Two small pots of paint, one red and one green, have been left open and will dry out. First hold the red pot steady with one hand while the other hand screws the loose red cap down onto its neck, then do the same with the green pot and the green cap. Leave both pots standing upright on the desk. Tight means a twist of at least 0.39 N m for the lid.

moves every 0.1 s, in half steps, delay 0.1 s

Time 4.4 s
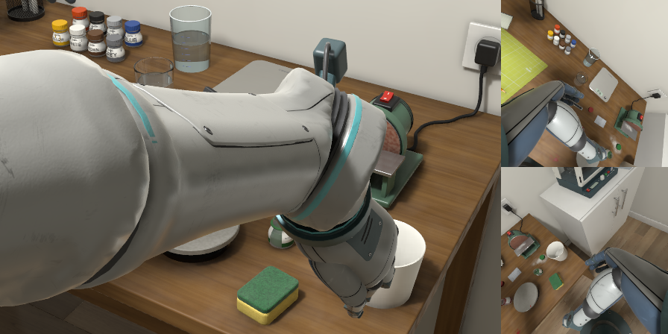C534 R513598378461566565585552498093t515490622i521603619m504605623r487605619l472601598e467522279 L441584501585548478515438423093t515510622i521397619m504395623r487394619l472398598e444524418

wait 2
Li501500500r500508502l500502501
Li502500500m501500500r500536501l501519507
Lm502500500r501558485l504543503
Li502500500r503562465l509561482
Lr504540461l509550468
Lr503518471l507527470
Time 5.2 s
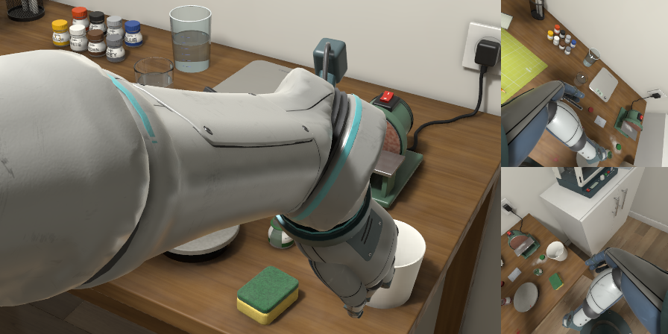C534 R513598378461566565585552498093t515490622i521603619m504605623r487605619l472601598e467522279 L441584501585548478515438423093t515510622i523397619m506395623r488451608l475440603e444524418

Lr501503489l503508483
Rt500501500i500499500m500499500r500499500l500499500 Lt500499500i500501500m500501500r500501494
R502508505509500496500t500512500i500489503m500488500r500488500l500492504 L505516498505506502500t500488500i500510503m500512500l501501497
R505520515523500492500 L512542492515514504500r500501497
R507534525536500488500t500511500i500492502m500489500r500489500 L520570486526522504500t500489500m500512500
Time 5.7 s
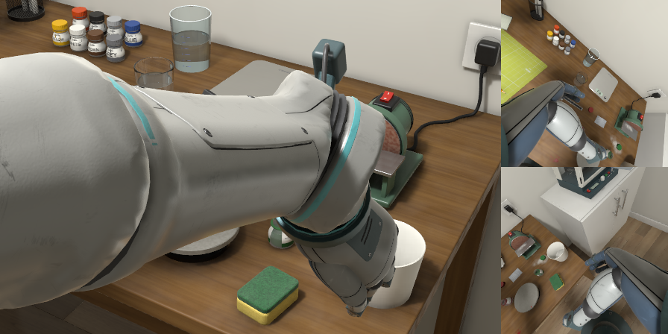C534 R513598379462564566586551500093t515493622i521601620m504602623r487602620l472600599e467522278 L441586501584549478514439422093t515507622i524399620m506398623r491468580l481468572e444524419

R509542533547500483500t500510500i500492502m500490500r500491499l501495502 L528592483534530507500t500490500i500510502m500510500
R510546537553500481500t500505500i500490501m500499500r500493500l501493503 L529602482537534510500t500494500i500502500m500503500
R510548537555500480500t501516499i499485501m500497500 L529604481537534510500t501482499i499508501m500508499r500501496l501500497
R510550537556502479500t500501500i500498500m500497500r500498500l500500501e565602503 L530604480536534508500t500499500i500503500m500502500r500500499l501500500
R512550541559502480500t500500499l500499500e564626511 L530604480538536507500t500501500
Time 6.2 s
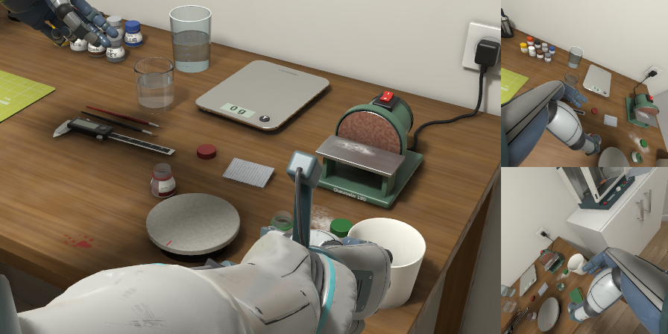C534 R516608388469538587592533519063t515509622i521584623m504590623r487587620l472588604e479536276 L447610496574561472493466406064t515491622i524411623m506412623r491469578l482468570e446528423

R511548539554502482500t500503500i500499500e552634514 L529598481536532508500t500497500i500507501m500505500r500500499l501500501
R509544535549502482500t501518497i500490500m500495499e538628520 L525590482533528509500t501481497i499512500m500512498r500501496l501500497
R509536529542502486500t500502500i500498500m500498499 L521576484527526507500t500502500i500499500m500499500r500500501l500499501
R505530522533500490500t500493501i500505500m500501500 L517558488521520504500r500500501
R502520514521500493500t499488501 L509536491514512502500t499513501l500499502
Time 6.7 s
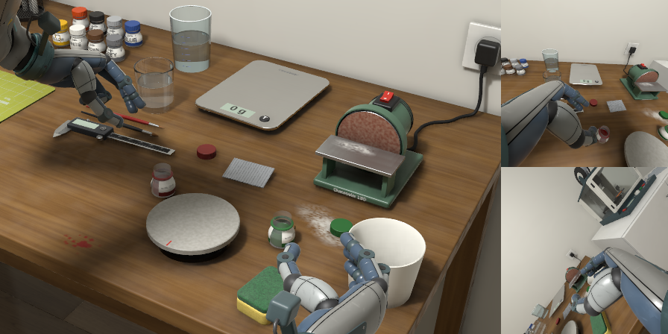C534 R519619398473500596596506527044t516521621i521578623m504584622r487586619l472587604e491568281 L454635491561574473466494406041t516478621i523422623m506422622r491469576l482468568e447537434

R501508506510500498500i500505500 L503514497l500500501
L501502497
Rt500499500 L499500498500500500500
hold
Lt500499500m500501500
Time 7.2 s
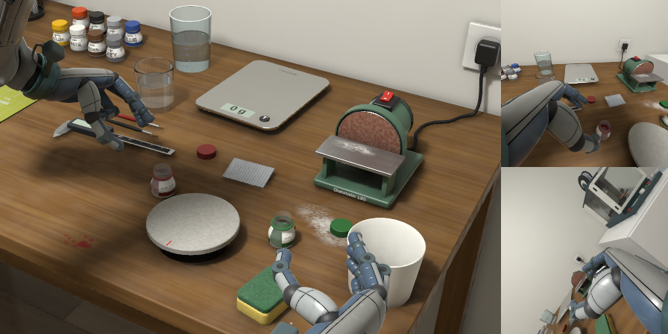C534 R519621400472492596596500528061t515510622i521586623m504586623r487586619l472587604e492575284 L456640490559577475461500408062t515491622i524414623m506414623r491469578l481468570e447540436

L505506498t500495500i500503500m500505500
L515516493
L524528489500502500500i500503500
L529538487t500501500i500498500m501500500
L533542485t501493499i500503500m500504499r500500498l501500499
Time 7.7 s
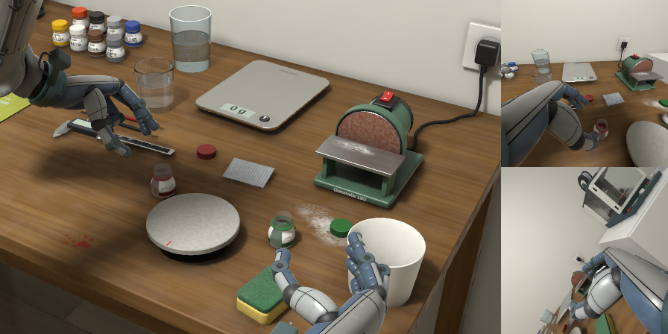C534 R519621400472492596596500528062t515509622i521586623m504586623r487586619l472587604e492575284 L458644488559577475461500408054t515487622i524417623m506418623r491469578l481468570e448542436

L533544485t500499500i500502500m500501500r500500499l501500501
L529536487t501492499i499504500m500506499r500500498l501500499
L522526490t500503500i500501499m500498500r500500501l500500501
L513516494t500495499i500502500m500502500r500501499l501500500
Lt499504501i500499500m500497501r500500501l500500501
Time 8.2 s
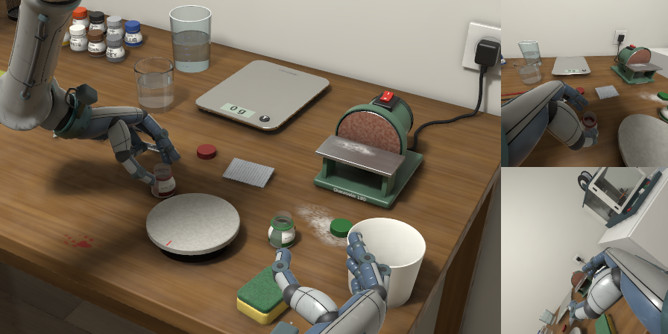C534 R519621400472492596596500528062t515509622i521586623m504586623r487586619l472587604e492575284 L466654485559577474460500408046t516482622i523420623m506422622r491469577l482468569e451548437

Li500499500
hold
Lt500500499i500501500m500502500
Lt500488499i500512500m500513499
Li500513500m500513500
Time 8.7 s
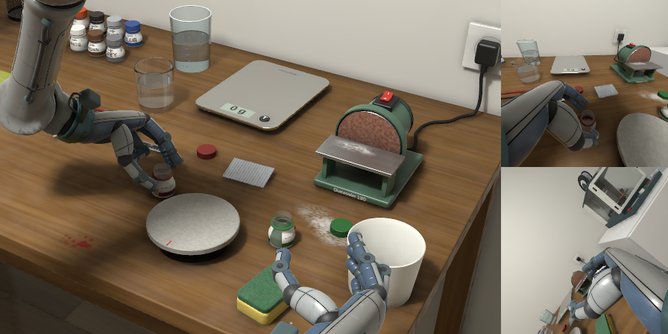C534 R519621400472492596596500528062t515509622i521586623m504586623r487586619l472587604e492575284 L467655485559577475460500408049t515484622i524420623m506421623r491469578l481468570e451548437

Lt500491500i500512500m500513500
Lt500496500i500511499m500507500
Lt500493500i500505500m500506500
Lt500503500i500504500m500500499
Lt500500499i500499500m500502499
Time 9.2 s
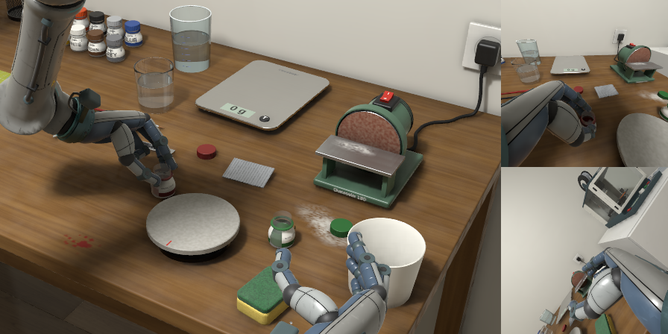C534 R519621400472492596596500528062t515509622i521586623m504586623r487586619l472587604e492575284 L467655485559577475460500408023t515473622i524436623m506435624r491469578l481468570e451548437

Lt501494498i500502499m500505498r500501498l501500499
Lt501487497i499504499m500508498r500501496l502501497
Lt501485496i499506499m500508497l502501496
Li499505499m499508497r500501496l502501496
Lt501486496i499507499m499510497r500501496l502500496
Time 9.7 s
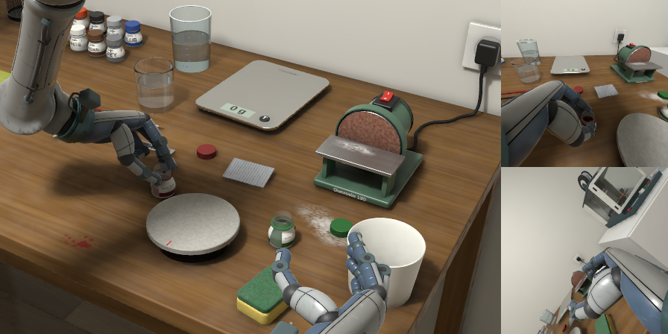C534 R519621400472492596596500528062t515509622i521586623m504586623r487586619l472587604e492575284 L467655485559577475460500408021t515472621i523437623m507436623r492469575l483469567e451548437

Lr500501496l501501496
Lr500501496l501501496
Lr500501496l501501496
L503484497i499505499r500501496
R501500502502502499500 L507460490501504502500r500501496
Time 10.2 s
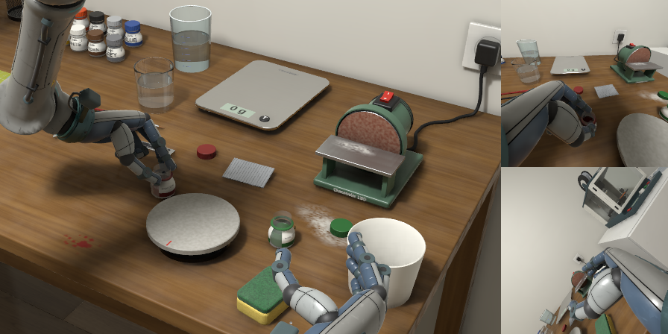C534 R519621400472492596596500528062t515509622i521586623m504586623r487586619l472587604e492575284 L467654485559577475460500408020t515473622i523438623m506437623r492471570l484470561e451548436

R500500500 L510432484501506502500m500508497r500501496l500499499
L515410480502508504500
L524406470503508503500
L532414455503508503500t500485495r500500497l500499499
L544430441502510504500
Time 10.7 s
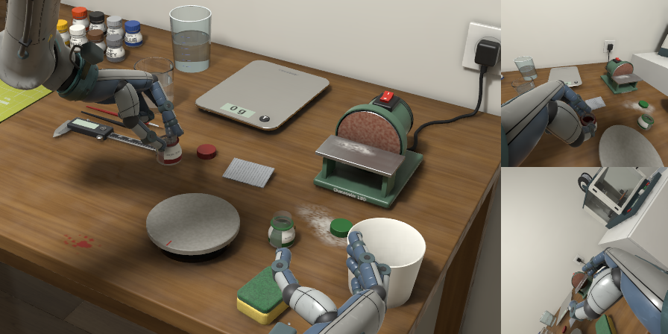C534 R519621400473491596596499527062t515509622i521586623m504586623r487586619l472587604e492575284 L471634478556579473455501411020t515473622i523438623m506437623r492472567l483470558e451534423

L552448430502510504500
L558462423502510504500e504480397
L560476418502510504500r500499498e489478413
L561484416502510504500e464462440
L560486418502510504500e448454462
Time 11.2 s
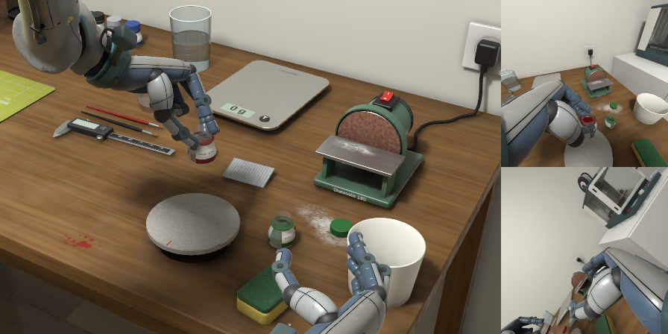C534 R520621400473491596596500527062t515509622i521586623m504586623r487586619l472587604e492575284 L486623458550581470447501415020t514473622i523438623m506437623r492472565l483469557e450524397

L558484419502510504500e445456475
L560486418501508502500e447462484
L561486417501508502500e452468491
L561486417502510504500e464478488
L559484421502510504500e474486486
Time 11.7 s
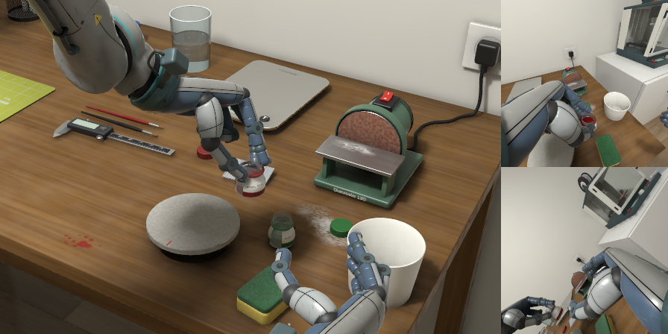C534 R520621400473491596596500527062t515509622i521586623m504586623r487586619l472587604e492575284 L502619435545583467441500420020t514473622i523438623m506437623r492471565l483469557e436513390

L553486428502508504500e483492486
L544490441501506502500e488494492
L534492454501504502500e493498494
L522494470
L508498488500502500500
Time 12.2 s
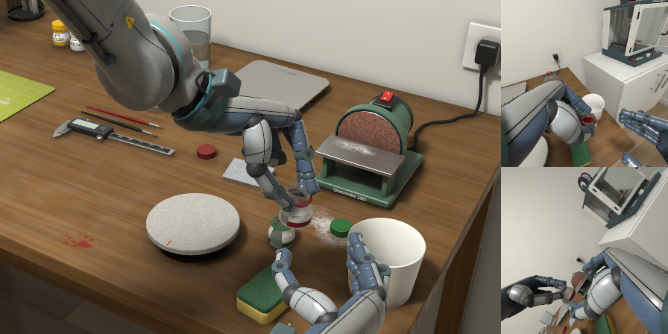C534 R520621400473491596596500527062t515509622i521586623m504586623r487586619l472587604e492575284 L514616418541585466436500423020t514473622i523438623m506437623r492471565l483469557e432511386

hold
hold
hold
hold
R499500512t500504500i500497500m500495500r500495500 L499500503494500492500
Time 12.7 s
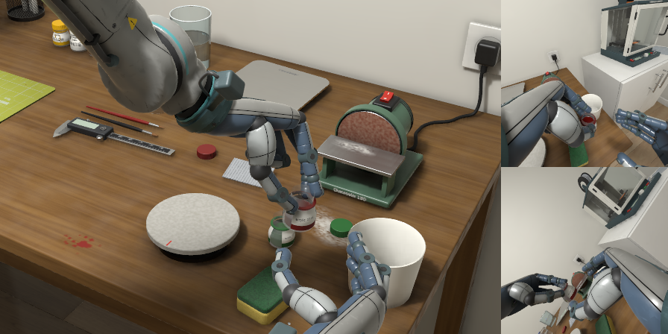C534 R520621400473491596596500527062t515509622i521586623m504586623r487586619l472587604e492575284 L514616418540585466436500424020t514473622i523438623m506437623r492471565l483469557e431511385

R495498524l500496502 L495500504489500485500t501485496i500505499m499509496r500500498
R492498536498498501500t500504500i500497500 L495502504492500488500
R491498544t500501500i500499500m500499500
R489498544t500507499i500497500m500498499
R488500541t500501500i500498500m500499500
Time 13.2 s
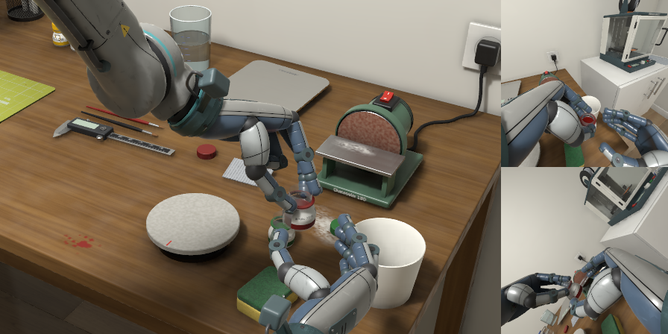C534 R518621409472491596596500528054t515513622i521583623m504582623r488582619l472583606e492576290 L514616418547580462436501423020t514473622i524439623m505437623r492471564l483469557e433512387

R489500534t500507499i500496500m500497500
R492500526t500498501i500499500m500500501
Rt500506499i500498500m500498500
R499500503t500496501i500501500m500501500
Rt500497500m500501500
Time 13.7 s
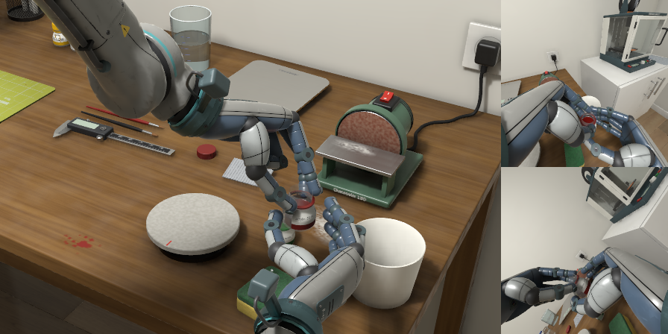C534 R516621415472491596596500528046t515519622i521580623m504580623r488582619l472583606e492577296 L514616418547580462436501423020t514473622i524439623m505437623r492471564l483469557e433512387

hold
Rt500504500i500496500m500494500r500494500l500494501
Rt500511500i500490500m500488500r500488500l500489502
Rm500488500r500488500
Ri500487500m500488500r500488500l500490501
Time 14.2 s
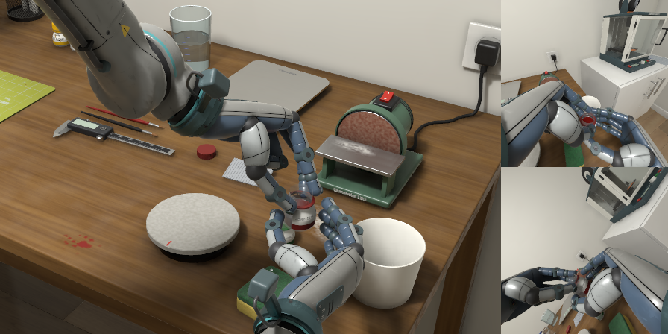C534 R516621415472492596596500528037t515521622i521574623m504573623r488574620l472576607e492577296 L514616418547580462436501423020t514473622i524439623m505437623r492471564l483469557e433512387

Rt500493500i500492500m500497500r500495500l500495500
Ri500493499m500500499r500495500l500498500
Rt501507498i500497499m500497498r500495500l500493500
Rt501517496i500494498m500495498l500494500
Rt502523495i500491498m500493499
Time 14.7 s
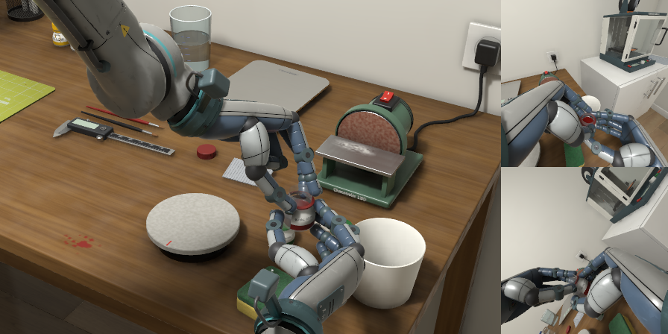C534 R516621415472492596596500528031t515521622i521566623m504568623r488563620l472566608e492577296 L513616418547580462436501424020t514473622i524439623m505437623r492471564l483469557e433512387

Rt501515496
Rm500493498
Rt500511498i499492499m500494498
hold
hold
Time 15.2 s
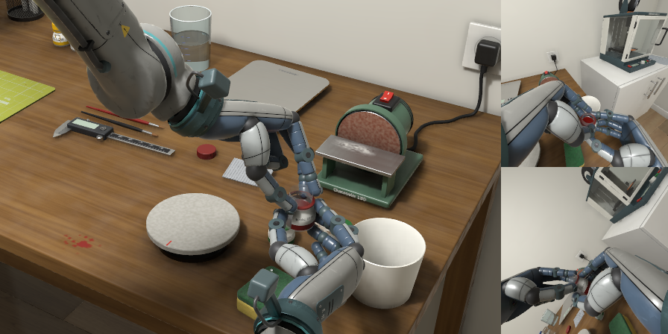C534 R516621415472492596596500528029t516522622i521566623m504568623r488561620l472563608e492577296 L514616418547580462436501423020t515473622i524439623m505437623r492471564l483469557e433512387

Rt500512497i500493498
Lt501488496i499503499m500506497
Lt500496499i500501500m500502499r500500499
Lt500501500i500499500m500499500r500499500
Lt500503500i500497500m500497500r499500500
Lt500505500i500495500m500495500r500500499
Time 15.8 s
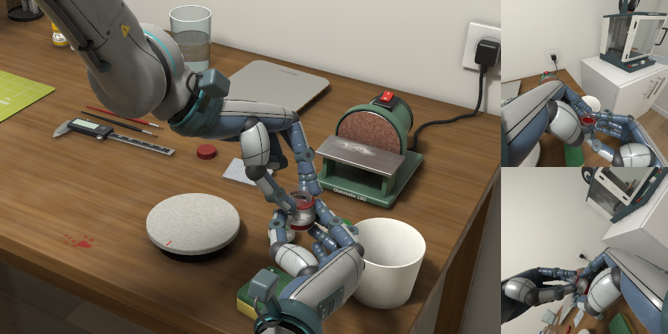C534 R516621415472492596596500528029t515522622i521565623m503567623r488561620l472563608e492577296 L514616418547580462436501423022t514475622i523438623m505437623r493471564l483469557e433512387

Lt501509500i500488500m500488500r500500505l500500506
Lt501506500i500488500m500490500r500501506l500500505
Lt501502500i500492500m501494500r499498509l499499509
Lt500498500r499498506l500500504
Lr499498505l500500503
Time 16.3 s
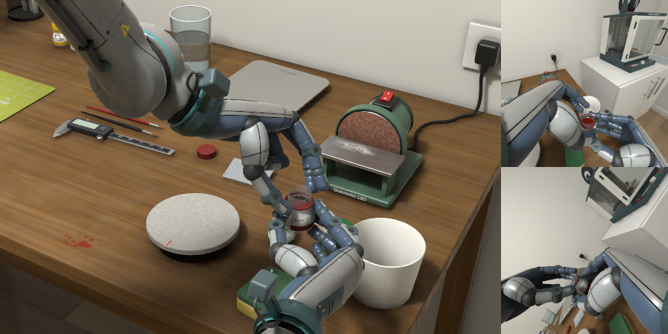C534 R516621415472492596596500528029t515522622i521565623m503567623r488561620l472563608e492577296 L514616418547580462436501423042t515482622i523425623m506425623r492471571l483469562e433512387

Ll500499502
Lr500499503l500499506
hold
Ll500499502
Ll500499502
hold
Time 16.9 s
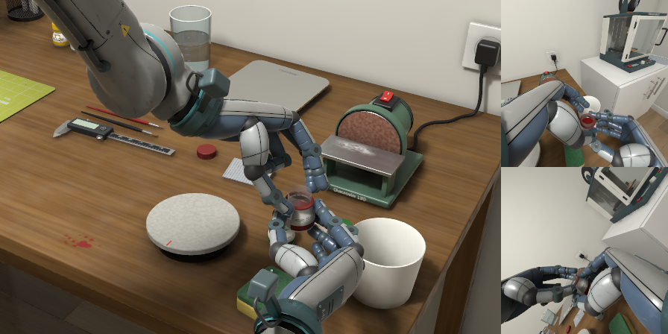C534 R516621415472492596596500528029t515522622i521565623m503567623r488561620l472563608e492577296 L514616418547580462436501423040t515480622i523425623m506425623r492468578l482468569e433512387

Le503504488
Le508508474
L498496501t500505500i500494500m500494500e504506474
L485476511t500510500i500490500m500490500e475486507
L472458530501500502500e447468537
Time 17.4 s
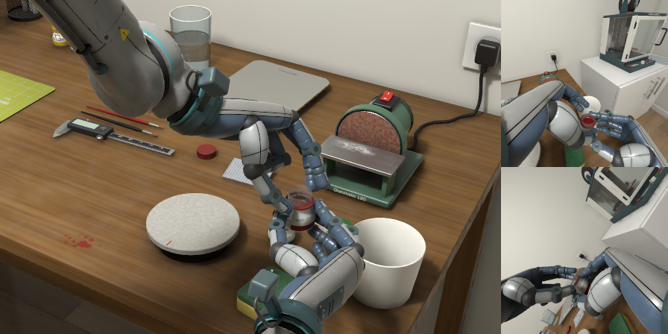C534 R516621415472491596596500528029t515522622i521565623m503567623r488561620l472563608e492577296 L513615418546580462436501424045t515482622i523422623m506422623r492468578l482467570e434513383

L461466564505502506500e451470557
L456488592509502511500e467482572
L463510607511502515500e484494582
L468522613514502516500e493504587
L468526613514502516500e496510583
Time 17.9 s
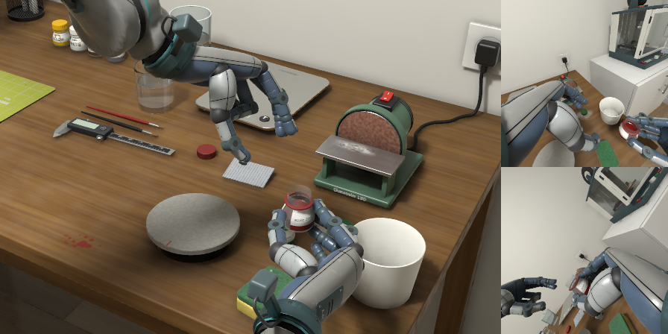C534 R516621415472492596596500528029t515522622i521565623m503567623r488561620l472563608e492577296 L503611440539586467434501425059t515490622i523415623m506415623r492468578l482467570e424507399

L465526612514504516500e499516575
L465524612514502516500e525522541
L467526611516502515500e548528520
L468526609516504515500e545530528
L470524608514504516500e531532543
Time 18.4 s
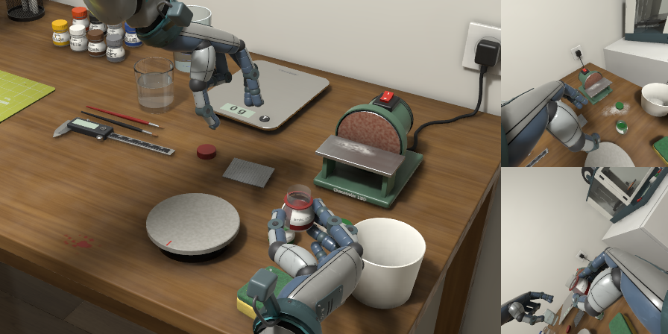C534 R516621415472492596596500528029t515522622i521565623m503567623r488561620l472563608e492577296 L494619471525594478432501427059t515490622i523415623m506415623r492468578l482467570e428512415

L467526611514502516500e526534548
L466528610516502515500e526540548
L470534608518502516500e527546549
L475542599517504519500e527552549
L481560574516502517500
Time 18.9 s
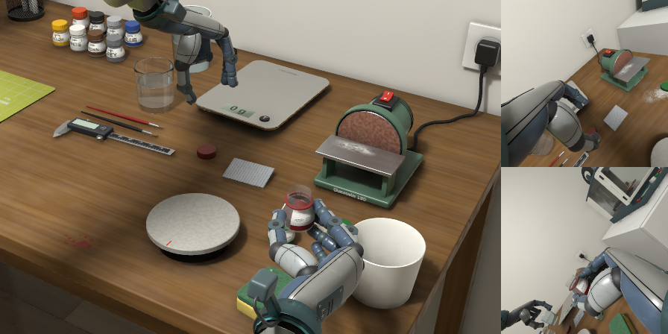C534 R516621415472492596596500528029t515522622i521565623m503567623r488561620l472563608e492577296 L484628501510599490430500429059t515490622i523415623m506415623r492468578l482467570e436523428

L488574547515502513500
L496570520510502508500
L500556504507500506500
L501532497504500505500e495512518
Le494502507
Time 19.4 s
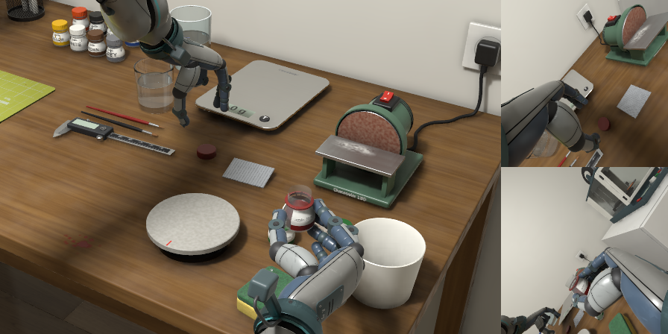C534 R516621415472492596596500528029t515522622i521565623m503567623r488561620l472563608e492577296 L481645510500600499428499430059t515490622i523415623m506415623r492468578l482467570e440535439

hold
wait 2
L502500499
hold
L504500500
hold
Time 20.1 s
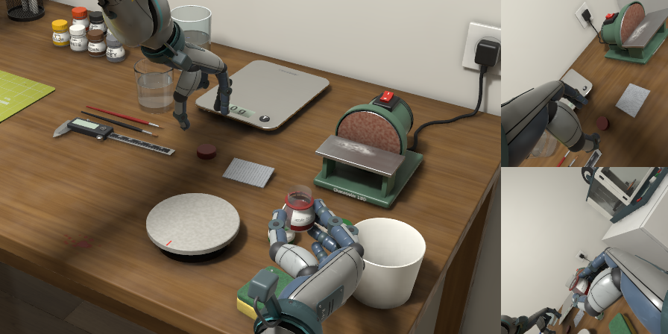C534 R516621415472492596596500528029t515522622i521565623m503567623r488561620l472563608e492577296 L482645510499600500428499430059t515490622i523415623m506415623r492468578l482467570e439535440

hold
hold
L503516501t500495500i500504500m500505500
Rt502512497i499494498m501494498 L504534500
L505550502i500504500m500504500
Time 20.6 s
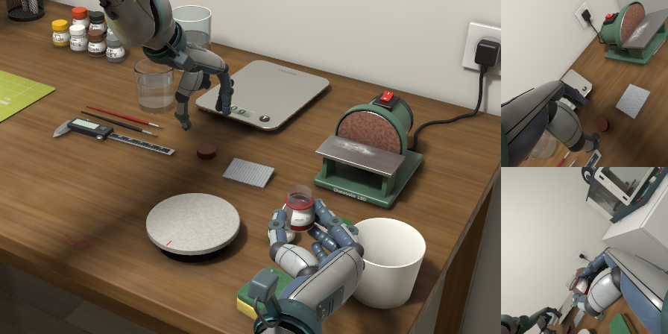C534 R516621415472492596596500528029t515522622i521565623m503567623r488561620l472563608e492577296 L482646510499600500428499431058t515489622i523416623m506416623r492468578l482467570e440536440

L505556502i500499500m500501500l501500500
L503548501t500493499i500502500m500503499r500501497l501501498
L500532500501500497500t500501500i500501500m500501500r500500499l500500501
L500516500t500496499i500504500m500504500r500501498l500500499
Lt500502500i501500500m500500501r500500501l500499501
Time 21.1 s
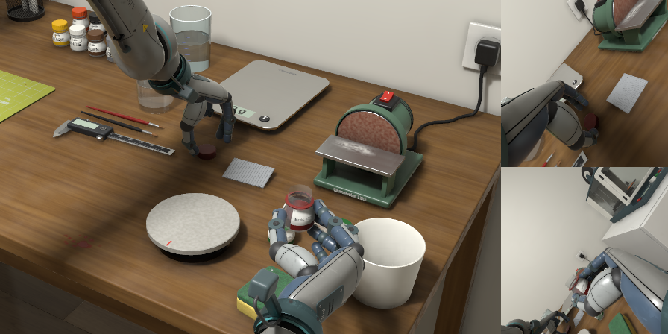C534 R516621415472492596596500528029t516522622i520565623m504567623r488561620l472563608e492577296 L483658510499600500428499430046t515482622i523420623m506421622r492469577l482468569e442545445

Lt500502500m500498500
Li500499500l500500502
Ll500500501
hold
hold
L497500499
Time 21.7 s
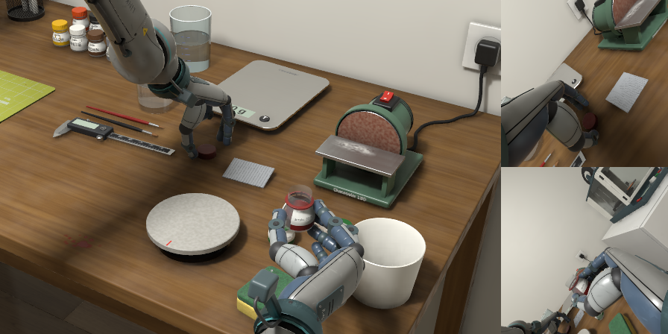C534 R516621415472492596596500528029t516522622i520565623m504567623r488561620l472563608e492577296 L483659510500600500428500430050t515485622i524420623m506420623r492469578l482468570e442545445

hold
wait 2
Rt500513497
L500504500
L500508500
L500510500
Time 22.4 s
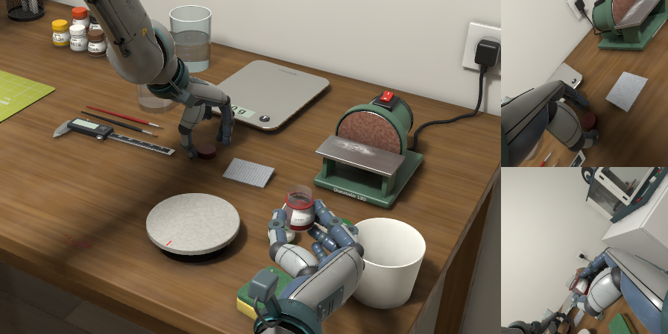C534 R516621415472492596596500528029t515522622i520565623m504567623r488561620l472563608e492577296 L483659510500600500428500430050t515485622i524420623m506420623r492469578l482468570e442545445

L500510500
L500510500
L500500500
hold
hold
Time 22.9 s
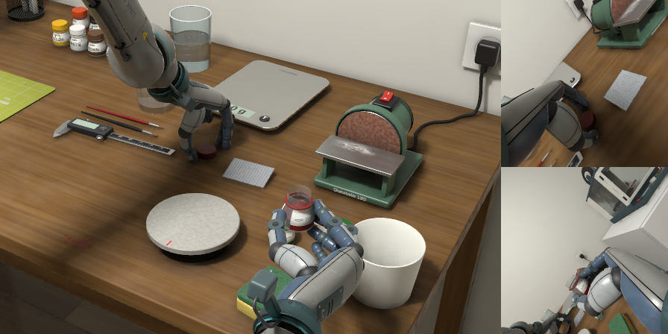C534 R516621415472491596596500528029t515522622i520565623m504567623r488561620l472563608e492577296 L483661510500600500428500430050t515485622i524420623m506420623r492469578l482468570e443546445

hold
hold
hold
Lt500491500i500507500m500508500
Lt500488500i500511500m500512500
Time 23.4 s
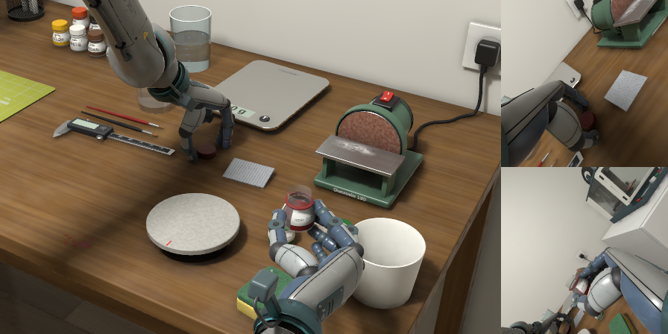C534 R516621415472492596596500528029t515522622i520565623m504567623r488561620l472563608e492577296 L483661510500600500428500430050t515485622i524420623m506420623r492469578l482468570e443546445

Li500511500m500512500
Lt500491500i500507500m500510500
Lt500493500i500506500m500505500
Lt500501500i500502500m500501500
Lt501494497i499505499m500503498r500500498l501500499
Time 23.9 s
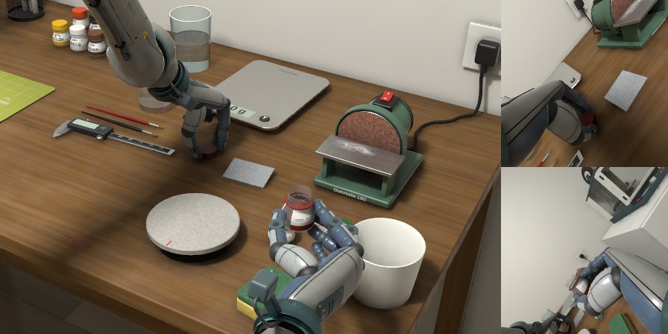C534 R516621415472492596596500528029t515522622i520565623m504567623r488561620l472563608e492577296 L483660510500600500428500430026t515474623i524433623m506432623r492469578l482468570e443546445

Lt501487495i499507498m499507497r500501496l502501496
Lt502483494i499508498m499509497
Lt501486496r500501496l502501496
Lt501489497i499506499m500507498r500501496l501501496
Lr500501496l501501496
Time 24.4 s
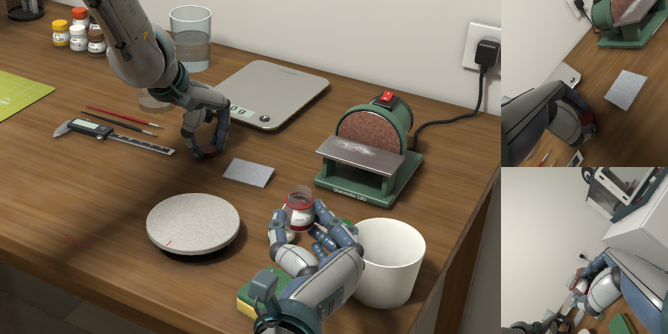C534 R516621415472492596596500528029t515522622i520565623m504567623r488561620l472563608e492577296 L483661510500600500428500430024t515473621i524435623m506433623r492470574l483469566e443546445

Lr500501496l501501496
Lt500489497r500501496l501500496e490498507
L498500501r500501496e467494524
Lr500501496l500500498e451492533
Lr500501496l500500498e451496533
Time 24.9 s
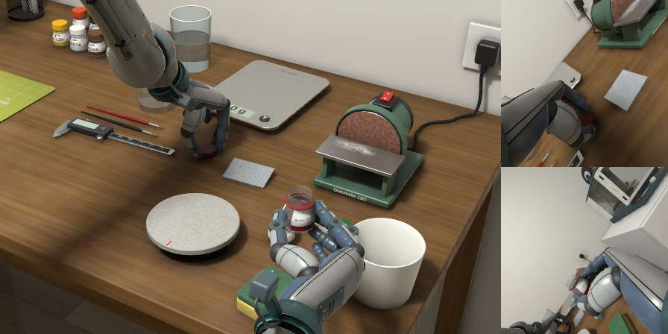C534 R516621415472492596596500528029t515522622i520565623m504567623r488561620l472563608e492577296 L483661510500600500428500430024t515473621i523435623m506433623r492471569l484470560e440546447

Le459498525
Lr500500497l500499499e469502518
L500494500
L498466501500496500500
L498436501500494500500r500499497
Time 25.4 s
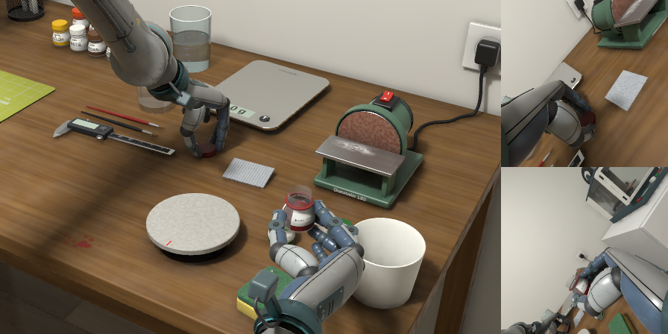C534 R516621415472492596596500528029t515522622i520565623m504567623r488561620l472563608e492577296 L483660510500600500428500430024t515473621i523435623m506433623r492472566l483469557e430545453

L500406500500492500500t501488497m500508498l501500500
L497390499500488500500e447436480
L500382496500488500500t501486496i499507498m500509497e452434471
L503384488499488503500t501484495i499508498
L510388469499486503500t501483494m500510496
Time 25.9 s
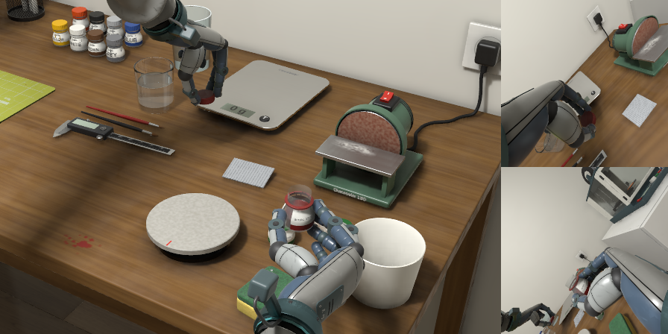C534 R516621415472492596596500528029t515522622i520565623m504567623r488561620l472563608e492577296 L483632510500600500435500424024t515474622i523436623m506434623r493471564l483469557e419530448

L516400449500486500500
L526420427500486500500
L533440408500486500500
L538460395498488501500
L538476391498488501500
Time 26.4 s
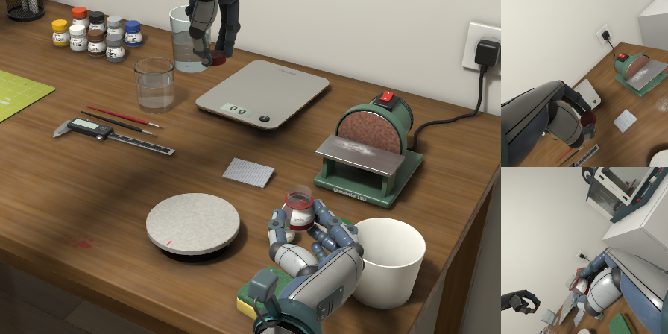C534 R516621415472491596596500528029t515522622i520565623m504567623r488561620l472563608e492577296 L489610492500600500445501416024t515473621i524436623m506434623r493471564l483469557e419514428

L538484386499488503500
L537488387501490502500
L539488388500490500500e516494414
L538486391497488499500e507498424
L538486389498488501500e504500430
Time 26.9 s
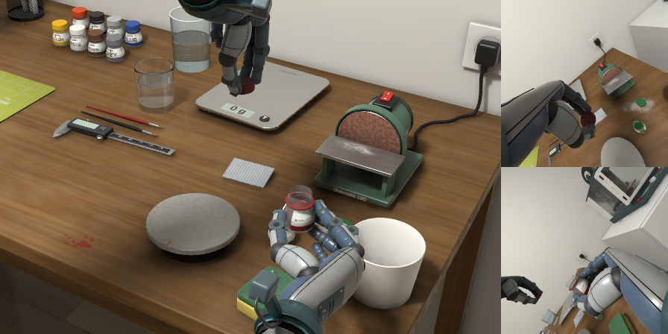C534 R516621415472491596596500528029t515522622i520565623m504567623r488561620l472563608e492577296 L499606461500600501455501411024t515473621i524436623m506434623r493471564l483469557e427509401

L536486390498490501500
L538488389498490501500
L538492391498490501500e502506460
L537496398498490501500e501502488
L532498411499492498500e504502505
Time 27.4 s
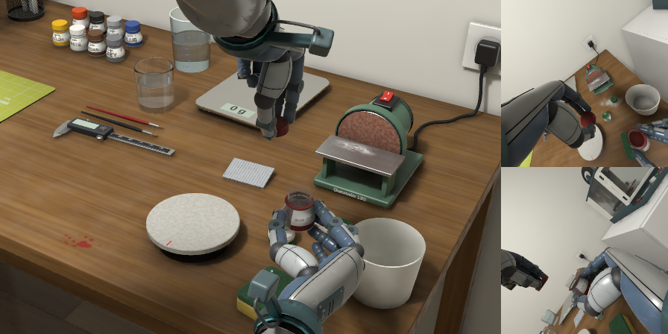C534 R516621415472491596596500528029t515522622i520565623m504567623r488561620l472563608e492577296 L508603431500600500464500407024t515473621i524436623m506434623r493471564l483469557e428510383

L525500429500494500500e507502510
L518500448498496501500t502483495e509502509
L511500471e505502506
Lt502485496i499507499
Lt501489497i499505499m500507497
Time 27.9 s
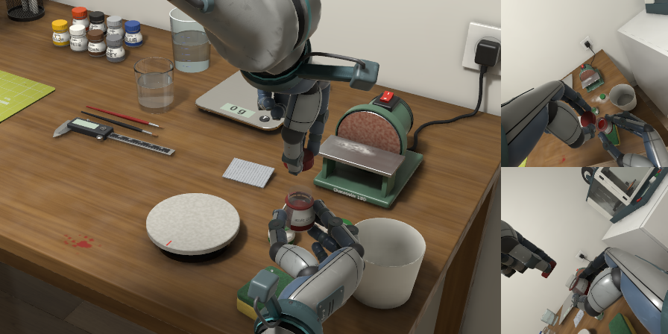C534 R516621415472491596596500528029t515522622i520565623m504567623r488561620l472563608e492577296 L513602417500600500468500405024t515474621i524436623m506434623r493471564l483469557e430511384

hold
Lt501488497
hold
L501506502
L503512501e510502507
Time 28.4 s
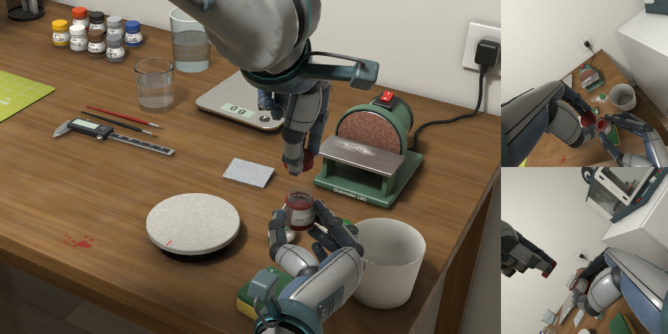C534 R516621415472492596596500528029t515522622i520565623m504567623r488561620l472563608e492577296 L513602417500600500468500405024t515474622i523436623m506434622r493471564l483469557e430511384

L504522500e514504516
Rt500512497i501494498 L504530500e516506521
L503530501e515506519
L500520500e511504515
L498512501e506502508
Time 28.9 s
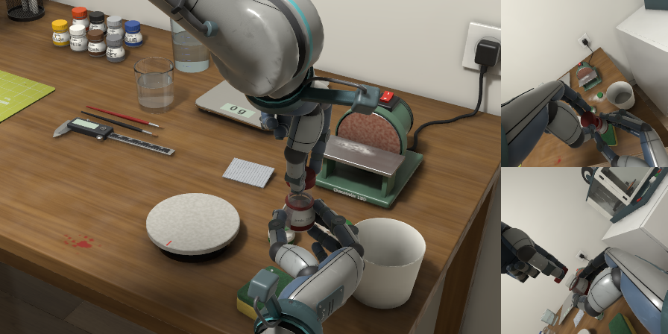C534 R516621415472492596596500528029t515522622i522565623m504567623r488561620l472563608e492577296 L514609417499600500468499405024t515474622i523436623m506434622r493471564l483469557e433512388

Le502502504
L500500500
hold
hold
R499498498496500500500 L502500499
R499498498487500499500 L501502497
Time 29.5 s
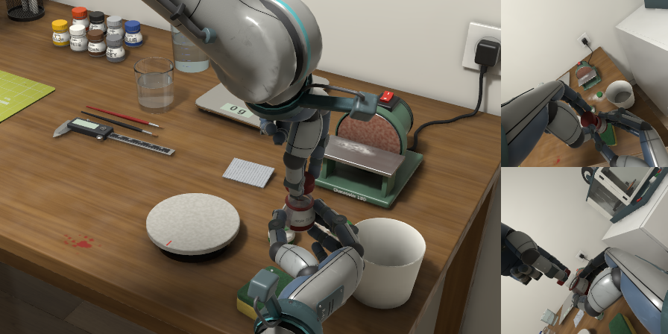C534 R516621415472492596596500528029t515522622i522565622m504567623r488561620l472563608e492577296 L514610417500600500468500405024t515474622i523436623m506434622r493471564l483469557e434512389

R501498497487500499500 L500504496
R500498500493500499500t502512497i499495499 L499502498
R500500500
hold
hold
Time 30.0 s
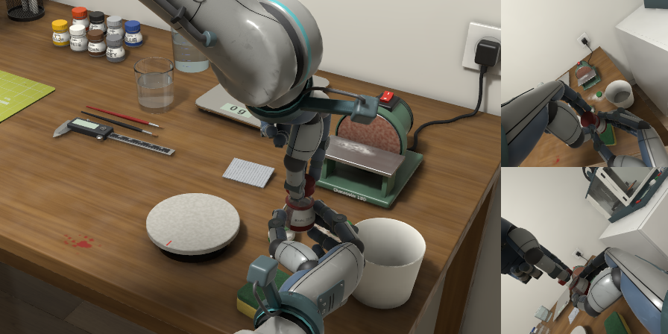C534 R516621415472499596596502528029t516522622i521565623m504567623r488561620l472563608e492573296 L514610417500600500468500405024t515474622i523436623m506434622r493471564l483469557e434513389

L500502500
L500506500
L500508500
L500508500
L500508500
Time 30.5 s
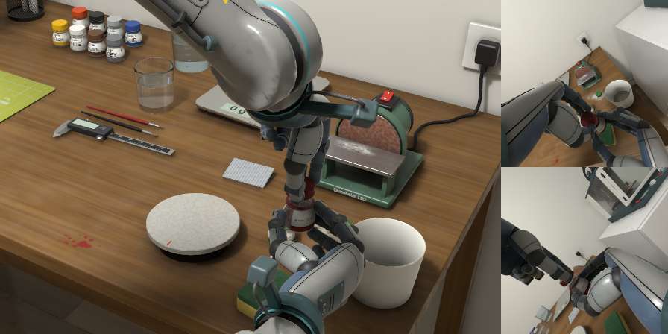C534 R516621415472499596596502528029t516522622i521566623m504567623r488561620l472563608e492573296 L514611417500600500468500405024t515474622i523436623m506434622r493471564l483469557e435513388

L499508498
hold
Rt500513497i500494499m500493497 L500502500
Rt500512497m500494497
hold
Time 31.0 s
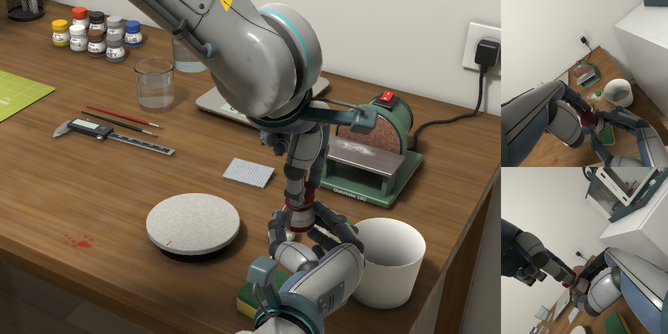C534 R516621415472499596596502528029t515522622i521565623m504567623r488561620l472563608e492573296 L514613417499600500468500405024t515474622i523436623m506434622r493471564l483469557e435513388

hold
L500500500500516500500
L500502500500542500500e479486527
L500502500500570500500
L500502500500592500500t500487496m499508497e459478575
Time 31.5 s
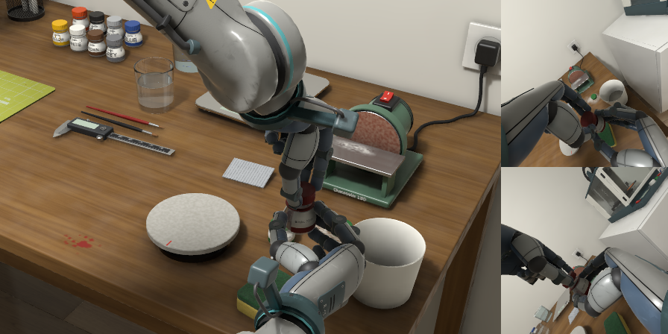C534 R516621415472499596596502528029t514522622i521565623m504568622r488561620l472563608e492573296 L514613417499600500449499414024t516474622i523436623m506434622r493471564l483469557e433512390

Rt502511498m500493498 L497502499500600500500t500485496
Rt502512497 L497504499500594500500t500483495i500506499m500509497e459504628
L499504498500590500500t500482495i499507499
L499504498498584501500
Rt502513497 L500502500498580501500t500483495m499510496
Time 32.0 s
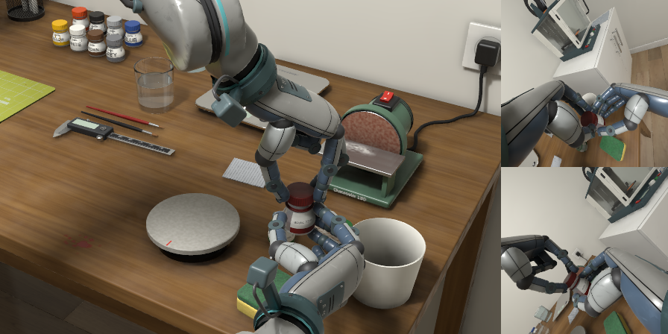C534 R516621415473499596596502527029t515522622i521565623m504567622r488561620l472563608e492573296 L514613416499600501401500484024t515474622i524436623m506434623r493471564l483469557e423512421

Rt503514497i500494499 L500504500498580501500
Rt503515496i500493498 L499504498498582501500e478648631
Rt503516496i500492498m500492497 L498504501498584501500
Rt503517496i500491498 L499504503498592501500
L498502501499600503500
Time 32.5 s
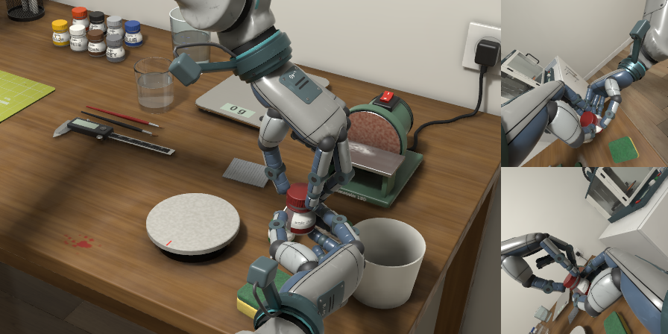C534 R516621415473499596596502527028t515523622i522565623m503567622r488561620l472563608e492573296 L514613416500600501418499557023t515474622i523436623m505434622r493471564l483469557e416543458

L497504499499606503500
L498504496496608502500
L498504496496608502500
L499502498499610503500
L501502497499610503500
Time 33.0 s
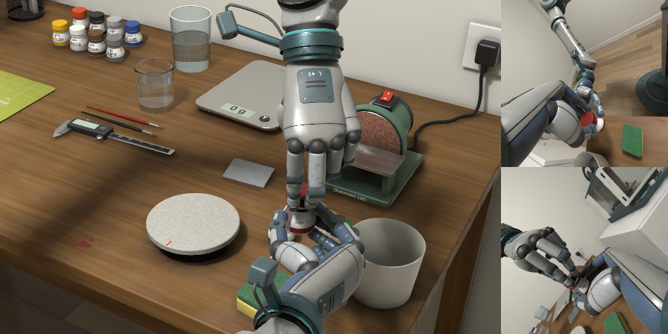C534 R516621415473499596596502527028t515523622i522565623m503567622r488561620l472563608e492573296 L513613417501600501501499600023t515474622i523436623m505434622r493471564l483469557e432554456

L500504496499610503500e586518437
L498504496499604503500
L499504498500594504500
L501502497501576502500t499483495m501509497
L501502497501558502500
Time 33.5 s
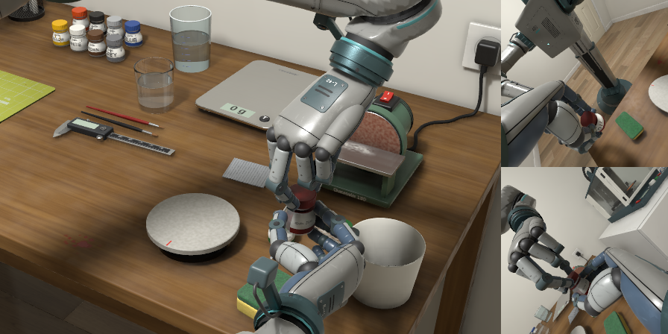C534 R516621415472499596596502528028t515523622i522565623m503567622r488561620l472563608e492573296 L513613417501600500581500559023t516474622i523436623m505435622r493471564l483469557e452556440

L499502498501536502500
hold
hold
Lt499486496i499505499m499508497
Lt500494499i500502500m500503499r500500499
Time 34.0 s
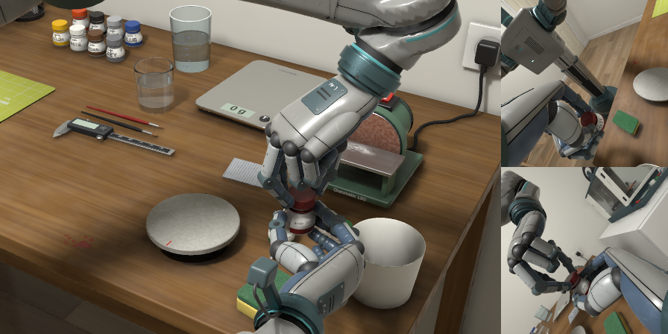C534 R516621415472499596596502528028t515523622i522564623m503567622r488561620l472563608e492573296 L513614417501600500591499541024t515474622i523436623m507434622r493471564l483469557e455556436

Lt500501500i500499500m500499500r500500501
Lt500503500i500497500m501497500r499500500
L501502497t500504500i500494500m500495500r500500499
Lt499507500i499492500m500491500r500500503l499499504
Rt501512497i499494499m501494499 Lt499507499i500490499m500494500r499499507l499500505
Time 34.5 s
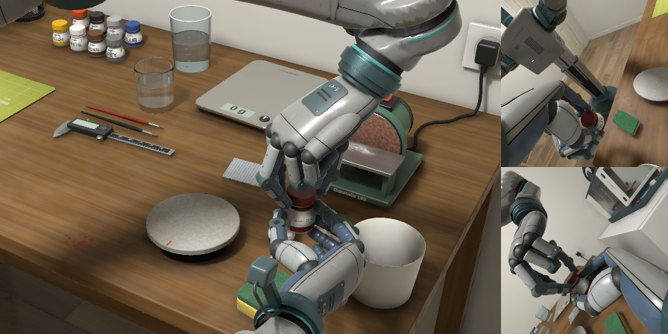C534 R516621415472499596596502528028t516523622i522565623m503567622r488561620l472563608e492573296 L513614417500600500591500541032t515478622i524432624m507430623r493471565l483469557e456556435

Rt500511497 Lt500502500i500494499m500496500r499499506l499499510
Lt500499500l500500505
Rm501494498 Lr500499503l500499504
Lt500498500r500499503l500499502
hold
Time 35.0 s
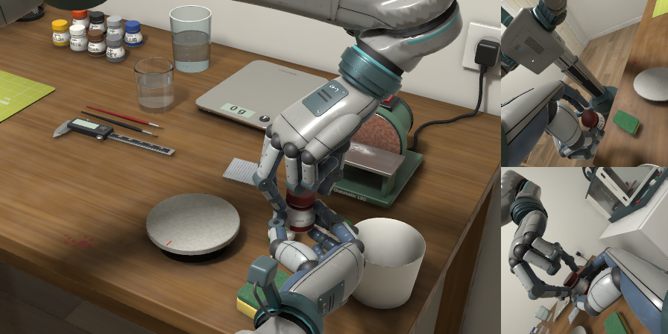C534 R516621415472499596596502528028t516522622i521565623m504567623r488561620l472563608e492573296 L513614417500600500591500541041t515481622i523425623m507425623r492470573l482468565e456556435

Lr499499503l500499502
Lr499499503l500499502
hold
Lr500500502l500500504
hold
Lt500503500i500497500m500497500
L500500500500480500500
L499500498500452500500
L498500501500424500500e464504547
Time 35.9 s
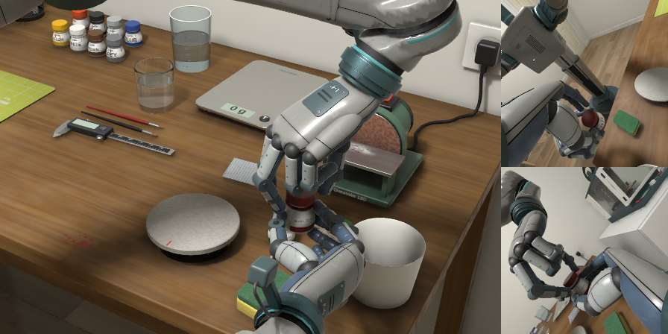C534 R516621415472499596596502528028t516522622i521565623m504567623r488561620l472563608e492573296 L513614417500600500589500546044t515482622i523423623m507423623r491469579l482468570e455556436

L498500501500406500500
L498500501499398498500
L499500498499396498500
L501500497499392498500
L502498499499394498500e409494552
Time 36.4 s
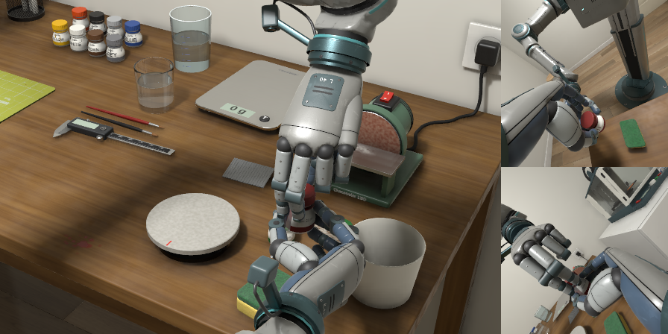C534 R516621415472499596596502528028t516522622i521565623m504567623r488561620l472563608e492573296 L513614416499600501524499597046t515483622i523422623m507422623r491469579l482468570e441555451

L501498502498392496500
L500500500500394496500
L500498500501396497500
Rt499512497 L502498499499402498500e449456499
L502498499498406496500
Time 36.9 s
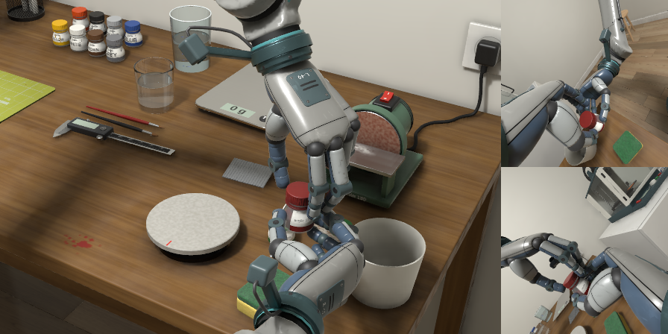C534 R516621415472499596596502528028t516522622i521565623m504567623r488561620l472563608e492573296 L514614417499600501432498574046t515483622i523422623m507422623r491469579l482468570e420550460

L501500497501414497500e489406452
L500498500502426499500
L499498503502438499500
L500498504501458497500e511436438
hold
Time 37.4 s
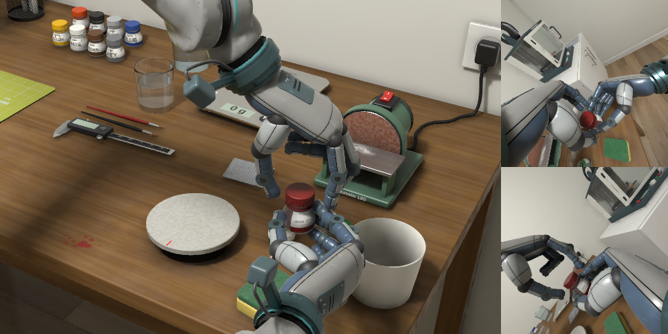C534 R516621415472499596596502528028t515522622i521565623m504567623r488561620l472563608e492573296 L514614416499600500400499509046t515483622i523422623m507422623r491469579l482468570e417527446

hold
hold
hold
Rt502512497 L498502496t500494500i500505500m500505500
hold
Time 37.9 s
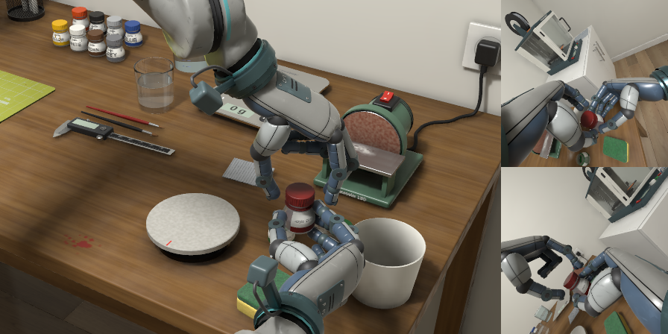C534 R516621415472499596596502528028t515522622i521565623m504567623r488561620l472563608e492573296 L514614417500600500400500501046t515483622i523422623m507422623r491469579l482468570e418524443

L500502500
L500502500i500501500m500501500r500500499
Lt501493498i500503500m500503499r500501497l501500498
Lt500498500i500501500m500501500r500500499l501500500
Rt501515496i499492498m500493497 Lt500497500i500503500m500504500
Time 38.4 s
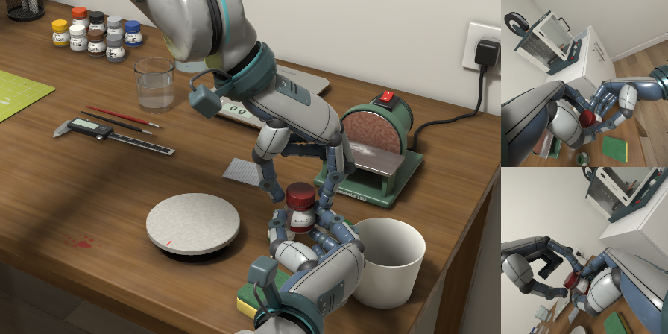C534 R516621415472499596596502528028t516522622i521565623m504567623r488561620l472563608e492573296 L514614416500600500400500501034t515476622i523427623m507427622r491469578l482468570e418524442

Rt502523493i499488497m500490497 Lt500503501i500508500m500503501
Rt502525492i499487496m501490496 Li500505500m500504500l500500501
Rt502527491i499485496m501488496r500498500l500498500 Li500504500m500504500
Li500503500m500505500
Lt500493498m500503499
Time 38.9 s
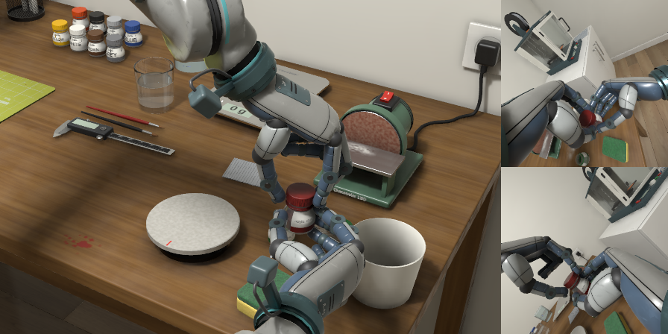C534 R516621415472499596596502528027t516523622i521564623m504567623r488561620l472563608e492573296 L514614416500600500400500501029t515477622i523433623m507432623r491469578l482468570e418524442

Lt502480494i499508498m499508497r500501496l501500498
Lt503468487i498514495m499514493l502501496
Lt503469487i498516495m499516493r500501496
Lt502478492i498511497m500512495r500501496l502500496
Lr500501496l501500496
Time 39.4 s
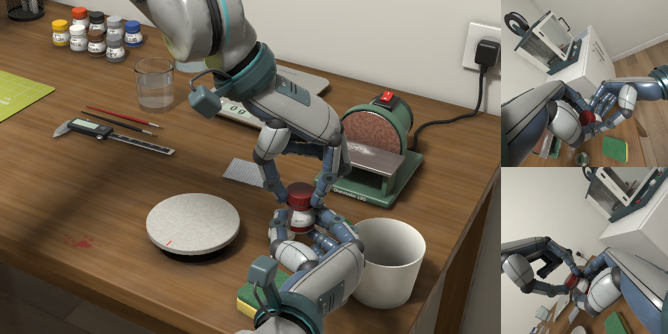C534 R516621415472499596596502528027t516523622i521565623m504567623r488559620l472561608e492573296 L514614416500600500400500501022t516472621i523436622m506434622r491469575l483469567e418524442

Lt501479492r500501496
Lr500501496l501501496
Lt501480493i499510497r500501496l501500496
hold
Lr500501496l500500497
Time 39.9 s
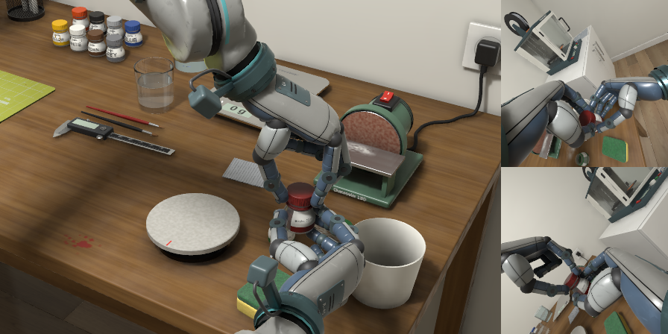C534 R516621415472499596596502528027t516523622i521565623m504567623r488559620l472561608e492573296 L514614416500600500400500501022t516472621i523436622m506434622r492471569l484469559e418524442

Lm499511496r500500496l500500498
hold
Lt501479492r500500497
hold
Li499510497m500512495r500500497
hold
L500500500500502500500
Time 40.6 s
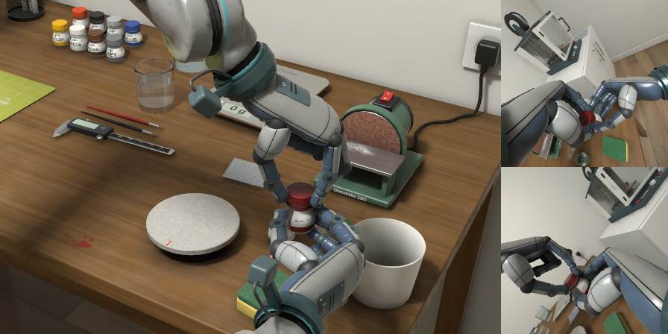C534 R516621415472499596596502528027t516523622i521565623m504567623r488559620l472561608e492573296 L514614416500600500400500501022t516472621i524436622m505433622r492472565l483469557e418524442

L500500500500518500500
L500500500500538500500
L500500500501550502500
L500500500501554502500t500477491i498511497m500513495
L499500498498556501500
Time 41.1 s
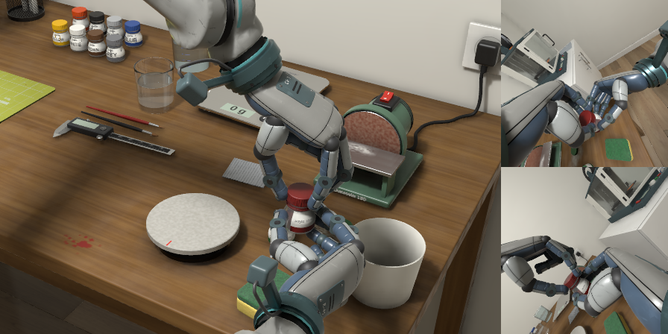C534 R516621415473499596596502527027t516523622i521565623m504567623r488559620l472561608e492573296 L514614416499600501404499529022t516472621i524437622m506434622r492472565l483469556e416534452

L499500498497556499500t500478492i498510497m500512495
L499500498499556498500
L499500498500556500500t500477491i498511497m500513495
Rt501529489i500484495m501487495 L499500498498556501500t500473489i498513496m500514494
Rt502532487i499482495m501486495 L500500496498558501500t500470486i498515495m500516493
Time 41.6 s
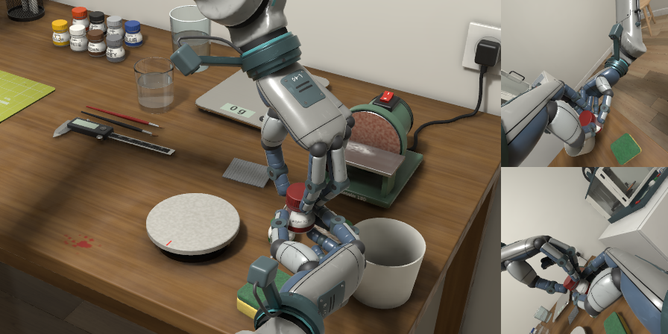C534 R516621415473499596596502527026t516524622i521563623m504566623r488559620l472561608e492573295 L513614416500600501431500573022t517473621i523436622m506434622r492472565l483469556e418549460

Rt503536484i499481494 L500500496500558500500t499468485i498516495
L500500496500554500500t497468485
Rt503535485i500483495m500487495 L500498496500540500500
Rt502533486i500484495 L500498496500528500500t494469486
Rt502531488i499485496m500488496 L500500496500522500500t493470487m500514494
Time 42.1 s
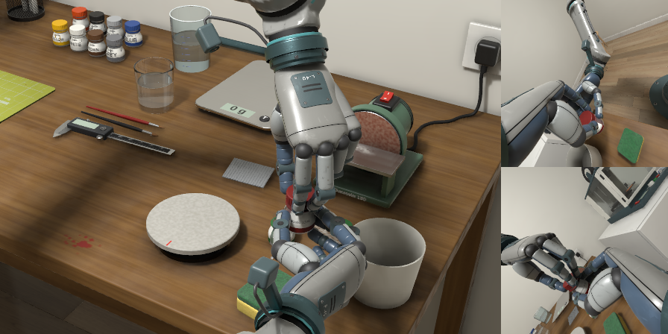C534 R517621414473499596596502527024t516524622i521562623m504566623r488559620l472561608e492573295 L513615416500600500469500595020t521472621i523437622m506435622r492472565l483469556e426553458

Rt501528489i499486496 L501500497500520500500t492471487i499513496
R500500500500500500500i499487496 L500500500500496500500t491471487m500513494
hold
hold
Lt492472488
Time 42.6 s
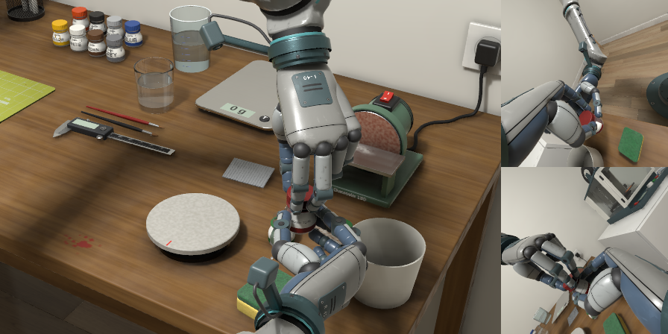C534 R517621414474499597597502526024t515524622i521562623m504566623r488559620l472561608e492573295 L513614417501600500472500596021t519472621i523437622m506434622r492472565l483469556e427554458

hold
Rt501526491i499488497m501489496 L501500497500494500500t491474489i498512497
L499500498500474500500t491475489m500513495
Rt501525491 L500498500500456500500i499511497m500512495
Ri499488497m500489496 L500498500499454498500t493476490i499510497
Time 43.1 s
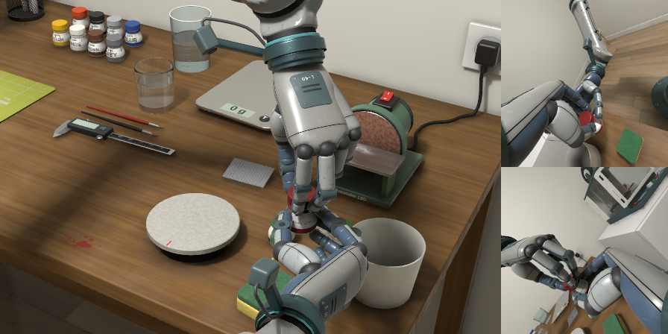C534 R517621414474499597597502526025t516524622i521563623m505566623r488559620l472561608e492573295 L513615416500600500459500591022t515472621i523437622m506434622r492472565l483469556e426553459

Rt500523492i499488497 L501500502499462498500t495477491
L503500501500480500500m500515494
Ri500487496 Lt499477491
Lt500475490m500516493
Lt501474490m500517493
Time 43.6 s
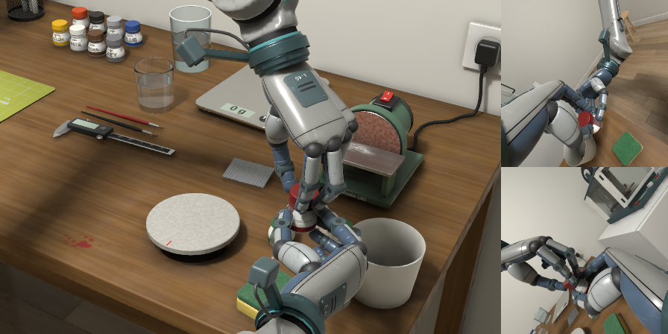C534 R517621414474499597597502526024t517525622i521564623m504566623r488559620l472561608e492573295 L513614416500600500439500580022t511472621i524439622m506432623r492472565l483469556e420551460

Rt499516495i499491498m501493497 Lt501474489i498509497
Rt500504499i499498500m500498499
Rt500498500i500502500m500502500r500502500l500502500
Rt500496500i500503500m500503500r500504500l500504500 Lt502473489i499509497
Rt499494500i500509500m500506500r500509500l500509500
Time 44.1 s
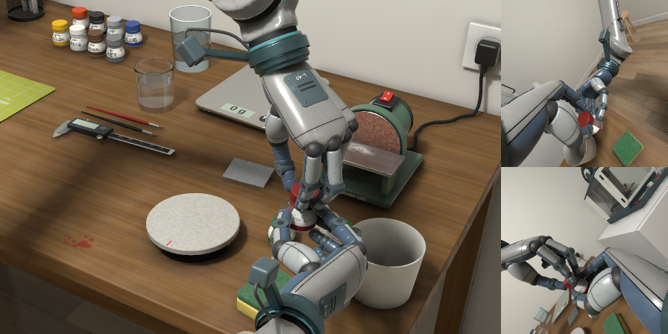C534 R517621414474499596596502526028t517524622i521566623m504568623r488560620l472562608e492573295 L513614416500600500440500580021t509472620i523440621m507432623r492472565l483469556e420551460

Rt499492500i500511500m500510500r500512500l500514499 Lt507472489m498518492
Rt499496500i500510500m500509500l500513499 Lt508477492i499505499m498516493
Rt499499500i500504500m500504500r500509500 Lt508482495i499502500m498514495
Ri500500499
Rt499502500i500498500m500498500 Lt505483495i499504499m500513495
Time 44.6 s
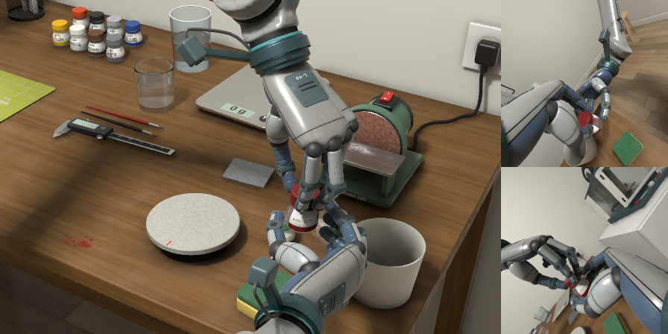C534 R516621414473499596596502527045t516517622i521578623m504578623r487574620l472578607e492573295 L513614416500600500440500580022t512472621i524438622m506432623r492472565l483469556e420551460

Ri500499500l501500500 Lt503484495
Lm500512495
hold
L500500500500498500500t503482494i498506498
Rl499500500 L500500500500482500500m499513495
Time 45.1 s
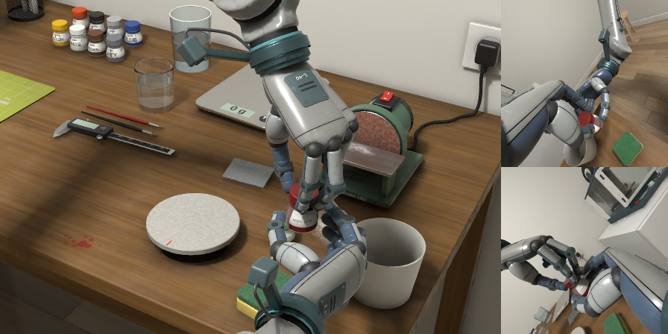C534 R516621414473499596596502527042t515519622i521576623m504576623r487576620l473578607e492573295 L513614416500600500440500580022t513473621i524438622m507432622r492472565l483469556e420551460

L500500500502462499500t504481493e475486503
L500498500502442499500t504480493i499507498
L500498500499430498500t504475490i499509497m499516493
Rl501500500 L500498500499438498500t504472488i499512497m499518493
L500498500502456499500t504469486i498513496m499519491
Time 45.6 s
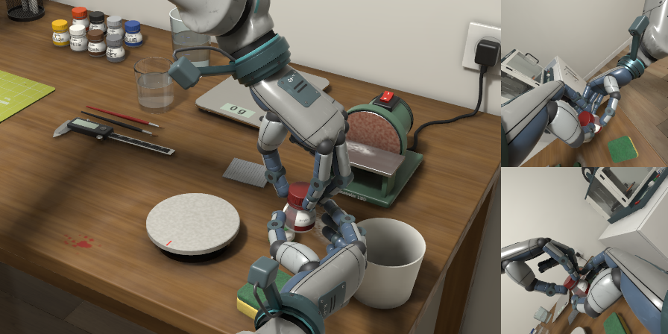C534 R516621414473499596596502527042t515519622i521576623m504576623r487577620l472578607e492573295 L513615416500600500411500545021t515472621i523438622m506433622r492472565l483469556e416543458

L501500502502476499500t503469486m500520491e502468479
Lt502470487i498513496m500521491
Lt501474490i498511497m501518493l501500500
Rl499500500 Lt500480493i499507498m500515494
Lt500481494i499506499m501514495
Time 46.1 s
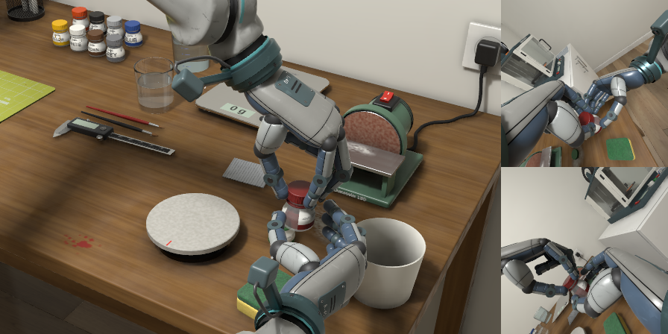C534 R516621414473499596596502527042t515519622i521576623m504576623r487577620l473578607e492573295 L514615417500600500405500531020t516472621i523439622m506433622r492472565l483469556e415536454

Lt500483495i499505499m500512496l500500501
Lt500483495i499504499
Rl501500500 Lt500485495m499511496
Lt501486495i500503499m499510496
Lt501486496
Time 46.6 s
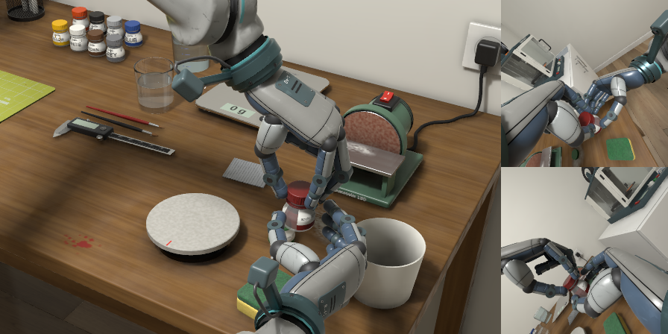C534 R516621414473499596596502527042t515519622i521576623m504576623r487577620l472578607e492573295 L514615417500600501405500531022t514473622i523439622m507433623r492472564l483469556e415536454

Lt501485495i499504499m499511496
Lt501483495i499505499m499512496
R499502503 L498500501499500498500t501482494i499506499m500513495
R497504512 L496500502499500494500m500513495
R495506518 L496500500498500490500
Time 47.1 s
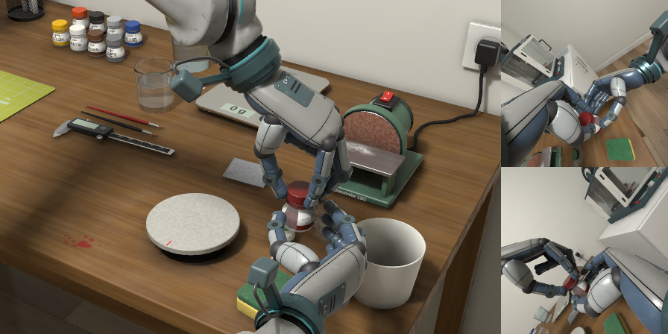C534 R516621415473499596596502527042t515519622i521576623m504576623r487577620l473578607e492573295 L513615416501600500405501531022t515473622i523439622m507433623r492472564l483469556e415536454

Lt501483494i499505498m499512495
L498500501t501484495i499504499
R502500499
hold
Rt500504500i500496500m500496500r500496500l500491501 Lt501483495
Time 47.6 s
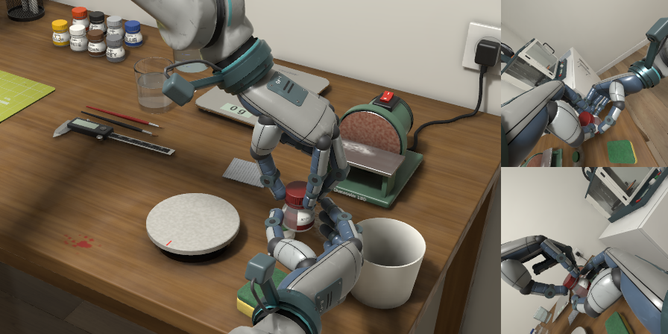C534 R516622417473499596596502527042t515519622i521576623m504576623r487577620l473578607e492574298 L513615416505600499405505531022t515473622i523439623m506433623r492472564l483469556e413536455

Rt500505500i500495500m500495500r500495500l500489501
Rt500501500i500495500m500495500r500494500
Rt500499500i500495500m500495500r500494500l500497500
Ri500495500m500495500r500494500l500499500 Lt501485495m500512496
Ri500495500m500495500r500494500
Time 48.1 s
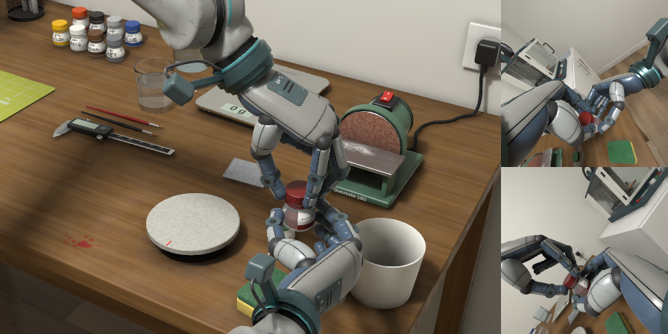C534 R516622417473499596596502527035t515520622i521570623m504570623r488569620l473568608e492574298 L513615417505600499405505531022t515472622i523438623m506433623r492472564l483469556e413536455

Ri500494500m500499500r500494500l500504500
Ri500494500r500494500
Ri500494499r500494500l500504500
Rt501514497i500494499m500495499r500497500l500503500
Rt502528491i499488496m501491497
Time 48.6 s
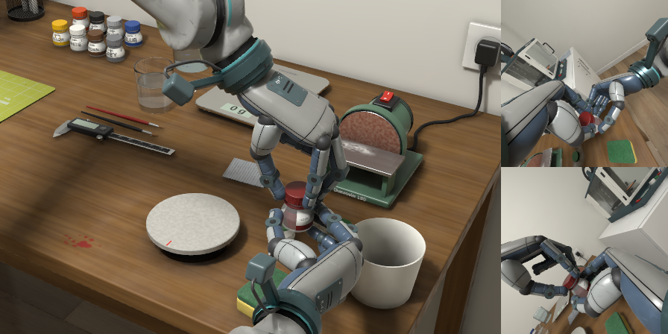C534 R516622417473499596596502527032t515518622i521564623m504568623r488560620l473572608e492574298 L513615417505600499405505531022t515473622i523439623m507433623r492472564l483469556e413536455

Rt504540484i499481494m501488496 Lt501485496i499504499m499511496
Ri499479493
Ri499478493m500487495 Lt500486496
Rm500486495
Rt504535485
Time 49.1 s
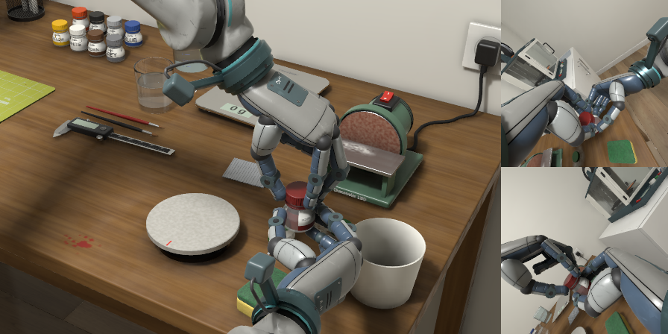C534 R516622417473499596596502527027t515523622i521564623m504567623r488560620l473573608e492574298 L513615417505600499405505531022t516472622i523438623m506433623r492472564l483469556e413536455

hold
Lt500489496i500503499m500509497
Lt500495499i500501500m500504499r500500499
Lt500501500i500499500m500499500r500500501l501500500
Lt500503500i500498500m500497500r499500500l500500499
Lt500505500i500494501m500496500r500500499l499500500
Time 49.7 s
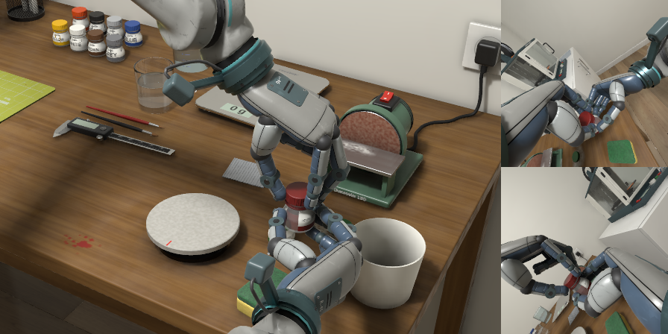C534 R516622417473499596596502527027t515523622i521565623m504567623r488560620l473573608e492574298 L513615417505600499405505531024t516473622i523437623m506432623r492472564l483469556e413536455

Lt500506500i500491500m500494500r500500503l500501504
Lt500504500i500492500r500499506l500500509
Li500495499m500498499l500499511
Li500498499
Lm500501500r499498505l500499504
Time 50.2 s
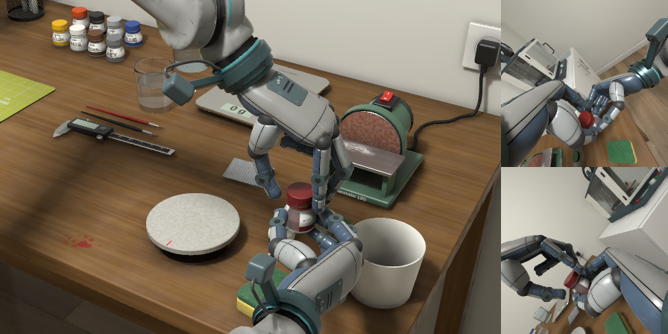C534 R516622417473499596596502527027t515524621i521565623m504567624r488560620l473573608e492574298 L513615416505600499405505531038t516479622i523427624m506425623r492471570l482470563e413536455

Lt499500500r499498505l500499502
Lr500499503l501499502
Lr500499503l500499502
Lt500499500l500499502
Ll500499502
Ll500500503
Rt503534486m501485494 Ll500500501
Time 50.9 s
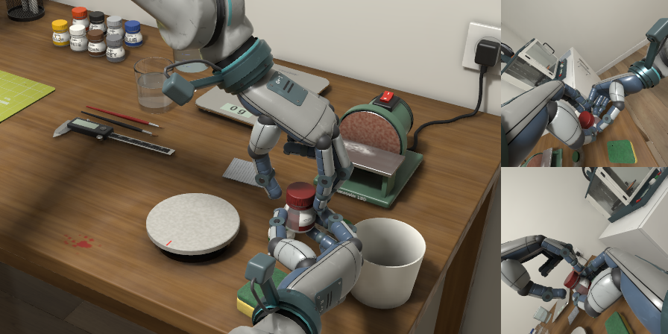C534 R516622417473499596596502527027t515524621i521565623m504567624r488560620l473573608e492574298 L513615417505600499405505531037t515478622i523427623m506426623r491468578l482468569e413536455

Ll500500501
L502500504
L506500508
hold
L502500504
hold
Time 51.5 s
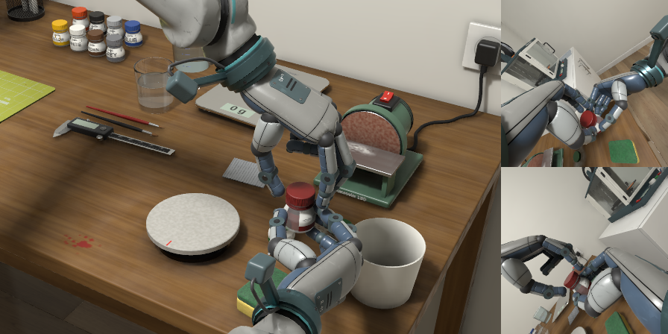C534 R516622417473499596596502527027t515524621i521565623m504567624r488560620l473573608e492574298 L514615418505600499405505531037t515478622i523427623m506426623r491468578l481468570e413537455

hold
Lt500496500i500503500m500505500
Lt500492500i500509500m500509500
Lt501492499i500503500m500505499r500501499l501500500
Lt502480493i499509498m500510496r500501496l501501497
Lt504469486i498513496m500514493l502501496
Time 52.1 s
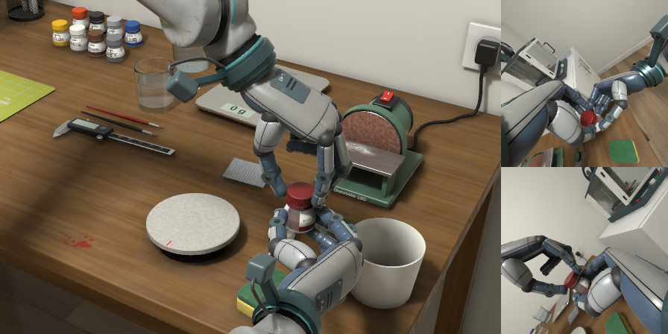C534 R516622417473499596596502527027t515524621i521565623m504567624r488560620l473573608e492574298 L514615418505600499405505531027t515474622i524432623m506432623r491468578l482468570e413537455

Lt504467484i498516495m500517492r500501496
R498500501 Lt504468485i498517495m499518492r500501496l502500496
Lt503468485r500501496l501500496
Lr500501496
Lr500501496l501501496
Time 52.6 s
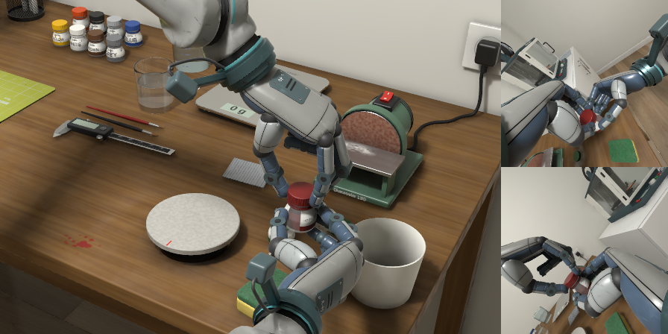C534 R516622417473499596596502527027t515524621i521565623m504568624r488560620l473573608e492574297 L514615418505600499405505531022t515471621i524433622m505433622r492470572l483469563e413537455

Lr500501496l501500496
hold
L500498500499508498500m501517493r500501496l500500497
L500498500499520498500
Rt503534487i499477493m501484493 L500500500500530500500r500500496
L500500500500536500500
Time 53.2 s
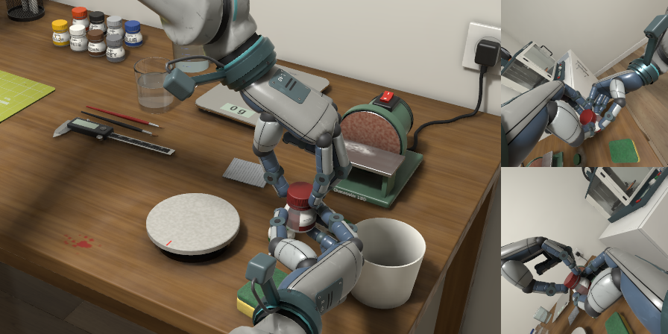C534 R516622417473499596596502527027t515524621i521565623m504567624r488560620l473573608e492574298 L514615418505600499407505538022t516471621i524433622m506433622r492472567l483469557e413541457

L501500497500538500500
L501498497500540500500
Rt504536485m500486494 L501498497499538498500t498467484m499515494r500500497
L499498498497536499500
L498498496498528501500
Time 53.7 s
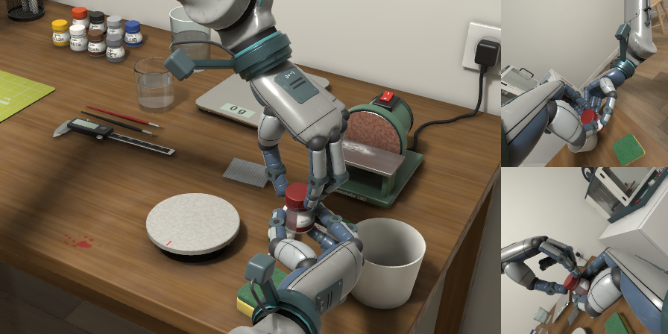C534 R516622416474499597597502526028t514521622i519563623m504566623r488560620l473573608e492574297 L514615418505600498425505566022t522471621i523433622m506436622r492471565l483469557e415551461

L500498496500518500500t494467484m501513494
L501498497500510500500
L501498497500508500500
L501498497500508500500t493467484
L501498497500508500500
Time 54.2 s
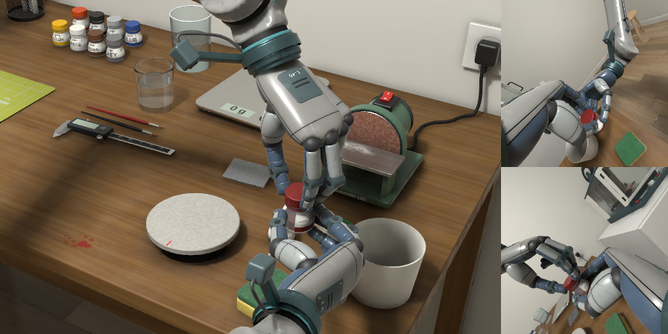C534 R516622416474499597597502526027t514522622i519563623m504566622r488560620l473573608e492574297 L513615418504600497437505577022t521471621i523433622m506435622r492472564l483469556e417553461

L501498497500506500500t491467484
hold
hold
L498498496496514500500
L498498496493524499500t491467484i499516496
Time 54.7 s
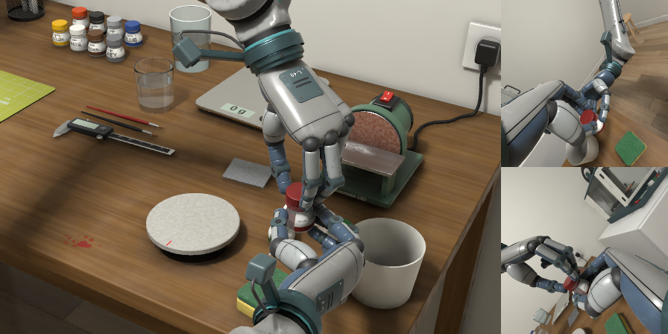C534 R516622416474499597597502526027t515522622i519563623m504565622r488560620l473573608e492574297 L513615418504600497439505579022t520471621i523433622m506434622r492472564l483469556e418553461

L498500496495526498500
Rt504537485m501488496 L500498496497524499500
L500498496500516500500
L502498495500508500500
hold
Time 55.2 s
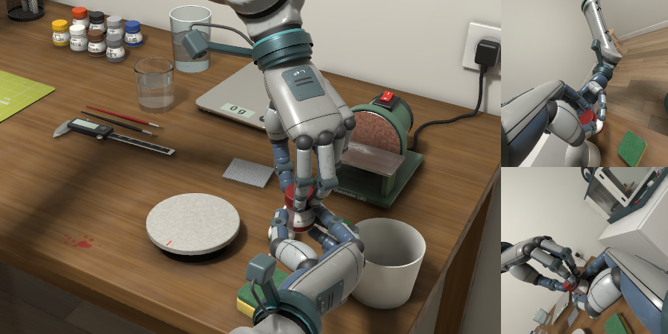C534 R517622416475499597597502525026t515522622i519562623m504565622r488560620l473573608e492574297 L513615418504600493455508589022t518471621i525434622m506434622r492472564l483469556e421555461

L500498496t491468484i498514496m500516493
hold
L500498496497512499500
L500498496497520499500
L500498496498522501500
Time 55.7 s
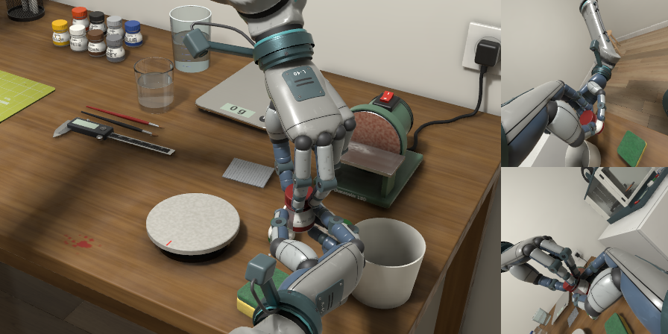C534 R517622416475499597597502525026t515522622i519562623m504565622r488560620l473573608e492574297 L513615418504600493458508590022t517471621i525435622m506434622r492472564l483469556e422555461

L500498496498522501500
hold
hold
hold
Rt502536484m500488495 L499498494500514500500
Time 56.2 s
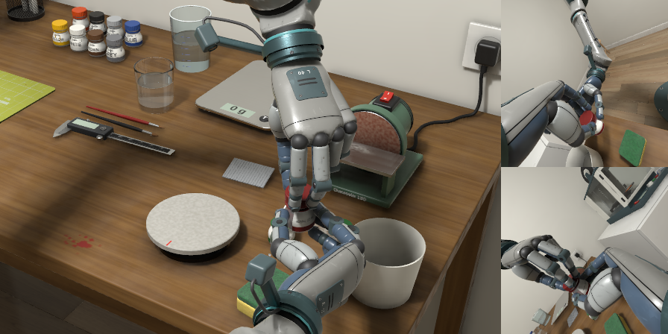C534 R517622416475499597597502525026t515522622i519562623m504565622r488560620l473573608e492574297 L513615418503600492469509595022t517471621i525435622m506434622r492472564l483469556e425556460

L501498493500522500500
L502498495499516498500t491467484i497510497
hold
hold
hold
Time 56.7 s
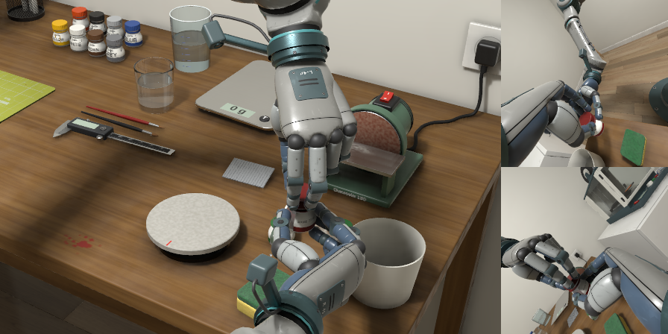C534 R517622416475499597597502525026t515523622i519563623m503565622r488560620l473573608e492574297 L513615418503600492478509597021t516471621i523437622m506433623r492472564l483469556e427556459

hold
hold
Rt501535485i502479493 L503500497503486501500
L502500495505472502500
L502498495505466502500
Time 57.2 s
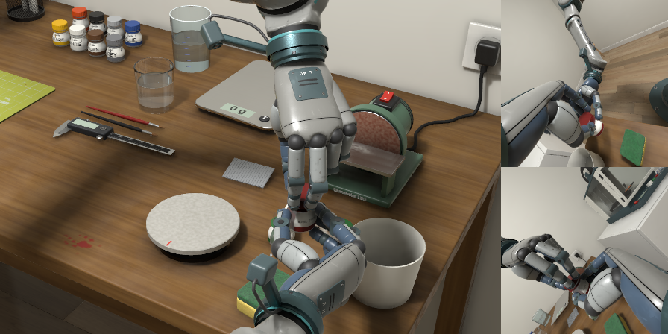C534 R517622416475499597597502525025t515524622i519563623m503566622r488560620l473573608e492574297 L513615418502600493474508596021t515471621i523437622m506432623r492472564l483469556e426556459

Rt500534486i499480494 L503498497507464501500
L503500497507466501500t496469485m499520491e478492505
L504500498506468499500
L504500498504482498500t501470486
Rt499531486m501485494 L502498499502494499500
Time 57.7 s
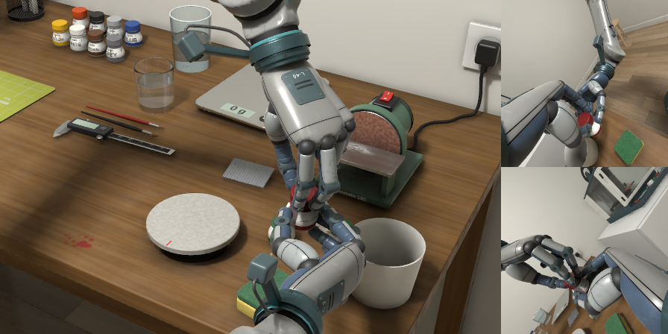C534 R517622416474499597597502526025t516526622i524565623m503568623r488560620l473573608e492574297 L513615417502600499445502584020t508470620i523438621m507430623r492472564l483469556e420553461

hold
Lt504470487i499507498m499522491
L500500500
hold
Lt505469486
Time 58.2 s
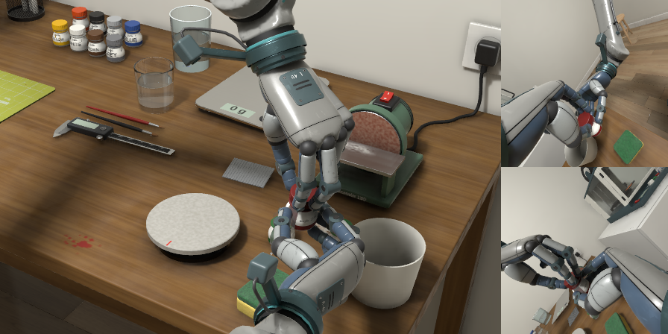C534 R517622417474499597597502526025t515526622i524565623m503568623r488560620l473573608e492574297 L513615417502600500443502582020t509470621i523439621m508431623r492472564l483469556e419552461

hold
Lt504473489i499506498m497519492
L504498500500490500500t501488496i499503499m499508497r500500499
Rt501531487i496478493m502484494 L506498499500478500500t499501500i500499500m501499500r500500499l500500499
L504498498500482500500t499502500i500497500m501497500r499500500l500500499
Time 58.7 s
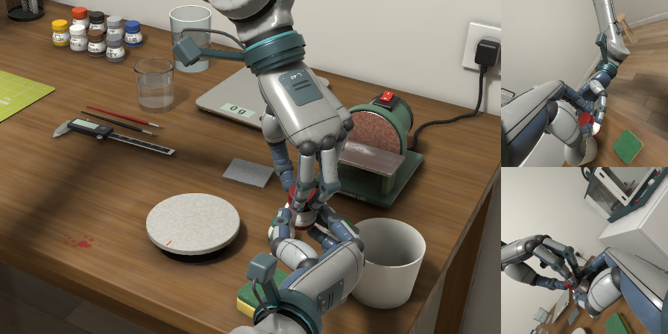C534 R516622417474499597596502526025t515526621i524564623m503568623r488560620l473573608e492574297 L513615417502600500441501581021t510471621i524438621m507431623r492472564l483469556e419552461

Lt499503499i500495500m501494500r499500500l500500501
Lt502509499i500487501m500490500r500499504l500499504
Lt503509500m499494500r500499506l501501507
Lt505508500l500500507
Rt505531487m501483493 L500500500t504502501m498501500r499498508l500499509
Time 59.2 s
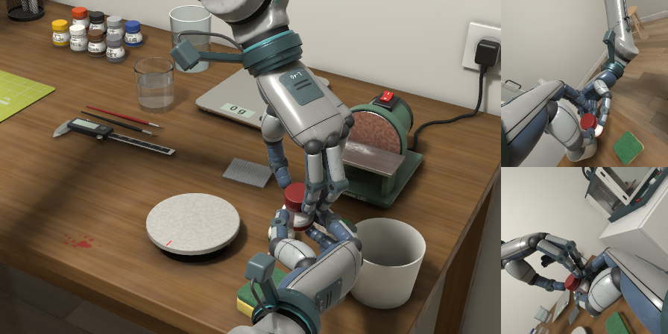C534 R516622417473499596596502527025t512526621i522564623m504568623r488560620l473573608e492574298 L513614417502600500435502576041t511481621i524427622m508422623r492471567l483469559e418551461

L500500500500498500500r499498508l499498510
R502496499484500498500 L501502502500486500500
R502494495465500500500 L502502504501472502500t500501500l500499504
R499494494470500501500 L500498504501458502500t500494499i500503500m500504499r500500499l501499500
L500498504501448502500t500499500i500500501m500501500r501500500l501499501
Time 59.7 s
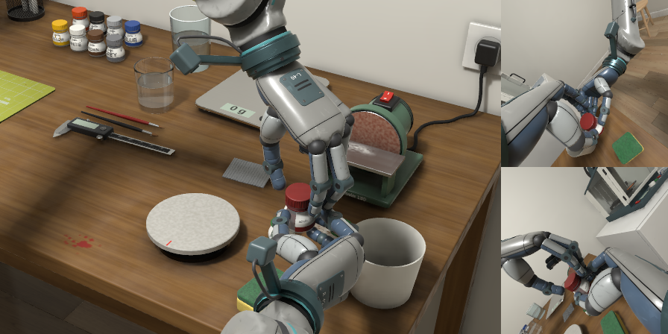C534 R516622416473511596596505526025t513526622i522564623m504568623r488560620l473573608e492567297 L514615418501600500427501568045t515483622i524424623m506423623r491469578l482468570e417549460

L502502505501442502500t500493499i500502500m500504499r500501498l501500499e492448477
Rt506531487 L504504505501440502500t500501500i500498500m500498500r500501500l500500501
L502502504500452500500t500501501i500498500r499500500
L499502503500466500500i500497500
R498498501 L498502501500480500500
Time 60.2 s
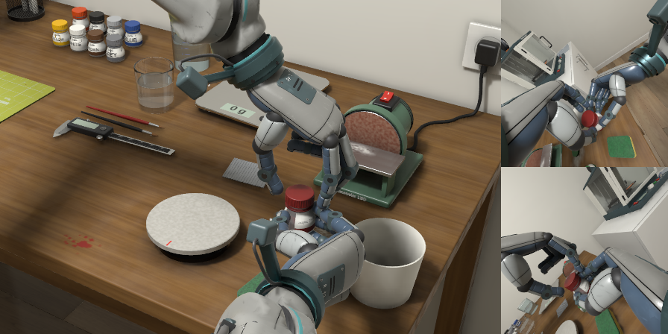C534 R516622416473516595596507526025t514526622i521564623m504567623r488560620l473573608e491564298 L514615419500600500403499526040t515480621i524425623m506424622r491469578l482468570e415535453

L500502500500492500500i500498500
Li500497500r501500499
hold
Lt500495499i500501500m500503500
L499502498i500504500m500504500
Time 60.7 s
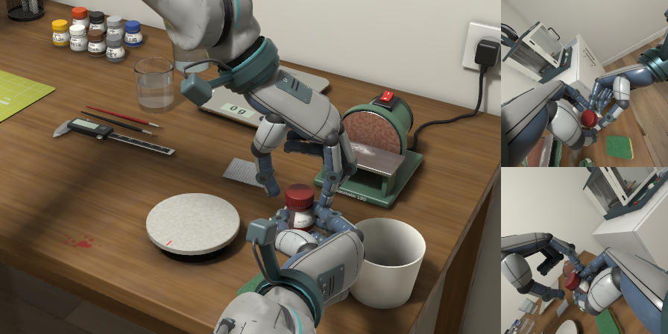C534 R516622416473516595596507526025t514525622i521564623m504567623r488560620l473573608e491564298 L514615419500600500401500517043t515482622i524424623m506423623r492469578l482468570e416530449

L501506497t500498499i500499500m500500501
L501506497t501489498i499505500m500504499r500501498l501500499
Lt500499500i499500500m500501500r499500500l500500501
Lt501489497i500505499m500507498r500501497l501500498
Lt502482494i499509498m500509497r500501496l501501496
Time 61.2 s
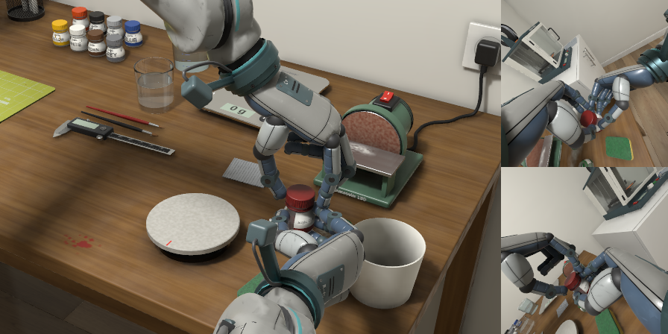C534 R516622416473516595596507526025t515525622i521564623m504567623r488560620l473573608e491564298 L514615418500600500401500517033t515475621i523427623m506428622r491469578l482468570e417530449

Ll502501496
Rt505531487i499477492 L500502500t502478492i499510498m499510497r500501496l502500496
Lt503472488i499513497m499514495r500501496l502500496
Lr500501496
Lt503470487i499514497m500516495r500501496l501501496
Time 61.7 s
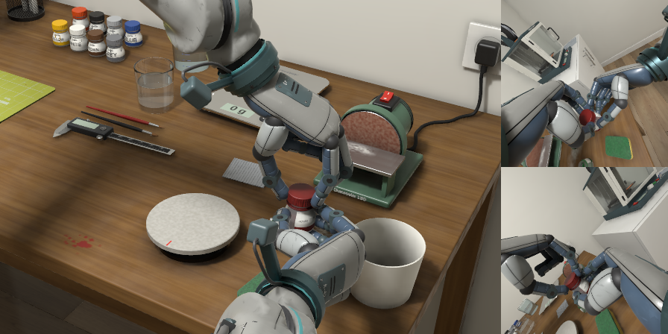C534 R516622416474516595596507526024t516525622i523564623m504567623r488560620l473573608e491564298 L514616418499600500401499517023t516471620i523433622m505432621r492470572l484469563e417530449

Lt503469486i498514497m500517494r500501496l500501496
Lr500501496
Rt503527490i497481495m501487495 Lr500501496l500500498
Rt501512497i499492498m500494498 Lr500500496l500499498
Rt500499500i501500500m500501500r500501500l500501500
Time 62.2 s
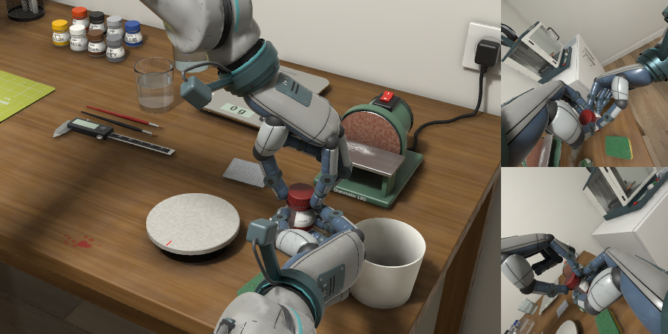C534 R516622416473516595596507526025t516525622i522564623m504567623r488560620l473573608e491564298 L514616418499600500401499517022t516471620i523434622m506432622r492472567l483470558e417530449

Rt500497500i501504500m500503500r500503500l500503500
Rt500496500i501507501m500505500r500505500l500505499 Li499514496r500500497
Rt500489499i500514499m500511499r500519500l500511498
Rt500492500i499512499m500512499l500508498 Lt501474489i499511497m500514494l501500500
Rt500496500i498512498m500507500l500502500 Lt500479492i499508498m500511496
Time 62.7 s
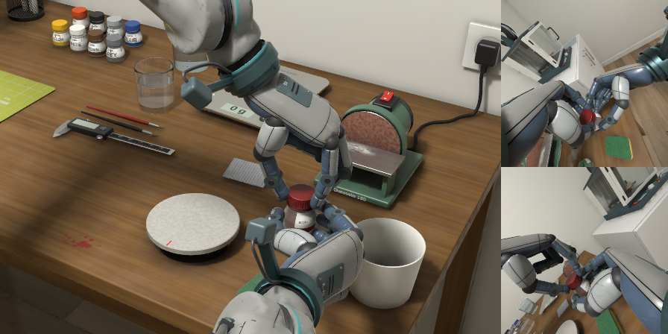C534 R516621416473516595596507526042t516518622i523574624m503575623r487571620l473581607e491563298 L514616418499600500401499517022t516470620i524434622m506432622r492472565l483469557e417530449

Rt499500500i498503499m500501500
Ri499499500 Lt501479492
Ri500497501
Rt500501500
hold
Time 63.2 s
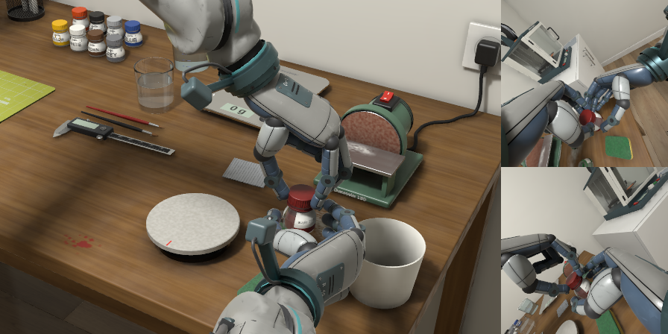C534 R516621416473516595596506526048t515516622i521579623m504579623r487580620l473581607e491563298 L514616418499600500401499517023t515470620i524433622m506431622r492472564l483469556e417530449

R500502500504500500500
R499504503513500499500
R499508503519498498500
R500510504523498498500
R500508504522500501500 Lt503479492i498509498m500513495l500500501
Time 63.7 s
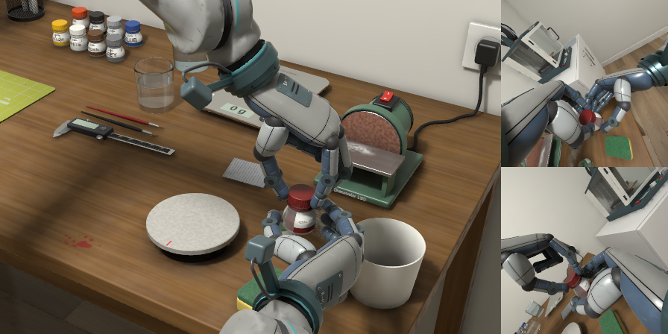C534 R516622417473507596596503527047t515517622i521578623m504579623r487580620l473581607e492569297 L514616418499600500401499517023t515470620i524433622m506431622r492472564l483469556e417530449

R499506503516500502500
R498502501509500500500
hold
hold
R501502502t500502500i500498500m500497500r500497500l500498500
R502504504t500506499i500496500m501498500
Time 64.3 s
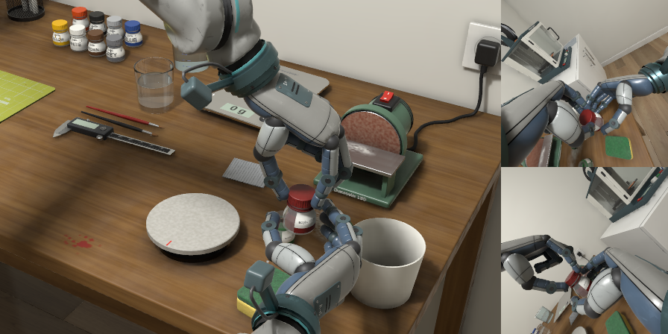C534 R516623417473497596596500527047t515517622i521578623m504579623r487580620l473581607e492577298 L514616418499600500401499517023t515471621i523433622m506432622r492472564l483469556e417530449

Rt500502500i500498500m500498500
Rt501509499i500494500m500497500
Rt500499501i500501500m500499500
Ri500501500
Ri500495500m500497501r500496500l500489501
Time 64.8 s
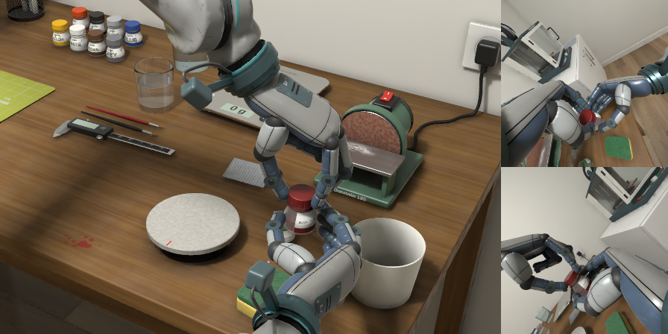C534 R516624418472497596596500528036t516523621i521573623m504575623r488577620l473579607e492577299 L514616418499600500401499517023t515471621i523433622m506432622r492472564l483469556e417530449

Rt500499500m500496500r500494500l500488501
Ri500493500m500495500r500494500l500489501
Ri500493500m500494500r500494500l500494500
Ri500493500m500495500r500494500l500495500
Ri500498500m500495500r500494500l500495500
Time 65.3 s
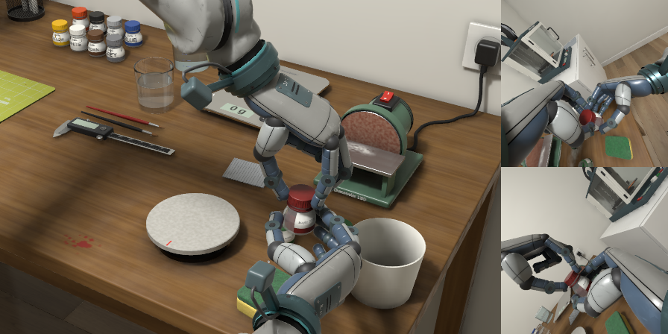C534 R516623418473497596596500527034t515520622i521568623m504570623r488570620l472566608e492577299 L514616418499600500401499517023t516471621i523433622m506432622r492472564l483469556e417530449

Rm500495500r500494500l500496500
Rm500497500r500494500l500495500
Rt501513497i500490498m500497498r500495500l500499500
Rt502527492i499483496m500494497l500501500
Rt504538485i499476493m501489496
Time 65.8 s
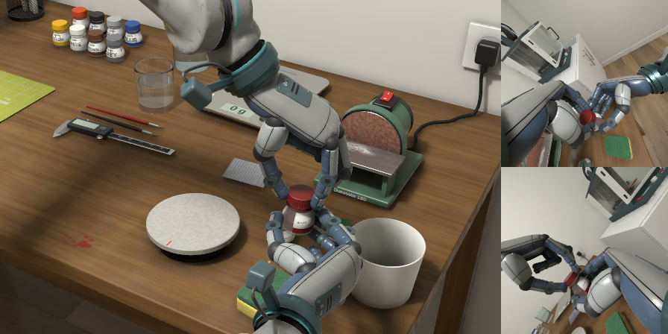C534 R516623418473497596596500527031t515520622i521566623m504566623r488561620l472559608e492577299 L514616418499600500401499517023t516471621i523433622m506432622r492472564l483469556e417530449

Rm501489496
Rt504536485i499475492m501487495r500498500l500499500
hold
Ri497475492
hold
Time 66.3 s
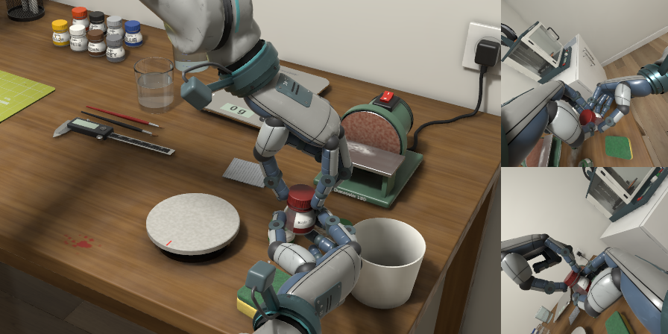C534 R516624418473497596596500528027t515523622i524565623m505567623r488558620l472561608e492577299 L514616418499600500401499517023t516471621i523433622m506432622r492472564l483469556e417530449

hold
hold
hold
Lt501487496i499506499m500508497
Lt500498500i500501500m500501500r500500499
Lt500502500i500498500m500498500r500500501
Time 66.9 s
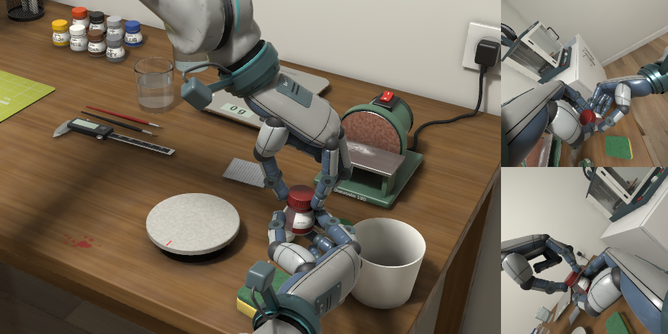C534 R516623418472497596596500528027t515523622i519565623m504566623r488558620l472560608e492577299 L514616418499600500401499517023t515471621i523433622m506432622r492472564l483469556e417530449

Lt500503500i500496500m500496500r499500500
Lr500500499
Lr500500499
Lt500503500i500501500m500501500r500500503l500500503
Li500499500m500500501l500500505
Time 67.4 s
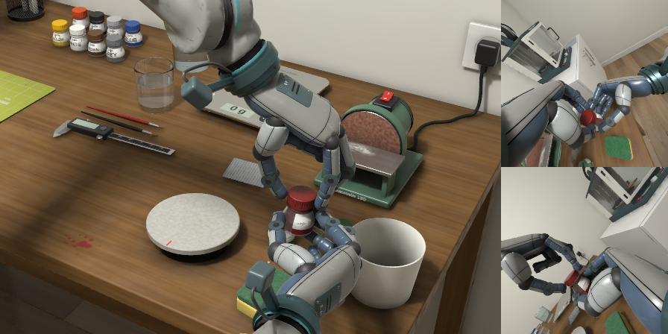C534 R516624418473497596596500527027t515523622i519565623m504566623r488558620l472560608e492577299 L514616418499600500401499517031t515474621i523429623m506427622r492472565l483469557e417530449

Lt500503501r499498509l500499510
Lm500499500l500500506
Lr500499505
Lt500491501i500507501m500506500r500498505l500499506
Lt500490500i500509500m500510500
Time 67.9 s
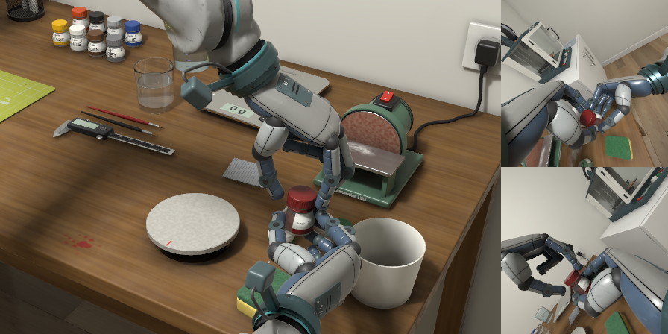C534 R516624418473497596596500527027t515523622i519565623m504566623r488558620l472560608e492577299 L514616418499600500401499517035t515478622i523428623m506427623r491470574l482469565e417530449

Lt501492498i500502499m500504499r500499502
Lt502481493i499507498m499510496r500501497l500500499
Lt504469486i498513496m499516493l501501496
Lt504467484i498517495m499519492r500501496
Lt504467484i498517495m500520492r500501496l502500496
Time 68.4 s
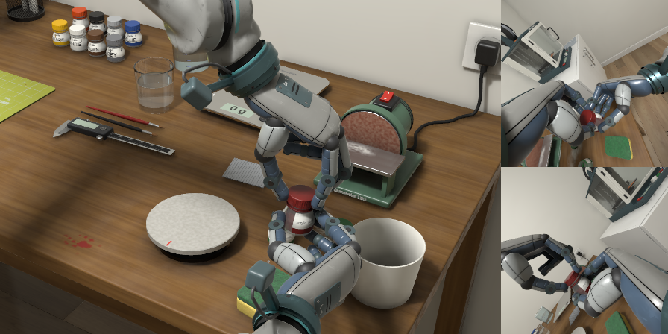C534 R516623418473497596596500527027t515523622i519565623m504566623r488558620l472560608e492577299 L514616418499600500401499517023t515470621i523433622m506431623r492469576l482469567e417530449

Li498517495r500501496l501500496
Lr500501496
Lr500501496l501501496
Rt503537484m500488496 Lr500501496l501500496
L500500500500504500500
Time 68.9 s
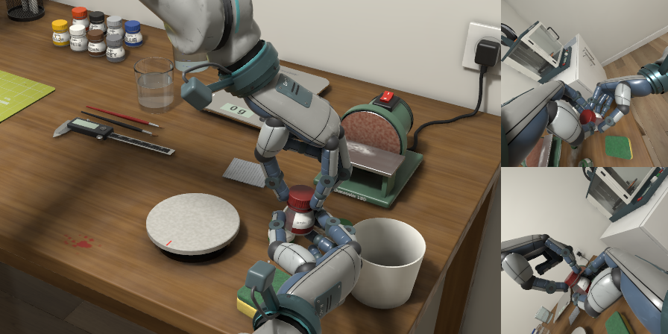C534 R516623418473497596596500527027t515523622i519565623m504566623r488558620l472560608e492577299 L514616418499600500401499517022t516470621i524434622m507431623r492471570l484470561e417530449

L500500500500514500500m498521491r500501496l500500498
L500498500500526500500
L500498500500534500500r500500496l500500499
L500498500499538498500
L499498498499540498500
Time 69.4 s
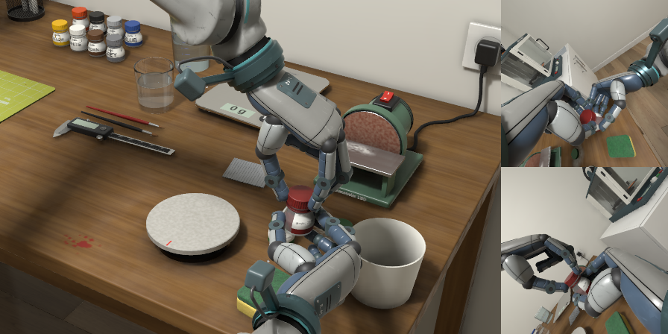C534 R516623418473497596596500527027t514522622i519564623m503566623r488558620l472560608e492577299 L514616418499600501407499537022t519470621i524434622m505433623r492472566l484469557e416537455

L499498498500540500500t498467484m500518492r500499497
L499498498498538501500
L499498498498530501500t494468484
R498502501500498500500
L499498498500506500500t492468483
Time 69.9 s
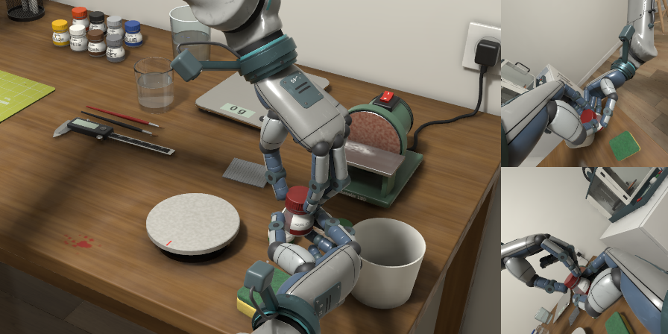C534 R516623418473497596596500527027t513522622i519563623m503565623r488558620l472560608e492577298 L514616418500600500422500563021t522470621i523433622m505434622r492471564l483469557e417548460

Lt491468484m500516493
hold
L501498497499506498500
L501498497500522500500t491468484
L499498498500534500500
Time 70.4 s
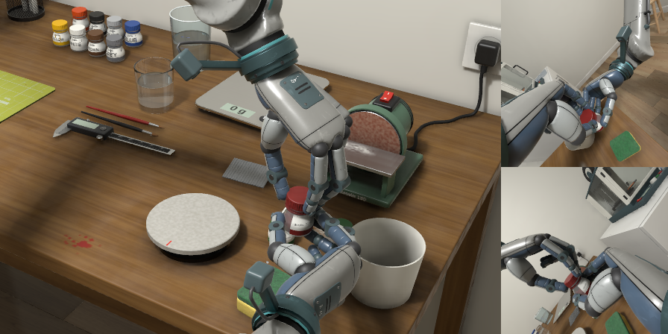C534 R516623417473497596596500527027t514522622i519563623m503565623r488558620l472560608e492577298 L513616418500600500425500566021t521470621i523433622m504434622r492471564l483469557e417549460

Ri501477493m501490496 L499498498500536500500t489469484
L501498497500530500500
hold
Rt504539483i498481494m500491497 Lt487469484
L500500500498504501500
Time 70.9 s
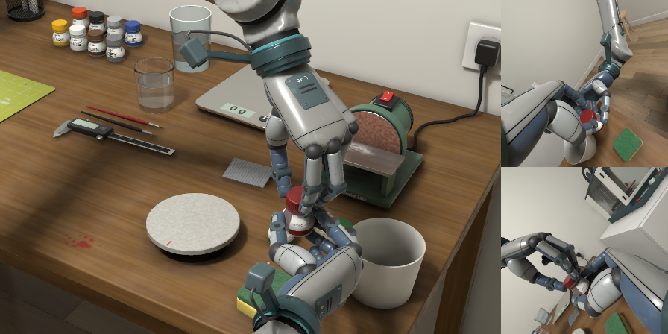C534 R516624417474497596597500526027t515521623i523562623m504564622r488558620l472560608e492577298 L514616418500600501441499581020t522469621i524433622m504435622r492471564l483469557e421552460

L500500500
hold
L500498500500494500500
L500498500502478499500i498516495m502516492
L500498500502460499500e477486502
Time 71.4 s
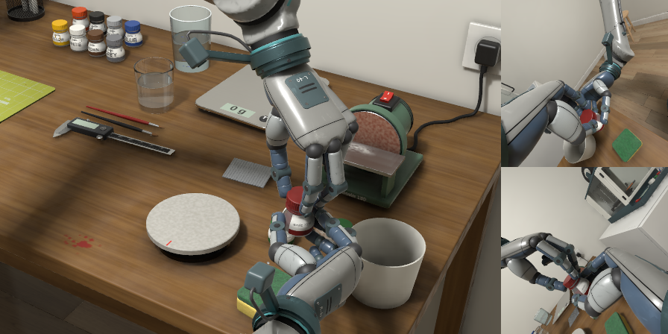C534 R516624417474497596597500526027t515521623i523562623m504564622r488558620l472560608e492577298 L514616418500600500438500578020t521469621i524433622m504435622r492471564l483469557e420552460

Rt505540482 L500498500500448500500
L501498502499446498500
R496500502 L501498502501452497500i498514497
Ri498479493 L501498502502464499500
L501498502500482500500
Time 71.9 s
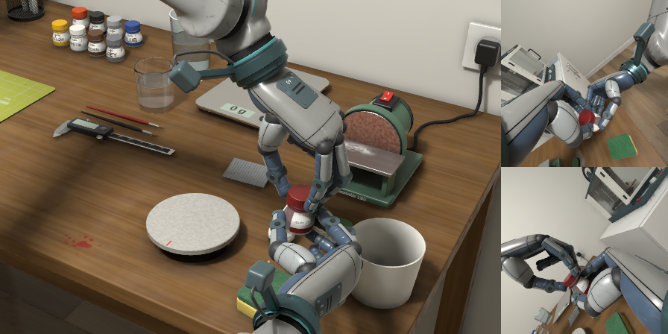C534 R516623418473497596596500527027t516522622i523563623m504565623r488558620l472560608e492577299 L513616418500600500410500543022t511470621i524435622m506431623r492471564l483469557e415543458

L502500504
Lt499470486i498513496m500521491
L502500504502500499500
Rt503537483i496477492m500489496 Lt499471487i498512496m500520491
hold
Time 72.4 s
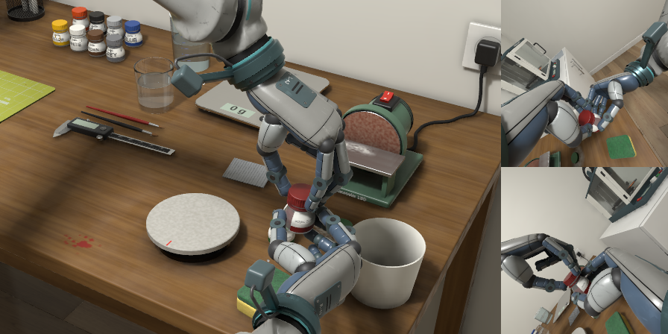C534 R516623418473497596596500527027t516523622i524564623m504566623r488558620l472560608e492577299 L513616418500600500407500538022t510470621i524436622m507431623r492471564l483469557e415540456

Lt499482493i499507498m500512495r500500499
Lt500497499i500501500m500502499r500500499l500500501
Lt500501500i500498500m499498500r499500500l499500500
Lt498503500i500496500m500496500r499500500l501500500
Lt498508500i500493501m500494500r500500502l500500502
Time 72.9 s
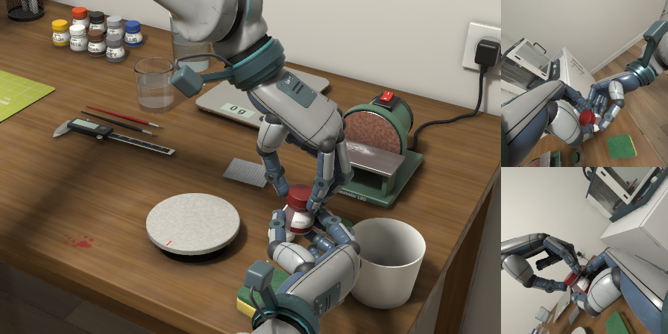C534 R516624418473497596596500527027t517523622i522565623m503566623r488558620l472560608e492577299 L514616418500600500408500538026t512472621i525433622m507429623r492471564l483469556e415540456

Rt502536484i498475492 Lt501508500i499492501m500495500r500500505l501501505
Lt504505501i499493501m499499500r500499509l500500506
Li499499500l500499510
Ri502473492 Lm500502500r499498506
Lt502499500r499499503l500499504
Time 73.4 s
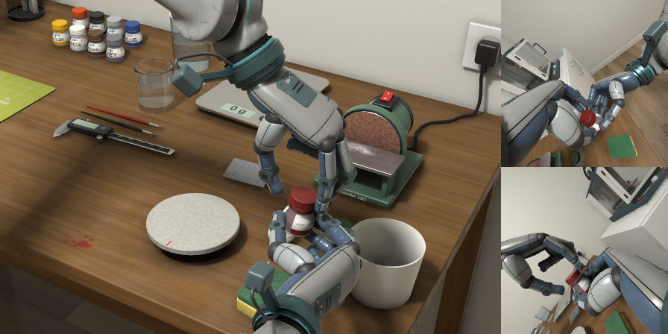C534 R516624418472497596596500528027t516524622i516566623m502566623r488558620l472560608e492577299 L514616418500600500408500539039t514479622i524425623m506425623r492470574l483469565e415540456

Lm500501500r499499503l500499503
Rt501536484i505473492
hold
R500500500501500497500 L500502500i500499500l500499502
R500500500500500491500t505538484i497480494m501489496 L502506499l500499502
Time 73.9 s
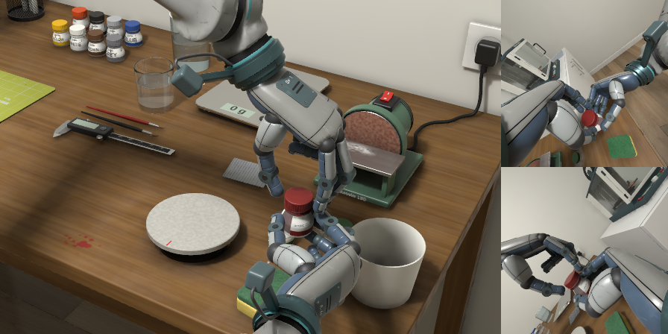C534 R516624418472497596596500528026t511522621i524561623m503566623r488558620l472560608e492577299 L514616418500600500408500539037t515479622i524427623m506426623r491469578l482468569e415540456

R503500501502500486500t509538484i496484495m501488496 L504508500
R503498501502500479500
R503498501501500478500t512538484i498481494m501487495 L500502500498500501500
R503496501501500482500 Lm500499500
R503498501501500488500
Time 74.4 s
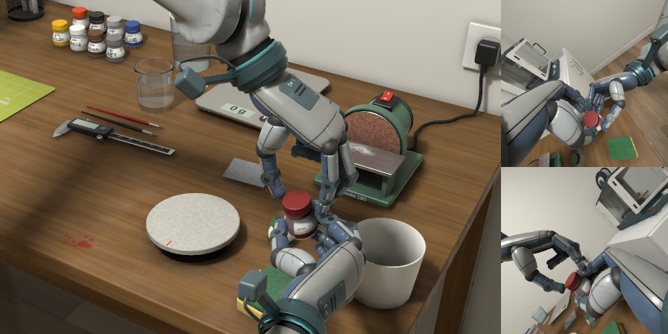C534 R516624418472501596595484528027t510522621i522562623m504566623r488558620l472560608e492579300 L514616418500600500408500538038t515479622i524426623m506426623r491469578l482468570e416540456

Rt511539483
R500498500
hold
Rm500490496 Lm500501499
hold
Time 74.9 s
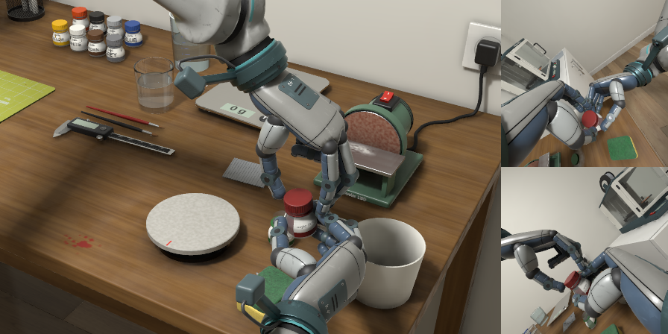C534 R516624418472501596594481527027t514521622i521562623m504565623r488558620l472560608e492579300 L514616418500600499408500538038t515479622i523426623m506425623r491469578l482468570e416540456

hold
hold
R501496502 Li501500500m500500501
hold
hold
R500498500
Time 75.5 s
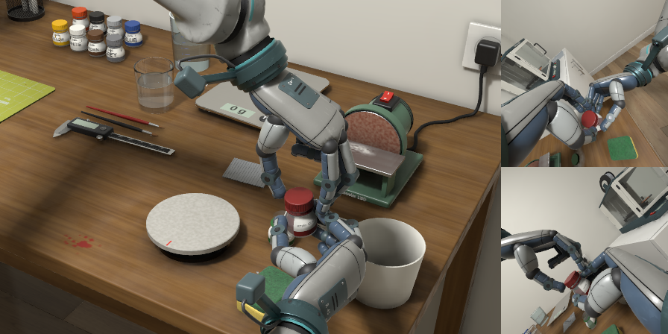C534 R517623418472501596594481527027t515521622i521562623m504565623r488558620l472560608e492579300 L514616418500600499408500538038t515479622i524426623m506426623r491469578l482468570e416540457

Lt500496500i500504500m500504500
Lt500494500i500508500m500506500
Lt500493499i499503500m500504499r500500498
Lt501486496i499505499m500508497r501501496l501501497
Lt502479493i499505499m500512496l501501496
Li499507498m500511496r500501496l502501496
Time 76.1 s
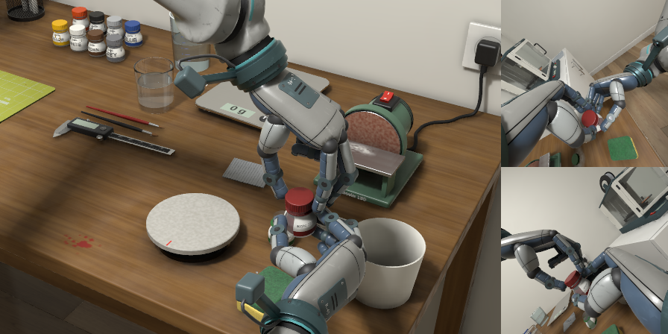C534 R516623418472501596594481527027t515521622i521562623m504565623r488558620l472560608e492579300 L514616418500600499408500538032t515476622i523431623m506427623r491469577l482468569e416540456

Lt501481494i499509498m500509498r500501496l501501496
Lt501483495i499512497m500507498r500501496l501501496
Li499511498r500501496l501501496
Lt502483494r500501496l501500496
Lr500501496
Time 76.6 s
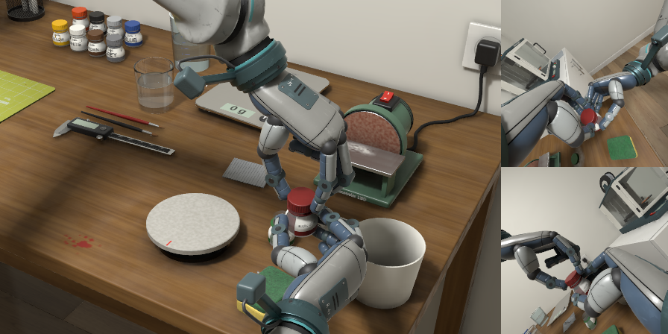C534 R517623418472501596594481527027t516522622i521563623m503565623r488558620l472560608e492579300 L514616418500600500408500538023t515472621i524432622m506434621r492471572l484470562e416540457

Rt505534487i499482495m501492497
Rt502515496i500492498m500497499 Lr500501496l500500498
Rt500499500i500501500m500501500r500501500l500501500
Rt500497500i500503500m500503500r500503500l500503500 Lr500500496
Rt500496499i500505500m500505499r500505500l500507500
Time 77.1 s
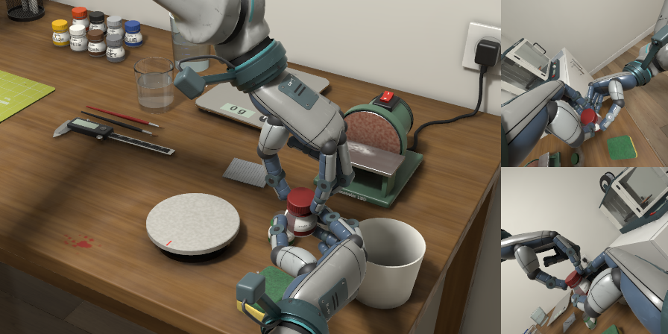C534 R517623418472501596594481527030t515520622i521564623m503566623r488558620l472560608e492579300 L514617418500600500408500538023t515472621i524432623m506434621r492472567l484470558e416540456

Rt500491500i500515500m500512500r500519500l500516499
Rt500494500i500517499
Rt500499500i500517499l501509499
Rt500503500i500506499r500505499l500507499 Lt502488497i499508498m500504499r500500497l500499500
Rt500504500i500498500l500504499 Lt502489497
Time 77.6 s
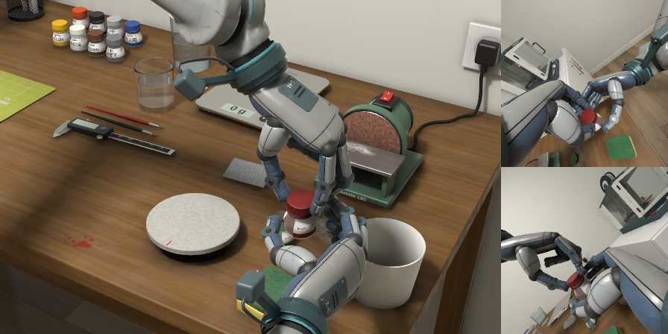C534 R517623418472501596594481527051t515514622i521582622m503578623r488577620l473576607e492579300 L514617418499600500408500539023t515471621i524432623m506434621r492472566l483470557e416540456

hold
Ri500496501 Lm500504499r500499498
hold
Rm501500500l501498500
hold
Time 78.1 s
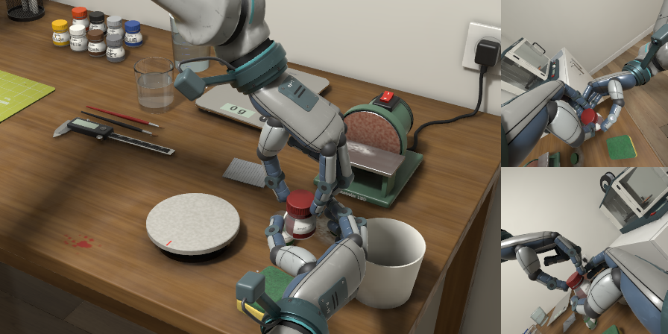C534 R517623418472501596594481528046t515517622i521578623m503578623r487578619l472580606e492579300 L514617418499600500408500539024t516472621i524432623m506434622r492471564l483469556e416540456

hold
R500502500
hold
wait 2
R502498486502500504500t500492500i500508500m500508500r500508500l500507499 L493498527
R505498472502500510500 L482496558500498500500e460534527
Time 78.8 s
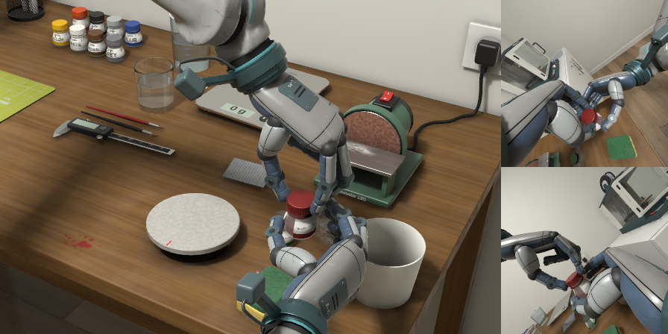C534 R517623418472501596594481528046t515517622i521578623m504578623r487578619l473578607e492579300 L514617418499600500408500539024t516472621i524432623m506434622r492471564l483469556e416540456

R506496460502500514500 L465500582499486498500e433544532
R505494454503500516500r500503500l499504499 L451504590497474499500e417550531
R507494457504500514500 L450508573497474499500m500505498e422560526
R506496469502500510500 L459510551497478499500t502486496i498509498m500506498e434578523
R506498473501498508500 L465512540498478501500t502483495i498510498e444624521
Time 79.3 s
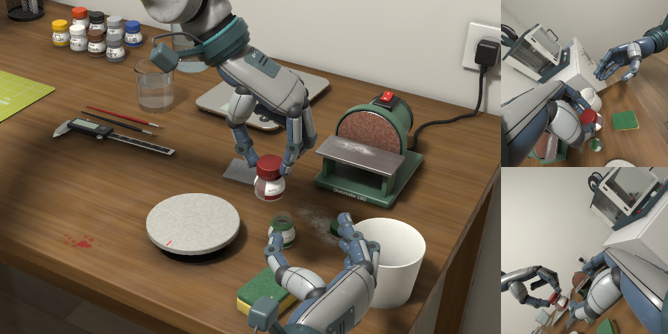C534 R518622408473495596596492527061t515509622i521586623m504586623r487586619l472586605e492576291 L505618437501600498403501525024t516472621i524432623m506434622r492471564l483469556e399553464

R505498476501498508500 L467512539498478501500t502482494i498511498m500507497e457668511
R504498479501500508500 L459512549498474501500t502481494i499512498m500508498e457678488
R504498479501500508500 L442516570498464501500t501482494i499513497m500508497e445640470
R503498483502500505500 L433518581497458499500e433586464
L429520587496456500500e433554462
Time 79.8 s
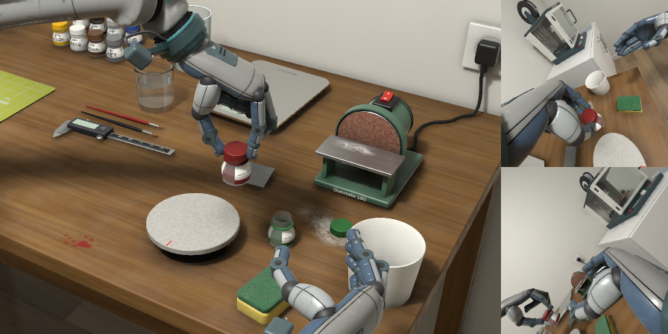C534 R519622401473492596596499527061t515509622i521586623m504586623r487587619l472587605e492574286 L494621451503600495400503501023t516471621i524432623m506434622r492471564l483469556e385593464

R499500498 L427524590496452500500e439552457
L429528587496450500500e447550456
L434544582498454501500e455546454
L441558573498462501500e462540456
L454572558500470500500e471534460
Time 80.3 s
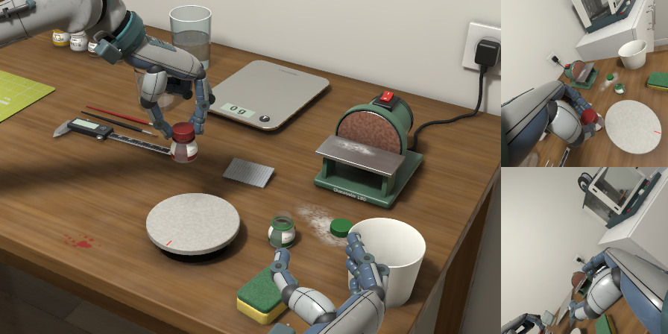C534 R519621400473491596596499527061t515509622i521586623m504586623r487587619l472587605e492574285 L475629474506600492409503459023t516472621i524432623m506434622r492471564l483469556e369608452

L468582541501476502500t502484495i498510498m500506498e478530466
L481574526501484502500t502487496i498509498m500505498e484514479
L488560517500488500500t502484495i498510498m500506498e483496492
L492538510502492499500t501486496i498509498m500505498e487488499
R500500500 L497514503t501488496
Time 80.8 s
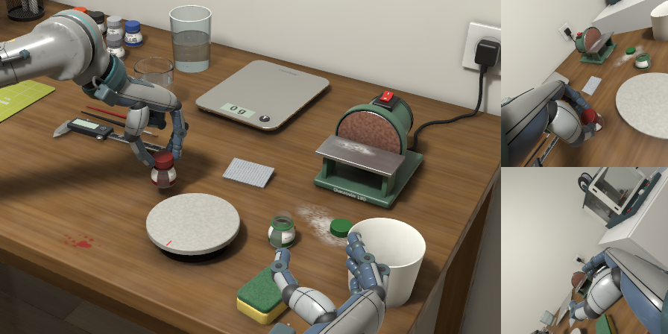C534 R519621400473491596596499527061t515509622i521586623m504586623r487587619l472587605e492574285 L467649484507599493419502441024t516472622i524432623m506434622r492471564l483469556e363614445

hold
Lt501487496
hold
L500502500
L500506500
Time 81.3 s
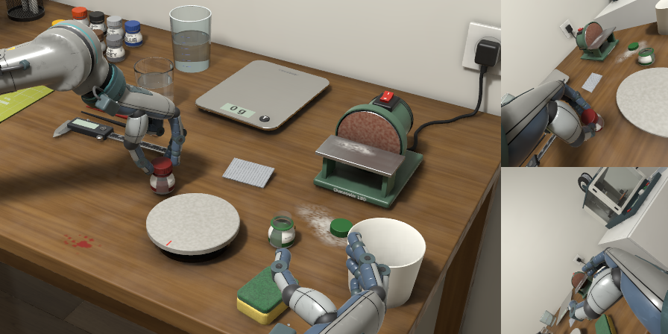C534 R519621400473491596596499527061t515509622i521586623m504586623r487587619l472587605e492574285 L467650485508600494420502440024t516472622i523432623m506435622r492471564l483469556e362613445

L500510500
L500510500
L500510500
L500500500t501486496
Lt501485495i499509498m500505498
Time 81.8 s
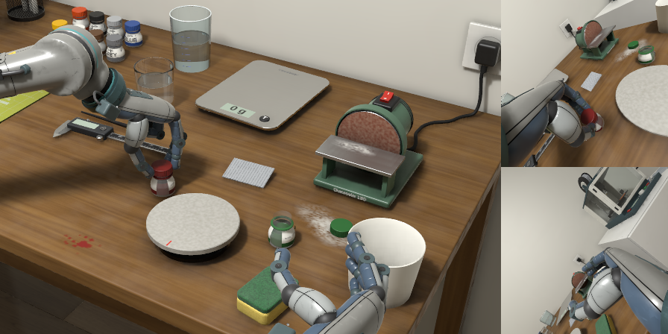C534 R519621400473491596596499527061t515509622i521586623m504586623r487587619l472587605e492574285 L467652485508599494420503440024t516472621i523432623m506434622r492471564l483469556e362613445

hold
hold
hold
hold
Lt501490497i499507499m500504499
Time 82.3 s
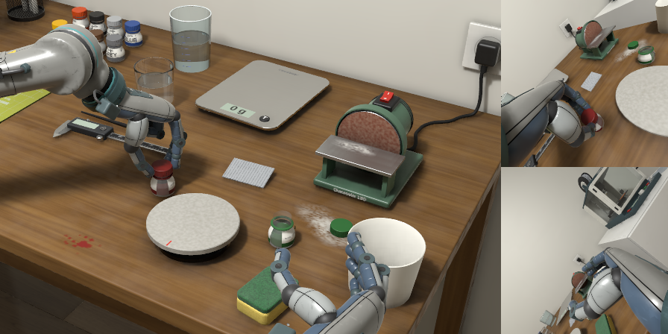C534 R519621400473491596596499527061t515509622i521586623m504586623r487587619l472587605e492574285 L467652485508599494420502440024t516472621i523432623m506434622r492471564l483469556e362613445

Lt500497500i500502500m500501500r500500499
Lt500501500i500499500m500499500r500500499
Lt500503500i500497500m500497500r499500500
Lt500506500i500495500m500494500r500500501l500500501
Lt500509500i500491500m500490501r499499505l500501505
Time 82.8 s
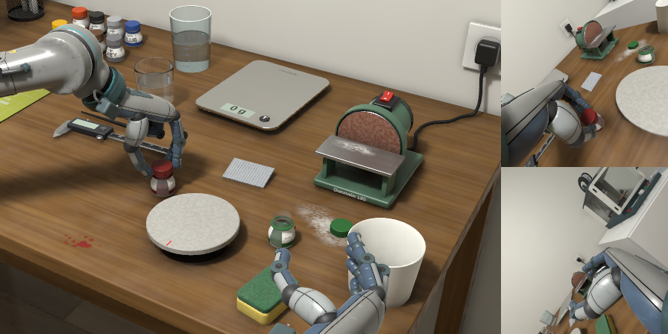C534 R519621400473491596596499527061t515509622i521586623m504586623r487587619l472587605e492574285 L467652485508599494420502440029t516474622i523430623m506432622r492471564l483469556e362613445

Lt499507500i500494500m500492501r500499506l500500509
Li500497500l500499510
Lr500500506l500499506
Lr499500505l500499504
Lr499500504
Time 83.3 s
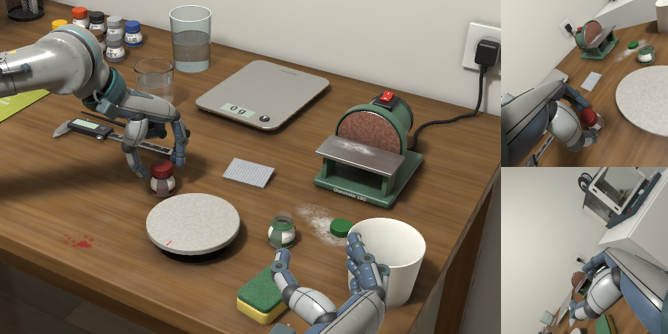C534 R519621400473491596596499527061t515509622i521586623m504586623r487587619l472587605e492574285 L467652485508599494420502440044t515482622i523423623m506423623r492470573l482469566e362613445

Lr499499503l500499502
Lr500499502l500499502
Lr500499502l500499502
hold
L500494500t500507500i500492500m500492500l500500501
L500470500t500509500i500491500m500491500l500500501
L503444497497498499500m500492500
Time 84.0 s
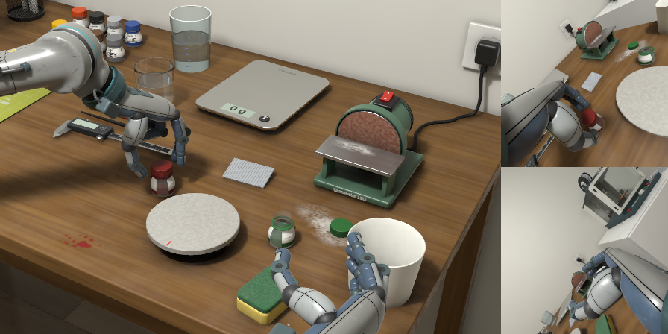C534 R519621400473491596596499527061t515509622i521586623m504586623r487587619l472587605e492574285 L467651485508599494420502440051t515485622i523419623m506420623r491469578l482467569e362613445

L518426485493494494500l500500501e510486517
L537426475488488488500e520492520
L559454460481480478500e525498517
L577484448473472470500e527508512
L583498441470470467500e532516508
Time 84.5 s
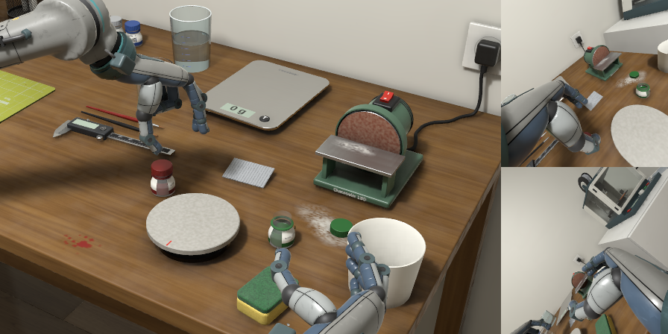C534 R519621400473491596596499527061t515509622i521586623m504586623r487587619l472587605e492574285 L477635477521596484428504431062t515491622i523414623m506414623r491469578l482468570e365610449

L581502441470470467500e532522503
L573508447473472468500e528516505
L562516457477476473500e521504508
L543526469482482480500e515510500
L529530482486486484500
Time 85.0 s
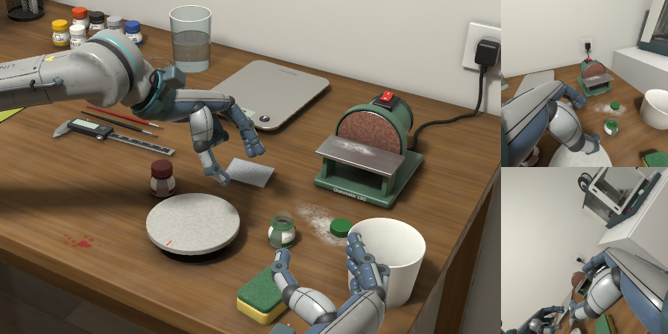C534 R519621400473491596596499527061t515509622i521586623m504586623r487587619l472587605e492574285 L498637463551581471449501414062t515491622i523414623m506414623r491469578l482468570e373613452

L514520492
L505508498498498496500
L500502500
hold
hold
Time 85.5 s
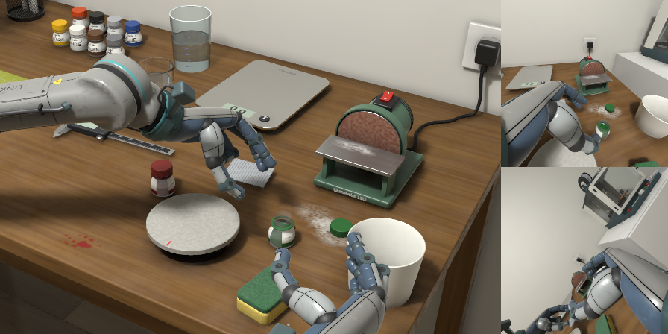C534 R519621400473491596596499527061t515509622i521586623m504586623r487587619l472587605e492574285 L501640461557577470453500412062t515491622i523414623m506414623r491469578l482468570e375616450

L502502499i500501500m500501500
L506510495t500496500i500505500m500505500
L516522491
L525534487
L529540487t500497500
L531542486t500497500i500502500m500503500r500500499l501500500
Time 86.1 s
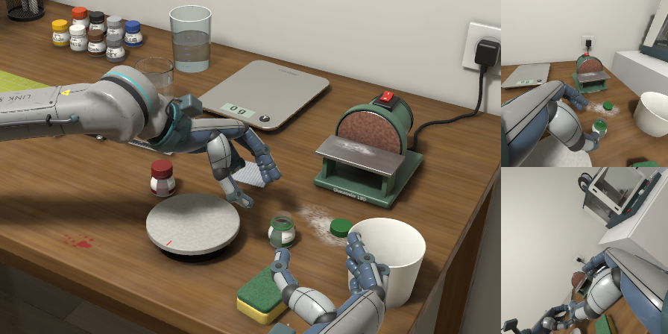C534 R519621400473491596596499527061t515509622i521586623m504586623r487587619l472587605e492574285 L504645459556577469453500412054t515488622i523419623m506419623r491469578l482468570e378617450

L530540484t500499500i501500500m500501500l501500501
L523532487t500496500i500503500m500503500l501500500
L516524491t500501500i500499500m500499500l500500501
L508512494
Lm500498500
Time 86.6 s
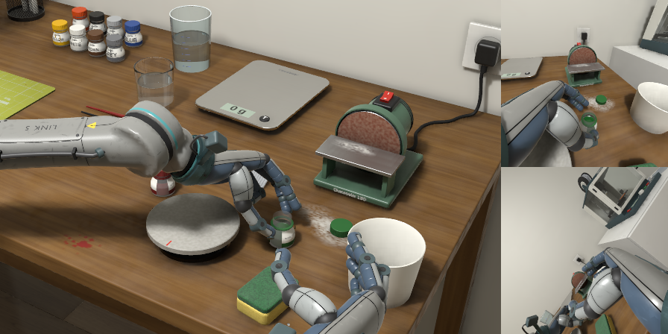C534 R519621400473491596596499527061t515509622i521586623m504586623r487587619l472587605e492574285 L511654456556577469453500412048t515484622i524421623m506421623r491469578l482468570e384622448

hold
hold
Lt500489500i500511500m500512500
hold
Li500511500m500512500
Lt500495500i500512499m500511500
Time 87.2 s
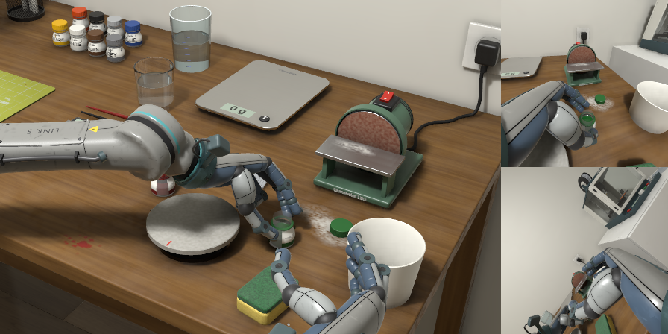C534 R519621400473491596596499527061t515509622i521586623m504586623r487587619l472587605e492574285 L511654455557577469453500412037t515479622i524427623m506428623r491469578l482468570e385623448

Lt500497500i500506500m500505500
Lt500492500i500505500m500506500
Lt500501500i500501500m500502499
L500502500t500495498m500505498r500500498l501500500
Lt500490497i499504499m499508497r500501496l501501497
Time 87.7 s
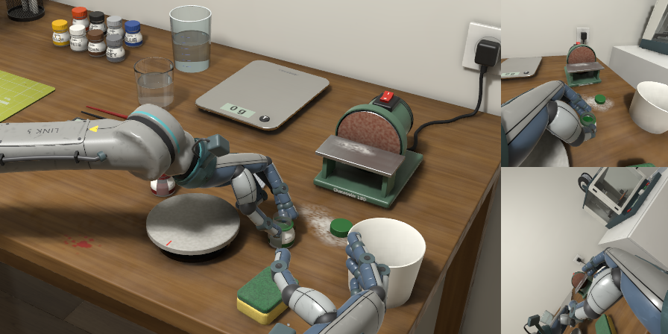C534 R519621400473491596596499527061t515509622i521586623m504586623r487587619l472587605e492574285 L511654455557577469453500412023t516474623i524436623m507435624r491469578l482468570e384623448

Lt501485495i499506498m499509496l502501496
Lr500501496
Lt500485496i499506499m500510497r500501496l502500496
Lr500501496l501501496
Lm500511497r500501496l501501496
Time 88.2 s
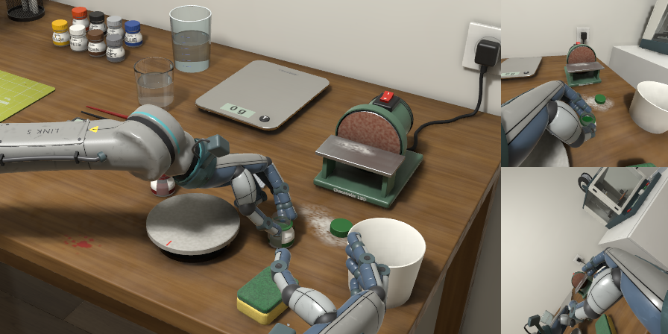C534 R519621400473491596596499527061t515509622i521586623m504586623r487587619l472587605e492574285 L511654456557577469453500412021t516473621i523438622m506436623r492470574l483469566e384623448

Lr500501496l501501496
L500490500m499510496r500501496l501500497
L497472499501502502500i500504499r500501496e498494505
R501500502498500501500 L495448498503504501500r500501496l500500498
L492430497503506503500
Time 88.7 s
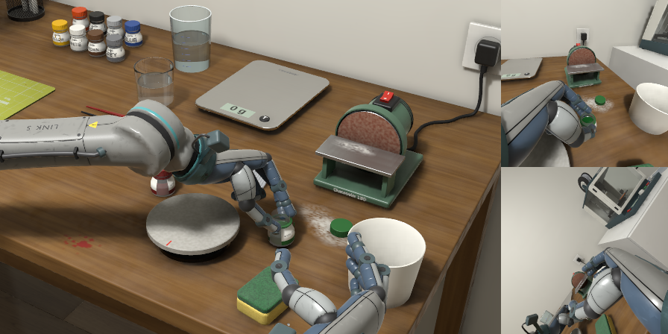C534 R519621400473491596596499527061t515509622i521586623m504586623r487587619l472587605e492574285 L511652456556577469452500412021t515474622i523439622m506437623r492471569l484470560e384622448

L490422498502506504500t501484495r500500496l500499499e497450537
L490422498502506504500e495426548
L491420491502508504500e498406554
L495424480502508505500e504402549
L500432465504508505500e514400540
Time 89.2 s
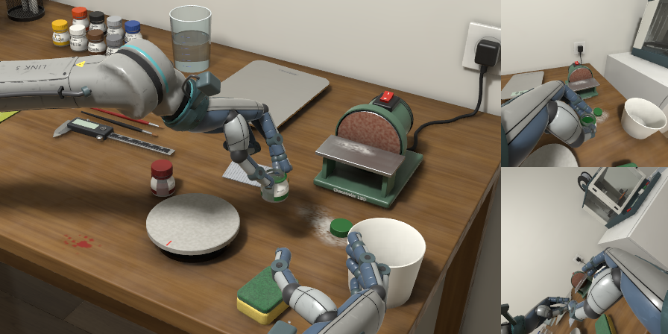C534 R519621400473492596596500527061t515509622i521586623m504586623r487587619l472587605e492574285 L508632455552579468447500415021t515474622i523440622m506437623r492472565l483469557e383606459

L506442449504510505500r500499497l501500500e522394534
L511454438502510505500e535382528
L513470432502508505500
L516482425502508504500e555380506
R501500497 L518490424502506504500e561390494
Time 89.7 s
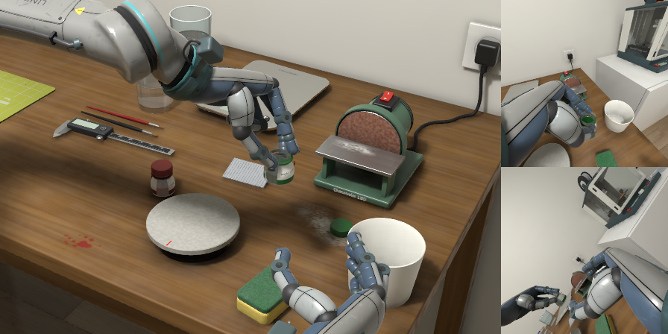C534 R519621400473492596596500527061t515509622i521586623m504586623r487587619l472587605e492574285 L509618440546583467441501419021t515474622i523440622m506437623r492471564l483469556e391575467

L516496423502508504500
L516494433502506504500
L514496443502506504500
L511498456
L505498472
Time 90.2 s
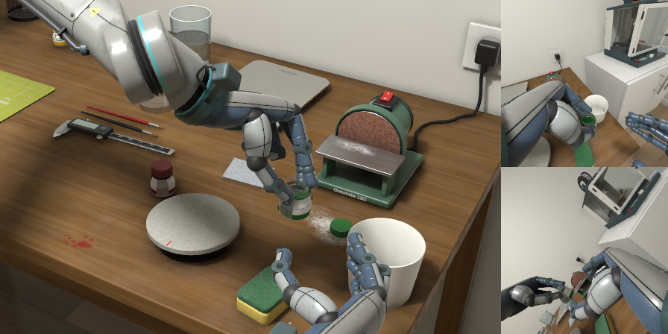C534 R520621400473492596596500527061t515509622i521586623m504586623r487587619l472587605e492574285 L513616422541585466437500423021t515474622i523440622m506437623r492471564l483469556e407552463

L501498488500502500500
hold
hold
L500500500
R499500507t500504500i500496500m500495500r500494500l500496501 L498500501497500497500
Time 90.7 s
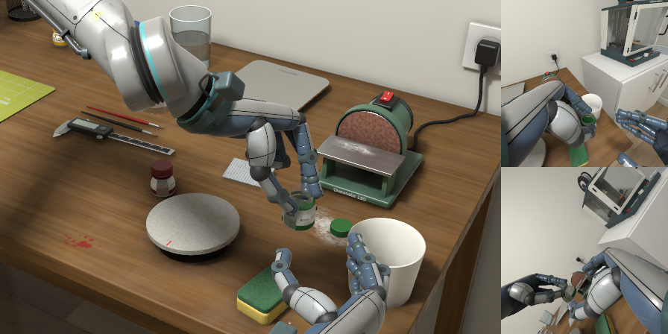C534 R519621400473492596596500527061t515509622i521586623m504586623r487587619l472587605e492574285 L514616418541585466436500424021t515474622i523440622m506437623r492471564l483469556e410550462

R496498520497500499500 L497500503491500491500
R493496534495498498500m500495500l500496501 L496500506489500490500
R489496544493498499500t500503500i500497500 L497502503493500494500
R488498547
R488498547497500499500t500501500i500499500m500499500
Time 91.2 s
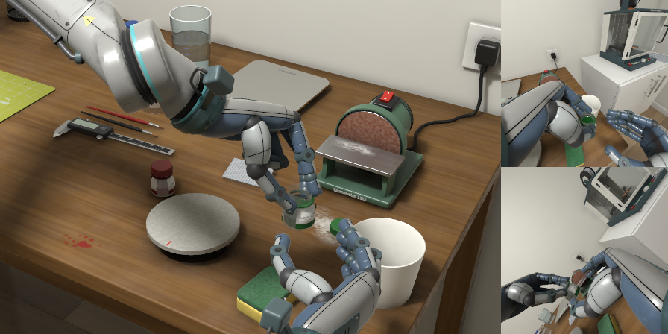C534 R518621407472495596596500528053t515513622i521582623m504581623r487581619l472583606e492573290 L514616419545580461436499423021t515474622i523440622m506437623r492471564l483469556e406554464

R488500541t500509499i500495500m500496499
R490500531t500502500i500499500m500499500
R494500520t500510499i500495500m500497500
Rt499496501i500502500m500502501
Rm500502500
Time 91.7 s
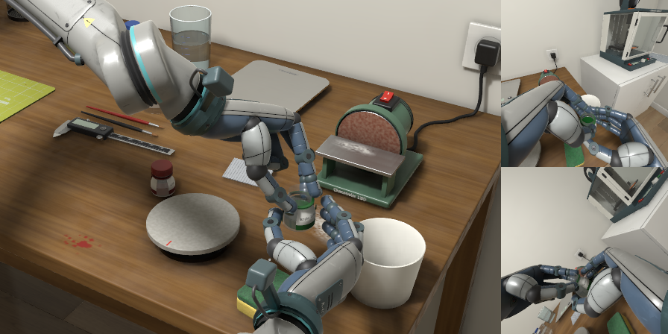C534 R516621416472496596596500528043t516519621i521578623m504578623r487581619l472582606e492574298 L514616418545580461436499423021t515474622i523440622m506437623r492471564l483469556e406554464

R499500498t499494501
Rt500497500
Rt500512500i500490500m500488500r500488500l500492501
Ri500490500
Ri500491500m500488500r500488500l500493501
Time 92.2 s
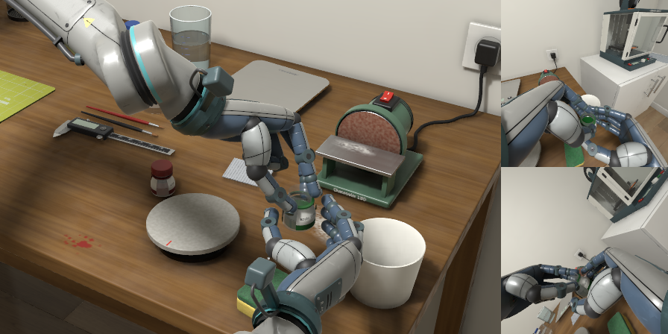C534 R515621416472496596596500528046t515517622i521578623m504578623r487579619l472581606e492574298 L514616418545580461436499423021t515474622i523440622m506437623r492471564l483469556e406554464

Rt500498500i500492500r500495500l501489501
Rt500497499i500493499m500500499r500495500l500490501
Rt501506498i500497499m500498499r500495500l500491500
Rt501516496i500496499m500497499
Rt502522494i500493499m500494499
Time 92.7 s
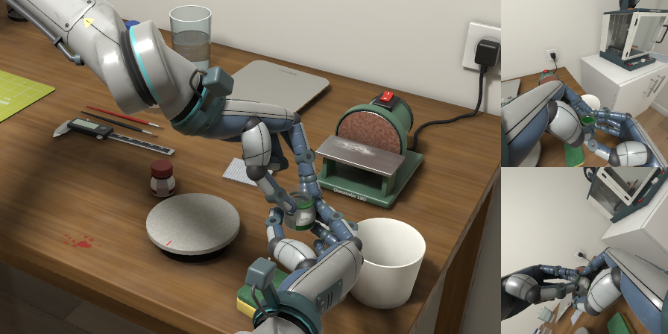C534 R516621416472496596596500528032t515521622i521567623m504569623r487565619l472566608e492574298 L514616418545580461436499424021t515474622i523439622m506437623r492471564l483469556e406554464

Ri500491498
Ri499489498m500492498r500499500
hold
hold
Lt500492498i500502500m500505498r500500499
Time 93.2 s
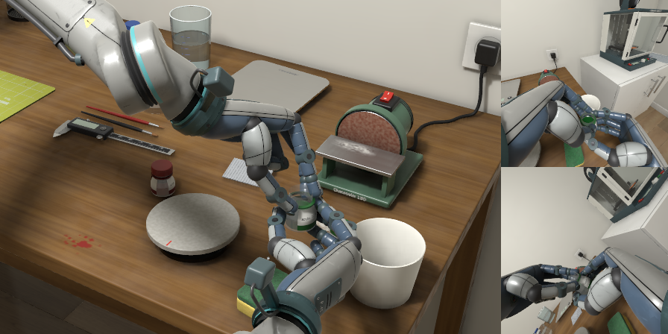C534 R515621416472496596596500528028t515524622i521567623m504569623r487562619l472564608e492574298 L514616418545580461436499423021t516474622i524439623m506437623r492471564l483469556e406554464

Lt500501500i500501500m500501500r500501500l501500500
Lt500502500i500498500m500498500r499500500l499500500
Lt500504500i500496501m500496500r500500499l499500500
Rt501516496i500492498 Lt500509499i500490500m500487499r500500503l500500502
Rt501513497i500493499m500494498 Lt499508500i500487500r500501505l500499505
Lt499502500i500490500m500492500r499498509l500500506
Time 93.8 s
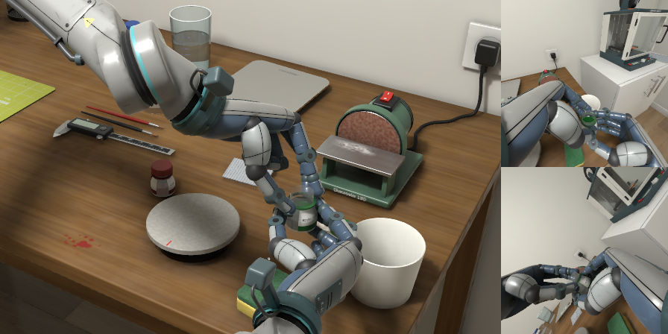C534 R516621416472496596596500528028t515524622i521567623m504569623r487562619l472564608e492574298 L514616418545580461436499423030t516478622i524434623m506432623r492471565l482469556e406554464

Li500495499m500499500r499498507l500499509
Lr499498507l500499507
Lr500498505l500499507
Rt501515496i500492498 Lt500499500r500499503l500499502
Lr500499502l500499502
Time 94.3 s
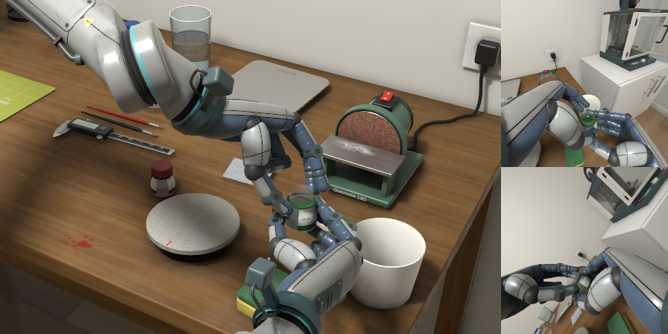C534 R515621416472496596596500528029t515524622i521567623m504569623r487562619l472564608e492574298 L514616418545580461436499423041t515481622i524425623m506425623r491470576l482468567e406554464

Rm500493498 Ll500500502
Rt501516496 L493486508t500508500i500492500m500492500l500500503
Ri499492498 L479464522l500500502
Ri499491498m501493497 L482460539504510500500e440570518
Rt501516495 L499480555513528501500
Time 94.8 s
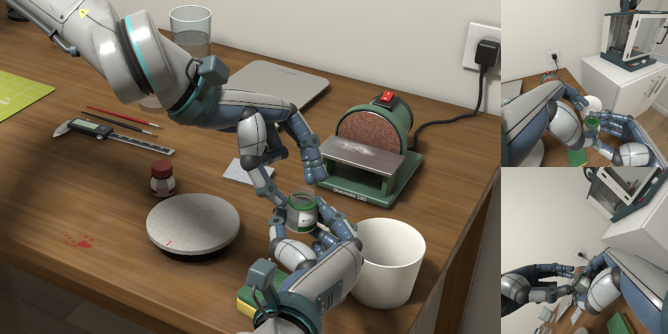C534 R516621416472496596596500528028t515524622i521567623m504569623r487562619l472564608e492574298 L512612420545580461436499423051t515485622i524419623m506419623r491468579l482468570e401557465

Rt501517495 L518508569521544504500
R503502501 L532524571526554504500
Rm500492498 L535530568525554502500
Rt501518495i500490498 L533528564522550501500
L532528560522548501500
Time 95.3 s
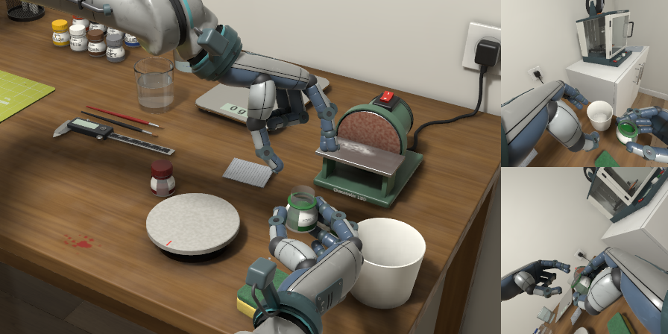C534 R516621416472496596596500528028t515524622i521567623m504569623r487562619l472564608e492574298 L516614437528588462411509455056t515488622i524417623m506417623r491468579l482468570e396566467

L533528559525548502500
L534530555525548502500
L531532550525552502500
L530534546525554502500
L532546542527556501500
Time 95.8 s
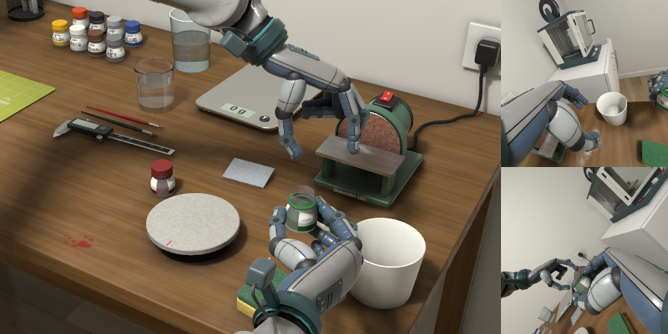C534 R516621416472496596596500528028t515524622i521567623m504569623r487562619l472564608e492574298 L524623453511596473401512501056t515488622i524417623m506417623r491468579l482468570e411561465

L536562536527556501500
L532570523524552500500
L525568506521546502500
L517556499518538501500
L512544497515530500500
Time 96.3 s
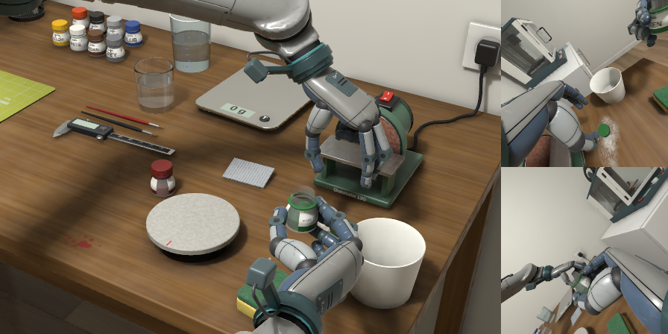C534 R516621416472496596596500528028t515524622i521567623m504569623r487562619l472564608e492574298 L532639462501600492413505550056t515488622i524417623m506417623r491468579l482468570e432569459

L506526499509516500500
hold
hold
L500498500500500500500
hold
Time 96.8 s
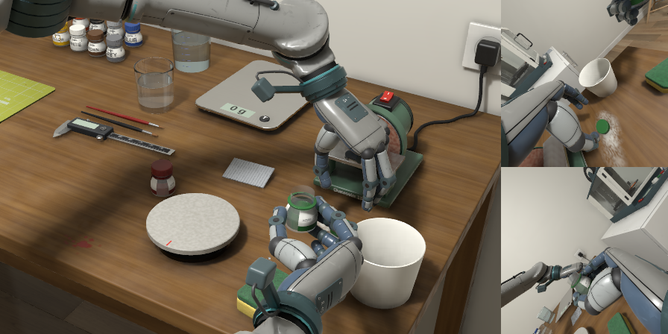C534 R516621416472496596596500528028t515524622i521567623m504569623r487562619l472564608e492574298 L533645462500600499421501562056t515488622i524417623m506417623r491468579l482468570e438573455

Rt500517495m501491497
L500502500t500497500i500505500m500504500
L498512501t500495500m500505500
L496528502502498499500
L496544502t500499500m500501500
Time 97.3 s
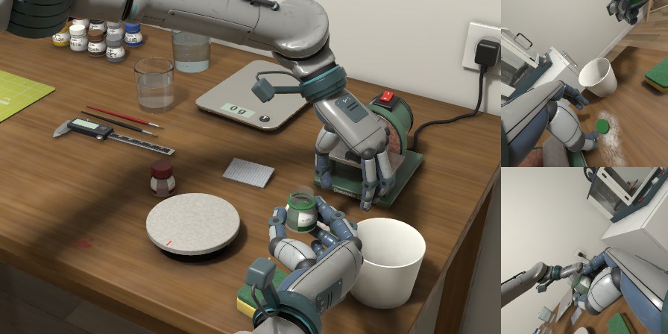C534 R516621416472496596596500528028t514524622i521567623m505569623r487562619l472564608e492574298 L533646462500600499421501562051t515486622i524420623m506420623r491468579l482468570e439573455

L499554503500498500500t500495499i500503500m500503499r500501497l500500499
L501550502500498500500t500502500i500501500m500501500r500500499l500500501
L500538500t500496499i500503500m500504499r500501498l501500500
L498520501t500501500i500499500m500499500r500500501l500500501
hold
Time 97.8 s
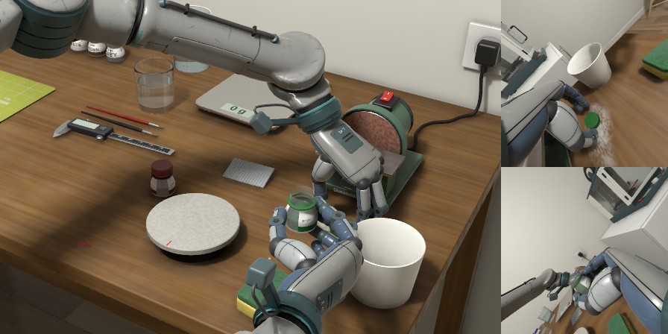C534 R516621416472496596596500528028t514524622i521567623m505569623r487562619l472564608e492574298 L533658462500600500420500560045t515483622i524423623m506423623r491469578l482468570e441579454

hold
Rt502517495 Lr500500499
Lr500500499
L500502500
L500506500
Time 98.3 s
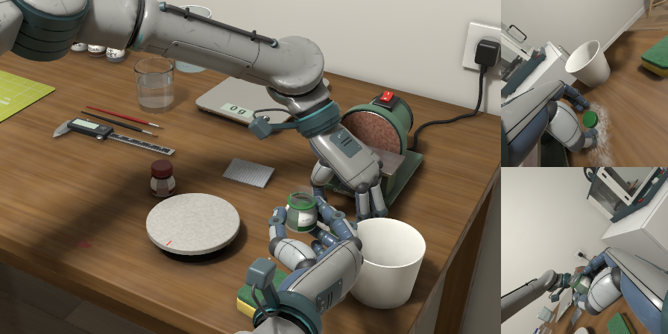C534 R516621416472496596596500528028t514524622i521567623m505569623r487562619l472564608e492574298 L533659462500600500420500560045t515483621i524422623m506422623r491469578l482468570e441579454

L502510499
L502510499
L500510500
L500500500
Lt500500501
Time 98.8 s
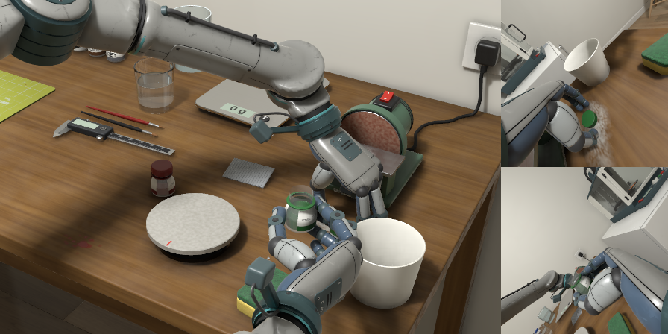C534 R515621416472496596596500528028t514524622i521567623m505569623r487562619l472564608e492574298 L533660462500600500420500560046t515483621i524422623m506422623r491469578l482468570e441580453

Lt500500501
Rm500490496
hold
hold
L498502501t500491500i500509500m500509500
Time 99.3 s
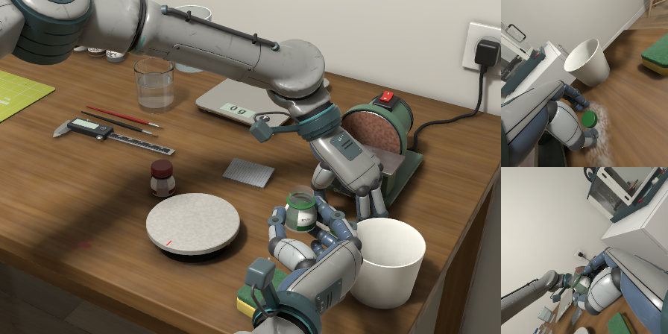C534 R515621416472496596596500528028t515524622i521566623m504568623r487562619l472564608e492574298 L533660462500600500420500560045t515483622i524422623m506422623r491469578l482468570e441580453

Lt500488500i500512500m500511500
Li500512500m500512500
Lt500498499i500501500m500501500
Lt501493497i499503499m500502499r500501498l501500499
Lt501486496i499506499m500505498r500501496l501501497
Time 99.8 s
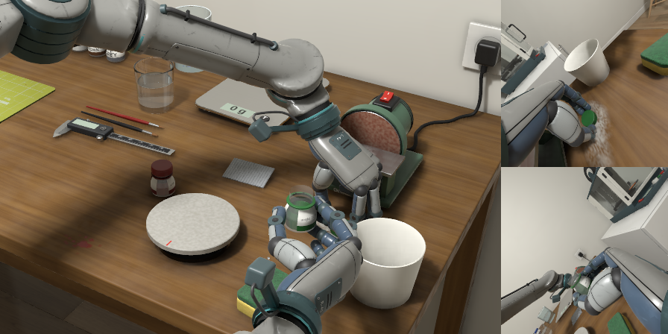C534 R515621416472496596596500528028t515524622i521566623m504568622r487562619l472564608e492574298 L533660462500600500420500560028t515475622i524432623m506432623r491469578l482468570e441580453

Lt502482494i499509498m499508497l502501496
Lt501484495r500501496l502501496
Lt502484495i499510498m500509497r500501496l502500496
Lr500501496l501501496
Lr500501496l501501496
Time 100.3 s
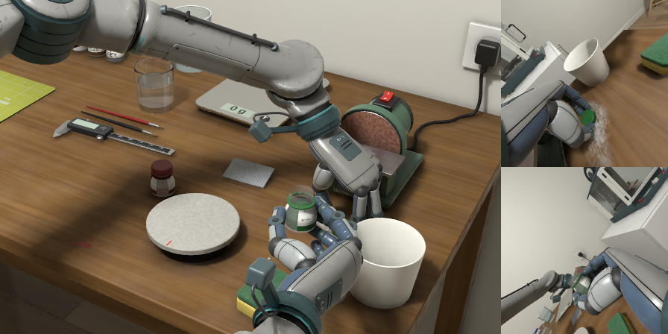C534 R516621416472496596596500528028t515524622i521566623m504568622r487562619l472564608e492574298 L533660462500600500420500560024t515472621i524433623m506433622r492470573l484469564e441580453

Li498510498r500501496l500501496
hold
L500488500r500501496
L500458500500498500500r500501496l500499499
L500424500500494500500
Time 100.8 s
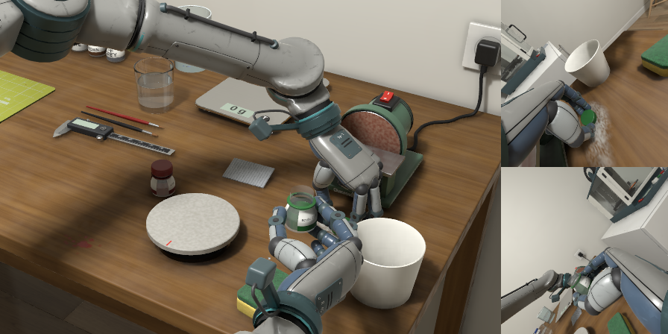C534 R516621416472496596596500528028t515524622i521566623m504568622r487562619l472564608e492574298 L533658462500600500420500560024t515472621i524433623m507433622r492472569l483470559e441580454

L499392498500492500500r500500496l500499499
L497382493501490502500
L492388482501482502500
L488400473500470500500e448438517
L484422470500454500500
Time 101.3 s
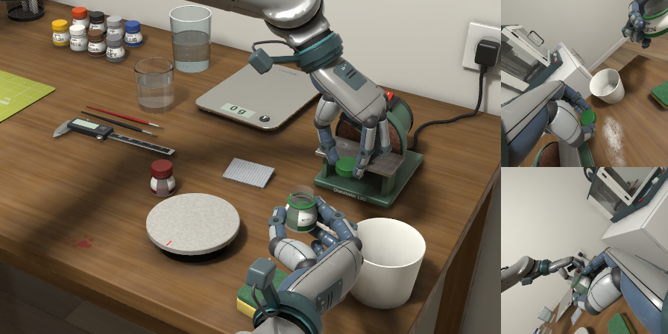C534 R516621416472496596596500528028t515524622i521566623m504568622r487562619l472564608e492574298 L532630459500600501413500549024t515472621i524433623m507433622r492472566l483469557e432563458

L485440467500442500500
L485446461500436500500
L484448455500434500500
L481448454500436500500e493390440
L479450454500436500500
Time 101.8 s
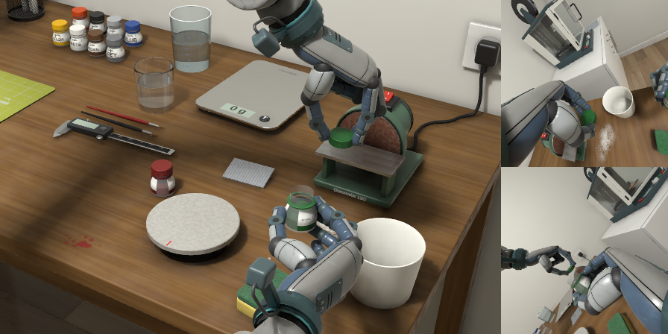C534 R516621416472496596596500528028t515524622i521566623m504568622r487562619l472564608e492574298 L527614449500600500400500497024t515472621i524433623m507433622r492472565l483469557e422541455

L479456454500434500500
L480460452500434500500
L481466447500434500500e520426375
L479474444500436500500
L476482438500434500500
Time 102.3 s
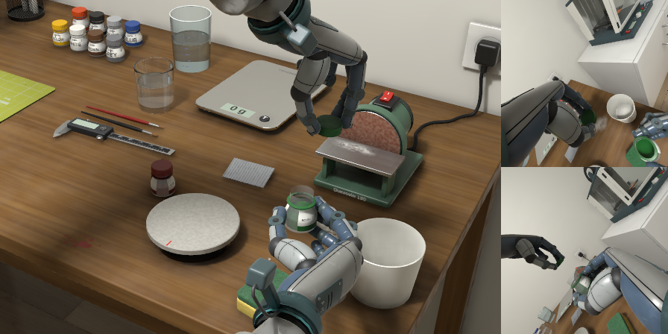C534 R516621416472496596596500528028t515524622i521566623m504568622r487562619l472564608e492574298 L521603436501600500420500440024t515472621i524433623m507433622r492472565l483469557e424515426

L477490434498438501500
L477500434499444503500
L480504441499450503500e520502423
L485506452499460503500e517506446
L491506465499474503500e513506466
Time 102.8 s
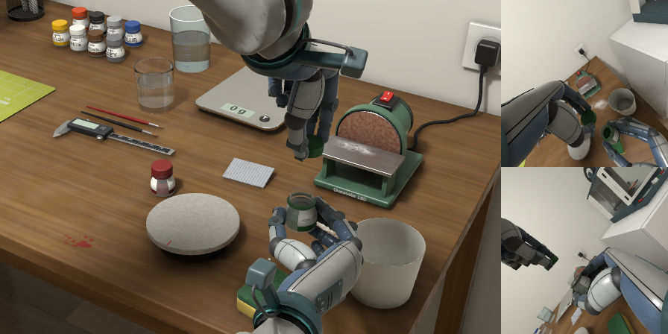C534 R516621416472496596596500528028t515524622i521566623m504568622r487562619l472564608e492574298 L515601421501600500461501408024t515472621i524433623m507433622r492472565l483469557e428509397

L496504482498488501500
hold
hold
L499510494
L500518491
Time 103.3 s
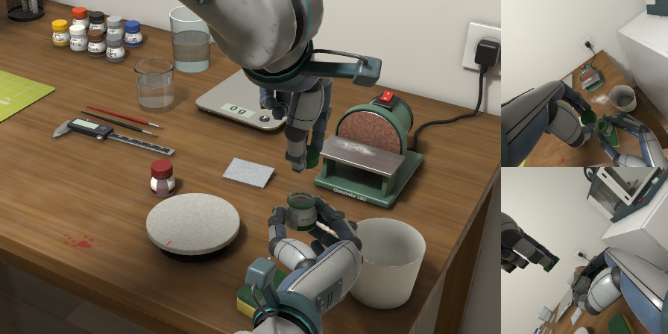C534 R516621416472496596596500528028t515524622i521566623m504568622r487562619l472564608e492574298 L514602417501600500469500405024t515472621i524433623m507433622r492472565l483469557e430510393

L499528492
L499532494
L500528496
L500520500
hold
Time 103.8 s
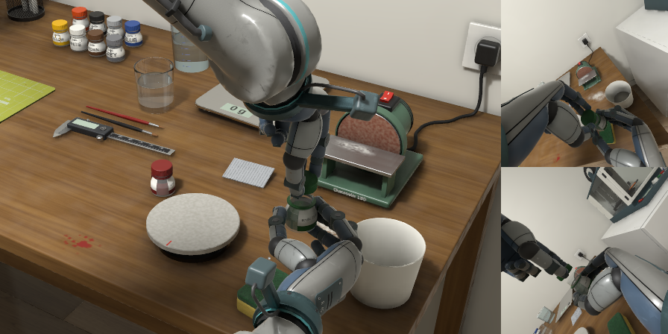C534 R516621416472496596596500528028t515524622i521566623m504568622r487562619l472564608e492574298 L514609416500600500469500405024t515472621i524433623m507433622r492472565l483469557e433511390

L500502500
hold
hold
R500500500504500498500 L500502504502500495500
R501502502507500497500 L498506510502500490500
hold
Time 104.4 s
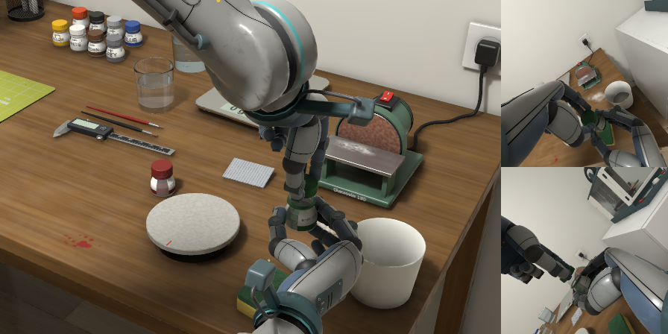C534 R516621416472495596596499528028t515524622i521566623m504568622r487562619l472564608e492574298 L514611416503600500469501405024t515472621i524433623m507433622r492472565l483469557e434512389

R498500501504500498500 L499500503500500496500t501484495m499507498r500499498l501500500
L500500500499500498500
hold
hold
L499502498
L499504498
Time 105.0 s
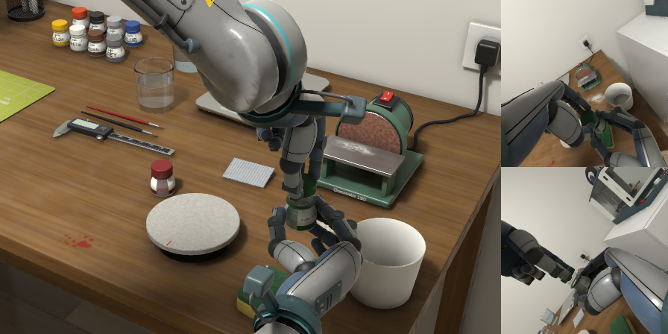C534 R515621417472493596596497528028t515524622i521566623m504568622r487562619l472564608e492576299 L514611417505600500469502405024t514472621i524433623m506433622r492471565l483469557e433512388

L500508500
L500508500
L500508500e506502504
L500508500e506502504
L500510500e506504499
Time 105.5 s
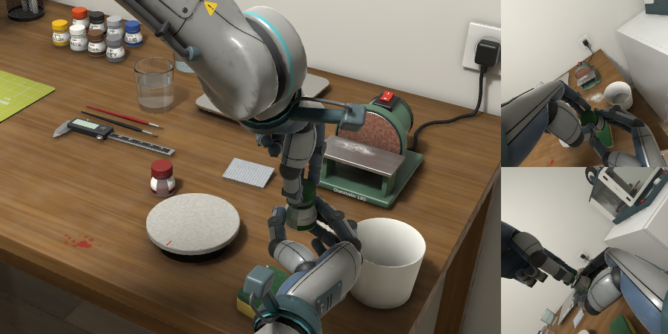C534 R516621417472493596596497528028t515524622i521566623m504568622r487562619l472564608e492576299 L514613417505600500469502405024t514472621i524433623m506433622r492471565l483469557e434512388

R500500500 L500500500
hold
hold
hold
hold
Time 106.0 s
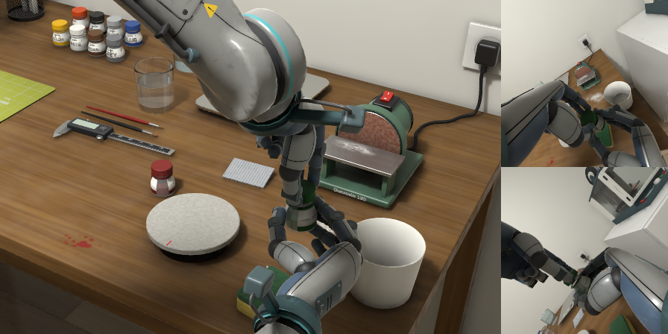C534 R516621417472493596596497528028t515524622i521566623m504568622r487562619l472564608e492576299 L514613417505600500469502405024t514472621i524433623m506433622r492471565l483469557e434512388

hold
L500500500500504500500
L500500500500526500500
L501502502500554500500
L499502503500580500500e465480558
L497502503500594500500
L496502502500594500500e462494605
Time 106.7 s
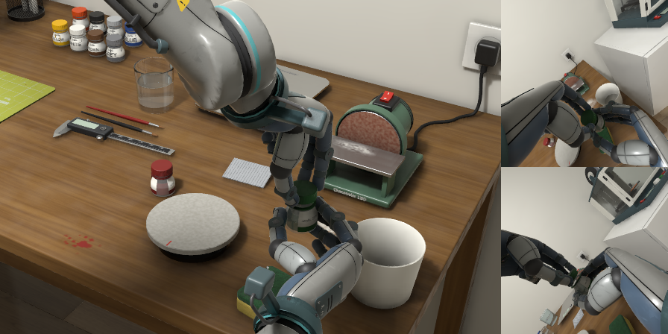C534 R516621416472493596596497528028t515524622i521567623m504568622r487562619l472564608e492576299 L514613417505600499437502422024t515472621i524433623m505434622r492471565l483469557e429509395

L498502501501586502500
L500502500499580503500i498511498r500500498
L501502502498572501500
L501504502498568501500
L500504500498568501500
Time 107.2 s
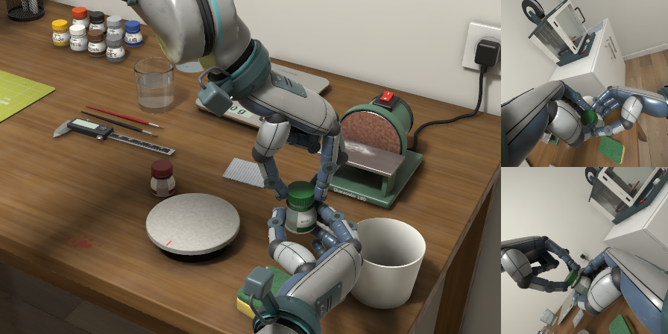C534 R515621416472493596596497528028t515524622i521566623m504568622r487562619l472564608e492576299 L514613416502600496401501490024t515472621i523433623m505434622r492471564l483469557e419516433

L500502500500574500500
L500502500500580500500
Rt502516496i500493498m500492497 L500502500498588501500
Rt502513497i500495499m500494498 L500502500498598501500
L502502499498606501500
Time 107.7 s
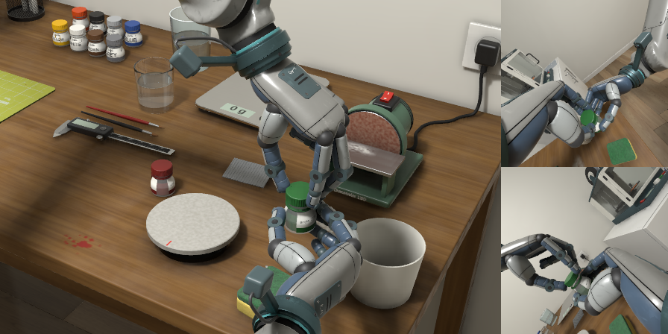C534 R515621417472493596596497528027t514524622i521565623m504568622r487562619l472564608e492576299 L513613417499600495418501558024t515472621i523433623m505434622r492471564l483469556e416547460

L502502495499610503500
L502502495499608503500
L502502495500606500500
L501502493500608500500
L501502493501610502500t501485496i499511497m501507498e595518429
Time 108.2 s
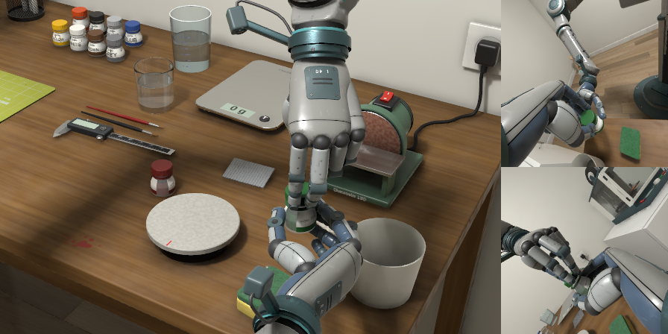C534 R516621417472493596596497528028t514523622i521566623m504568622r487562619l472564608e492576299 L513613418496600498502502600024t515472621i523433623m505434622r492471564l483469556e437554453

L502502495502604504500
L502502495503594503500
L500502496503578501500
L498502496503564501500
L498502496503544503500
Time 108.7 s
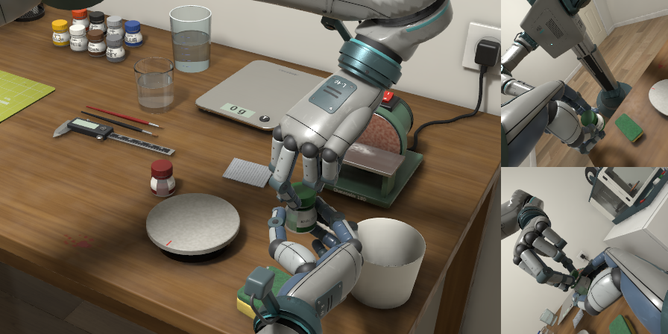C534 R516621416472493596596497528028t515523622i521566623m504567622r487562619l472564608e492576299 L514613417496600501579502561024t515473622i524434623m506434622r492471564l483469556e455557437

hold
L501500497503504501500
hold
hold
Rt500507498i500497499m500497499
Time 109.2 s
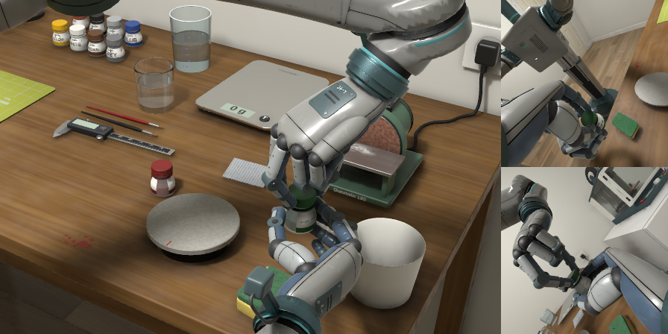C534 R516621417472493596596497528028t515523622i521566623m504568622r487562619l472564608e492576299 L514613417496600503590502544024t515473622i524435623m506434622r492471564l483469556e458557433

Rt500499500i500501500m500501500
Rt500498500i500502500m500502500r500502500l500502500
Rt500496500i500504500m500504500r500505500l500505500
Rt500495499i500508500m500507500r500509500l500513500 Lt502483495m500506498
Ri500508500r500510500
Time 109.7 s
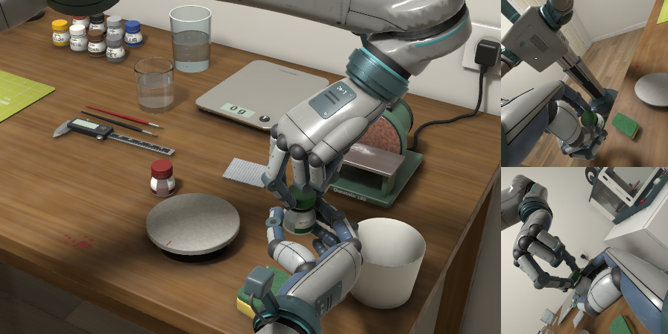C534 R516621417472493596596497528033t515520622i521568623m504570622r487564619l472566608e492576299 L514613417496600504590502544024t514473622i524435623m506434623r492471564l483469556e458557433

Rt500499500m500505501r500510500
Ri500503500r500507500l500504499
hold
hold
R499500498
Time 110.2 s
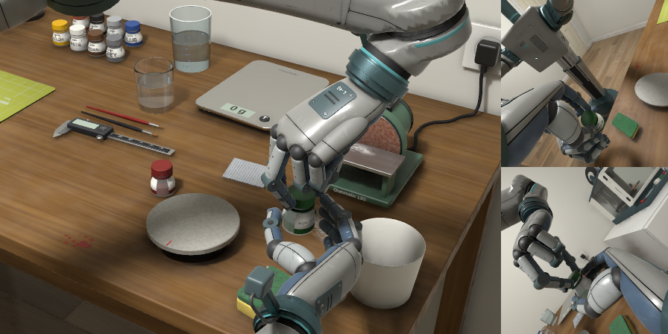C534 R516621417472493596596497528043t515518622i521576623m504577623r487577619l472578607e492576299 L514614417496600504590502544024t514473622i524435623m507434623r492471564l483469556e458557433

R499502494t500501500
R501502493
L500500500
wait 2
R499502498t501504499i500499500m500498499r500499500l501499500 Lt503483495
R497504499t501509498i500497500m500497499
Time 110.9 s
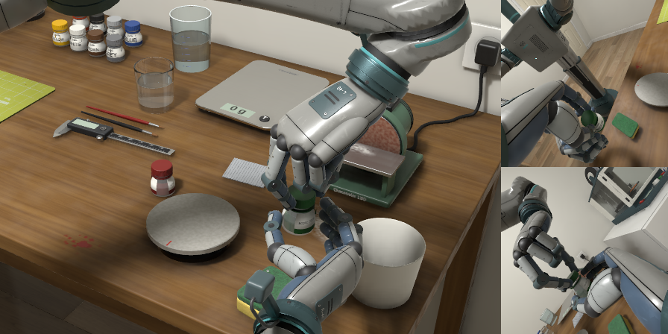C534 R516621416472493596596497528042t515519622i521576623m504577623r487577619l472578607e492576298 L514614417496600504590502544024t514473622i524435623m507434623r492471564l483469556e458557433

R497504499t500503500i500500501m500499500
Rt500505499i500498500m500498500r500494500l500495501
Rt500496501i500501500m500501500r500499500l499500500
Rl500501500
Ri500501500m500501500
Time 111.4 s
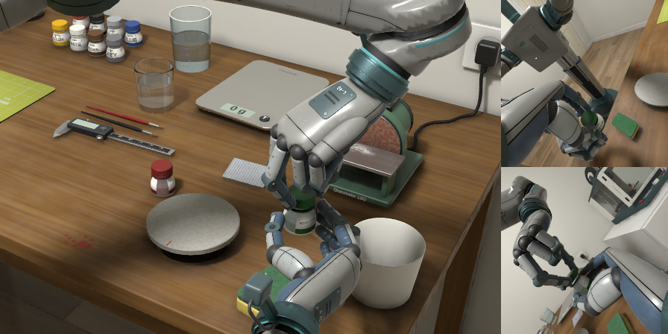C534 R515622415472493596596497528036t515523621i521574623m504574623r487573619l472575608e492577298 L514614417496600504590502544024t514473622i524435623m507434623r492471564l483469556e458557433

hold
Rt499500500
R502500499
R504500498t500501500
hold
hold
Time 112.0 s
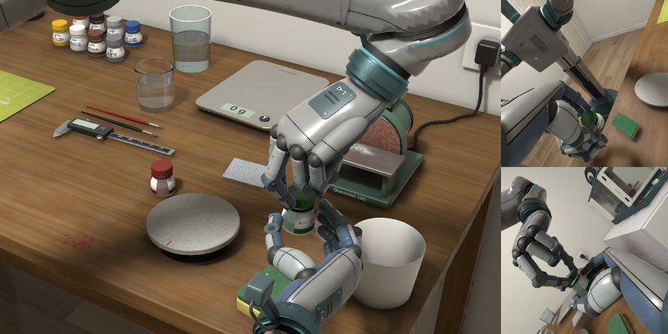C534 R516622415472493596596497528040t515520622i521575623m504575623r487575619l473577607e492577298 L514614417496600504590502544024t514473622i524434623m507434623r492471564l483469556e458557433

hold
Rt500506500i500495500m500496500r500495500l500495501
hold
Rt500501500i500495500m500496500r500495500l500495500 Lt504483495
Ri500495500m500496500r500495500l500496500
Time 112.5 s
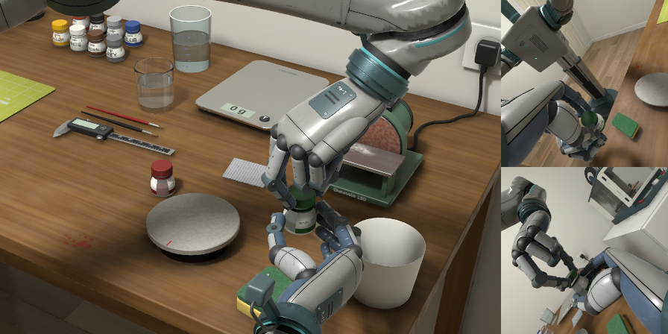C534 R516622415472493596596497528034t515522622i521571623m504572623r487571619l473573608e492577298 L514614417496600504590502544024t514473622i524434623m507434623r492471564l483469556e458557433

Ri500495500m500496500r500495500l500497500
Ri500495500m500496500r500495500l500494500
Ri500499500m500496500r500495500l500494500
Rm500495500r500495500
Rt501516496i500492498m500497499r500497500l500497500
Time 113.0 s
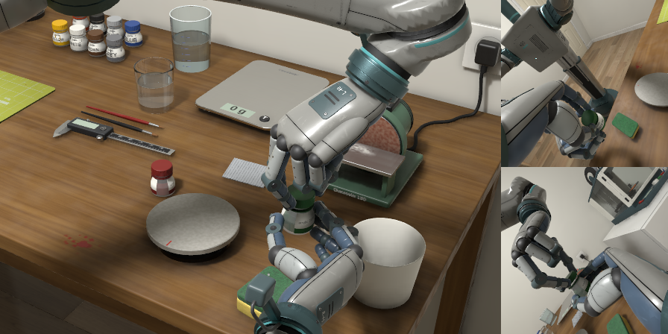C534 R516622415472493596596497528032t515520622i521567623m504568623r487564619l473566608e492577298 L514614417496600504590502544024t516473622i524434623m507434623r492471564l483469556e458557433

Rt503530490i499484496m500494497 Lt501483495
Rt504540483i499479494m501491496
Rt505537484i499479494m501489496
Ri499477493m501487495r500499500l500499500
Rt505535485
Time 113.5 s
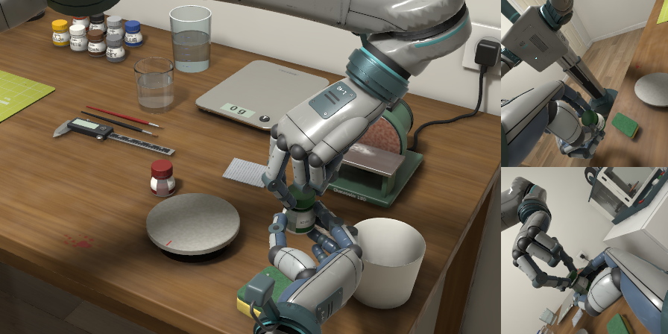C534 R516622415472493596596497528027t514525621i522566623m504569623r487562619l473564608e492577298 L514614417496600504590502544024t516473622i524434623m507434622r492471564l483469556e458557433

Ri498476493l500499500
hold
hold
Lt500491498i499505499m500503499r500500499
R500500500 Lt500499500i500499500m500499500r500500501
Lt500502500i500498500m500498500r499500500
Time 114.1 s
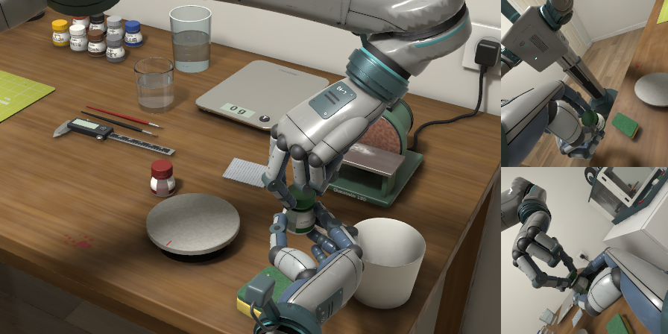C534 R516622415472493596596497528027t514524622i521566623m504568623r487561619l472563608e492577298 L514614417496600504590502544025t516474622i524434623m507434623r493471564l483469556e458557433

Lt500504500i500496500m500496500r500500499
Lt500510499i500490500m500489500r500500503l500500502
Lt499510499i500490500r500500505l499500508
Lt499506500r499498509l499500507
Lt499501500l499499509
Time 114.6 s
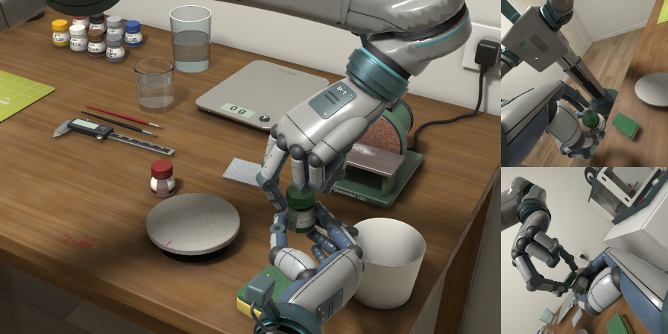C534 R516622415472493596596497528027t514524622i521566623m504568623r487561619l472563608e492577298 L514614417496600503590502544045t516484622i524423623m507423623r492471569l483470561e458557433

Lr499498506l500499506
Ll500499503
Lr500499503l500499502
Ll500499502
hold
L500500500499486498500l500499503
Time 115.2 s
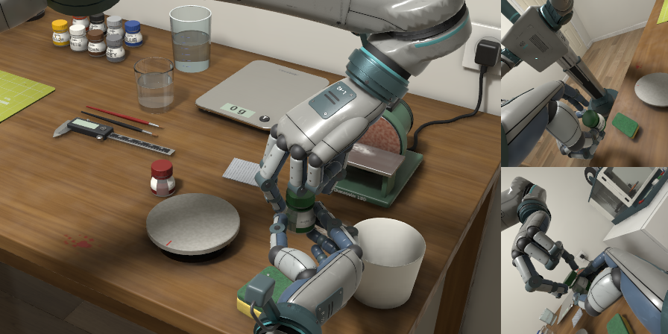C534 R516622415472493596596497528027t514524622i521566623m504568623r487561619l472563608e492577298 L514614417496600504590502544046t515483622i524422623m507422623r492469578l482468569e458557433

L499500503498462496500
L499500503500438496500
L497500503500418496500e447502563
L497500503498404495500
L499500503497400493500
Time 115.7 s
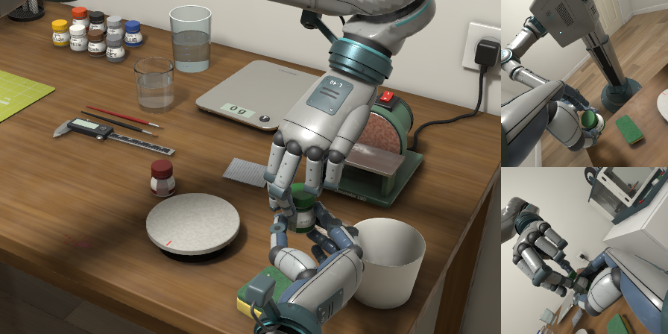C534 R516622415472493596596497528027t514524622i521566623m504568623r487561619l472563608e492576298 L513614417497600502555500583046t515483622i524422623m507422623r492468578l482467570e451557442

L498500501499400492500
L498498501500400496500
L499498498499398498500e411494547
L499500498499398498500
L499500498500400496500
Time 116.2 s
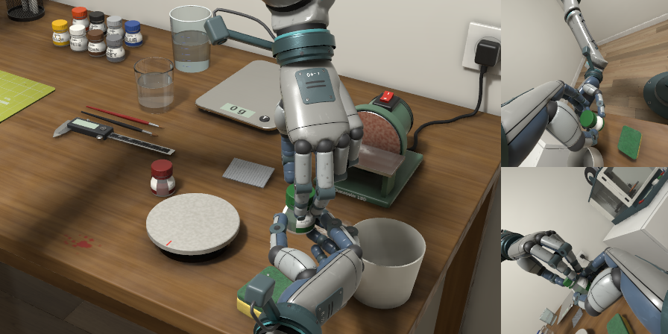C534 R516622415472493596596497528027t514524622i521566623m504568623r487561619l472563608e492576298 L513614417499600501465499594046t515483622i524422623m507422623r492468578l482467570e429554458

L499498498500404496500
L500498496499408498500e455460498
L501500497499414498500
L502500499501420497500e495408454
L500500500502422499500
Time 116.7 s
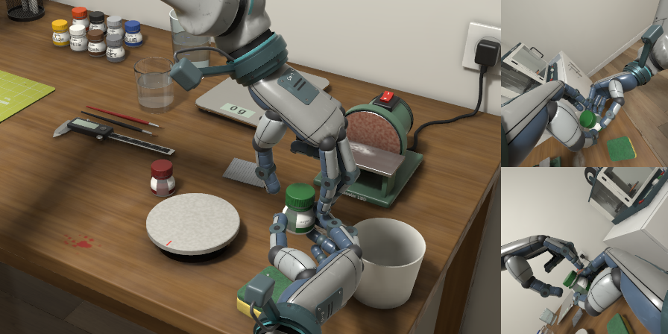C534 R516622415472493596596497528027t514524622i521566623m504568623r487561619l472563608e492577298 L514614417499600500407500536046t515483622i524422623m507422623r492468578l482467570e415545459

L498500501502422499500e523390411
L501500502502422499500
Rt506535486m500486495 L501500502502422499500e540426394
L501500502502424499500
L503500501502436499500
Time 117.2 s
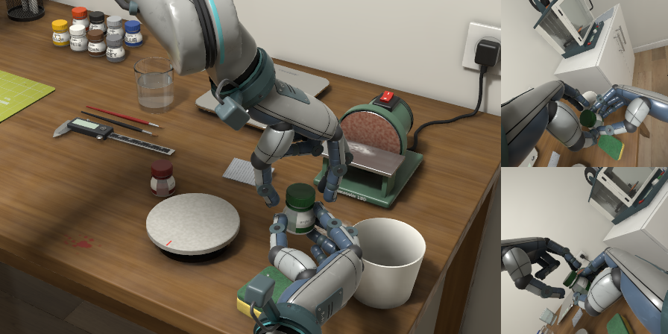C534 R516622415472493596596497528027t515524622i521566623m504568623r487561619l472563608e492577298 L513614416499600500406499465046t515483622i524422623m507422623r492468578l482467570e421519436

L502500499502454499500e529482443
L500502500500476500500
hold
hold
Rt503534485m501487495
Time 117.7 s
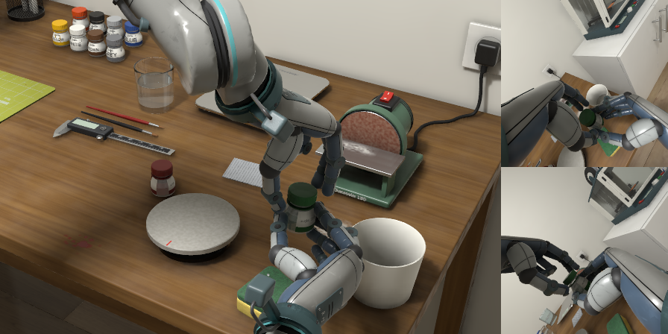C534 R516622415472493596596497528027t517524622i521566623m504567623r487561619l472563608e492576298 L514614417500600499420499440046t515483622i524422623m507422623r492468578l482467570e427514423

hold
hold
R501500502501500493500 L500498500
R503500501504500485500t502534485 L502496499502500499500
hold
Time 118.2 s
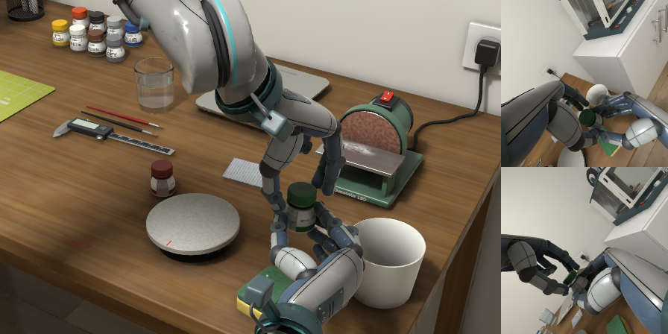C534 R516622415472493596596493528027t517524622i521566623m504567623r487561619l472563608e492577298 L514614417500600500420500440046t515483622i524422623m507422623r492468578l482467570e427514423

R500500500
hold
hold
hold
Lt500495500i500506500m500506500
Lt500489500i500512500m500512500
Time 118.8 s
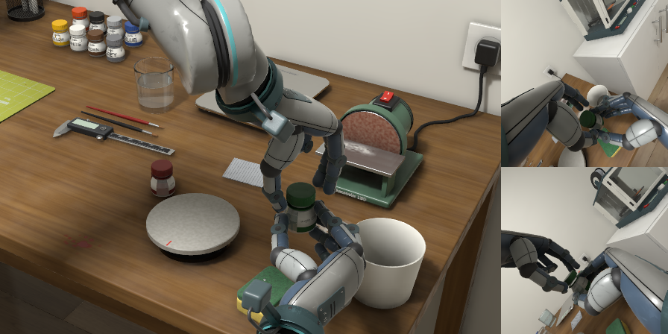C534 R516622415471493596596490528027t515525622i521566623m504568623r487561619l472563608e492578298 L514614416500600500420500440046t515483622i524422623m507422623r492468578l482467570e427514422

Li500512500m500512500
Lt500490500i500510500m500510500
Lt500492500i500505500m500499500
Lt500495498i499502499m499504498l501500500
Lt502482493i498508497m499512495r500501496l501501497
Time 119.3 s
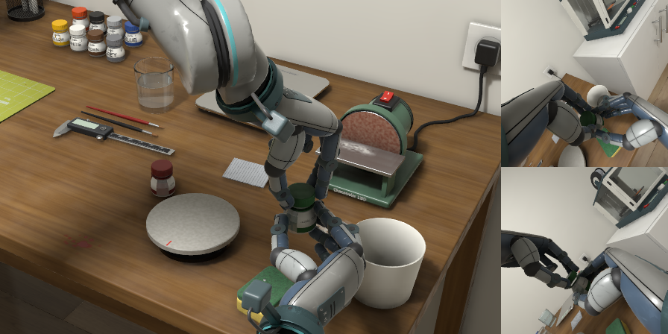C534 R516622415471493596596490528027t515525622i521566623m504568623r487561619l472563608e492578298 L514614416500600500420500440025t515473623i524435623m507431624r492468578l482467570e427514422

Lt503472487i498515495m499519492l501501496
Lt502477491i498512497m500515495r500501496l502501496
Rt503534486 Lt502477491i498512497m499516494r500501496l502501496
Lm499516494r500501496l502500496
Lr500501496l501501496
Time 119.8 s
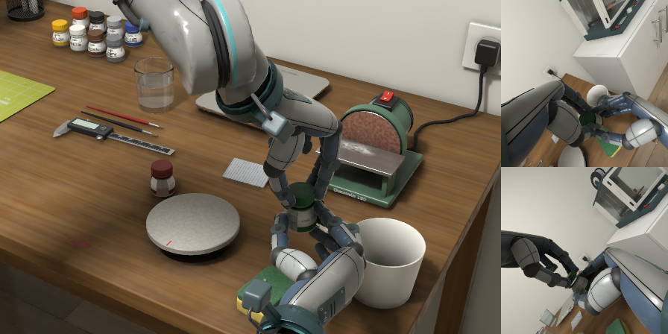C534 R516622415471493596595490528027t515524622i521566623m504568623r487561619l472563608e492578298 L514614416500600500420500440022t515472621i523436622m506433623r492470574l483469565e427514422

Lr500501496l501501496
Lt502482494i499509498m500512496l501500498
Lt500494499i500503500m500504499r500500501l500500501
Lt500501500i500499500m500499500
Lt500503500i500497500m500497500
Lt500504500i500496500m500496500l500499501
Ll500499501
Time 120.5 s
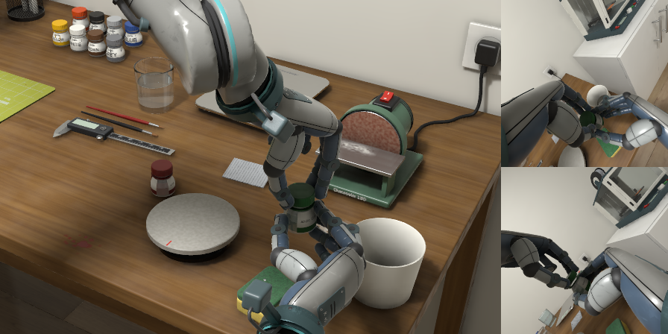C534 R516622415471493596596490528027t515524622i521566623m504568623r487561619l472563608e492578298 L514614416500600500420500440027t515474622i524434623m506431623r492471572l483470562e427514422

Lt500502500i500498500r500499501l500499502
Li500497500r500499503l500500502
Ll499499504
L499500503r499499503l499499504
L498500505i500498500m501500499r499499503l499499506
Li500499500
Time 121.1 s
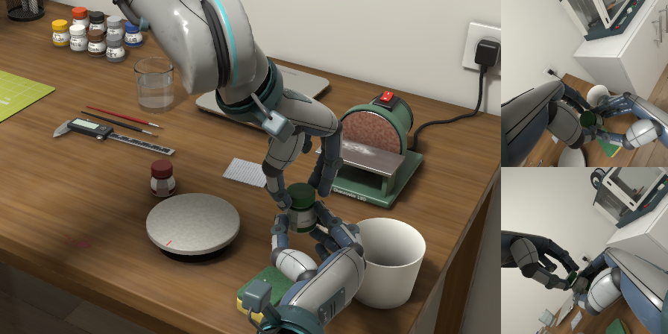C534 R516622415471493596596490528027t515524622i521566623m504568623r487561619l472563608e492578298 L514614417500600501420500440033t515477622i524429623m506428623r492469575l482468566e427514422

hold
hold
Lt500495500i500505500m500505500
Lm500509500
Li500505500m500504500
Lt500501500i500505500m500499500
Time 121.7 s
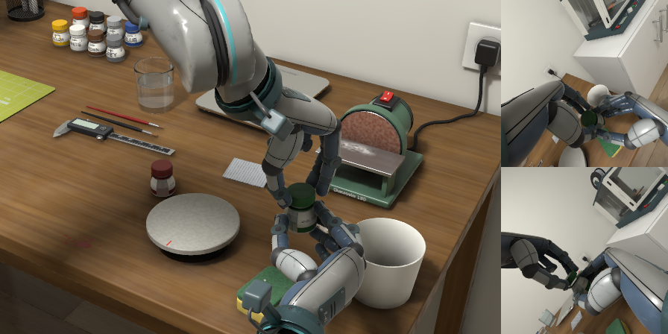C534 R516622415471493596596490528027t515524622i521566623m504568623r487561619l472563608e492578298 L514614417500600500420500440028t515475622i524432623m506432623r491468578l482468570e427514423

Lt500498500i500502500m500501500
Lt501485495i499506498m499509497r500501498l501500499
Lt503473490i498511497m499514495r500501496l501501496
Lt502476491i498510497m499511496l502501496
Lt503475490i498512497m500513495r500501496l502501496
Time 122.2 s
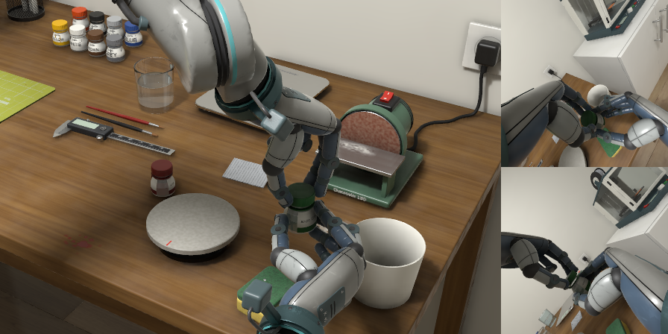C534 R516622415471493596596490528027t514524622i521566623m504568623r487561619l472563608e492578298 L514614417500600500420500440024t515473622i524435623m506434623r491469577l482468568e427514423

Lr500501496l502500496
Lr500501496l501501496
Lt502476491r500501496l501501496
Lr500501496l500501496
L500500500500502500500
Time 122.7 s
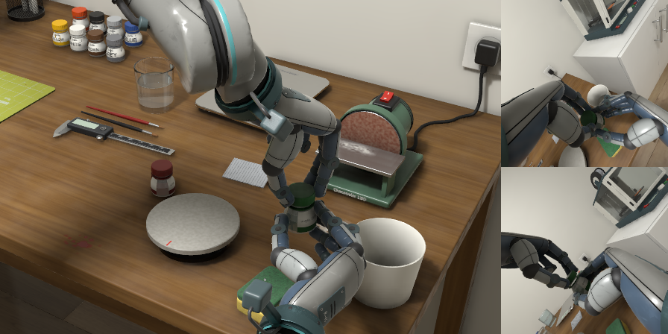C534 R516622415471493596596490528027t514524622i521566623m504568623r487561619l472563608e492578298 L514614417500600501420500440023t515473621i523435623m506434623r491470572l484470562e427514423

L500500500500510500500r500501496
L500500500500518500500r500501496l500499499
L500500500500528500500
L500500500500534500500r500500496l500499499
L498500501500536500500e477522552
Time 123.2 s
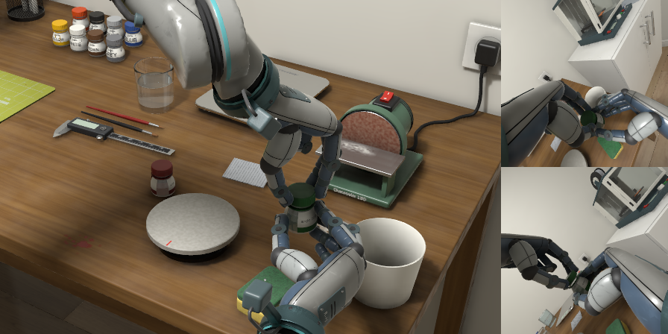C534 R516622415471493596596490528027t514524622i521566623m504568623r487561619l472563608e492578298 L514614417500600501413500451023t516473622i523435623m506434623r492472567l483470558e425515427

L498500501498536501500
L500500500498536501500
L500500500500536500500t501476491r500499497
L500500500500536500500
L500500500500536500500t500474490i498513497m499514495
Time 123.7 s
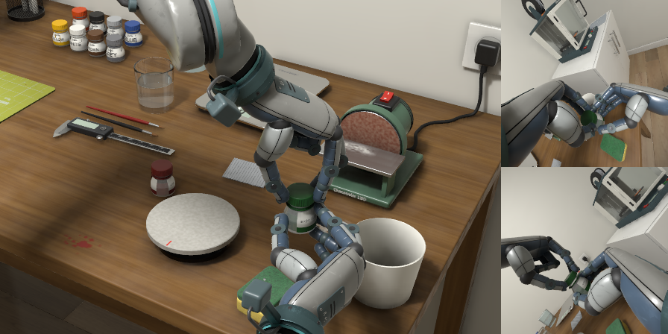C534 R516622415472493596596490528027t514524622i521566623m504568623r487561619l472563608e492578298 L514614417500600501401500483023t517473622i523435623m506434623r492472565l483469557e419522440

L500502500500536500500t500470488i498515496m499515494
L500502500500538500500t499467485i498517495m499517493e484554553
L500500500498538501500t499466484i498519494m500517492
L500500500498536501500t498467484i498518494
L499500498500528500500t497467485m501515493
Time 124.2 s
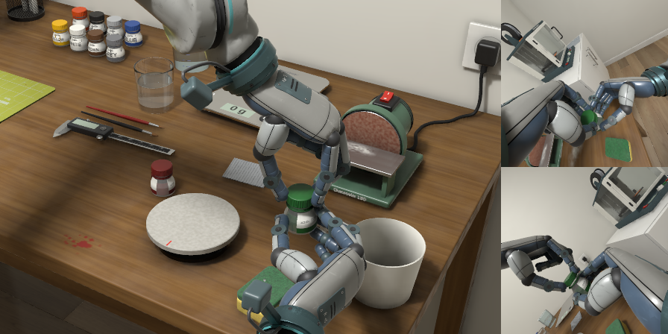C534 R516622415472493596596490527027t514524622i521566623m504568623r487561619l472563608e492578298 L514614417500600500401500516022t519472622i523434623m505436622r492471564l483469557e415534452

L499500498500518500500t495468486i498517495
L501500497500512500500
L501500497500510500500t493468485m499514494
L500500500500510500500
L500500500500512500500t492470486i499516495m500513494
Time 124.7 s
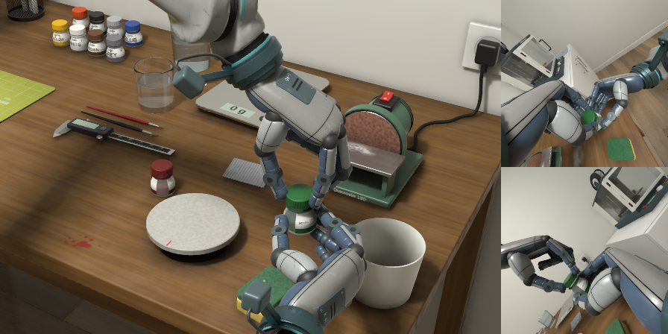C534 R516622415472493596596490527027t514524622i521565623m504567623r487561619l472563608e492578298 L514614417500600500405500532022t520472622i523434623m506436622r492471564l483469557e415540456

L499500498500510500500
R500500500500500500500 L500500500500498500500t491471487i499515496
hold
L499498498500500500500
L499500498
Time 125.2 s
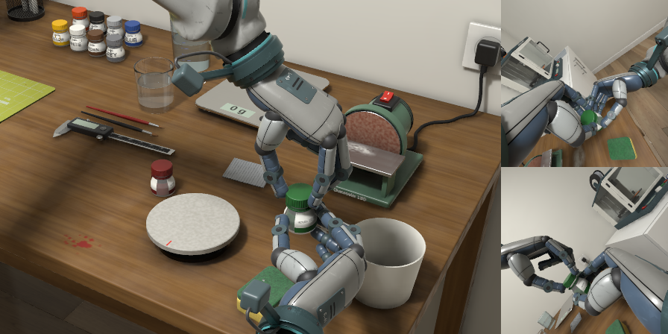C534 R516622415473493596596490526027t514523622i521565623m504567623r487561619l472563608e492578298 L514614417500600500406500534022t518473622i524435623m506436622r492471564l483469557e415540457

hold
Lt492471487i498514496m500513495
L500500500500512500500t491471487
L500500500500526500500
L500500500500530500500
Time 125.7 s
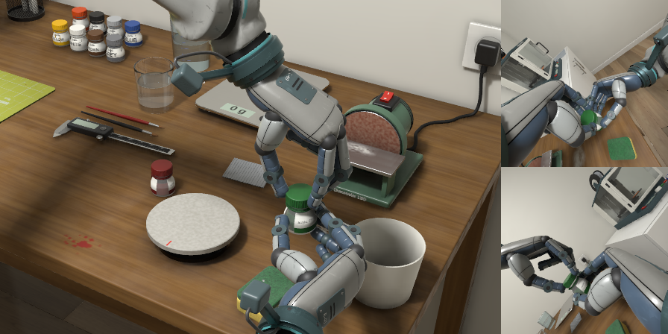C534 R516622415473493596596490526027t514523622i521565623m504567622r487561619l472563608e492578298 L514614417500600501407500537022t517473622i524435623m507435622r492471564l483469557e415541457

L500500500500528500500
Rt505537485 L501500497500518500500
hold
Rt505535485i499475491m500485495r500496500l500496500 Lt499472489i498511497m499515493
Rt503529488i499475491m500486495 Lt505473490m498516493
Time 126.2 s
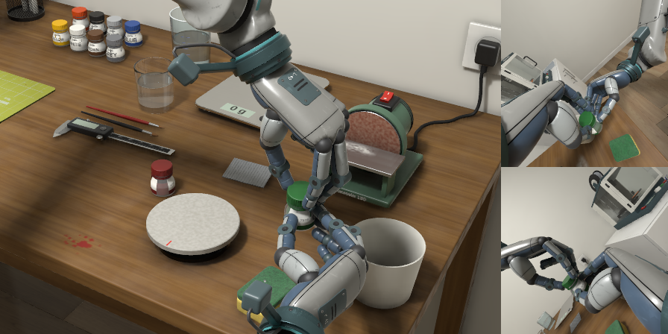C534 R517622415473493596596490526017t515531621i521562623m504564621r487561619l472563608e492578298 L514614417500600501415500553022t506472620i524437622m507433623r492471564l483469557e415547460

Lt507473490
Rt502531486m501489496
R500500500500500500500t502530486i496481493 L502498499t508471489m499517493
Rt504519490i496486494m501493500r500495500l500494499 Lt510470488i498506498m499517492
Rt505518491l500495499 Li499502500m499518492
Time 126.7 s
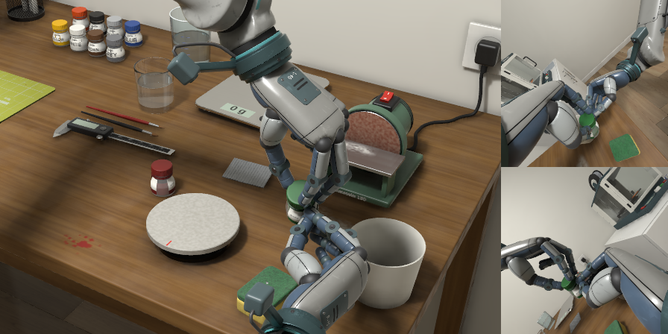C534 R517622414473493596596491526000t514547616i523551620m504553618r487557619l472559608e492578298 L514614417500600501416500554019t507472621i523443621m506433623r492471564l483469557e415547460

Lt509472488i499503499m500519491
R500500500500500500500t505516492m500495499r500495500l500496499 Lt506473489i499505498
Rt504511495i498489495m500497499 Li499506498
Rt504510496m500495499r500501500l500501500
Rt504511495i499490496r500502500
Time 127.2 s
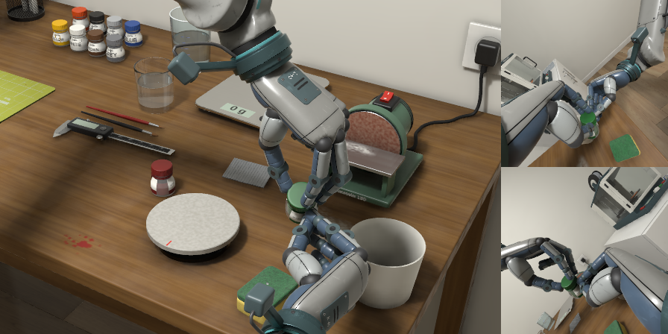C534 R517622414473493596596491526000t513547617i521551620m504552621r487549620l472551606e492578298 L514614417501600501416500554019t513471621i523440621m507433623r492471564l483469557e415547460

Rt504512494i501488495
R500500500t504513493i502488495
Rt504513492
Rt502508495i498492496m500497499r500496500l500496499
Rt501501499i497497499m500499500
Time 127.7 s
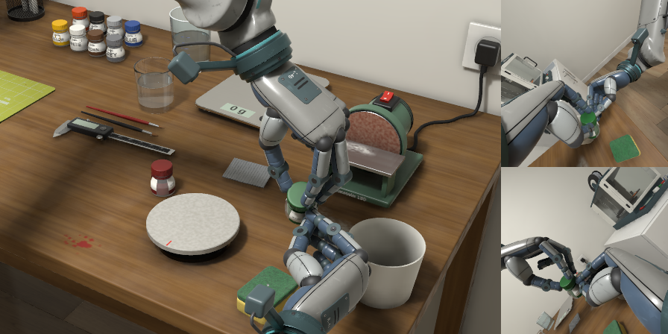C534 R518623414474493596596491526000t514548617i525550620m504551622r487551620l472554607e492578298 L514614417501600501416500554019t513471621i523440622m507433623r492471564l483469557e415547460

Rt500495502i497500500m500501500
Rt500495502i499500500 Lt504473489
hold
Rt500496502m500501501r500501500l501499500 Lt504473489m498521490
Rt500488503i501507502m500509502r500507501l499507502
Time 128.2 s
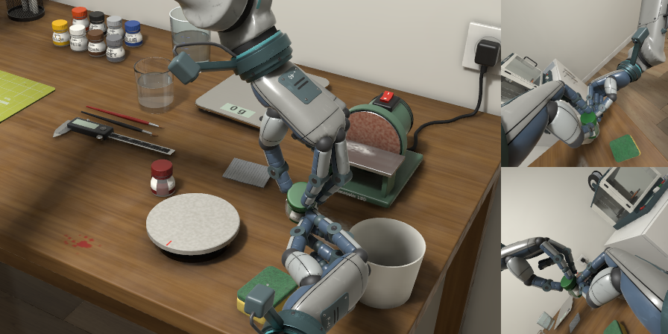C534 R517622414473493596596491526000t513545617i523551620m504552622r487547620l472550606e492578298 L514614417501600501416500554019t514471621i523440622m507433623r492471564l483469557e415547460

Rt500475504i501520504m499520502r499520502l498520503
Rt500472503i501527504m499524501r500530500l500528501 Lt503472488
Ri498525502m500515499 Lt502476491i500504499m498518492l501500500
Rt501490500i498513500m501510499 Lt501481494i500502500m498516493
Rl501506499
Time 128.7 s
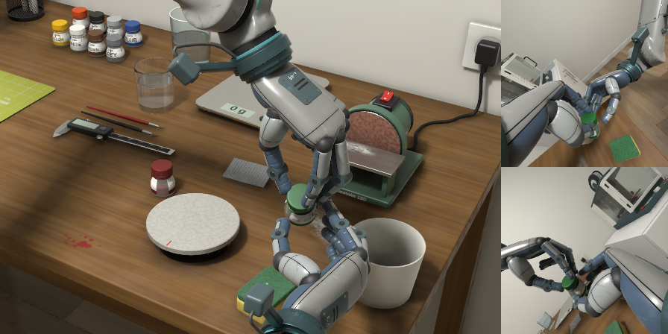C534 R517622414473493596596491526042t513518622i524576624m503575624r487575621l472575608e492578298 L514614417501600501416500554019t516471621i523440622m507433623r492471564l483469556e415547460

Ri499500500 Lt500482494i499502499
Rt501500500 Lt499483494
hold
Rt500501500i500499499
Rt500501500i499499499 Lt500479492i500504499m499517492
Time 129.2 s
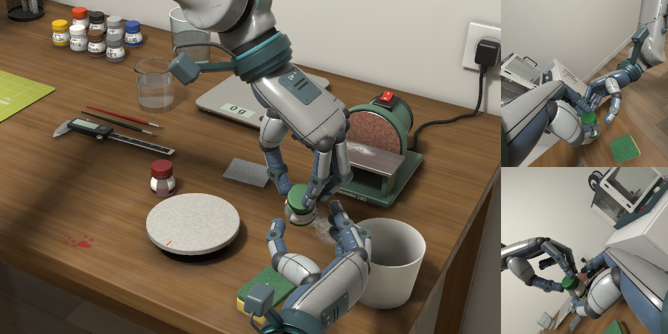C534 R517622414473493596596491526049t515515622i522580624m504579623r487579620l472581607e492578298 L514614417501600501416500554020t516471621i523439622m506433623r492471564l483469556e415547460

hold
Lt500477492i499506499m500519492
hold
Lt499478492
Lt499478492i499504499
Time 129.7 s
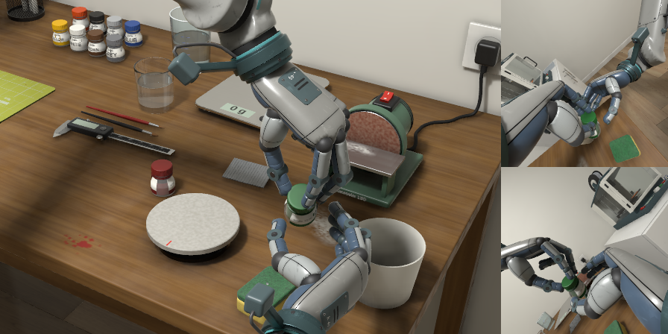C534 R517622414473493596596491526048t515516622i521579623m504579623r487579620l472581607e492578298 L514614417501600501416500554019t516471622i523440622m507433623r492471564l483469556e415547460

Lt499480492i500503499m498518492
Lt499481493i500502499
Lm499517492
Lt500482494
Lm500518492
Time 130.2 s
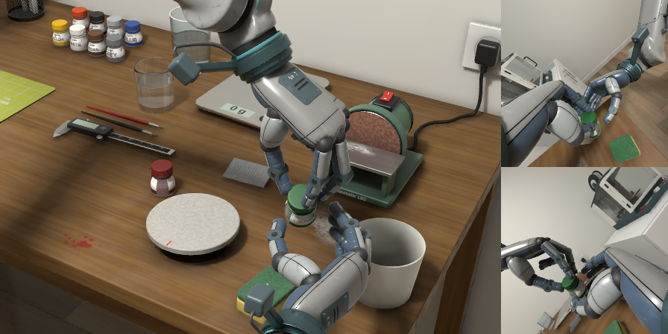C534 R517622414473493596596491526048t515516622i521579623m504579623r487579620l472581607e492578298 L514614417501600501416500554019t515471622i524439622m506433623r492471564l483469556e415547460

Lt500480493
hold
R499500503502500499500
R493500510511498500500
R491500515521498497500
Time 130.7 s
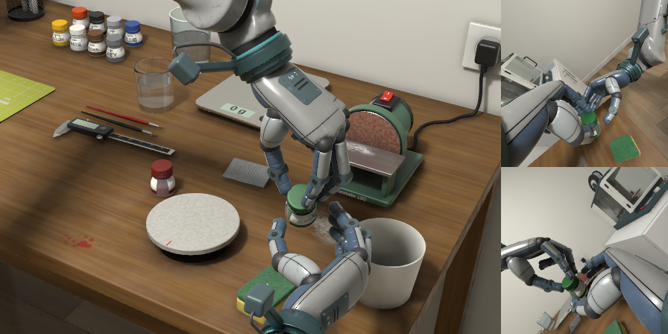C534 R517622414473492596596490526048t515516622i521579623m504579623r487579620l472581607e492578298 L514614417501600501416500554019t515471622i524440622m507433623r492471564l483469556e415547460

R494502516528498498500
R497504517532498499500
R498504516534500498500
R498502514532500499500
R498502514529500500500
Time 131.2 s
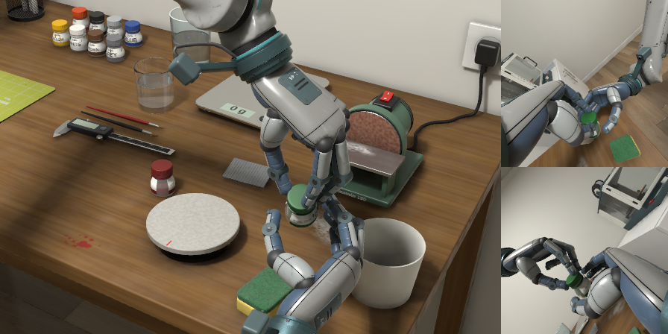C534 R516622418471469590595481524048t515516622i521579623m504579623r487579620l472581607e489591307 L514614417501600501416500554019t515471622i524440622m507433623r492471564l483469556e415547460

R497504512526500499500
R498502510522500499500
R499500507515500500500
hold
hold
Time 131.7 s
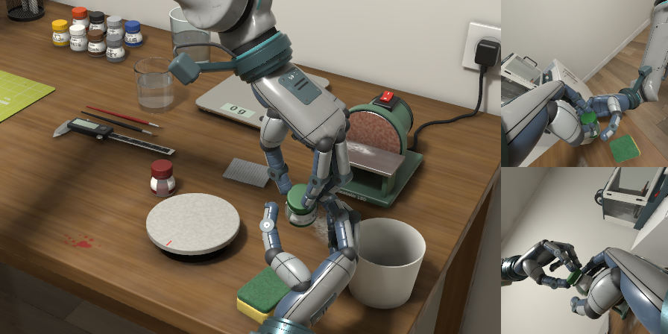C534 R515621421470450581595475520048t515516622i521579623m504579623r487579620l472581607e483602317 L514614417501600501416500554019t515471622i524440622m507433623r492471564l483469556e415547460

R500500500
hold
hold
R502504495t500502500i500498500m500499500r500498500l500498500
R505506491t501510499i500494500m500497499
Rt501504500i500497500m500498500
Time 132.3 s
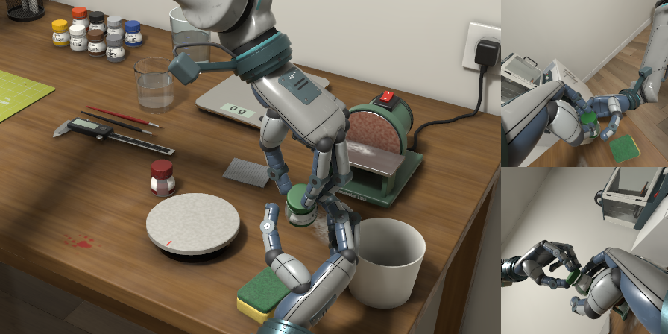C534 R515622420470450581595475520047t515517622i521578623m504579623r487578620l473580607e482602317 L514614417501600501416500554019t515471622i524440622m507433623r492471564l483469556e415547460

R501502497t501513497i500493499m500495499
Rt500497501i500501500m500499500
hold
Ri500501501m500499501r500497500l500493501
Rt500499500i500497500m500496500r500494500l500488501 Lt501480492i500501500m498519491
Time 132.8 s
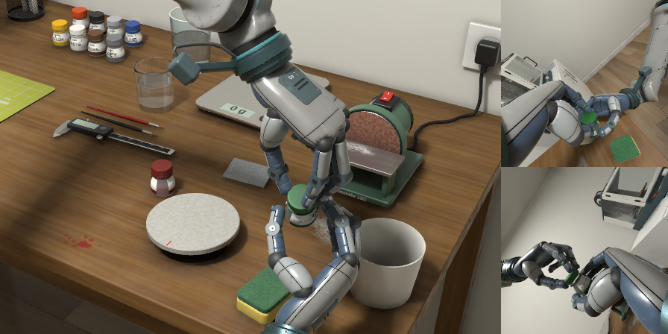C534 R516622420470450581595475520040t515520622i521575623m504576622r487577620l472579607e482602317 L514614417501600501416500554019t515471622i524440622m507433623r492471564l483469556e415547460

Ri500495500l500489501
Ri500493500m500495500r500494500l500492500
Ri500496500m500496500r500494500l500494500 Lt500480492i499503499
Ri500495500m500496500r500494500
Ri500494500m500495500r500494500l500496500
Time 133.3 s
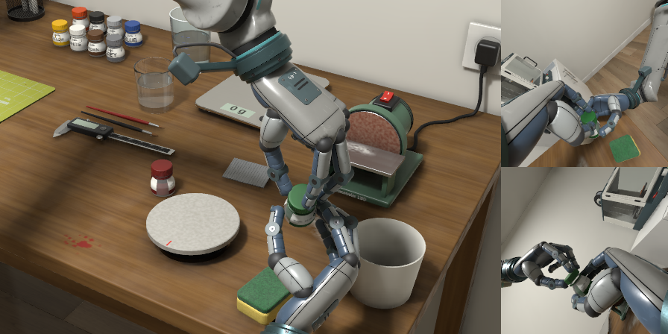C534 R516623420470450581595475520033t515520622i521569623m504569623r487568620l472564608e482602317 L514614417501600501416500554018t516470621i524439622m504434622r492471564l483469556e415547460

Rr500494500l500496500
Ri501500500m500496500r500494500l500496500 Lt498479492i499505499m501520491
Ri500501500r500494500l500496500
Rt500512498i500492499m500498499r500498500l500501500
Rt502526492i499483496m500494497 Lm502519491
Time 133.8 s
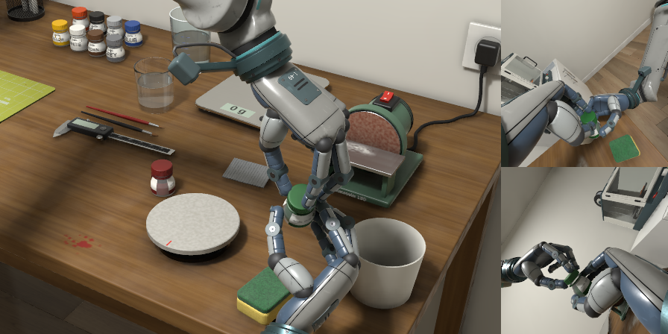C534 R516622420470450581595475520031t515520622i521567623m504566623r487559620l472559608e482602317 L514614417501600501416500554018t516470621i523439622m503434622r492471564l483469556e415547460

Rt504537485i499477493m501490495 Lt497480492i500504499
Rt504536485i499477493m501489496
Rt504536485i499476493m501488496r500498500l500499500 Lt496481493i500502500m500518492
Lt497478492i499503500m500519491
Lt497475490i499504499m500521490
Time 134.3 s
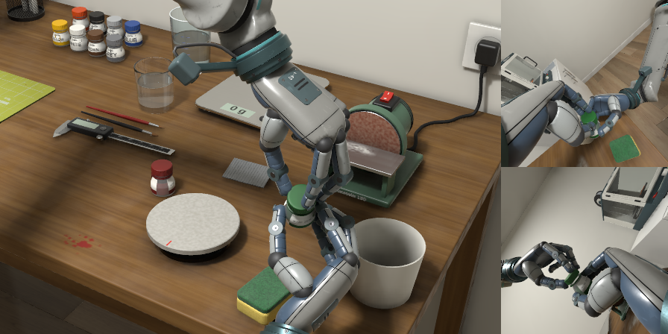C534 R516622420470450581595475520026t515523622i521565623m504565622r487559620l472561608e482602317 L514614417501600501416500554018t516471621i524440622m505434622r492471564l483469556e415547460

R500500500 L500498500t498476491i499504499m500519491r500500499l500500501
Lt499489496i500502499m499509496
Rt505538484i500478493 Lt500500499i500499500m498500500r499500500l501500500
Lt500502500i500497500m499497500r499500500l501500500
Lt500504500i500495500m499495500r500500499
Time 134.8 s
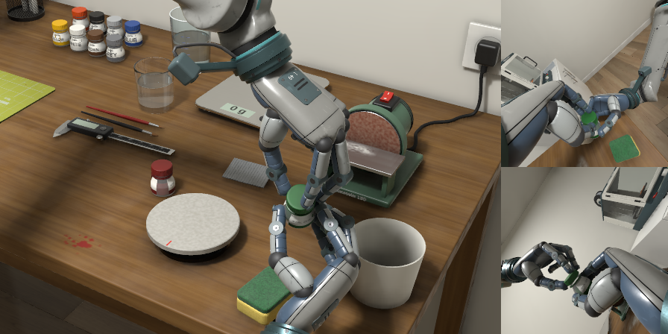C534 R516622420470450581595475520026t515522622i522564623m505564622r487558620l472560608e482602317 L514614417501600501416500554021t516473622i524440622m505433623r492471564l483469556e415547460

Lt499511500i501485501m500487500r500500503l500499504
Lt499512500i500485501m501491500r500501506l500500505
Lt499508500r499499509l500499510
Rt508538483i497480493 Lt500502500m501499500l500500506
Li500498500r500499505l500500506
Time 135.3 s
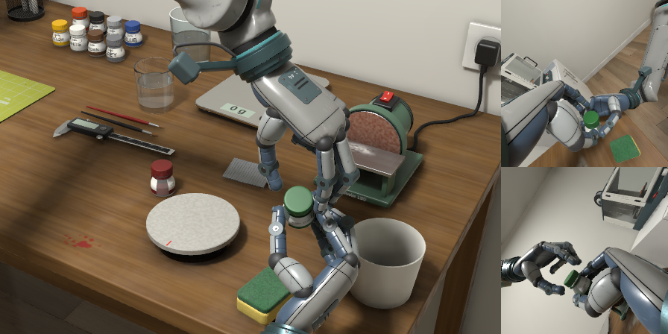C534 R516623420470450581595475520026t513522622i523563623m505565623r487558620l472560608e482602317 L514614417501600501416500554046t515484622i524424623m506422623r491471572l483469563e415547460

Lt500499500r500499503l500500505
Lr500499503
Lr500499502
Lr500499502l500499502
Ll500499502
hold
R499498498494500501500t508538483i497479493
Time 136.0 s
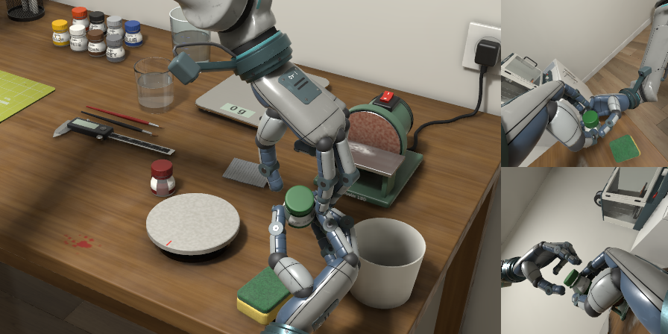C534 R516622420470450581595475520026t515522622i523563623m505564623r487558620l472560608e482602317 L514614417501600501416500554046t515483622i524422623m506422623r491469578l482468570e415547460

R501498497485500500500
R502496495478500499500
R499496494469500499500e529456452
R499496494464500499500t503536484i498475492
R499494492466500498500
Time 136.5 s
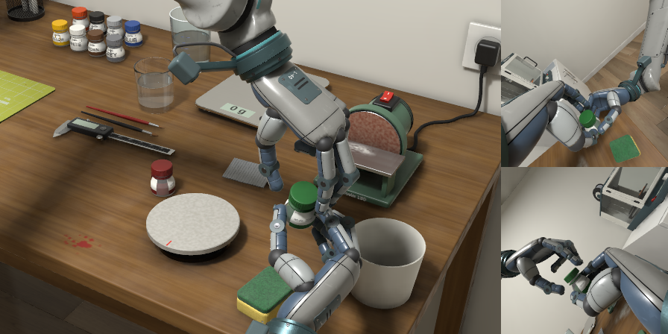C534 R516622419471467590595480524026t519523622i522565623m505564623r487558620l472560608e487595310 L514614417501600501416500554046t515483622i524422623m506422623r491469579l482468570e415547460

R499494494468500497500
R500496496471498498500
R500496496476498500500
R500496496480500500500
R501498497487500499500t501536484
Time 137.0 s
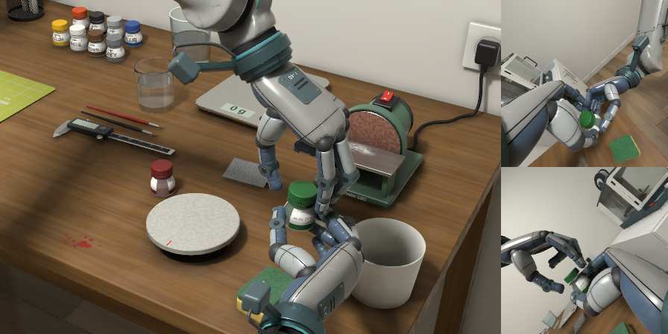C534 R516622418470492595595486529026t519523622i522565623m505564623r487558620l472560608e491581301 L514614417501600501416500554046t515483622i524422623m506422623r491469579l482468570e415547460

hold
hold
hold
R499500498505500491500 Li500501500r500500499
R498502496506500484500 Lt501491499i499505500m500504500r500500498l500500499
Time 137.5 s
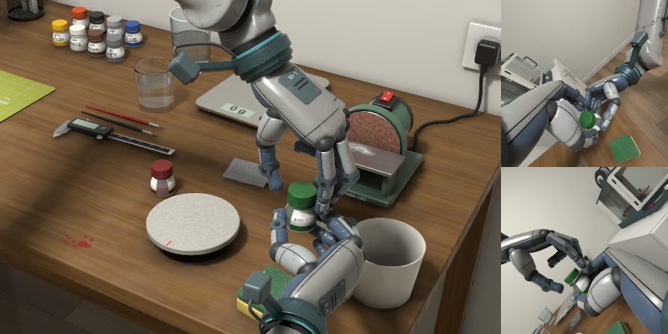C534 R516622418470495595595487529026t517523621i522565623m505565623r487558620l472560608e492578300 L514614417501600501416500554046t515483622i524422623m506422623r491469579l482468570e415547460

R499504498505500487500 Lt500496500i500503500m500503500r500500499l500499501
Lt501489498i499506499m500506499r500501498l501500500
Lt499502500i500501500m501500500r500501500l500499501
Lt499502501i500499500m500500501r500501500l500500501
Lt499505501r500499500
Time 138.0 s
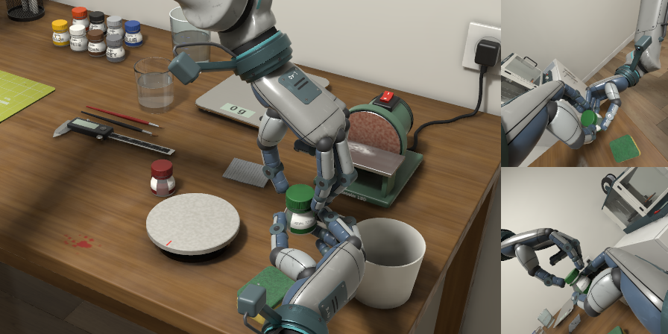C534 R516623417470495595593479529026t517523621i522565623m505565623r487558620l472560608e492581301 L514614417501600501416500554035t516477621i523428623m506426622r491469578l482468570e415547460

Lt500502501
Lt500499500m500501499
L500502500t501493499i500503500m500504499r500501499l501500500
L500504500t500497500m500503500r500501500
L500504500t500492498i500504499m500505499r500501498l501500499
Lt501486496i499506499m500507498r500501496l501501497
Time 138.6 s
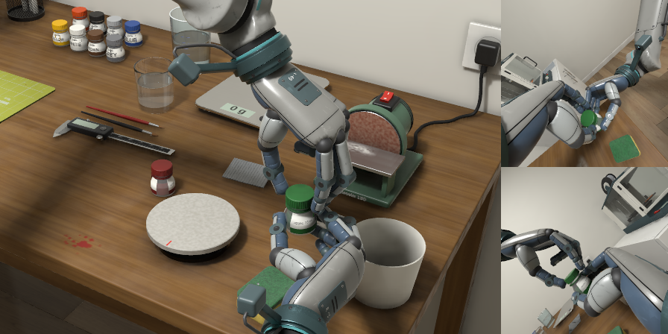C534 R516623417470495595593479529026t517523621i522565623m505565623r487558620l472560608e492581301 L514615417501600501416500554033t515476622i523428623m506429623r492469578l482468570e415547460

Lt500501500i501500500m500499500r499500500l500499501
Lt499504501i500498501r500500501l500499502
Lt500498500i500499500m500501500
Lt501481495i499508499m500509498r500501497l501500498
Lt503468487i498515496m499517494r500501496l501501496
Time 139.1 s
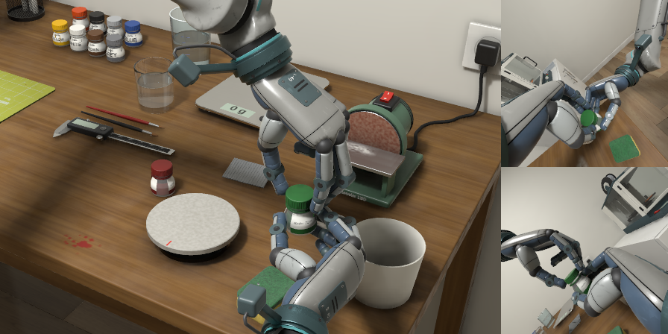C534 R516623417470495595593479529026t517524621i522565623m505565623r487558620l472560608e492581301 L514615417501600501416500554030t515475621i523429623m506430622r491469578l482468570e416547460

Lt504467484i498516496m499516493r500501496l502501496
Lt504467485i498517496m499518493r500501496l502500496
Lm500517493r500501496l502500496
Lr500501496l501501496
Rt502536485i498476492m500488495 Lt504467484r500501496l501501496
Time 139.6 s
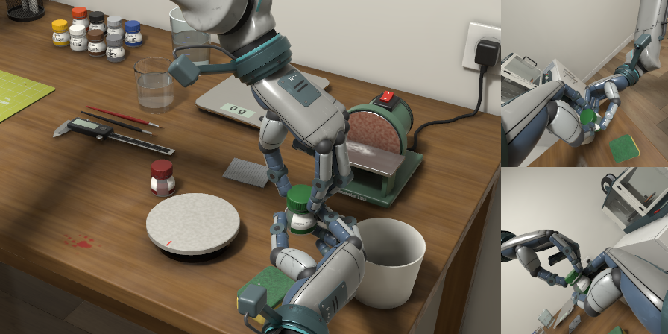C534 R516623417470495595593479529026t517524621i522565623m505565623r487558620l472560608e492581301 L514615417501600501416500554022t516471621i523432623m505434622r492470573l484469563e416547460

Lr500501496l500501496
L500500500500502500500
L500498500500510500500r500501496l500500498
L500498500498520501500r500500496l500499498
L501498497498526501500
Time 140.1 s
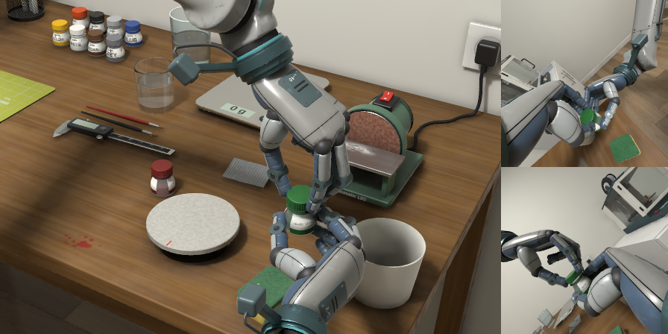C534 R516622417470495595593479529026t516523622i519565623m504565623r487558620l472560608e492581301 L514615417501600501419500558022t516470621i523432623m506434622r492472568l483470558e416548460

L501498497500530500500
L499498498500532500500t502468484r500500497
L499498498500532500500
L499498498500530500500
L502498499500524500500t498468485i499518495r500499498
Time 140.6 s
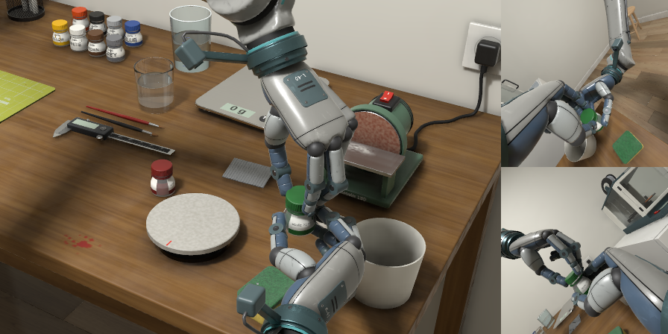C534 R516622417470495595593479528026t516523622i519564623m504564622r487558620l472560608e492580301 L514615417501600500438500578022t520470621i523432623m505435622r492472565l483469557e419552461

Rt502537483i501478493 L501498497498514501500
L499498498
L497498499500502500500t495468484m500514494
hold
hold
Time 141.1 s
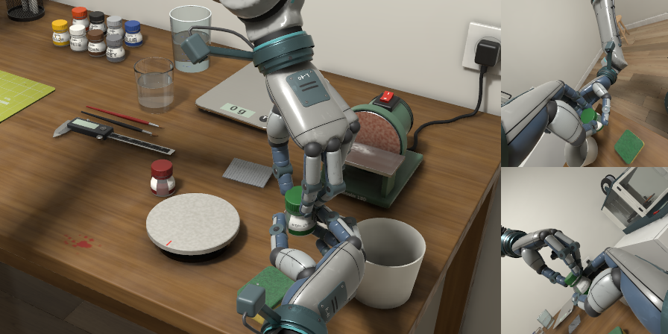C534 R516622417470495595594479528026t515522622i521563623m504564622r487558620l472560608e492581301 L514615417501600500445500583021t520470621i524432623m505436622r492471564l483469556e421553460

hold
L502500499500512500500t494468484i498517495m501513494
L503498501500524500500
L503498501500532500500
L502500499500532500500
L502498499500528500500t493468484i498518495m500512495
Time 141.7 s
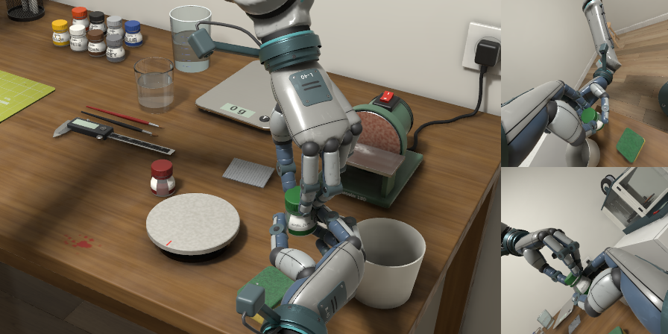C534 R516622417470495595594479528025t515523622i521563623m504564622r487558620l472560608e492581301 L514615418501600500457500590021t520470621i524431623m506436621r492471564l483469556e424553459

L500498500500522500500
L499498498500514500500
hold
Rt504537484i499480494 Lt492468484i499519495m500510496
hold
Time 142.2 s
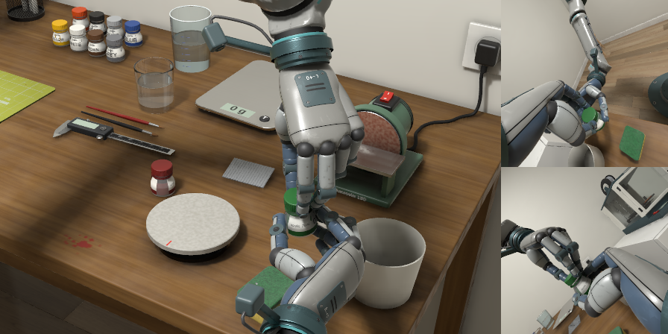C534 R516622417471495595594479528025t514523622i522563623m504564622r487558620l472560608e492581301 L514615417501600500471501596021t520470621i523431623m506437621r492471564l483469556e428554458

hold
hold
Lt495469485
L501498502501502502500
L501498502501494502500
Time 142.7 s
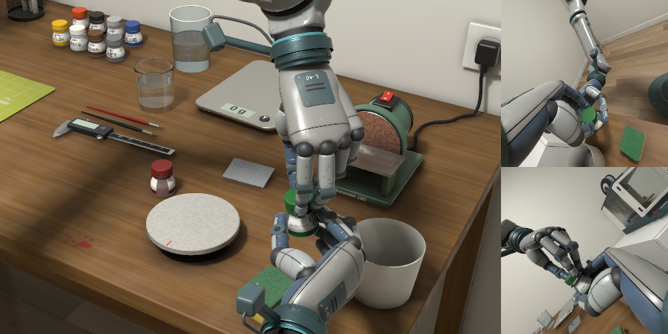C534 R516622417471495595594479528024t514524622i523563623m504563622r487558620l472560608e492581301 L514615417501600500471501596021t515470621i525431623m506436621r492471564l483469556e428554458

Rt506536483i497479493m500490496 L500500500500478500500
L498500501500468500500t514476489i496519495m499512495
Rt510534485i496478493 L497500503500464500500t513487495
L497502503500466500500t511491497i498509498m499512496e474498510
Ri497475492 L499502503500470500500t510493497
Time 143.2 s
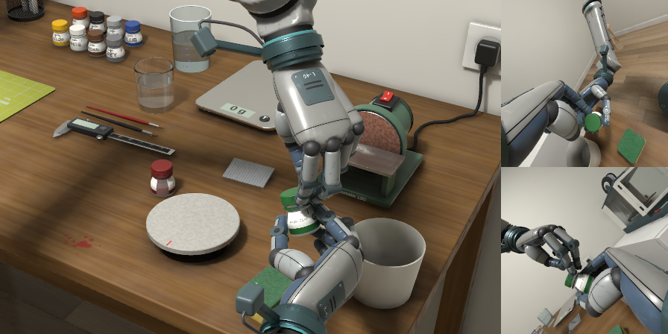C534 R515623418470495595593479529022t512527620i523565623m504563622r487558620l472560608e492581301 L514614417501600499452501588000t508448613i522444620m506441621r492471564l483469556e424553459

Rt509534485m501493497 L499502503503480501500t508497500i500503500m500511496
Lt507502503i500500501m500508498
L497504503500498500500t506507505i501497501m500506499
R505496496 Lt505508505m499506499r500500499l501500502
Lt505511505i501497501m499502499l501500503
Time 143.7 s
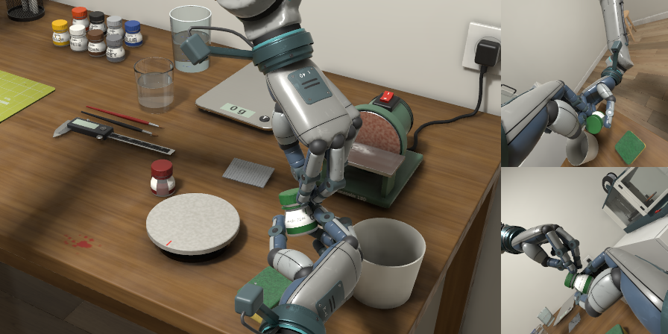C534 R515623418469496595593479529021t513525621i522564623m504561621r487558620l472560608e492581301 L515614417501600500440501580000t511448615i522446621m507440623r492471564l483469556e421552460

Rt510535485m500494498 Lt504521507i501494501m499498499r499498512l499499513
Lt505524508m500498500r499498512
Lt505526508
Rt513536484i498478493 Lt505525507
R500500500500500500500 L500500500500500500500t505525506r500500502l500499502
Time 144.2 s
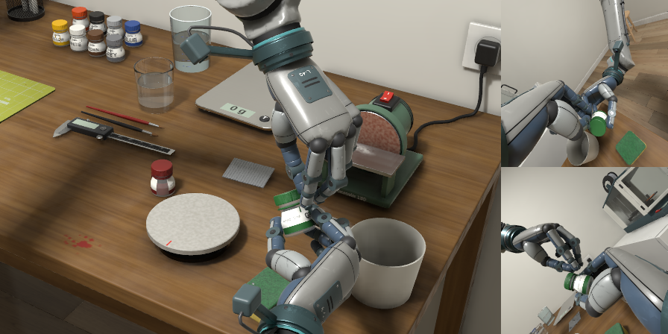C534 R514623418469496595593478530021t511525621i522562623m504560621r487558620l472560608e492581301 L515614417501600500439501580003t514457619i524439623m506439623r491469576l482468568e421552460

Lt505524505r500500501
Lt505521504
Lt504517503
Rt513537483m500497499
Lt503515503
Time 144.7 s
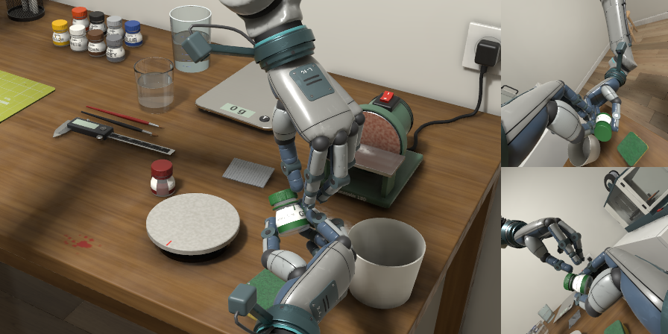C534 R513624418468497595593478531021t512524621i523562623m504559621r487558620l472560608e491581302 L515613417502600500440502580015t516469622i524439623m506439623r491469578l482467570e421552460

L496502502t503514503
L499494498t503513503
L501486497t503512502
Rt513537482i497477492 L500482500t503510502
Rt511536483i497477492m500498499 L499486503t500501500
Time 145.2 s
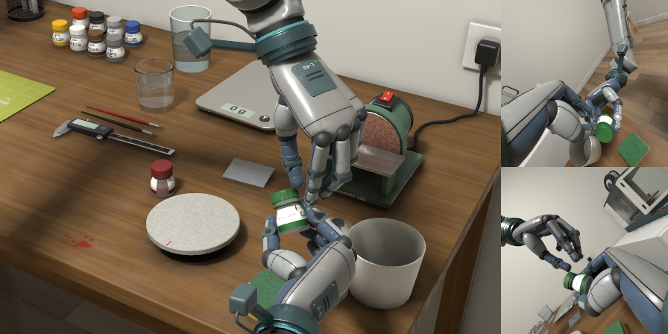C534 R514624418469497595593478530021t516524621i523563623m504559621r487558620l472560608e492581302 L516611417502600500440501580020t517474624i524439623m506439623r491469578l482467570e421551460

Rt506527489i499481494m500502500 Lt497489498
Rt499524491i502481495m500503501 L500498500t497487497
Rt495522492i503482495m501499499
Rt495523492i500480495
hold
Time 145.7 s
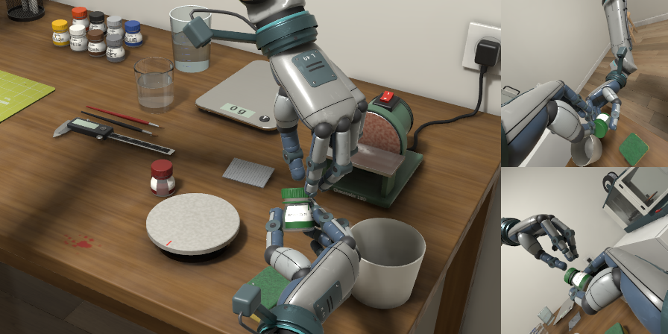C534 R514623418469496595593478530021t523527621i520566623m504560621r487558620l472560608e492581302 L516609417501600500440501580014t515468623i524439623m506439623r491469578l482467570e421550460

Rt499526490i500479494 Lt500502500i500497501m500498500
Rt500528489 L499502503494502501500t500514500i500485501m500486500
Rt501529488 L499502507487502499500t500517500i500485501m500483500
Rt501529488i500480494m500497499 L497504512478504499500i500488500
Rt501530488i500479494 L496506515471506498500i500494499
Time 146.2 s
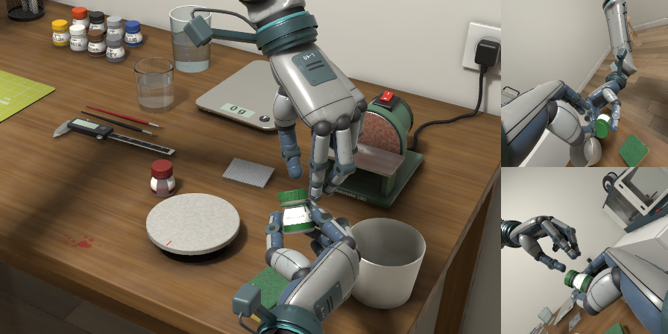C534 R514623418469496595593478530021t519526621i520564623m505559621r487558620l472560608e492581301 L515609417501600495440505580034t515477622i524428624m506428623r491469578l482467570e420552460

Rt501530487i500478493 L495506518467506500500t500502500
Rm500496498 L495504518467506500500
Rt503531486m500495498 L497506517467506500500
Rt504532486i498478493 L496506515467506500500
Ri498477493m500494498 L496506515467508500500
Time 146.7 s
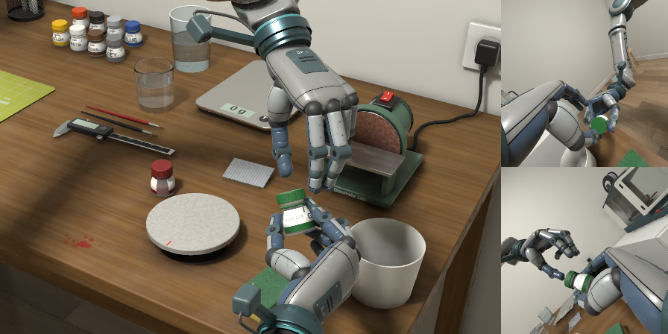C534 R514623418469496595593478530020t516526621i522564623m504560621r487558620l472560608e492581301 L514610421501594466445529578047t515483622i524422623m506421623r491469578l482467570e419561463

L496508515466508498500
Rt504533485i499475492 L497510512471506498500
Ri498477492 L497510508476504500500
L498512501485502500500
L499514494
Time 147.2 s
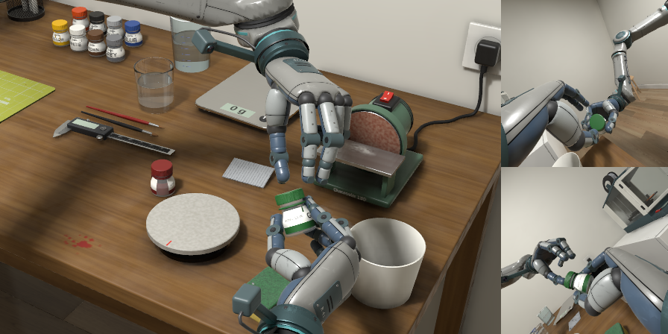C534 R514623418469496595593478530019t515526621i524563623m504559621r487558620l472560608e492581302 L513612424500581442450551570047t515483622i524422623m506421623r491469578l482467570e422567463

L499510492
hold
hold
L496502500503500492500
L493502499503498483500
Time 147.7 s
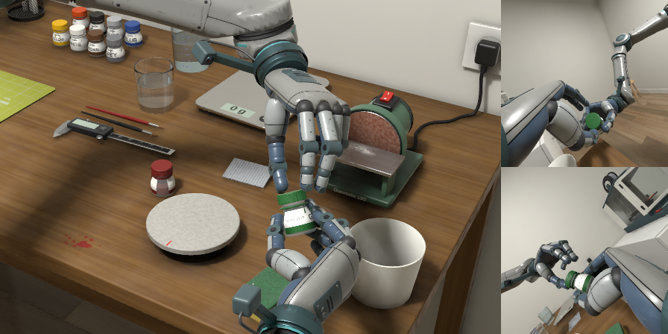C534 R514623418469496595593478530020t515527621i520564623m504559621r487558620l472560608e492581302 L513614422500579439450552569047t515483622i524422623m506421623r491469578l482467570e422569463

L488502499505496476500
L485504500507496471500
L486508498507496471500
L489510496504496474500
L495512494502498484500
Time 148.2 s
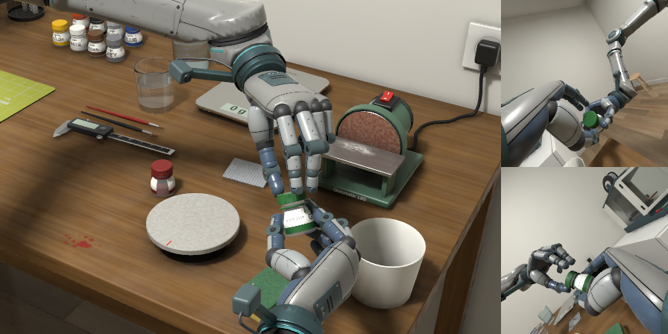C534 R514623418469496595593478530020t515527621i520564623m504559621r487558620l472560608e492581302 L511615422519580444460559570047t515483622i524422623m506421623r491469578l482467570e413570466

Rm501494496 L500512491
L504508494
L501504497
hold
hold
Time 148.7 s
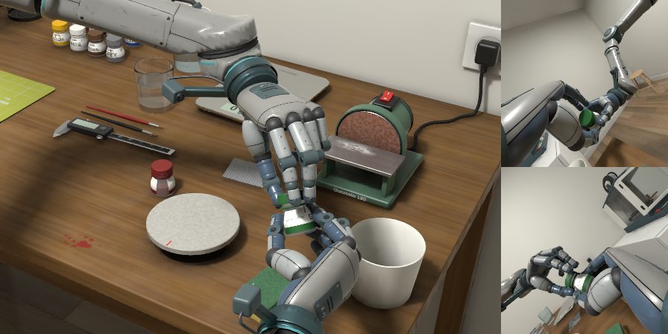C534 R514623418469496595593478530020t516526621i520564623m504559620r487558620l472560608e492581302 L511618421526579445464561570047t515483622i524422623m506421623r491469578l482467570e412572466

hold
hold
L503498501t500496499i500502500m500503499
L503496503t501484497i499508500m500509498r500500497l501501499
Lt500495499i500502500m500503499r500500499l501500501
Lt501484496i499508499m500508498r500501497l501501499
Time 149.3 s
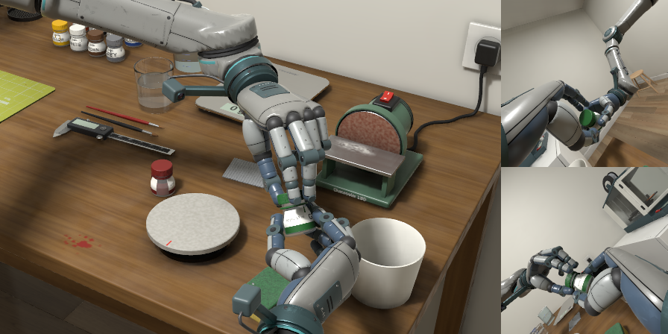C534 R514623418469496595593478530020t516526621i520564623m504559620r487558620l472560608e492581302 L511617421525579445464561570040t515479621i524424623m506424622r491469578l482468570e412572466

Lt502476491i499514497m499513496r500501496l501501496
Lt502477493i499513498m499512497l502501496
Lt499505502i500497501m500497502r500499502l500499503
Lt500498500i500499500m500500501r500500501l500499502
Lt501490497i499504499m500505499r500501497l500500499
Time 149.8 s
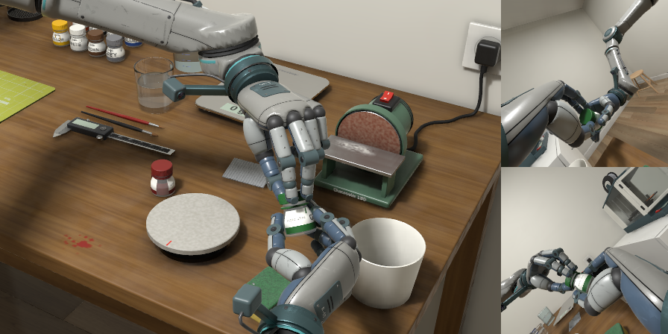C534 R515623418469496595593478529020t516527621i520564623m504559620r487558620l472560608e492581301 L511617421525579444464561570025t516470620i524431623m506430622r492470575l483469566e412572466

Lt501485495i499507498m500507497r500501496l502501496
Rt503532486m500494498 Lt501484495i499509499m500509498r500501496
Lm500508498r500501496l502500496
Lr500501496l501500496
Lr500501496
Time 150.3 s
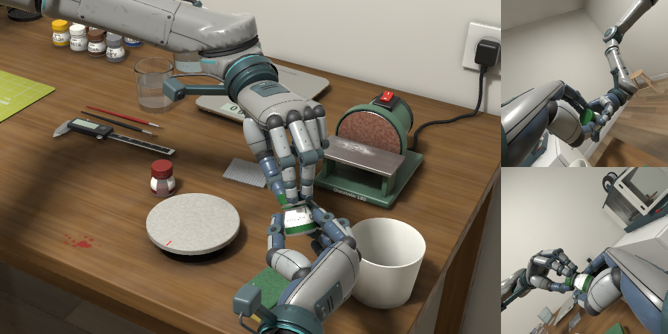C534 R515623418469496595593478530020t516527621i520564623m504559621r487558620l472560608e492581301 L511617421525579444464561570024t516471621i523432623m506431622r492470572l483469564e412572466

Lt501484495r500501496l500500497
Rt502524491i500482495m501495498
Rt500509498i500494499m500498499 Lr500501496l500500497
Rt500499500i500501500m500501500r500501500l500501500
Rt500497500i500502500m500503500r500504500l500504500
Rt500495499i500506500m500505500r500506500l500507500 Lr500499498
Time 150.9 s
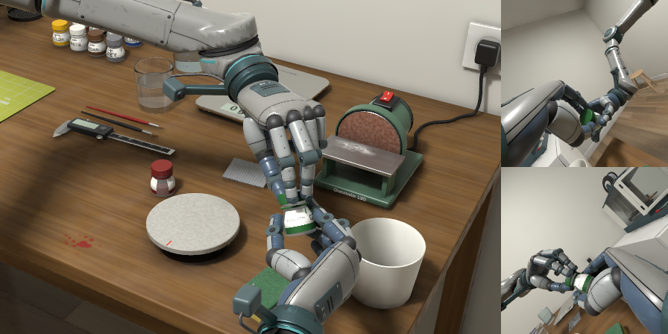C534 R514623418469496595593478530023t516525621i520566623m504561621r487558620l472560608e492581301 L511617421525579445464561570024t516470621i523432623m506431622r492472566l483469557e412572466

Rt500486500i500516500m500517501r500518500l500523498
Rt499489500i501516499m500516501l499518498
Rt499493501i501510500m500514501l500513498 Lr500499498
Rt499499501i501502500r500509499l501505499
hold
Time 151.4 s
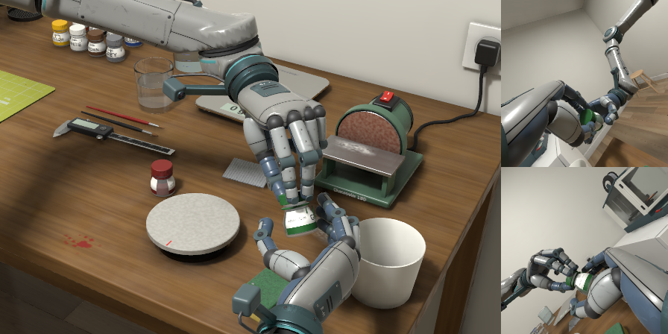C534 R514623418469496595593478530052t515513622i521582623m504579623r487576620l472581606e492581302 L511617421525579444464561570024t516470621i523432623m506431622r492471565l483469557e412572466

Rt500501500
Rm500501500
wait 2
R502500499499500503500 L501498497504494505500
R501498497499500507500 L501496497510486508500
R500498496496500511500 L502494495515480513500
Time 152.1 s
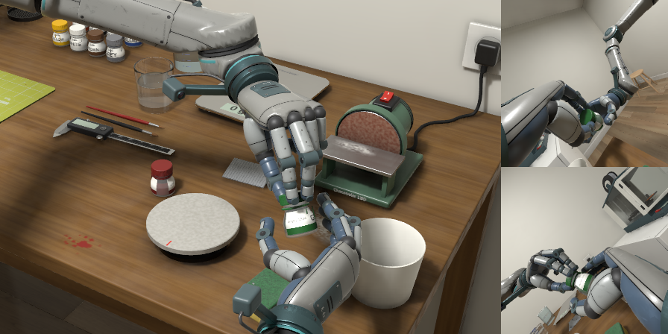C534 R515623418469496595593479530052t515514622i521581623m504581623r487582619l473583606e492580301 L511617421525580446462560571024t516470621i523432623m506431622r492471564l483469557e411571466

R502496495494500511500 L501494493516478517500
R503498497495500513500 L503494492518476516500
R505498496497500512500 L504496494518476516500
R503498497498500510500 L504494494518476516500
R502498499499500507500 L504494494518476516500
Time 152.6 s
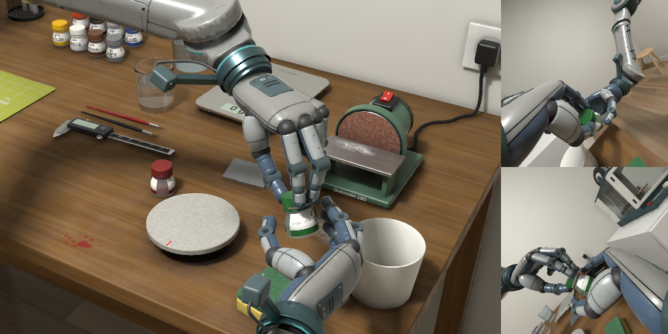C534 R515623417469496595595491530052t515514622i521581623m504581623r487582619l473583606e492577300 L512616420522591464440542568024t516470621i523432623m506431622r492471564l483469557e406568467

L503494492518476516500e499484498
R500500500498500501500 L505494491518474516500t500485495
L506494493518474516500
L504496494518476516500
L504496494518478516500
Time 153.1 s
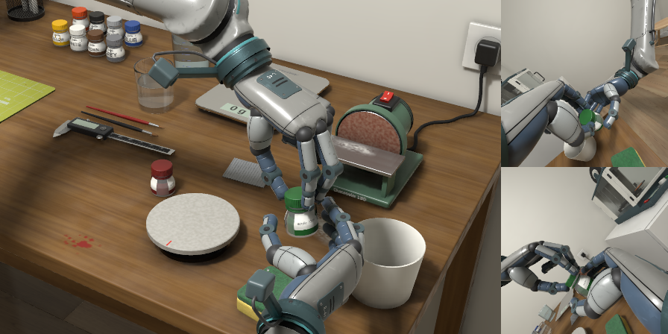C534 R515623417469496595595494530052t515514622i521581623m504581623r487582619l473583606e492576299 L512615418514598484421521557024t515470621i523432623m506431622r492471564l483469557e407562466

L504496494515480513500
L504496494511484510500
L503498497510488508500
hold
hold
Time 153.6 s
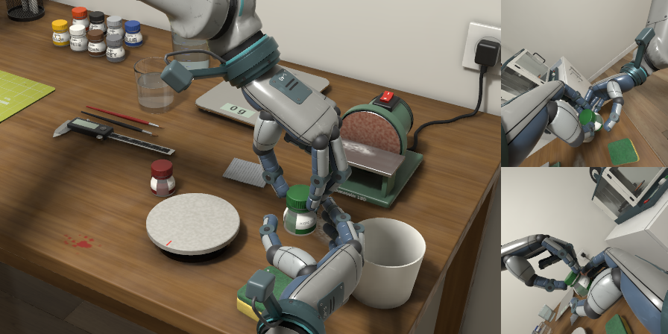C534 R515623416470496595595494530052t515514622i521581623m504581623r487582619l473583606e492576299 L513615417503600498411504545024t515470621i523432623m506431622r492471564l483469557e412552463

hold
R503500501t500503500i500498500m500497500r500496500l500496501
hold
R502500499t500503500 L500500500500498500500
Ri500498500l500499500
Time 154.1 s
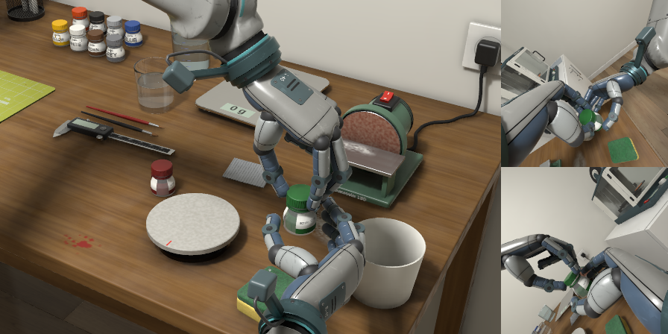C534 R516623417469496595595494530048t515516622i521580623m504579623r487578619l473580607e492576299 L513615417503600499410503544024t515470621i523432623m506431622r492471564l483469557e412551462

Ri500501500
Rt501510498i500496499m500497499
Rt500503500i500498500m500495500r500495500l500496501
Rt500503500i500496500
Rt500497501i500495500m500496501l500495501
Ri500495500m500496500r500495500l500495500
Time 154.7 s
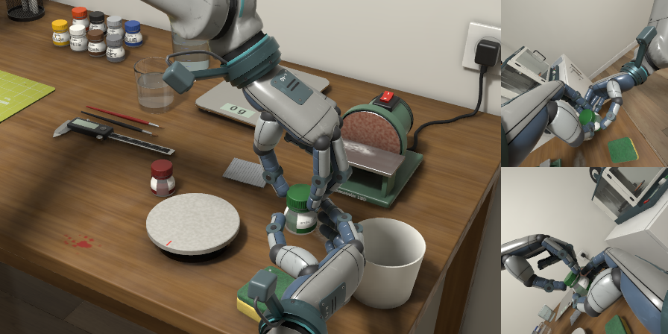C534 R516623416469496595595494530039t515521622i521577623m504574623r487574619l472577607e492576299 L513615417503600499410503544024t515470621i523432623m506431622r492471564l483469557e412551462

Ri500494500m500495500l500495500
Ri500495500m500495500r500496500l500495500
Ri500495500m500495500r500496500l500494500
Ri500494500m500495500r500496500l500494500
Ri500495500m500495500r500496500l500495500
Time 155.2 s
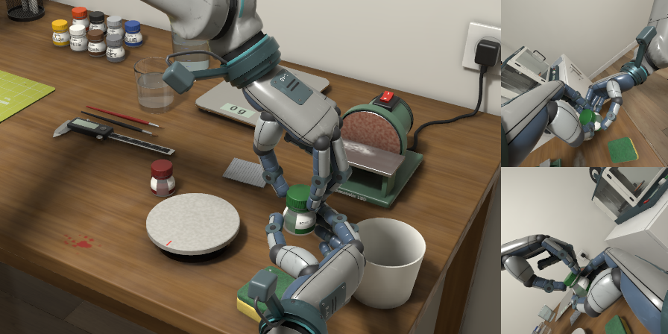C534 R516623416470496595595494530034t515519622i521568623m504568623r487568619l472569608e492576299 L513615417503600499410503544024t515470621i523432623m506431623r492471564l483469557e412551462

Ri500494500m501500500r500496500l500496500
Rt500512498i500495499m500498499r500494500l500496500
Rt502526493i500488497m500494498
Rt503538485i499481494m500490496
Rt504537484i499479493m501488495
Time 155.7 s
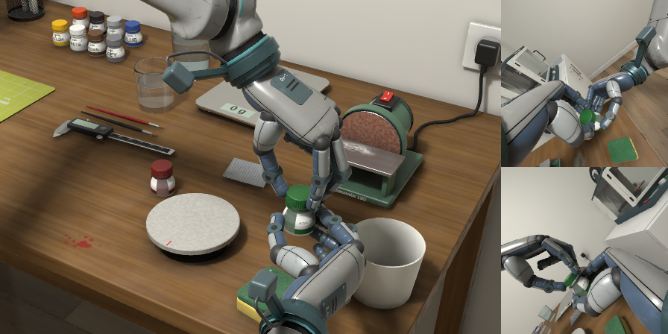C534 R516623416469496595595494530029t515521622i521565623m504566623r487561619l472562608e492576299 L513615417503600499410503544024t515470621i523432623m506430623r492471564l483469557e412551462

Rt504537485i499476493m501486495r500498500l500498500
hold
hold
hold
R500500500
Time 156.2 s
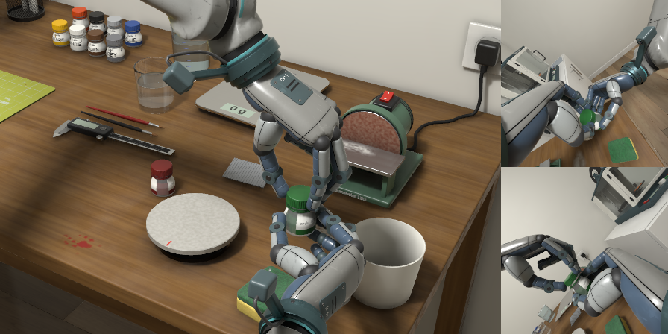C534 R516623416470496595595494530027t515522622i522564623m504565623r487558619l472560608e492576299 L513615417503600499410503543024t515470621i523432623m506430623r492471564l483469557e412551462

Rt503529490i499483495m500490496
Rt501510498i499494499m500497499
Rt500499500i500501500m500501500r500501500l500501500
Rt500497500i500503500m500504500r500504500l500504500
Rt500496499i500506500m500505500r500506500l500506500
Rt500493499i500517500m500511499r500513500l499515500
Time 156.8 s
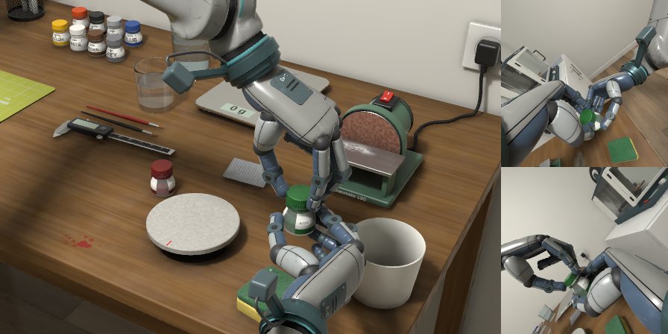C534 R516623417469496595595494530033t515519622i522567623m504568623r487560619l472562608e492576299 L513615417503600499410503543024t515470621i523432623m506430623r492471564l483469557e412551462

Rt500497500i500512499m500509500l499515500
Rt500501500i500506499m500506500r500510500l500512499
Ri500498499m500501500r500507500 Lt502486495m500509497
R501500497t500503500
hold
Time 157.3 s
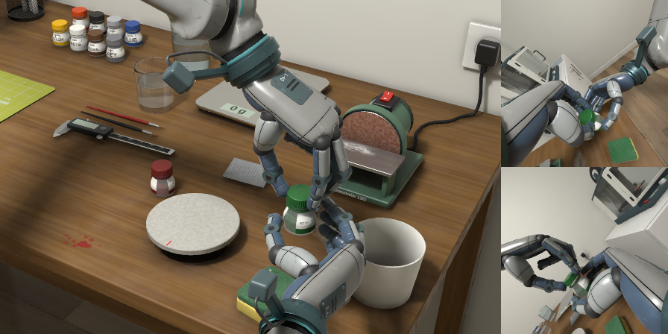C534 R516623416469496595595494530044t515517622i521577623m504577623r487575619l472578607e492576299 L513615417503600499410503543024t515470621i523432623m506431623r492471564l483469557e412551462

hold
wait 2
Rt500505500i500495500m500495500r500495500l501495501
hold
Rt500505500m500495500r500495500l500494501
Rt500499500i500496500m500495500r500495500l500496500
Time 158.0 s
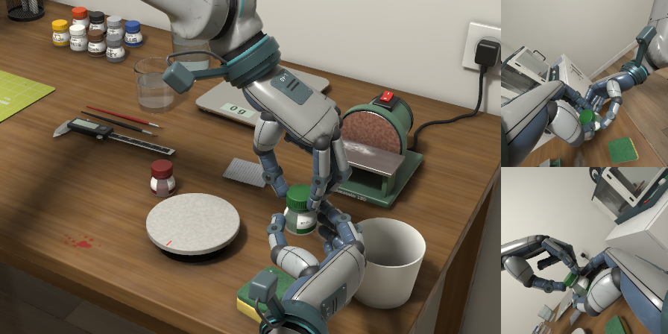C534 R516623416469496595595494530036t515521622i521572623m504572623r487572619l473574608e492576299 L513615417503600499410503544024t516470621i523432623m506431622r492471564l483469557e412551462

Ri500496500m500495500r500495500
Rm500495500r500495500l500498500
Ri500496500m500495500r500495500l500495500
Ri500496500m500501500r500495500l500495500
Rm500501500r500495500
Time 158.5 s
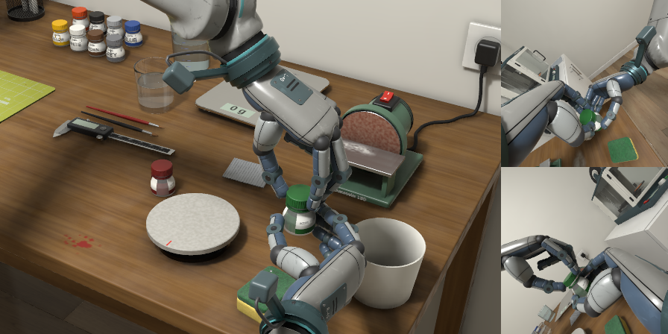C534 R516623416470496595595494530033t515519622i521567623m504567623r487565619l472568608e492576299 L513615417503600499410503544024t516470621i523432623m506431622r492471564l483469557e412551462

Rt500502500m500499500l500496500
Rt501515497i499494499m500494499
Rt502524493i499489497m500491497
Rt501521494i499490497m500493497
Rt502523493i499488497m501492497
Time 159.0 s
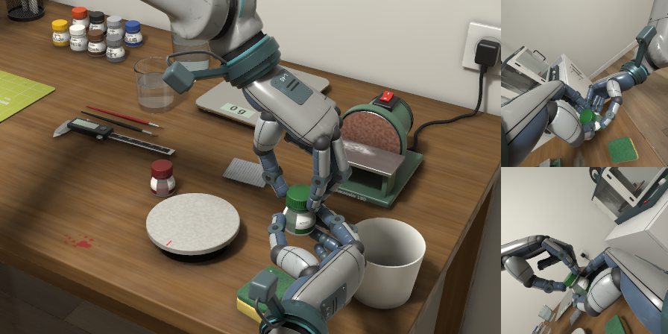C534 R516623416469496595595494530029t515522622i521566623m503567623r487561619l472563608e492576299 L513615417503600499410503543024t516470621i523432623m506431622r492471564l483469557e412551462

Rt502526492i499486497m501491497
Rt502526491i500486496
Rt502528491i500483496m500489497r500498500l500498500
Rt503529490m500488496 Lt502477491i499513497m500513495r499500499
Ri499483495 Lt503470486i498517495m500517493
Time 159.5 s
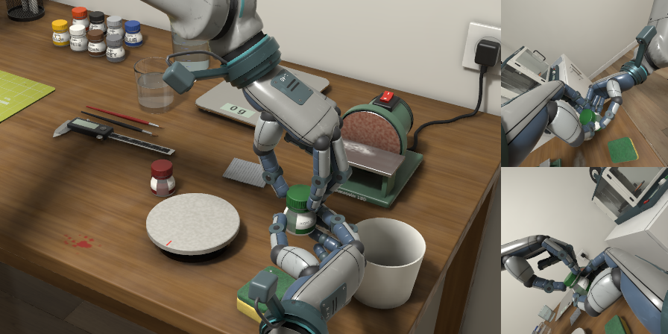C534 R516623416469496595595494530028t515523622i522566623m504567623r487560619l472562608e492576299 L513615417503600499410503544024t516470621i523432623m506431622r492471564l483469557e412551462

Rt503531489i499483495 Lt503468486i498519495m500519493
Rt503531488i499483495m501488496 Lt504468485
Rt503532488i499482495 Li498517495
Rt503533487 Lm498519492
Rm501487495
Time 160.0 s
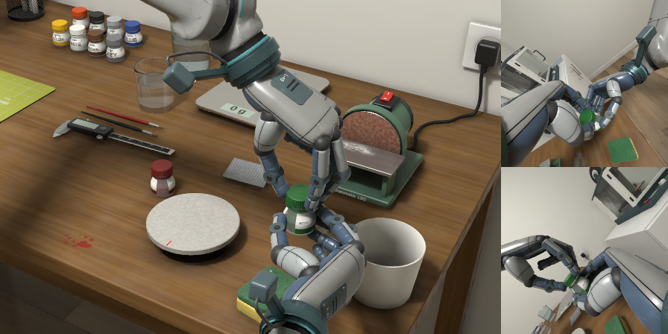C534 R516623416470496595595494530028t515523622i522565623m504566624r487559619l472561608e492576299 L513615417503600499410503543022t515470621i525434623m507431623r492471564l483469557e412551462

Rt504534486i498481494 L500498500500504500500
Ri498480494 L500498500500512500500
Rt504535485i498479493 L500500500500520500500
Rm500486495 L500500500500524500500
Rt504536484 L500498500500528500500
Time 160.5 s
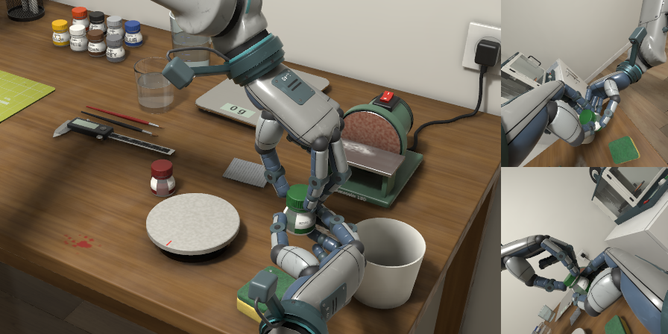C534 R516623416470496595595494530027t515523622i520565623m504566623r487559619l472561608e492576299 L513615417503600498415503553022t516469621i524434622m504432623r492471564l483469557e413553463

L499498498500532500500
L499498498498532501500
L500498500498530501500
L500498500500526500500t499469485i497518495r500500498
Rt504538483i500481494m501488495 L500498500500522500500
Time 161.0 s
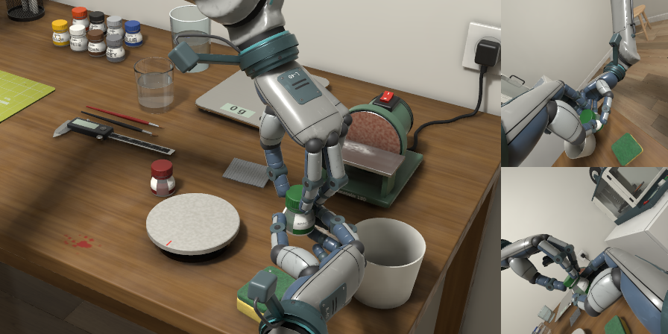C534 R516622416470496595595494530027t515522622i520564622m504565623r487559619l472561608e492576299 L513615418502600497433503574021t521469621i524433623m504433622r492471564l483469557e416555463

L499498498500516500500t496469485m502516493
R500500500
Lt494469484
hold
hold
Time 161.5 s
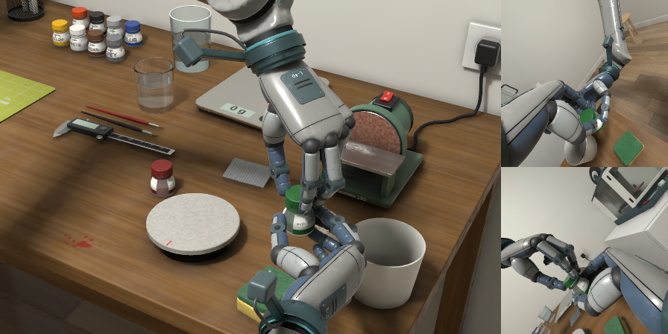C534 R516622416470496595595494530027t515522622i520564622m505565623r487559619l472561608e492576299 L513615418502600498439503579021t521469621i523432623m505433622r492471564l483469557e418556462

L499500498498514501500
L499500498498524501500t493469484
L500498500500528500500
L500498500500530500500
L499498498500526500500
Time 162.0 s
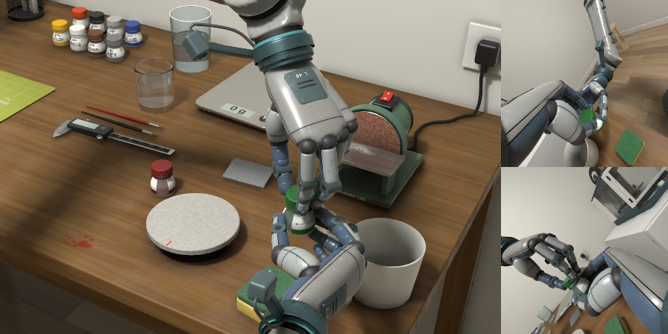C534 R516622416470496595595494529027t515521623i520563622m505565623r487559619l472561608e492576299 L513615418502600497453503588021t521469621i523432623m505433622r492471564l483469557e421556461

L499498498500520500500t491469484
L499498498500514500500
Rm500489496
hold
Lt490469484i498517495
hold
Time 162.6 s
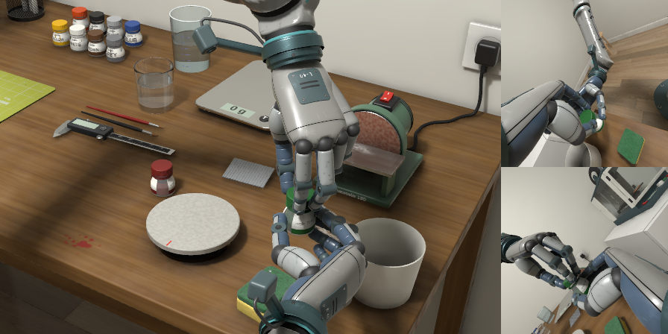C534 R516622416471496596595494529027t515521623i520563622m504565623r487559619l472561608e492576299 L513615418501600497464503593021t521469621i523434623m505433622r492471564l483469557e425557460

hold
L500498500500516500500t489469484
L500498500500528500500
L500500500498530501500
L500500500498526501500
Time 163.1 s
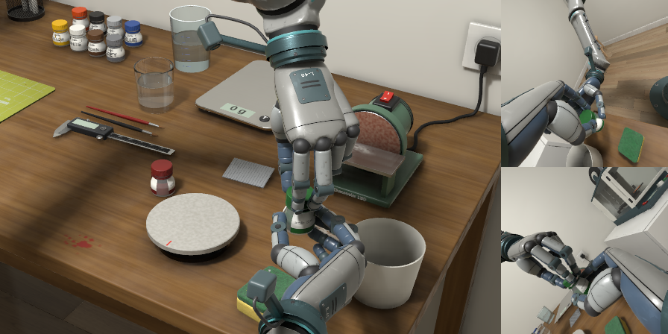C534 R516622416471496596596494529027t516522623i520564622m504564622r487559619l472561608e492576299 L513615418501600497472503596020t520469621i523435622m505432623r492471564l483469557e427557459

Rm500490497 L500498500500516500500t489469485i499515496
hold
hold
Rt502539483 L500498500500518500500
L502498499500528500500
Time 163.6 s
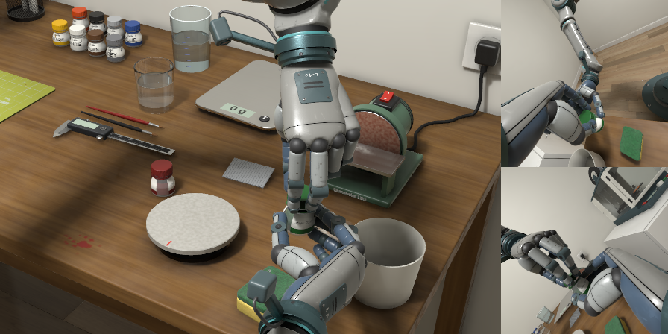C534 R516622416471496596596494529027t516522623i520564622m503564623r487559619l472561608e492576299 L513615418500600497483503598020t520469621i524435623m505432623r492471564l483469557e429557458

L503500497500522500500t489470484i498512496m501519492
Rt499533485i501475493m501486495 Lt492476487i499501499m499524489
Rt498530486i501472491m502483493 Lt495480491i499504499m498526490
Lt499483493i499505499m497523490
Rt496528487i498471491 Lt500482492m498524490
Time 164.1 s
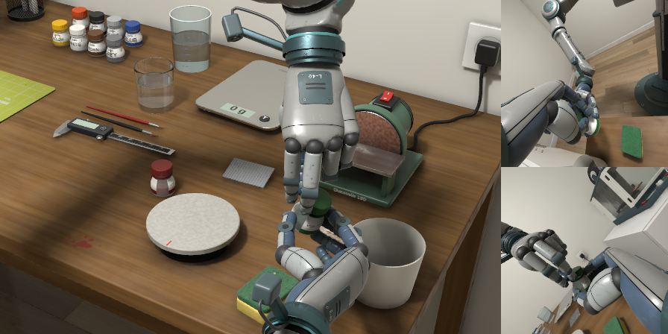C534 R517623415470496595595495529026t519529621i522571624m503569625r487559619l472561608e492576299 L513615418500600497497503600005t509459617i522447619m508431623r492471564l483469557e433557456

Lt500484493i500502500m497522491
Lt499489495i500499500m497516494r500500499
Lt499496499m498503499
Lt500501500i500499500m500497500r499500500
Rt496528488i497472492m501480492 Lt500503500i500497500m499496500r499500500
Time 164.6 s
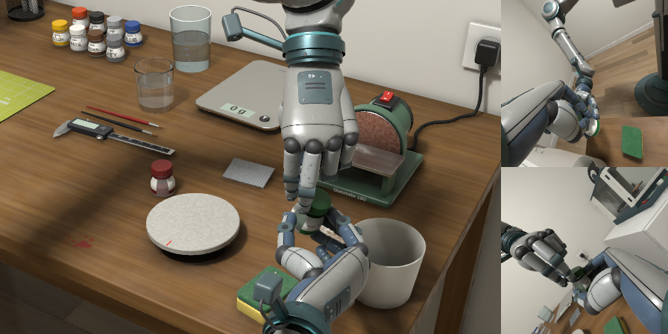C534 R517623416470496595595495530026t518528620i523570623m503570625r487559619l472561608e492576299 L513615418500600497497503600002t510459619i521451618m510433623r492471564l483469557e433557456

Lt499505500i500495501m499495500r500500499
Lt499523501i501478504m498486498r500499505l500500506
Lt500529501i502476504m498483498r500499506l500500505
L501500502t502527501i502475503m497488499l500499509
Lt503510501i501479501m498500500r500500506l500499505
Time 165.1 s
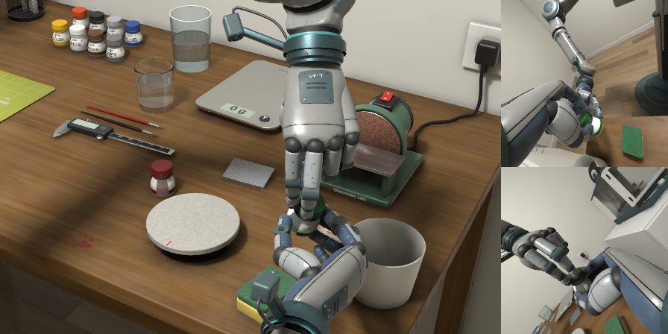C534 R516623416470496595595494530027t512526621i521568623m503569625r487559619l472561608e492576299 L513615418500600497497503600037t512478620i523435622m508417622r492471568l482470560e433557456

Rt507533487i500479493 Lt502499502i501491501m499506501r500500505
Li500498500r499500504l500499502
Rt510534486i499481494 Li500503500r499498504l500499506
hold
hold
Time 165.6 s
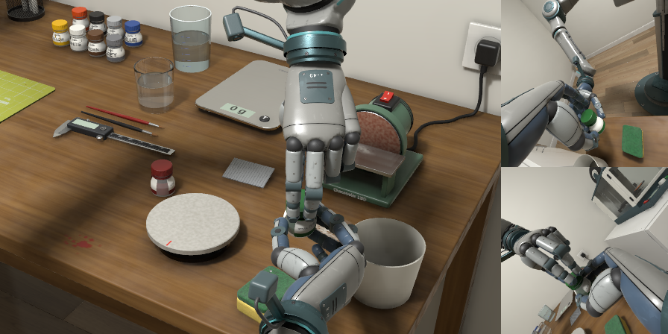C534 R516623416469496595595494530027t510524621i523564623m504568624r487559619l472561608e492576299 L513615418500600497497503600053t515487622i524418623m507419623r491470576l482468567e433557456

hold
hold
R500498500494500501500t508534486m501483493 L500500500500492500500t500497500i500504500m500504500
R500496500487500501500 L500500500500484500500
R497494499483500501500 L500500500502478499500e479504512
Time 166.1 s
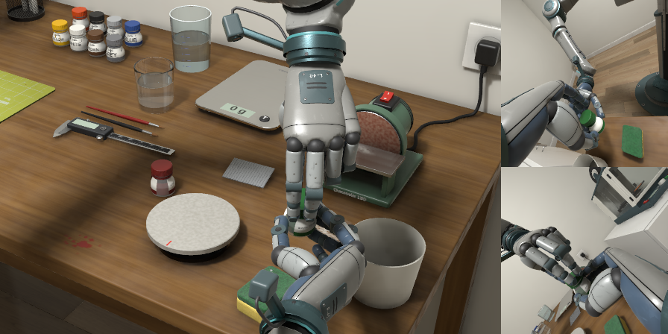C534 R516622416470498595595495530027t512524622i522565623m503568624r487559619l472561608e492575299 L513615418500600497494503600051t515486622i524420623m507420623r491468578l482468570e433557457

R496494500478500501500 L500500500504472500500t500497500
R497494499477500502500 L500500500503470501500t501496499i500503500m500504499l501500500
R498494501477500502500 L499498498502470499500t500498500i500501500m500501500
R498494501481500502500 L498500501502476499500t500496499i500503500m500503499r500501499
R498496501487498501500 L500500500502484499500t500501500i500498500m500498500l500499501
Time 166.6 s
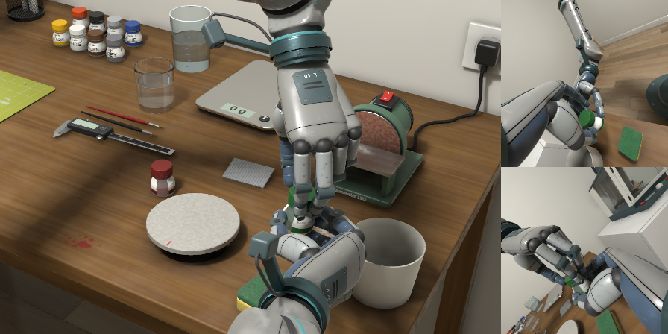C534 R516622416470515594595502530027t516524622i522565623m503566624r487559619l472561608e491564298 L513615418500600499470501595041t515481622i524425623m506425623r491468578l482468570e427556459

R500498500494500501500
L502500499500498500500i500498500
hold
hold
hold
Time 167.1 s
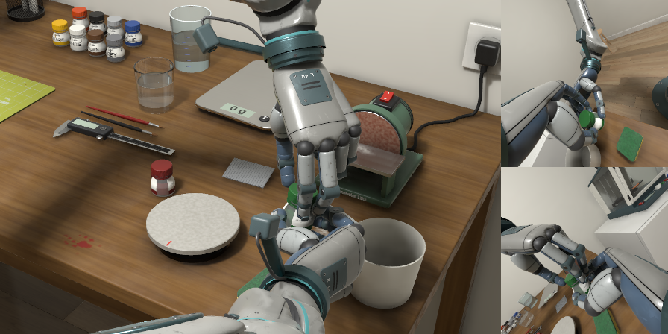C534 R515621416470520593595505530027t516524622i522565623m503566624r487559619l472561608e491560299 L513615418500600500463500593043t515482622i524423623m507423623r491469578l482468570e425556460

hold
R500502500505500491500 Lt500499500
R500502500509500485500 Lt500494499i500503500m500502500r500500498l501500499
R502502499510500484500 Lt500498500i500502500r500500499l500500501
R502502499509500487500 Lt500494499i500503500m500503500l501500500
R499502498505500491500 Lt500502500i501500500m500501500l500500501
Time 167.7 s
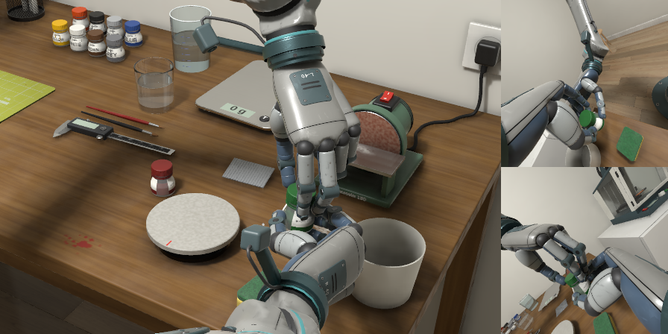C534 R516621416471518594595495530027t516524622i522565623m503566624r487559619l472561608e491563299 L513615418500600500463500593038t515478621i524425623m506424623r491469578l482468570e425556460

R497500499503500497500 Li500499500
Lt500503501i500499500
hold
hold
Lt500489500i500511500m500510500
Lt500494499i500503500m500502500l501500500
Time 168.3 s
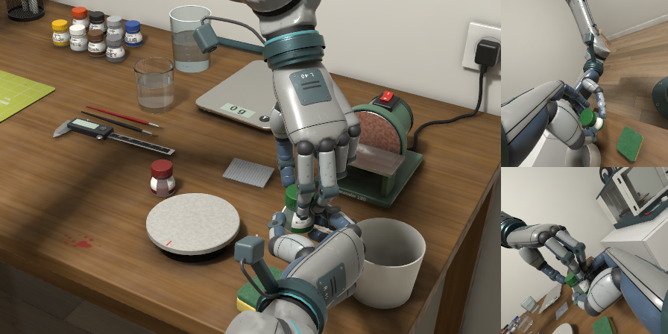C534 R516621416472517594595490530027t516524622i522565623m503566624r487559619l472561608e491565299 L513615418500600500463500593040t515480622i524425623m506425623r491469578l481468570e425556460

R500500500 Lt500496500i500504500m500503500l501500501
Li500505500m500505500
Lt500501500m500504500
Lm500505500
Lt501493498i499504499m500501499l500499500
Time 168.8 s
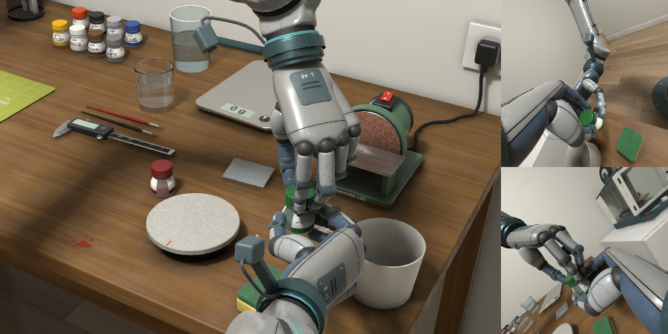C534 R516622416472517594595490530027t516524622i522565623m503566623r487559619l472561608e491565299 L513615418500600500463500593027t515475622i524433623m507433623r491469578l482468570e425556460

Lt501485496i499506499m500504498r500501496l501500497
Lt502478493i498510498m499508497l502501496
Lt502480494m499509497r500501496l502501496
Rt503535485i498479493 Li498512497m499511496r500501496l502500496
Li498513497r500501496l501501496
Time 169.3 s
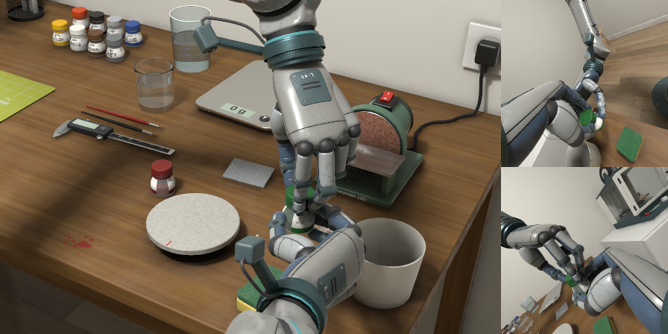C534 R516621416472517594595490530027t516524622i522565623m503566623r487559619l472561608e491565299 L513615418500600500463500593024t515472621i524434623m506433623r491470575l483469567e425556460

Lr500501496l501501496
Li499511497r500501496l501501496
Lr500501496l501500497
Rt501518495i500489498m501492497 Lr500501496l501500497
Rt500501500i501500500m500501500 Lr500501496
Rt500498500i500502500m500502500r500502500l500502500
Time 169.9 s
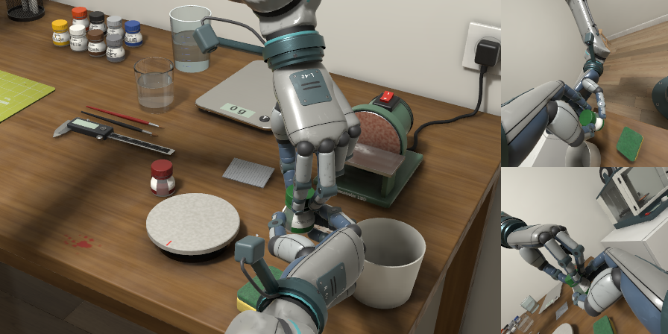C534 R515621416472517594595490530027t516524622i521566623m503566623r487559619l472561608e491565299 L513615418500600500463500593023t514472622i524435623m506433622r492472569l484470559e425556460

Rt500496500i499504500m500504500r500505500l500505500 Lm500509497r500500496l500499499
Rt500492499i499510499m500509499r500517500l499515500
Rt500488499i500514499m501514499l500516499
Rt500493500i500511500m501511499l500514499
Rt499498500i501505500m501505499r500509500l501509498
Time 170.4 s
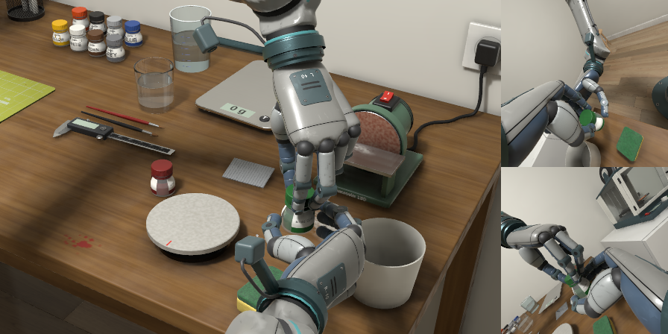C534 R516622416472517594595490530045t516515622i520576623m503576623r487573620l472574608e491565299 L513615418500600500463500593023t515472622i525435623m506434622r492472565l483469557e425556460

Rm500501500
hold
Rt500501500
hold
hold
R504500489504500505500t500495500i500505500m500504500r500505500l500505499 L493498527
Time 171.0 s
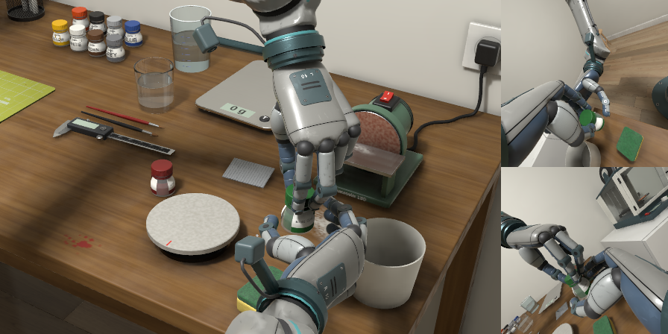C534 R516622416472517594595490530052t515514622i521581623m504582623r487581619l473583606e491565299 L513615418500600500463500593023t515472622i525435623m506434622r492472565l483469557e425556460

R508502474510500507500 L488498556500498500500
R510502463514500511500m500504500 L488512580500494500500
R509502456517502514500 L493534591500488500500
R514502452520502515500 L499554590501484502500
R514504454519502513500 L503566584503482501500
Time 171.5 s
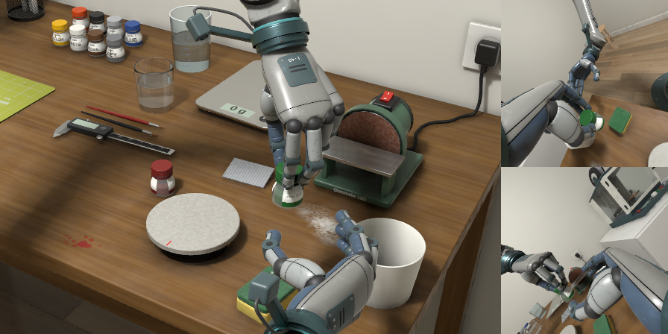C534 R518621407472503596596496528061t515509622i521586623m504586623r487586620l473587605e492568293 L511619436500600499457501590023t515472622i525435623m506434622r492472565l483469557e420559462

R510504465516500510500e499520470 L503580571502486499500
R506502475510500508500e500518480 L502588558502490499500
R503500488 L501588546502494499500
L500580533502496499500e511534500
L499566522e513532499
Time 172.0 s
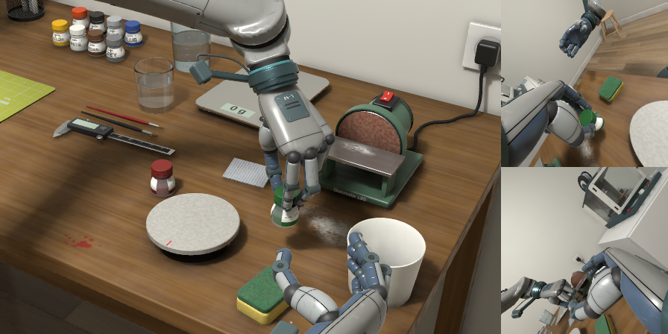C534 R520621400473492596596500527061t515509622i521586623m504586623r487586620l473587605e492573286 L512642452500600501448500585023t515472622i525435623m506434622r492472565l483469557e422566463

L498550516500498500500e512520497
L501526506
hold
L500498500
Lt503480493i497512497r500499498
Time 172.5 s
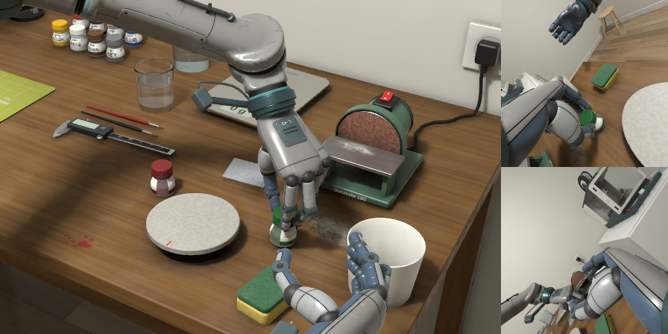C534 R520621400473492596596500528061t515509622i521586623m504586623r487586620l473587605e492573286 L512650455500600501447499585023t515472622i525435623m506434622r492472565l483469557e425571463

L500500500
hold
hold
hold
L500502500
L500506500
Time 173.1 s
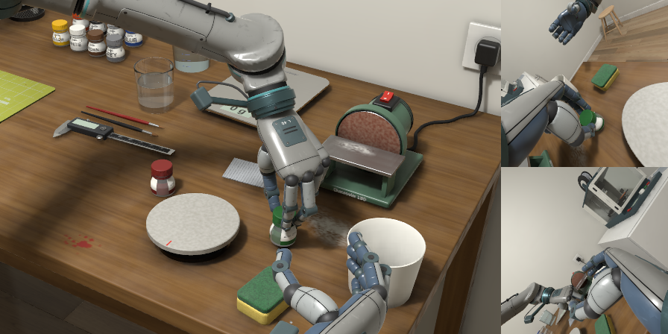C534 R520621400473492596596500528061t515509622i521586623m504586623r487586620l473587605e492573286 L512650455500600501447499585023t515472622i523434623m506434622r492471565l483469557e424571463

L500510500
L500510500
L500510500
L500500500t501480493r500500498
hold
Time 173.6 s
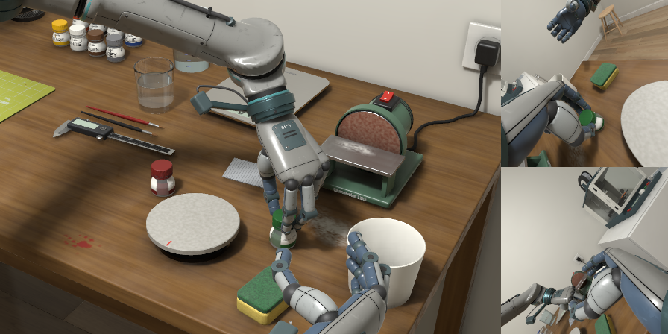C534 R519621400473492596596500528061t515509622i521586623m504586623r487586620l473587605e492573286 L512652455500600501447500585023t516473622i523435623m506434622r492471565l483469557e425572462

hold
hold
hold
hold
hold
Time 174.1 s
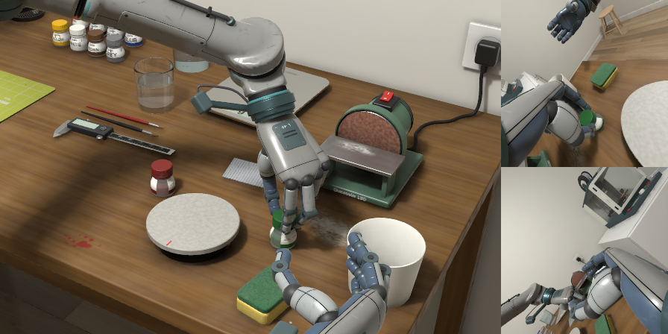C534 R520621400473492596596500528061t515509622i521586623m504586623r487586620l473587605e492573286 L512652455500600501447499585023t515472622i523435623m506434622r492471564l483469557e425571462

L500502500
L500504500
L500506500
L500508500
L500500500t500481493
hold
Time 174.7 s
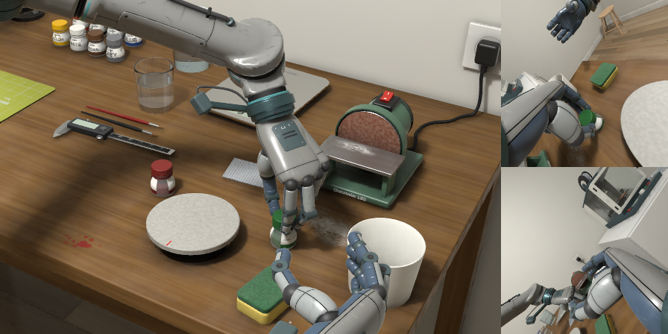C534 R519621400473492596596500528061t515509622i521586623m504586623r487586620l473587605e492573286 L512652455500600501447500585023t515472622i523435623m506434622r492471564l483469557e425572462

hold
hold
hold
hold
Lt501489497i499506499m500505498r500500499
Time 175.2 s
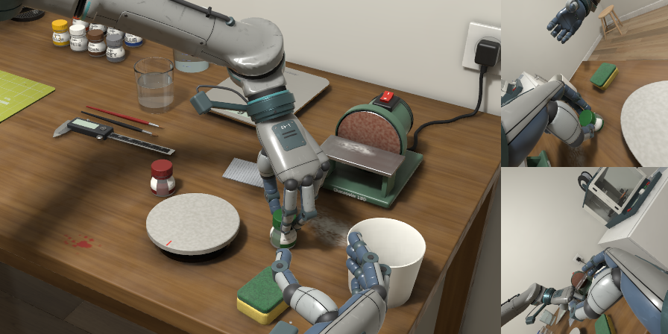C534 R520621400473492596596500528061t515509622i521586623m504586623r487586620l473587605e492573286 L511652455500600501447499585023t513473622i523435623m506434622r492471564l483469557e425571462

Lt500499500i500501500m500501500r500500499l501500500
Lt500502500i500498500m500498500r499500500l500500499
Lt500504500i500496500m500496500r499500500l499500500
Lt500508500i500489500m500490500r500500503l500500502
Lt501509500i500489500m500490500l500501506
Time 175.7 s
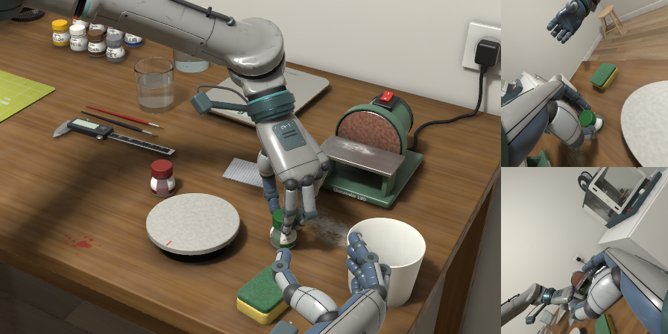C534 R520621400473492596596500528061t515509622i521586623m504586623r487586620l473587605e492573286 L511652455500600501447499585030t514476622i523432623m506431623r492471565l482469556e425571462

Lt501505500i500493500m500494500r500499509l501501508
Ll500499506
Lr499499505l500499505
Lr499499503
Lr500498504l500499506
Lr500499503
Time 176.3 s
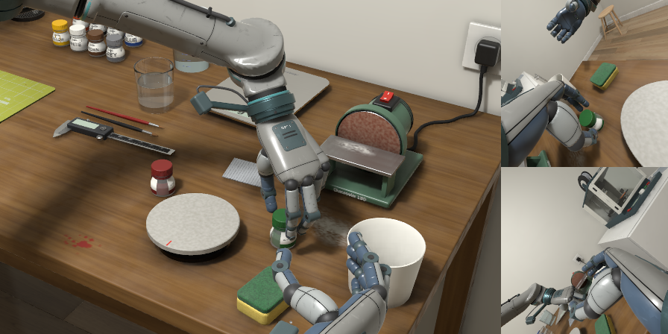C534 R520621400473492596596500528061t515509622i521586623m504586623r487586620l473587605e492573286 L511652455500600501447499585044t514482622i523423623m506423623r491470574l483469565e425571462

Lr500499502
Ll500499502
hold
L501488502t501511500i500489500m501489500
L501462502t501513500i500487499m501487500
L497434499i500489499
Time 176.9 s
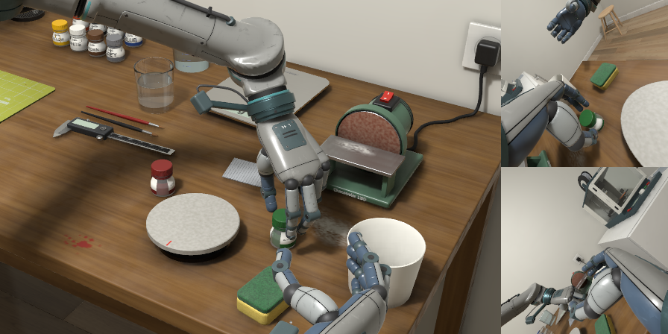C534 R520621400473492596596500528061t515509622i521586623m504586623r487586620l473587605e492573286 L512651455500600501447499585048t515484622i523421623m506421623r491468578l482468570e425571463

L494412496t500505500m500495500
L483402492
L469402485500500500500
L460410481
L457422478
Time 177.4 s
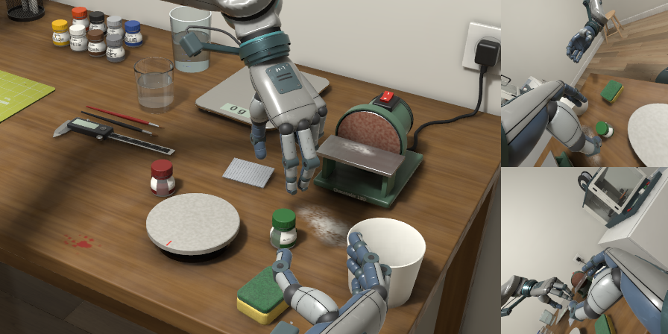C534 R520621400472492596596500528061t515509622i521586623m504586623r487586620l473587605e492573286 L508628453501600501447499585070t515495622i523410622m506410623r491468578l482468570e415564465

L460436479
L466450483
L477466488
L490484493
hold
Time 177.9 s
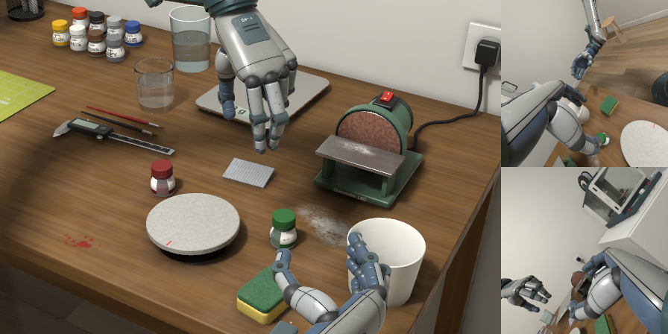C534 R520621400472492596596500528061t515509622i521586623m504586623r487586620l473587605e492573286 L499612448501600501447500585070t515495622i523410622m506410623r491468578l482468570e404564467

hold
hold
hold
hold
hold
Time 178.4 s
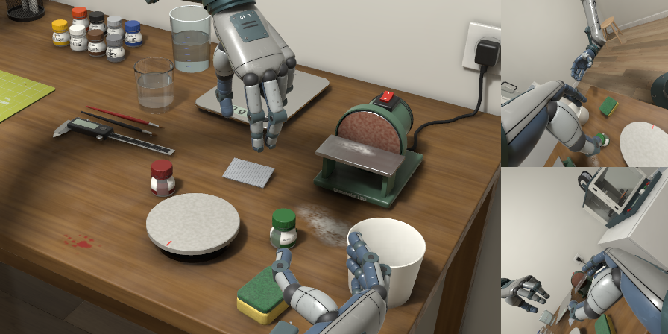C534 R520621400473492596596500528061t515509622i521586623m504586623r487586620l473587605e492573286 L498612448500600501447500585070t515495622i523410622m506410623r491468578l482468570e404564467

hold
hold
hold
hold
hold
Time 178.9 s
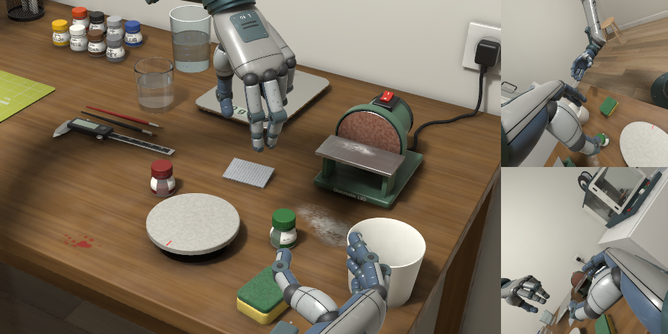C534 R520621400473492596596500528061t515509622i521586623m504586623r487586620l473587605e492573286 L498612448500600501447500585070t515495622i523410622m506410623r491468578l482468570e404564467

done
